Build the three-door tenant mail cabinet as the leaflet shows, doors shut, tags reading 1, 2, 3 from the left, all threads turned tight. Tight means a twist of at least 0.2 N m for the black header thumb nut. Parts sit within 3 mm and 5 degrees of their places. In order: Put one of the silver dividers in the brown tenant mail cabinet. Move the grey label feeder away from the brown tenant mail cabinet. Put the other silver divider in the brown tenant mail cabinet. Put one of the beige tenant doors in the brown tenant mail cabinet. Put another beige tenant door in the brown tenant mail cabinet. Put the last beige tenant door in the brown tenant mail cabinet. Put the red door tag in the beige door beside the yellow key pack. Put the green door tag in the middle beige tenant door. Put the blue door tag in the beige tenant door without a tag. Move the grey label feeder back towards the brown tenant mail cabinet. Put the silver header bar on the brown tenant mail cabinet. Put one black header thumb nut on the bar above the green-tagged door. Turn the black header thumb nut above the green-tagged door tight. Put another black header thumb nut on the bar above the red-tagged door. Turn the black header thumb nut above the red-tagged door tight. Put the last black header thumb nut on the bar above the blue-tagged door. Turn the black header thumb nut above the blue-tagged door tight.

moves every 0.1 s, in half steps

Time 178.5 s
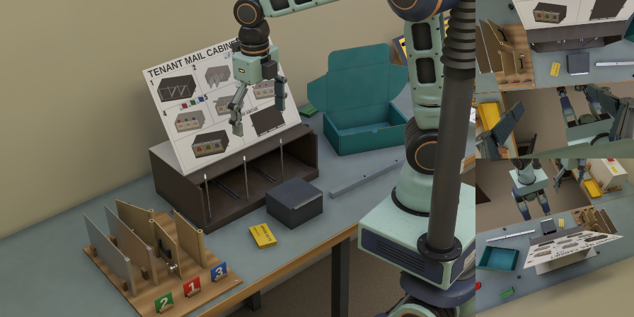C533 R498699588500600500568500574138e578609557

hold
B500501499
B499505498
B498511495
B497516492
B497521490
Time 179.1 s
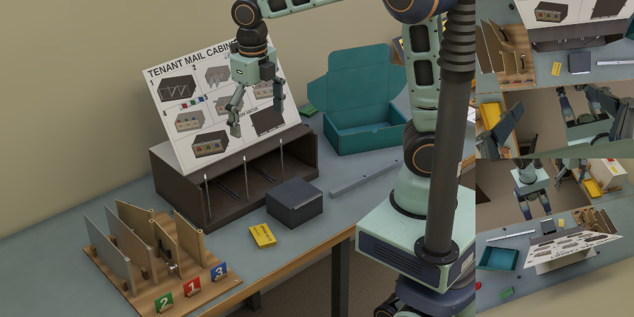C533 R497699586500600500569500573138e576609554

B496525488
B495529487
B495532485
B495534484
B495535483
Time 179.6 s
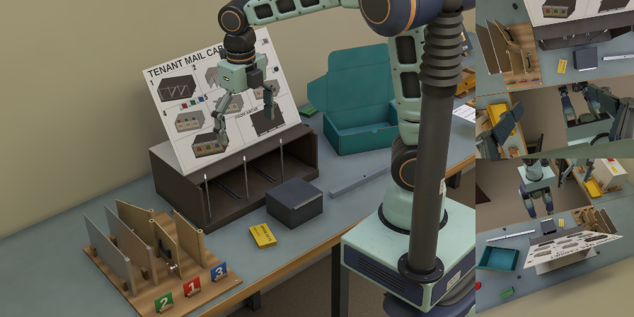C533 R489699578500600500572500569138e567609542

B494536483
B494536483
B494536483
B495534483
B495531484
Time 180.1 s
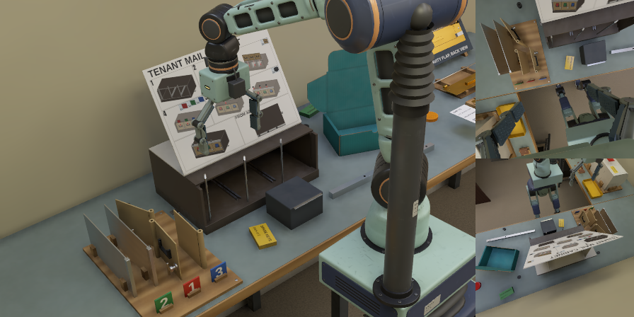C533 R480699568500600500577500564138e555609527

B496528486
B496525488
B497522490
B497517492
B498511495
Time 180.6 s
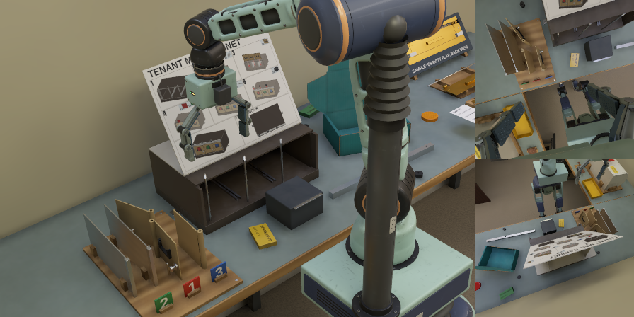C533 R474699562500600500580500561138e547609518

B499506497
hold
hold
hold
hold
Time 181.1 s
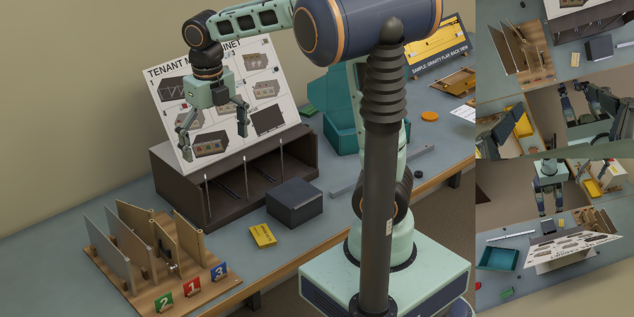C533 R473699562500600500580500560138e546609517

hold
R482516500500500500486
R462534501500500500460
R439554501
R428564501500500500460
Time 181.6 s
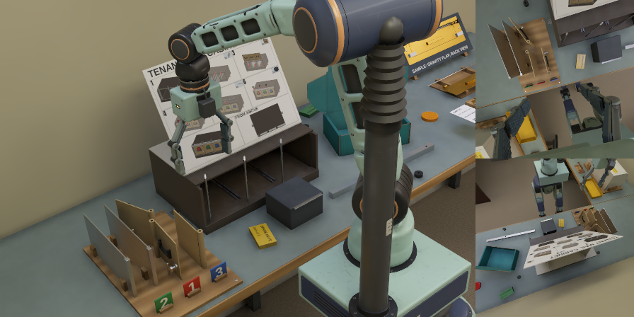C533 R465705562501600500580500560115e538610520

R418574500500500500460
R412578502501500503460
R410580503501500503467
R408580502501500503469
R404582500
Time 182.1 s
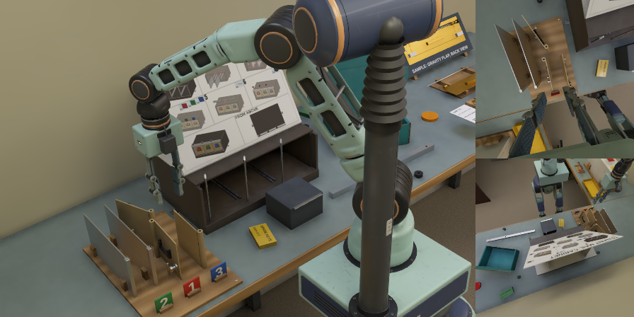C533 R439729562501600499580499560041e513621527

R406582501501500503490
R417574502
R428566501501500503495
R446546500
R464530500
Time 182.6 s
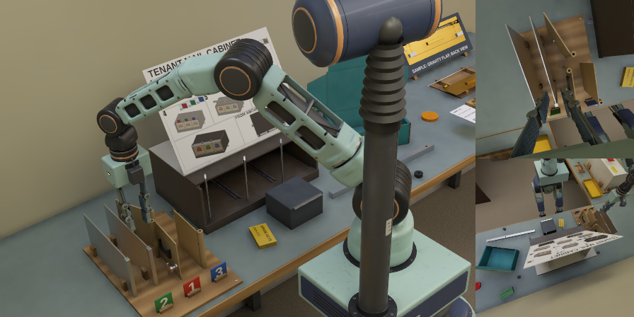C533 R420746562501600500580499560030e493637531

R482512500
hold
hold
hold
hold
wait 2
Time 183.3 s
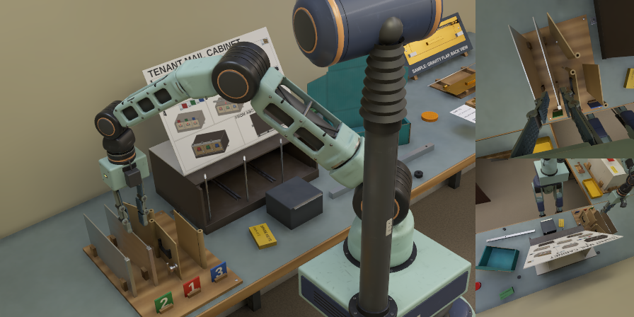C533 R419747562500600500580500560030e492639531

R489518513500500500492
R480538523500498500486
R481556524
R488560516500500500493
R494550508
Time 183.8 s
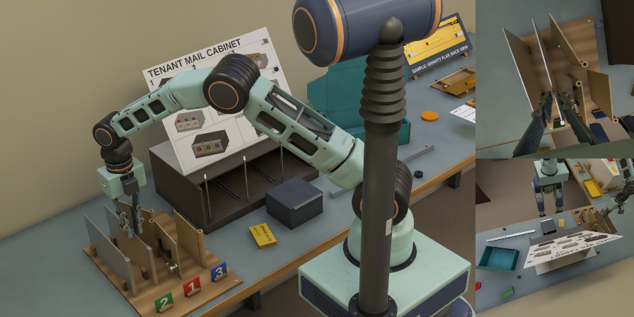C533 R415758567500600499580500560014e486647535

R497538501
R500520500
hold
R500500500
R498500499500500500486
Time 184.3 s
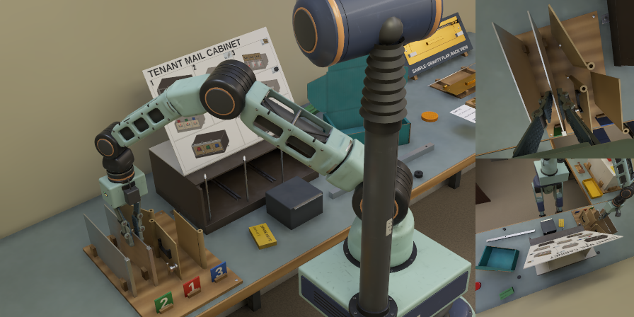C533 R415763567500600500580500560014e485650536

hold
hold
hold
hold
hold
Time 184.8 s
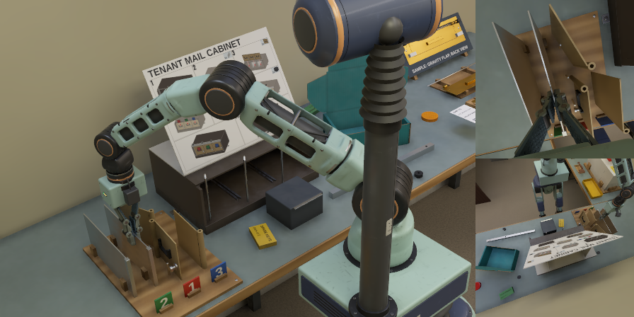C533 R415763567500600500580500560002e485650536

hold
hold
R502476501
R503452499
R508430497
R520418492
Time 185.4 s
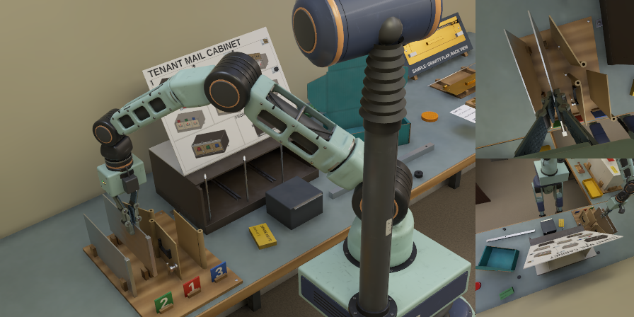C533 R416752566500600499580500560002e488645535

R539408484
R560406478
R577412480
R589424486
R603450499
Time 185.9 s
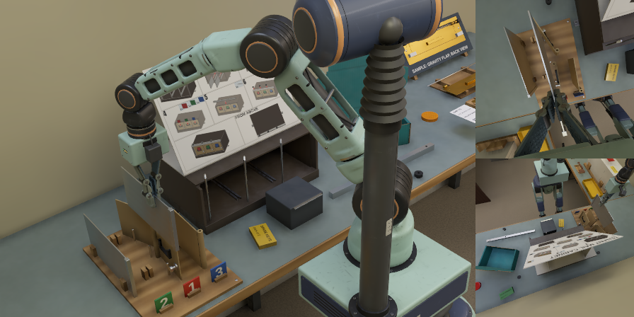C533 R435730562499600500580500561002e506625528

R612476512
R617498520
R618512522
R616522514
R614526504
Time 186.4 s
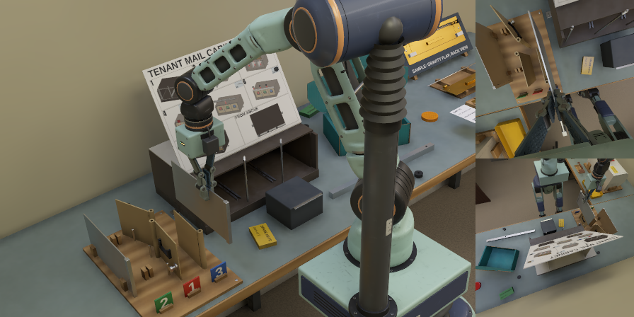C533 R467732567500600500580500561002e527614526

R609534504
R606544512
R597548534
R589548555
R585548564
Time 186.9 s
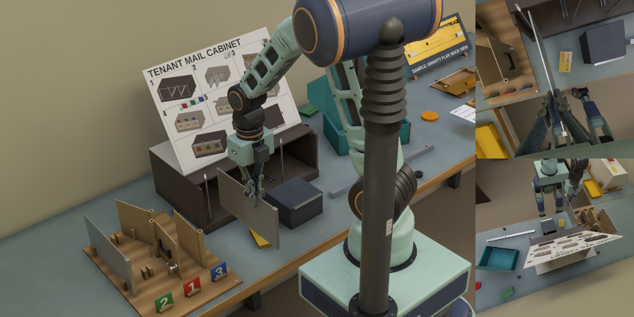C533 R494745575500600499580501561002e535612528

R583546567
R574542563
R560538556e482516540
R532530540
R507522526
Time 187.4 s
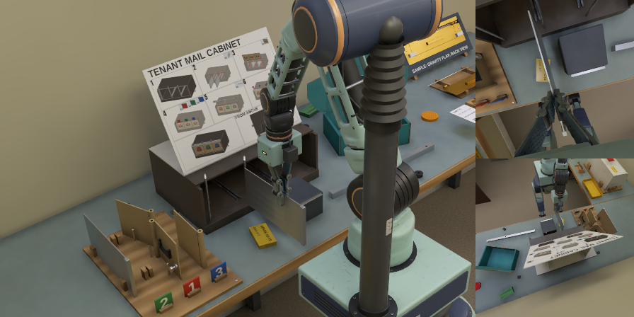C533 R509755590500600499580501560002e531616539

R497512512
hold
hold
hold
hold
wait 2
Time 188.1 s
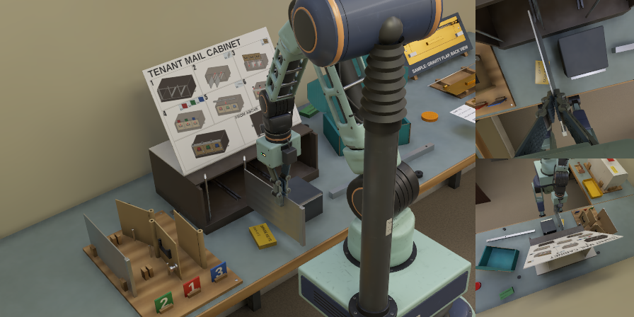C533 R508756591500600499580500561002e530617541

R493504510
R488508521501502498500
R482506527
R481502526
R481500526
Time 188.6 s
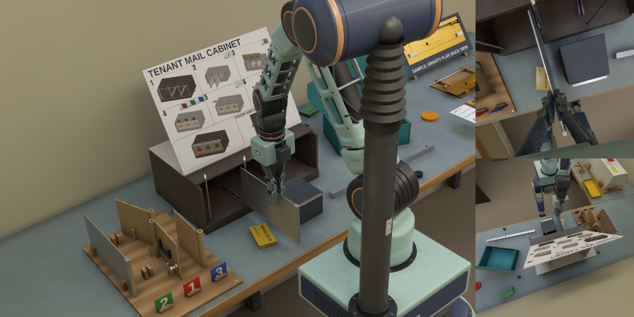C533 R505758596501600499580499560002e526620545

R479500530
R474498534
R469498541
R461498552
R454500562502500501500
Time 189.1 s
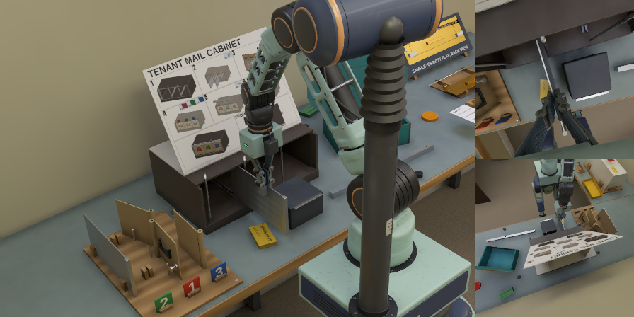C533 R497758606501600499580500560002e521625551

R451498567
R453498564504500502500
R464498551
R476500535502500501520
R489500519
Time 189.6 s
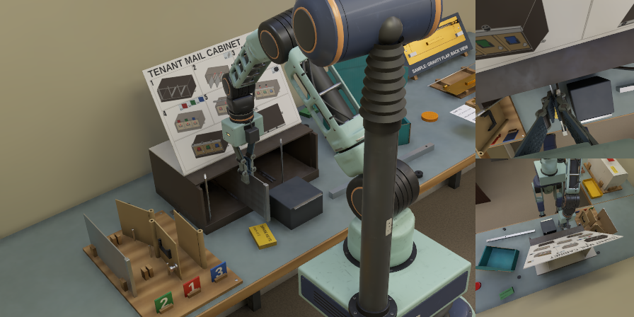C533 R486758621501600499580499561002e515634559

hold
hold
hold
hold
hold
hold
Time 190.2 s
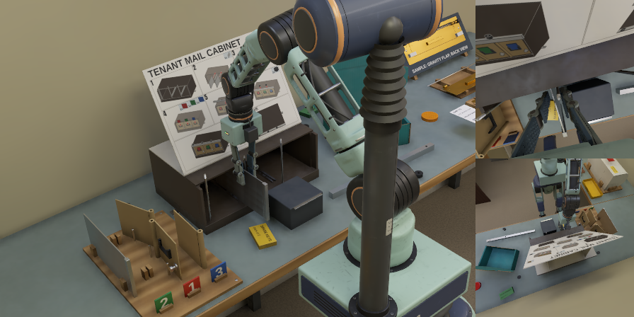C533 R485758621501600500580499560026e515634559

R513500482
R527500462
R542498442
R550498431502500501500
R547502427510502498500
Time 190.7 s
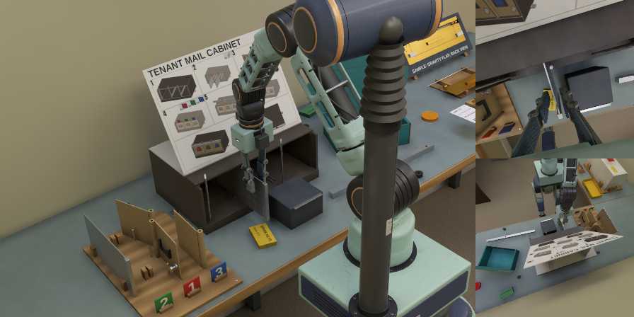C533 R494758610500600501580499560026e520627552

R540504428520502496500
R518506444527502495500
R502508463534504494500e478486431
R491508473534504494500e459498429
R475504501526504497500e449512446
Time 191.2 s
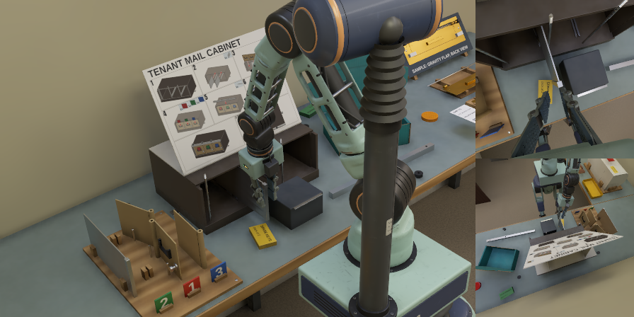C533 R498760597504596527581481555026e517620533

R460504532517502497500e446524478
R452504557510500498500e457528510
R450502567e471528532
R451502567
R453502564500500500500
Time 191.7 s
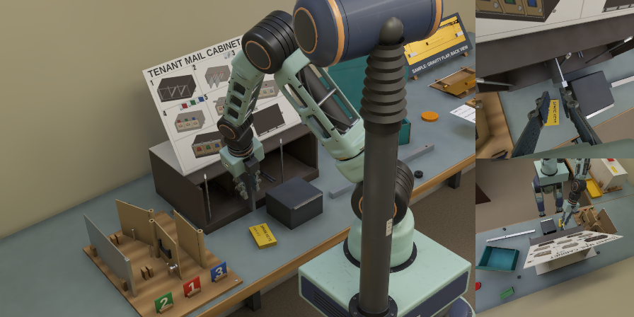C533 R486761610506593535581475553026e507627536

R461500552
R470500539
R481500526
R487500518
R493500510
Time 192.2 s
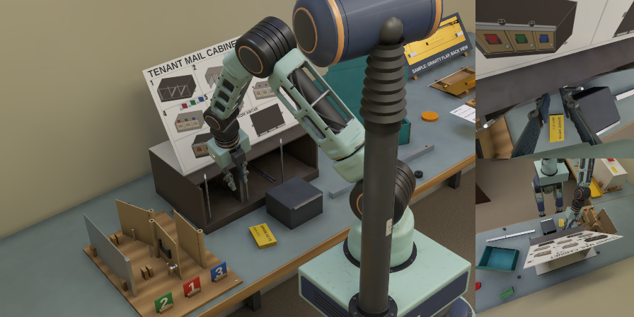C533 R479761620506594535581475552026e504632542

hold
hold
R512494484
R528488465500500500520
R548488461496500500500
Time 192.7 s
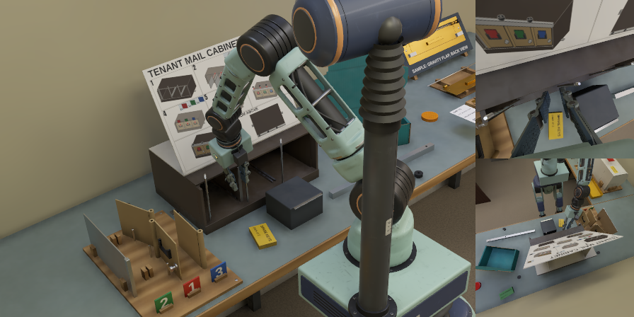C533 R481760617506593535581475553026e506629540

R559494471490500502540
R559502489486498502540
R552506503486498502540
R553512510483498503540
R556512514481498502540
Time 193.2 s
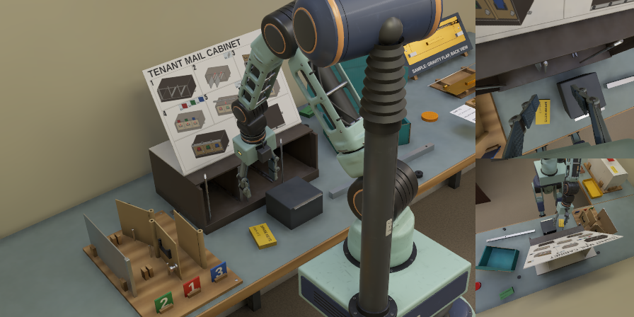C533 R496760614503597524581483556085e519625547

R568514520479498503538
R576518522474498503538
R580524523474498503500
R574532521476498504500
R545536513486498502500
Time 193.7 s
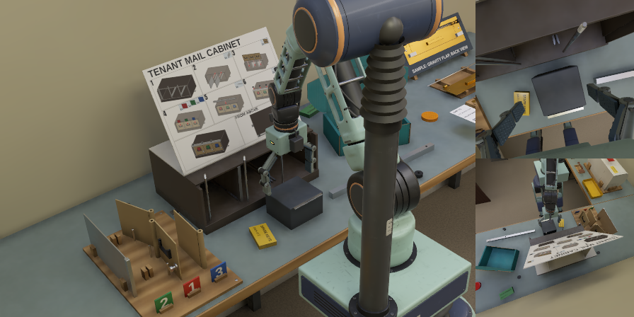C533 R516766620500600502580499560137e534629564

R515532505496500500500
R499520497
hold
hold
hold
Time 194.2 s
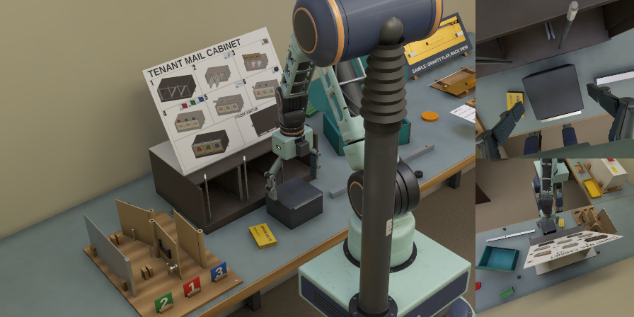C533 R518770621500600500580500560137e534632568

hold
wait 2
R500514500
R497530501
R497542501
R500542500500500500497
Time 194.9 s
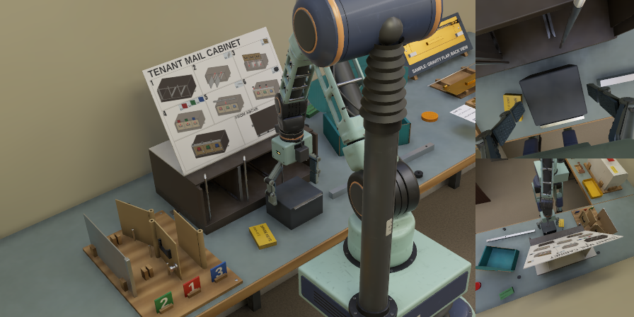C533 R517776621500600499580500560137e533635571

R502534501
R500524500
R500512500
R500504500
hold
R500500500500500500474
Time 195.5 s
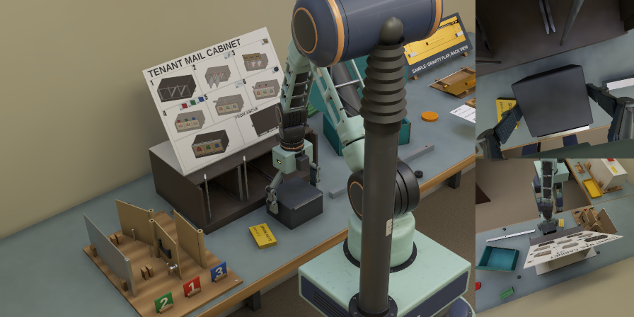C533 R518782621500600500580500560134e532638574

hold
hold
hold
hold
hold
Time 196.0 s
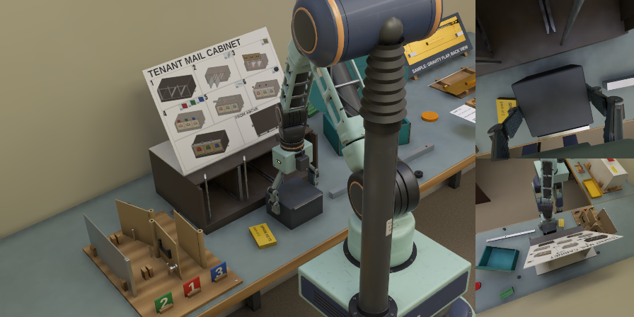C533 R518782621500600499580500560120e532638574

hold
hold
R503484499
R509468495
R532456485
R559452475502502501500
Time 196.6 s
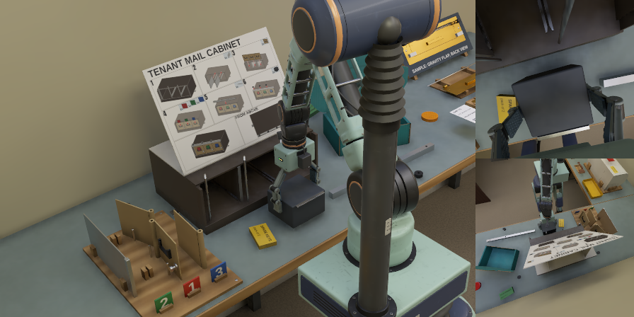C533 R520779619500600499580500560119e534635572

R579458465
R584450470500504500500
R585460477
R587478491500504500500
R578504514
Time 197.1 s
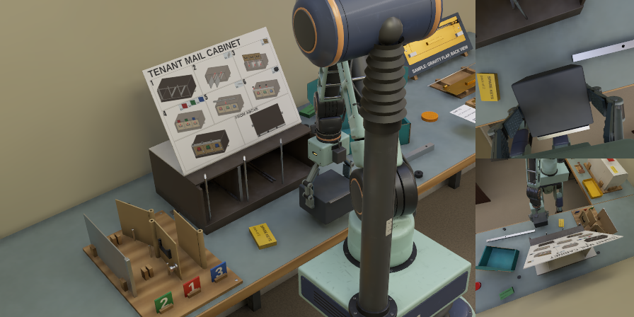C533 R543772612500600499581501558119e548627567

R562518533500504500500
R536522531
R516518517
R504510506
R500516500501500498519
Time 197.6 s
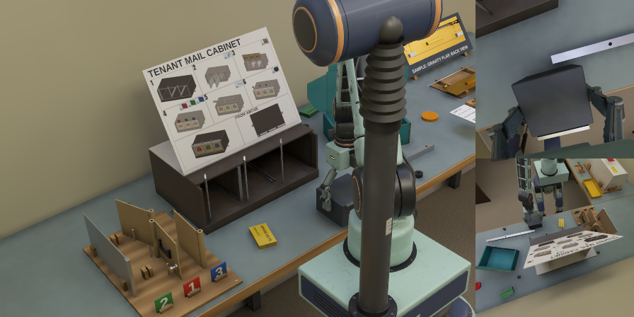C533 R553781618499600499583501557119e553634575

R498508499
hold
hold
R501504498
hold
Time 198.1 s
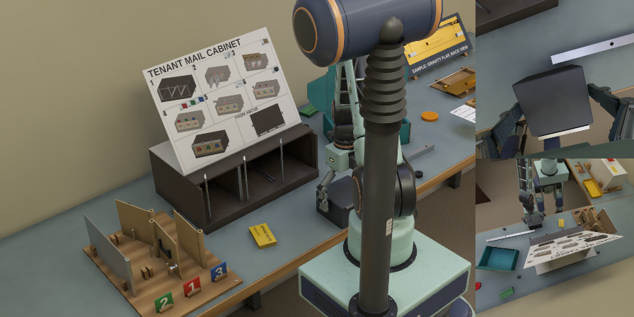C533 R553782618500600499583500556138e552635576

hold
hold
R498478499
R496454498500500500496
R487434494
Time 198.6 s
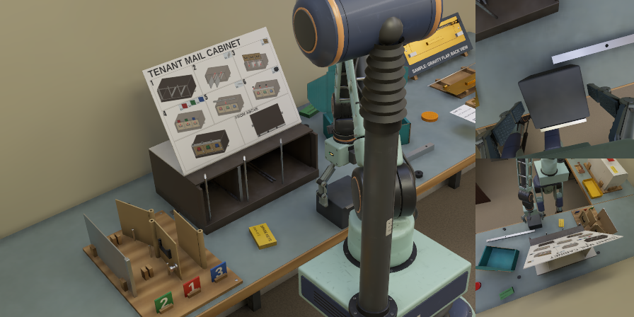C533 R552777618500600499583500556138e552632573

R469430485500500500483
R436446471
R408464460500498500479
R395474455
R391474454499500502479
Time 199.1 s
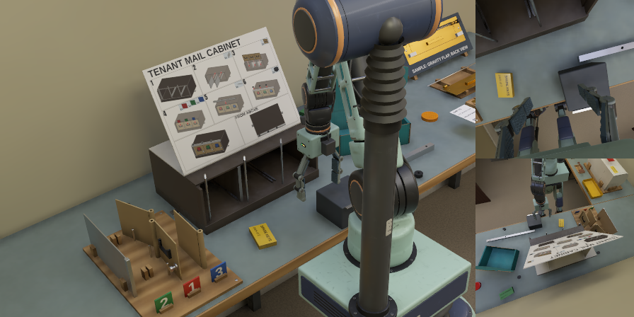C533 R531763609500600500582500557106e544622559

R391474454
R394474453497498501479
R391474454
R393474454500498500480
R393474454
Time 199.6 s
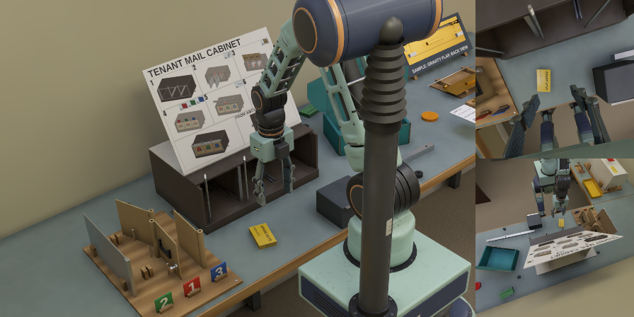C533 R502756596501600500581499558070e533619548

R393474454499500502483
R391478454
R391482454499498502488
R391486454
R392488452499500502494
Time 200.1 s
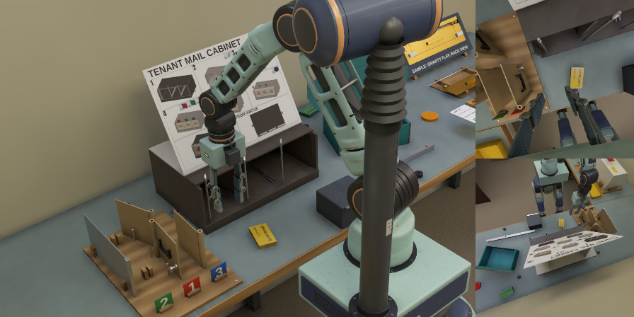C533 R472750583501600500581500558049e523620541

R391492454499500502500
R390494453499498502496
R390496453
R390496453499498502496
R391498454
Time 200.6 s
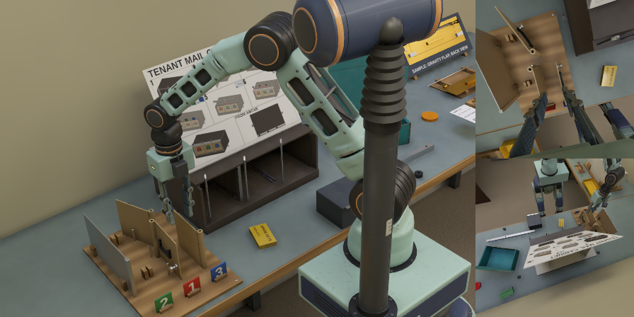C533 R442749569500600499580500559039e508627538

R392498452501500503496
R392496452
R391496454500498500497
R400496458
R416498463
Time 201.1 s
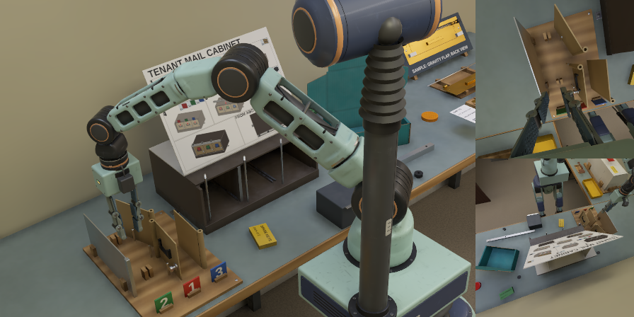C533 R414748557501600499580499560031e491640534

R440496473
R461500483
R481500493
R494500499
hold
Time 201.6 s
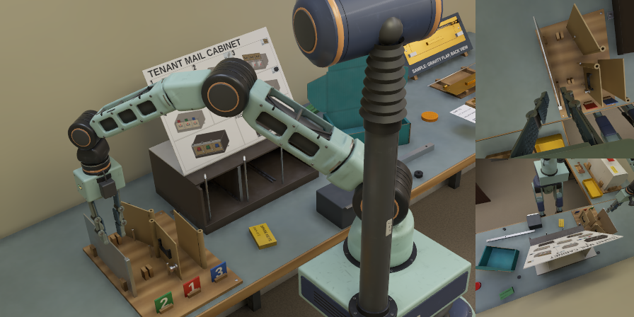C533 R407747553501600499580500560031e486647533

hold
hold
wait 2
R491518513500500500491
R482538523502498501485
R482554523
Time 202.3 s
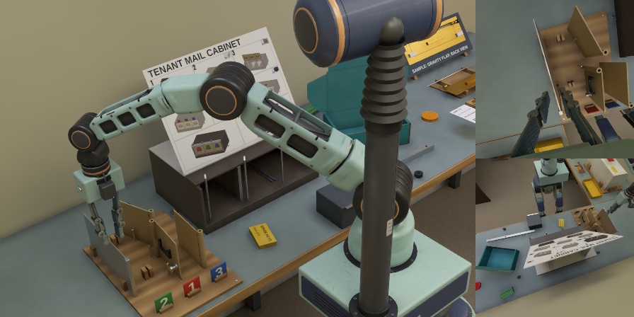C533 R405750555500600499580500560027e484650534

R489556513500500500491
R496550507
R496536503
R500520500
hold
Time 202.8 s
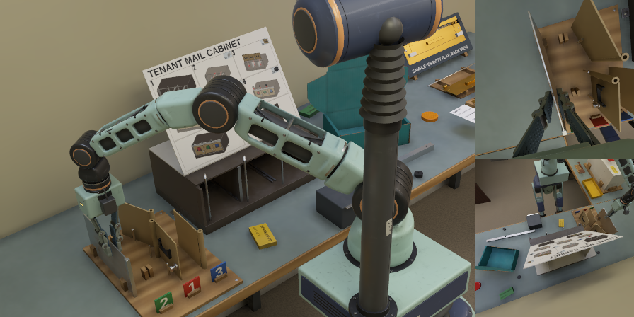C533 R403763558501600500580500560014e480657536

hold
R500498500499500502486
hold
hold
hold
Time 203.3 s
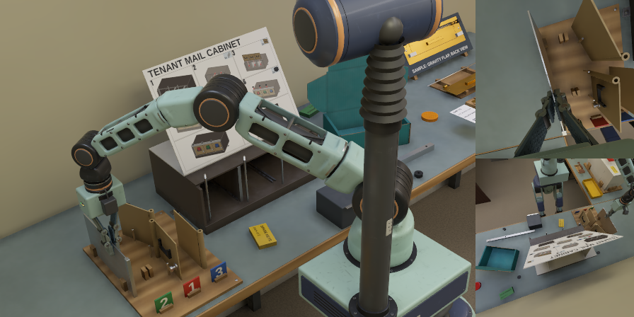C533 R403763558500600499580501560003e481657536

hold
hold
hold
hold
R500476500
R503450499
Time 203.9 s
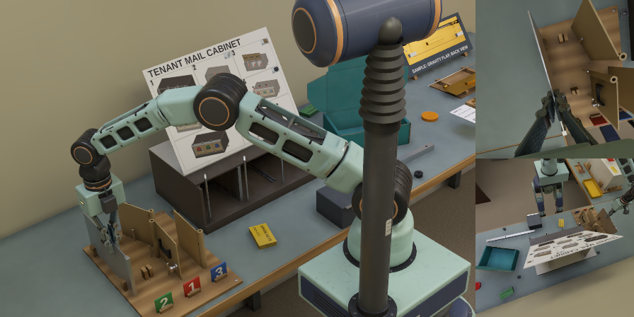C533 R403760558500600499580501560002e481656536

R517426502
R538418503
R567416504
R589418504
R602422505
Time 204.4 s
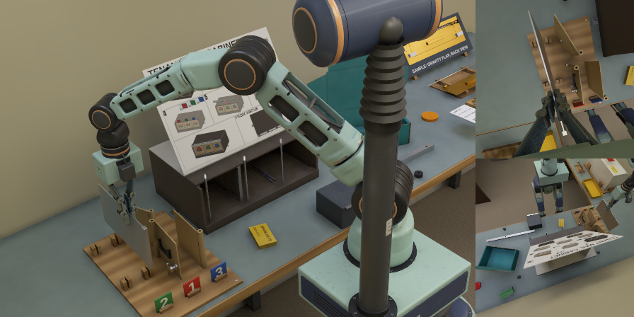C533 R419738559499600499580501560002e495637534

R606428505
R612442508
R618458509
R624480511
R625500512
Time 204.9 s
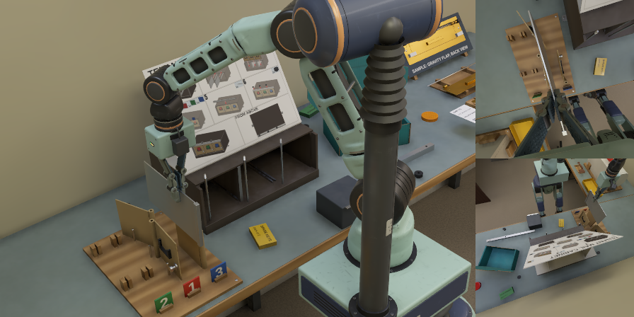C533 R451727562499600500580501560002e520618529

R626512515
R624518520
R621524530
R618528540
R609530551
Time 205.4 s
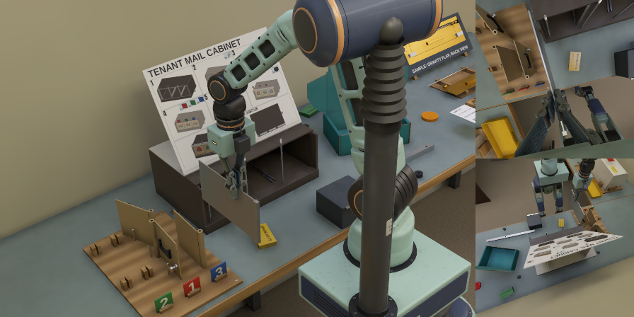C533 R484734570499600499580501561002e538611525

R603534562
R599536571
R597534574
R596534576
R595534575
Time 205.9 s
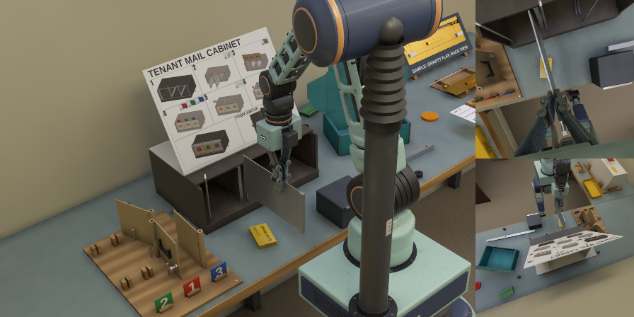C533 R511744590499600498580502560002e541612533

R595534575
R594534577
R586532571
R570530561504500497500
R541526544
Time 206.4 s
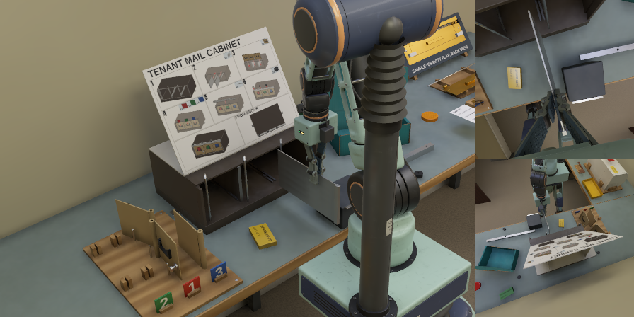C533 R532753607499600499580501560002e542618549

R513522529
R497510514
hold
R498498499
hold
hold
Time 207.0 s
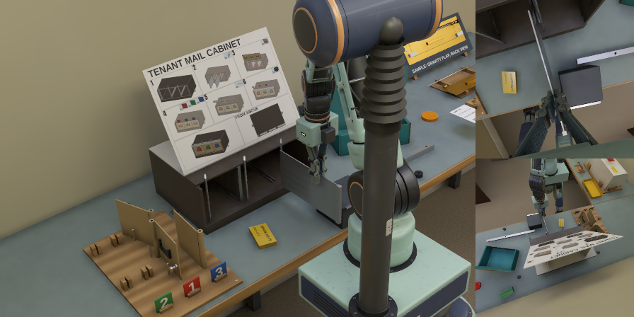C533 R534756611500600500580500561002e541620553

hold
hold
R496506509
R489512517501500498500
R483508525
R481502526
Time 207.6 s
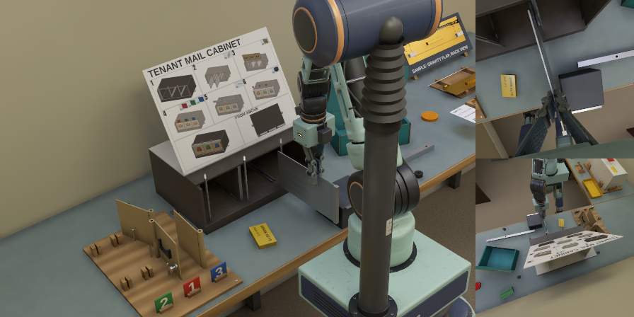C533 R531758614501600500580499560002e539622556

R479498525
R478498527
R474498534e478518518
R470498543e476522522
R460498554
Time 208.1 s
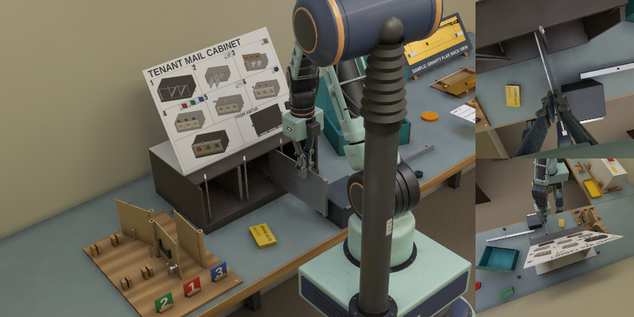C533 R525758623501600499580499561002e534626561

R454498562
R453498564504502502500
R455498560
R466498546
R477500533502500501520
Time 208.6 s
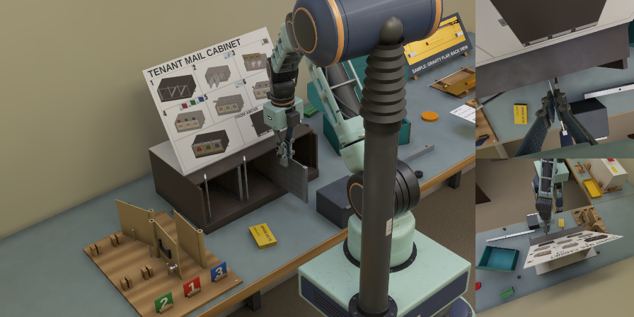C533 R513758639501600500580499560002e528635570

R489500517
hold
hold
hold
hold
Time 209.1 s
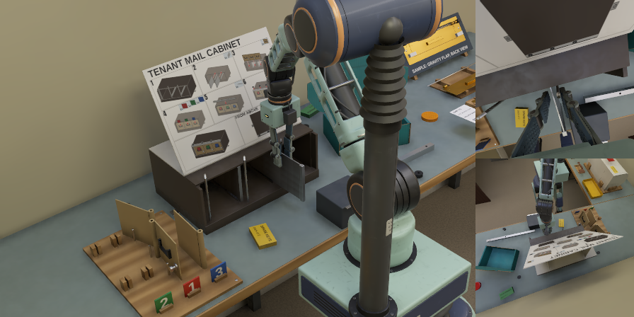C533 R511758641501600501580499560026e528637571

R500500500
hold
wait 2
R513500482
R527500462
R542498445
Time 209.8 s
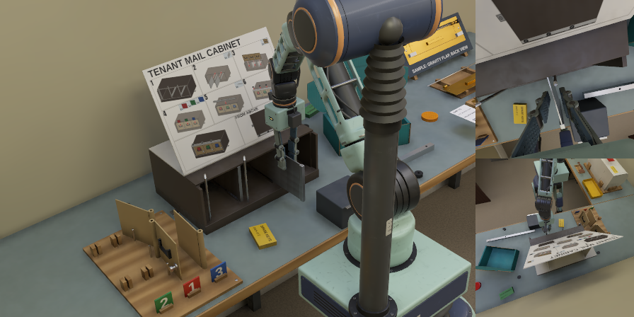C533 R515758635500600501580499560026e529634569

R550500431
R548502425509500500500
R537504429520502496500
R518508440535504493500
R497512456546504493500
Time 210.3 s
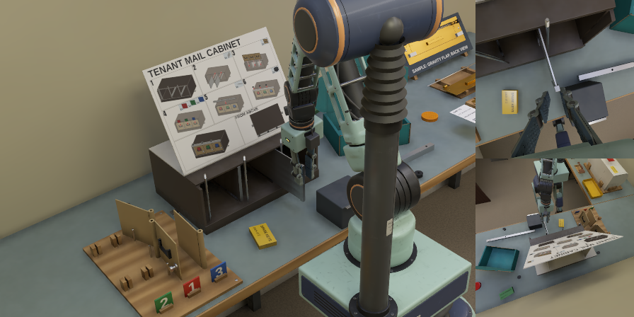C533 R525759618503598521581485557026e533622553

R476508490538504496500
R459504529521502497500
R452504557
R450502567503500499500
R451502567
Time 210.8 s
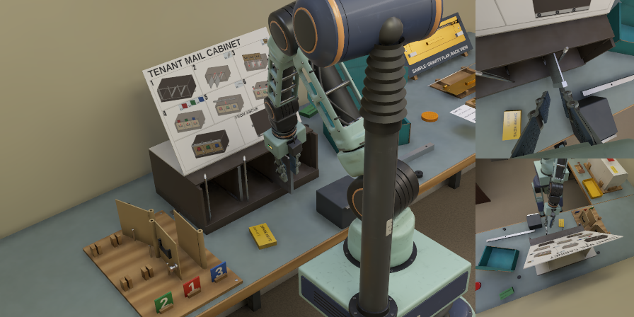C533 R513760628505593535581476553026e520625549

R452502566
R461500552
R470500539
R481500526
R487500518
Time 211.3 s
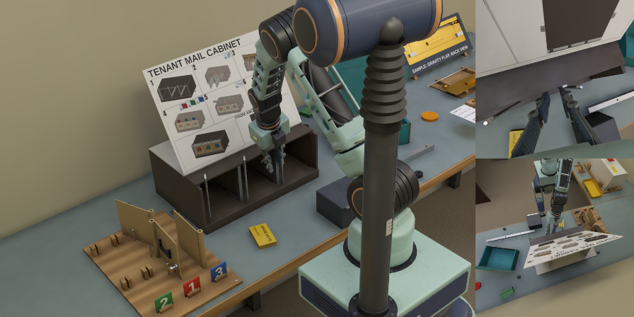C533 R505761639505594535581476553026e515631556

R494500508
hold
hold
R512494484
R522488464
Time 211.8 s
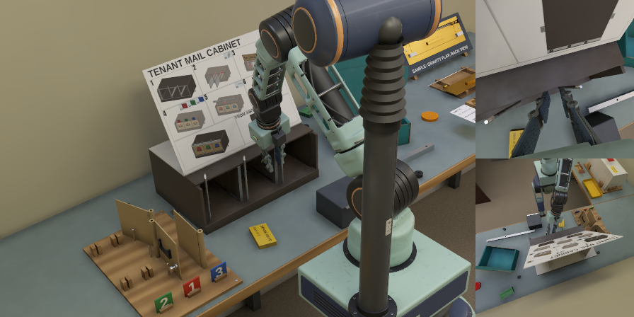C533 R506760638505593535581476553026e516631555

R512480439497500501500
R488476425493500501500
R454478422488500501500
R424480423486500502500
R413480424484500501500
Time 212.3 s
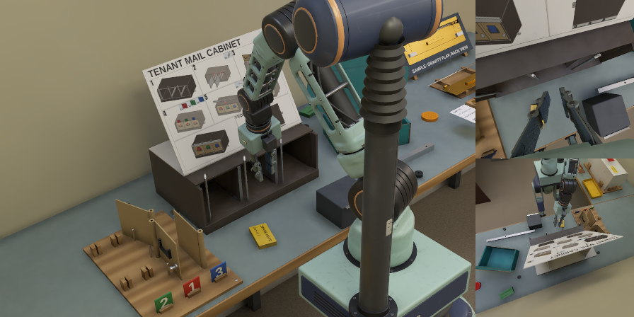C533 R496754618503596527582482555026e517624543

R411482423484500501500
R411484423483500503500
R410488425485500504500
R410494425485500504500
R413498424485500504500
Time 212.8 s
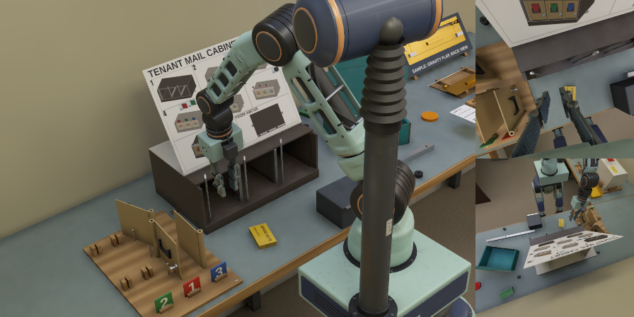C533 R471750597502599514582491557026e513623536

R411502423485500504500
R412504426486500502500
R420504432486500502500
R434502443488500503500
R453502459492500503500
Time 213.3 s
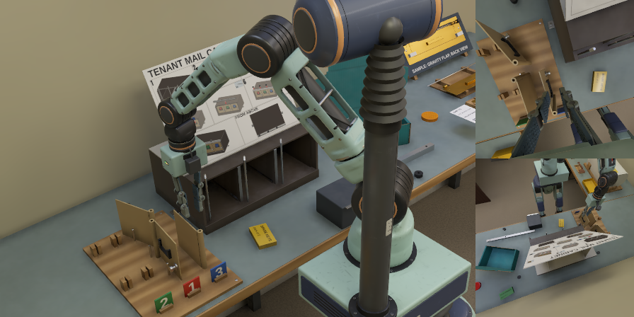C533 R450751578500600502582499557026e505627533

R469502476495500502500
R485502486
hold
hold
hold
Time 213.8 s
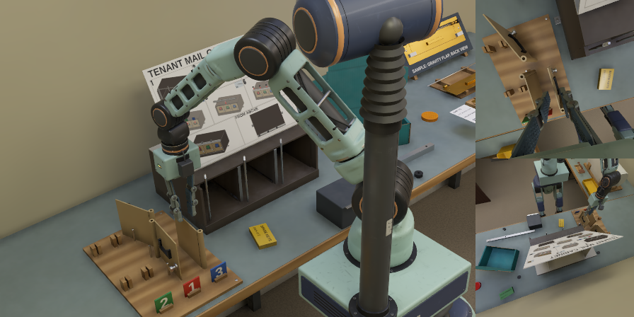C533 R448751575500600500582500557026e504629533

hold
hold
hold
R498514504498498499491
R498530504498498499489
R498540504
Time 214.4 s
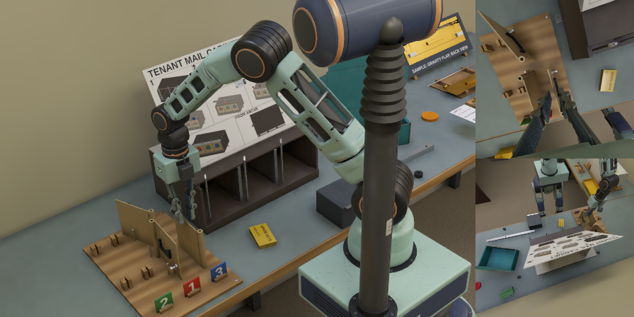C533 R447754576500600499582501558019e502630534

R500540500500500500495
R500532500
R500524500
R500512500
hold
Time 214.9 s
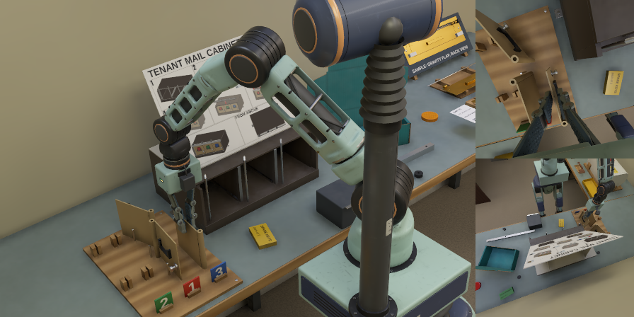C533 R447762576500600499582501558014e499634536

hold
R500500500500500500486
hold
hold
hold
hold
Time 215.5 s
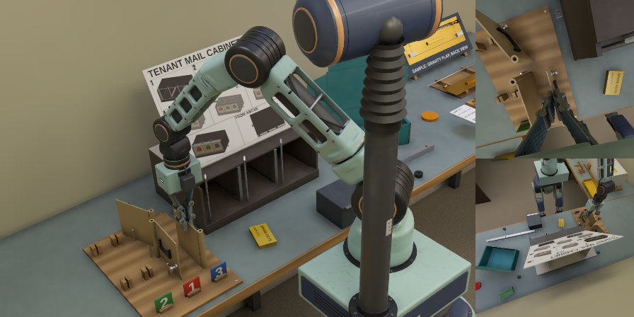C533 R447762576500600499582501558002e499634536

hold
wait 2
R500476500
R508454502500504500500
R537444516500522500500
R569446532498542499500
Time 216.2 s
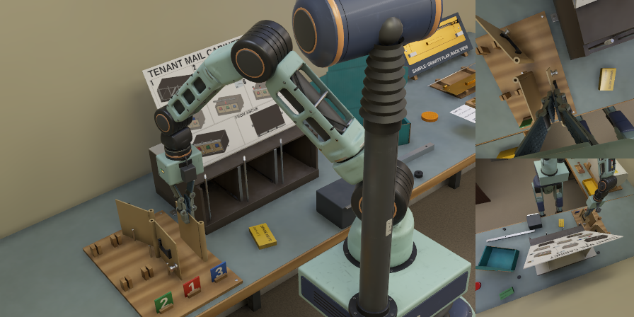C533 R451755577500600499585500552002e503629534

R592450545497556501500
R600454547497562501500
R601456547498562499500
R601456547499562497500
R601456549499564497500e539478493
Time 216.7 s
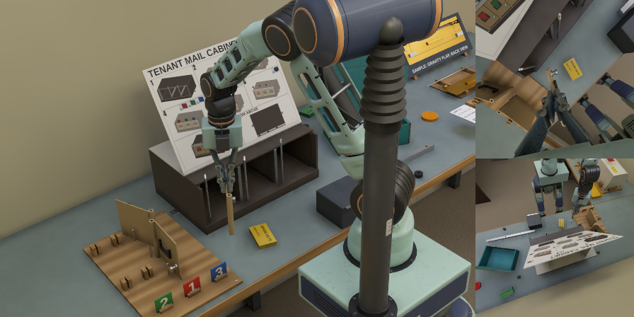C533 R477742590498600498600502498002e519620534

R599456553498564499500e534482494
R593454561500564500500
R588456570499564497500
R579456579498564499500
R571458586500562500500
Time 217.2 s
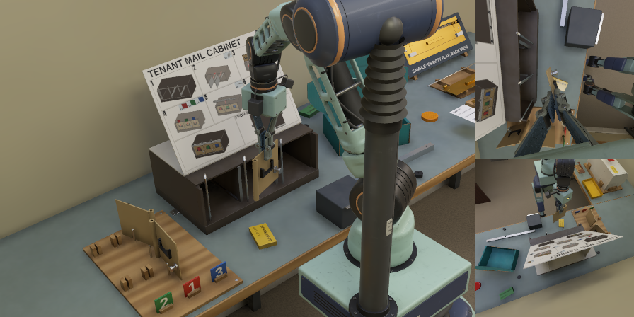C533 R502729608497600497580501440002e526617536

R567456591500562500500
R566456592500564500500
R563458593502562501500
R562458593503562499500
R558460586502558501500
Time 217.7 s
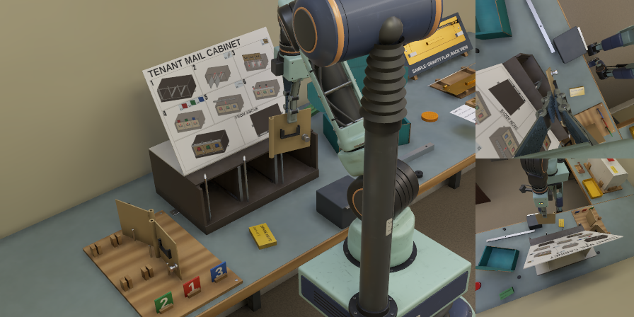C533 R519718633496600499533501406002e524623549

R553466577502552501500
R538490554500536500500
R521512530501520498500
R507518512
R502512501
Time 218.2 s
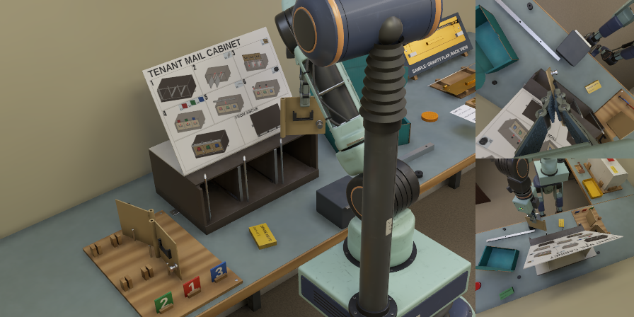C533 R528716646496600501504501400002e523630560

R501506498
hold
hold
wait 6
R497500501
R496500505499502502500
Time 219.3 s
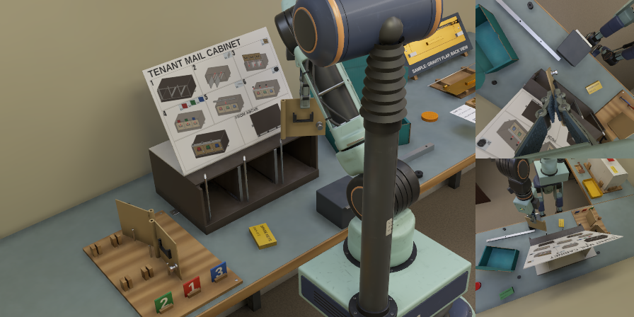C533 R528717646496600501504501400002e523630560

R494500508
R496502509498500499500
R494500508498500499500
R494500508
R496502505
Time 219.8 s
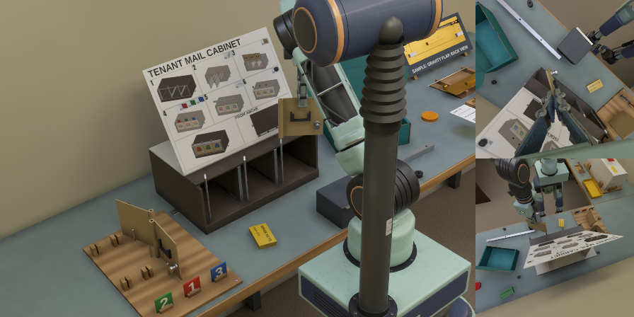C533 R526718648496600499503499400002e523632562

R499506502
R500510500
R500510500
R500510500
R502510501
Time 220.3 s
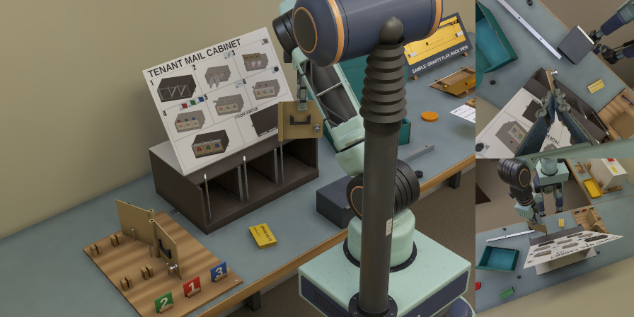C533 R526721649496600499503500400002e522633563

R502510501
R503510499
R503510499
R500510500
R500506500
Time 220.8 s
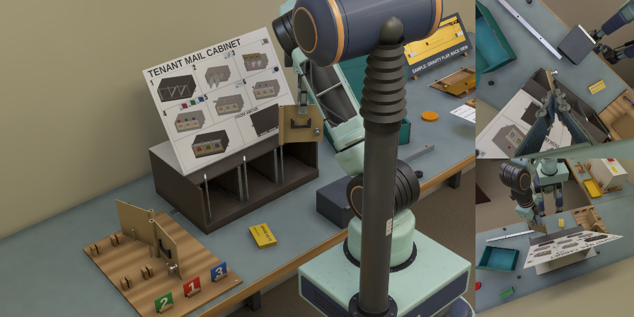C533 R526724649496600499503500400002e522633564

R500502500
hold
hold
R498520499500500496500
R494542499499500493500
R494566499
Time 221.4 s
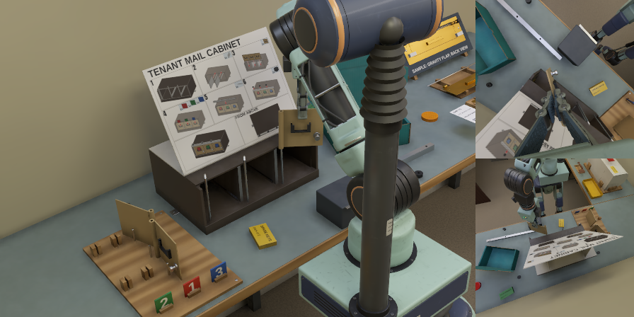C533 R526728648498600499503499400002e520635565

R496578500499500497500e476530517
R497586501
R497586501501500498500
R500576500
R500558500502500501500
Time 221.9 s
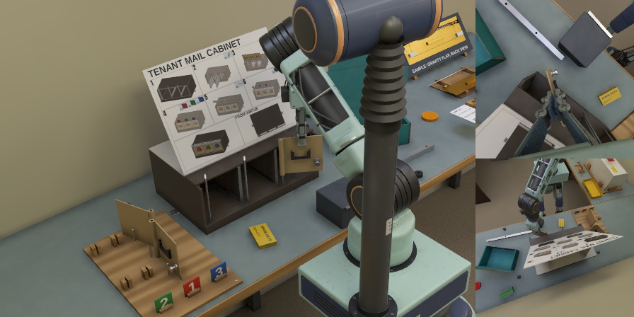C533 R525751649500600499503499400002e515644570

R501540498
R501528498500500500514
R500512500
hold
hold
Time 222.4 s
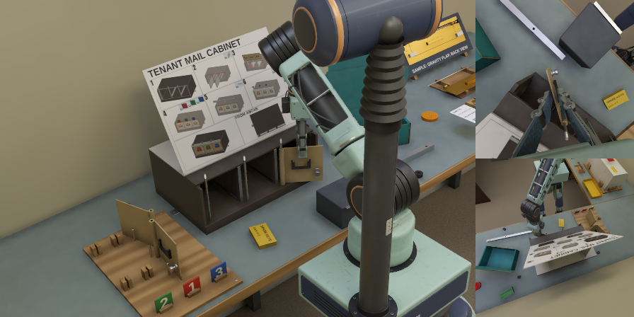C533 R525757648500600499503499400020e515646572

R500500500
hold
hold
R505492498515500501500
R512484499529500501503
R513476495535500501500
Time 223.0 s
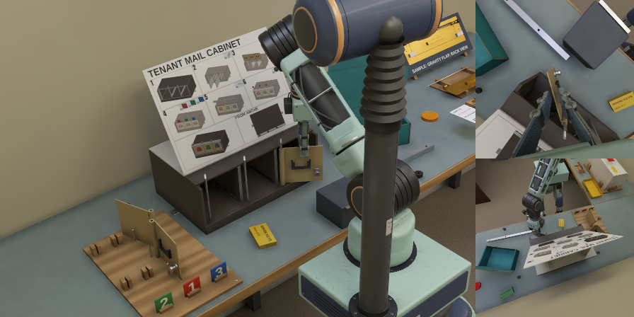C533 R527755648499599513503513401023e515641567

R515480496538500501514
R513482500536500500500
R510484507535500501521
R508486520533500501500
R507488530530500499500
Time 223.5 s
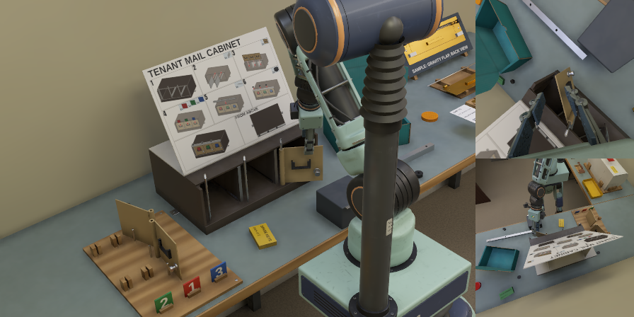C533 R529751650498591542503542409050e523628557

R499492539518500500500
R492498543
R488500539
R487500527
R491500518
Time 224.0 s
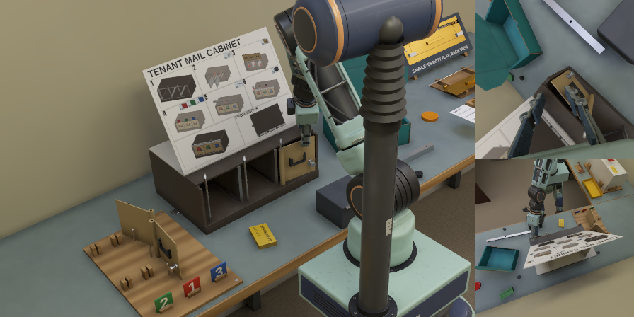C533 R527750660498587549503549413050e523630560

R494500513
R496500505
hold
hold
hold
R507482490500498500500
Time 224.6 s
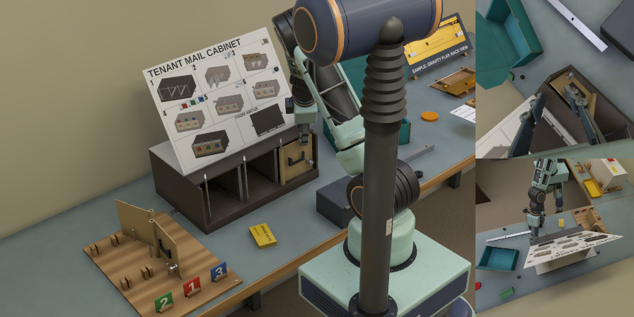C533 R526750661498587549503549413050e522631561

R510464476500492500500
R490462457497464496500
R464474447494432495496e573458478
R449484446492416494500
R440488444492410494495
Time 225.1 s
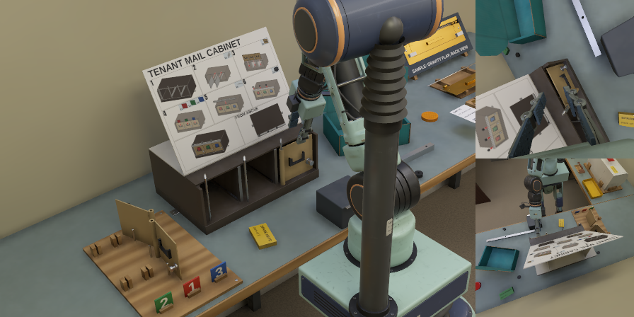C533 R521742650481589542541546421046e535622555

R437490442492408494500
R439490443492408494500
R439492443493406492500
R439492443493406492496
R441492442495408491500
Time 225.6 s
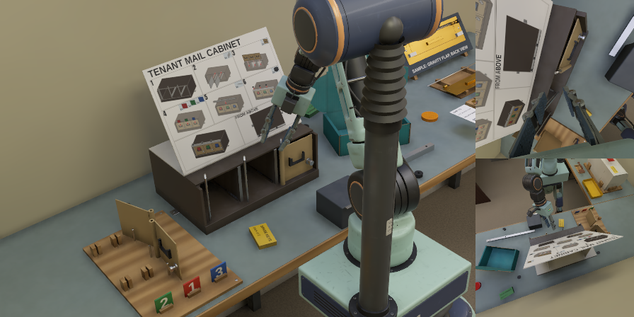C533 R504739634464593510591537481040e540622557

R441490442499408493500
R440490441500408491497
R440492444503408490495
R440494444504408491500
R442496445504410493500
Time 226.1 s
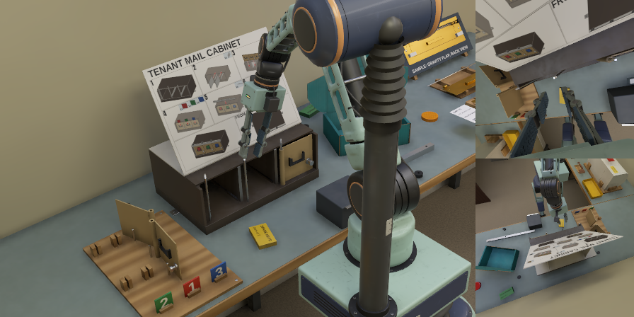C533 R489737618476596484575529559035e535625559

R444500446505410494500
R444504446506408496497
R442508445508408497500
R444510446510410498500e460508487
R444514446509410500500e461508483
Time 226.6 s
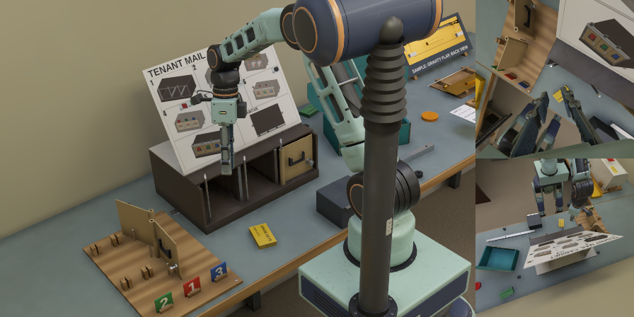C533 R474738603497598479504521598032e525628558

R444518446508410502497
R443520448509408504500
R443520448509408504500
R443520448506410505500
R443520448505410507500
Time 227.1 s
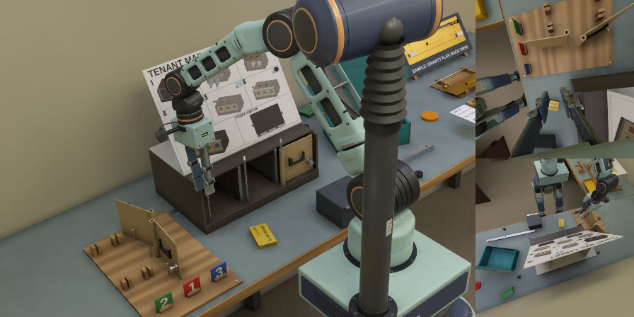C533 R458743589508599490427513567029e517630555

R443518448505408509500
R444518446505410509500
R442520445502410510500
R441520447500410509500
R446518451500416509500
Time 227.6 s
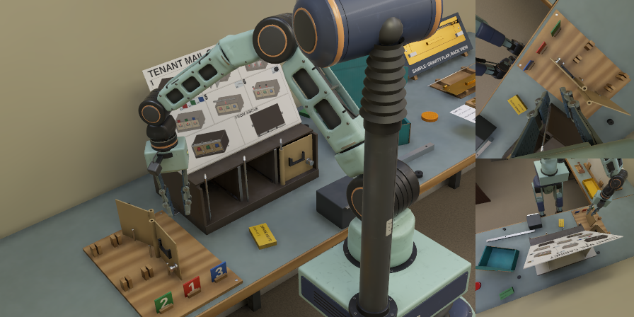C533 R443749574505600499401505488029e512633554

R452514457500426509500
R467512468501444507500
R478508481499464506500
R490504488498482504500
hold
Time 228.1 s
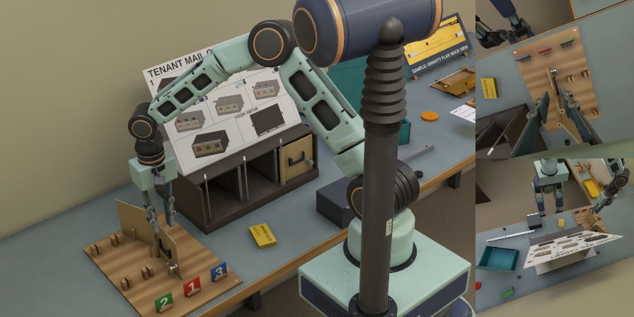C533 R434751566499600500417500445029e509635555

hold
hold
hold
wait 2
R501514503501500498488
R503530504501502498486
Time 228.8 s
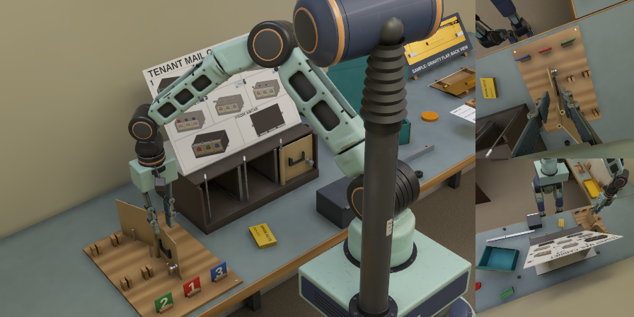C533 R435753567500600500416500445023e509636555

R501540503
R502540501500500500496
R502532501
R500522500
R500512500
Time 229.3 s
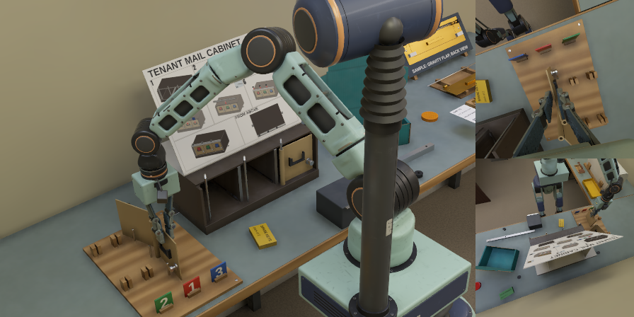C533 R435762567500600500416500445014e506640557

hold
hold
R500500500500500500486
hold
hold
hold
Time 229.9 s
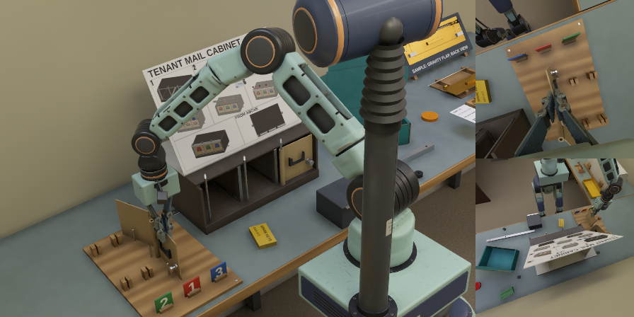C533 R435762567500600500416500445003e505640557

hold
hold
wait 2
R502476501500502500500
R505454503500508500500
R521448508500536500500
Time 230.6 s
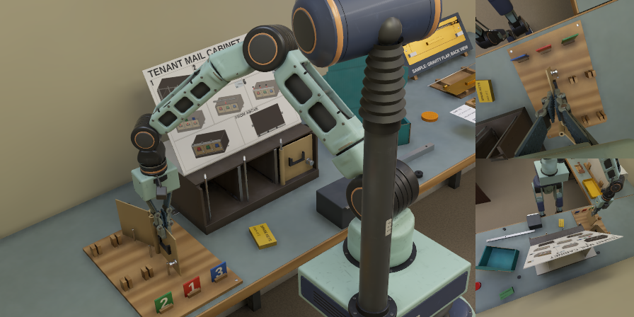C533 R435757567500600500415500448002e507638556

R539456517500568500500
R549466522500586500500
R551470523500590500500
R550474520501590498500
R552474521501590498500
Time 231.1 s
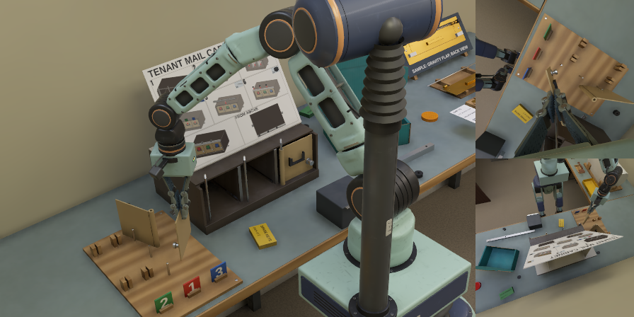C533 R448748573500600500402500522002e516627549

R551474523501590498500
R553472524500592500500
R552472521500592500500
R552474521501592498500
R551474523499592497500
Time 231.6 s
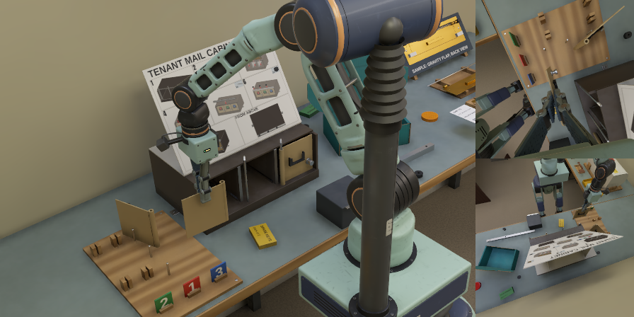C533 R462741579501600501454500589002e524620542

R549474522498590499500
R548472526500590500500
R547474527501590498500
R542474532499590497500
R541474535498592499500
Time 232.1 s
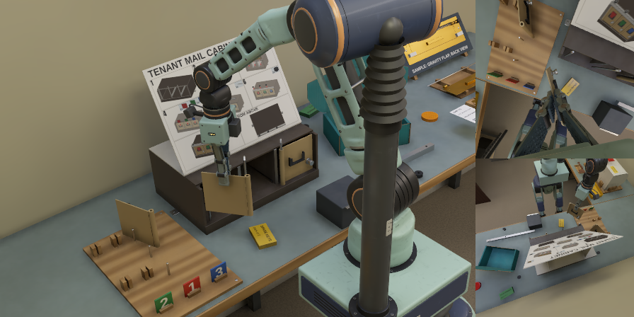C533 R475734586501600499537501593002e529616537

R539474539500592500500
R535474542501592498500
R532474544499592497500e496500498
R528476547500590500500
R530476548500592500500
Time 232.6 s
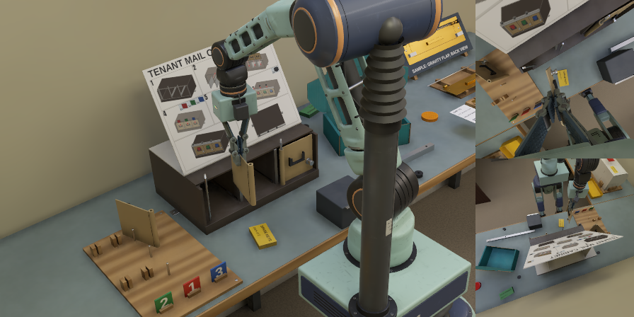C533 R484727598500600497595501530002e530616537

R530474548500590500500
R529474550500590500500
R528476547500592500500
R530476548500592500500
R527474549500590500500
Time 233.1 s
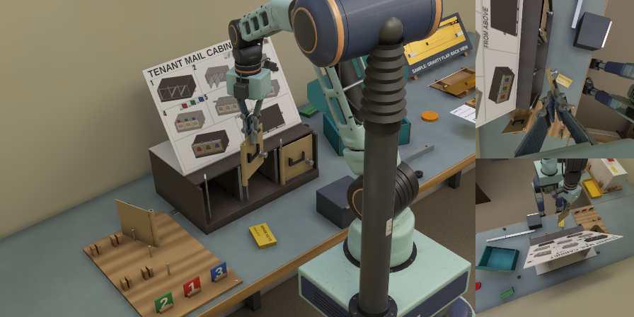C533 R491721610498600497589500454002e529617540

R529474550500590500500
R530474548500592500500
R527476544502588501500
R524482541502578501500
R516498530500556500500
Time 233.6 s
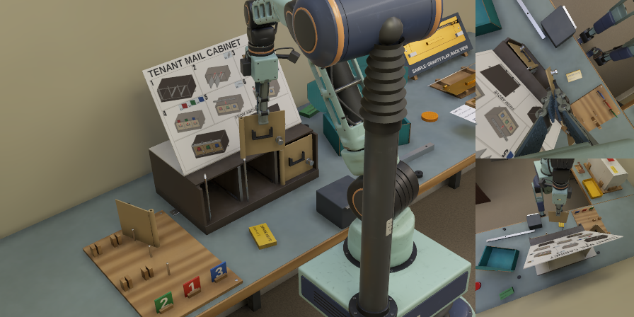C533 R499714624496600500519500402002e527619543

R511514519500534500500
R505518509
R504514502
R501508498500500500500
hold
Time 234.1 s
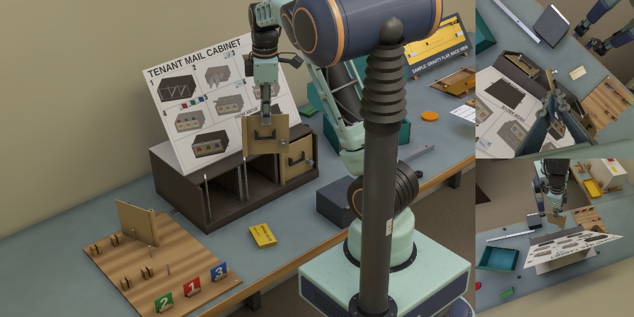C533 R501718626496600500504500400002e525621545

hold
R500498500
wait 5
R499498502
R499498506
R497500510
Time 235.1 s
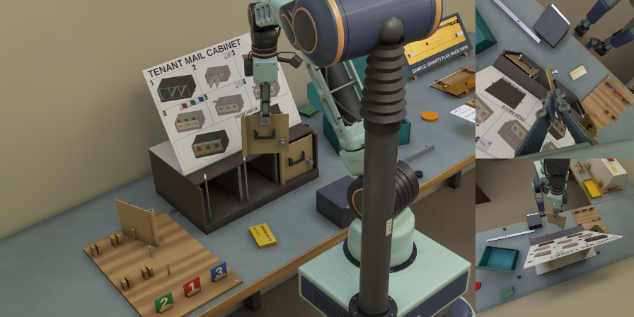C533 R501717627496600500504500400002e525621546

R497500512
R497500510
R498504504
R499508502
R500510500
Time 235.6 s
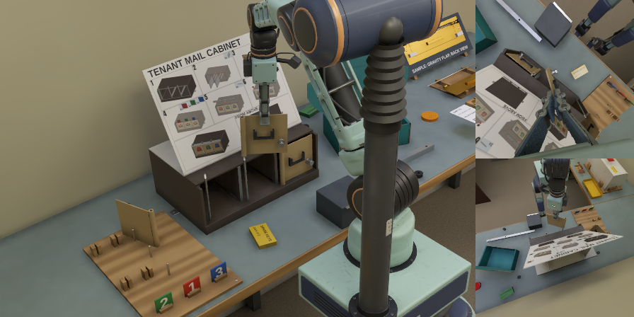C533 R500719629496600500504500400002e524622547

R500510500
R503510499
R503510499
R503510499
R502510501
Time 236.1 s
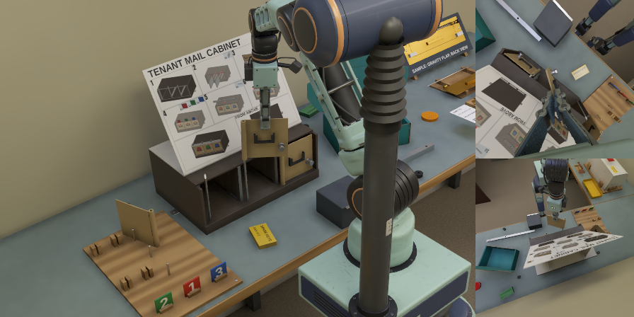C533 R500722629496600500504500400002e524623548

R502510501
R502508501
R503504499
hold
hold
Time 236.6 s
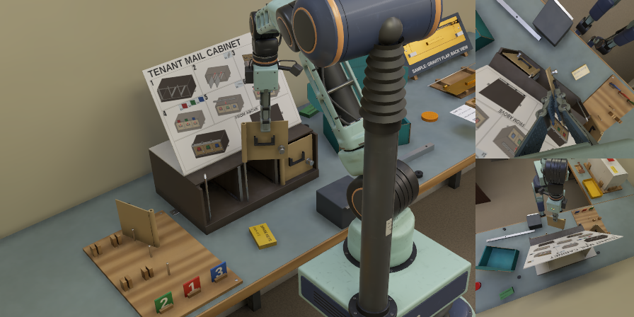C533 R500724629495600500504500400002e524623549

R498520499500500496500
R494542499499500493500
R491566500499500493500
R494582499500500496500
R496594498
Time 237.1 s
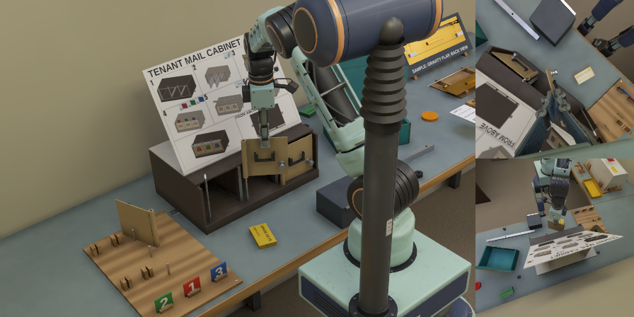C533 R499737629500600500503500400003e518628552

R498588499
R500572500
R500560500
R500542500
R500528500500500500514
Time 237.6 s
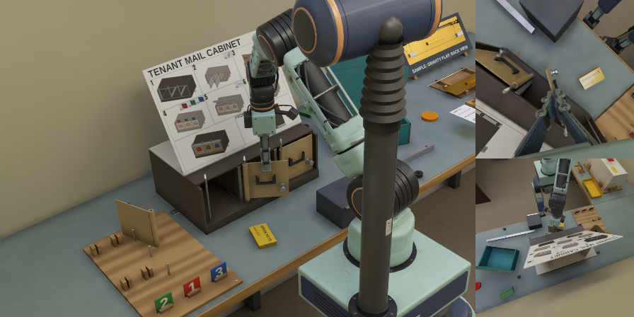C533 R499756629500600500503500400002e514634559

R500512500
hold
hold
hold
hold
R507492499515500501500
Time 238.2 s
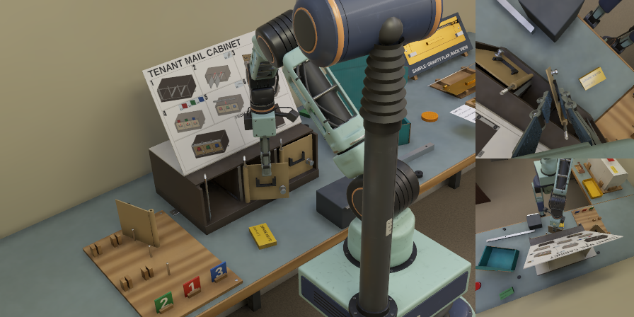C533 R499757629500600500503500400020e514635559

R512484497529500501503
R516478494536500500500
R517480497536500500514
R514482503536500500500
R512482508536500500521
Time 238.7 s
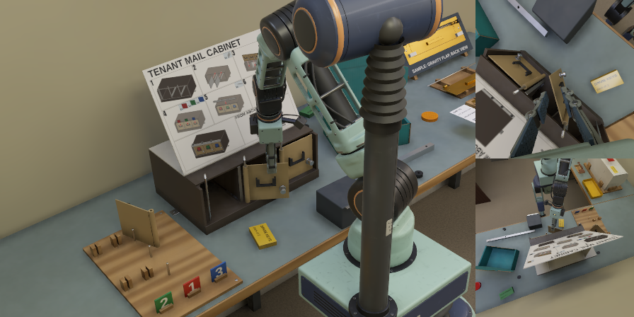C533 R503752628499595531503531405034e516625545

R506486519533500501500
R503488530530500502500
R498494541518500500500
R492498543
R489500537
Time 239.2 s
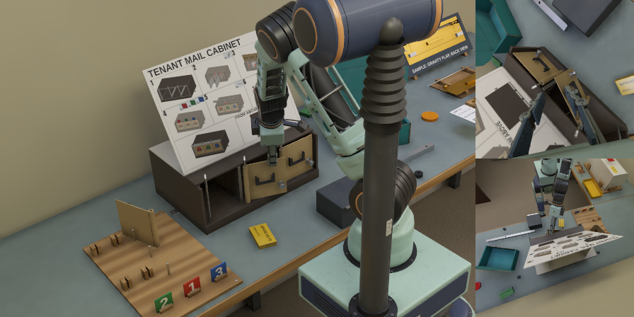C533 R503750637498587550503550413050e514625542

R489500526
R491500518
R492500512
R495500506
R497500501
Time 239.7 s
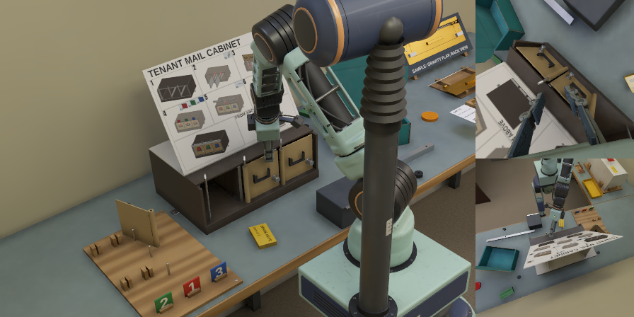C533 R501750641498587549503550413050e512627545

hold
hold
R506480487500498500500
R508462470500492500497
R483460445495470496500
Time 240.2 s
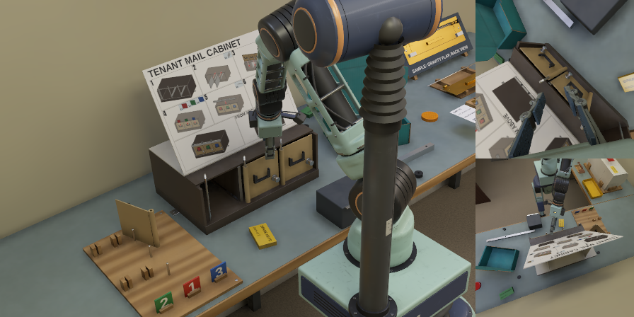C533 R502746638497587550506550413048e515624541

R447468425488444492494
R425474412485428490500
R418478409485420490496
R413480409486418488500
R409482409486416488497
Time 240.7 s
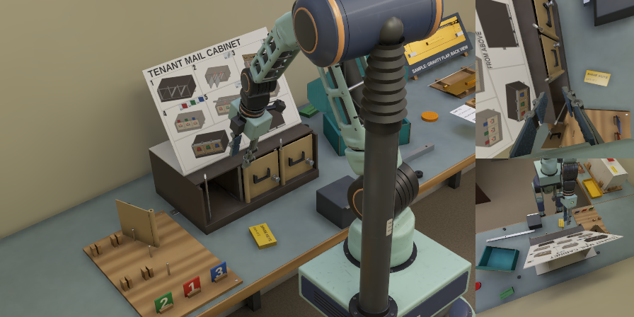C533 R481738613477593528568536436036e531615536

R400490418486412487500
R393500432489412486500
R384514450493412483500
R379522465498412481496
R378530480502416483500
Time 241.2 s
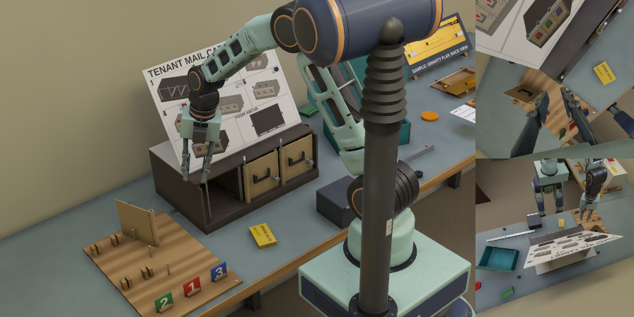C533 R451740598481598504598519507031e522622545

R379534488503418484500
R377536491505418485500
R379534492505420485500
R388530492507426486500
R401526494505436489497
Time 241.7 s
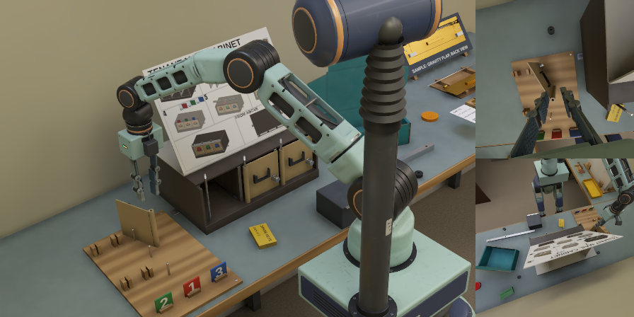C533 R420749595497600499569503572031e497647555

R427518495504454493500
R455510500504470497500
R478502500
R491500500502496501500
hold
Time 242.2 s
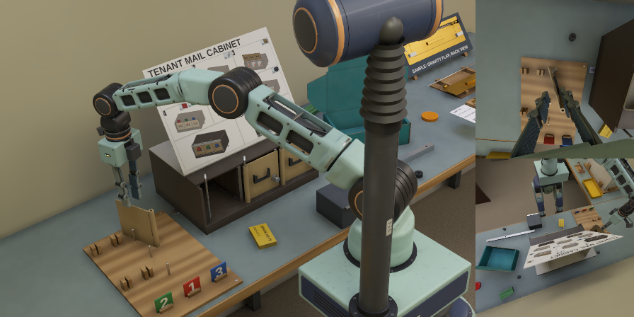C533 R411752595500600500554500584028e487662556

hold
hold
hold
hold
R499514502500502500489
R498528504500502500487
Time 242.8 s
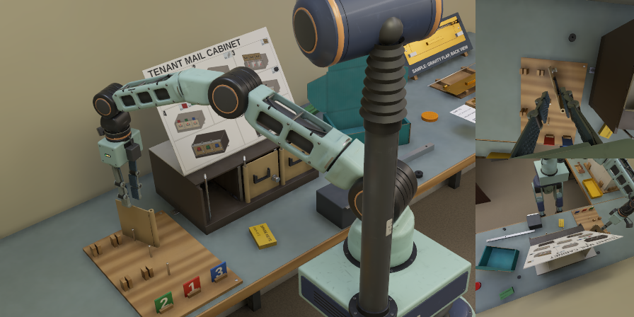C533 R411752595500600500554500584027e487662556

R498538504
R499538502499500502496
R500532500
R500522500
R500512500
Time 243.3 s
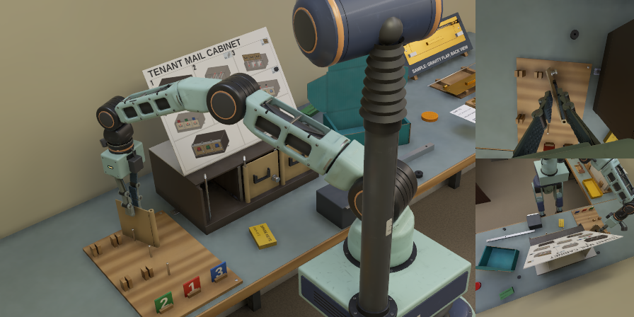C533 R411761595500600499554501584014e486666557

hold
hold
R500500500500500500486
hold
hold
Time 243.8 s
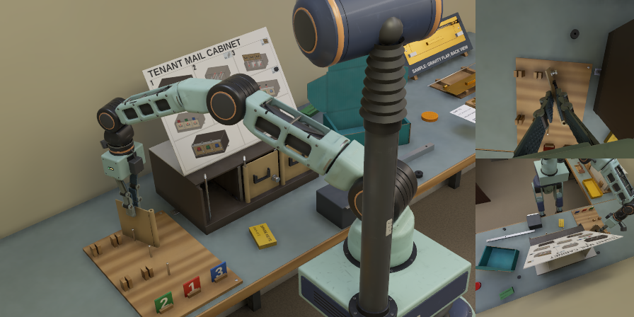C533 R411762596500600500554501584009e486666557

hold
hold
hold
hold
hold
R501476498
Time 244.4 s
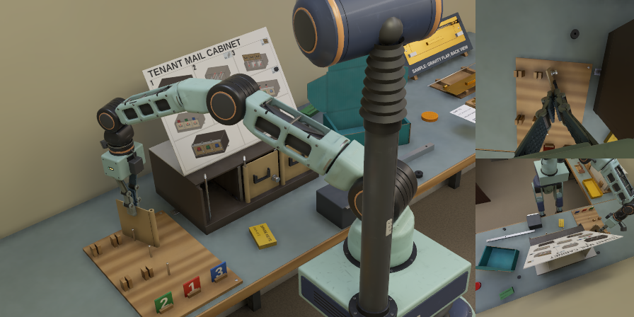C533 R411762595500600499554501584002e486666557

R505450498500508500500
R531428495500536500500
R558420491498566499500
R577416489498586499500
R582420487498592499500
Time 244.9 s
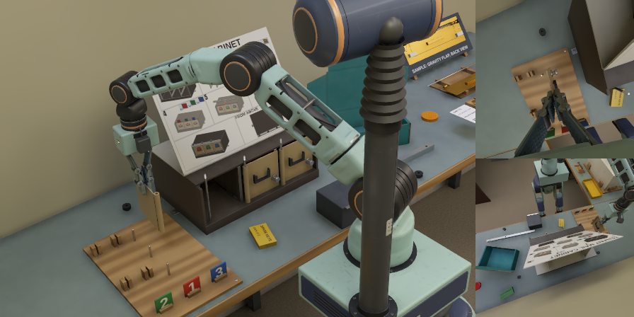C533 R424742593499600499589501545002e495647552

R583422485498594499500
R582422487496594498500
R583424489496596498500
R584426492498596499500
R584434501498594499500
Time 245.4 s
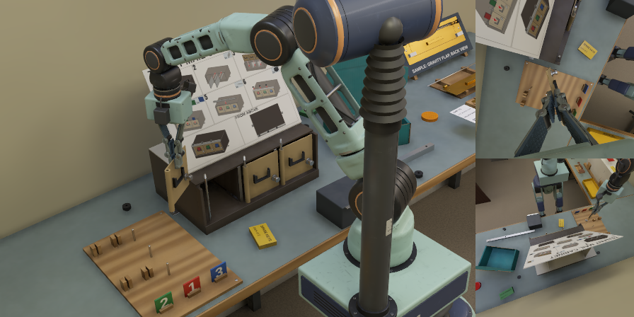C533 R446722590497600499591502459002e512625540

R584444514498594499500
R586458533498596499500
R584470546497594501500
R584482557497590501500
R578490558498584499500
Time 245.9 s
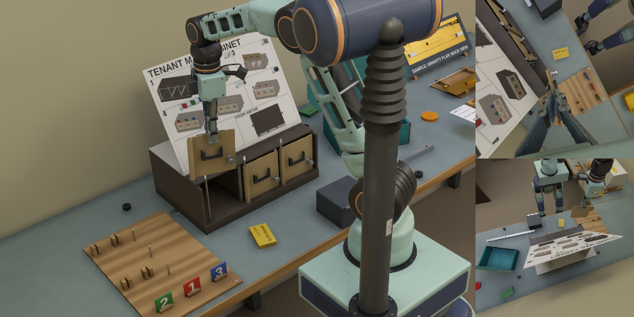C533 R469713602496600500526501403002e523618535

R557506543501560498500
R532520525501534498500
R513522509500514500500
R503516504
hold
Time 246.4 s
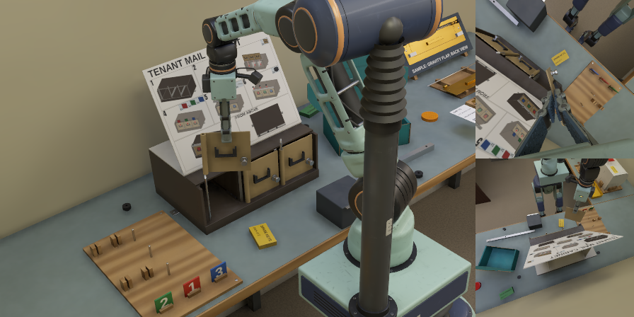C533 R476717607497600500503500400002e524618537

hold
hold
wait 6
R499500502
R497500505
R497500510498500499500
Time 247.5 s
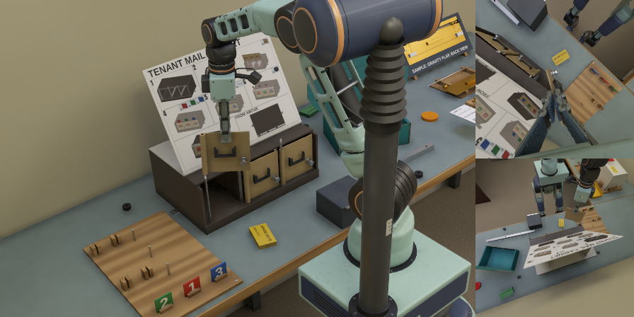C533 R475717607497600500504500400002e523619537

R497500512
R496500509
R498504504
R499508502
R500510500
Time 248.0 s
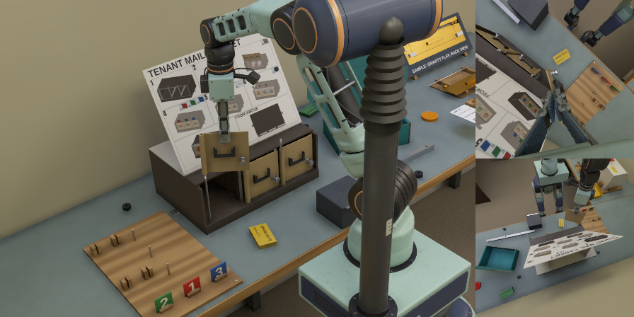C533 R475719609497600500504500400002e521620539

R501510498
R503510499
R502510501
R502510501
R502510501
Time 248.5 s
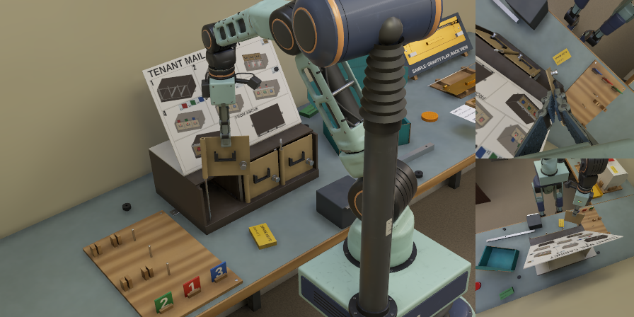C533 R475722609497600499503500400002e521620539

R503510499
R503508499499500497500
hold
R502502501
hold
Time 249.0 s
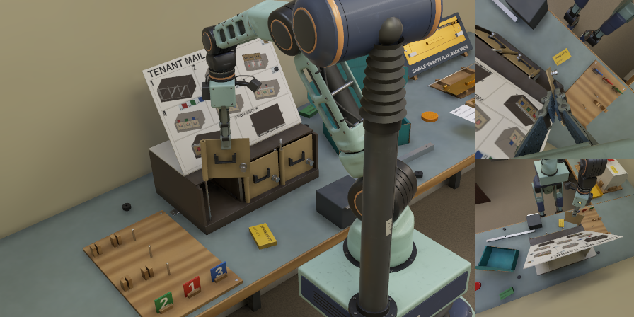C533 R475723609497600499503499400002e520621540

hold
R498520499500500496500
R496542500501500494500
R494566499501500494500
R494582499500500496500
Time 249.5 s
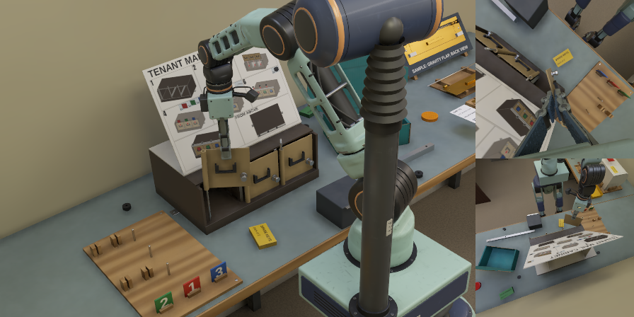C533 R474733609501600500503500400003e516624542

R496594498
R498590499
R500572500
R500558500
R500540500
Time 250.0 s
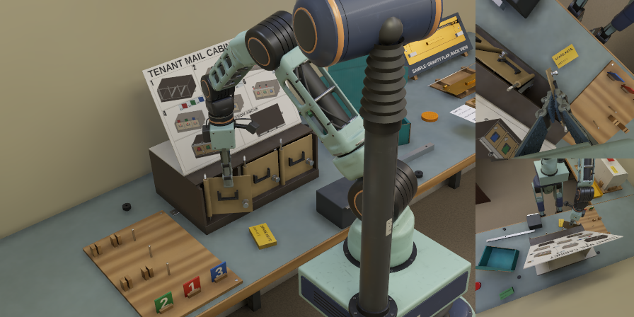C533 R474755609501600499503499400002e509631548

R500528500500500500514
R500512500
hold
hold
hold
hold
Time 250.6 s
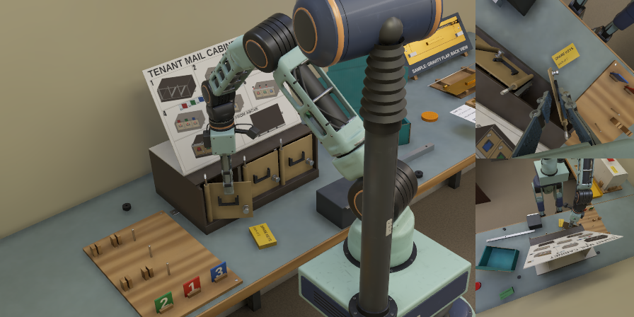C533 R474757609501600499503499400020e508633549

R507492499515500501500
R512484497529500501503
R514478494535500501500
R514480498538500501513
R513482502538500501500
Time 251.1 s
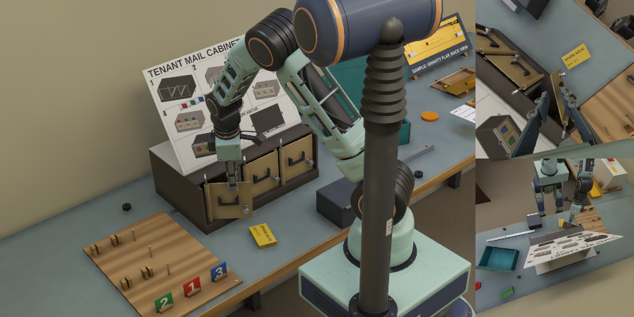C533 R477753609499596527503527404033e509626536

R510482507535500501521
R506486519533500501500
R502488532531500500500
R494494539521500499500
R491498542
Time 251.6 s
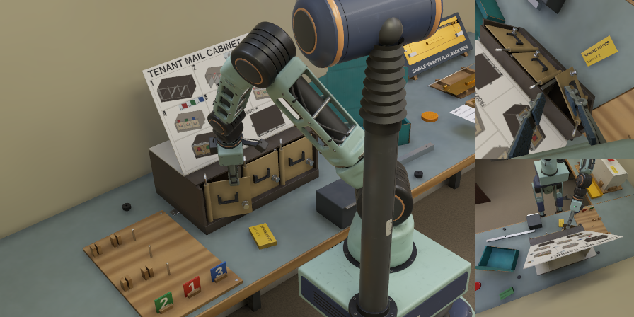C533 R477750616499587550503550414050e503627523

R492500539500500500500
R491500527
R491500518
R492500512
R496500505
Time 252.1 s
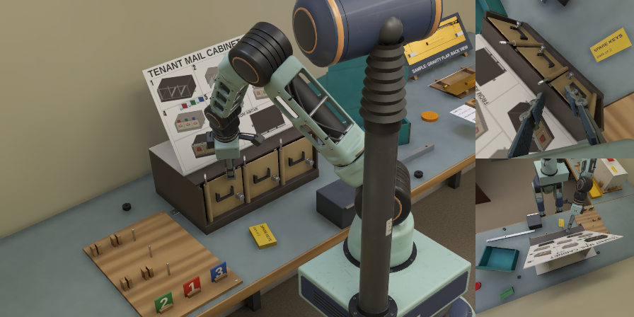C533 R475750622499587550503550413050e501629528

R497500501
hold
hold
R508482488
R513468473498494499503
R502480441494468495500
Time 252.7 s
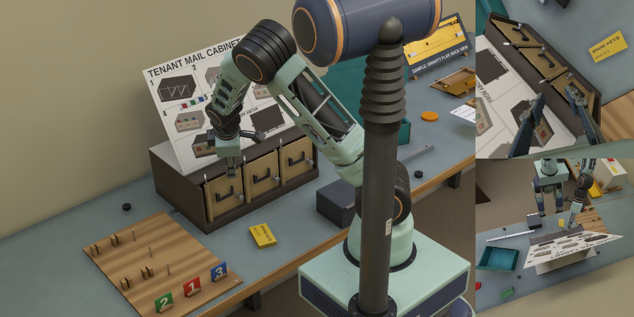C533 R476746619498587549505549413051e505626525

R489502414489444490503
R477520397486426487500
R471528390483416485503
R469532391483414485500
R468532388483414485500
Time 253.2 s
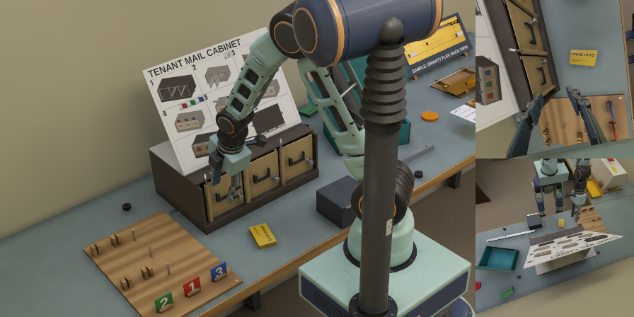C533 R471751592481593531565535432057e522617530

R464532387486414482500
R463534389489412481500
R461536388493412479500
R460536391497414479503
R457536392500414478500
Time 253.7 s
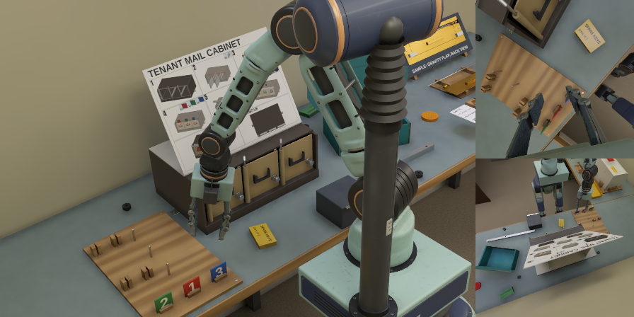C533 R461760562484598508599516501058e520620536

R460536396502416479500
R464532409503426481500
R469532422503438486500
R481532453500462491500e462526504
R493528483499486497500e475520510
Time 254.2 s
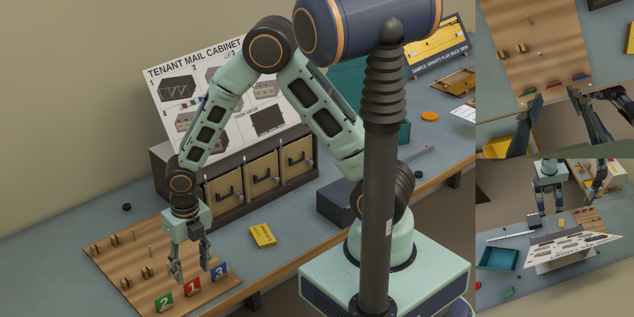C533 R452769540497600505581500559060e506627534

R499518497e489510508
R500506500500500500500
R502500501500500500500
hold
hold
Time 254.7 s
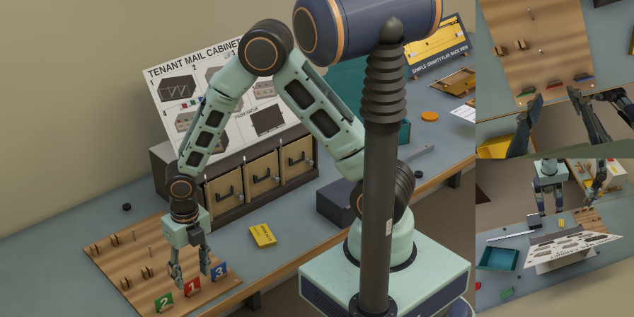C533 R452771540497600504580500560060e504629535

hold
hold
R501516503500502500495
R502532505500502500493
R500534504
R499528502
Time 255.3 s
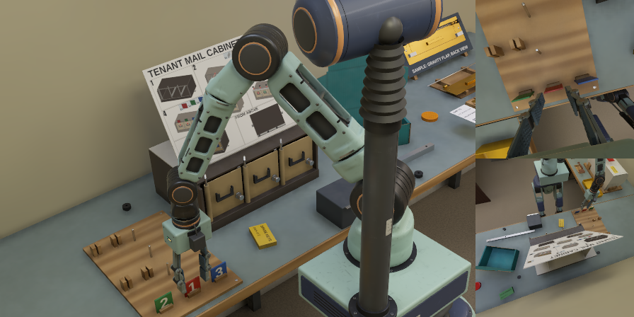C533 R453776540497600504580500560053e501631536

R500516500
hold
hold
R501500498500500500477
hold
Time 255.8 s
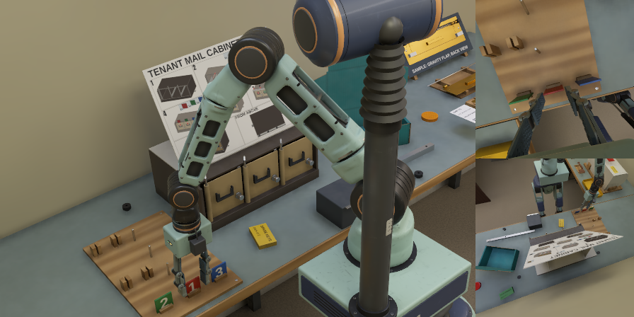C533 R453779540497600504580500560048e500633536

R500500500
hold
hold
hold
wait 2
R503478504
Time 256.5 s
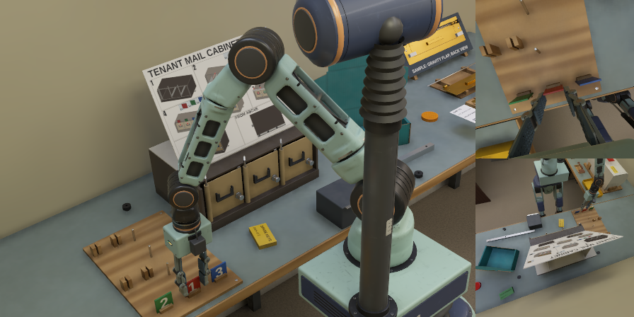C533 R453779540497600504580500560045e500633536

R505458513
R515452547
R527460582500500500500
R535464602
R539464611502500501500
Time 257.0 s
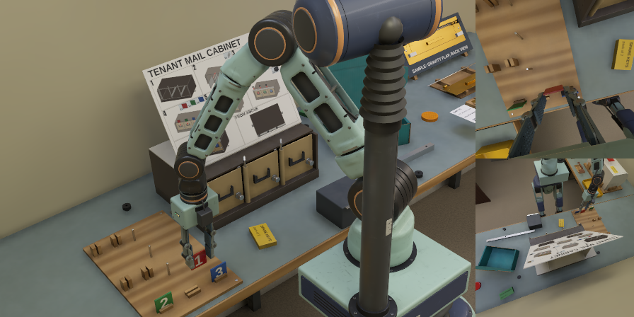C533 R458767556496600504580500560045e512626542

R537464611
R538464614502500501500
R538464614504500502500
R539464612
R539464612
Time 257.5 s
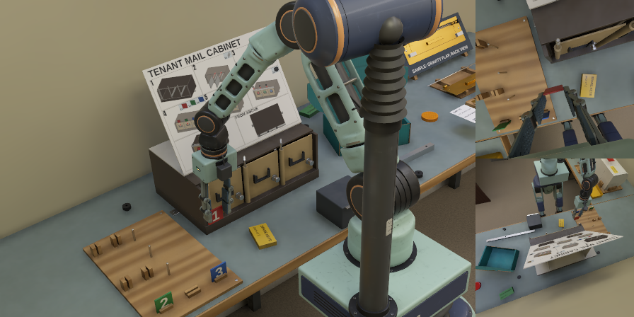C533 R468757587495600506580501560045e525624553

R536468609503500499500
R527476595
R514484580502500501500
R500498555
R490508535
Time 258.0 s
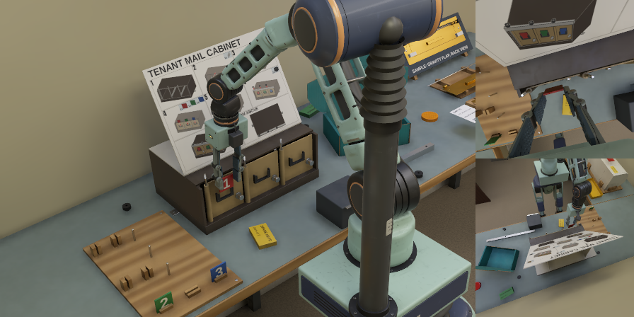C533 R474752611494600506580501560045e531628561

R488510514
hold
R500500500502500501500
hold
hold
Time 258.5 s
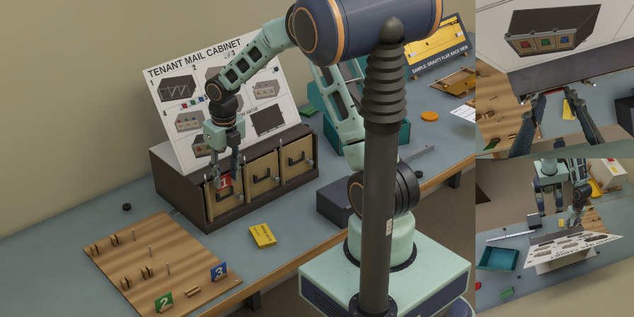C533 R472753613494600507580500560045e529629563

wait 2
R500502500
R496504503498500499500
R496506505
R496510503499500497500
R499510502
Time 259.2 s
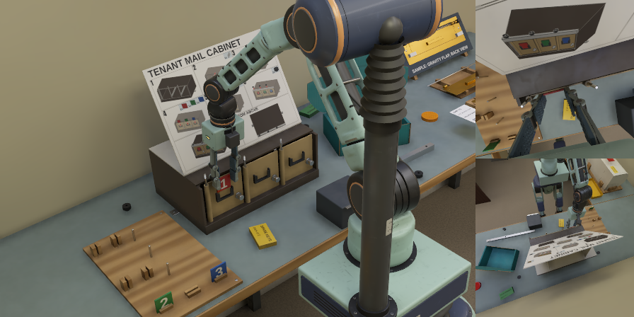C533 R472754613495600506580500560045e528630564

R500510500
R500510500
R500512500498500499500
R499512502496500498500
R499512502496500498500e502512514
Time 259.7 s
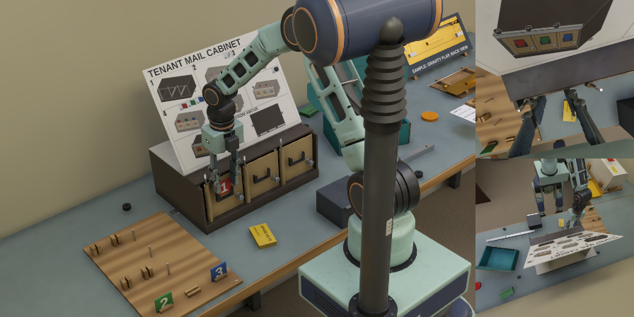C533 R472757614496600505580500560045e527632566

R499510502
R500510500498500499500
R498508499498500499510
R500504500
hold
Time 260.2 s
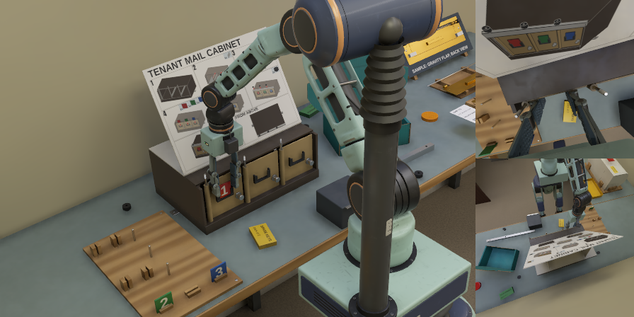C533 R471760614497600503580500560049e527635568

hold
hold
hold
R510484485
R516472463
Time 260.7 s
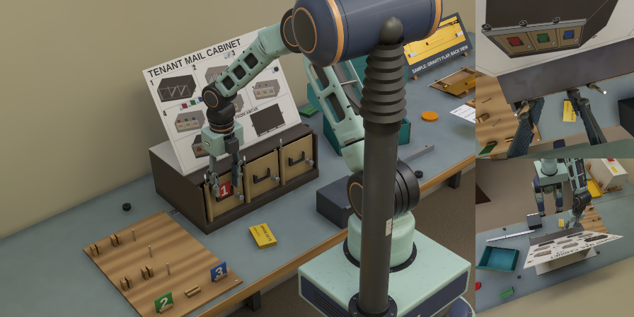C533 R472759613497600503580500560055e528633567

R500478436
R477494411500500500503
R458508395
R450514393
R446518391
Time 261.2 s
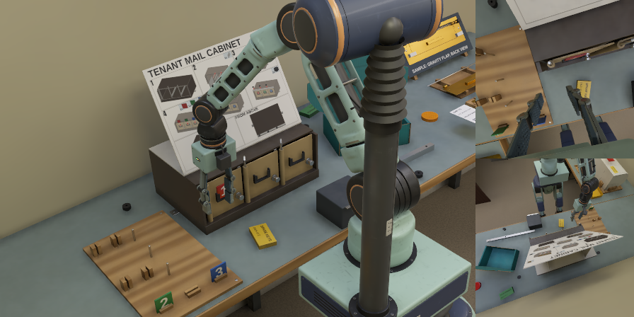C533 R466757589497600504580500560058e524626555

R445518389
R447518390
R446518391
R447518390
R446518391499500502503
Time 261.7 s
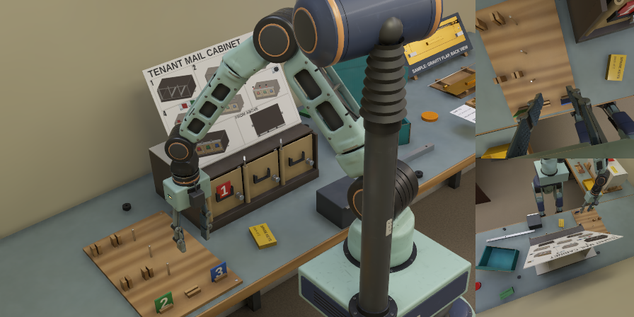C533 R451762558498600504580499560058e511627543

R446516391499500502503e456514463
R446518391
R453518401
R459520415
R475524450
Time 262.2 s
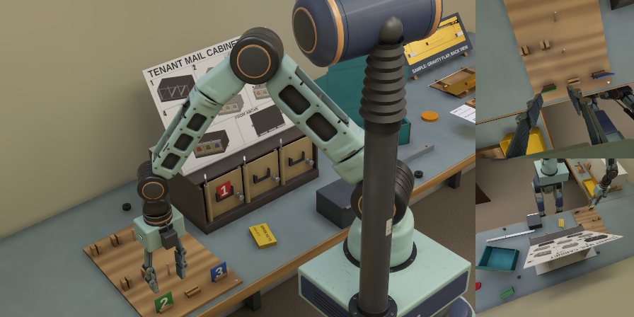C533 R438767531497600504580500560061e499632531

R490528480
R497518496
hold
hold
hold
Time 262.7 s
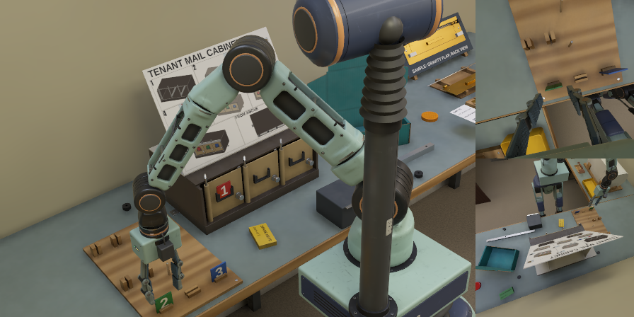C533 R437771528497600504580500560061e496634530

hold
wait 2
R500518500500500500494
R499534497500500500492
R499538497
R500528500
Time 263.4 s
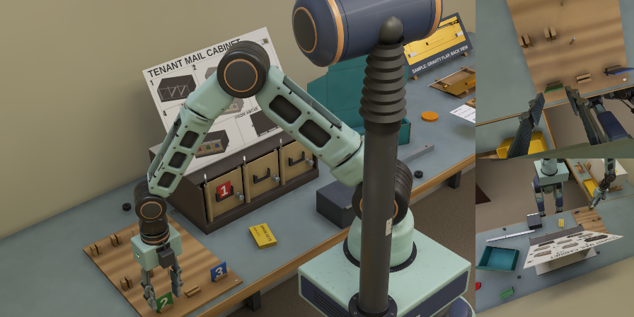C533 R437777528497600504580500560053e493637530

R501516503
hold
hold
R500500500500500500477
R498500499
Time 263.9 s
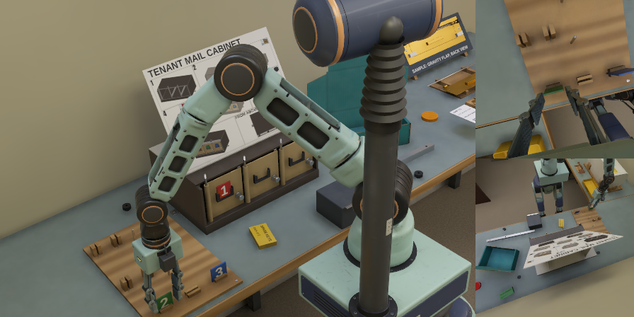C533 R437779528497600504580500560051e492638530

hold
hold
hold
hold
R505478504
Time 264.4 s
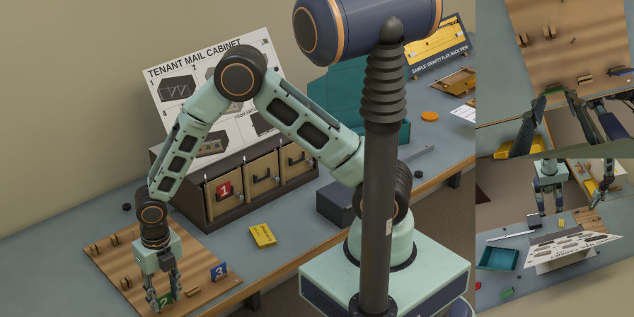C533 R437779528497600504580500560045e492639530

R511456514
R531456546
R551470578
R563476598
R567476604
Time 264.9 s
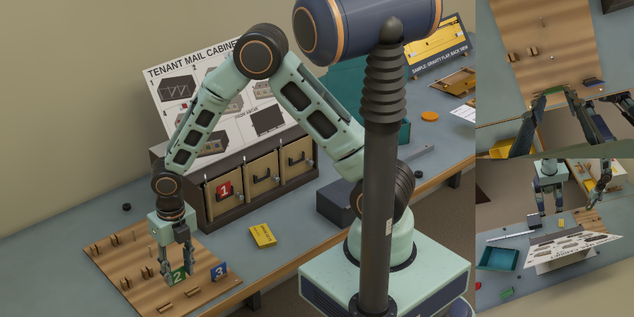C533 R446769543496600504580501560045e504630537

R569478605503500499500
R569478605
R569476605503500499500e560484541
R569476605502500501500e562486542
R569478605502500501500e558490535
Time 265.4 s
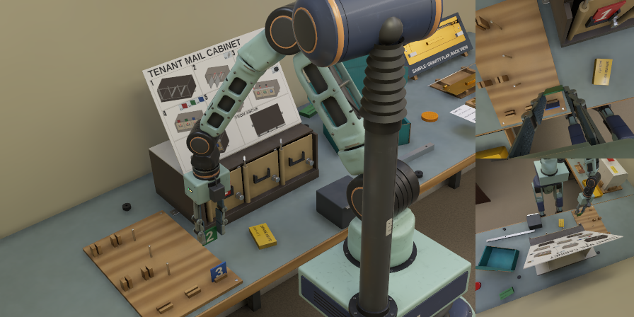C533 R465763572496600505580501560045e520625549

R568478607e556494532
R566476606503500499500e552496530
R566476606
R569476605
R569478605502500501500
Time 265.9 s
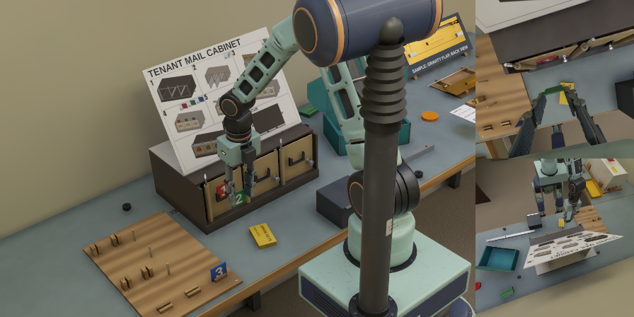C533 R484756601495600506580500560045e535624558

R567478604
R565478603
R554484595503500499500
R538492581
R512502557
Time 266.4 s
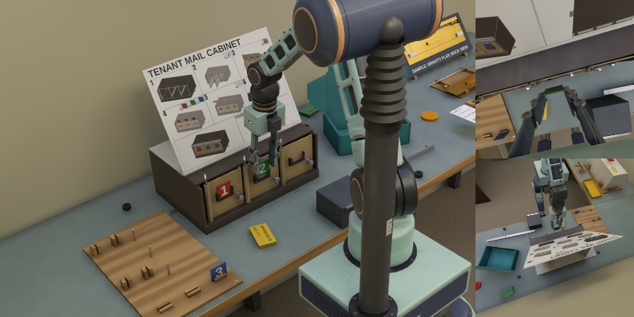C533 R499751628495600506580500560045e544628567

R494510535
R488508514
R496502505502500501500
R500500500
hold
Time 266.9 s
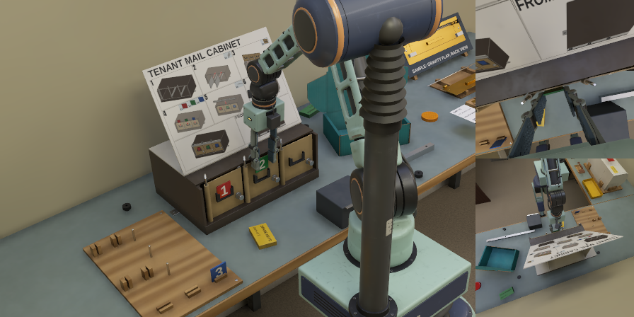C533 R498753632495600507580500560045e543631570

hold
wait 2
R499500502
R496502505
R496506505498500499500
R498508504
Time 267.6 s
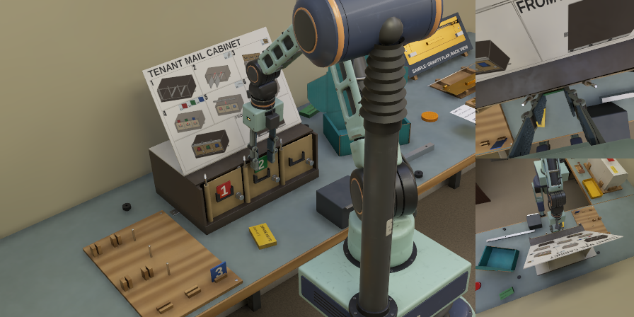C533 R497753633495600507580500560045e543632571

R499510502
R499510502
R499510502
R500508500498500499500
R498510499
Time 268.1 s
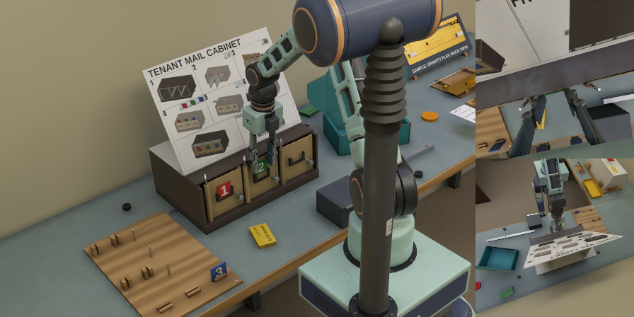C533 R497756633495600506580500560045e542633572

R498510499498500499500
R499510502498500499500
R499508502497500496500
R500510500
R498510499
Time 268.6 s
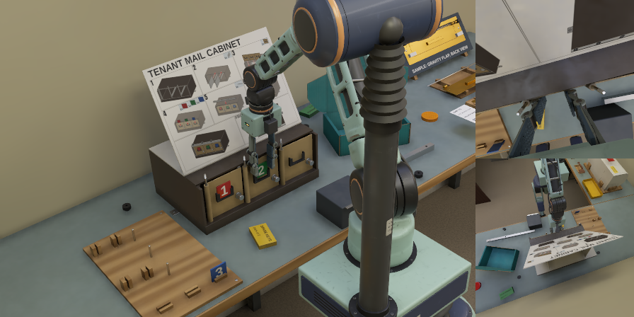C533 R497759634497600504580500560045e541635574

R500508500500500500510
hold
hold
hold
hold
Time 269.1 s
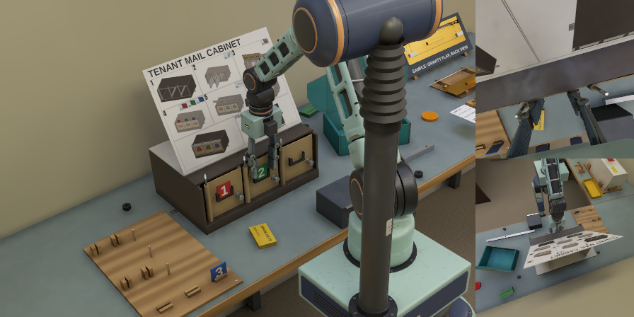C533 R497760634497600504580500560055e540636575

hold
hold
hold
hold
hold
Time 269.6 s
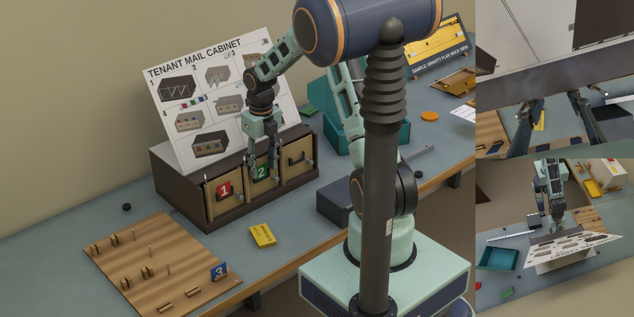C533 R497760634497600504580500560055e541636575

R509486487
R516474468
R506478438
R486492415498500499503
R468506402e488472461
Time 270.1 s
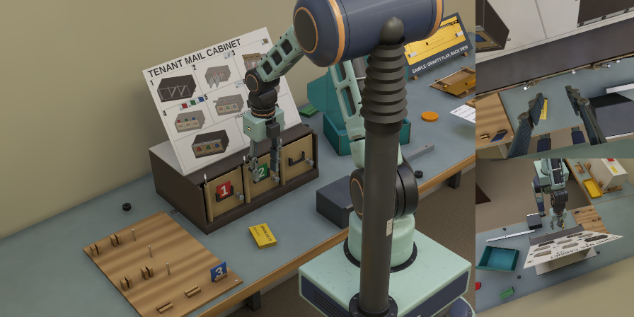C533 R498756621497600504580500560055e541628567

R458514395
R456518394
R454518393499500502500
R454518393
R455518396
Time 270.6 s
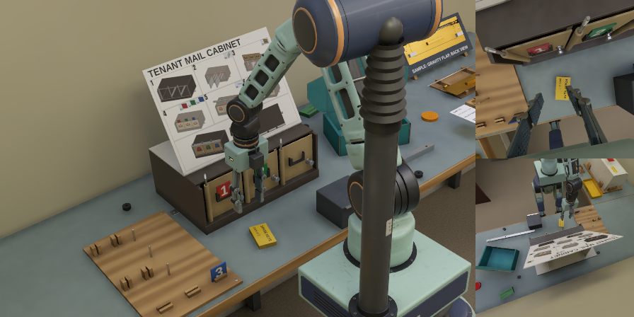C533 R487760595497600504580500560058e534623556

R455518396
R455518396498500499503
R454518393
R455518396
R461516407
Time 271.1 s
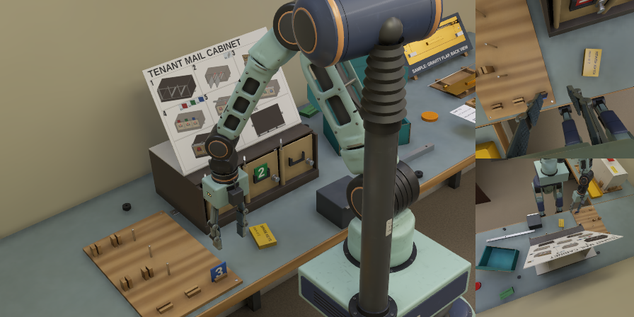C533 R473765563498600504580499560061e521622544

R468518424
R480524455
R491528482
R497518496
hold
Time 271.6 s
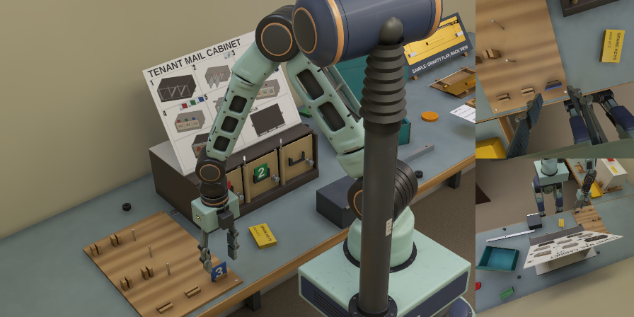C533 R469771552498600504580500560061e513625541

hold
hold
hold
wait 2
R499516502500500500494
R498532504499500502492
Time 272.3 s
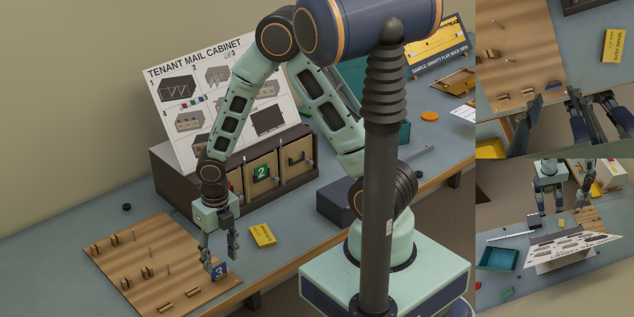C533 R469772552497600504580500560059e513625541

R497536501
R500530500
R500516500
hold
R500500500
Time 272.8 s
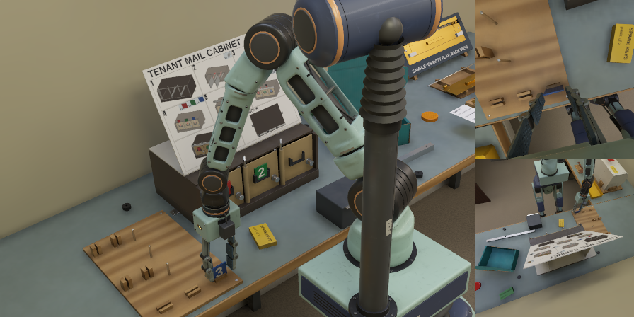C533 R468779553497600503580501560053e508629543

R501500498500502500477
hold
R500500500
hold
hold
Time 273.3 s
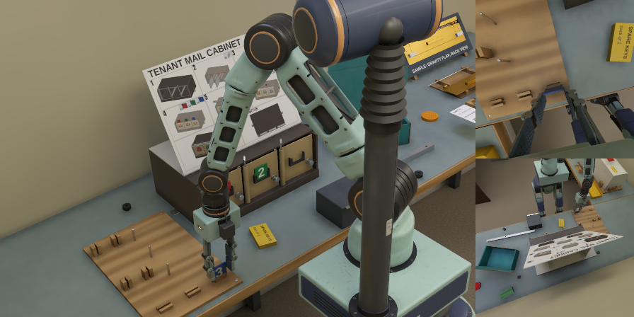C533 R468779552497600503580501559045e508629543

hold
hold
hold
R503478504
R507460512
R526458542
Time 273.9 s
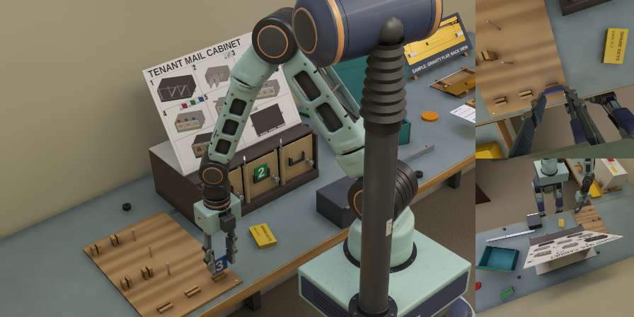C533 R470773555496600504580501560045e512626542

R545470571502498501500
R556476590e564486542
R563476600
R563476604
R563476602503500499500
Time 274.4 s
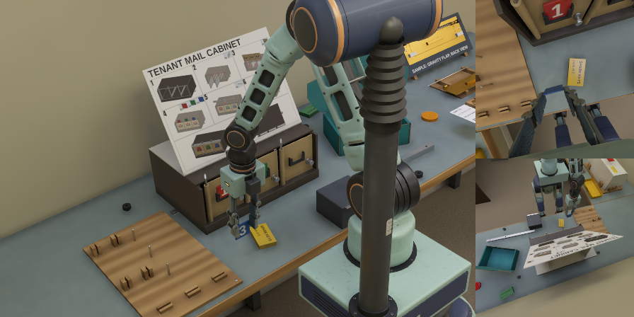C533 R484767578496600504580501560045e529623553

R564476601
R564476601
R562478601502500501500
R562478601
R563476602
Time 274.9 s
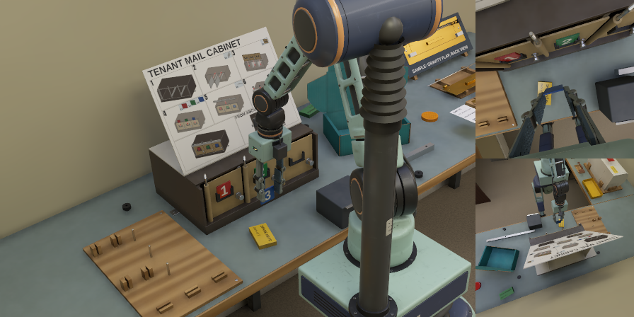C533 R503759609495600505580501560045e544623560

R563476602503502499500
R563476600
R562476601504500500500
R562478601e543524535
R560478601e541530535
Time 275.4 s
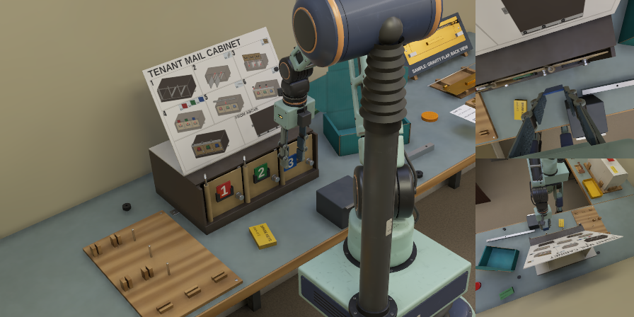C533 R520753636495600506580501560045e556629569

R548484588502500501500e526530533
R531492573
R509502554
R493510532
R488508514
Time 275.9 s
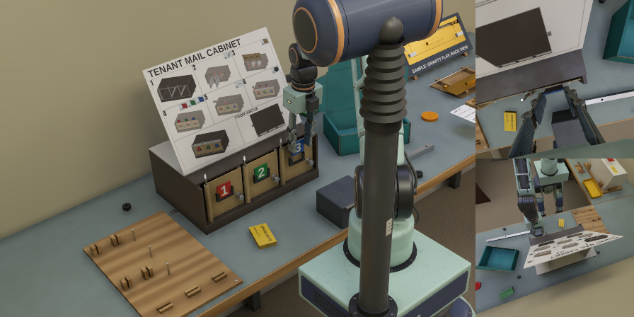C533 R524752652494600507580501560045e559637578

hold
hold
hold
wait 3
R499502502
R497504505
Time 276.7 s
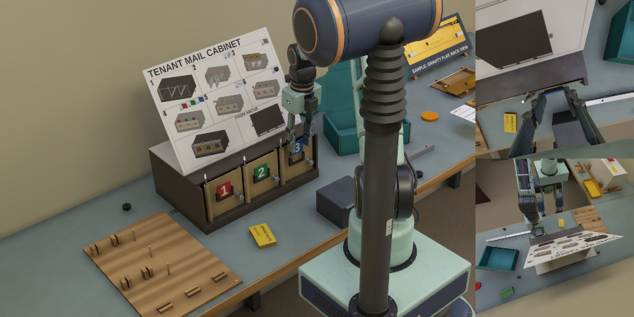C533 R524753652494600507580500560045e558637578

R496506507
R497508505498500499500
R498508504
R497508501
R497510501
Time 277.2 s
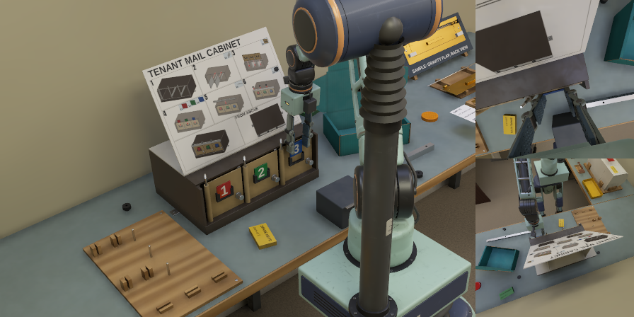C533 R523755653495600506580501560045e557639580

R500512500
R500510500498500499500
R500510500496500498500
R497510501
R499510502499500497500
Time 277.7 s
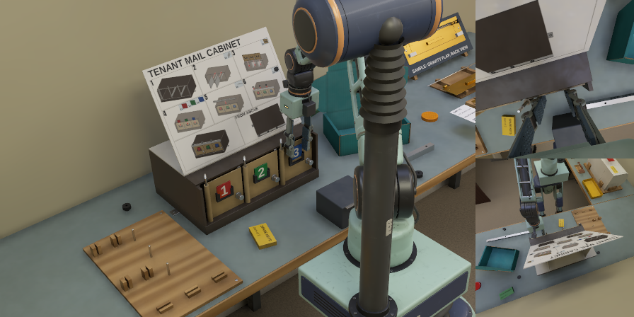C533 R523758653495600504580501560045e557641581

R500510500499500497500
R500510500498500499500
R500508500498500499510
hold
hold
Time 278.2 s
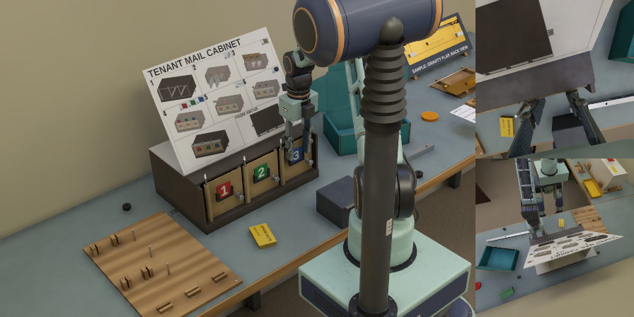C533 R523760653497600503580501560054e556643583

hold
hold
hold
R512486486
R525474468500500500525
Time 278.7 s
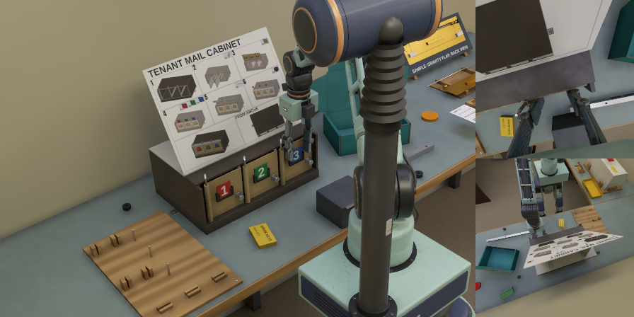C533 R524759652497600503580501560055e556641582

R540478450
R551496441498502499540
R556512436496502498540
R560520432496502498540
R566526423496502498540
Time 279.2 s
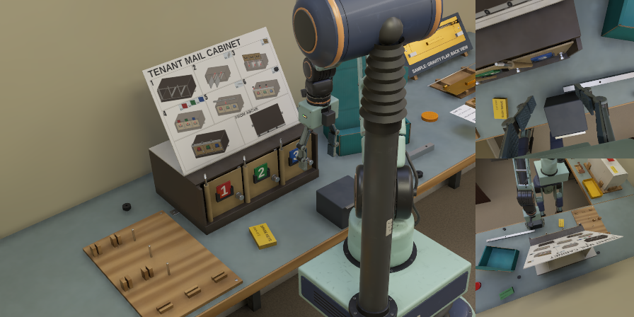C533 R538758636498600502581500559101e562631572

R572530417495504497537
R566534423e530486479
R555538438496502498500
R532538462
R511534487
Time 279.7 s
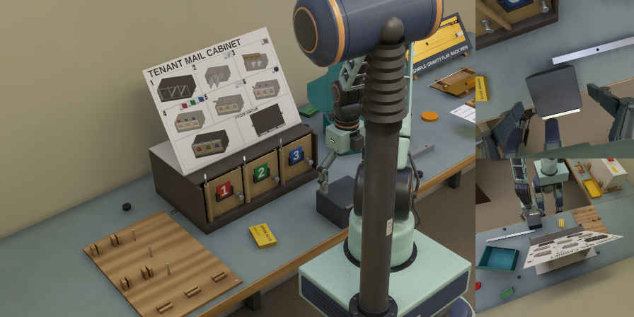C533 R553768619499600500582501557138e569628567

R501520498
R499506502
R500500500
hold
hold
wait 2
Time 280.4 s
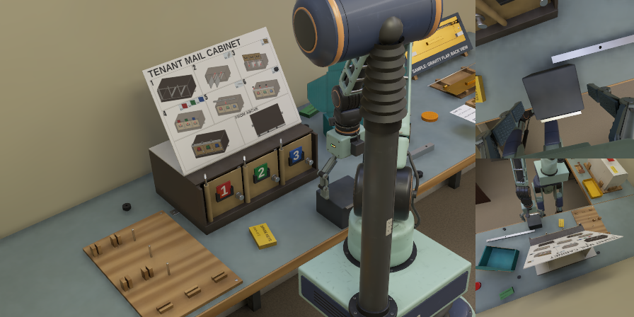C533 R553770618499600500582501557138e569629569

R497516501499500497500
R497530501499502497497
R497540501
R500540500500500500496
R500534500
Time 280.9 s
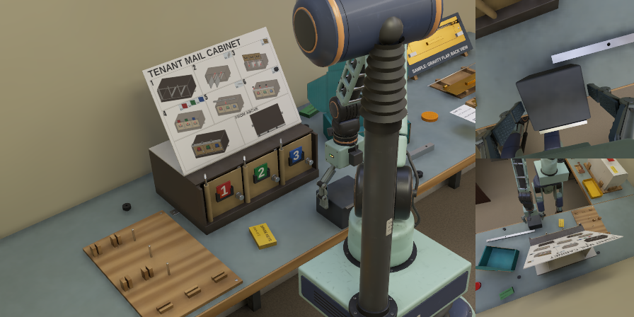C533 R553779618501600499583500556138e567634574

R500524500
R500512500
hold
hold
R500498500500500500474
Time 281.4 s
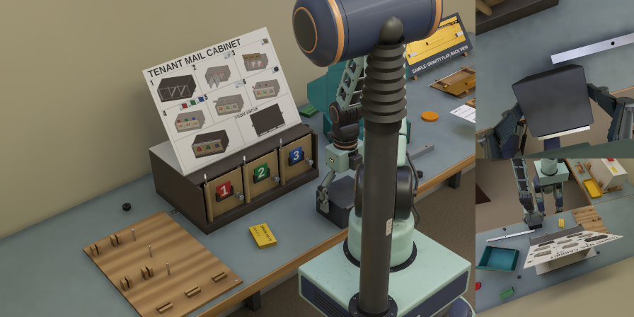C533 R553782618501600499583500556134e566636576

hold
hold
hold
hold
hold
hold
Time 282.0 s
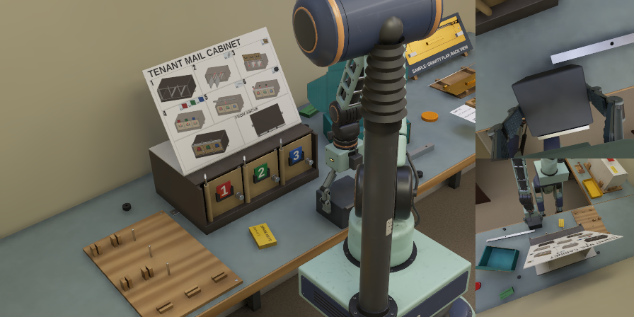C533 R553781619501600499582500557120e566636576

hold
R499484497
R495468493
R474450481502498501500
R451442467
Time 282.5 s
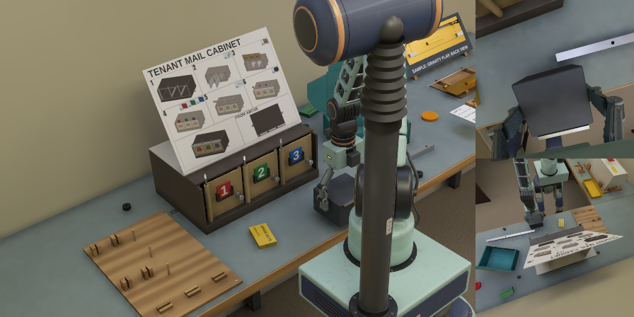C533 R549777615500600499582500557119e565633573

R426444473500496500500
R417462493
R412486517500496500500
R413504528
R418508536502496501500
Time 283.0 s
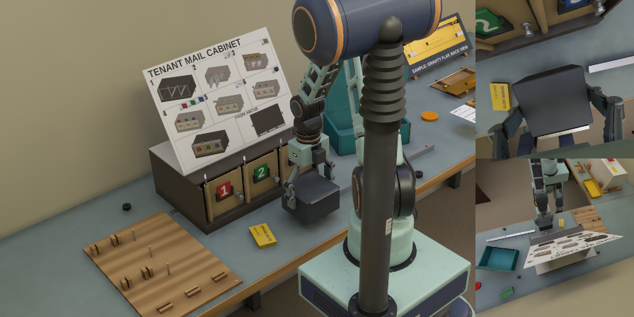C533 R526775617501600498581500559119e553632573

R431508533
R451510523
R474510512
R495508502
R500514500502498501519
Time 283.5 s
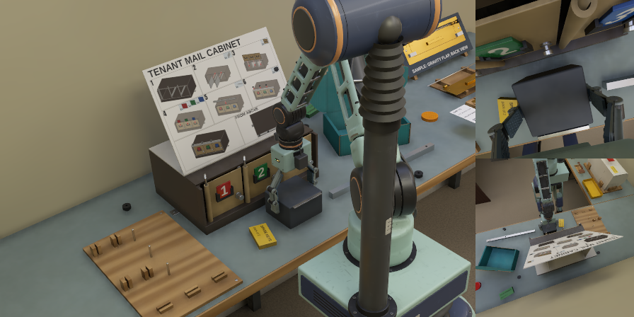C533 R517781621501600499580500560120e545639579

R501508498
R503504495
hold
hold
hold
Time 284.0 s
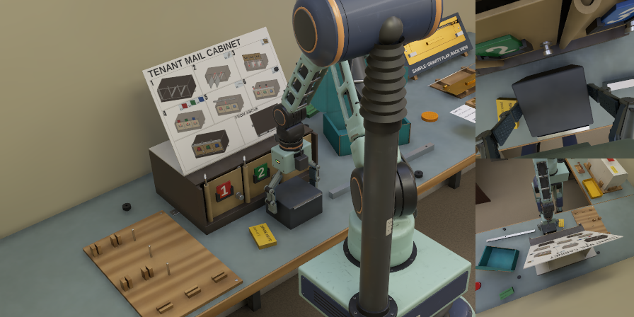C533 R517782621501600499579500561138e545640579

hold
hold
R500476500e516486490
R504450502500500500491e524472478
R519436511500490500500e534466472
R538436523499476502469e545472477
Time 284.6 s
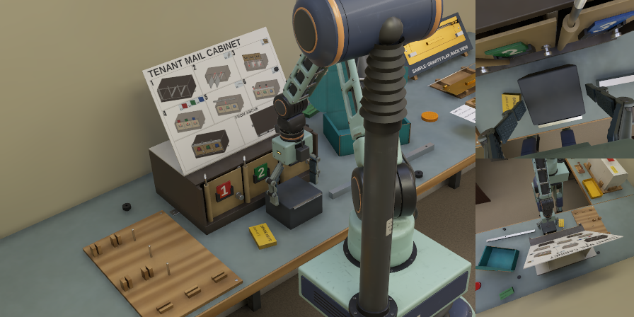C533 R519773622501600500578500563129e550635576

R571456546500458500500e563490493
R595478560500442500461
R606492565498436499500
R608492566498436499470
R606496565500434500500
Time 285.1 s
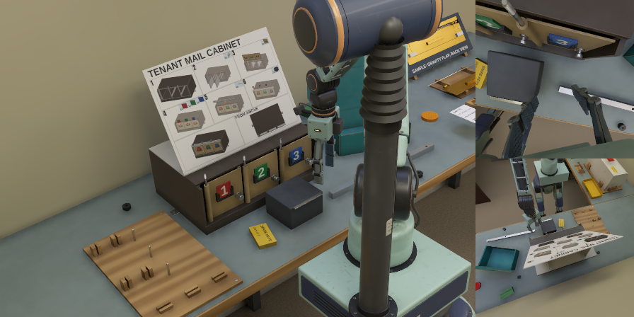C533 R543766637501600499537500593077e569637577

R608502566500434500480
R608506566500434500500
R605510567501434498489
R603512566503434499500
R601516563502436501492
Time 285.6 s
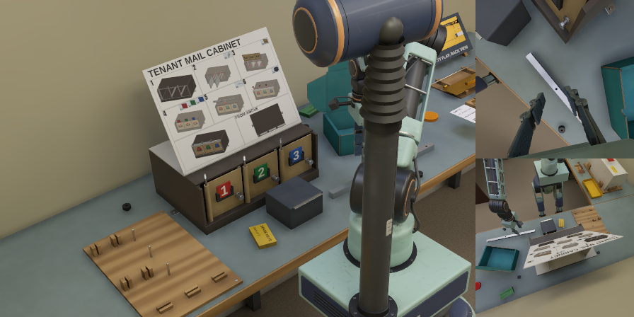C533 R573767655501600500475500597050e588651582

R591524556501444498500
R575530548501454498500
R541534529503472499500
R513534509503490499500
R499520502
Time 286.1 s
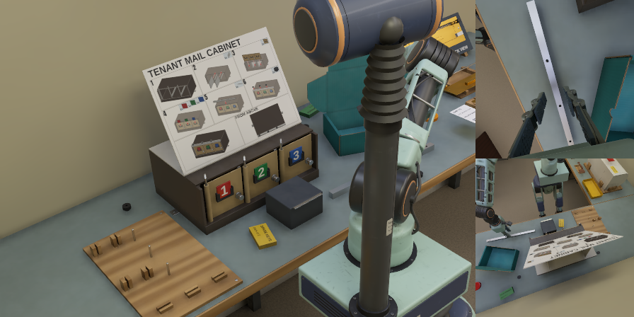C533 R589775665500600500444500583044e596666587

R497506501
hold
hold
hold
hold
hold
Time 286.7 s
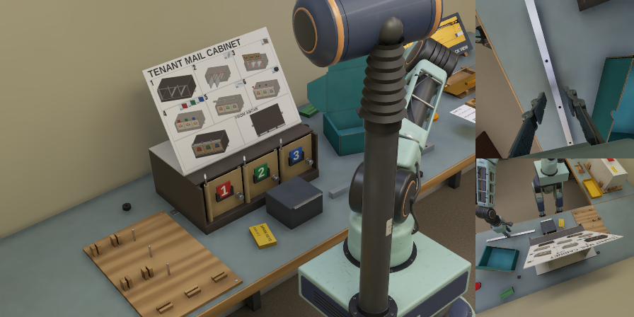C533 R589776665501600501444500583044e596666587

R498522499499500502490
R497542501499500502483
R499546502e505534512
R499534502
R499520497
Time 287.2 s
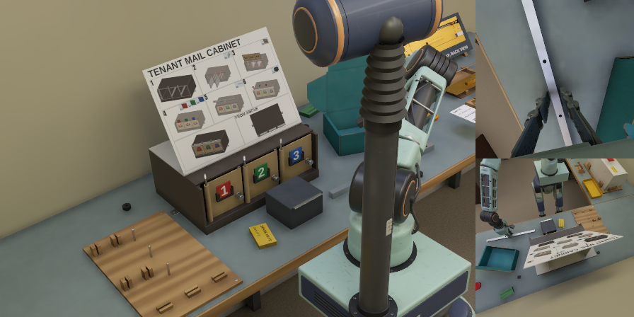C533 R588785665500600500444500583027e596672589

hold
R500500500
R500500500500502500473
hold
hold
hold
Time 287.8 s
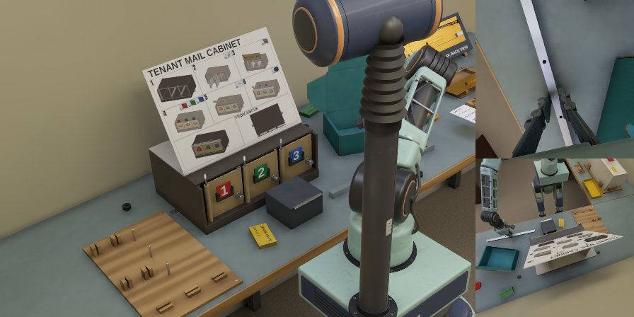C533 R588786665500600500445500584018e596673589

hold
hold
hold
hold
R500478500
R500452496500504500500
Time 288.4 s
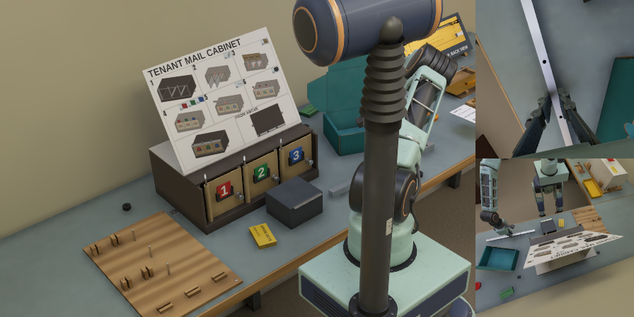C533 R588783665500600500445500584017e596672588

R494424479500524500500
R488408461500544500500
R485398444502560501500
R482394436502570501500
R482392431500572500500
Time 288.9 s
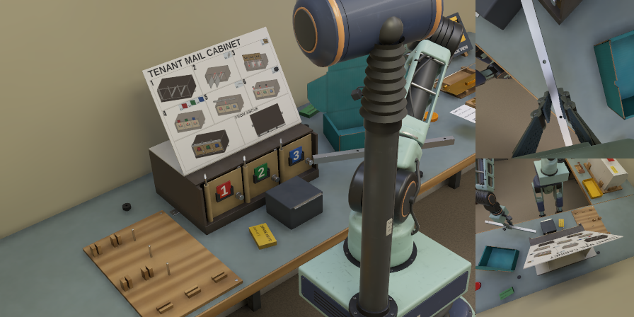C533 R584758652500600502493498600017e593647576

R478394431499574502500
R467402426499578502500e456412425
R452416421500582500500e447420427
R432438420498582499500
R414460420500582500500
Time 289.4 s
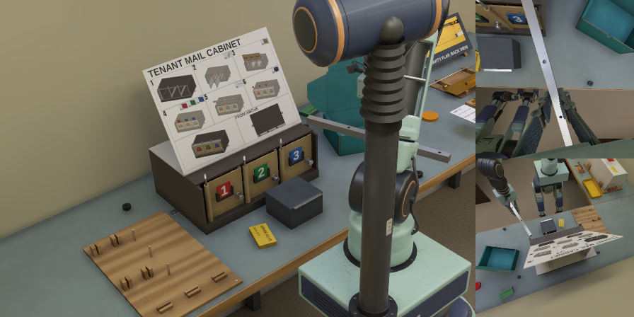C533 R572736631502600502565497576017e580623556

R405482422500578500500
R399492424498574499500
R391496436497576501500
R384496454500580500500
R382496482500582500500
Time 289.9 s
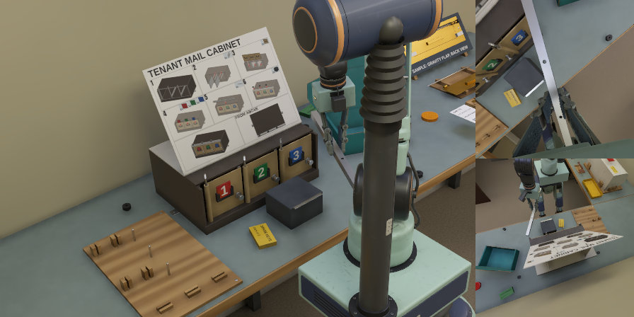C533 R543735615505600501599495511017e562614545

R378496509500582500500
R380496535499578502500
R384496550499574502500e458536564
R389496555500572500500e453542564
R391496554503572499500e445544558
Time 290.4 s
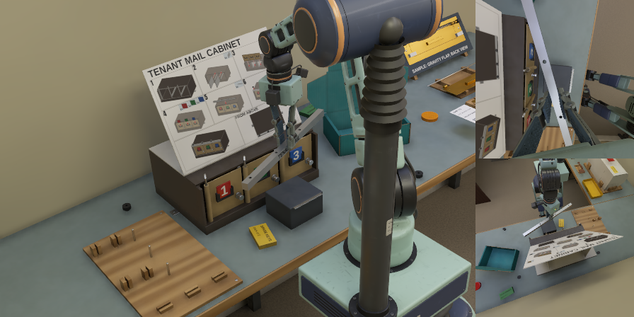C533 R511734626505600496581493441017e549622560

R406500546502560501500e446540547
R427504535502546501500e456536536
R459514524502526501500e474526525
R483522512
R498514504
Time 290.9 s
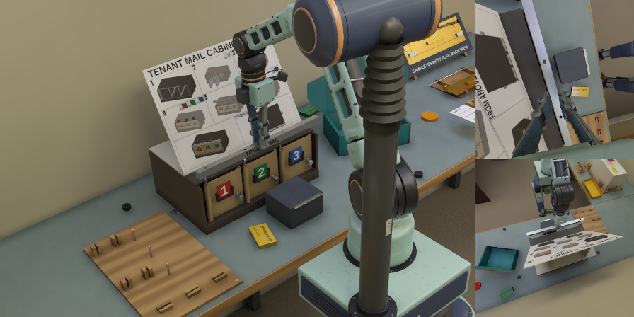C533 R497738633504600495560494421017e539631569

R502502501502500501500
hold
hold
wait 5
R499498502
R497498505498500499500
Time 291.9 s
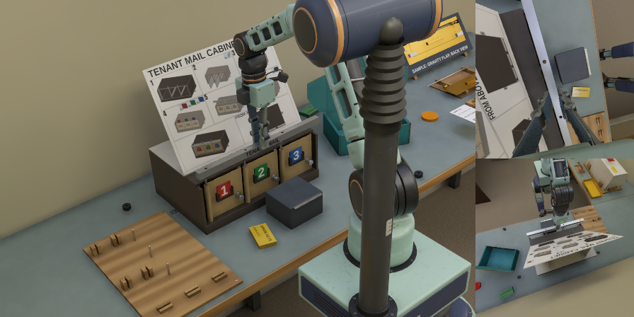C533 R497738633504600495560494420017e539631569

R496498507
R496496509499502502500
R496494509499502502500
R496496507
R496500505
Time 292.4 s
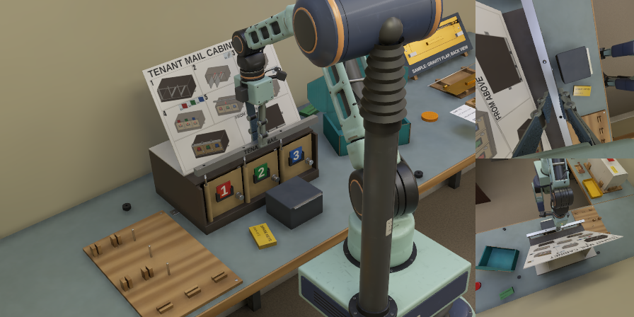C533 R496738635503600494560493420017e538633571

R496504503
R500508500
R502508501
R500506500
R500506500
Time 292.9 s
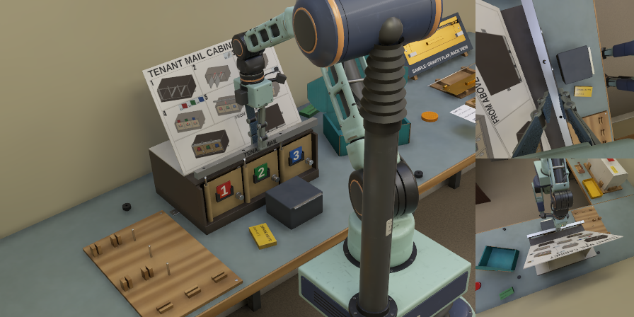C533 R495740635503600494560493420017e537634572

R500508500
R500508500
R500508500
R500508500
R500508500
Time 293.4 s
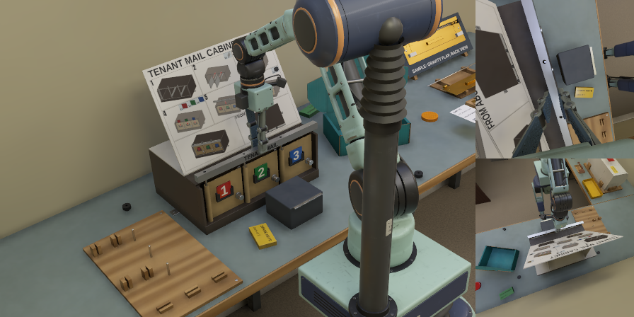C533 R495743635503600494560493420017e537635573

R501506498502500501500
R502506496505500504500
R502506496505500504500
R502506496503500504500
R501506498504500502500
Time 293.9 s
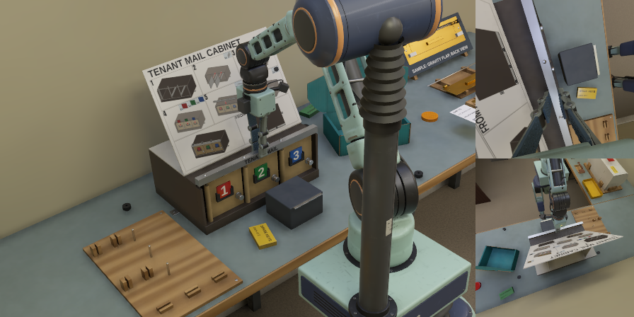C533 R496746635500600497560498420017e538634572

R503506499
R501508498502500501500
R501510498500500500512
hold
hold
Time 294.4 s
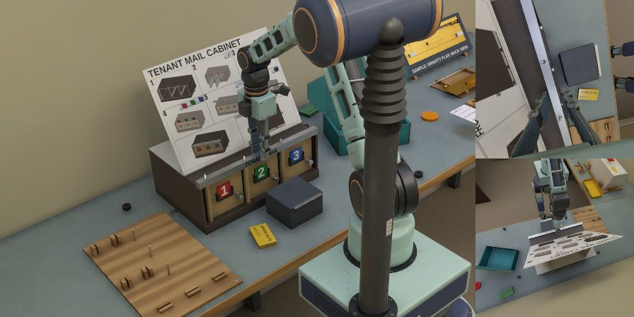C533 R496748635500600499560499420030e538634572

hold
hold
hold
R500478500
R507456499500496500503
R542460501500480500500
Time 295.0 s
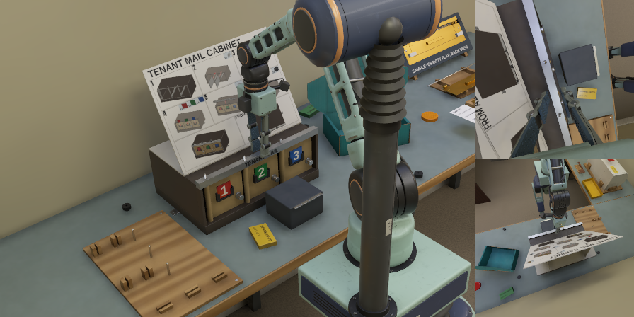C533 R496743635500600499561499421030e539632570

R582480500500462500505
R611498501499450502500
R620506501500442500503e572484493
R622510502498440499500
R622512502498442499503
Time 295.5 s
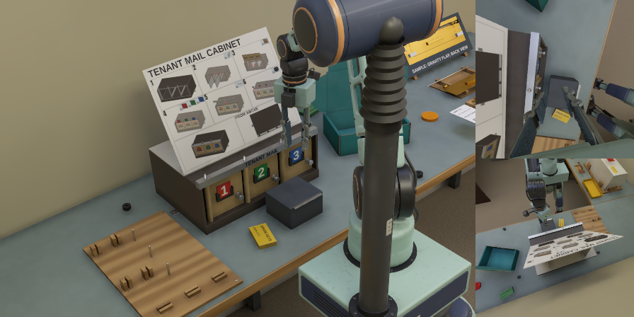C533 R525742635500600499590500457038e556627567

R623512503500442500500
R622512502501440498500
R619516507499440497500
R617524511498440499504
R616532519500440500500
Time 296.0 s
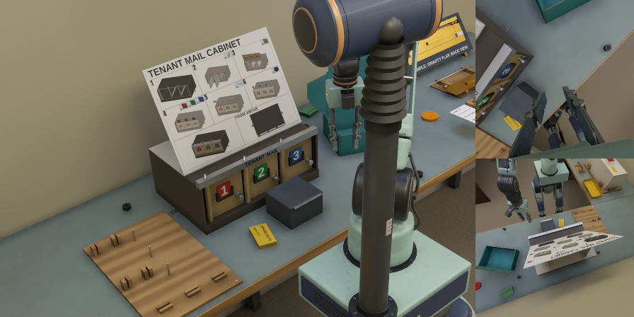C533 R558746637500600499599500511045e573628566

R612540526501438498500e571536519
R609548533501438498500e572548526
R602554537500440500500e568556529
R599554539501442498500e565562527
R599554539501442498503
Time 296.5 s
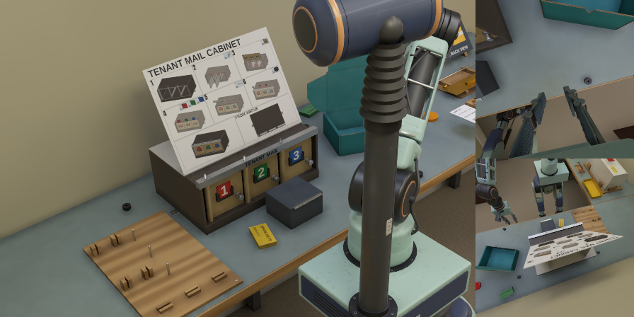C533 R587759646501600499577500563045e592642573

R601556540501442498500
R601558540503442499500
R587556536503448499500
R566554528501460498500
R534546517501478498500
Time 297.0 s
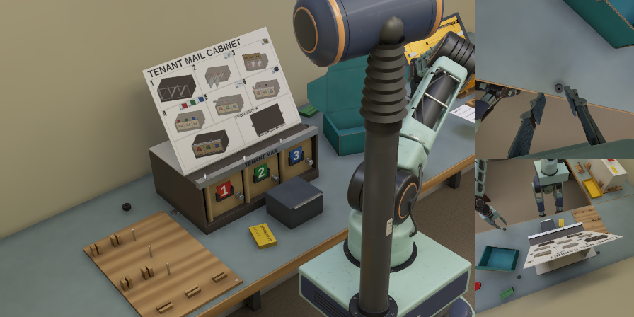C533 R612774656501600499539500592048e606662579

R510536507503492499500
R499518502
R498506499
hold
hold
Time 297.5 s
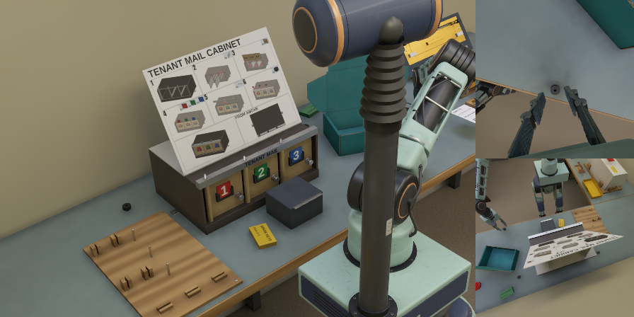C533 R613779656501600501536499593048e607666579

hold
hold
hold
R498516504499500502492
R496530507499500502487
R497532505
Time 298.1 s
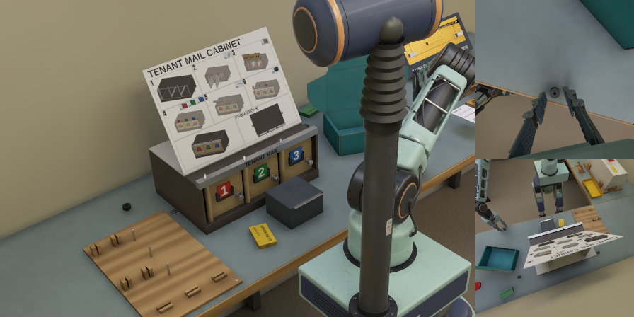C533 R613784657500600500536500593036e607668581

R499526502
R501514498500500500500
hold
hold
R500500500500500500465
hold
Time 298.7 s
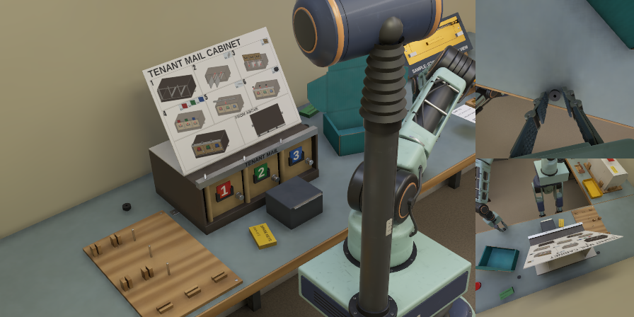C533 R613786657500600500536500593033e607671582

hold
hold
hold
hold
hold
hold
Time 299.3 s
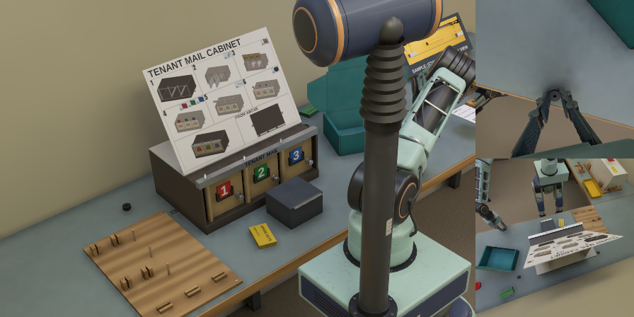C533 R613786657500600500536500593024e607671582

R494480499500498500500
R482460496500492500500
R451452487500476500500
R419458478500460500500e487450485
R399460475498450499500
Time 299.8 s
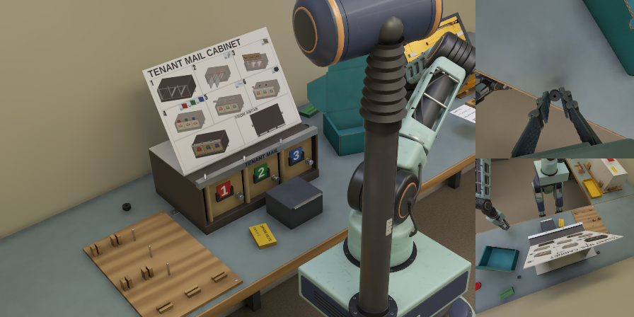C533 R600776654501600501514499599024e605661579

R392460471497448501500
R389460472499448502500
R390460471499446502500
R390460471497446501500
R390460471497446501500e474472494
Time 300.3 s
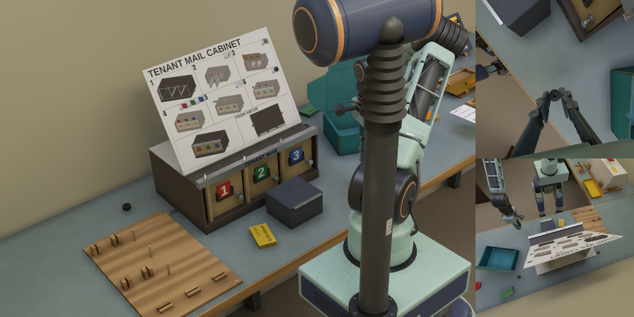C533 R569765646501600500464500593024e596648576

R390460471499448502500e473476496
R392458471499448502500e470478498
R392460471499448502500e468482502
R391460473500448500500e466486506
R391460473500446500500e463488507
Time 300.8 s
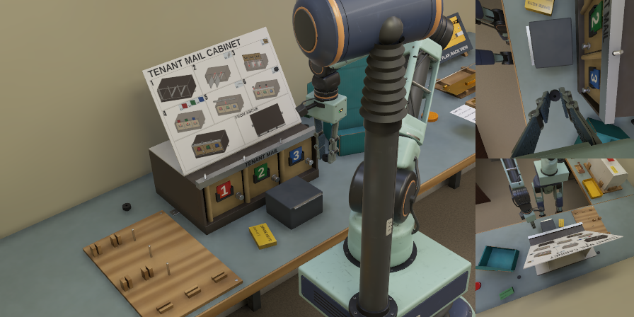C533 R539754638501600501423500564024e587642576

R389460472499446502500e460492509
R390460471497448501500e461496512
R392460471500448500500
R391460473500448500500
R389460472499446502500
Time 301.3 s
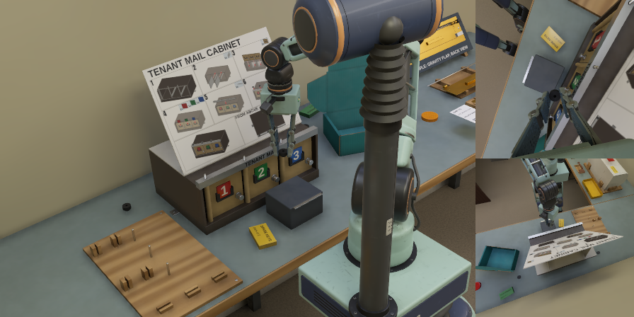C533 R509742630501600500402501519024e575640579

R393462472499448502500
R397464474500450500500
R413474477500458500500e454516517
R433488483500468500500
R462508490499482502500
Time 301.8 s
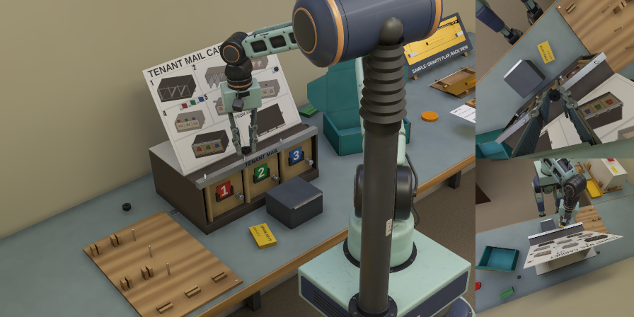C533 R486736624501600500402501480024e562643583

R488522497
R500518500
hold
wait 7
R501500503
R501500507
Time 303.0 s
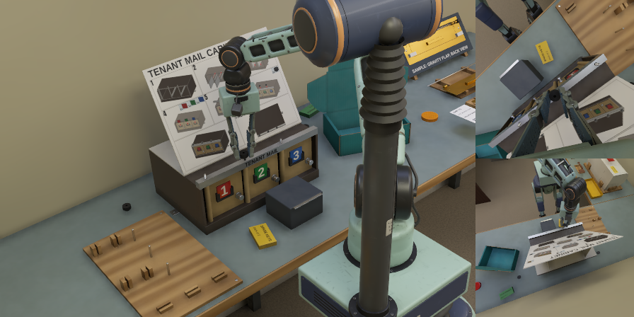C533 R485739624500600500402500479024e561645584

R501500512
R501498512502500501500
R499498511
R499498511
R500502509
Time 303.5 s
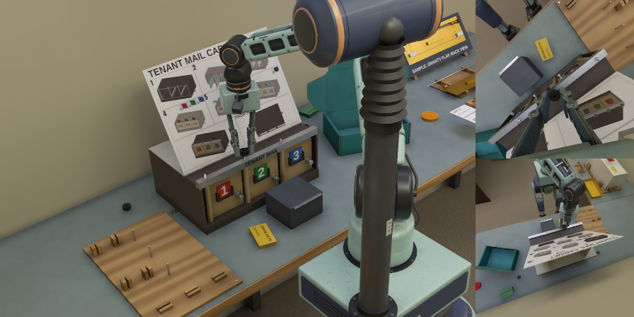C533 R486738627500600500402500479024e560646585

R500506504
R500508500
R500508500
R500508500
R500510500
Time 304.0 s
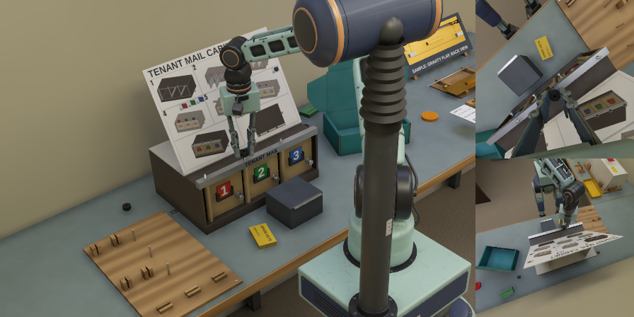C533 R486740627500600501402500479024e560647586

R500512500
R500510500
R501506498
hold
R502502501
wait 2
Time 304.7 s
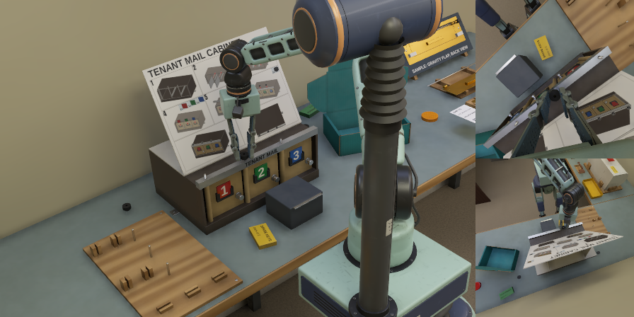C533 R485742627500600501402500479024e560647586

R502502501500518500500
R502502501500540500500
R502502501500574500500e487486491
R502502501500604500500
R502502501500616500500
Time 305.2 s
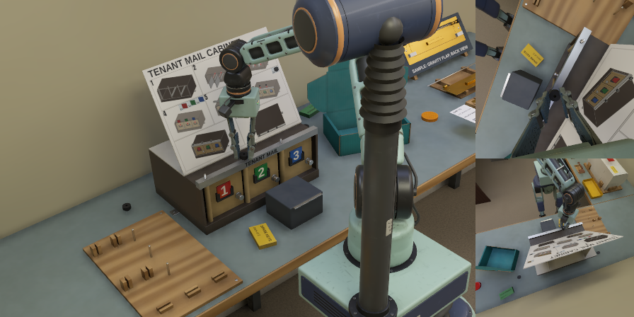C533 R485742627500600501405500530024e557644584

R502502501500618500500
R504502502500618500500e476480481
R504502502500620500500
R504502502500620500500
R504502502501620498500
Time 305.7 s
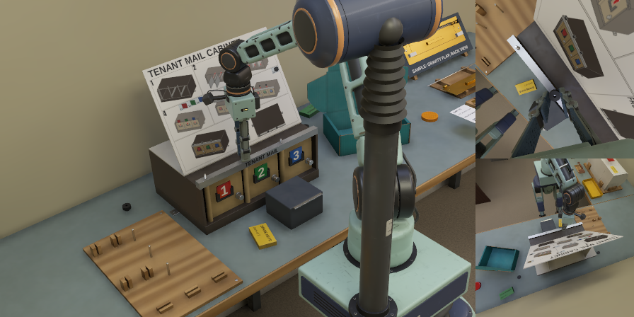C533 R485742627500600500474500596024e550638578

R504502502501620498500e473484482
R504502502501618498500
R505502503500618500500
R505502503500614500500
R505502503500586500500
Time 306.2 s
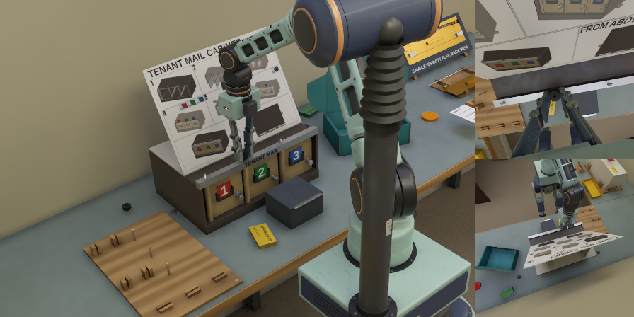C533 R485742627500600500581500558024e543634573

R505500503501556498500
R505500503499542497500
R505500503500540500500
R505500503501540498500
R505500503501546498500e495498497
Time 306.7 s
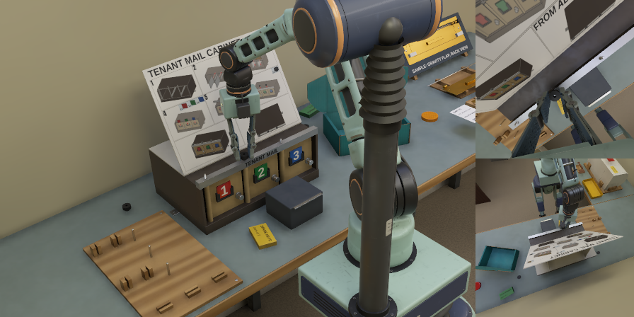C533 R485742627500600499598500522024e539632571

R505500503500572500500
R505500503500602500500
R505500503501616498500
R505500503501618498500
R505500503500620500500
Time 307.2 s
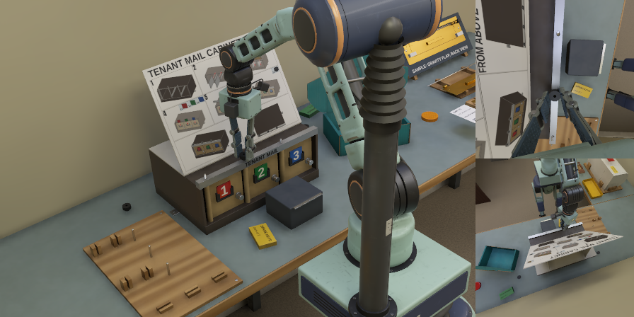C533 R485742627499600499575500434024e534631567

R505500503500620500500e478496485
R505500503501618498500
R505500503501618498500
R504500502501620498500
R504500502501610498500
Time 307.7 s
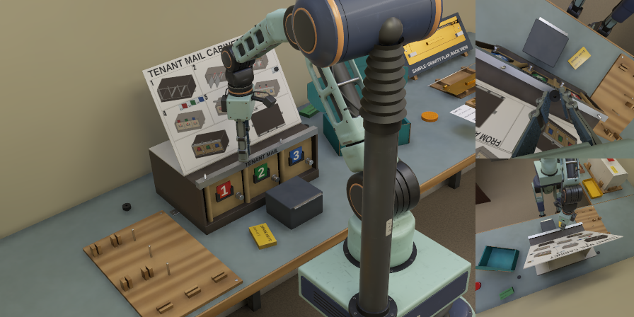C533 R485743627499600500474499404023e527630562

R503500504501570498500
hold
hold
hold
R500500500500500500500
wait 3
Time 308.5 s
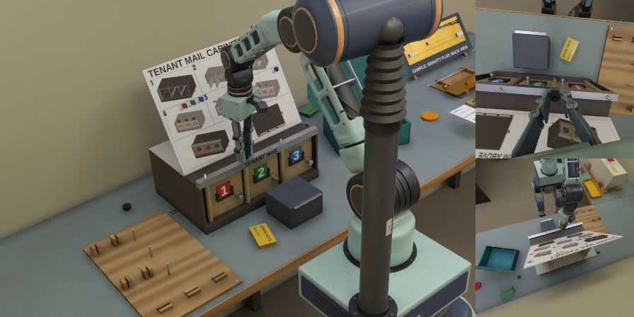C533 R485743627499600500446500416023e525629560

R503500504500482500510
R505500504500460500500
R505500504500428500500
R500500500500398500500
R498500499501386498500
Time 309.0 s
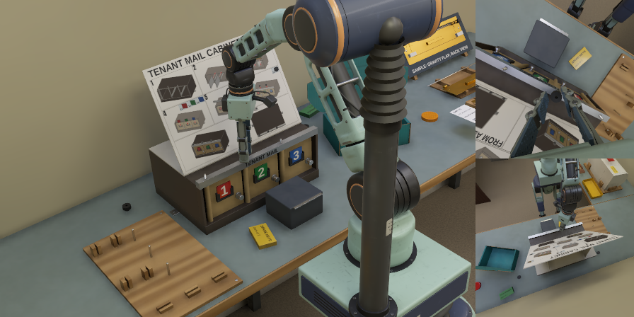C533 R486743627499600500495500400033e528630563

R500500500501384498500
R499500502498382499500e529506523
R499500502498380499500
R499500502500382500500
R498500499500384500500
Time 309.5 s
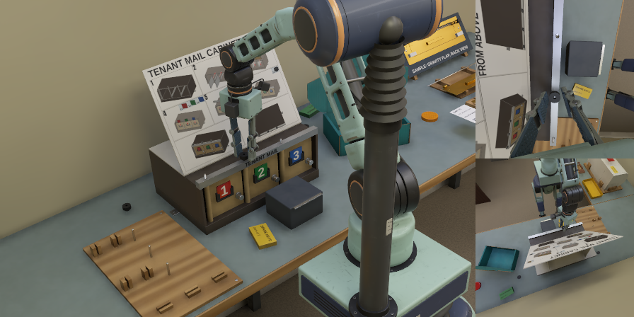C533 R486743628500600499581500442033e535631568

R501500498500384500500
R500502500500382500500e530510521
R498502499498382499500
R497500501498384499500
R498500499500382500500
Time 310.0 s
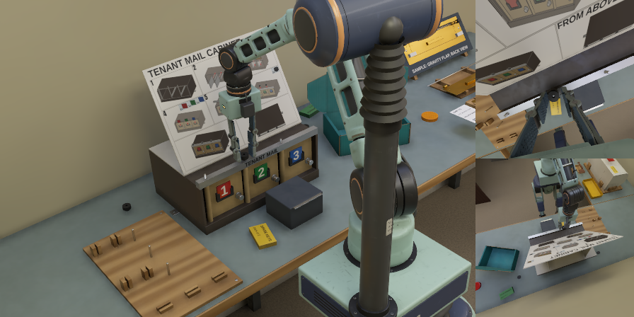C533 R485743628501600499583500556033e542634573

R501500498500382500500
R501500498500382500500e530516521
R500502500500382500500
R500500500500382500500
R498500499500384500500
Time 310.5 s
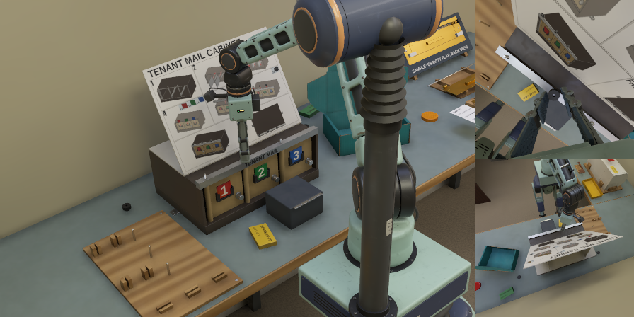C533 R486743627501600500486500599033e549637578

R498500499500384500500
R500502500500384500500e529524523
R501500498500382500500
R501500498500382500500
R500500500501382498500e525528521
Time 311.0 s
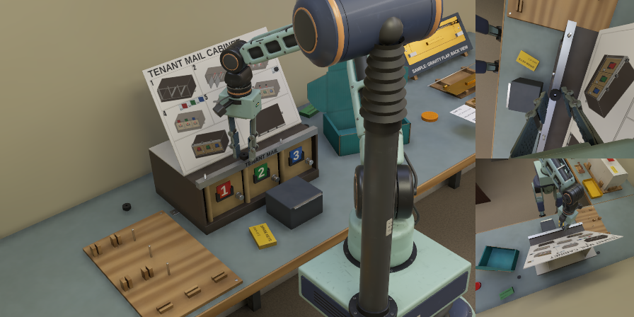C533 R486742627500600501405499532033e557643583

R500502500500390500500
R500502500500432500500
hold
hold
hold
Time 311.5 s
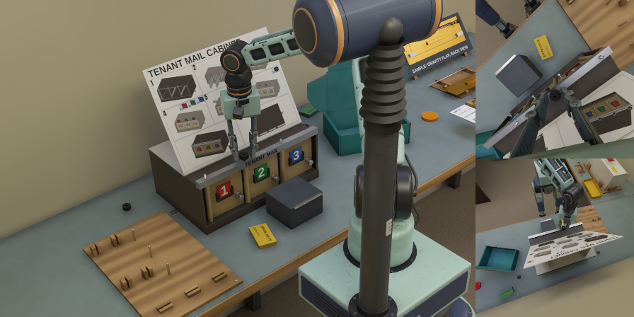C533 R486743627500600501402500479033e560647586

R500500500500518500467
R500500500500540500500
R500500500500574500500
R502500501500602500500e480480486
R502500501500614500500
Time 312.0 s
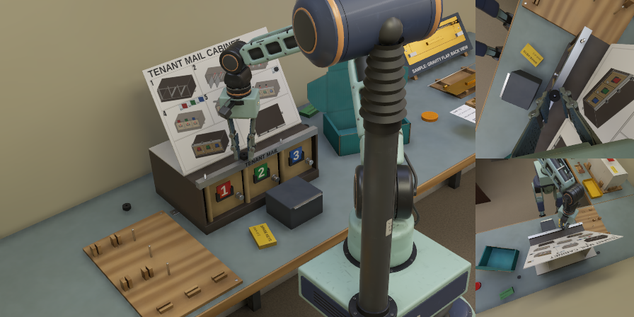C533 R485743627500600501405499530024e557643583

R502500501500618500500
R504498502500620500500
R504498502500618500500
R504498502500618500500e473484482
R504498502500620500500
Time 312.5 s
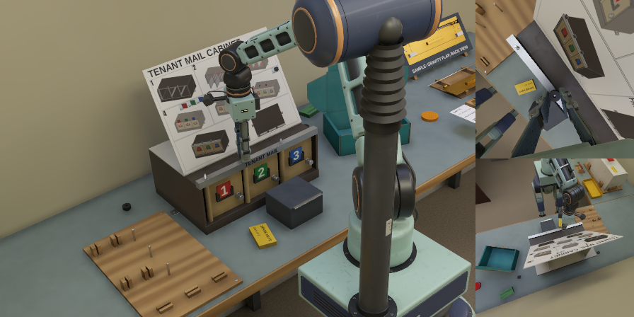C533 R485743627500600500485500599024e549637578

R504498502500620500500
R505498503498618499500
R505498503498616499500
R505498503501618498500e477490484
R505498503501620498500
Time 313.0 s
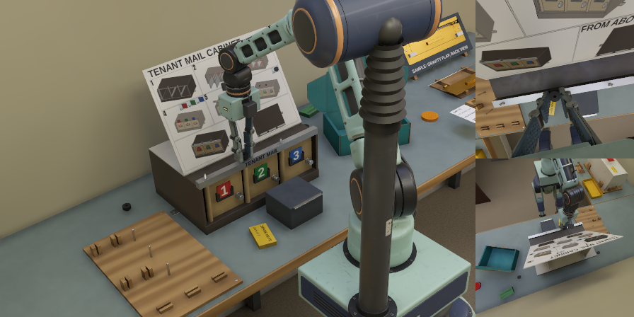C533 R485743627500600499582500558024e542634573

R505498503500620500500
R505498503500620500500
R505498503501618498500
R505498503501618498500
R505498503501618498500e479492483
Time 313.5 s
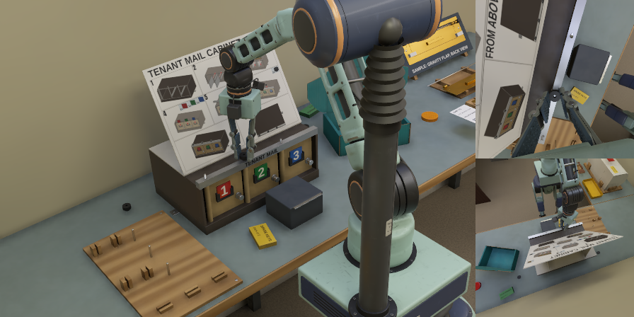C533 R485743627499600499587500451023e535631567

R505496503501616498500
R505496503500616500500
R505496503500618500500
R505496503501618498500
R505496503501618498500
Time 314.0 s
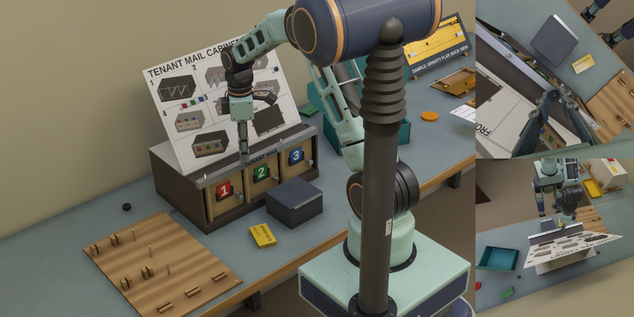C533 R485743627499600500495500400023e528630563

R505496503500610500500
R505496503500570500500
R505496503501524498500
hold
hold
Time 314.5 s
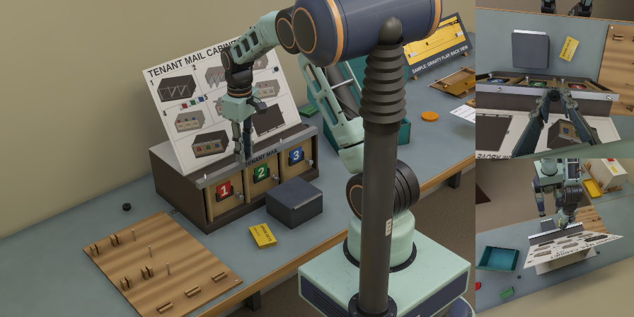C533 R485743627499600500445499416023e524630560

R500500500500500500500
hold
hold
hold
R504498502500482500510
R505496503501458498500
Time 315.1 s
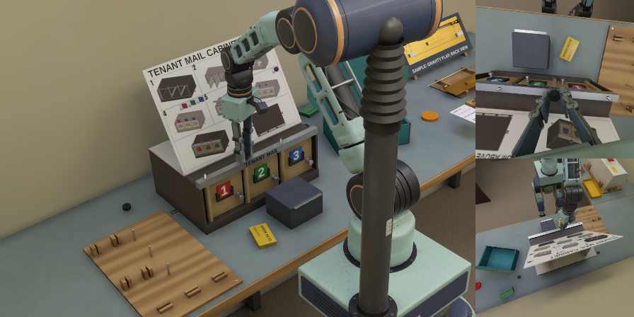C533 R485743627499600500449499414026e524630560

R505496503501426498500
R502500501500398500500
R499502502498386499500
R500500500498382499500
R498500499500380500500
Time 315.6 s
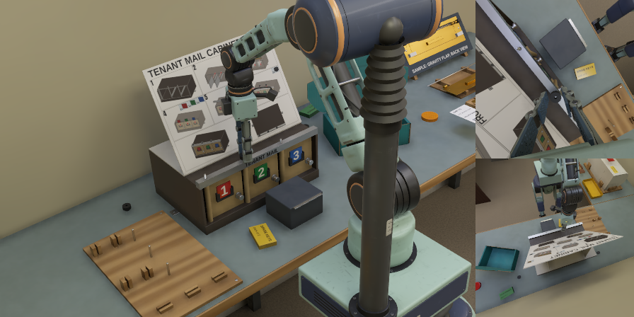C533 R486743627500600499538499407034e529630564

R500500500500382500500e531504519
R498500499500384500500
R499500502500382500500
R498500499500382500500
R500500500498382499500
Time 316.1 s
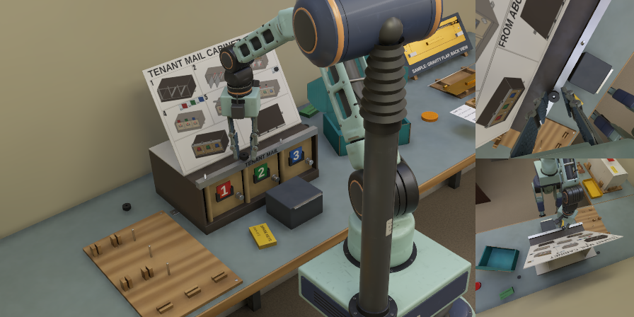C533 R486743627500600500600500493034e537631569

R500500500498382499500e529512523
R500500500500382500500
R500502500500382500500
R498502499500382500500
R498500499500384500500
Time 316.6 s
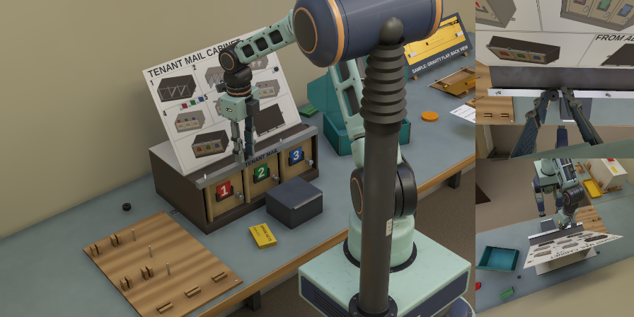C533 R486743628501600500550500586034e544634574

R501500498500382500500e530516521
R498500499500382500500
R500500500500382500500
R501500498501384498500
R501500498500384500500e529522523
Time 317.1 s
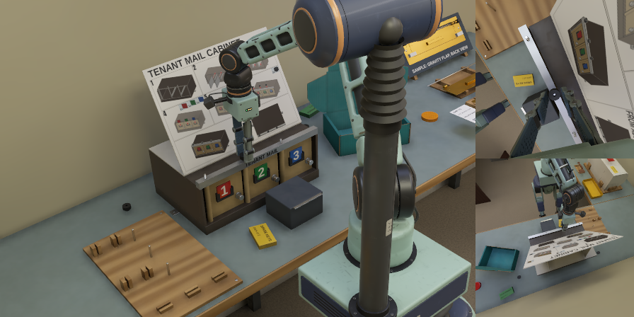C533 R486743627500600501444499583034e551638579

R498502499498384499500
R500502500500382500500
R498500499500382500500
R501500498500390500500e525528521
R500502500500430500500
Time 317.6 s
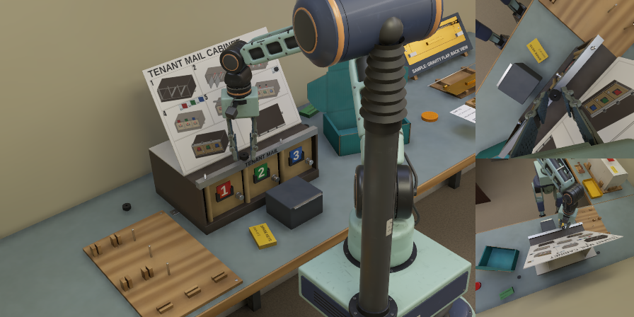C533 R486743627500600501401500490034e558645585

hold
hold
R500500500500500500500
hold
hold
R500498500500518500466
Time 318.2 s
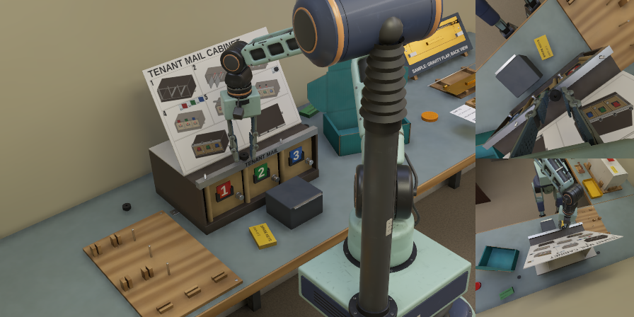C533 R486743627500600501402500479034e559646585

R500500500500540500500
R498500499500574500500
R502500501500602500500
R502500501500614500500e477478482
R502500501500618500500
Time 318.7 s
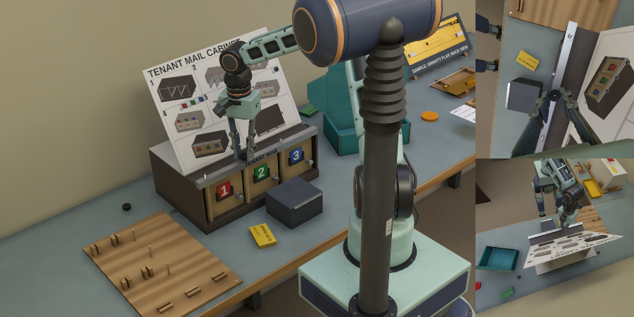C533 R485743627500600501413499550024e554641582

R504500502500620500500
R504500502500618500500
R504500502501616498500
R504500502499618497500e472488484
R504500502498620499500
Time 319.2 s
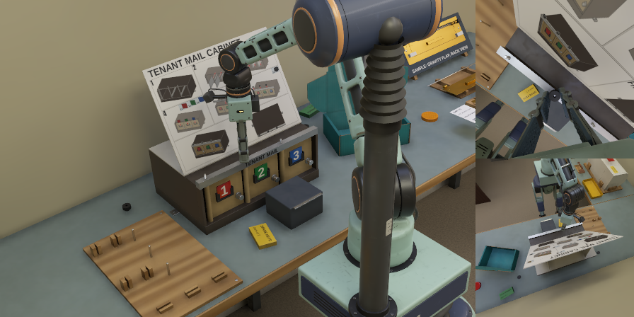C533 R485743627500600500507500600024e547636576

R505500503500618500500
R505500503500618500500
R505500503500618500500
R505498503500618500500
R505498503498618499500e478494485
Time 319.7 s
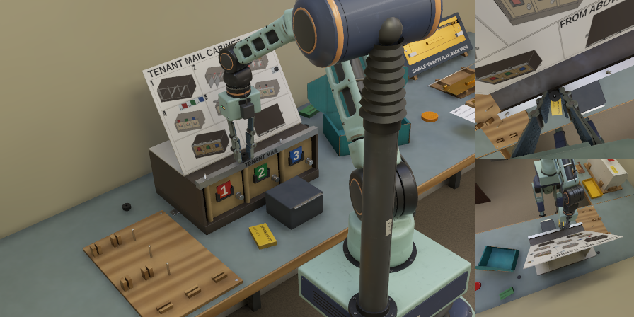C533 R485743627500600500593500537024e539632571

R505498503500618500500
R505498503500618500500
R505498503501618498500
R505498503501618498500
R505498503501618498500e478494485
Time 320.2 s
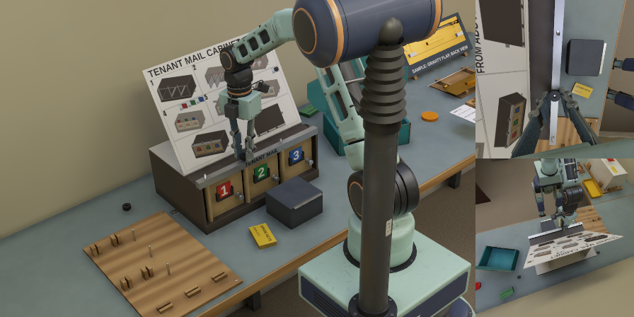C533 R485743627499600499575500434024e532631566

R505498503501618498500
R505498503500618500500
R505498503500618500500
R505498503501618498500
R505498503499610497500
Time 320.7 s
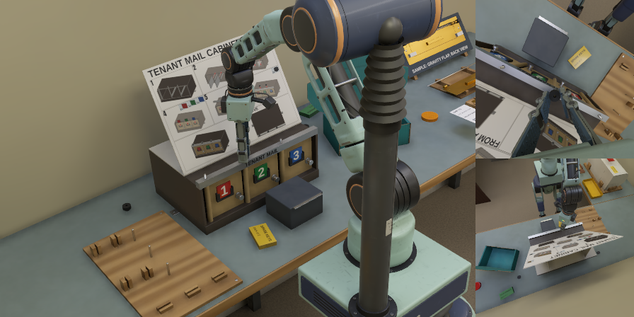C533 R485743627499600500474500404024e525630561

R505498503500568500500
R505498503500524500500
hold
hold
R500500500500500500500
hold
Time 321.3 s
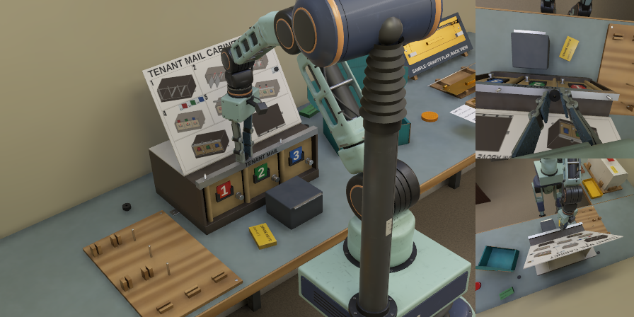C533 R485743627499600500445499416024e523630560

hold
hold
R504498502501482498510
R505498503501458498508
R507498504501426498500
R504498502500398500500
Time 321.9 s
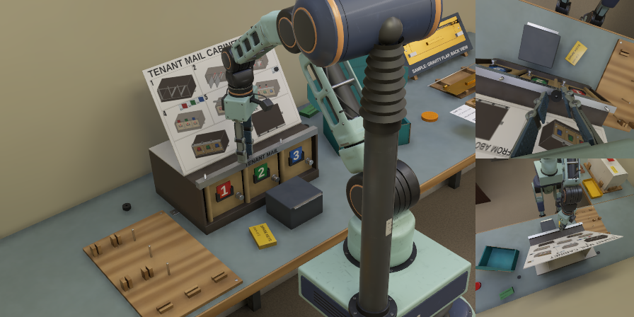C533 R486743627499600500474500404033e525630561

R500500500498384499500
R498500499498382499500
R497500501500384500500
R499500502500384500500e531504519
R500500500500384500500
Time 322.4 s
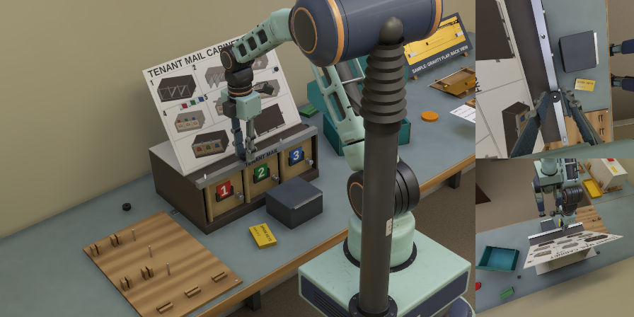C533 R486743627500600499574500433033e532631566

R500500500500382500500
R498502499500380500500
R500502500500382500500
R500500500500382500500
R500500500500384500500e528510520
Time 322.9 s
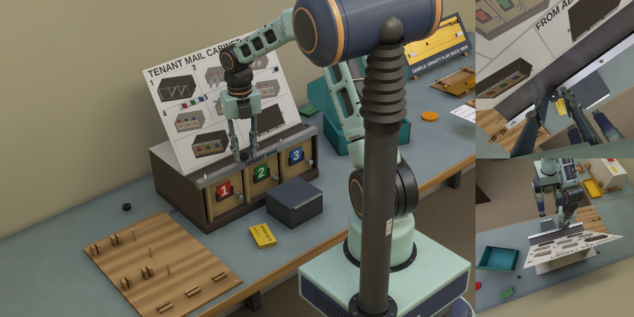C533 R486743628500600500593500537033e538632570

R498500499500384500500
R500500500500382500500
R498500499501382498500
R498500499501382498500e527516522
R499502497498384499500
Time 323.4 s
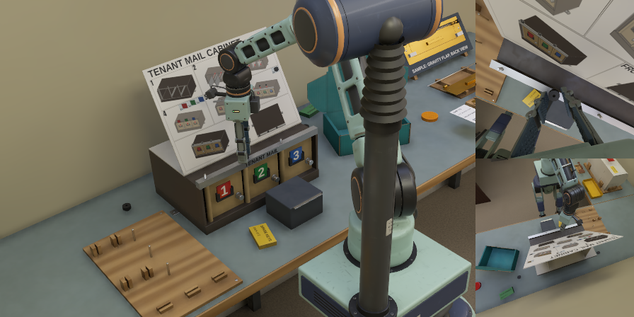C533 R485743627501600501508499600033e546635576

R503502499498384499500
R500500500500382500500
R498500499500382500500
R500500500500384500500e530524521
R501500498500382500500
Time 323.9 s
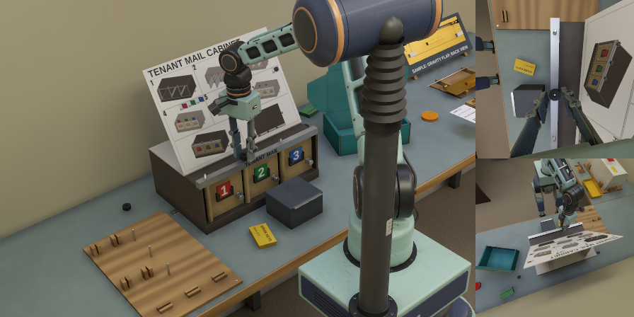C533 R486743627500600501414500552033e553641581

R501502498500382500500
R499502497500390500500
R498500499500432500500
R502500501500476500500
hold
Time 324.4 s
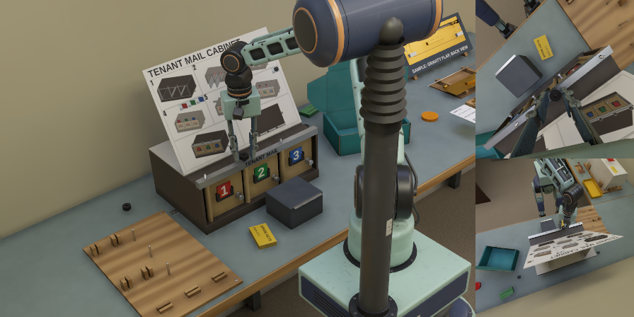C533 R486743627499600501402500479033e558645584

hold
R500500500500518500467
R498500499500540500500e492496498
R498500499500574500500
R502500501500602500500
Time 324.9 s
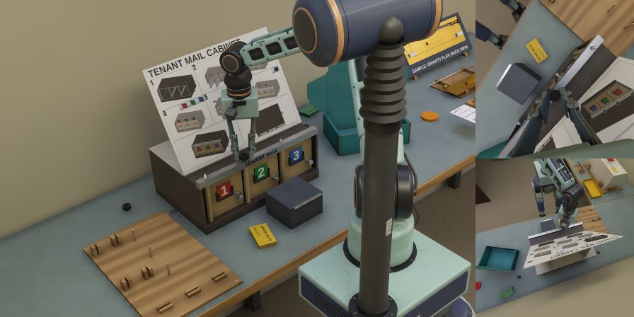C533 R485743627500600501400500510025e557643583

R504500502500616500500
R504500502500618500500
R504500502500618500500e475482483
R504500502500618500500
R505498503500620500500
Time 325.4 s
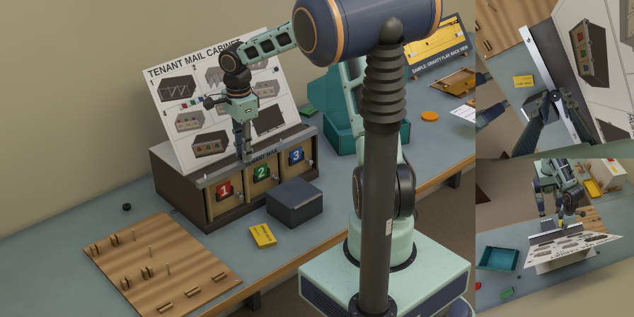C533 R485743627500600501463500593024e549637578

R505498503500620500500
R505498503500620500500
R505498503499618497500
R505498503499618497500e476492486
R505498503500618500500
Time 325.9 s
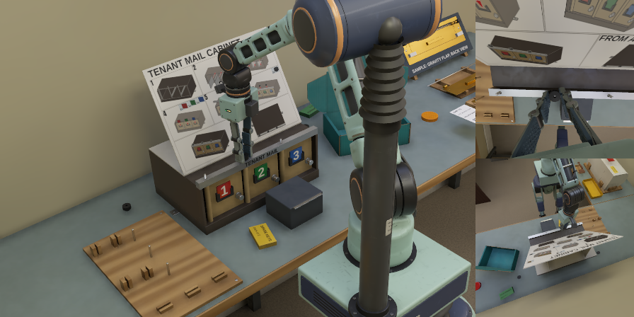C533 R485743627501600499568500574024e542634573

R505498503500618500500
R505498503500620500500
R505498503500620500500
R505498503500618500500
R505498503500618500500
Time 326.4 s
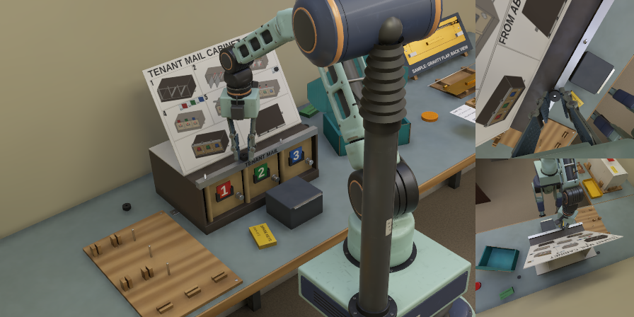C533 R485743627499600499596500473024e534631568

R505498503501620498500e479494483
R505498503501618498500
R505496503500620500500
R505496503500618500500
R505496503501618498500
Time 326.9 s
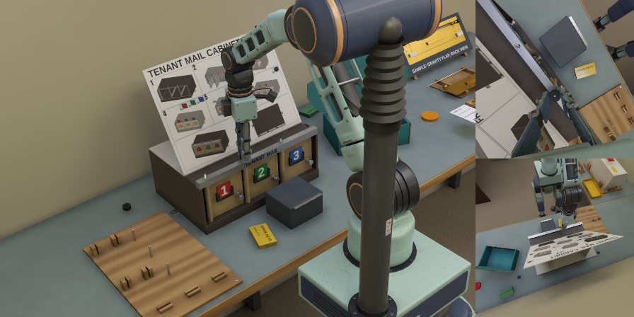C533 R485744627498600499518500402024e528630563

R505496503501618498500
R505496503501612498500
R505496503500570500500
R505496504500526500500
hold
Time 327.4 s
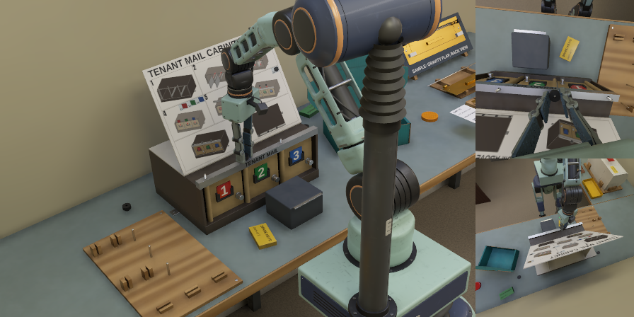C533 R485744627499600500445499416024e522630559

hold
R500500500500500500500
hold
hold
hold
R504498502501480498510
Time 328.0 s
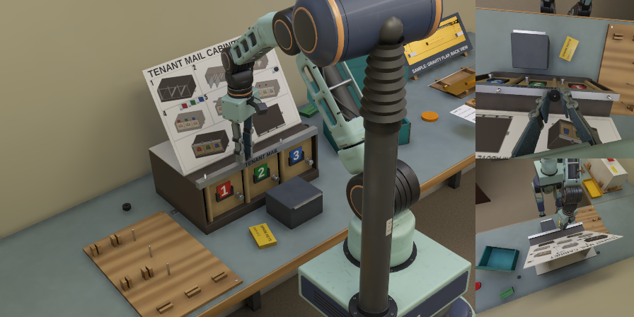C533 R485744627499600500446499416024e522630559

R505496504501458498509
R505496504500428500500
R502498501500400500500
R500502500500386500500
R500502500500384500500
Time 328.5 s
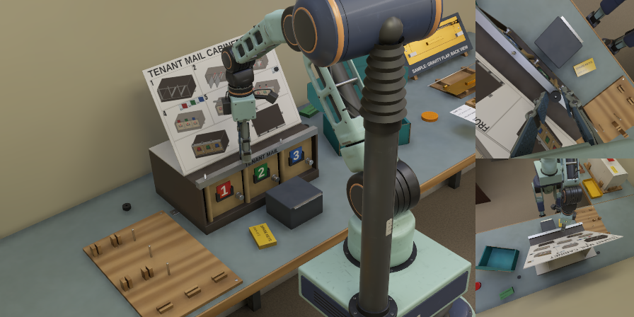C533 R486743627499600500526500403033e527630562

R500500500501386498500
R500500500501384498500e528504520
R498500499498384499500
R499500502498384499500
R500500500500384500500
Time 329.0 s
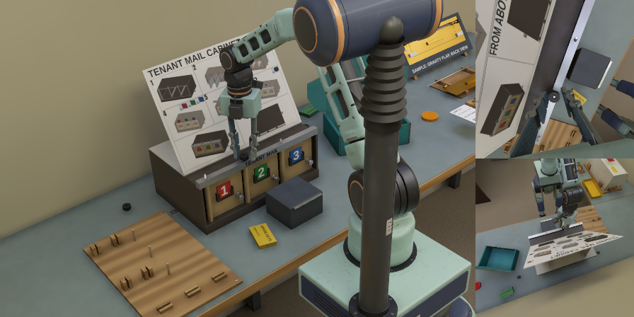C533 R486743628500600499595500469033e534631567

R500500500500386500500
R500500500500386500500
R498502499498386499500
R498502499498384499500e530512521
R500500500500384500500
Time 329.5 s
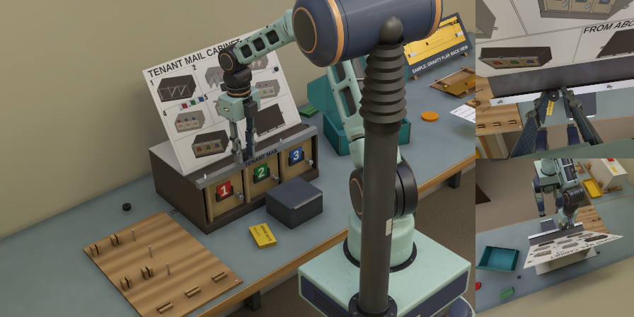C533 R486743628501600500564500577033e540633572

R500500500500384500500
R498500499500386500500
R498500499500386500500
R501500498500386500500e530516521
R501500498500384500500
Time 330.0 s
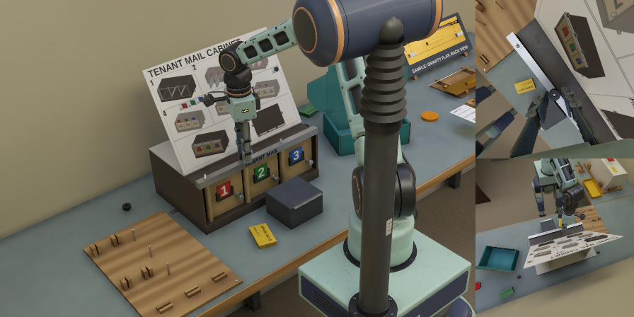C533 R486743627500600501462500592033e548636577

R500502500500386500500
R498502499500384500500
R499500497500392500500
R500500500500434500500
R500500500500476500500
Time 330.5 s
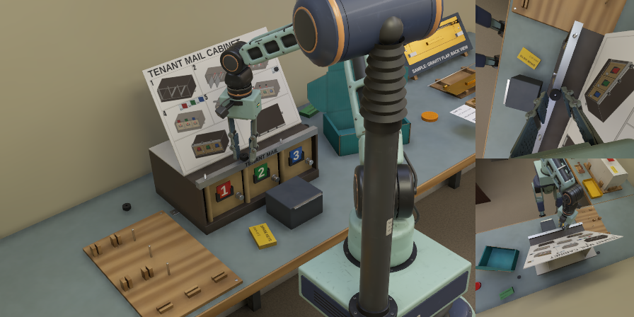C533 R486743627500600501406499533033e554641581

hold
hold
R500500500500520500467e497502501
R500500500500542500500
R500500500500572500500
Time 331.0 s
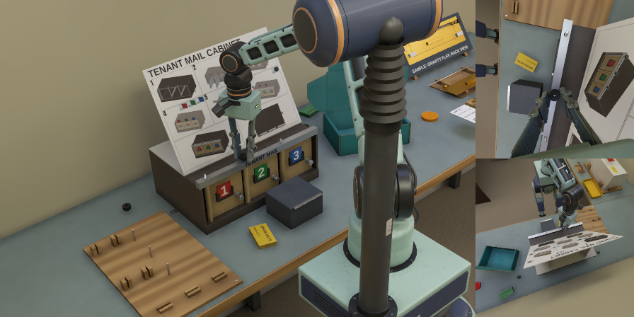C533 R485743627500600501414499552025e554641581

R502500501500600500500
R502500501500614500500
R502500501500614500500
R502500501498614499500e476488486
R503500504498616499500
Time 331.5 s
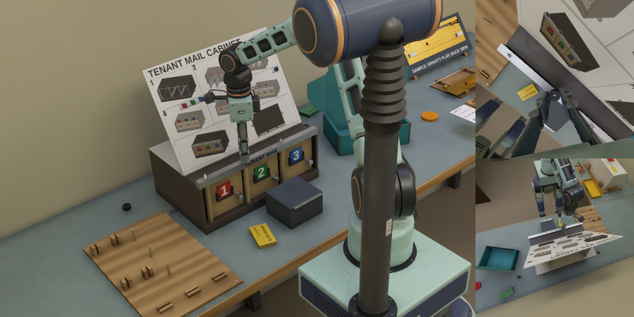C533 R485743627500600500504500600025e546636576

R503498504500616500500
R503498504501616498500
R503498504501618498500
R505498504500616500500e478492485
R505498504500614500500
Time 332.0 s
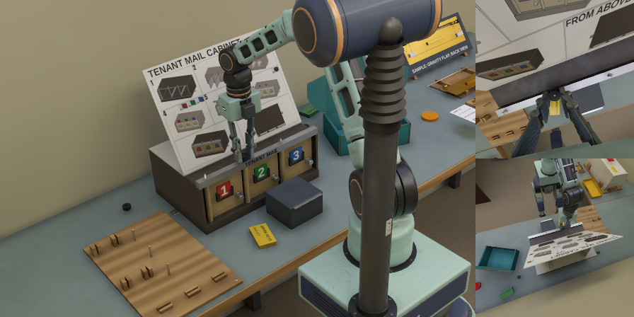C533 R485744627500600499590500543025e539633571

R505498504501616498500
R505498504501616498500
R506498505501616498500
R506498505501616498500
R506498505501616498500e481494484
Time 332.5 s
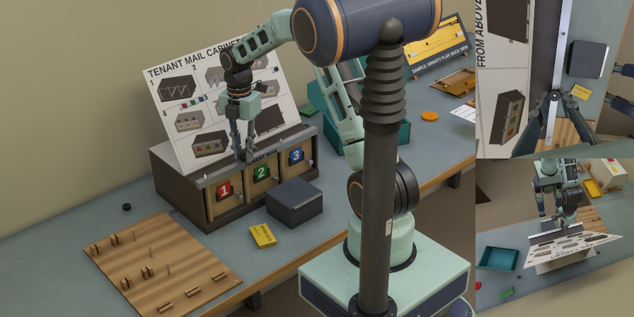C533 R485744627499600498586500449024e532631566

R507498504501616498500e481494484
R507498504501616498500e477496482
R507498504501616498500e476496481
R505496503501612498500e476496481
R501496503501584498500
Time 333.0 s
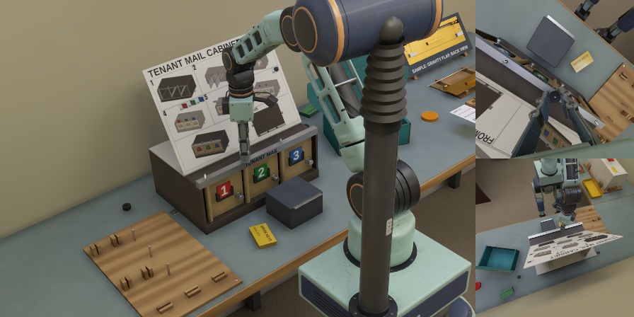C533 R486744627499600499489499401023e526630562

R500500500500474500500
hold
hold
R500500500
hold
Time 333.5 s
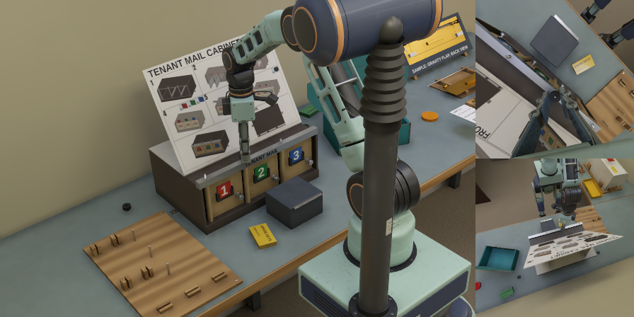C533 R486744627498600499507499400023e527630562

R500500500500496500510
R500498500500496500505
R500492500500498500515
R500482500
R493472496500494500510
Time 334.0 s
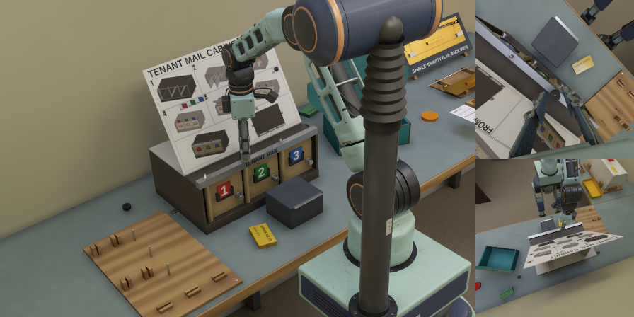C533 R486741627498600499509499400040e527629562

R473458487500478500500
R447452476500456500504
R416464461501430498500
R392480452501412498500
R381490446501404498500
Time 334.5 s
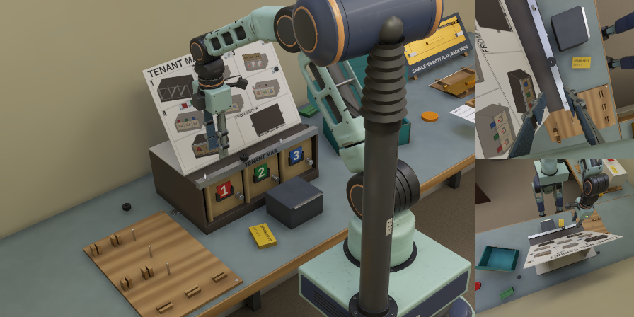C533 R465732618500600499563500422044e523629559

R387498449502406501503
R397504452502414501500
R411508459500426500500
R436508471500448500500e476526513
R461506483499468502500e488516510
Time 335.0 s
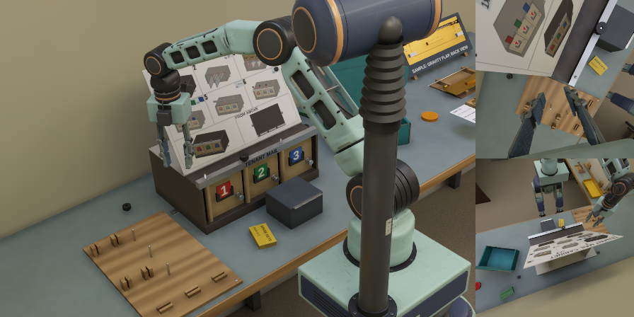C533 R442733607500600500598500478047e513636561

R485500495499486502500
R496500498
hold
hold
hold
hold
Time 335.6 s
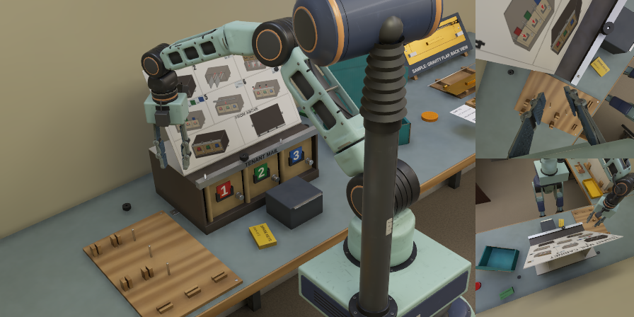C533 R441733606500600500598500482047e512637561

B504503500
B514510500
B526518501
R496504500500500500500 B536525501
B540529501
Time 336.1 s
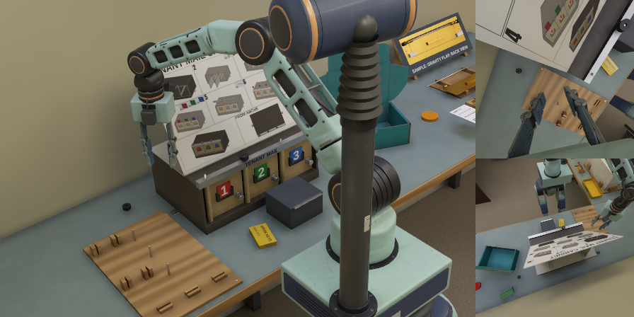C533 R429733610499600500598501482047e501637565

B540529501
B536526502
B528520501
B517512500
hold
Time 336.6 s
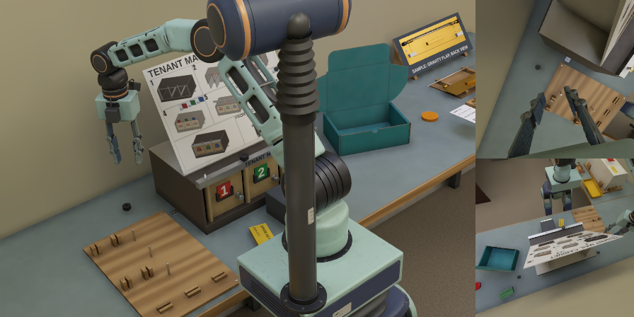C533 R408733616500600500598500482047e480637571

hold
hold
hold
hold
hold
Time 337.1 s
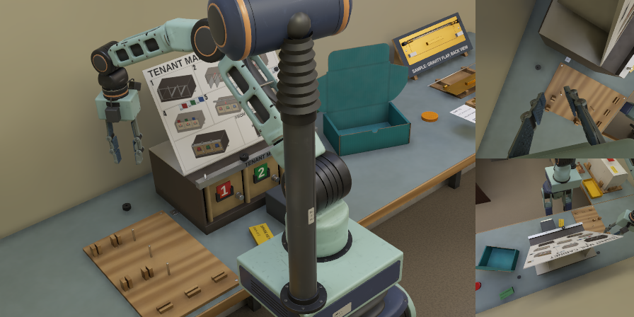C533 R409733616499600500598501482047e480637571

R494518508500484500500
R489538519500466500500
R481562531500448500500
R477576538500434500500
R473590542502422501500
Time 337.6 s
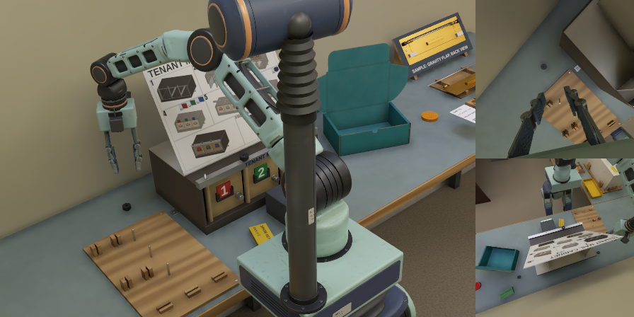C533 R405745621500600499598500519047e476647578

R470594543502418501500
R469594545502416501500
R471594546502418501500
R477586538502432501500
R483572525502452501500
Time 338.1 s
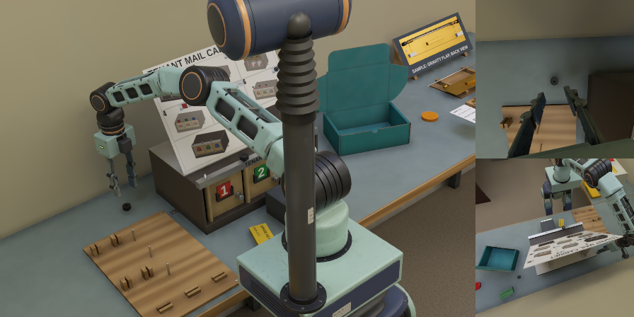C533 R398771633500600499560501580047e468675587

R489554513502474501500
R494536504
R497516501
hold
hold
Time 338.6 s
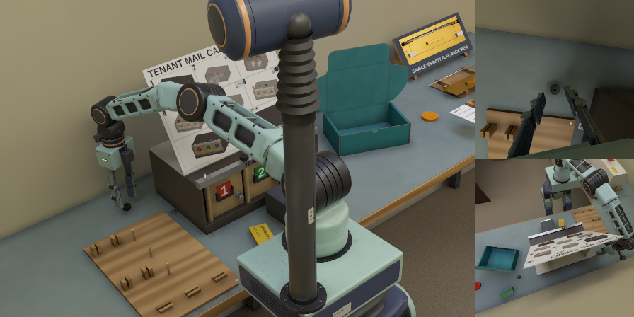C533 R396779635500600499551500586047e466683588

hold
hold
hold
hold
R499516502502500501493
R498530504502500501488
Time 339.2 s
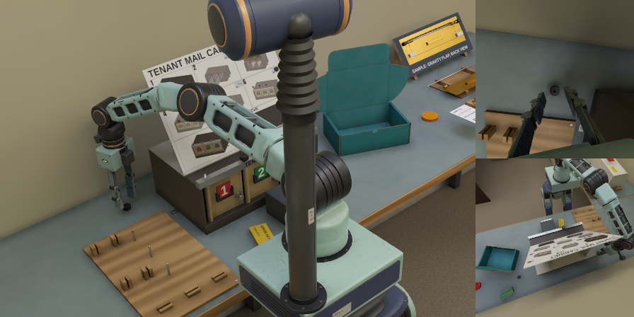C533 R396781635500600500551500586042e466683588

R499534502
R497524501
R500514500
hold
hold
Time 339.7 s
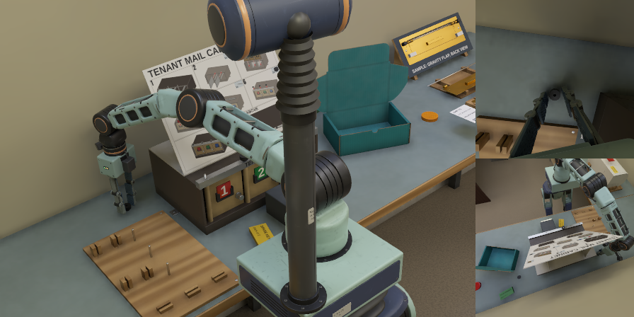C533 R396786635499600500551500586035e465687588

R500500500500500500465
hold
hold
hold
hold
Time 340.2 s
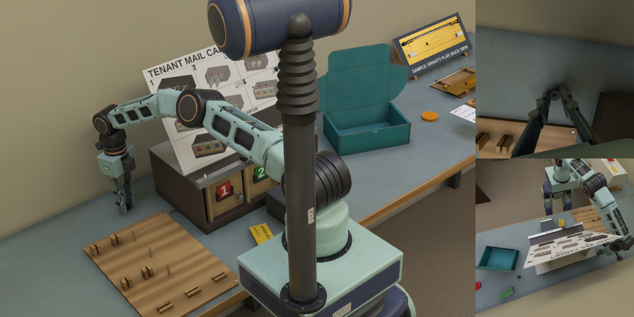C533 R396786635499600500551500586025e465687588

hold
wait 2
R504478495500494500500
R513456486500486500500
R535446464500466500500e542410514
R556456440498448499500
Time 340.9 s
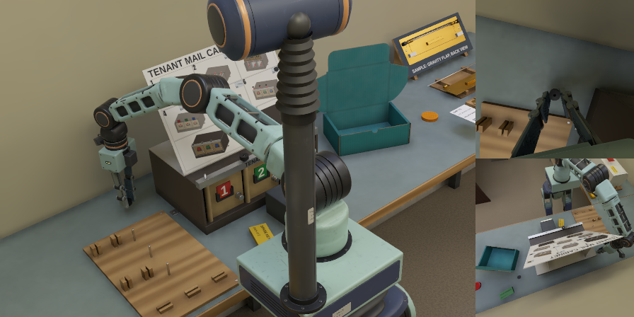C533 R400779631499600501539499592025e470675589

R569454427498434499500
R578450418498426499500
R581450413496422498500
R583450412497420496500
R581450413497420496500
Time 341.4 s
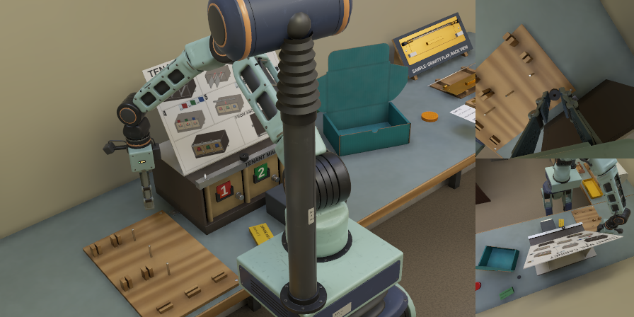C533 R420765610498600501471499596025e490645586

R581450413497420496500e579432476
R583450416497420496500e580438472
R585448421496418498500e581442466
R590450444496414498500e589450468
R599452475499410497500e602464474
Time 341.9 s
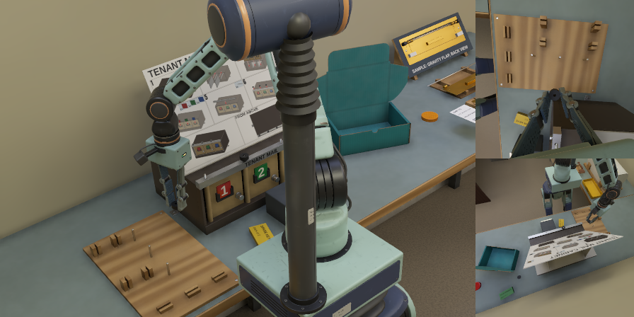C533 R443751589499600500412499548025e513627576

R592448521499408497500e605482489
R574442563496412498500e595502506
R547442577496424498500e575516519
R523448571498438499500e548524524
R508474548501460498500e523522522
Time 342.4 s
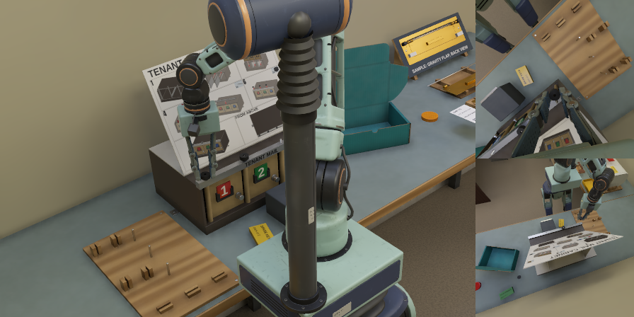C533 R461737602500600499403500475025e535627577

R501508521501484498500
R497518505
hold
hold
hold
hold
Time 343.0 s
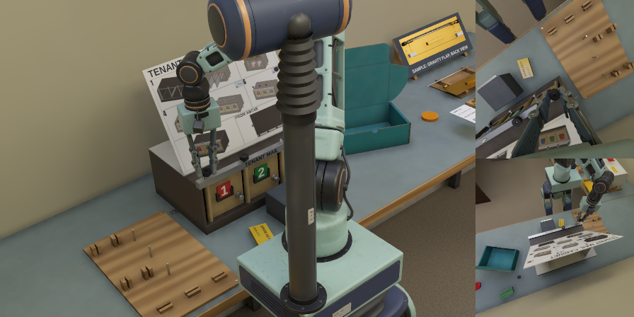C533 R461738605501600500405501468025e535629579

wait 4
R499500502
R497500505
R496502509
R495502511
R495500511501500503500
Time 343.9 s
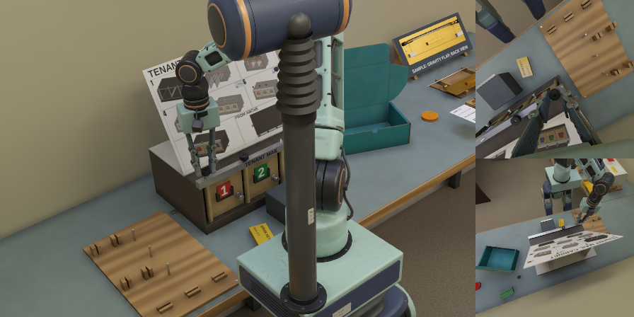C533 R460738606501600499405500468025e535630581

R497500512
R497500510
R497504505
R497508501
R500510500
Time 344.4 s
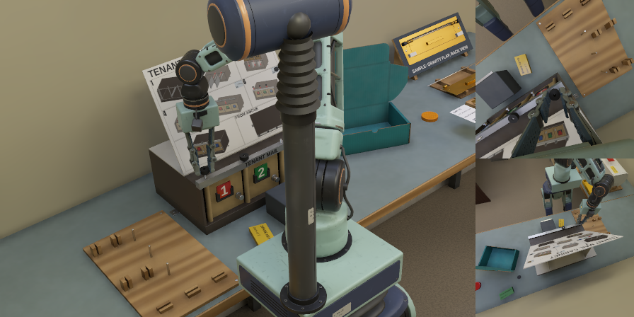C533 R459739608500600500405500468025e535631582

R500510500
R500508500
R501508498
R501508498
R500508500
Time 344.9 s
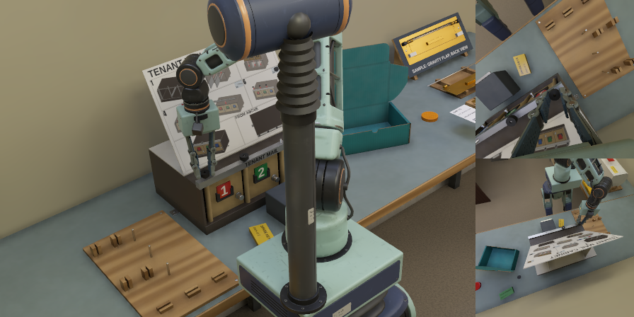C533 R459742608500600500405500468025e534632583

hold
R500500500
hold
hold
hold
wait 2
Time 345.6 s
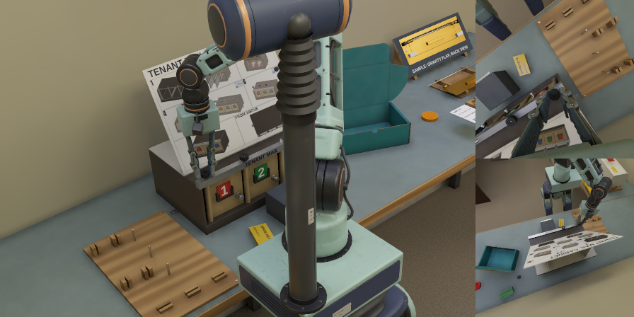C533 R459742608499600500405499468025e534632583

R500500500500502500500
R500500500501518498500
R500500500501538498500
R502500501498572499500
R502500501499602497500
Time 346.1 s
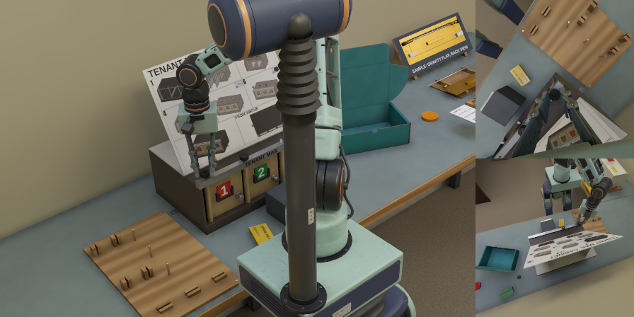C533 R459742608500600499400500509025e532629580

R502500501499614497500
R502500501501618498500
R502500501499618497500e471478473
R502500501499618497500
R502500501499618497500
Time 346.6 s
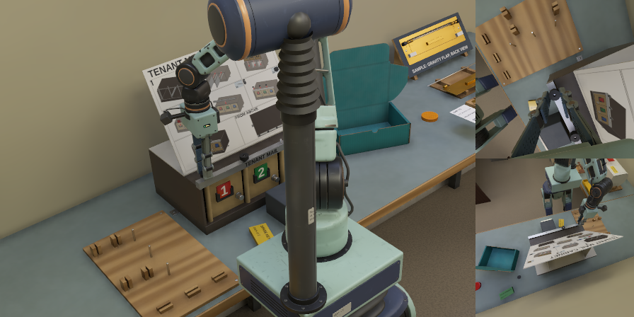C533 R460742608499600499463500593025e523623571

R502500501498618499500
R502500501498618499500
R502500501498618499500
R502500501498618499500e482494482
R502500501498618499500
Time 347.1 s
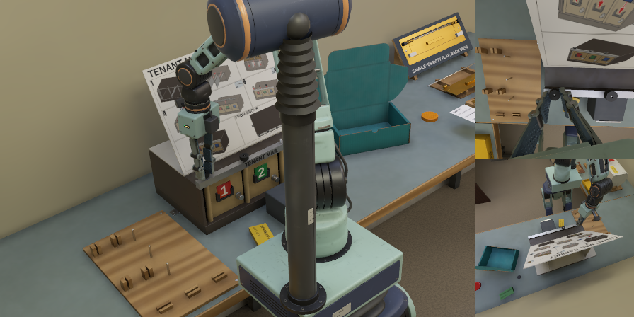C533 R459742607499600499568501574025e516619564

R501500503498618499500
R501500503498616499500
R503500504500618500500
R503500504500618500500
R503500504500618500500
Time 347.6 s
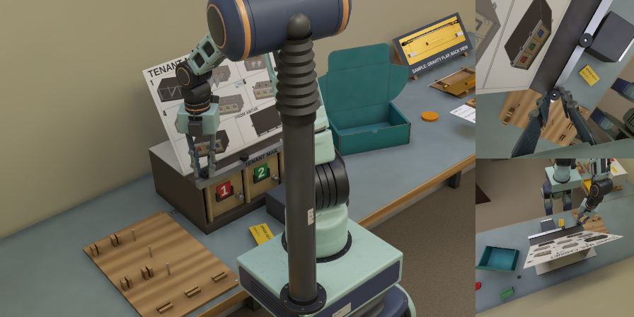C533 R459742607499600499596501472025e510618559

R503500504500618500500
R503500504500616500500e488496488
R503500504500616500500
R503500504500618500500
R503500504501618498500
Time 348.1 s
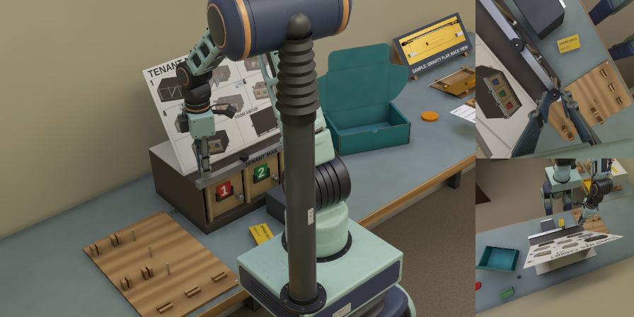C533 R459742607499600500518501402025e505617556

R503500504499618497500
R503500504498610499500
R503500504500570500500
hold
hold
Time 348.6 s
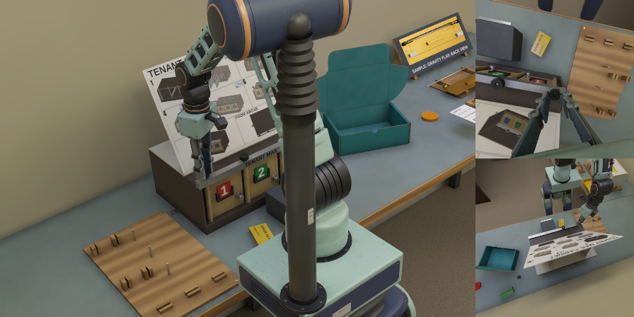C533 R459742607499600500455500411025e501617553

hold
R500500500500500500500
hold
hold
hold
R500500500500500500500
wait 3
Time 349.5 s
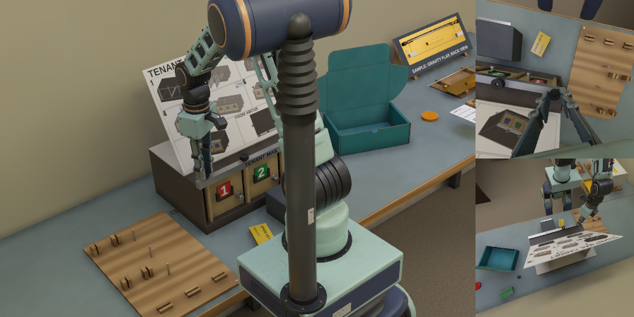C533 R459742607499600501455500411025e501617553

R502500501500480500510
R504500502500458500508
R504500502500426500500
R500500500500398500500
R500500500500386500500
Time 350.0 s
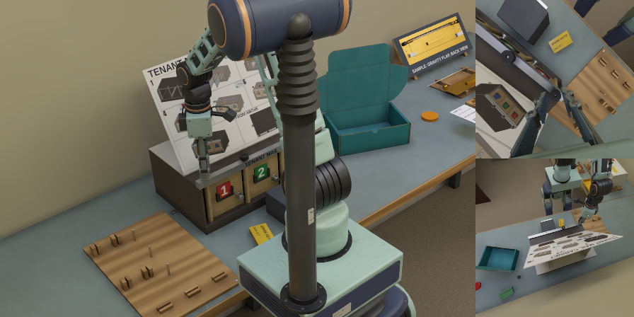C533 R459742608499600500516500401033e503617554

R500500500500382500500
R501500498502380501500
R501500498502382501500
R500500500500382500500e523504518
R500500500500382500500
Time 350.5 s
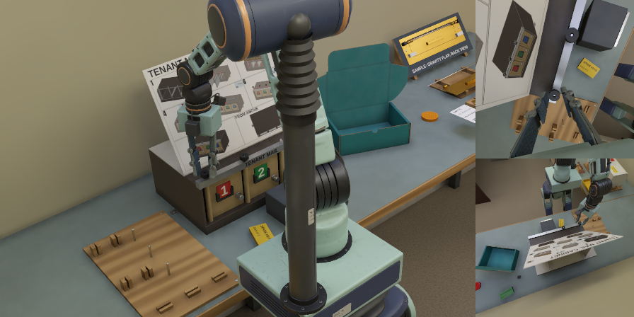C533 R460742608498600499596501472033e508617558

R502500501502384501500
R500500500502384501500
R500500500501382498500
R500500500501382498500e522506524
R500502500500382500500
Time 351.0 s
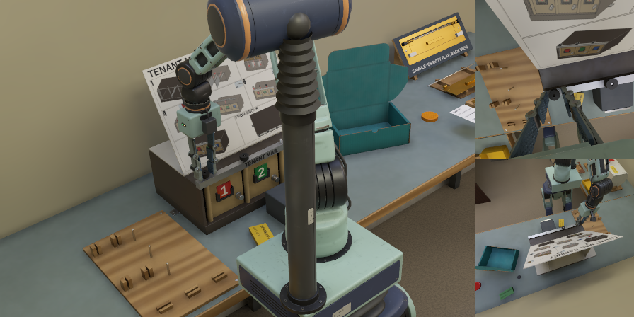C533 R460742608499600499568501573033e514619563

R502502501500382500500
R500502500500382500500
R498500499502384501500
R500500500500382500500
R500500500500382500500e531518528
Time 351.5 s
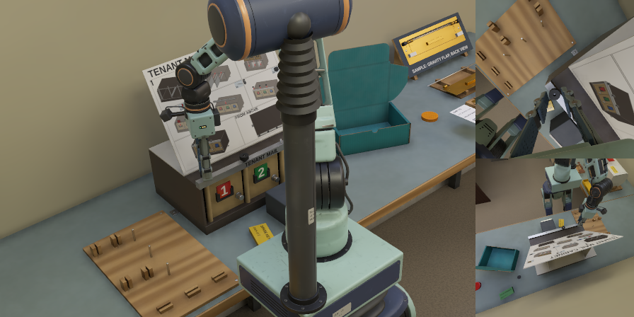C533 R460742608500600499464501593033e520621569

R497500501500382500500
R500500500500384500500
R498500499502382501500
R500502500501382503500e535524533
R498502499500382500500
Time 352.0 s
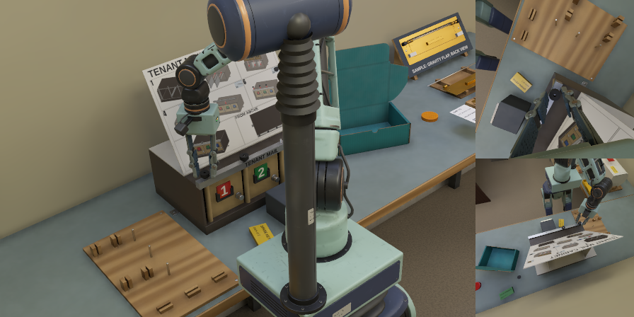C533 R460742608500600500400500509033e529627577

R500500500500392500500
R498500499500432500500
R500500500500476500500
R500500500500496500500
hold
hold
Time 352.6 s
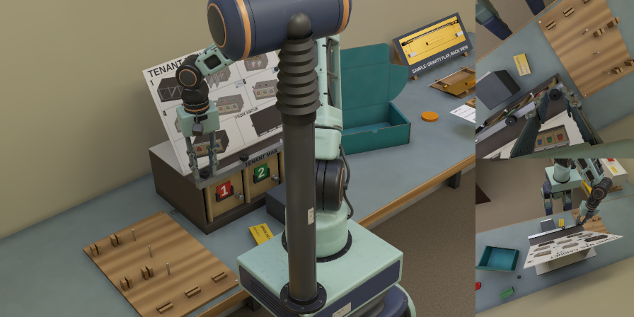C533 R459742608500600500405500468033e532630581

R500500500500518500467
R500500500500542500500
R501500498500574500500
R502500501500602500500e475478474
R502500501498616499500
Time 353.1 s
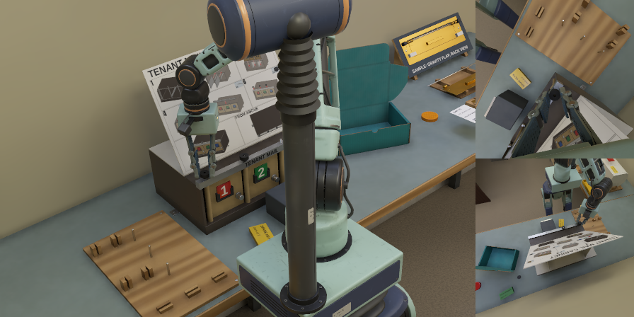C533 R459742608500600500402500519025e529627577

R502500501498618499500
R502500501498618499500
R502500501499618497500
R502500501499618497500
R502500501499616497500e476488477
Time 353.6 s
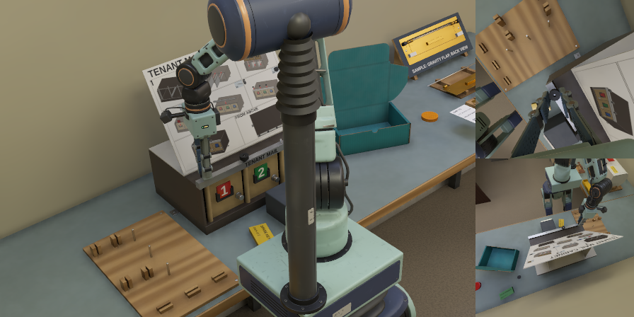C533 R460742608499600499474501597025e520621569

R502500501498618499500
R502500501498618499500
R502500501498618499500
R502500501498618499500
R502498501498618499500
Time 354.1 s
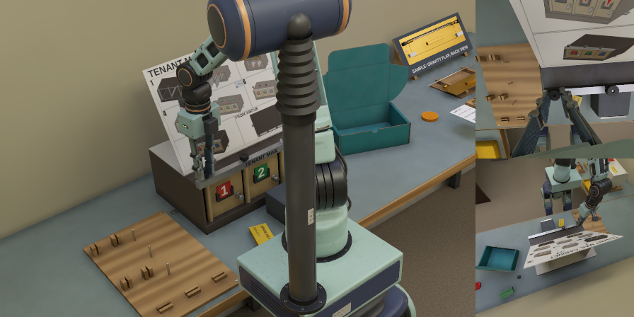C533 R459742607499600500575501566025e513618562

R501498503497618501500
R501498503497618501500e487496489
R503498504497618501500
R503498504500618500500
R501498503500618500500
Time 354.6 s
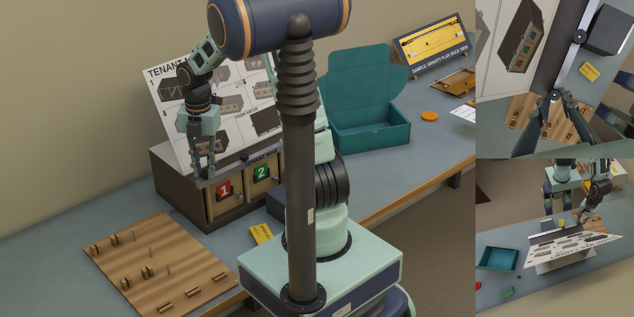C533 R459742607498600499593501462025e508617558

R503498504500618500500
R503498504500618500500
R503498504500618500500
R503498504498618499500
R503498504498618499500e485500490
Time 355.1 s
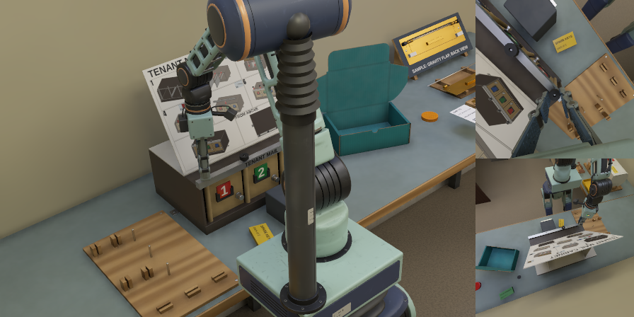C533 R459743607498600500507500400025e503617554

R503498504499610497500
R503498504499570497500
hold
R503498504500502500500
hold
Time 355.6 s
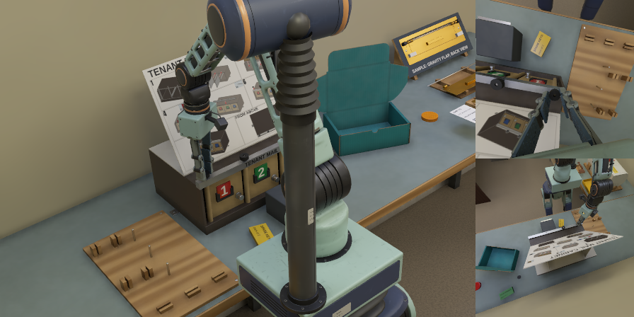C533 R459743607499600500455500411025e501617553

R500500500500500500500
hold
hold
hold
R502498501500480500510
R503498504500458500508
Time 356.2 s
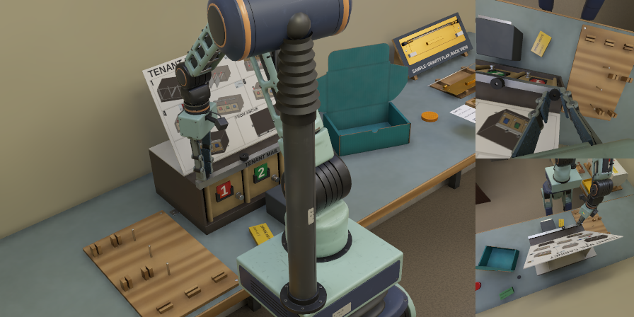C533 R459743607499600501460500408026e501617553

R504498502500426500500
R500500500500398500500
R499500497500386500500
R501500498503382499500
R503502499502382501500
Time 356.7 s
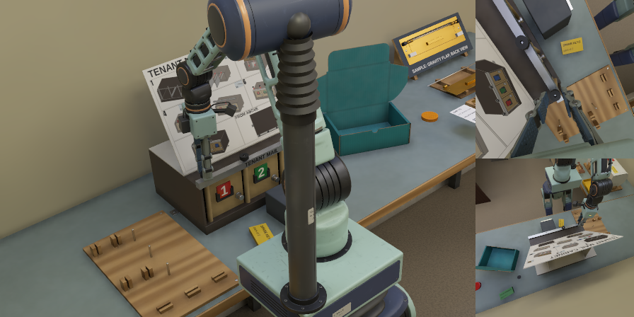C533 R460742608499600500548501412033e505617555

R500500500500380500500
R500500500500382500500e522504519
R500500500500382500500
R502500501500384500500
R500500500502382501500
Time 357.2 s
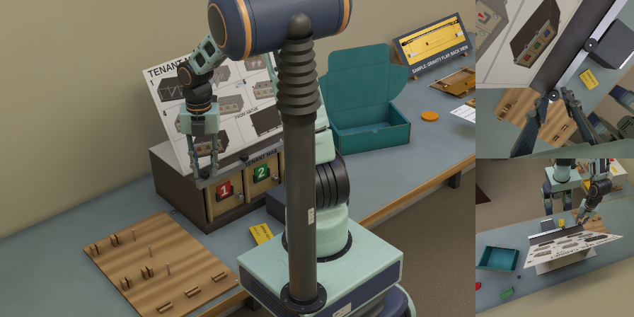C533 R460742608499600499600502505033e510618560

R500502500502382501500
R500502500500382500500
R499500502500382500500e524508523
R500500500502382501500
R501500498502382501500
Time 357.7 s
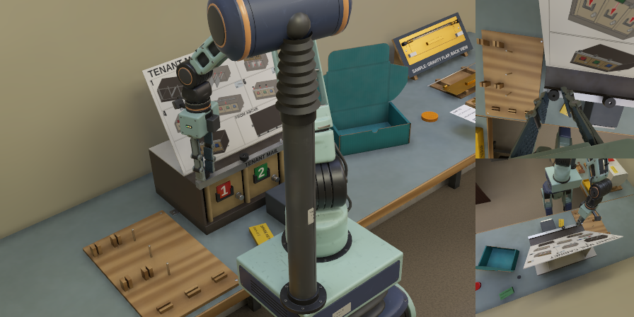C533 R460742608499600499540502592033e516619565

R500500500500384500500
R499500502500382500500e526514528
R500502500500382500500
R500500500502384501500
R498500499502384501500
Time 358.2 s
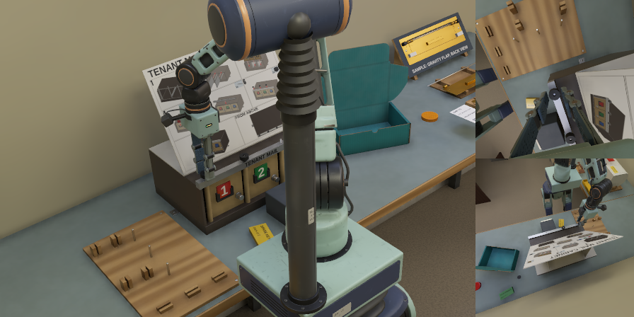C533 R460742608500600499436501577033e522623571

R498502499502382501500e533522532
R500502500502382501500
R500500500500382500500
R498500499500390500500
R500500500500432500500
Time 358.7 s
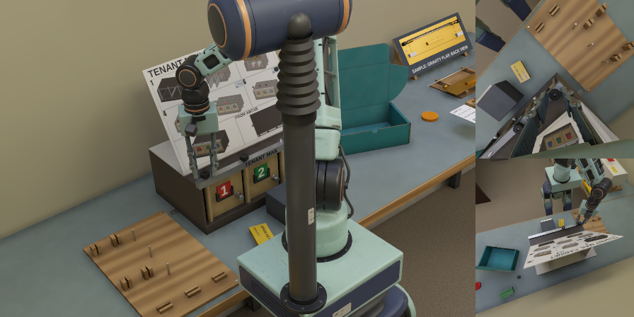C533 R459742608500600500402500478033e531629580

hold
R498500499
hold
R500500500500502500467
R500500500500518500500
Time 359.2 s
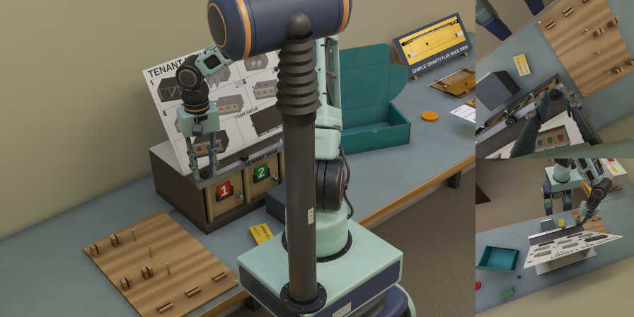C533 R460742608500600500405500469031e532630580

R500500500500540500500
R502500501500572500500
R502500501500602500500
R502500501500616500500e471478473
R502500501498618499500
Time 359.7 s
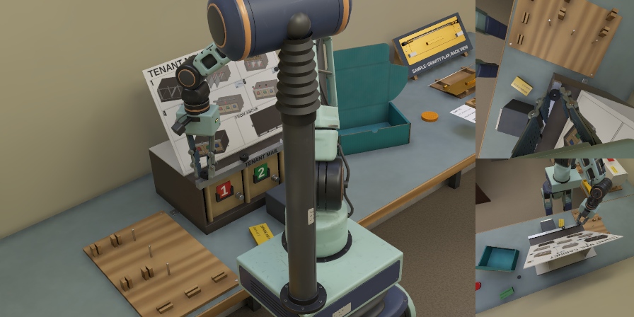C533 R459742608500600500408500540025e526625575

R504500502498618499500
R504500502499618497500
R504500502499620497500
R504500502499620497500
R504500502499618497500
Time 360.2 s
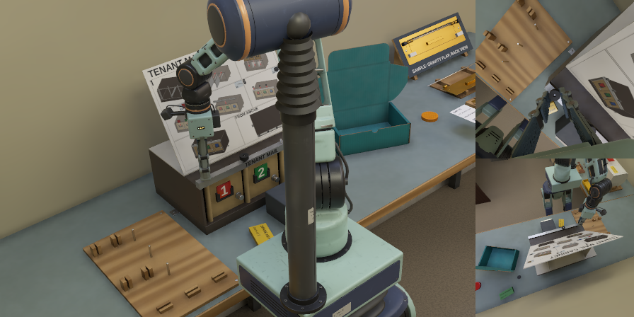C533 R459743608499600499496501600025e518620567

R504500502498618499500
R504498502498618499500e481494484
R504498502498616499500
R504498502498618499500
R504498502498618499500
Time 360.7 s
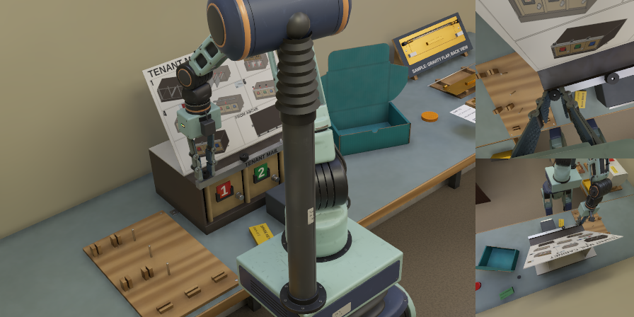C533 R459743607499600500588501548025e512618561

R504498502497618501500
R504498502497618501500
R503498504498618499500
R503498504500618500500
R503498504500618500500e489498486
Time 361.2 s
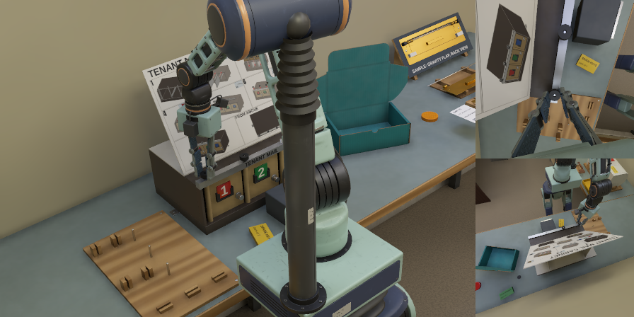C533 R459743607498600499581501442025e506617557

R503498504500616500500
R503498504500616500500
R503498504498618499500
R503498504498618499500
R503498504499610497500
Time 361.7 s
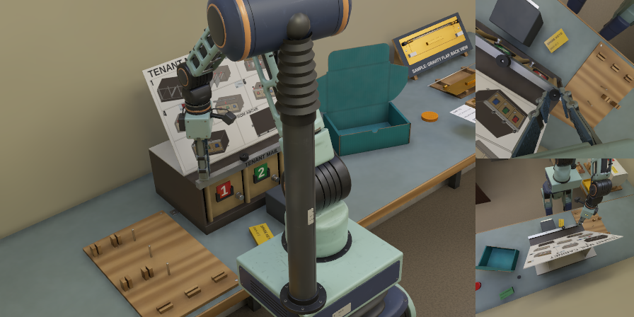C533 R459743607498600500485500401025e502617553

R503498504499570497500
hold
hold
hold
R500500500500500500500
hold
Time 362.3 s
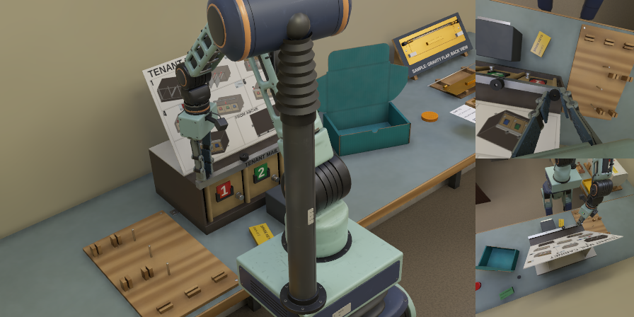C533 R459743607499600500455500411024e500617552

hold
hold
R501498503500480500510
R503498504500458500508
R502498501500426500500
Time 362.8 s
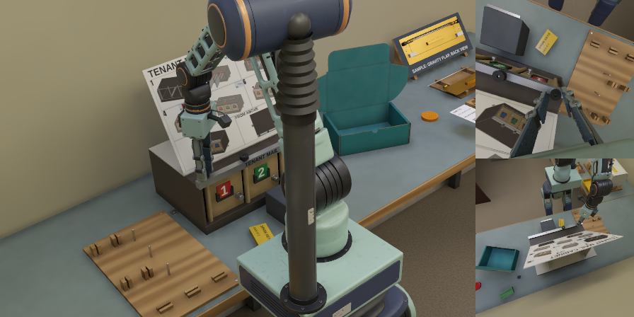C533 R459743608499600500475500403033e501617553

R501500498500398500500
R501500498502384501500
R500500500502382501500
R500500500501382498500
R500502500501382498500
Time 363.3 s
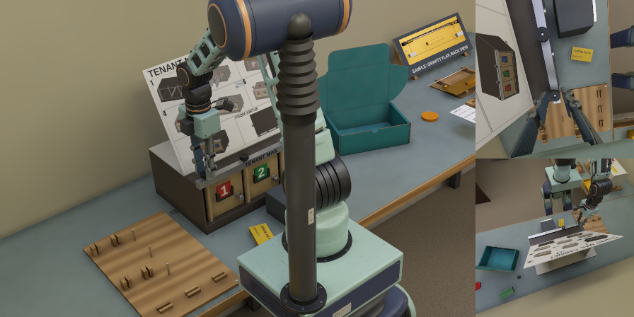C533 R459743608499600500574501433033e505617556

R500502500500382500500
R503500499500382500500e524502519
R500500500500384500500
R500500500500384500500
R500500500502382501500
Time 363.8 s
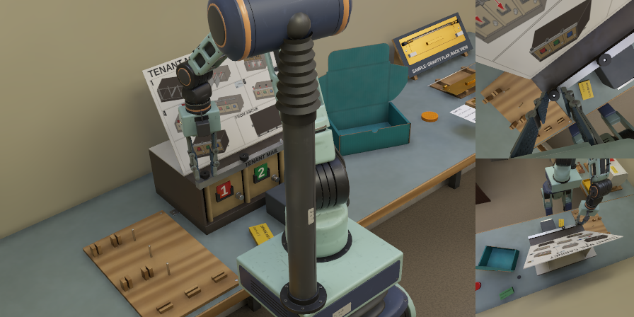C533 R460743608499600499597501526033e510618560

R500500500502382501500
R500500500500382500500
R500500500500382500500
R500500500500382500500e526510524
R500502500500382500500
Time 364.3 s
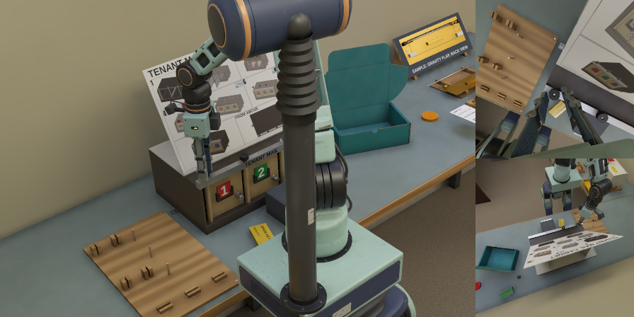C533 R460743608499600499507501600033e516620565

R499502502502384501500
R500500500502384501500
R501500498500382500500
R500500500500382500500e532518531
R499500502502384501500
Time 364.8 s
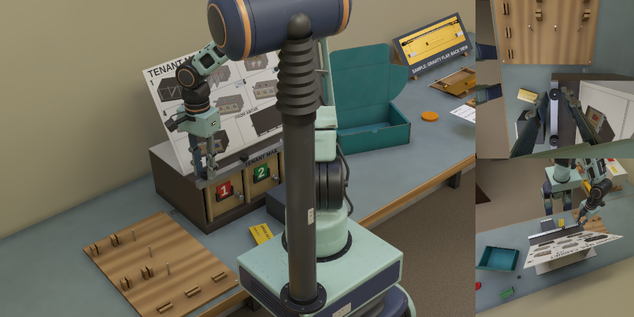C533 R460742608500600499414500551033e523623572

R500500500502382501500
R499502497500380500500
R498502499500390500500
R500500500500432500500
R500500500500476500500
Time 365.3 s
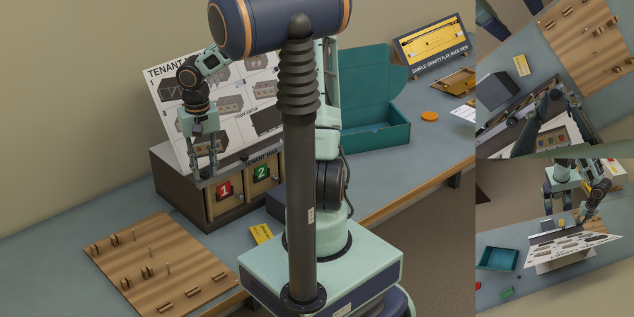C533 R460743608500600500405500468033e530628579

hold
hold
R500500500500518500467
R500500500500542500500e494492490
R500500500500574500500
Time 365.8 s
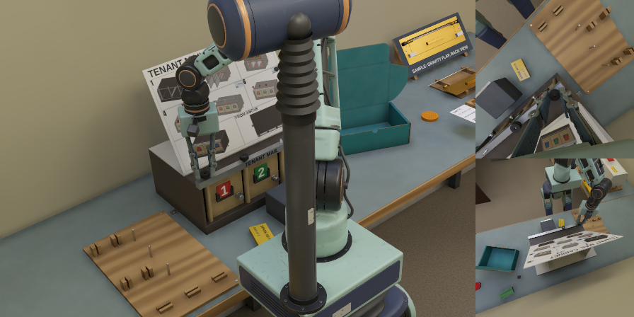C533 R459743608500600500401500489024e529628578

R502500501500602500500
R502500501500616500500
R502498501498618499500
R502498501498618499500
R502498501498618499500
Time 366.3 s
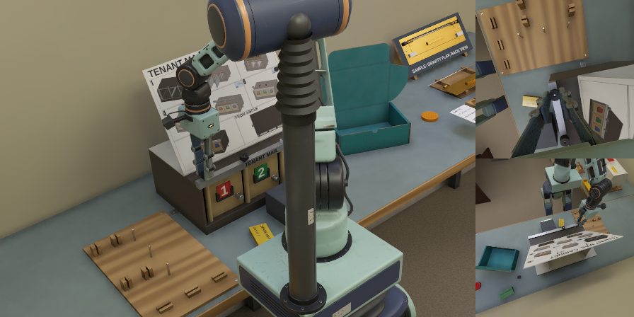C533 R459743608499600499444500583023e521622570

R502498501499618497500e477488480
R504498502498618499500
R504498502498616499500
R502498501496618498500
R502498501496618498500
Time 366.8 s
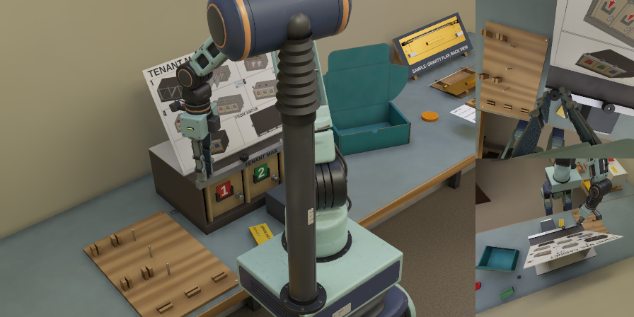C533 R459743608499600499540501592023e515619564

R504498502498618499500
R504498502498618499500
R504498502497618501500
R503498504497618501500
R503498504498618499500
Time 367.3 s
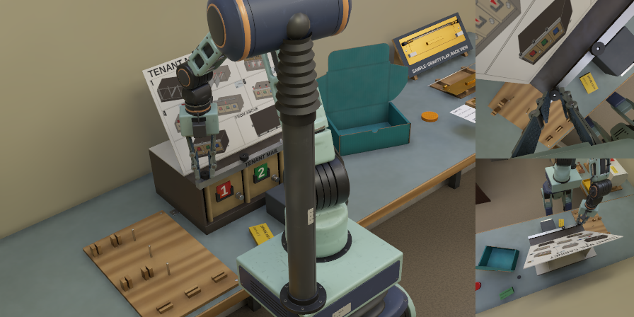C533 R459743607498600499600502495023e508618559

R503498504500618500500e488496488
R503498504500620500500
R503498504500618500500
R503498504498618499500
R503498504498618499500
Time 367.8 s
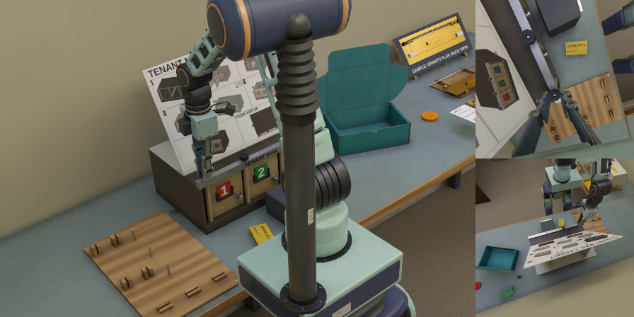C533 R459743607498600500539501408023e504617555

R503498504498618499500
R503496504498618499500
R503496504498610499500
R503496504498568499500
R503496504500524500500
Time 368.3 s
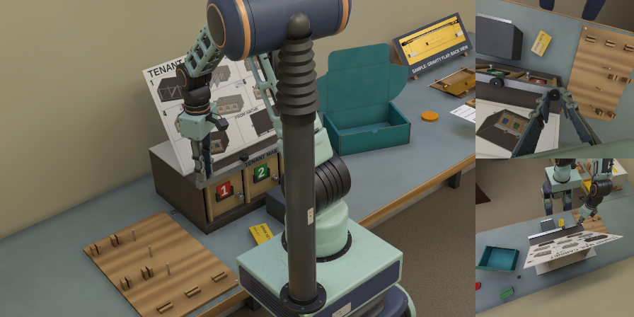C533 R459743607499600500456500410023e499617552

hold
hold
R500500500500500500500
hold
hold
hold
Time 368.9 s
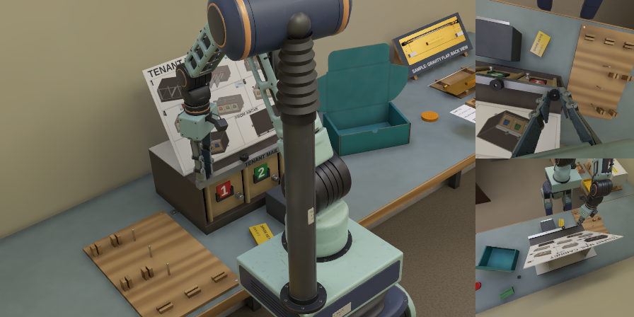C533 R459743607499600501455500411023e499617552

R502498501500480500510
R503498504500458500500
R503498504501428498500
R500500500501400498500
R499500497500386500500
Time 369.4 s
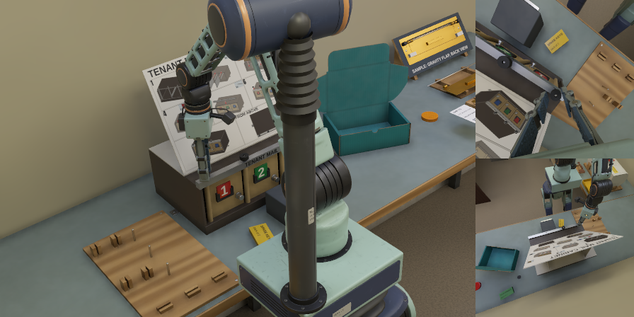C533 R459743608499600501505501400033e501617553

R501500498500384500500
R502500501500384500500
R500500500500386500500
R500500500502384501500
R501500498502386501500
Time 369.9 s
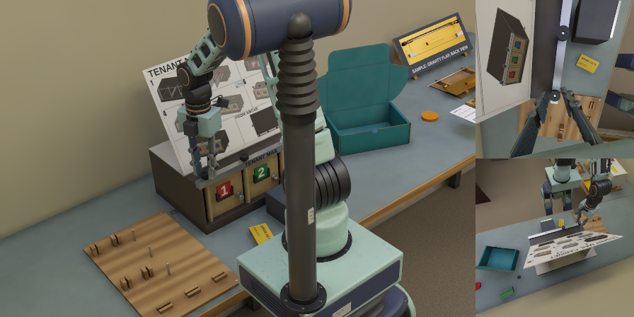C533 R460743608498600500591501459033e506617557

R500500500500386500500e522504519
R500500500500384500500
R502500501500384500500
R501500498500386500500
R500500500502386501500
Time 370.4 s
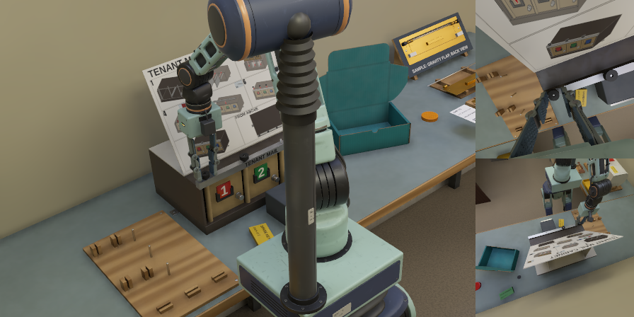C533 R460743608499600499579502562033e511618561

R499502502502386501500
R500502500501384498500e523508525
R500500500501384498500
R500500500500384500500
R500500500499384502500
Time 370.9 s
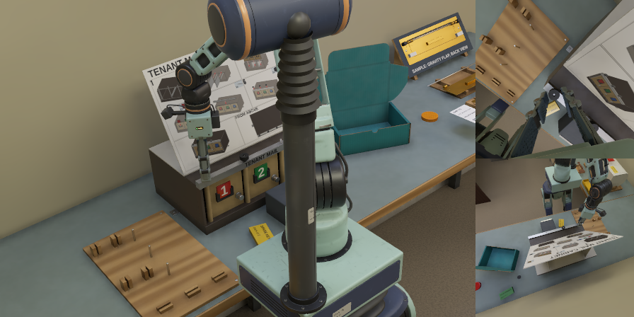C533 R460743608500600499482501598033e517620567

R500500500500386500500
R500500500502386501500
R498502499502386501500
R500502500500394500500e531518528
R500500500500434500500
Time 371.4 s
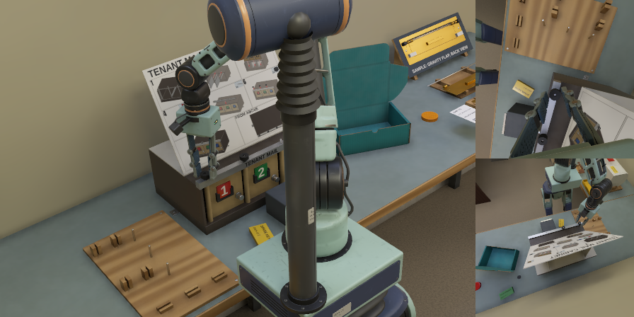C533 R460743608500600500405500531033e524624573

hold
R498500499500496500500
hold
hold
R501500498500518500467
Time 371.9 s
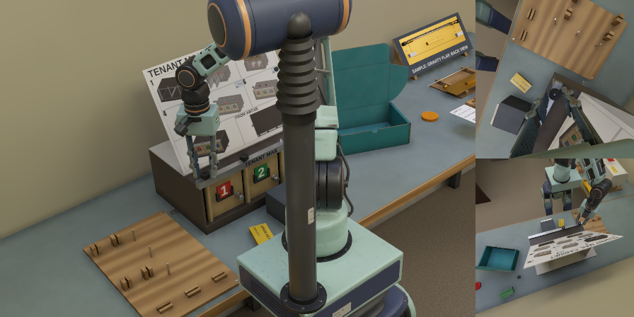C533 R460743608500600500402500521033e525625574

R501500498500542500500
R500500500500574500500
R502500501498600499500
R502500501498612499500
R502498501498614499500
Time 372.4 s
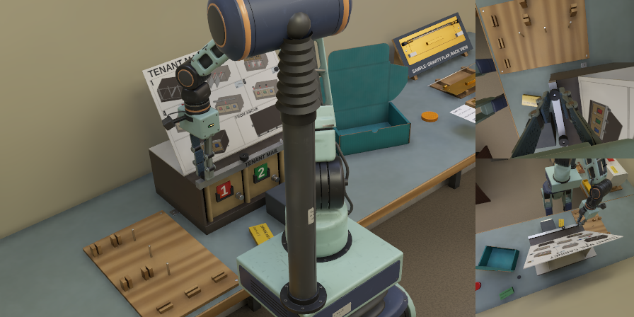C533 R459743608499600499442500581023e520621569

R502498501498616499500
R502498501498616499500
R502498501498616499500
R502498501498614499500e483496485
R502498501498616499500
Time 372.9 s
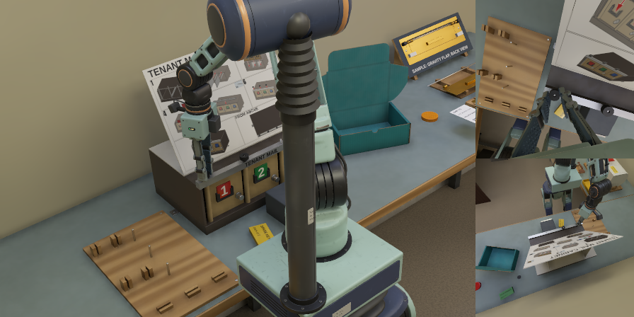C533 R460743607499600499534501594023e513619563

R503498504498616499500
R503498504497614501500
R503498504497616501500
R503498504497616501500
R503498504497616501500
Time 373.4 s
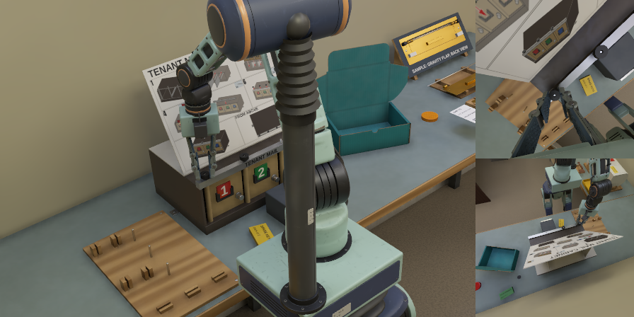C533 R459743607498600499600502501023e508617558

R503498504500616500500
R503498504500614500500
R503498504500614500500
R503498504498614499500e487498491
R503498504498616499500
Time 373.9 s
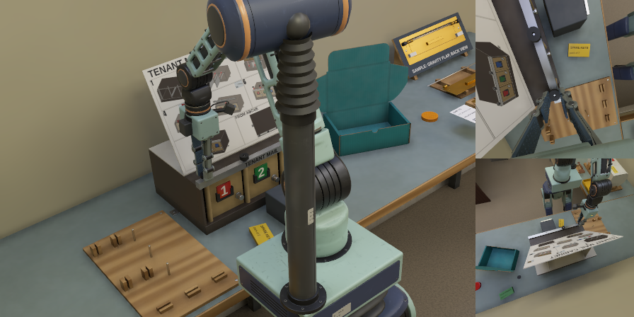C533 R459743607498600500548501412023e503617555

R503498504498612499500
R500500500500462500500
hold
R500500500502452501500
hold
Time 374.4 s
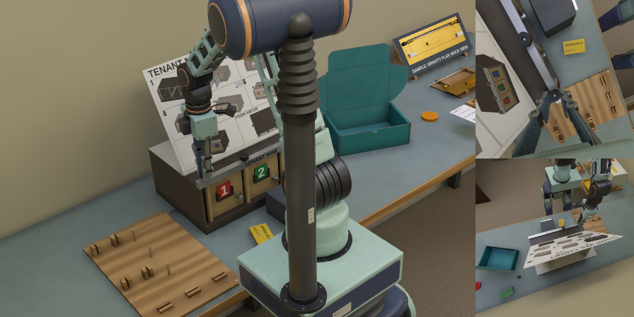C533 R459743607498600500544500410023e503617555

hold
R498498499500500500510
R498496499500500500515
R500490500
R500482500500498500506
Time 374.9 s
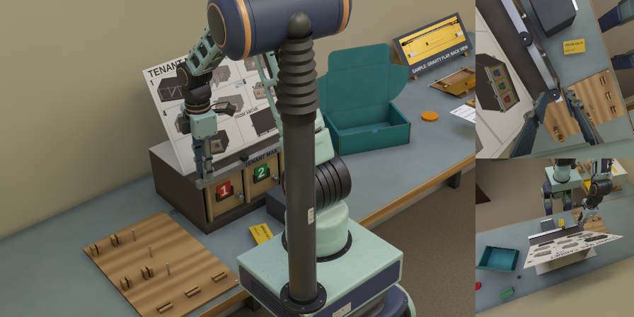C533 R459742607498600500544501410038e503617554

R500468500
R500456500500498500511
R500460500501492498500
R499472502502488496500
R499486502502492496500
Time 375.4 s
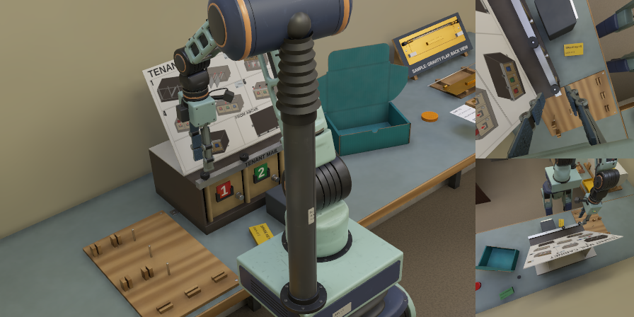C533 R459733608499600501549501413050e506614550

hold
hold
hold
hold
B500497500
B500494500
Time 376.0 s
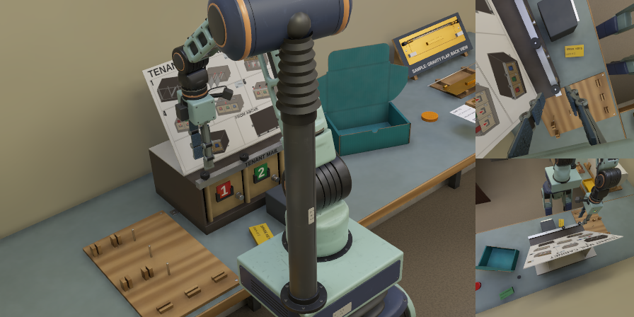C533 R460732608500600501550501413050e506614550

B500491500
B499488500
B499485500
B499482500
B499479500
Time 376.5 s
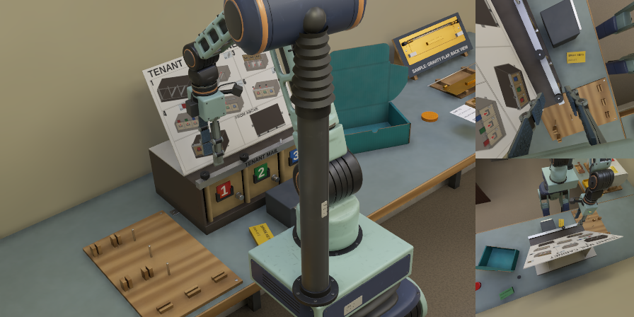C533 R466732612500600501550501413050e512614554

B499476500
B499474500
B499472500
B499470500
B499468500
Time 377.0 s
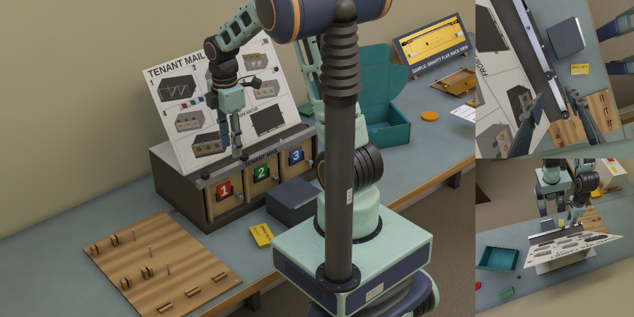C533 R479732621500600501550501413050e524614562

B499466500
B498465499
B498464499
B498462500
B499462500
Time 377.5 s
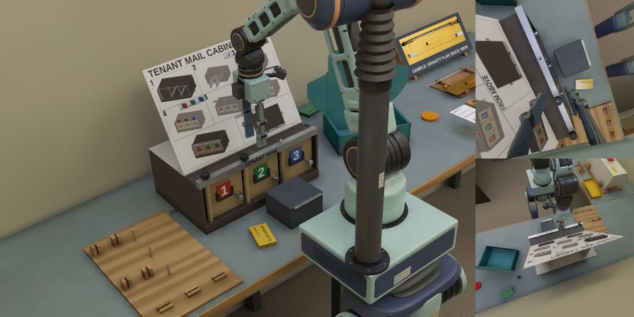C533 R495732633500600501550501413050e540614573

B499461500
B498461500
B498461500
B498461500
B499462500
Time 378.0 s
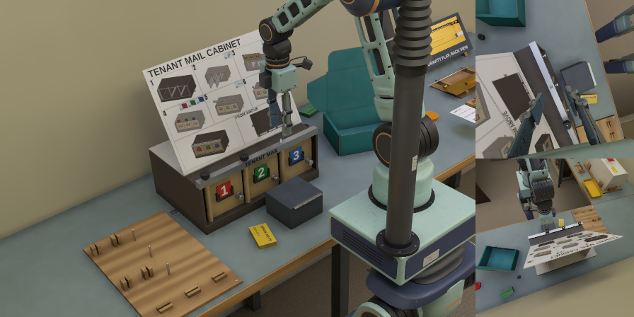C533 R511732644500600501550501413050e558614586

B499462500
B498463500
B498465500
B499466500
B499467500
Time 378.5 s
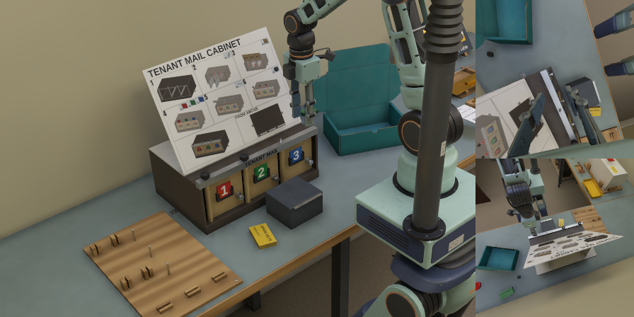C533 R529732656500600501550501413050e574614597

B499469499
B499471499
B499474500
B499476500
B499478500
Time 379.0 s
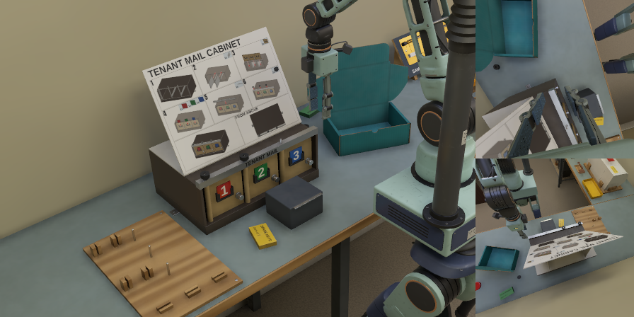C533 R541732664500600501550501413050e587614606

B499481500
B499484500
B499487500
B499490500
B500493500
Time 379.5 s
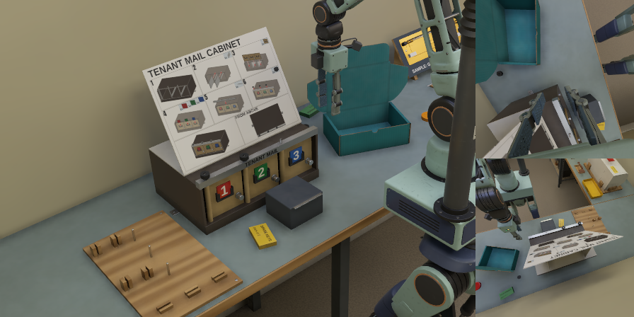C533 R548732669500600501550501413050e594614610

B500496500
hold
hold
hold
hold
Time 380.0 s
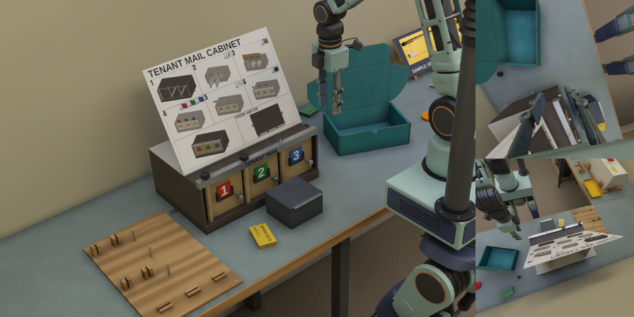C533 R548732669500600501550501413050e594614611

R504510515500484500500
R508522533500464500500
R512536553500444500500
R514544567500428500500
R515550574500420500500
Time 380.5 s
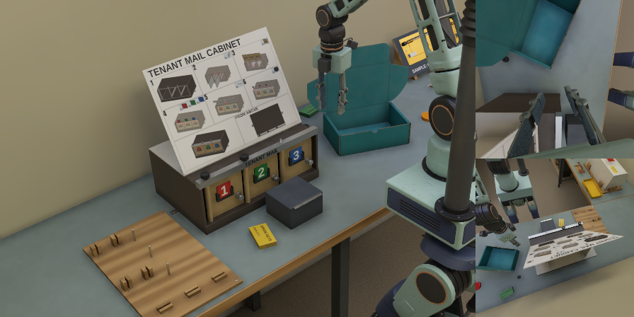C533 R551741681500600500584500445050e593619621

R516552577500416500500
R517554579501414498500
R516554577503416499500
R516554563502428501500
R511552550502444501500
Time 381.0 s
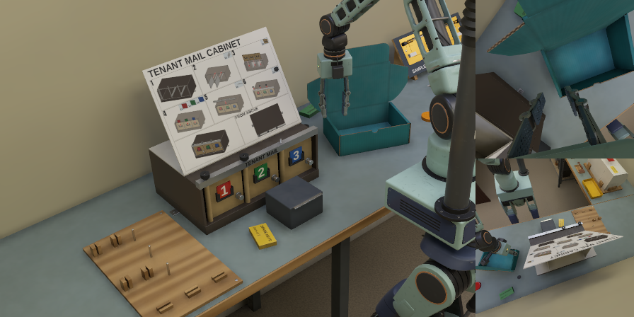C533 R555754700500600500599500511050e595632641

R505544527502470501500
R502534510502490501500
R500516500
hold
hold
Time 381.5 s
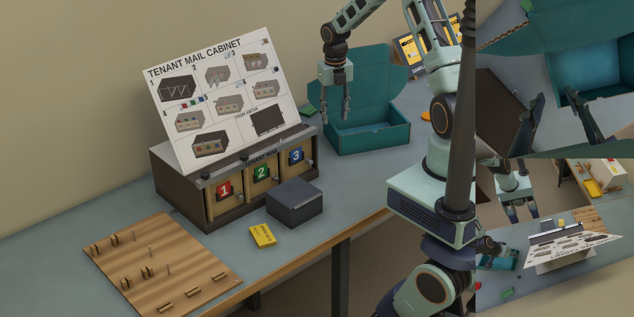C533 R555762703499600500597501525050e595637646

hold
R500502500
hold
hold
hold
R501516503498502499480e501512512
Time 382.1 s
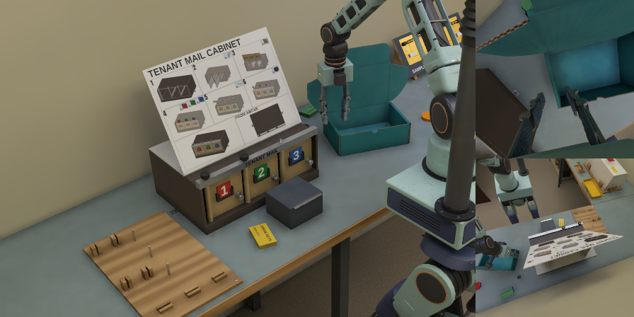C533 R555762704499600501597500524050e595637646

R500532504499506497475e495522520
R500538504
R499536502500502500482
R499532502
R499528502
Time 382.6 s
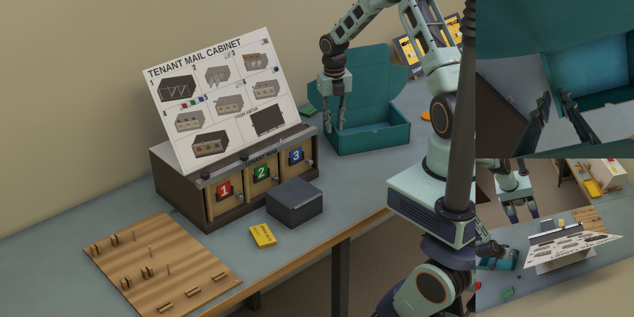C533 R555771704500600500598500522022e593642651

R500516500
hold
hold
R500500500500500500486
hold
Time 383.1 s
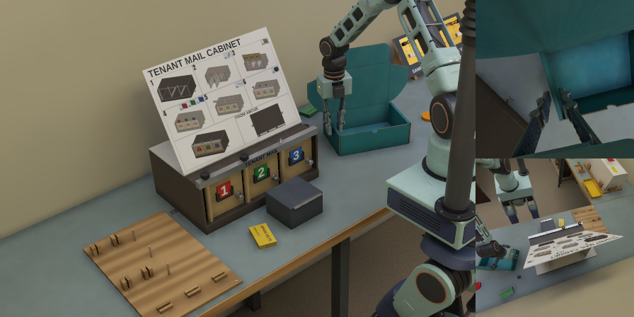C533 R555773704500600500598500522019e593643652

hold
hold
hold
hold
R506492496500496500500
R513486491500490500500
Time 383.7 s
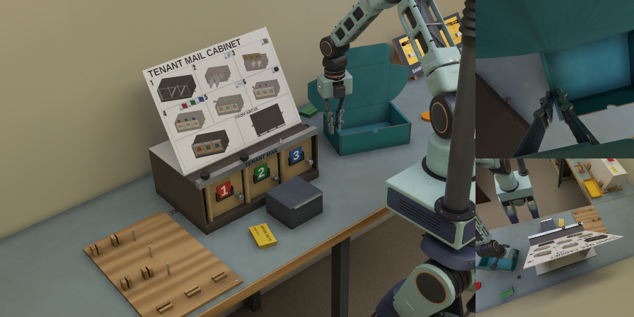C533 R556772704500600500597500524009e593643651

R522488486500486500500
R528494483500482500497
R531498482500478500500
R532498480501478498500
R532500480499480497500
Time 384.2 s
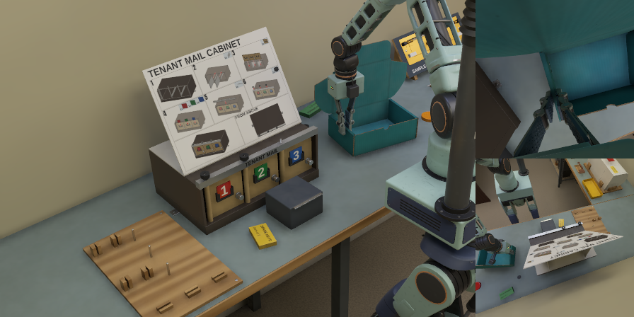C533 R564771699501600500591499541009e599638649

R529502481499480497500
R521508488501486498500
R508512493500494500525
R504510497
hold
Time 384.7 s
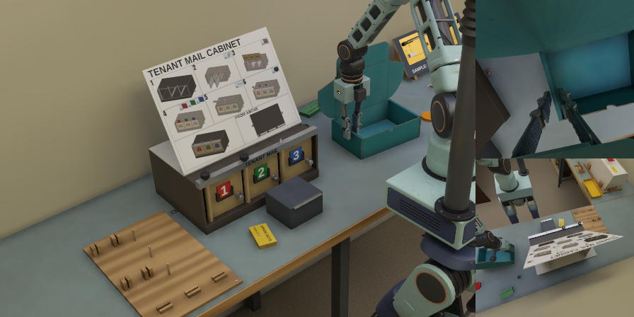C533 R568773697501600500587499549026e601637649

hold
hold
hold
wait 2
R500478500
R497452501500498500500
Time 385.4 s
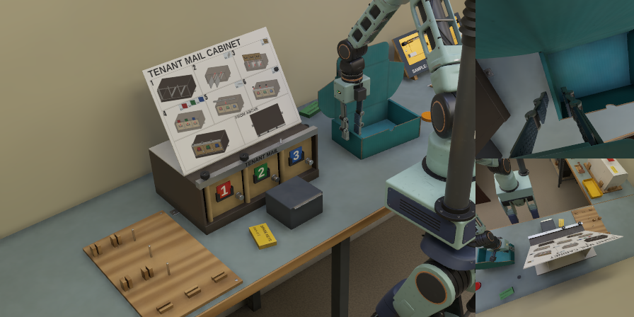C533 R568772697501600500587499549034e602636648

R493430496500488500500
R487418494500472500504
R476404490500450500500
R466396488498430499506
R455394491498422499500
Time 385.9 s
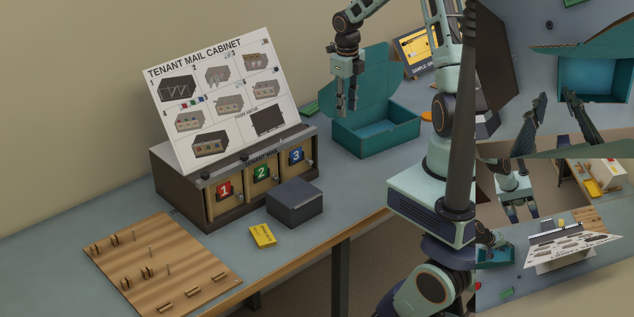C533 R563747695501600501564499577042e606626637

R448398501498422499503
R435410519497424501500
R423428538497428501500e488528534
R416456559500434500500e471552559
R416486572500440500503
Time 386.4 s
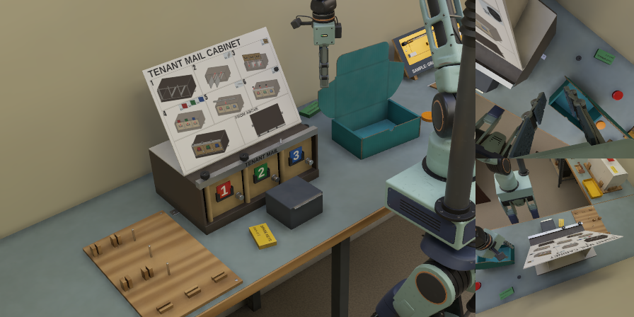C533 R545725702500600500500500600045e604630641

R420526577500444500500
R431560578500446500500
R451584572502452501500
R467596566502458501500
R486604560502464501500
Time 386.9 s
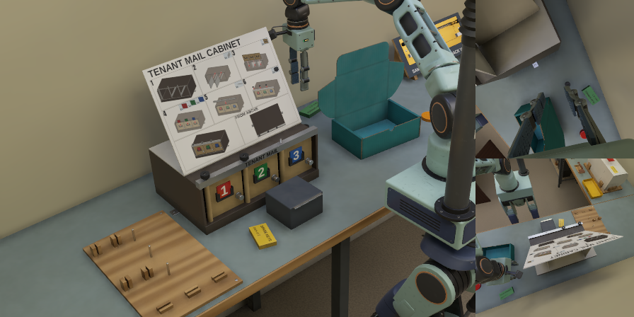C533 R530737719500600499457501590048e589656659

R501610556502470501500
R517612553504476502500
R528610547504480502500
R530604539502484501500
R523592531503488499500
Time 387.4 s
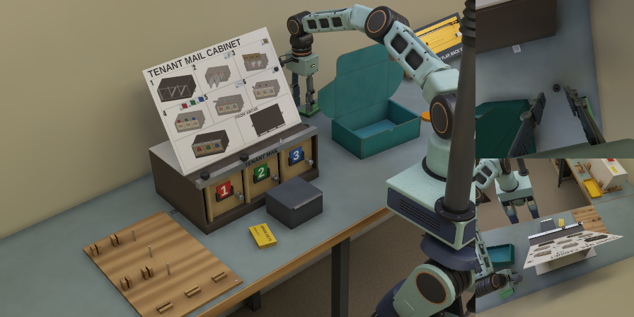C533 R534768734500600500435500576048e586678666

R512570517503494499500
R504544506
R499520502
R500508500
hold
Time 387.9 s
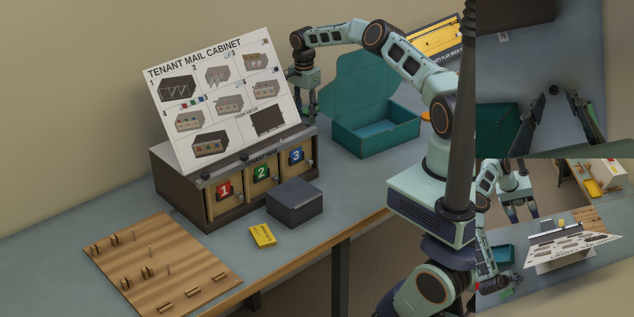C533 R535779736500600500433500574048e585686667

hold
hold
hold
hold
R497514496497500501492
R496530494497500501487
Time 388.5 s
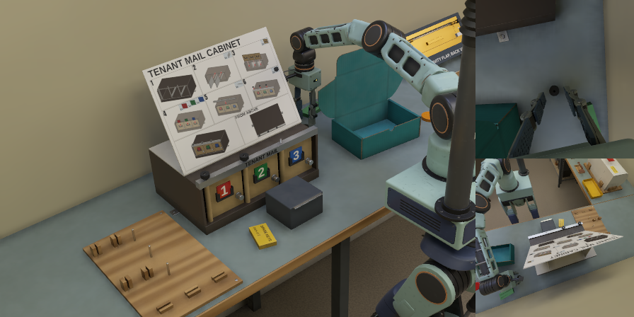C533 R535781736500600500433500575043e585687667

R497534496
R500524500
R500514500
hold
R500500500
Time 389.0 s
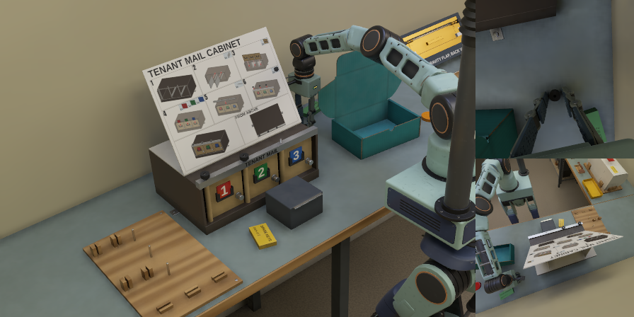C533 R535786736500600499433500575035e584690668

R500498500500500500465
hold
R500500500
hold
hold
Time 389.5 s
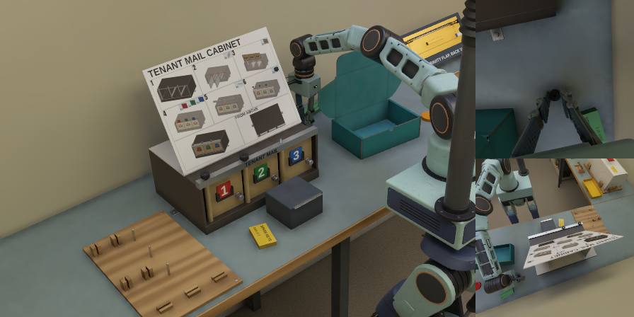C533 R535786736500600499433500575025e584690668

hold
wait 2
R501478498
R497452496
R491424487500498500500e512448497
R485410477500494500500
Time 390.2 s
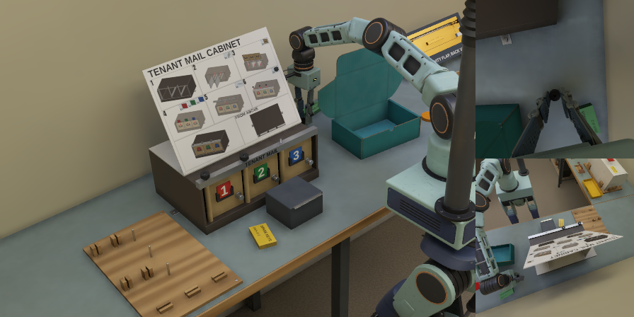C533 R534777734500600500433500574025e586683667

R479396470500492500500
R477392464498492499500
R481392462498492499500
R490392457498490499500
R504396451498486499500
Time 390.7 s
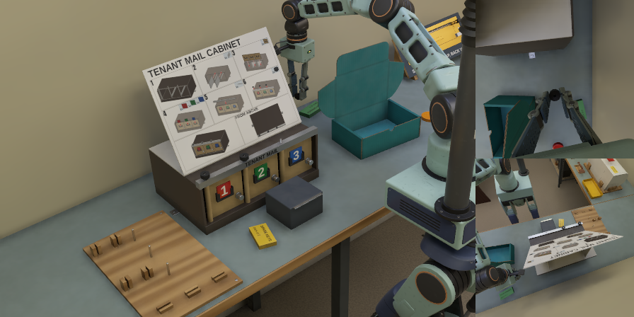C533 R529748725500600500427500568025e589661661

R515400443497484501500
R527408435497480501500e553418464
R538418427498476499500e560420458
R543436416498472499500
R544454406498468499500
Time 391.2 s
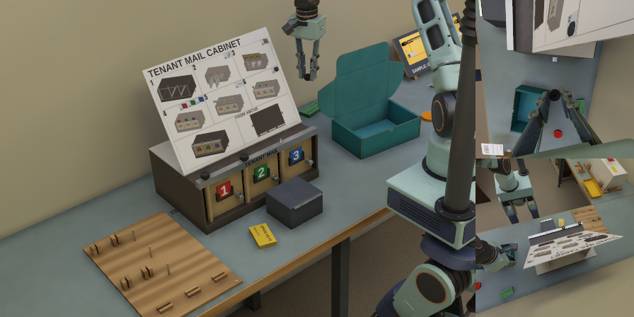C533 R537724706499600501414499552025e603638649

R546476398496464498500
R542494391496460498500
R525508390498454499500
R504516386497448501500
R474522394498444499500e507486477
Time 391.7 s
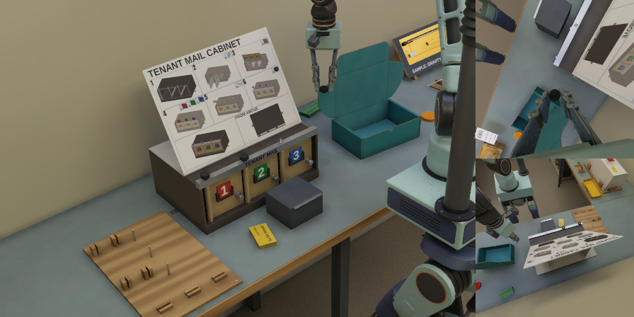C533 R545722677500600501401500514025e615622632

R447526403498442499500
R426526415496444498500
R415526423497444501500
R411526427499444502500
R415526432499448502500
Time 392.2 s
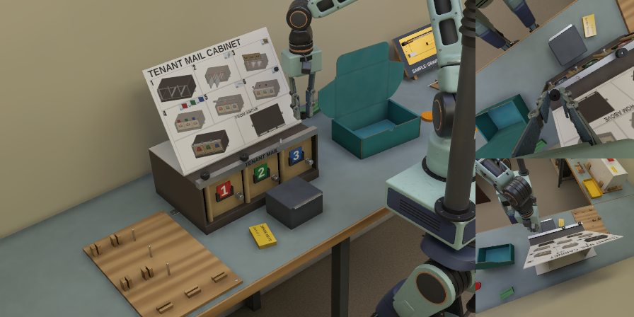C533 R526729653501600500408501461025e605626636

R430528443499456502500
R450530457499468502500
R471530477499482502500
R490528493
R500516500
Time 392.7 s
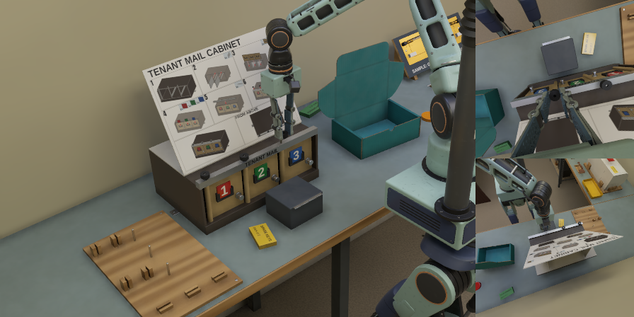C533 R514737644501600500421500439025e594632641

hold
hold
hold
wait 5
R499500502
R495502506502500501500
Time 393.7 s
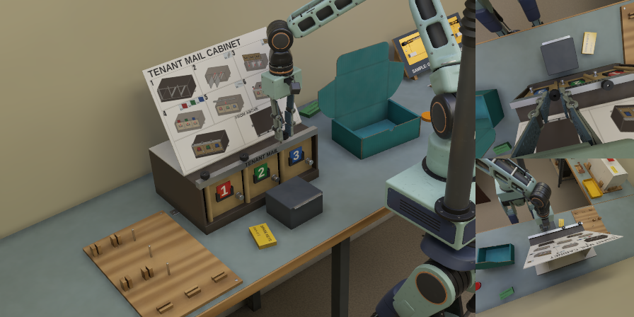C533 R514738644500600500421500439025e594632642

R494502508
R494500508
R493500510
R493502510502500501500
R495504506
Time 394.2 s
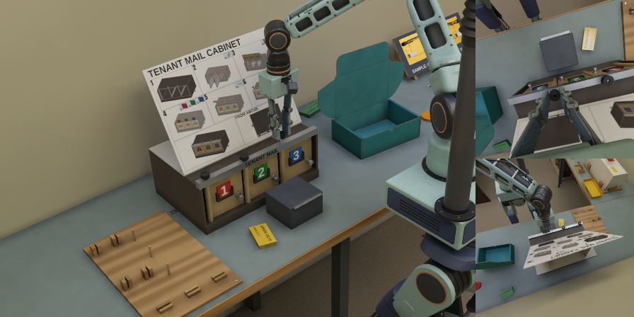C533 R512738646500600501421500439025e593633642

R496504503
R499508502
R500510500
R501510498
R501508498
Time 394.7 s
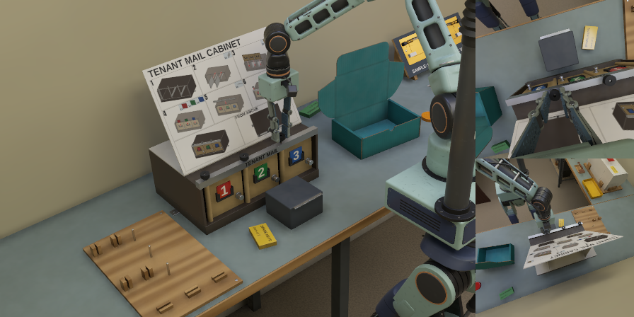C533 R512741646500600501421500439025e592634643

R500508500
R500508500
R500508500
hold
hold
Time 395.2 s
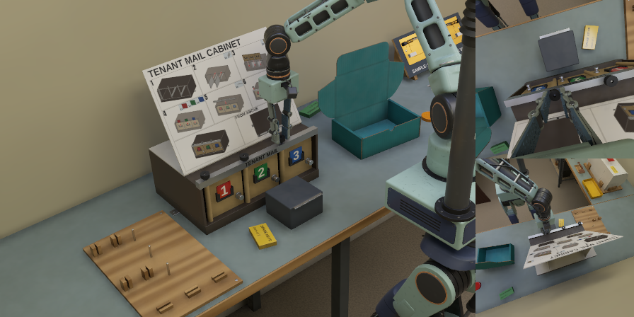C533 R512742646500600501421500439025e592635643

R500504500500516500500
R500504500500540500500
R500504500500574500500
R500504500500604500500
R502504501500616500500e484480470
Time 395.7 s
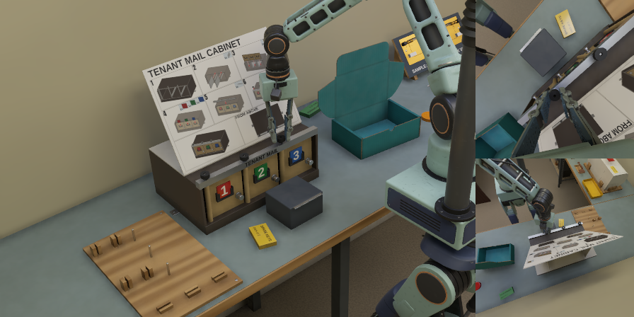C533 R511742646500600501400500496025e589631638

R502504501500620500500
R502504501500620500500
R501504503500620500500
R501502503500618500500
R501502503500620500500
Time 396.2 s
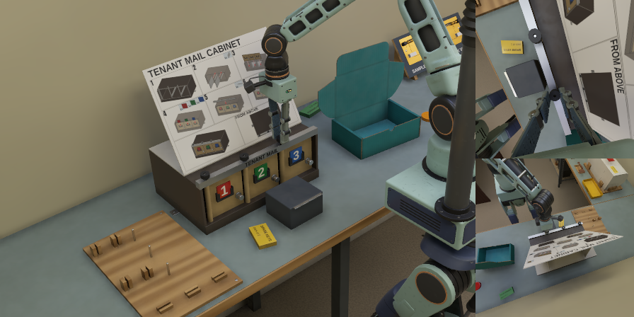C533 R511742646501600500452500588025e584627630

R504502502500620500500
R504502502500620500500
R504502502501618498500e486492478
R504502502501618498500
R504502502500618500500
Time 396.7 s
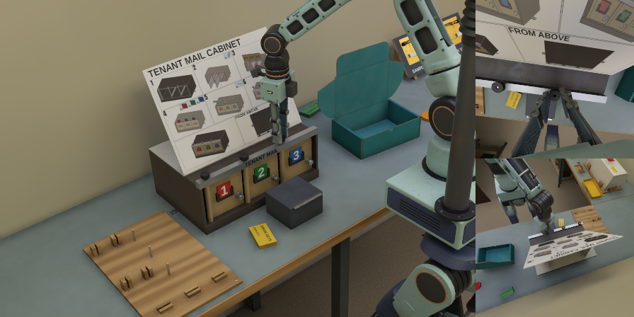C533 R511742646500600499558501581025e580624622

R504502502500616500500
R504502502500618500500
R504502502500618500500
R504502502500618500500
R504500502500618500500
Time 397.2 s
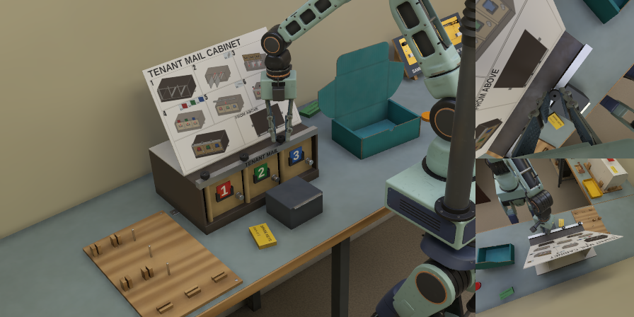C533 R511742646500600499599500484025e577622615

R504500502500618500500
R504500502500620500500
R502500501500618500500
R502500501500618500500e492500480
R501500503500618500500
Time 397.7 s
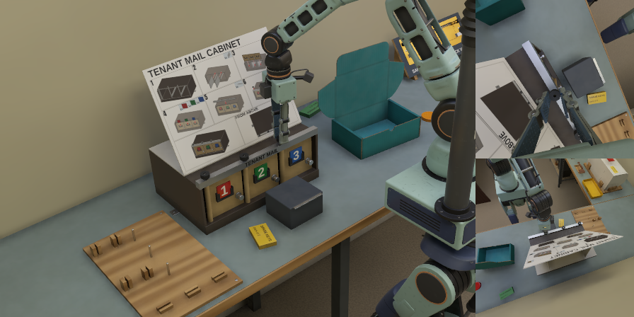C533 R511742646499600500529500404025e573622608

R501500503500610500500
R501500503502570501500
R501500503502524501500
R501500503500504500500
hold
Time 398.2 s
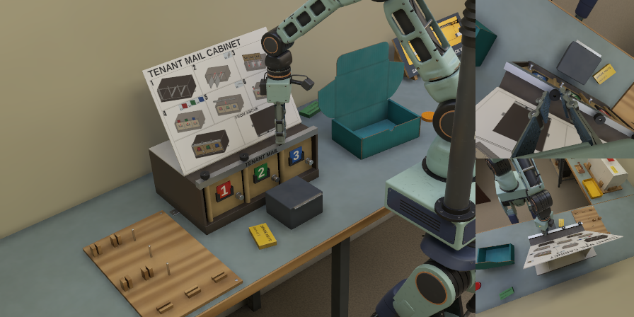C533 R511742646499600500487500401025e571622605

hold
R501500503500482500510
R501500503500458500508
R501500503500426500500
R500500500500396500500
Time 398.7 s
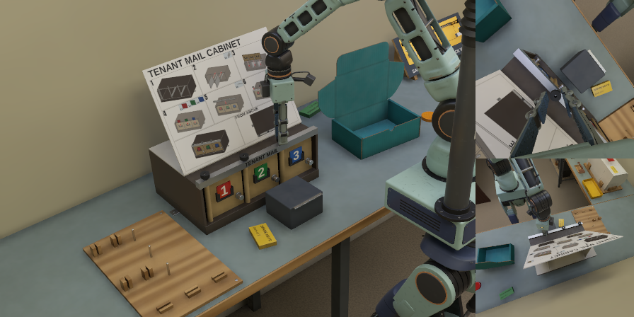C533 R512742647499600500528500404033e573622607

R500500500500384500500
R500500500500382500500
R500500500500382500500
R500500500500384500500
R500500500500384500500
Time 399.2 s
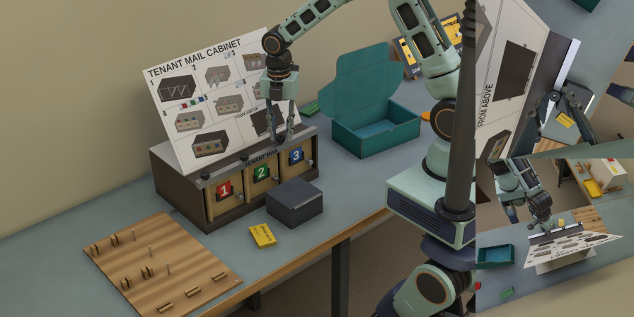C533 R512742647500600499598500482033e576622613

R498500499500384500500e515504529
R498500499500382500500
R499502502500382500500
R500502500500382500500
R500500500500382500500
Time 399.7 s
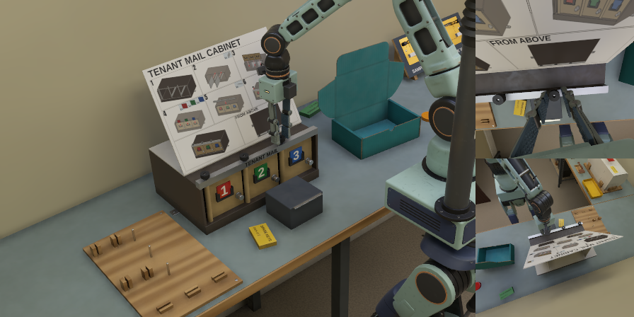C533 R512742647500600499559500581033e580623620

R501500498500382500500
R500500500500382500500
R500500500501384498500
R499500497501382498500e516514535
R499502497500382500500
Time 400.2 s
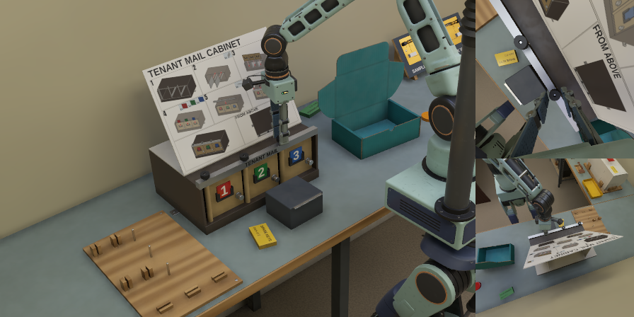C533 R511742646501600501453500588033e583626628

R502502501500382500500
R500500500500384500500
R498500499500384500500
R500502500500382500500
R501500498500382500500
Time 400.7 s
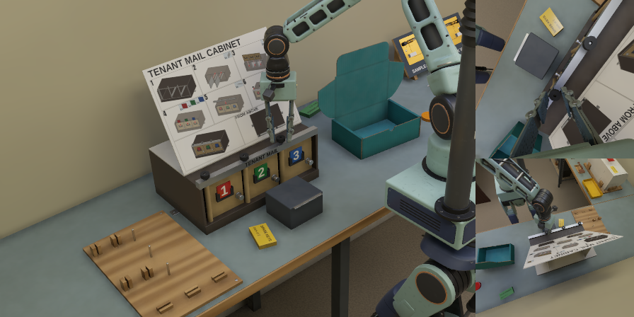C533 R512742647500600501400500498033e588630637

R501500498500382500500
R500500500501390498500
R500502500500432500500
R500500500500476500500
hold
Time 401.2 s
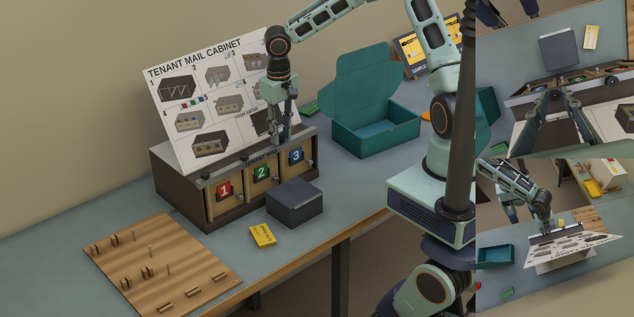C533 R512742646499600501421500438033e592634643

hold
R500502500500518500467e499502502
R500500500500540500500
R500500500500574500500
R499500502500602500500
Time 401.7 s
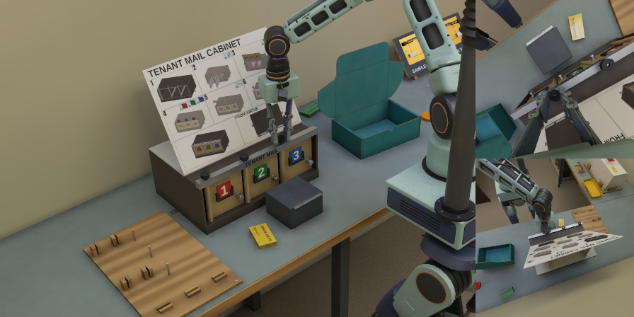C533 R511742646500600501403500475024e590633641

R501500503500616500500
R501498503500618500500
R501498503500618500500
R501498503500618500500
R501498503500618500500
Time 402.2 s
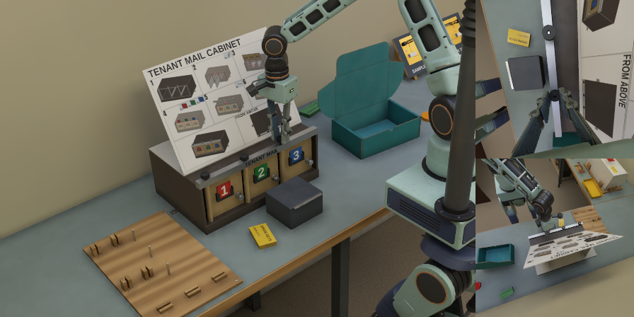C533 R511742646501600500427500568023e585627631

R503498504500618500500
R503498504500618500500e488490474
R504498502500618500500
R504498502500618500500
R504498502500618500500
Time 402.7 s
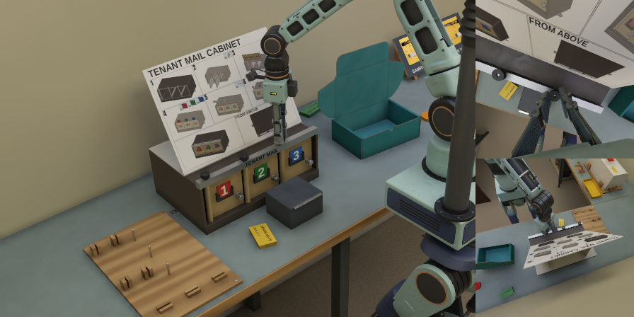C533 R511743646500600499539500592023e581624623

R504498502500618500500
R504498502500618500500
R504498502500618500500
R504498502500618500500
R504498502500618500500
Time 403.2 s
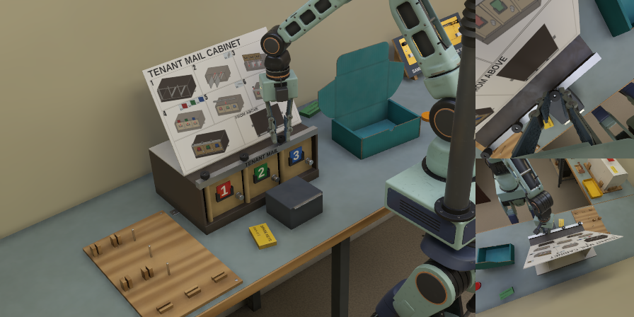C533 R511743646500600499600500506023e577623616

R504498502500618500500e492494480
R504498502500618500500
R502496501500618500500
R502496501500618500500
R502496501502618501500
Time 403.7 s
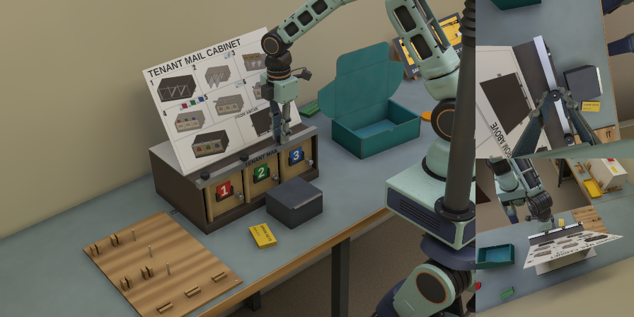C533 R512743646499600499549500413023e573622610

R501496503502618501500
R501496503500608500500
R501496503502568501500
hold
hold
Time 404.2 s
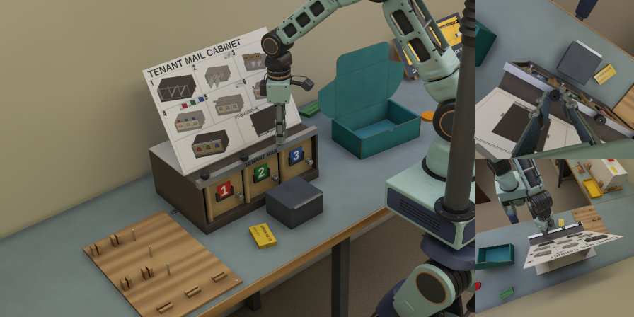C533 R512743646499600500487500401023e571622605

hold
R500500500500500500500
hold
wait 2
R501498503500482500510
R501496503500458500500
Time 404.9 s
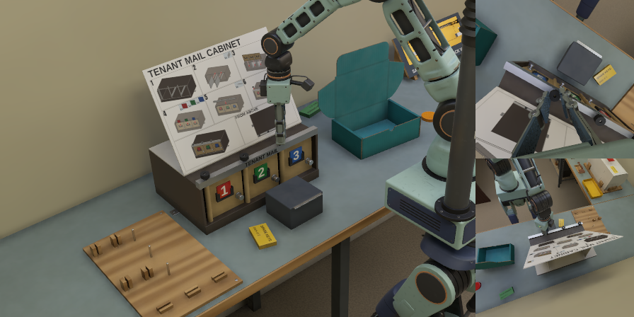C533 R512743646499600500492500400025e571622605

R501498503500426500500
R500500500500398500500
R500500500500386500500
R500500500500382500500
R500500500500382500500
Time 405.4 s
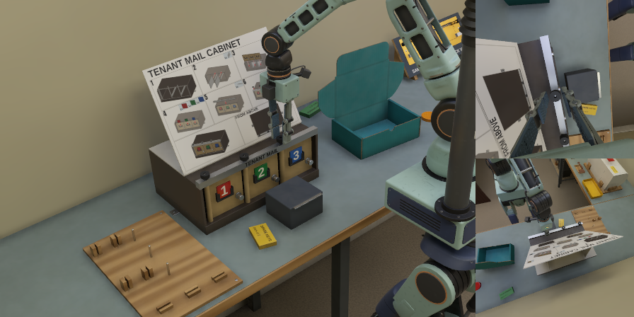C533 R512742647499600499574500433033e574622610

R500500500500382500500
R500500500500382500500
R500500500500382500500
R498502499500384500500
R498502499500382500500
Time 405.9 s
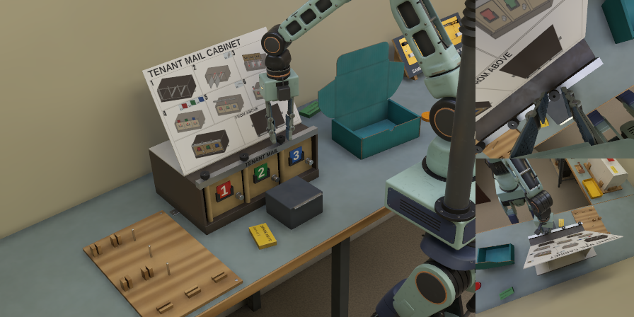C533 R512742647500600499593500537033e577622616

R500500500500382500500e515508532
R500500500500384500500
R500500500501382498500
R499500497501382498500
R501500498500382500500
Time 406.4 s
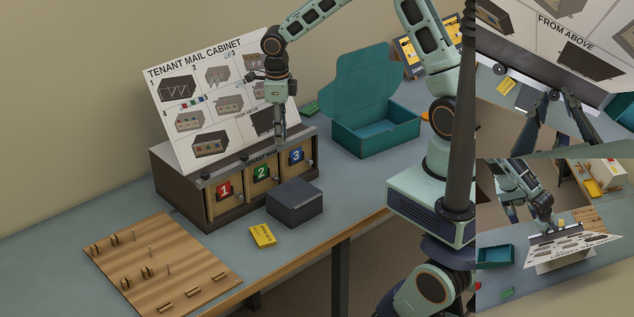C533 R511742647501600500508500600033e581624624

R503502499498382499500
R500502500498382499500
R498500499500382500500e519514534
R501500498500384500500
R500500500500384500500
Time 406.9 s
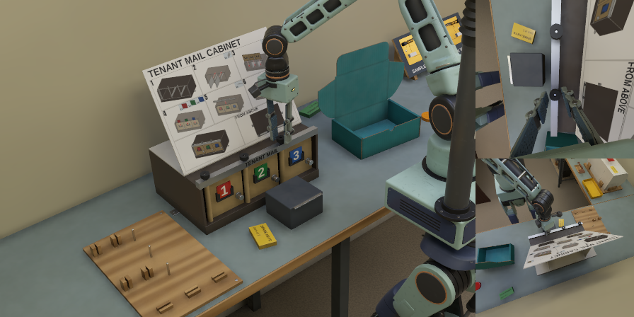C533 R512742646501600501414500551033e586628632

R498502499500382500500
R500500500500382500500
R501500498500382500500
R501500498500390500500
R500500500500434500500e514520527
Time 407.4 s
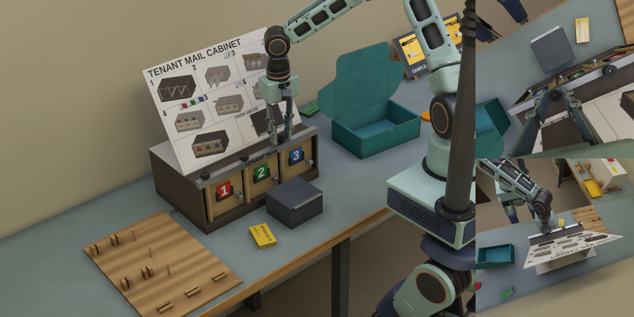C533 R512742646500600501415500447033e591633641

R500500500500476500500
hold
hold
R500502500500518500467
R500502500500542500500
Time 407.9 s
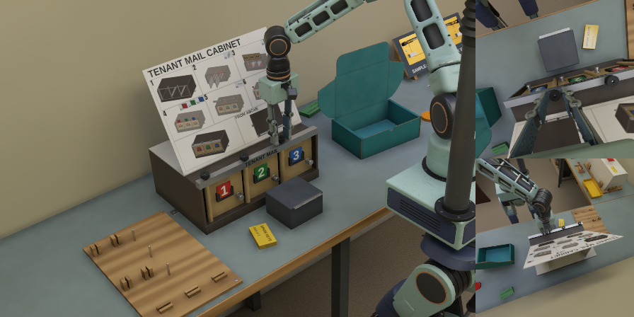C533 R512742646500600501418500442032e591634642

R500500500500574500500
R500498500500602500500
R499498502500614500500
R501498503500618500500
R501498503500618500500
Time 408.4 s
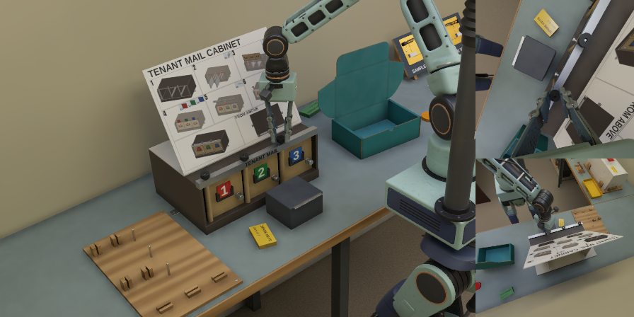C533 R511743646501600501402500519024e587629634

R501498503500620500500
R501498503500618500500
R501498503501616498500
R503498504501618498500
R504498502500620500500e487490476
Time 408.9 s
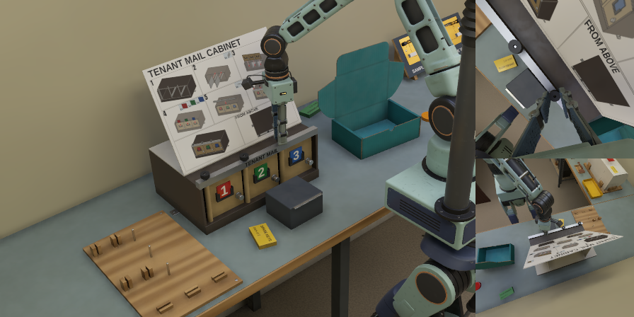C533 R511743646501600499485501599024e582625625

R504498502500618500500
R504498502500616500500
R504498502500616500500
R504496502500618500500
R504496502500618500500
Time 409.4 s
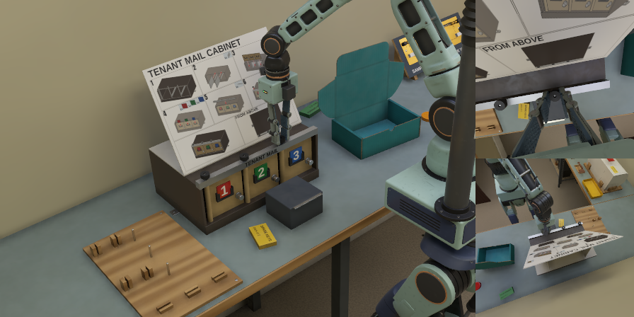C533 R511743646500600499582501558024e578623618

R504496502500618500500
R504496502500616500500
R504496502500618500500
R502496501500620500500
R502496501500616500500e492498480
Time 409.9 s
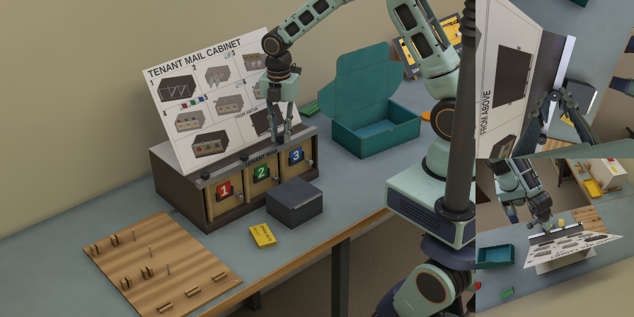C533 R511743646499600499588500452024e574622611

R502496501500618500500
R502496501500618500500
R501496503500618500500
R501496503500610500500
R501496503500568500500
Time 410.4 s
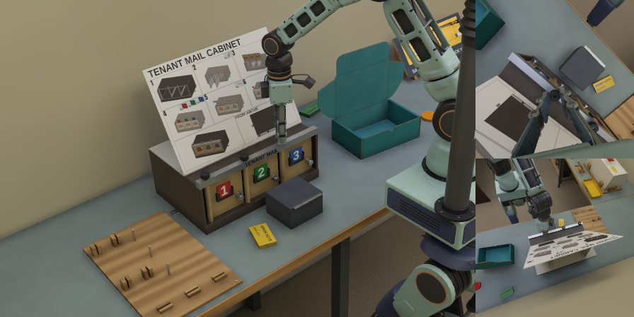C533 R512743646499600500498500400024e571622605

R501496503500524500500
hold
hold
R501496503500482500510
R501496503500458500509
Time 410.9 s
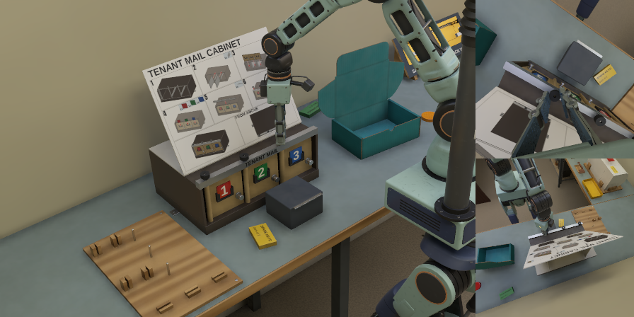C533 R511743646499600500492500400025e571622605

R501496503500426500500
R500502500501396498500
R500502500501384498500
R501500498500384500500
R500500500500382500500
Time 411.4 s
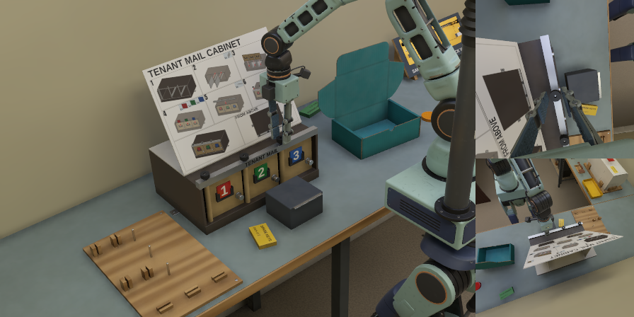C533 R512743647499600500574500433033e574622610

R500500500500382500500
R500502500500382500500e515504532
R500500500500382500500
R500500500501382498500
R498500499501384498500
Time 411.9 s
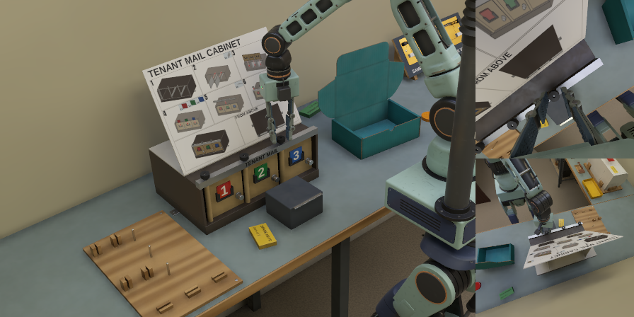C533 R512743647500600499593500537033e578622617

R498502499498382499500
R500500500498384499500
R500500500500382500500
R501500498500382500500
R501502498500382500500e517510533
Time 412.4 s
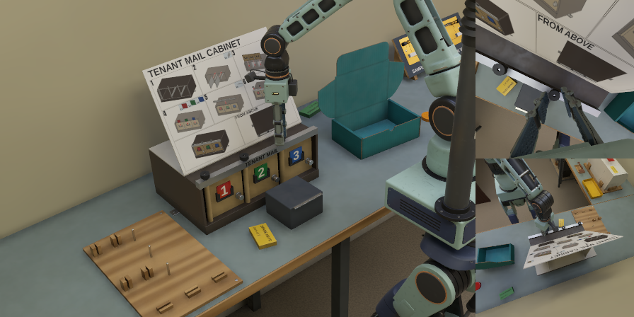C533 R511743647501600500508500600033e581624624

R500502500500382500500
R500500500500382500500
R498500499500382500500
R501500498500382500500
R500500500500384500500
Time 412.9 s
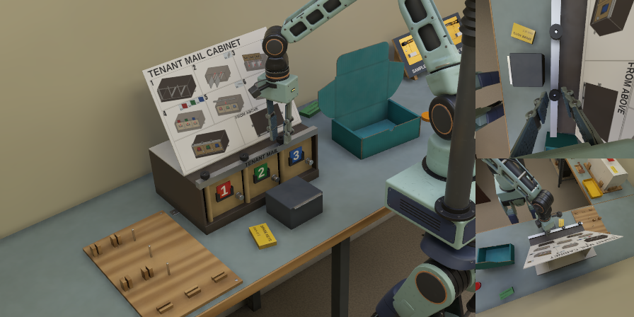C533 R511743646501600501414500550033e586628632

R501500498500384500500
R500502500500382500500e521524539
R500502500500382500500
R500500500500392500500
R501500498500432500500
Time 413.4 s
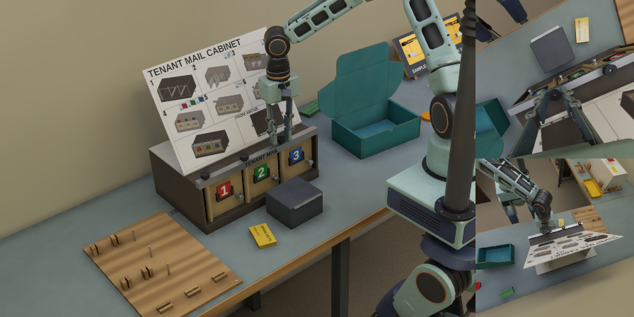C533 R512743647500600501415500447033e591634642

R500500500500476500500
hold
hold
R500500500500518500467
R500500500500542500500
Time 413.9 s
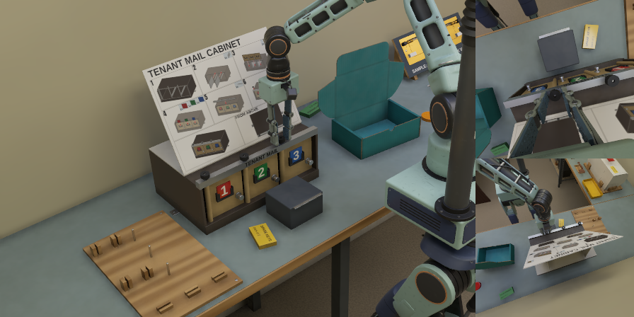C533 R512743647500600501418500443032e591634642

R500500500500574500500
R500500500500602500500
R500500500500616500500
R502500501500618500500e482482469
R501500503500618500500
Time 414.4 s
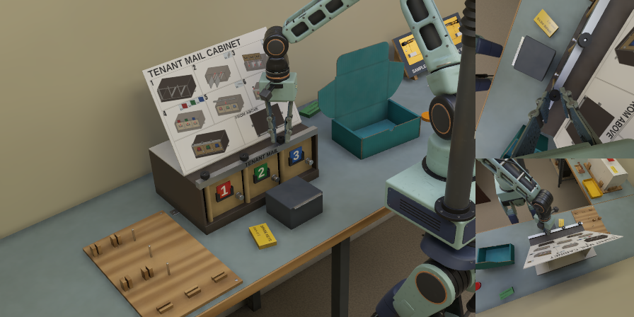C533 R511743646500600500404500529025e587629634

R501500503501618498500
R501500503501618498500
R501500503500618500500
R501500503500618500500
R503498504501618498500
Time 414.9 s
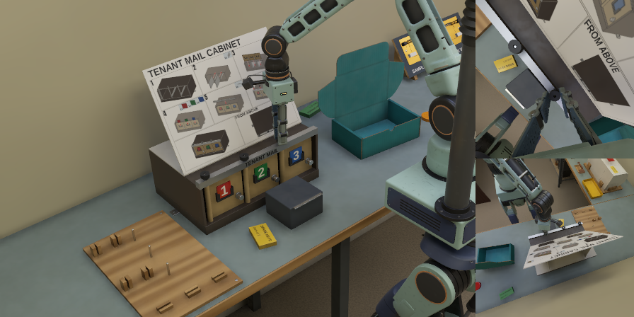C533 R511743646500600500485500599025e582625625

R504498502501618498500
R504498502500616500500e490494480
R504498502500618500500
R504498502500618500500
R504498502500618500500
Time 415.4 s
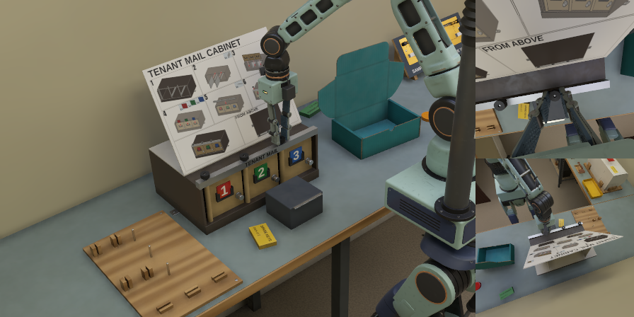C533 R511743646500600499582500558025e578623619

R504498502500618500500
R504498502500618500500
R504498502500618500500
R504498502500616500500
R502498501500616500500
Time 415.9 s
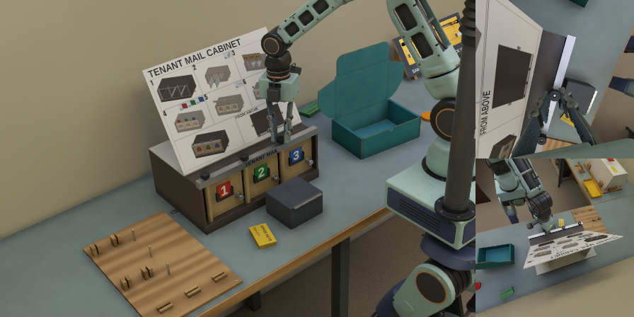C533 R511743646499600499588500452025e574622612

R502498501500618500500
R502498501500618500500
R501498503500618500500
R501498503501608498500e490500480
R501498503501568498500
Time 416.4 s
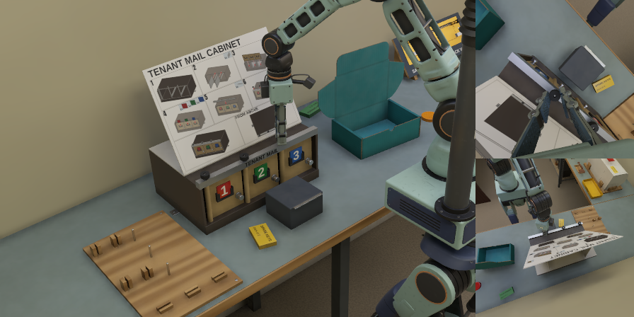C533 R512743646499600500498500400025e571622605

hold
R501498503502504501500
hold
hold
R501498503500480500510
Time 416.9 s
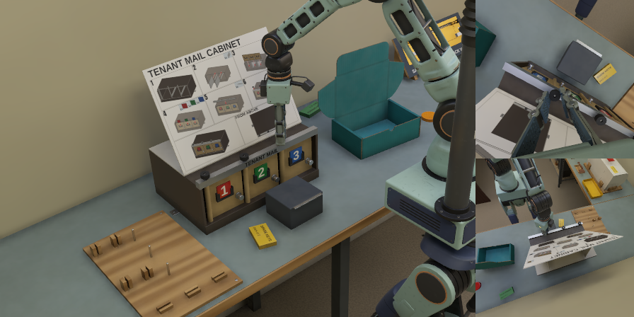C533 R512743646499600500487500401025e571622604

R501498503501458498508
R501498503501426498500
R501500498500398500500
R500500500500386500500
R500500500500386500500
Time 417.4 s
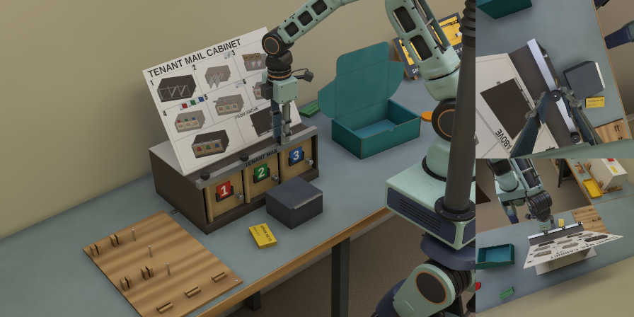C533 R512743647499600500557500418033e573622609

R498502499500384500500
R500502500500386500500
R500500500500384500500
R500500500500386500500
R500500500501384498500e515506529
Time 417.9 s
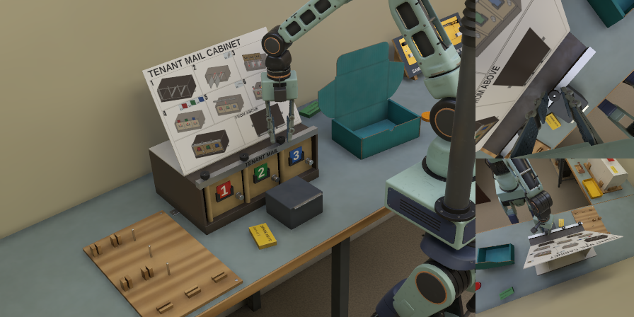C533 R512743647500600499599501512033e576622615

R500500500501384498500
R500500500500384500500
R498500499498384499500
R500502500498384499500
R500502500500386500500
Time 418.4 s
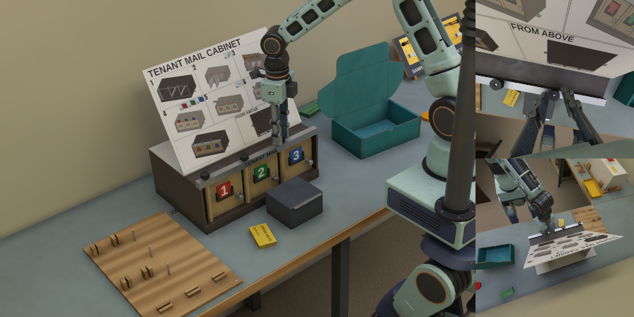C533 R511743647501600499534501594033e580624623

R501500498500386500500
R499500497500386500500
R500502500500386500500
R500500500500384500500e519514534
R501500498500384500500
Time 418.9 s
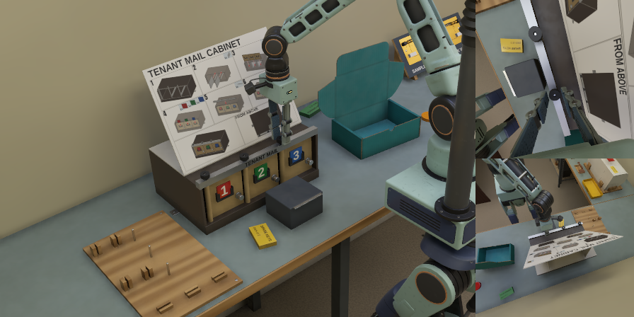C533 R511743646501600500433500574033e584627630

R500500500500386500500
R498500499500386500500
R500500500500394500500
R501502498500432500500
R500500500
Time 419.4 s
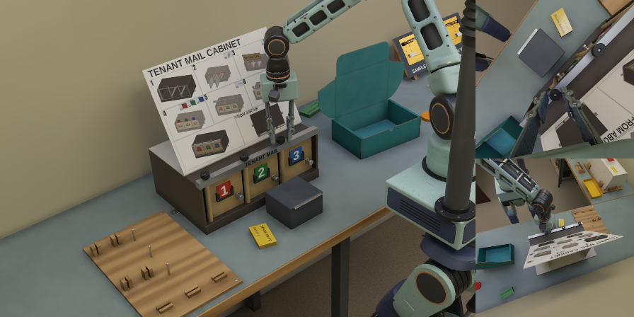C533 R512743647500600501401500489033e589631638

hold
R500500500
R500500500500504500467
R500500500500518500500
R500500500500538500500
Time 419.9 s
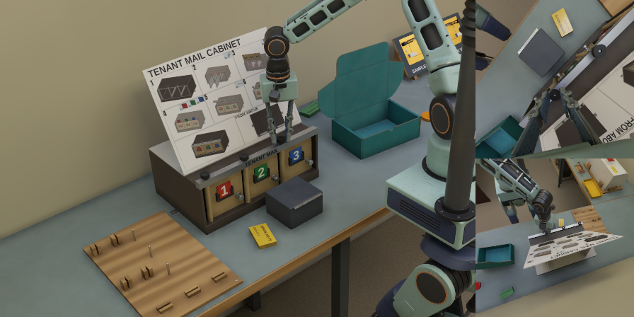C533 R511743646500600501400500494024e588630637

R500500500500570500500
R502500501500600500500
R502500501500614500500e485486472
R502500501500616500500
R502500501500614500500
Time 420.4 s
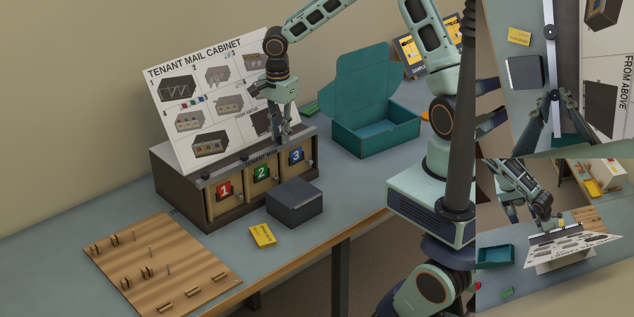C533 R511743646500600500433500574024e585627630

R501500503501614498500
R501500503501616498500
R501500503500616500500
R501500503500616500500
R501500503500616500500
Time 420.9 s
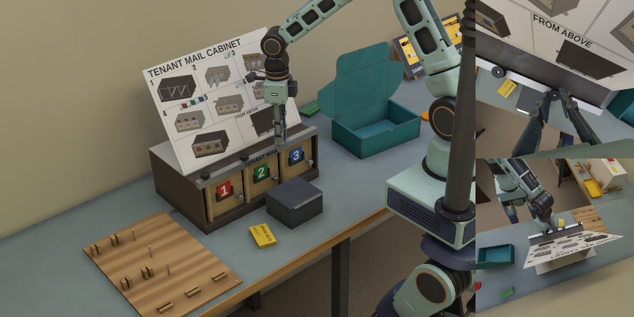C533 R511743646501600499534500594023e580624622

R501500503500616500500
R503500504500616500500
R503498504500616500500e492494480
R503498504500616500500
R503498504502616501500
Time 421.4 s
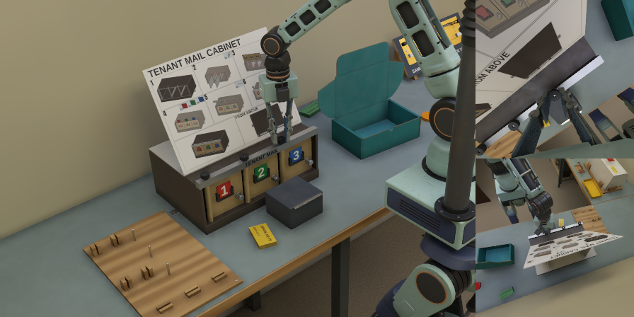C533 R511743646500600498599500513023e576623616

R503498504502616501500
R503498504502616501500
R503498504500614500500
R503498504500616500500
R500500500500476500500
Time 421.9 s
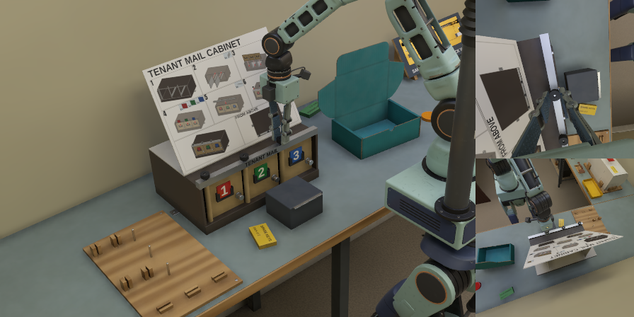C533 R511743646498600499559500419024e573622609

hold
R500500500
hold
hold
R500498500500498500510
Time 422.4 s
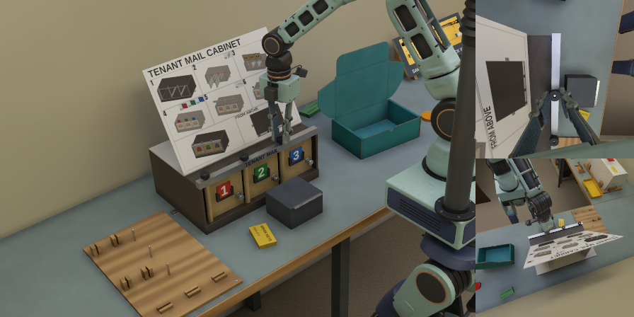C533 R511743646499600499580500440023e574622611

R500496500500498500515
R500488500
R501480498500498500507
R509464495
R522452491500500500514
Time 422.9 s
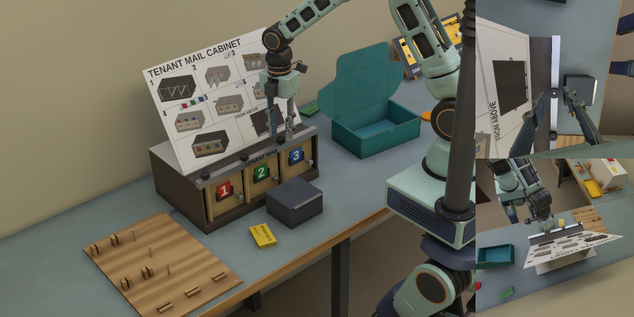C533 R512738646499600499581500441041e576620609

R554456482
R580468472500500500517
R594474468
R595476466498500499507
R587480467
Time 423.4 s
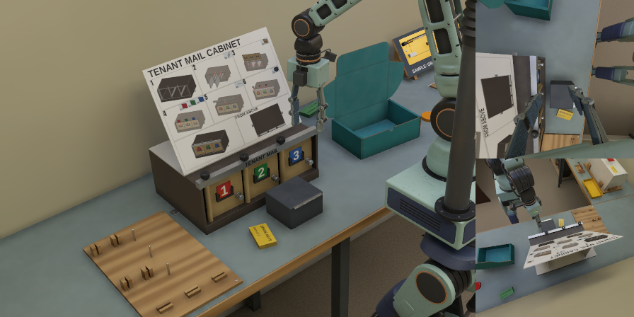C533 R533729639498600499581501441068e595611598

R578482472
R556486481
R536490486
R516496494
hold
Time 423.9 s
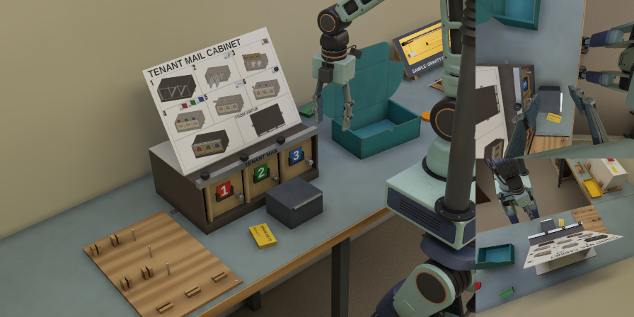C533 R546726634498600498581501441068e606608589

hold
hold
hold
hold
hold
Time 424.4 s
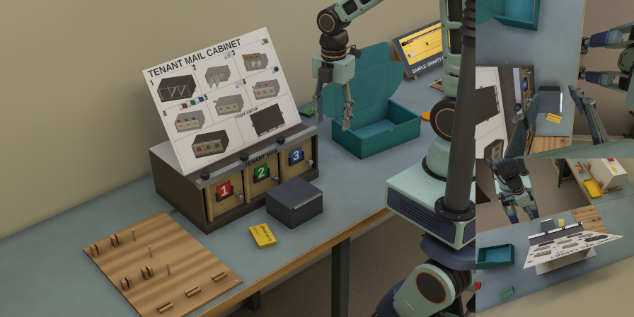C533 R546726634499600498581500441068e605608590

hold
hold
hold
hold
hold
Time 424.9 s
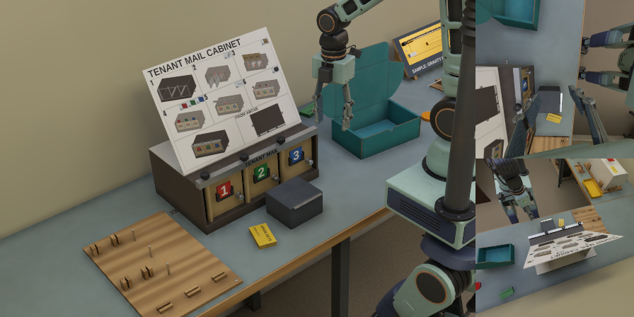C533 R546726634499600498581500441068e605608590

done
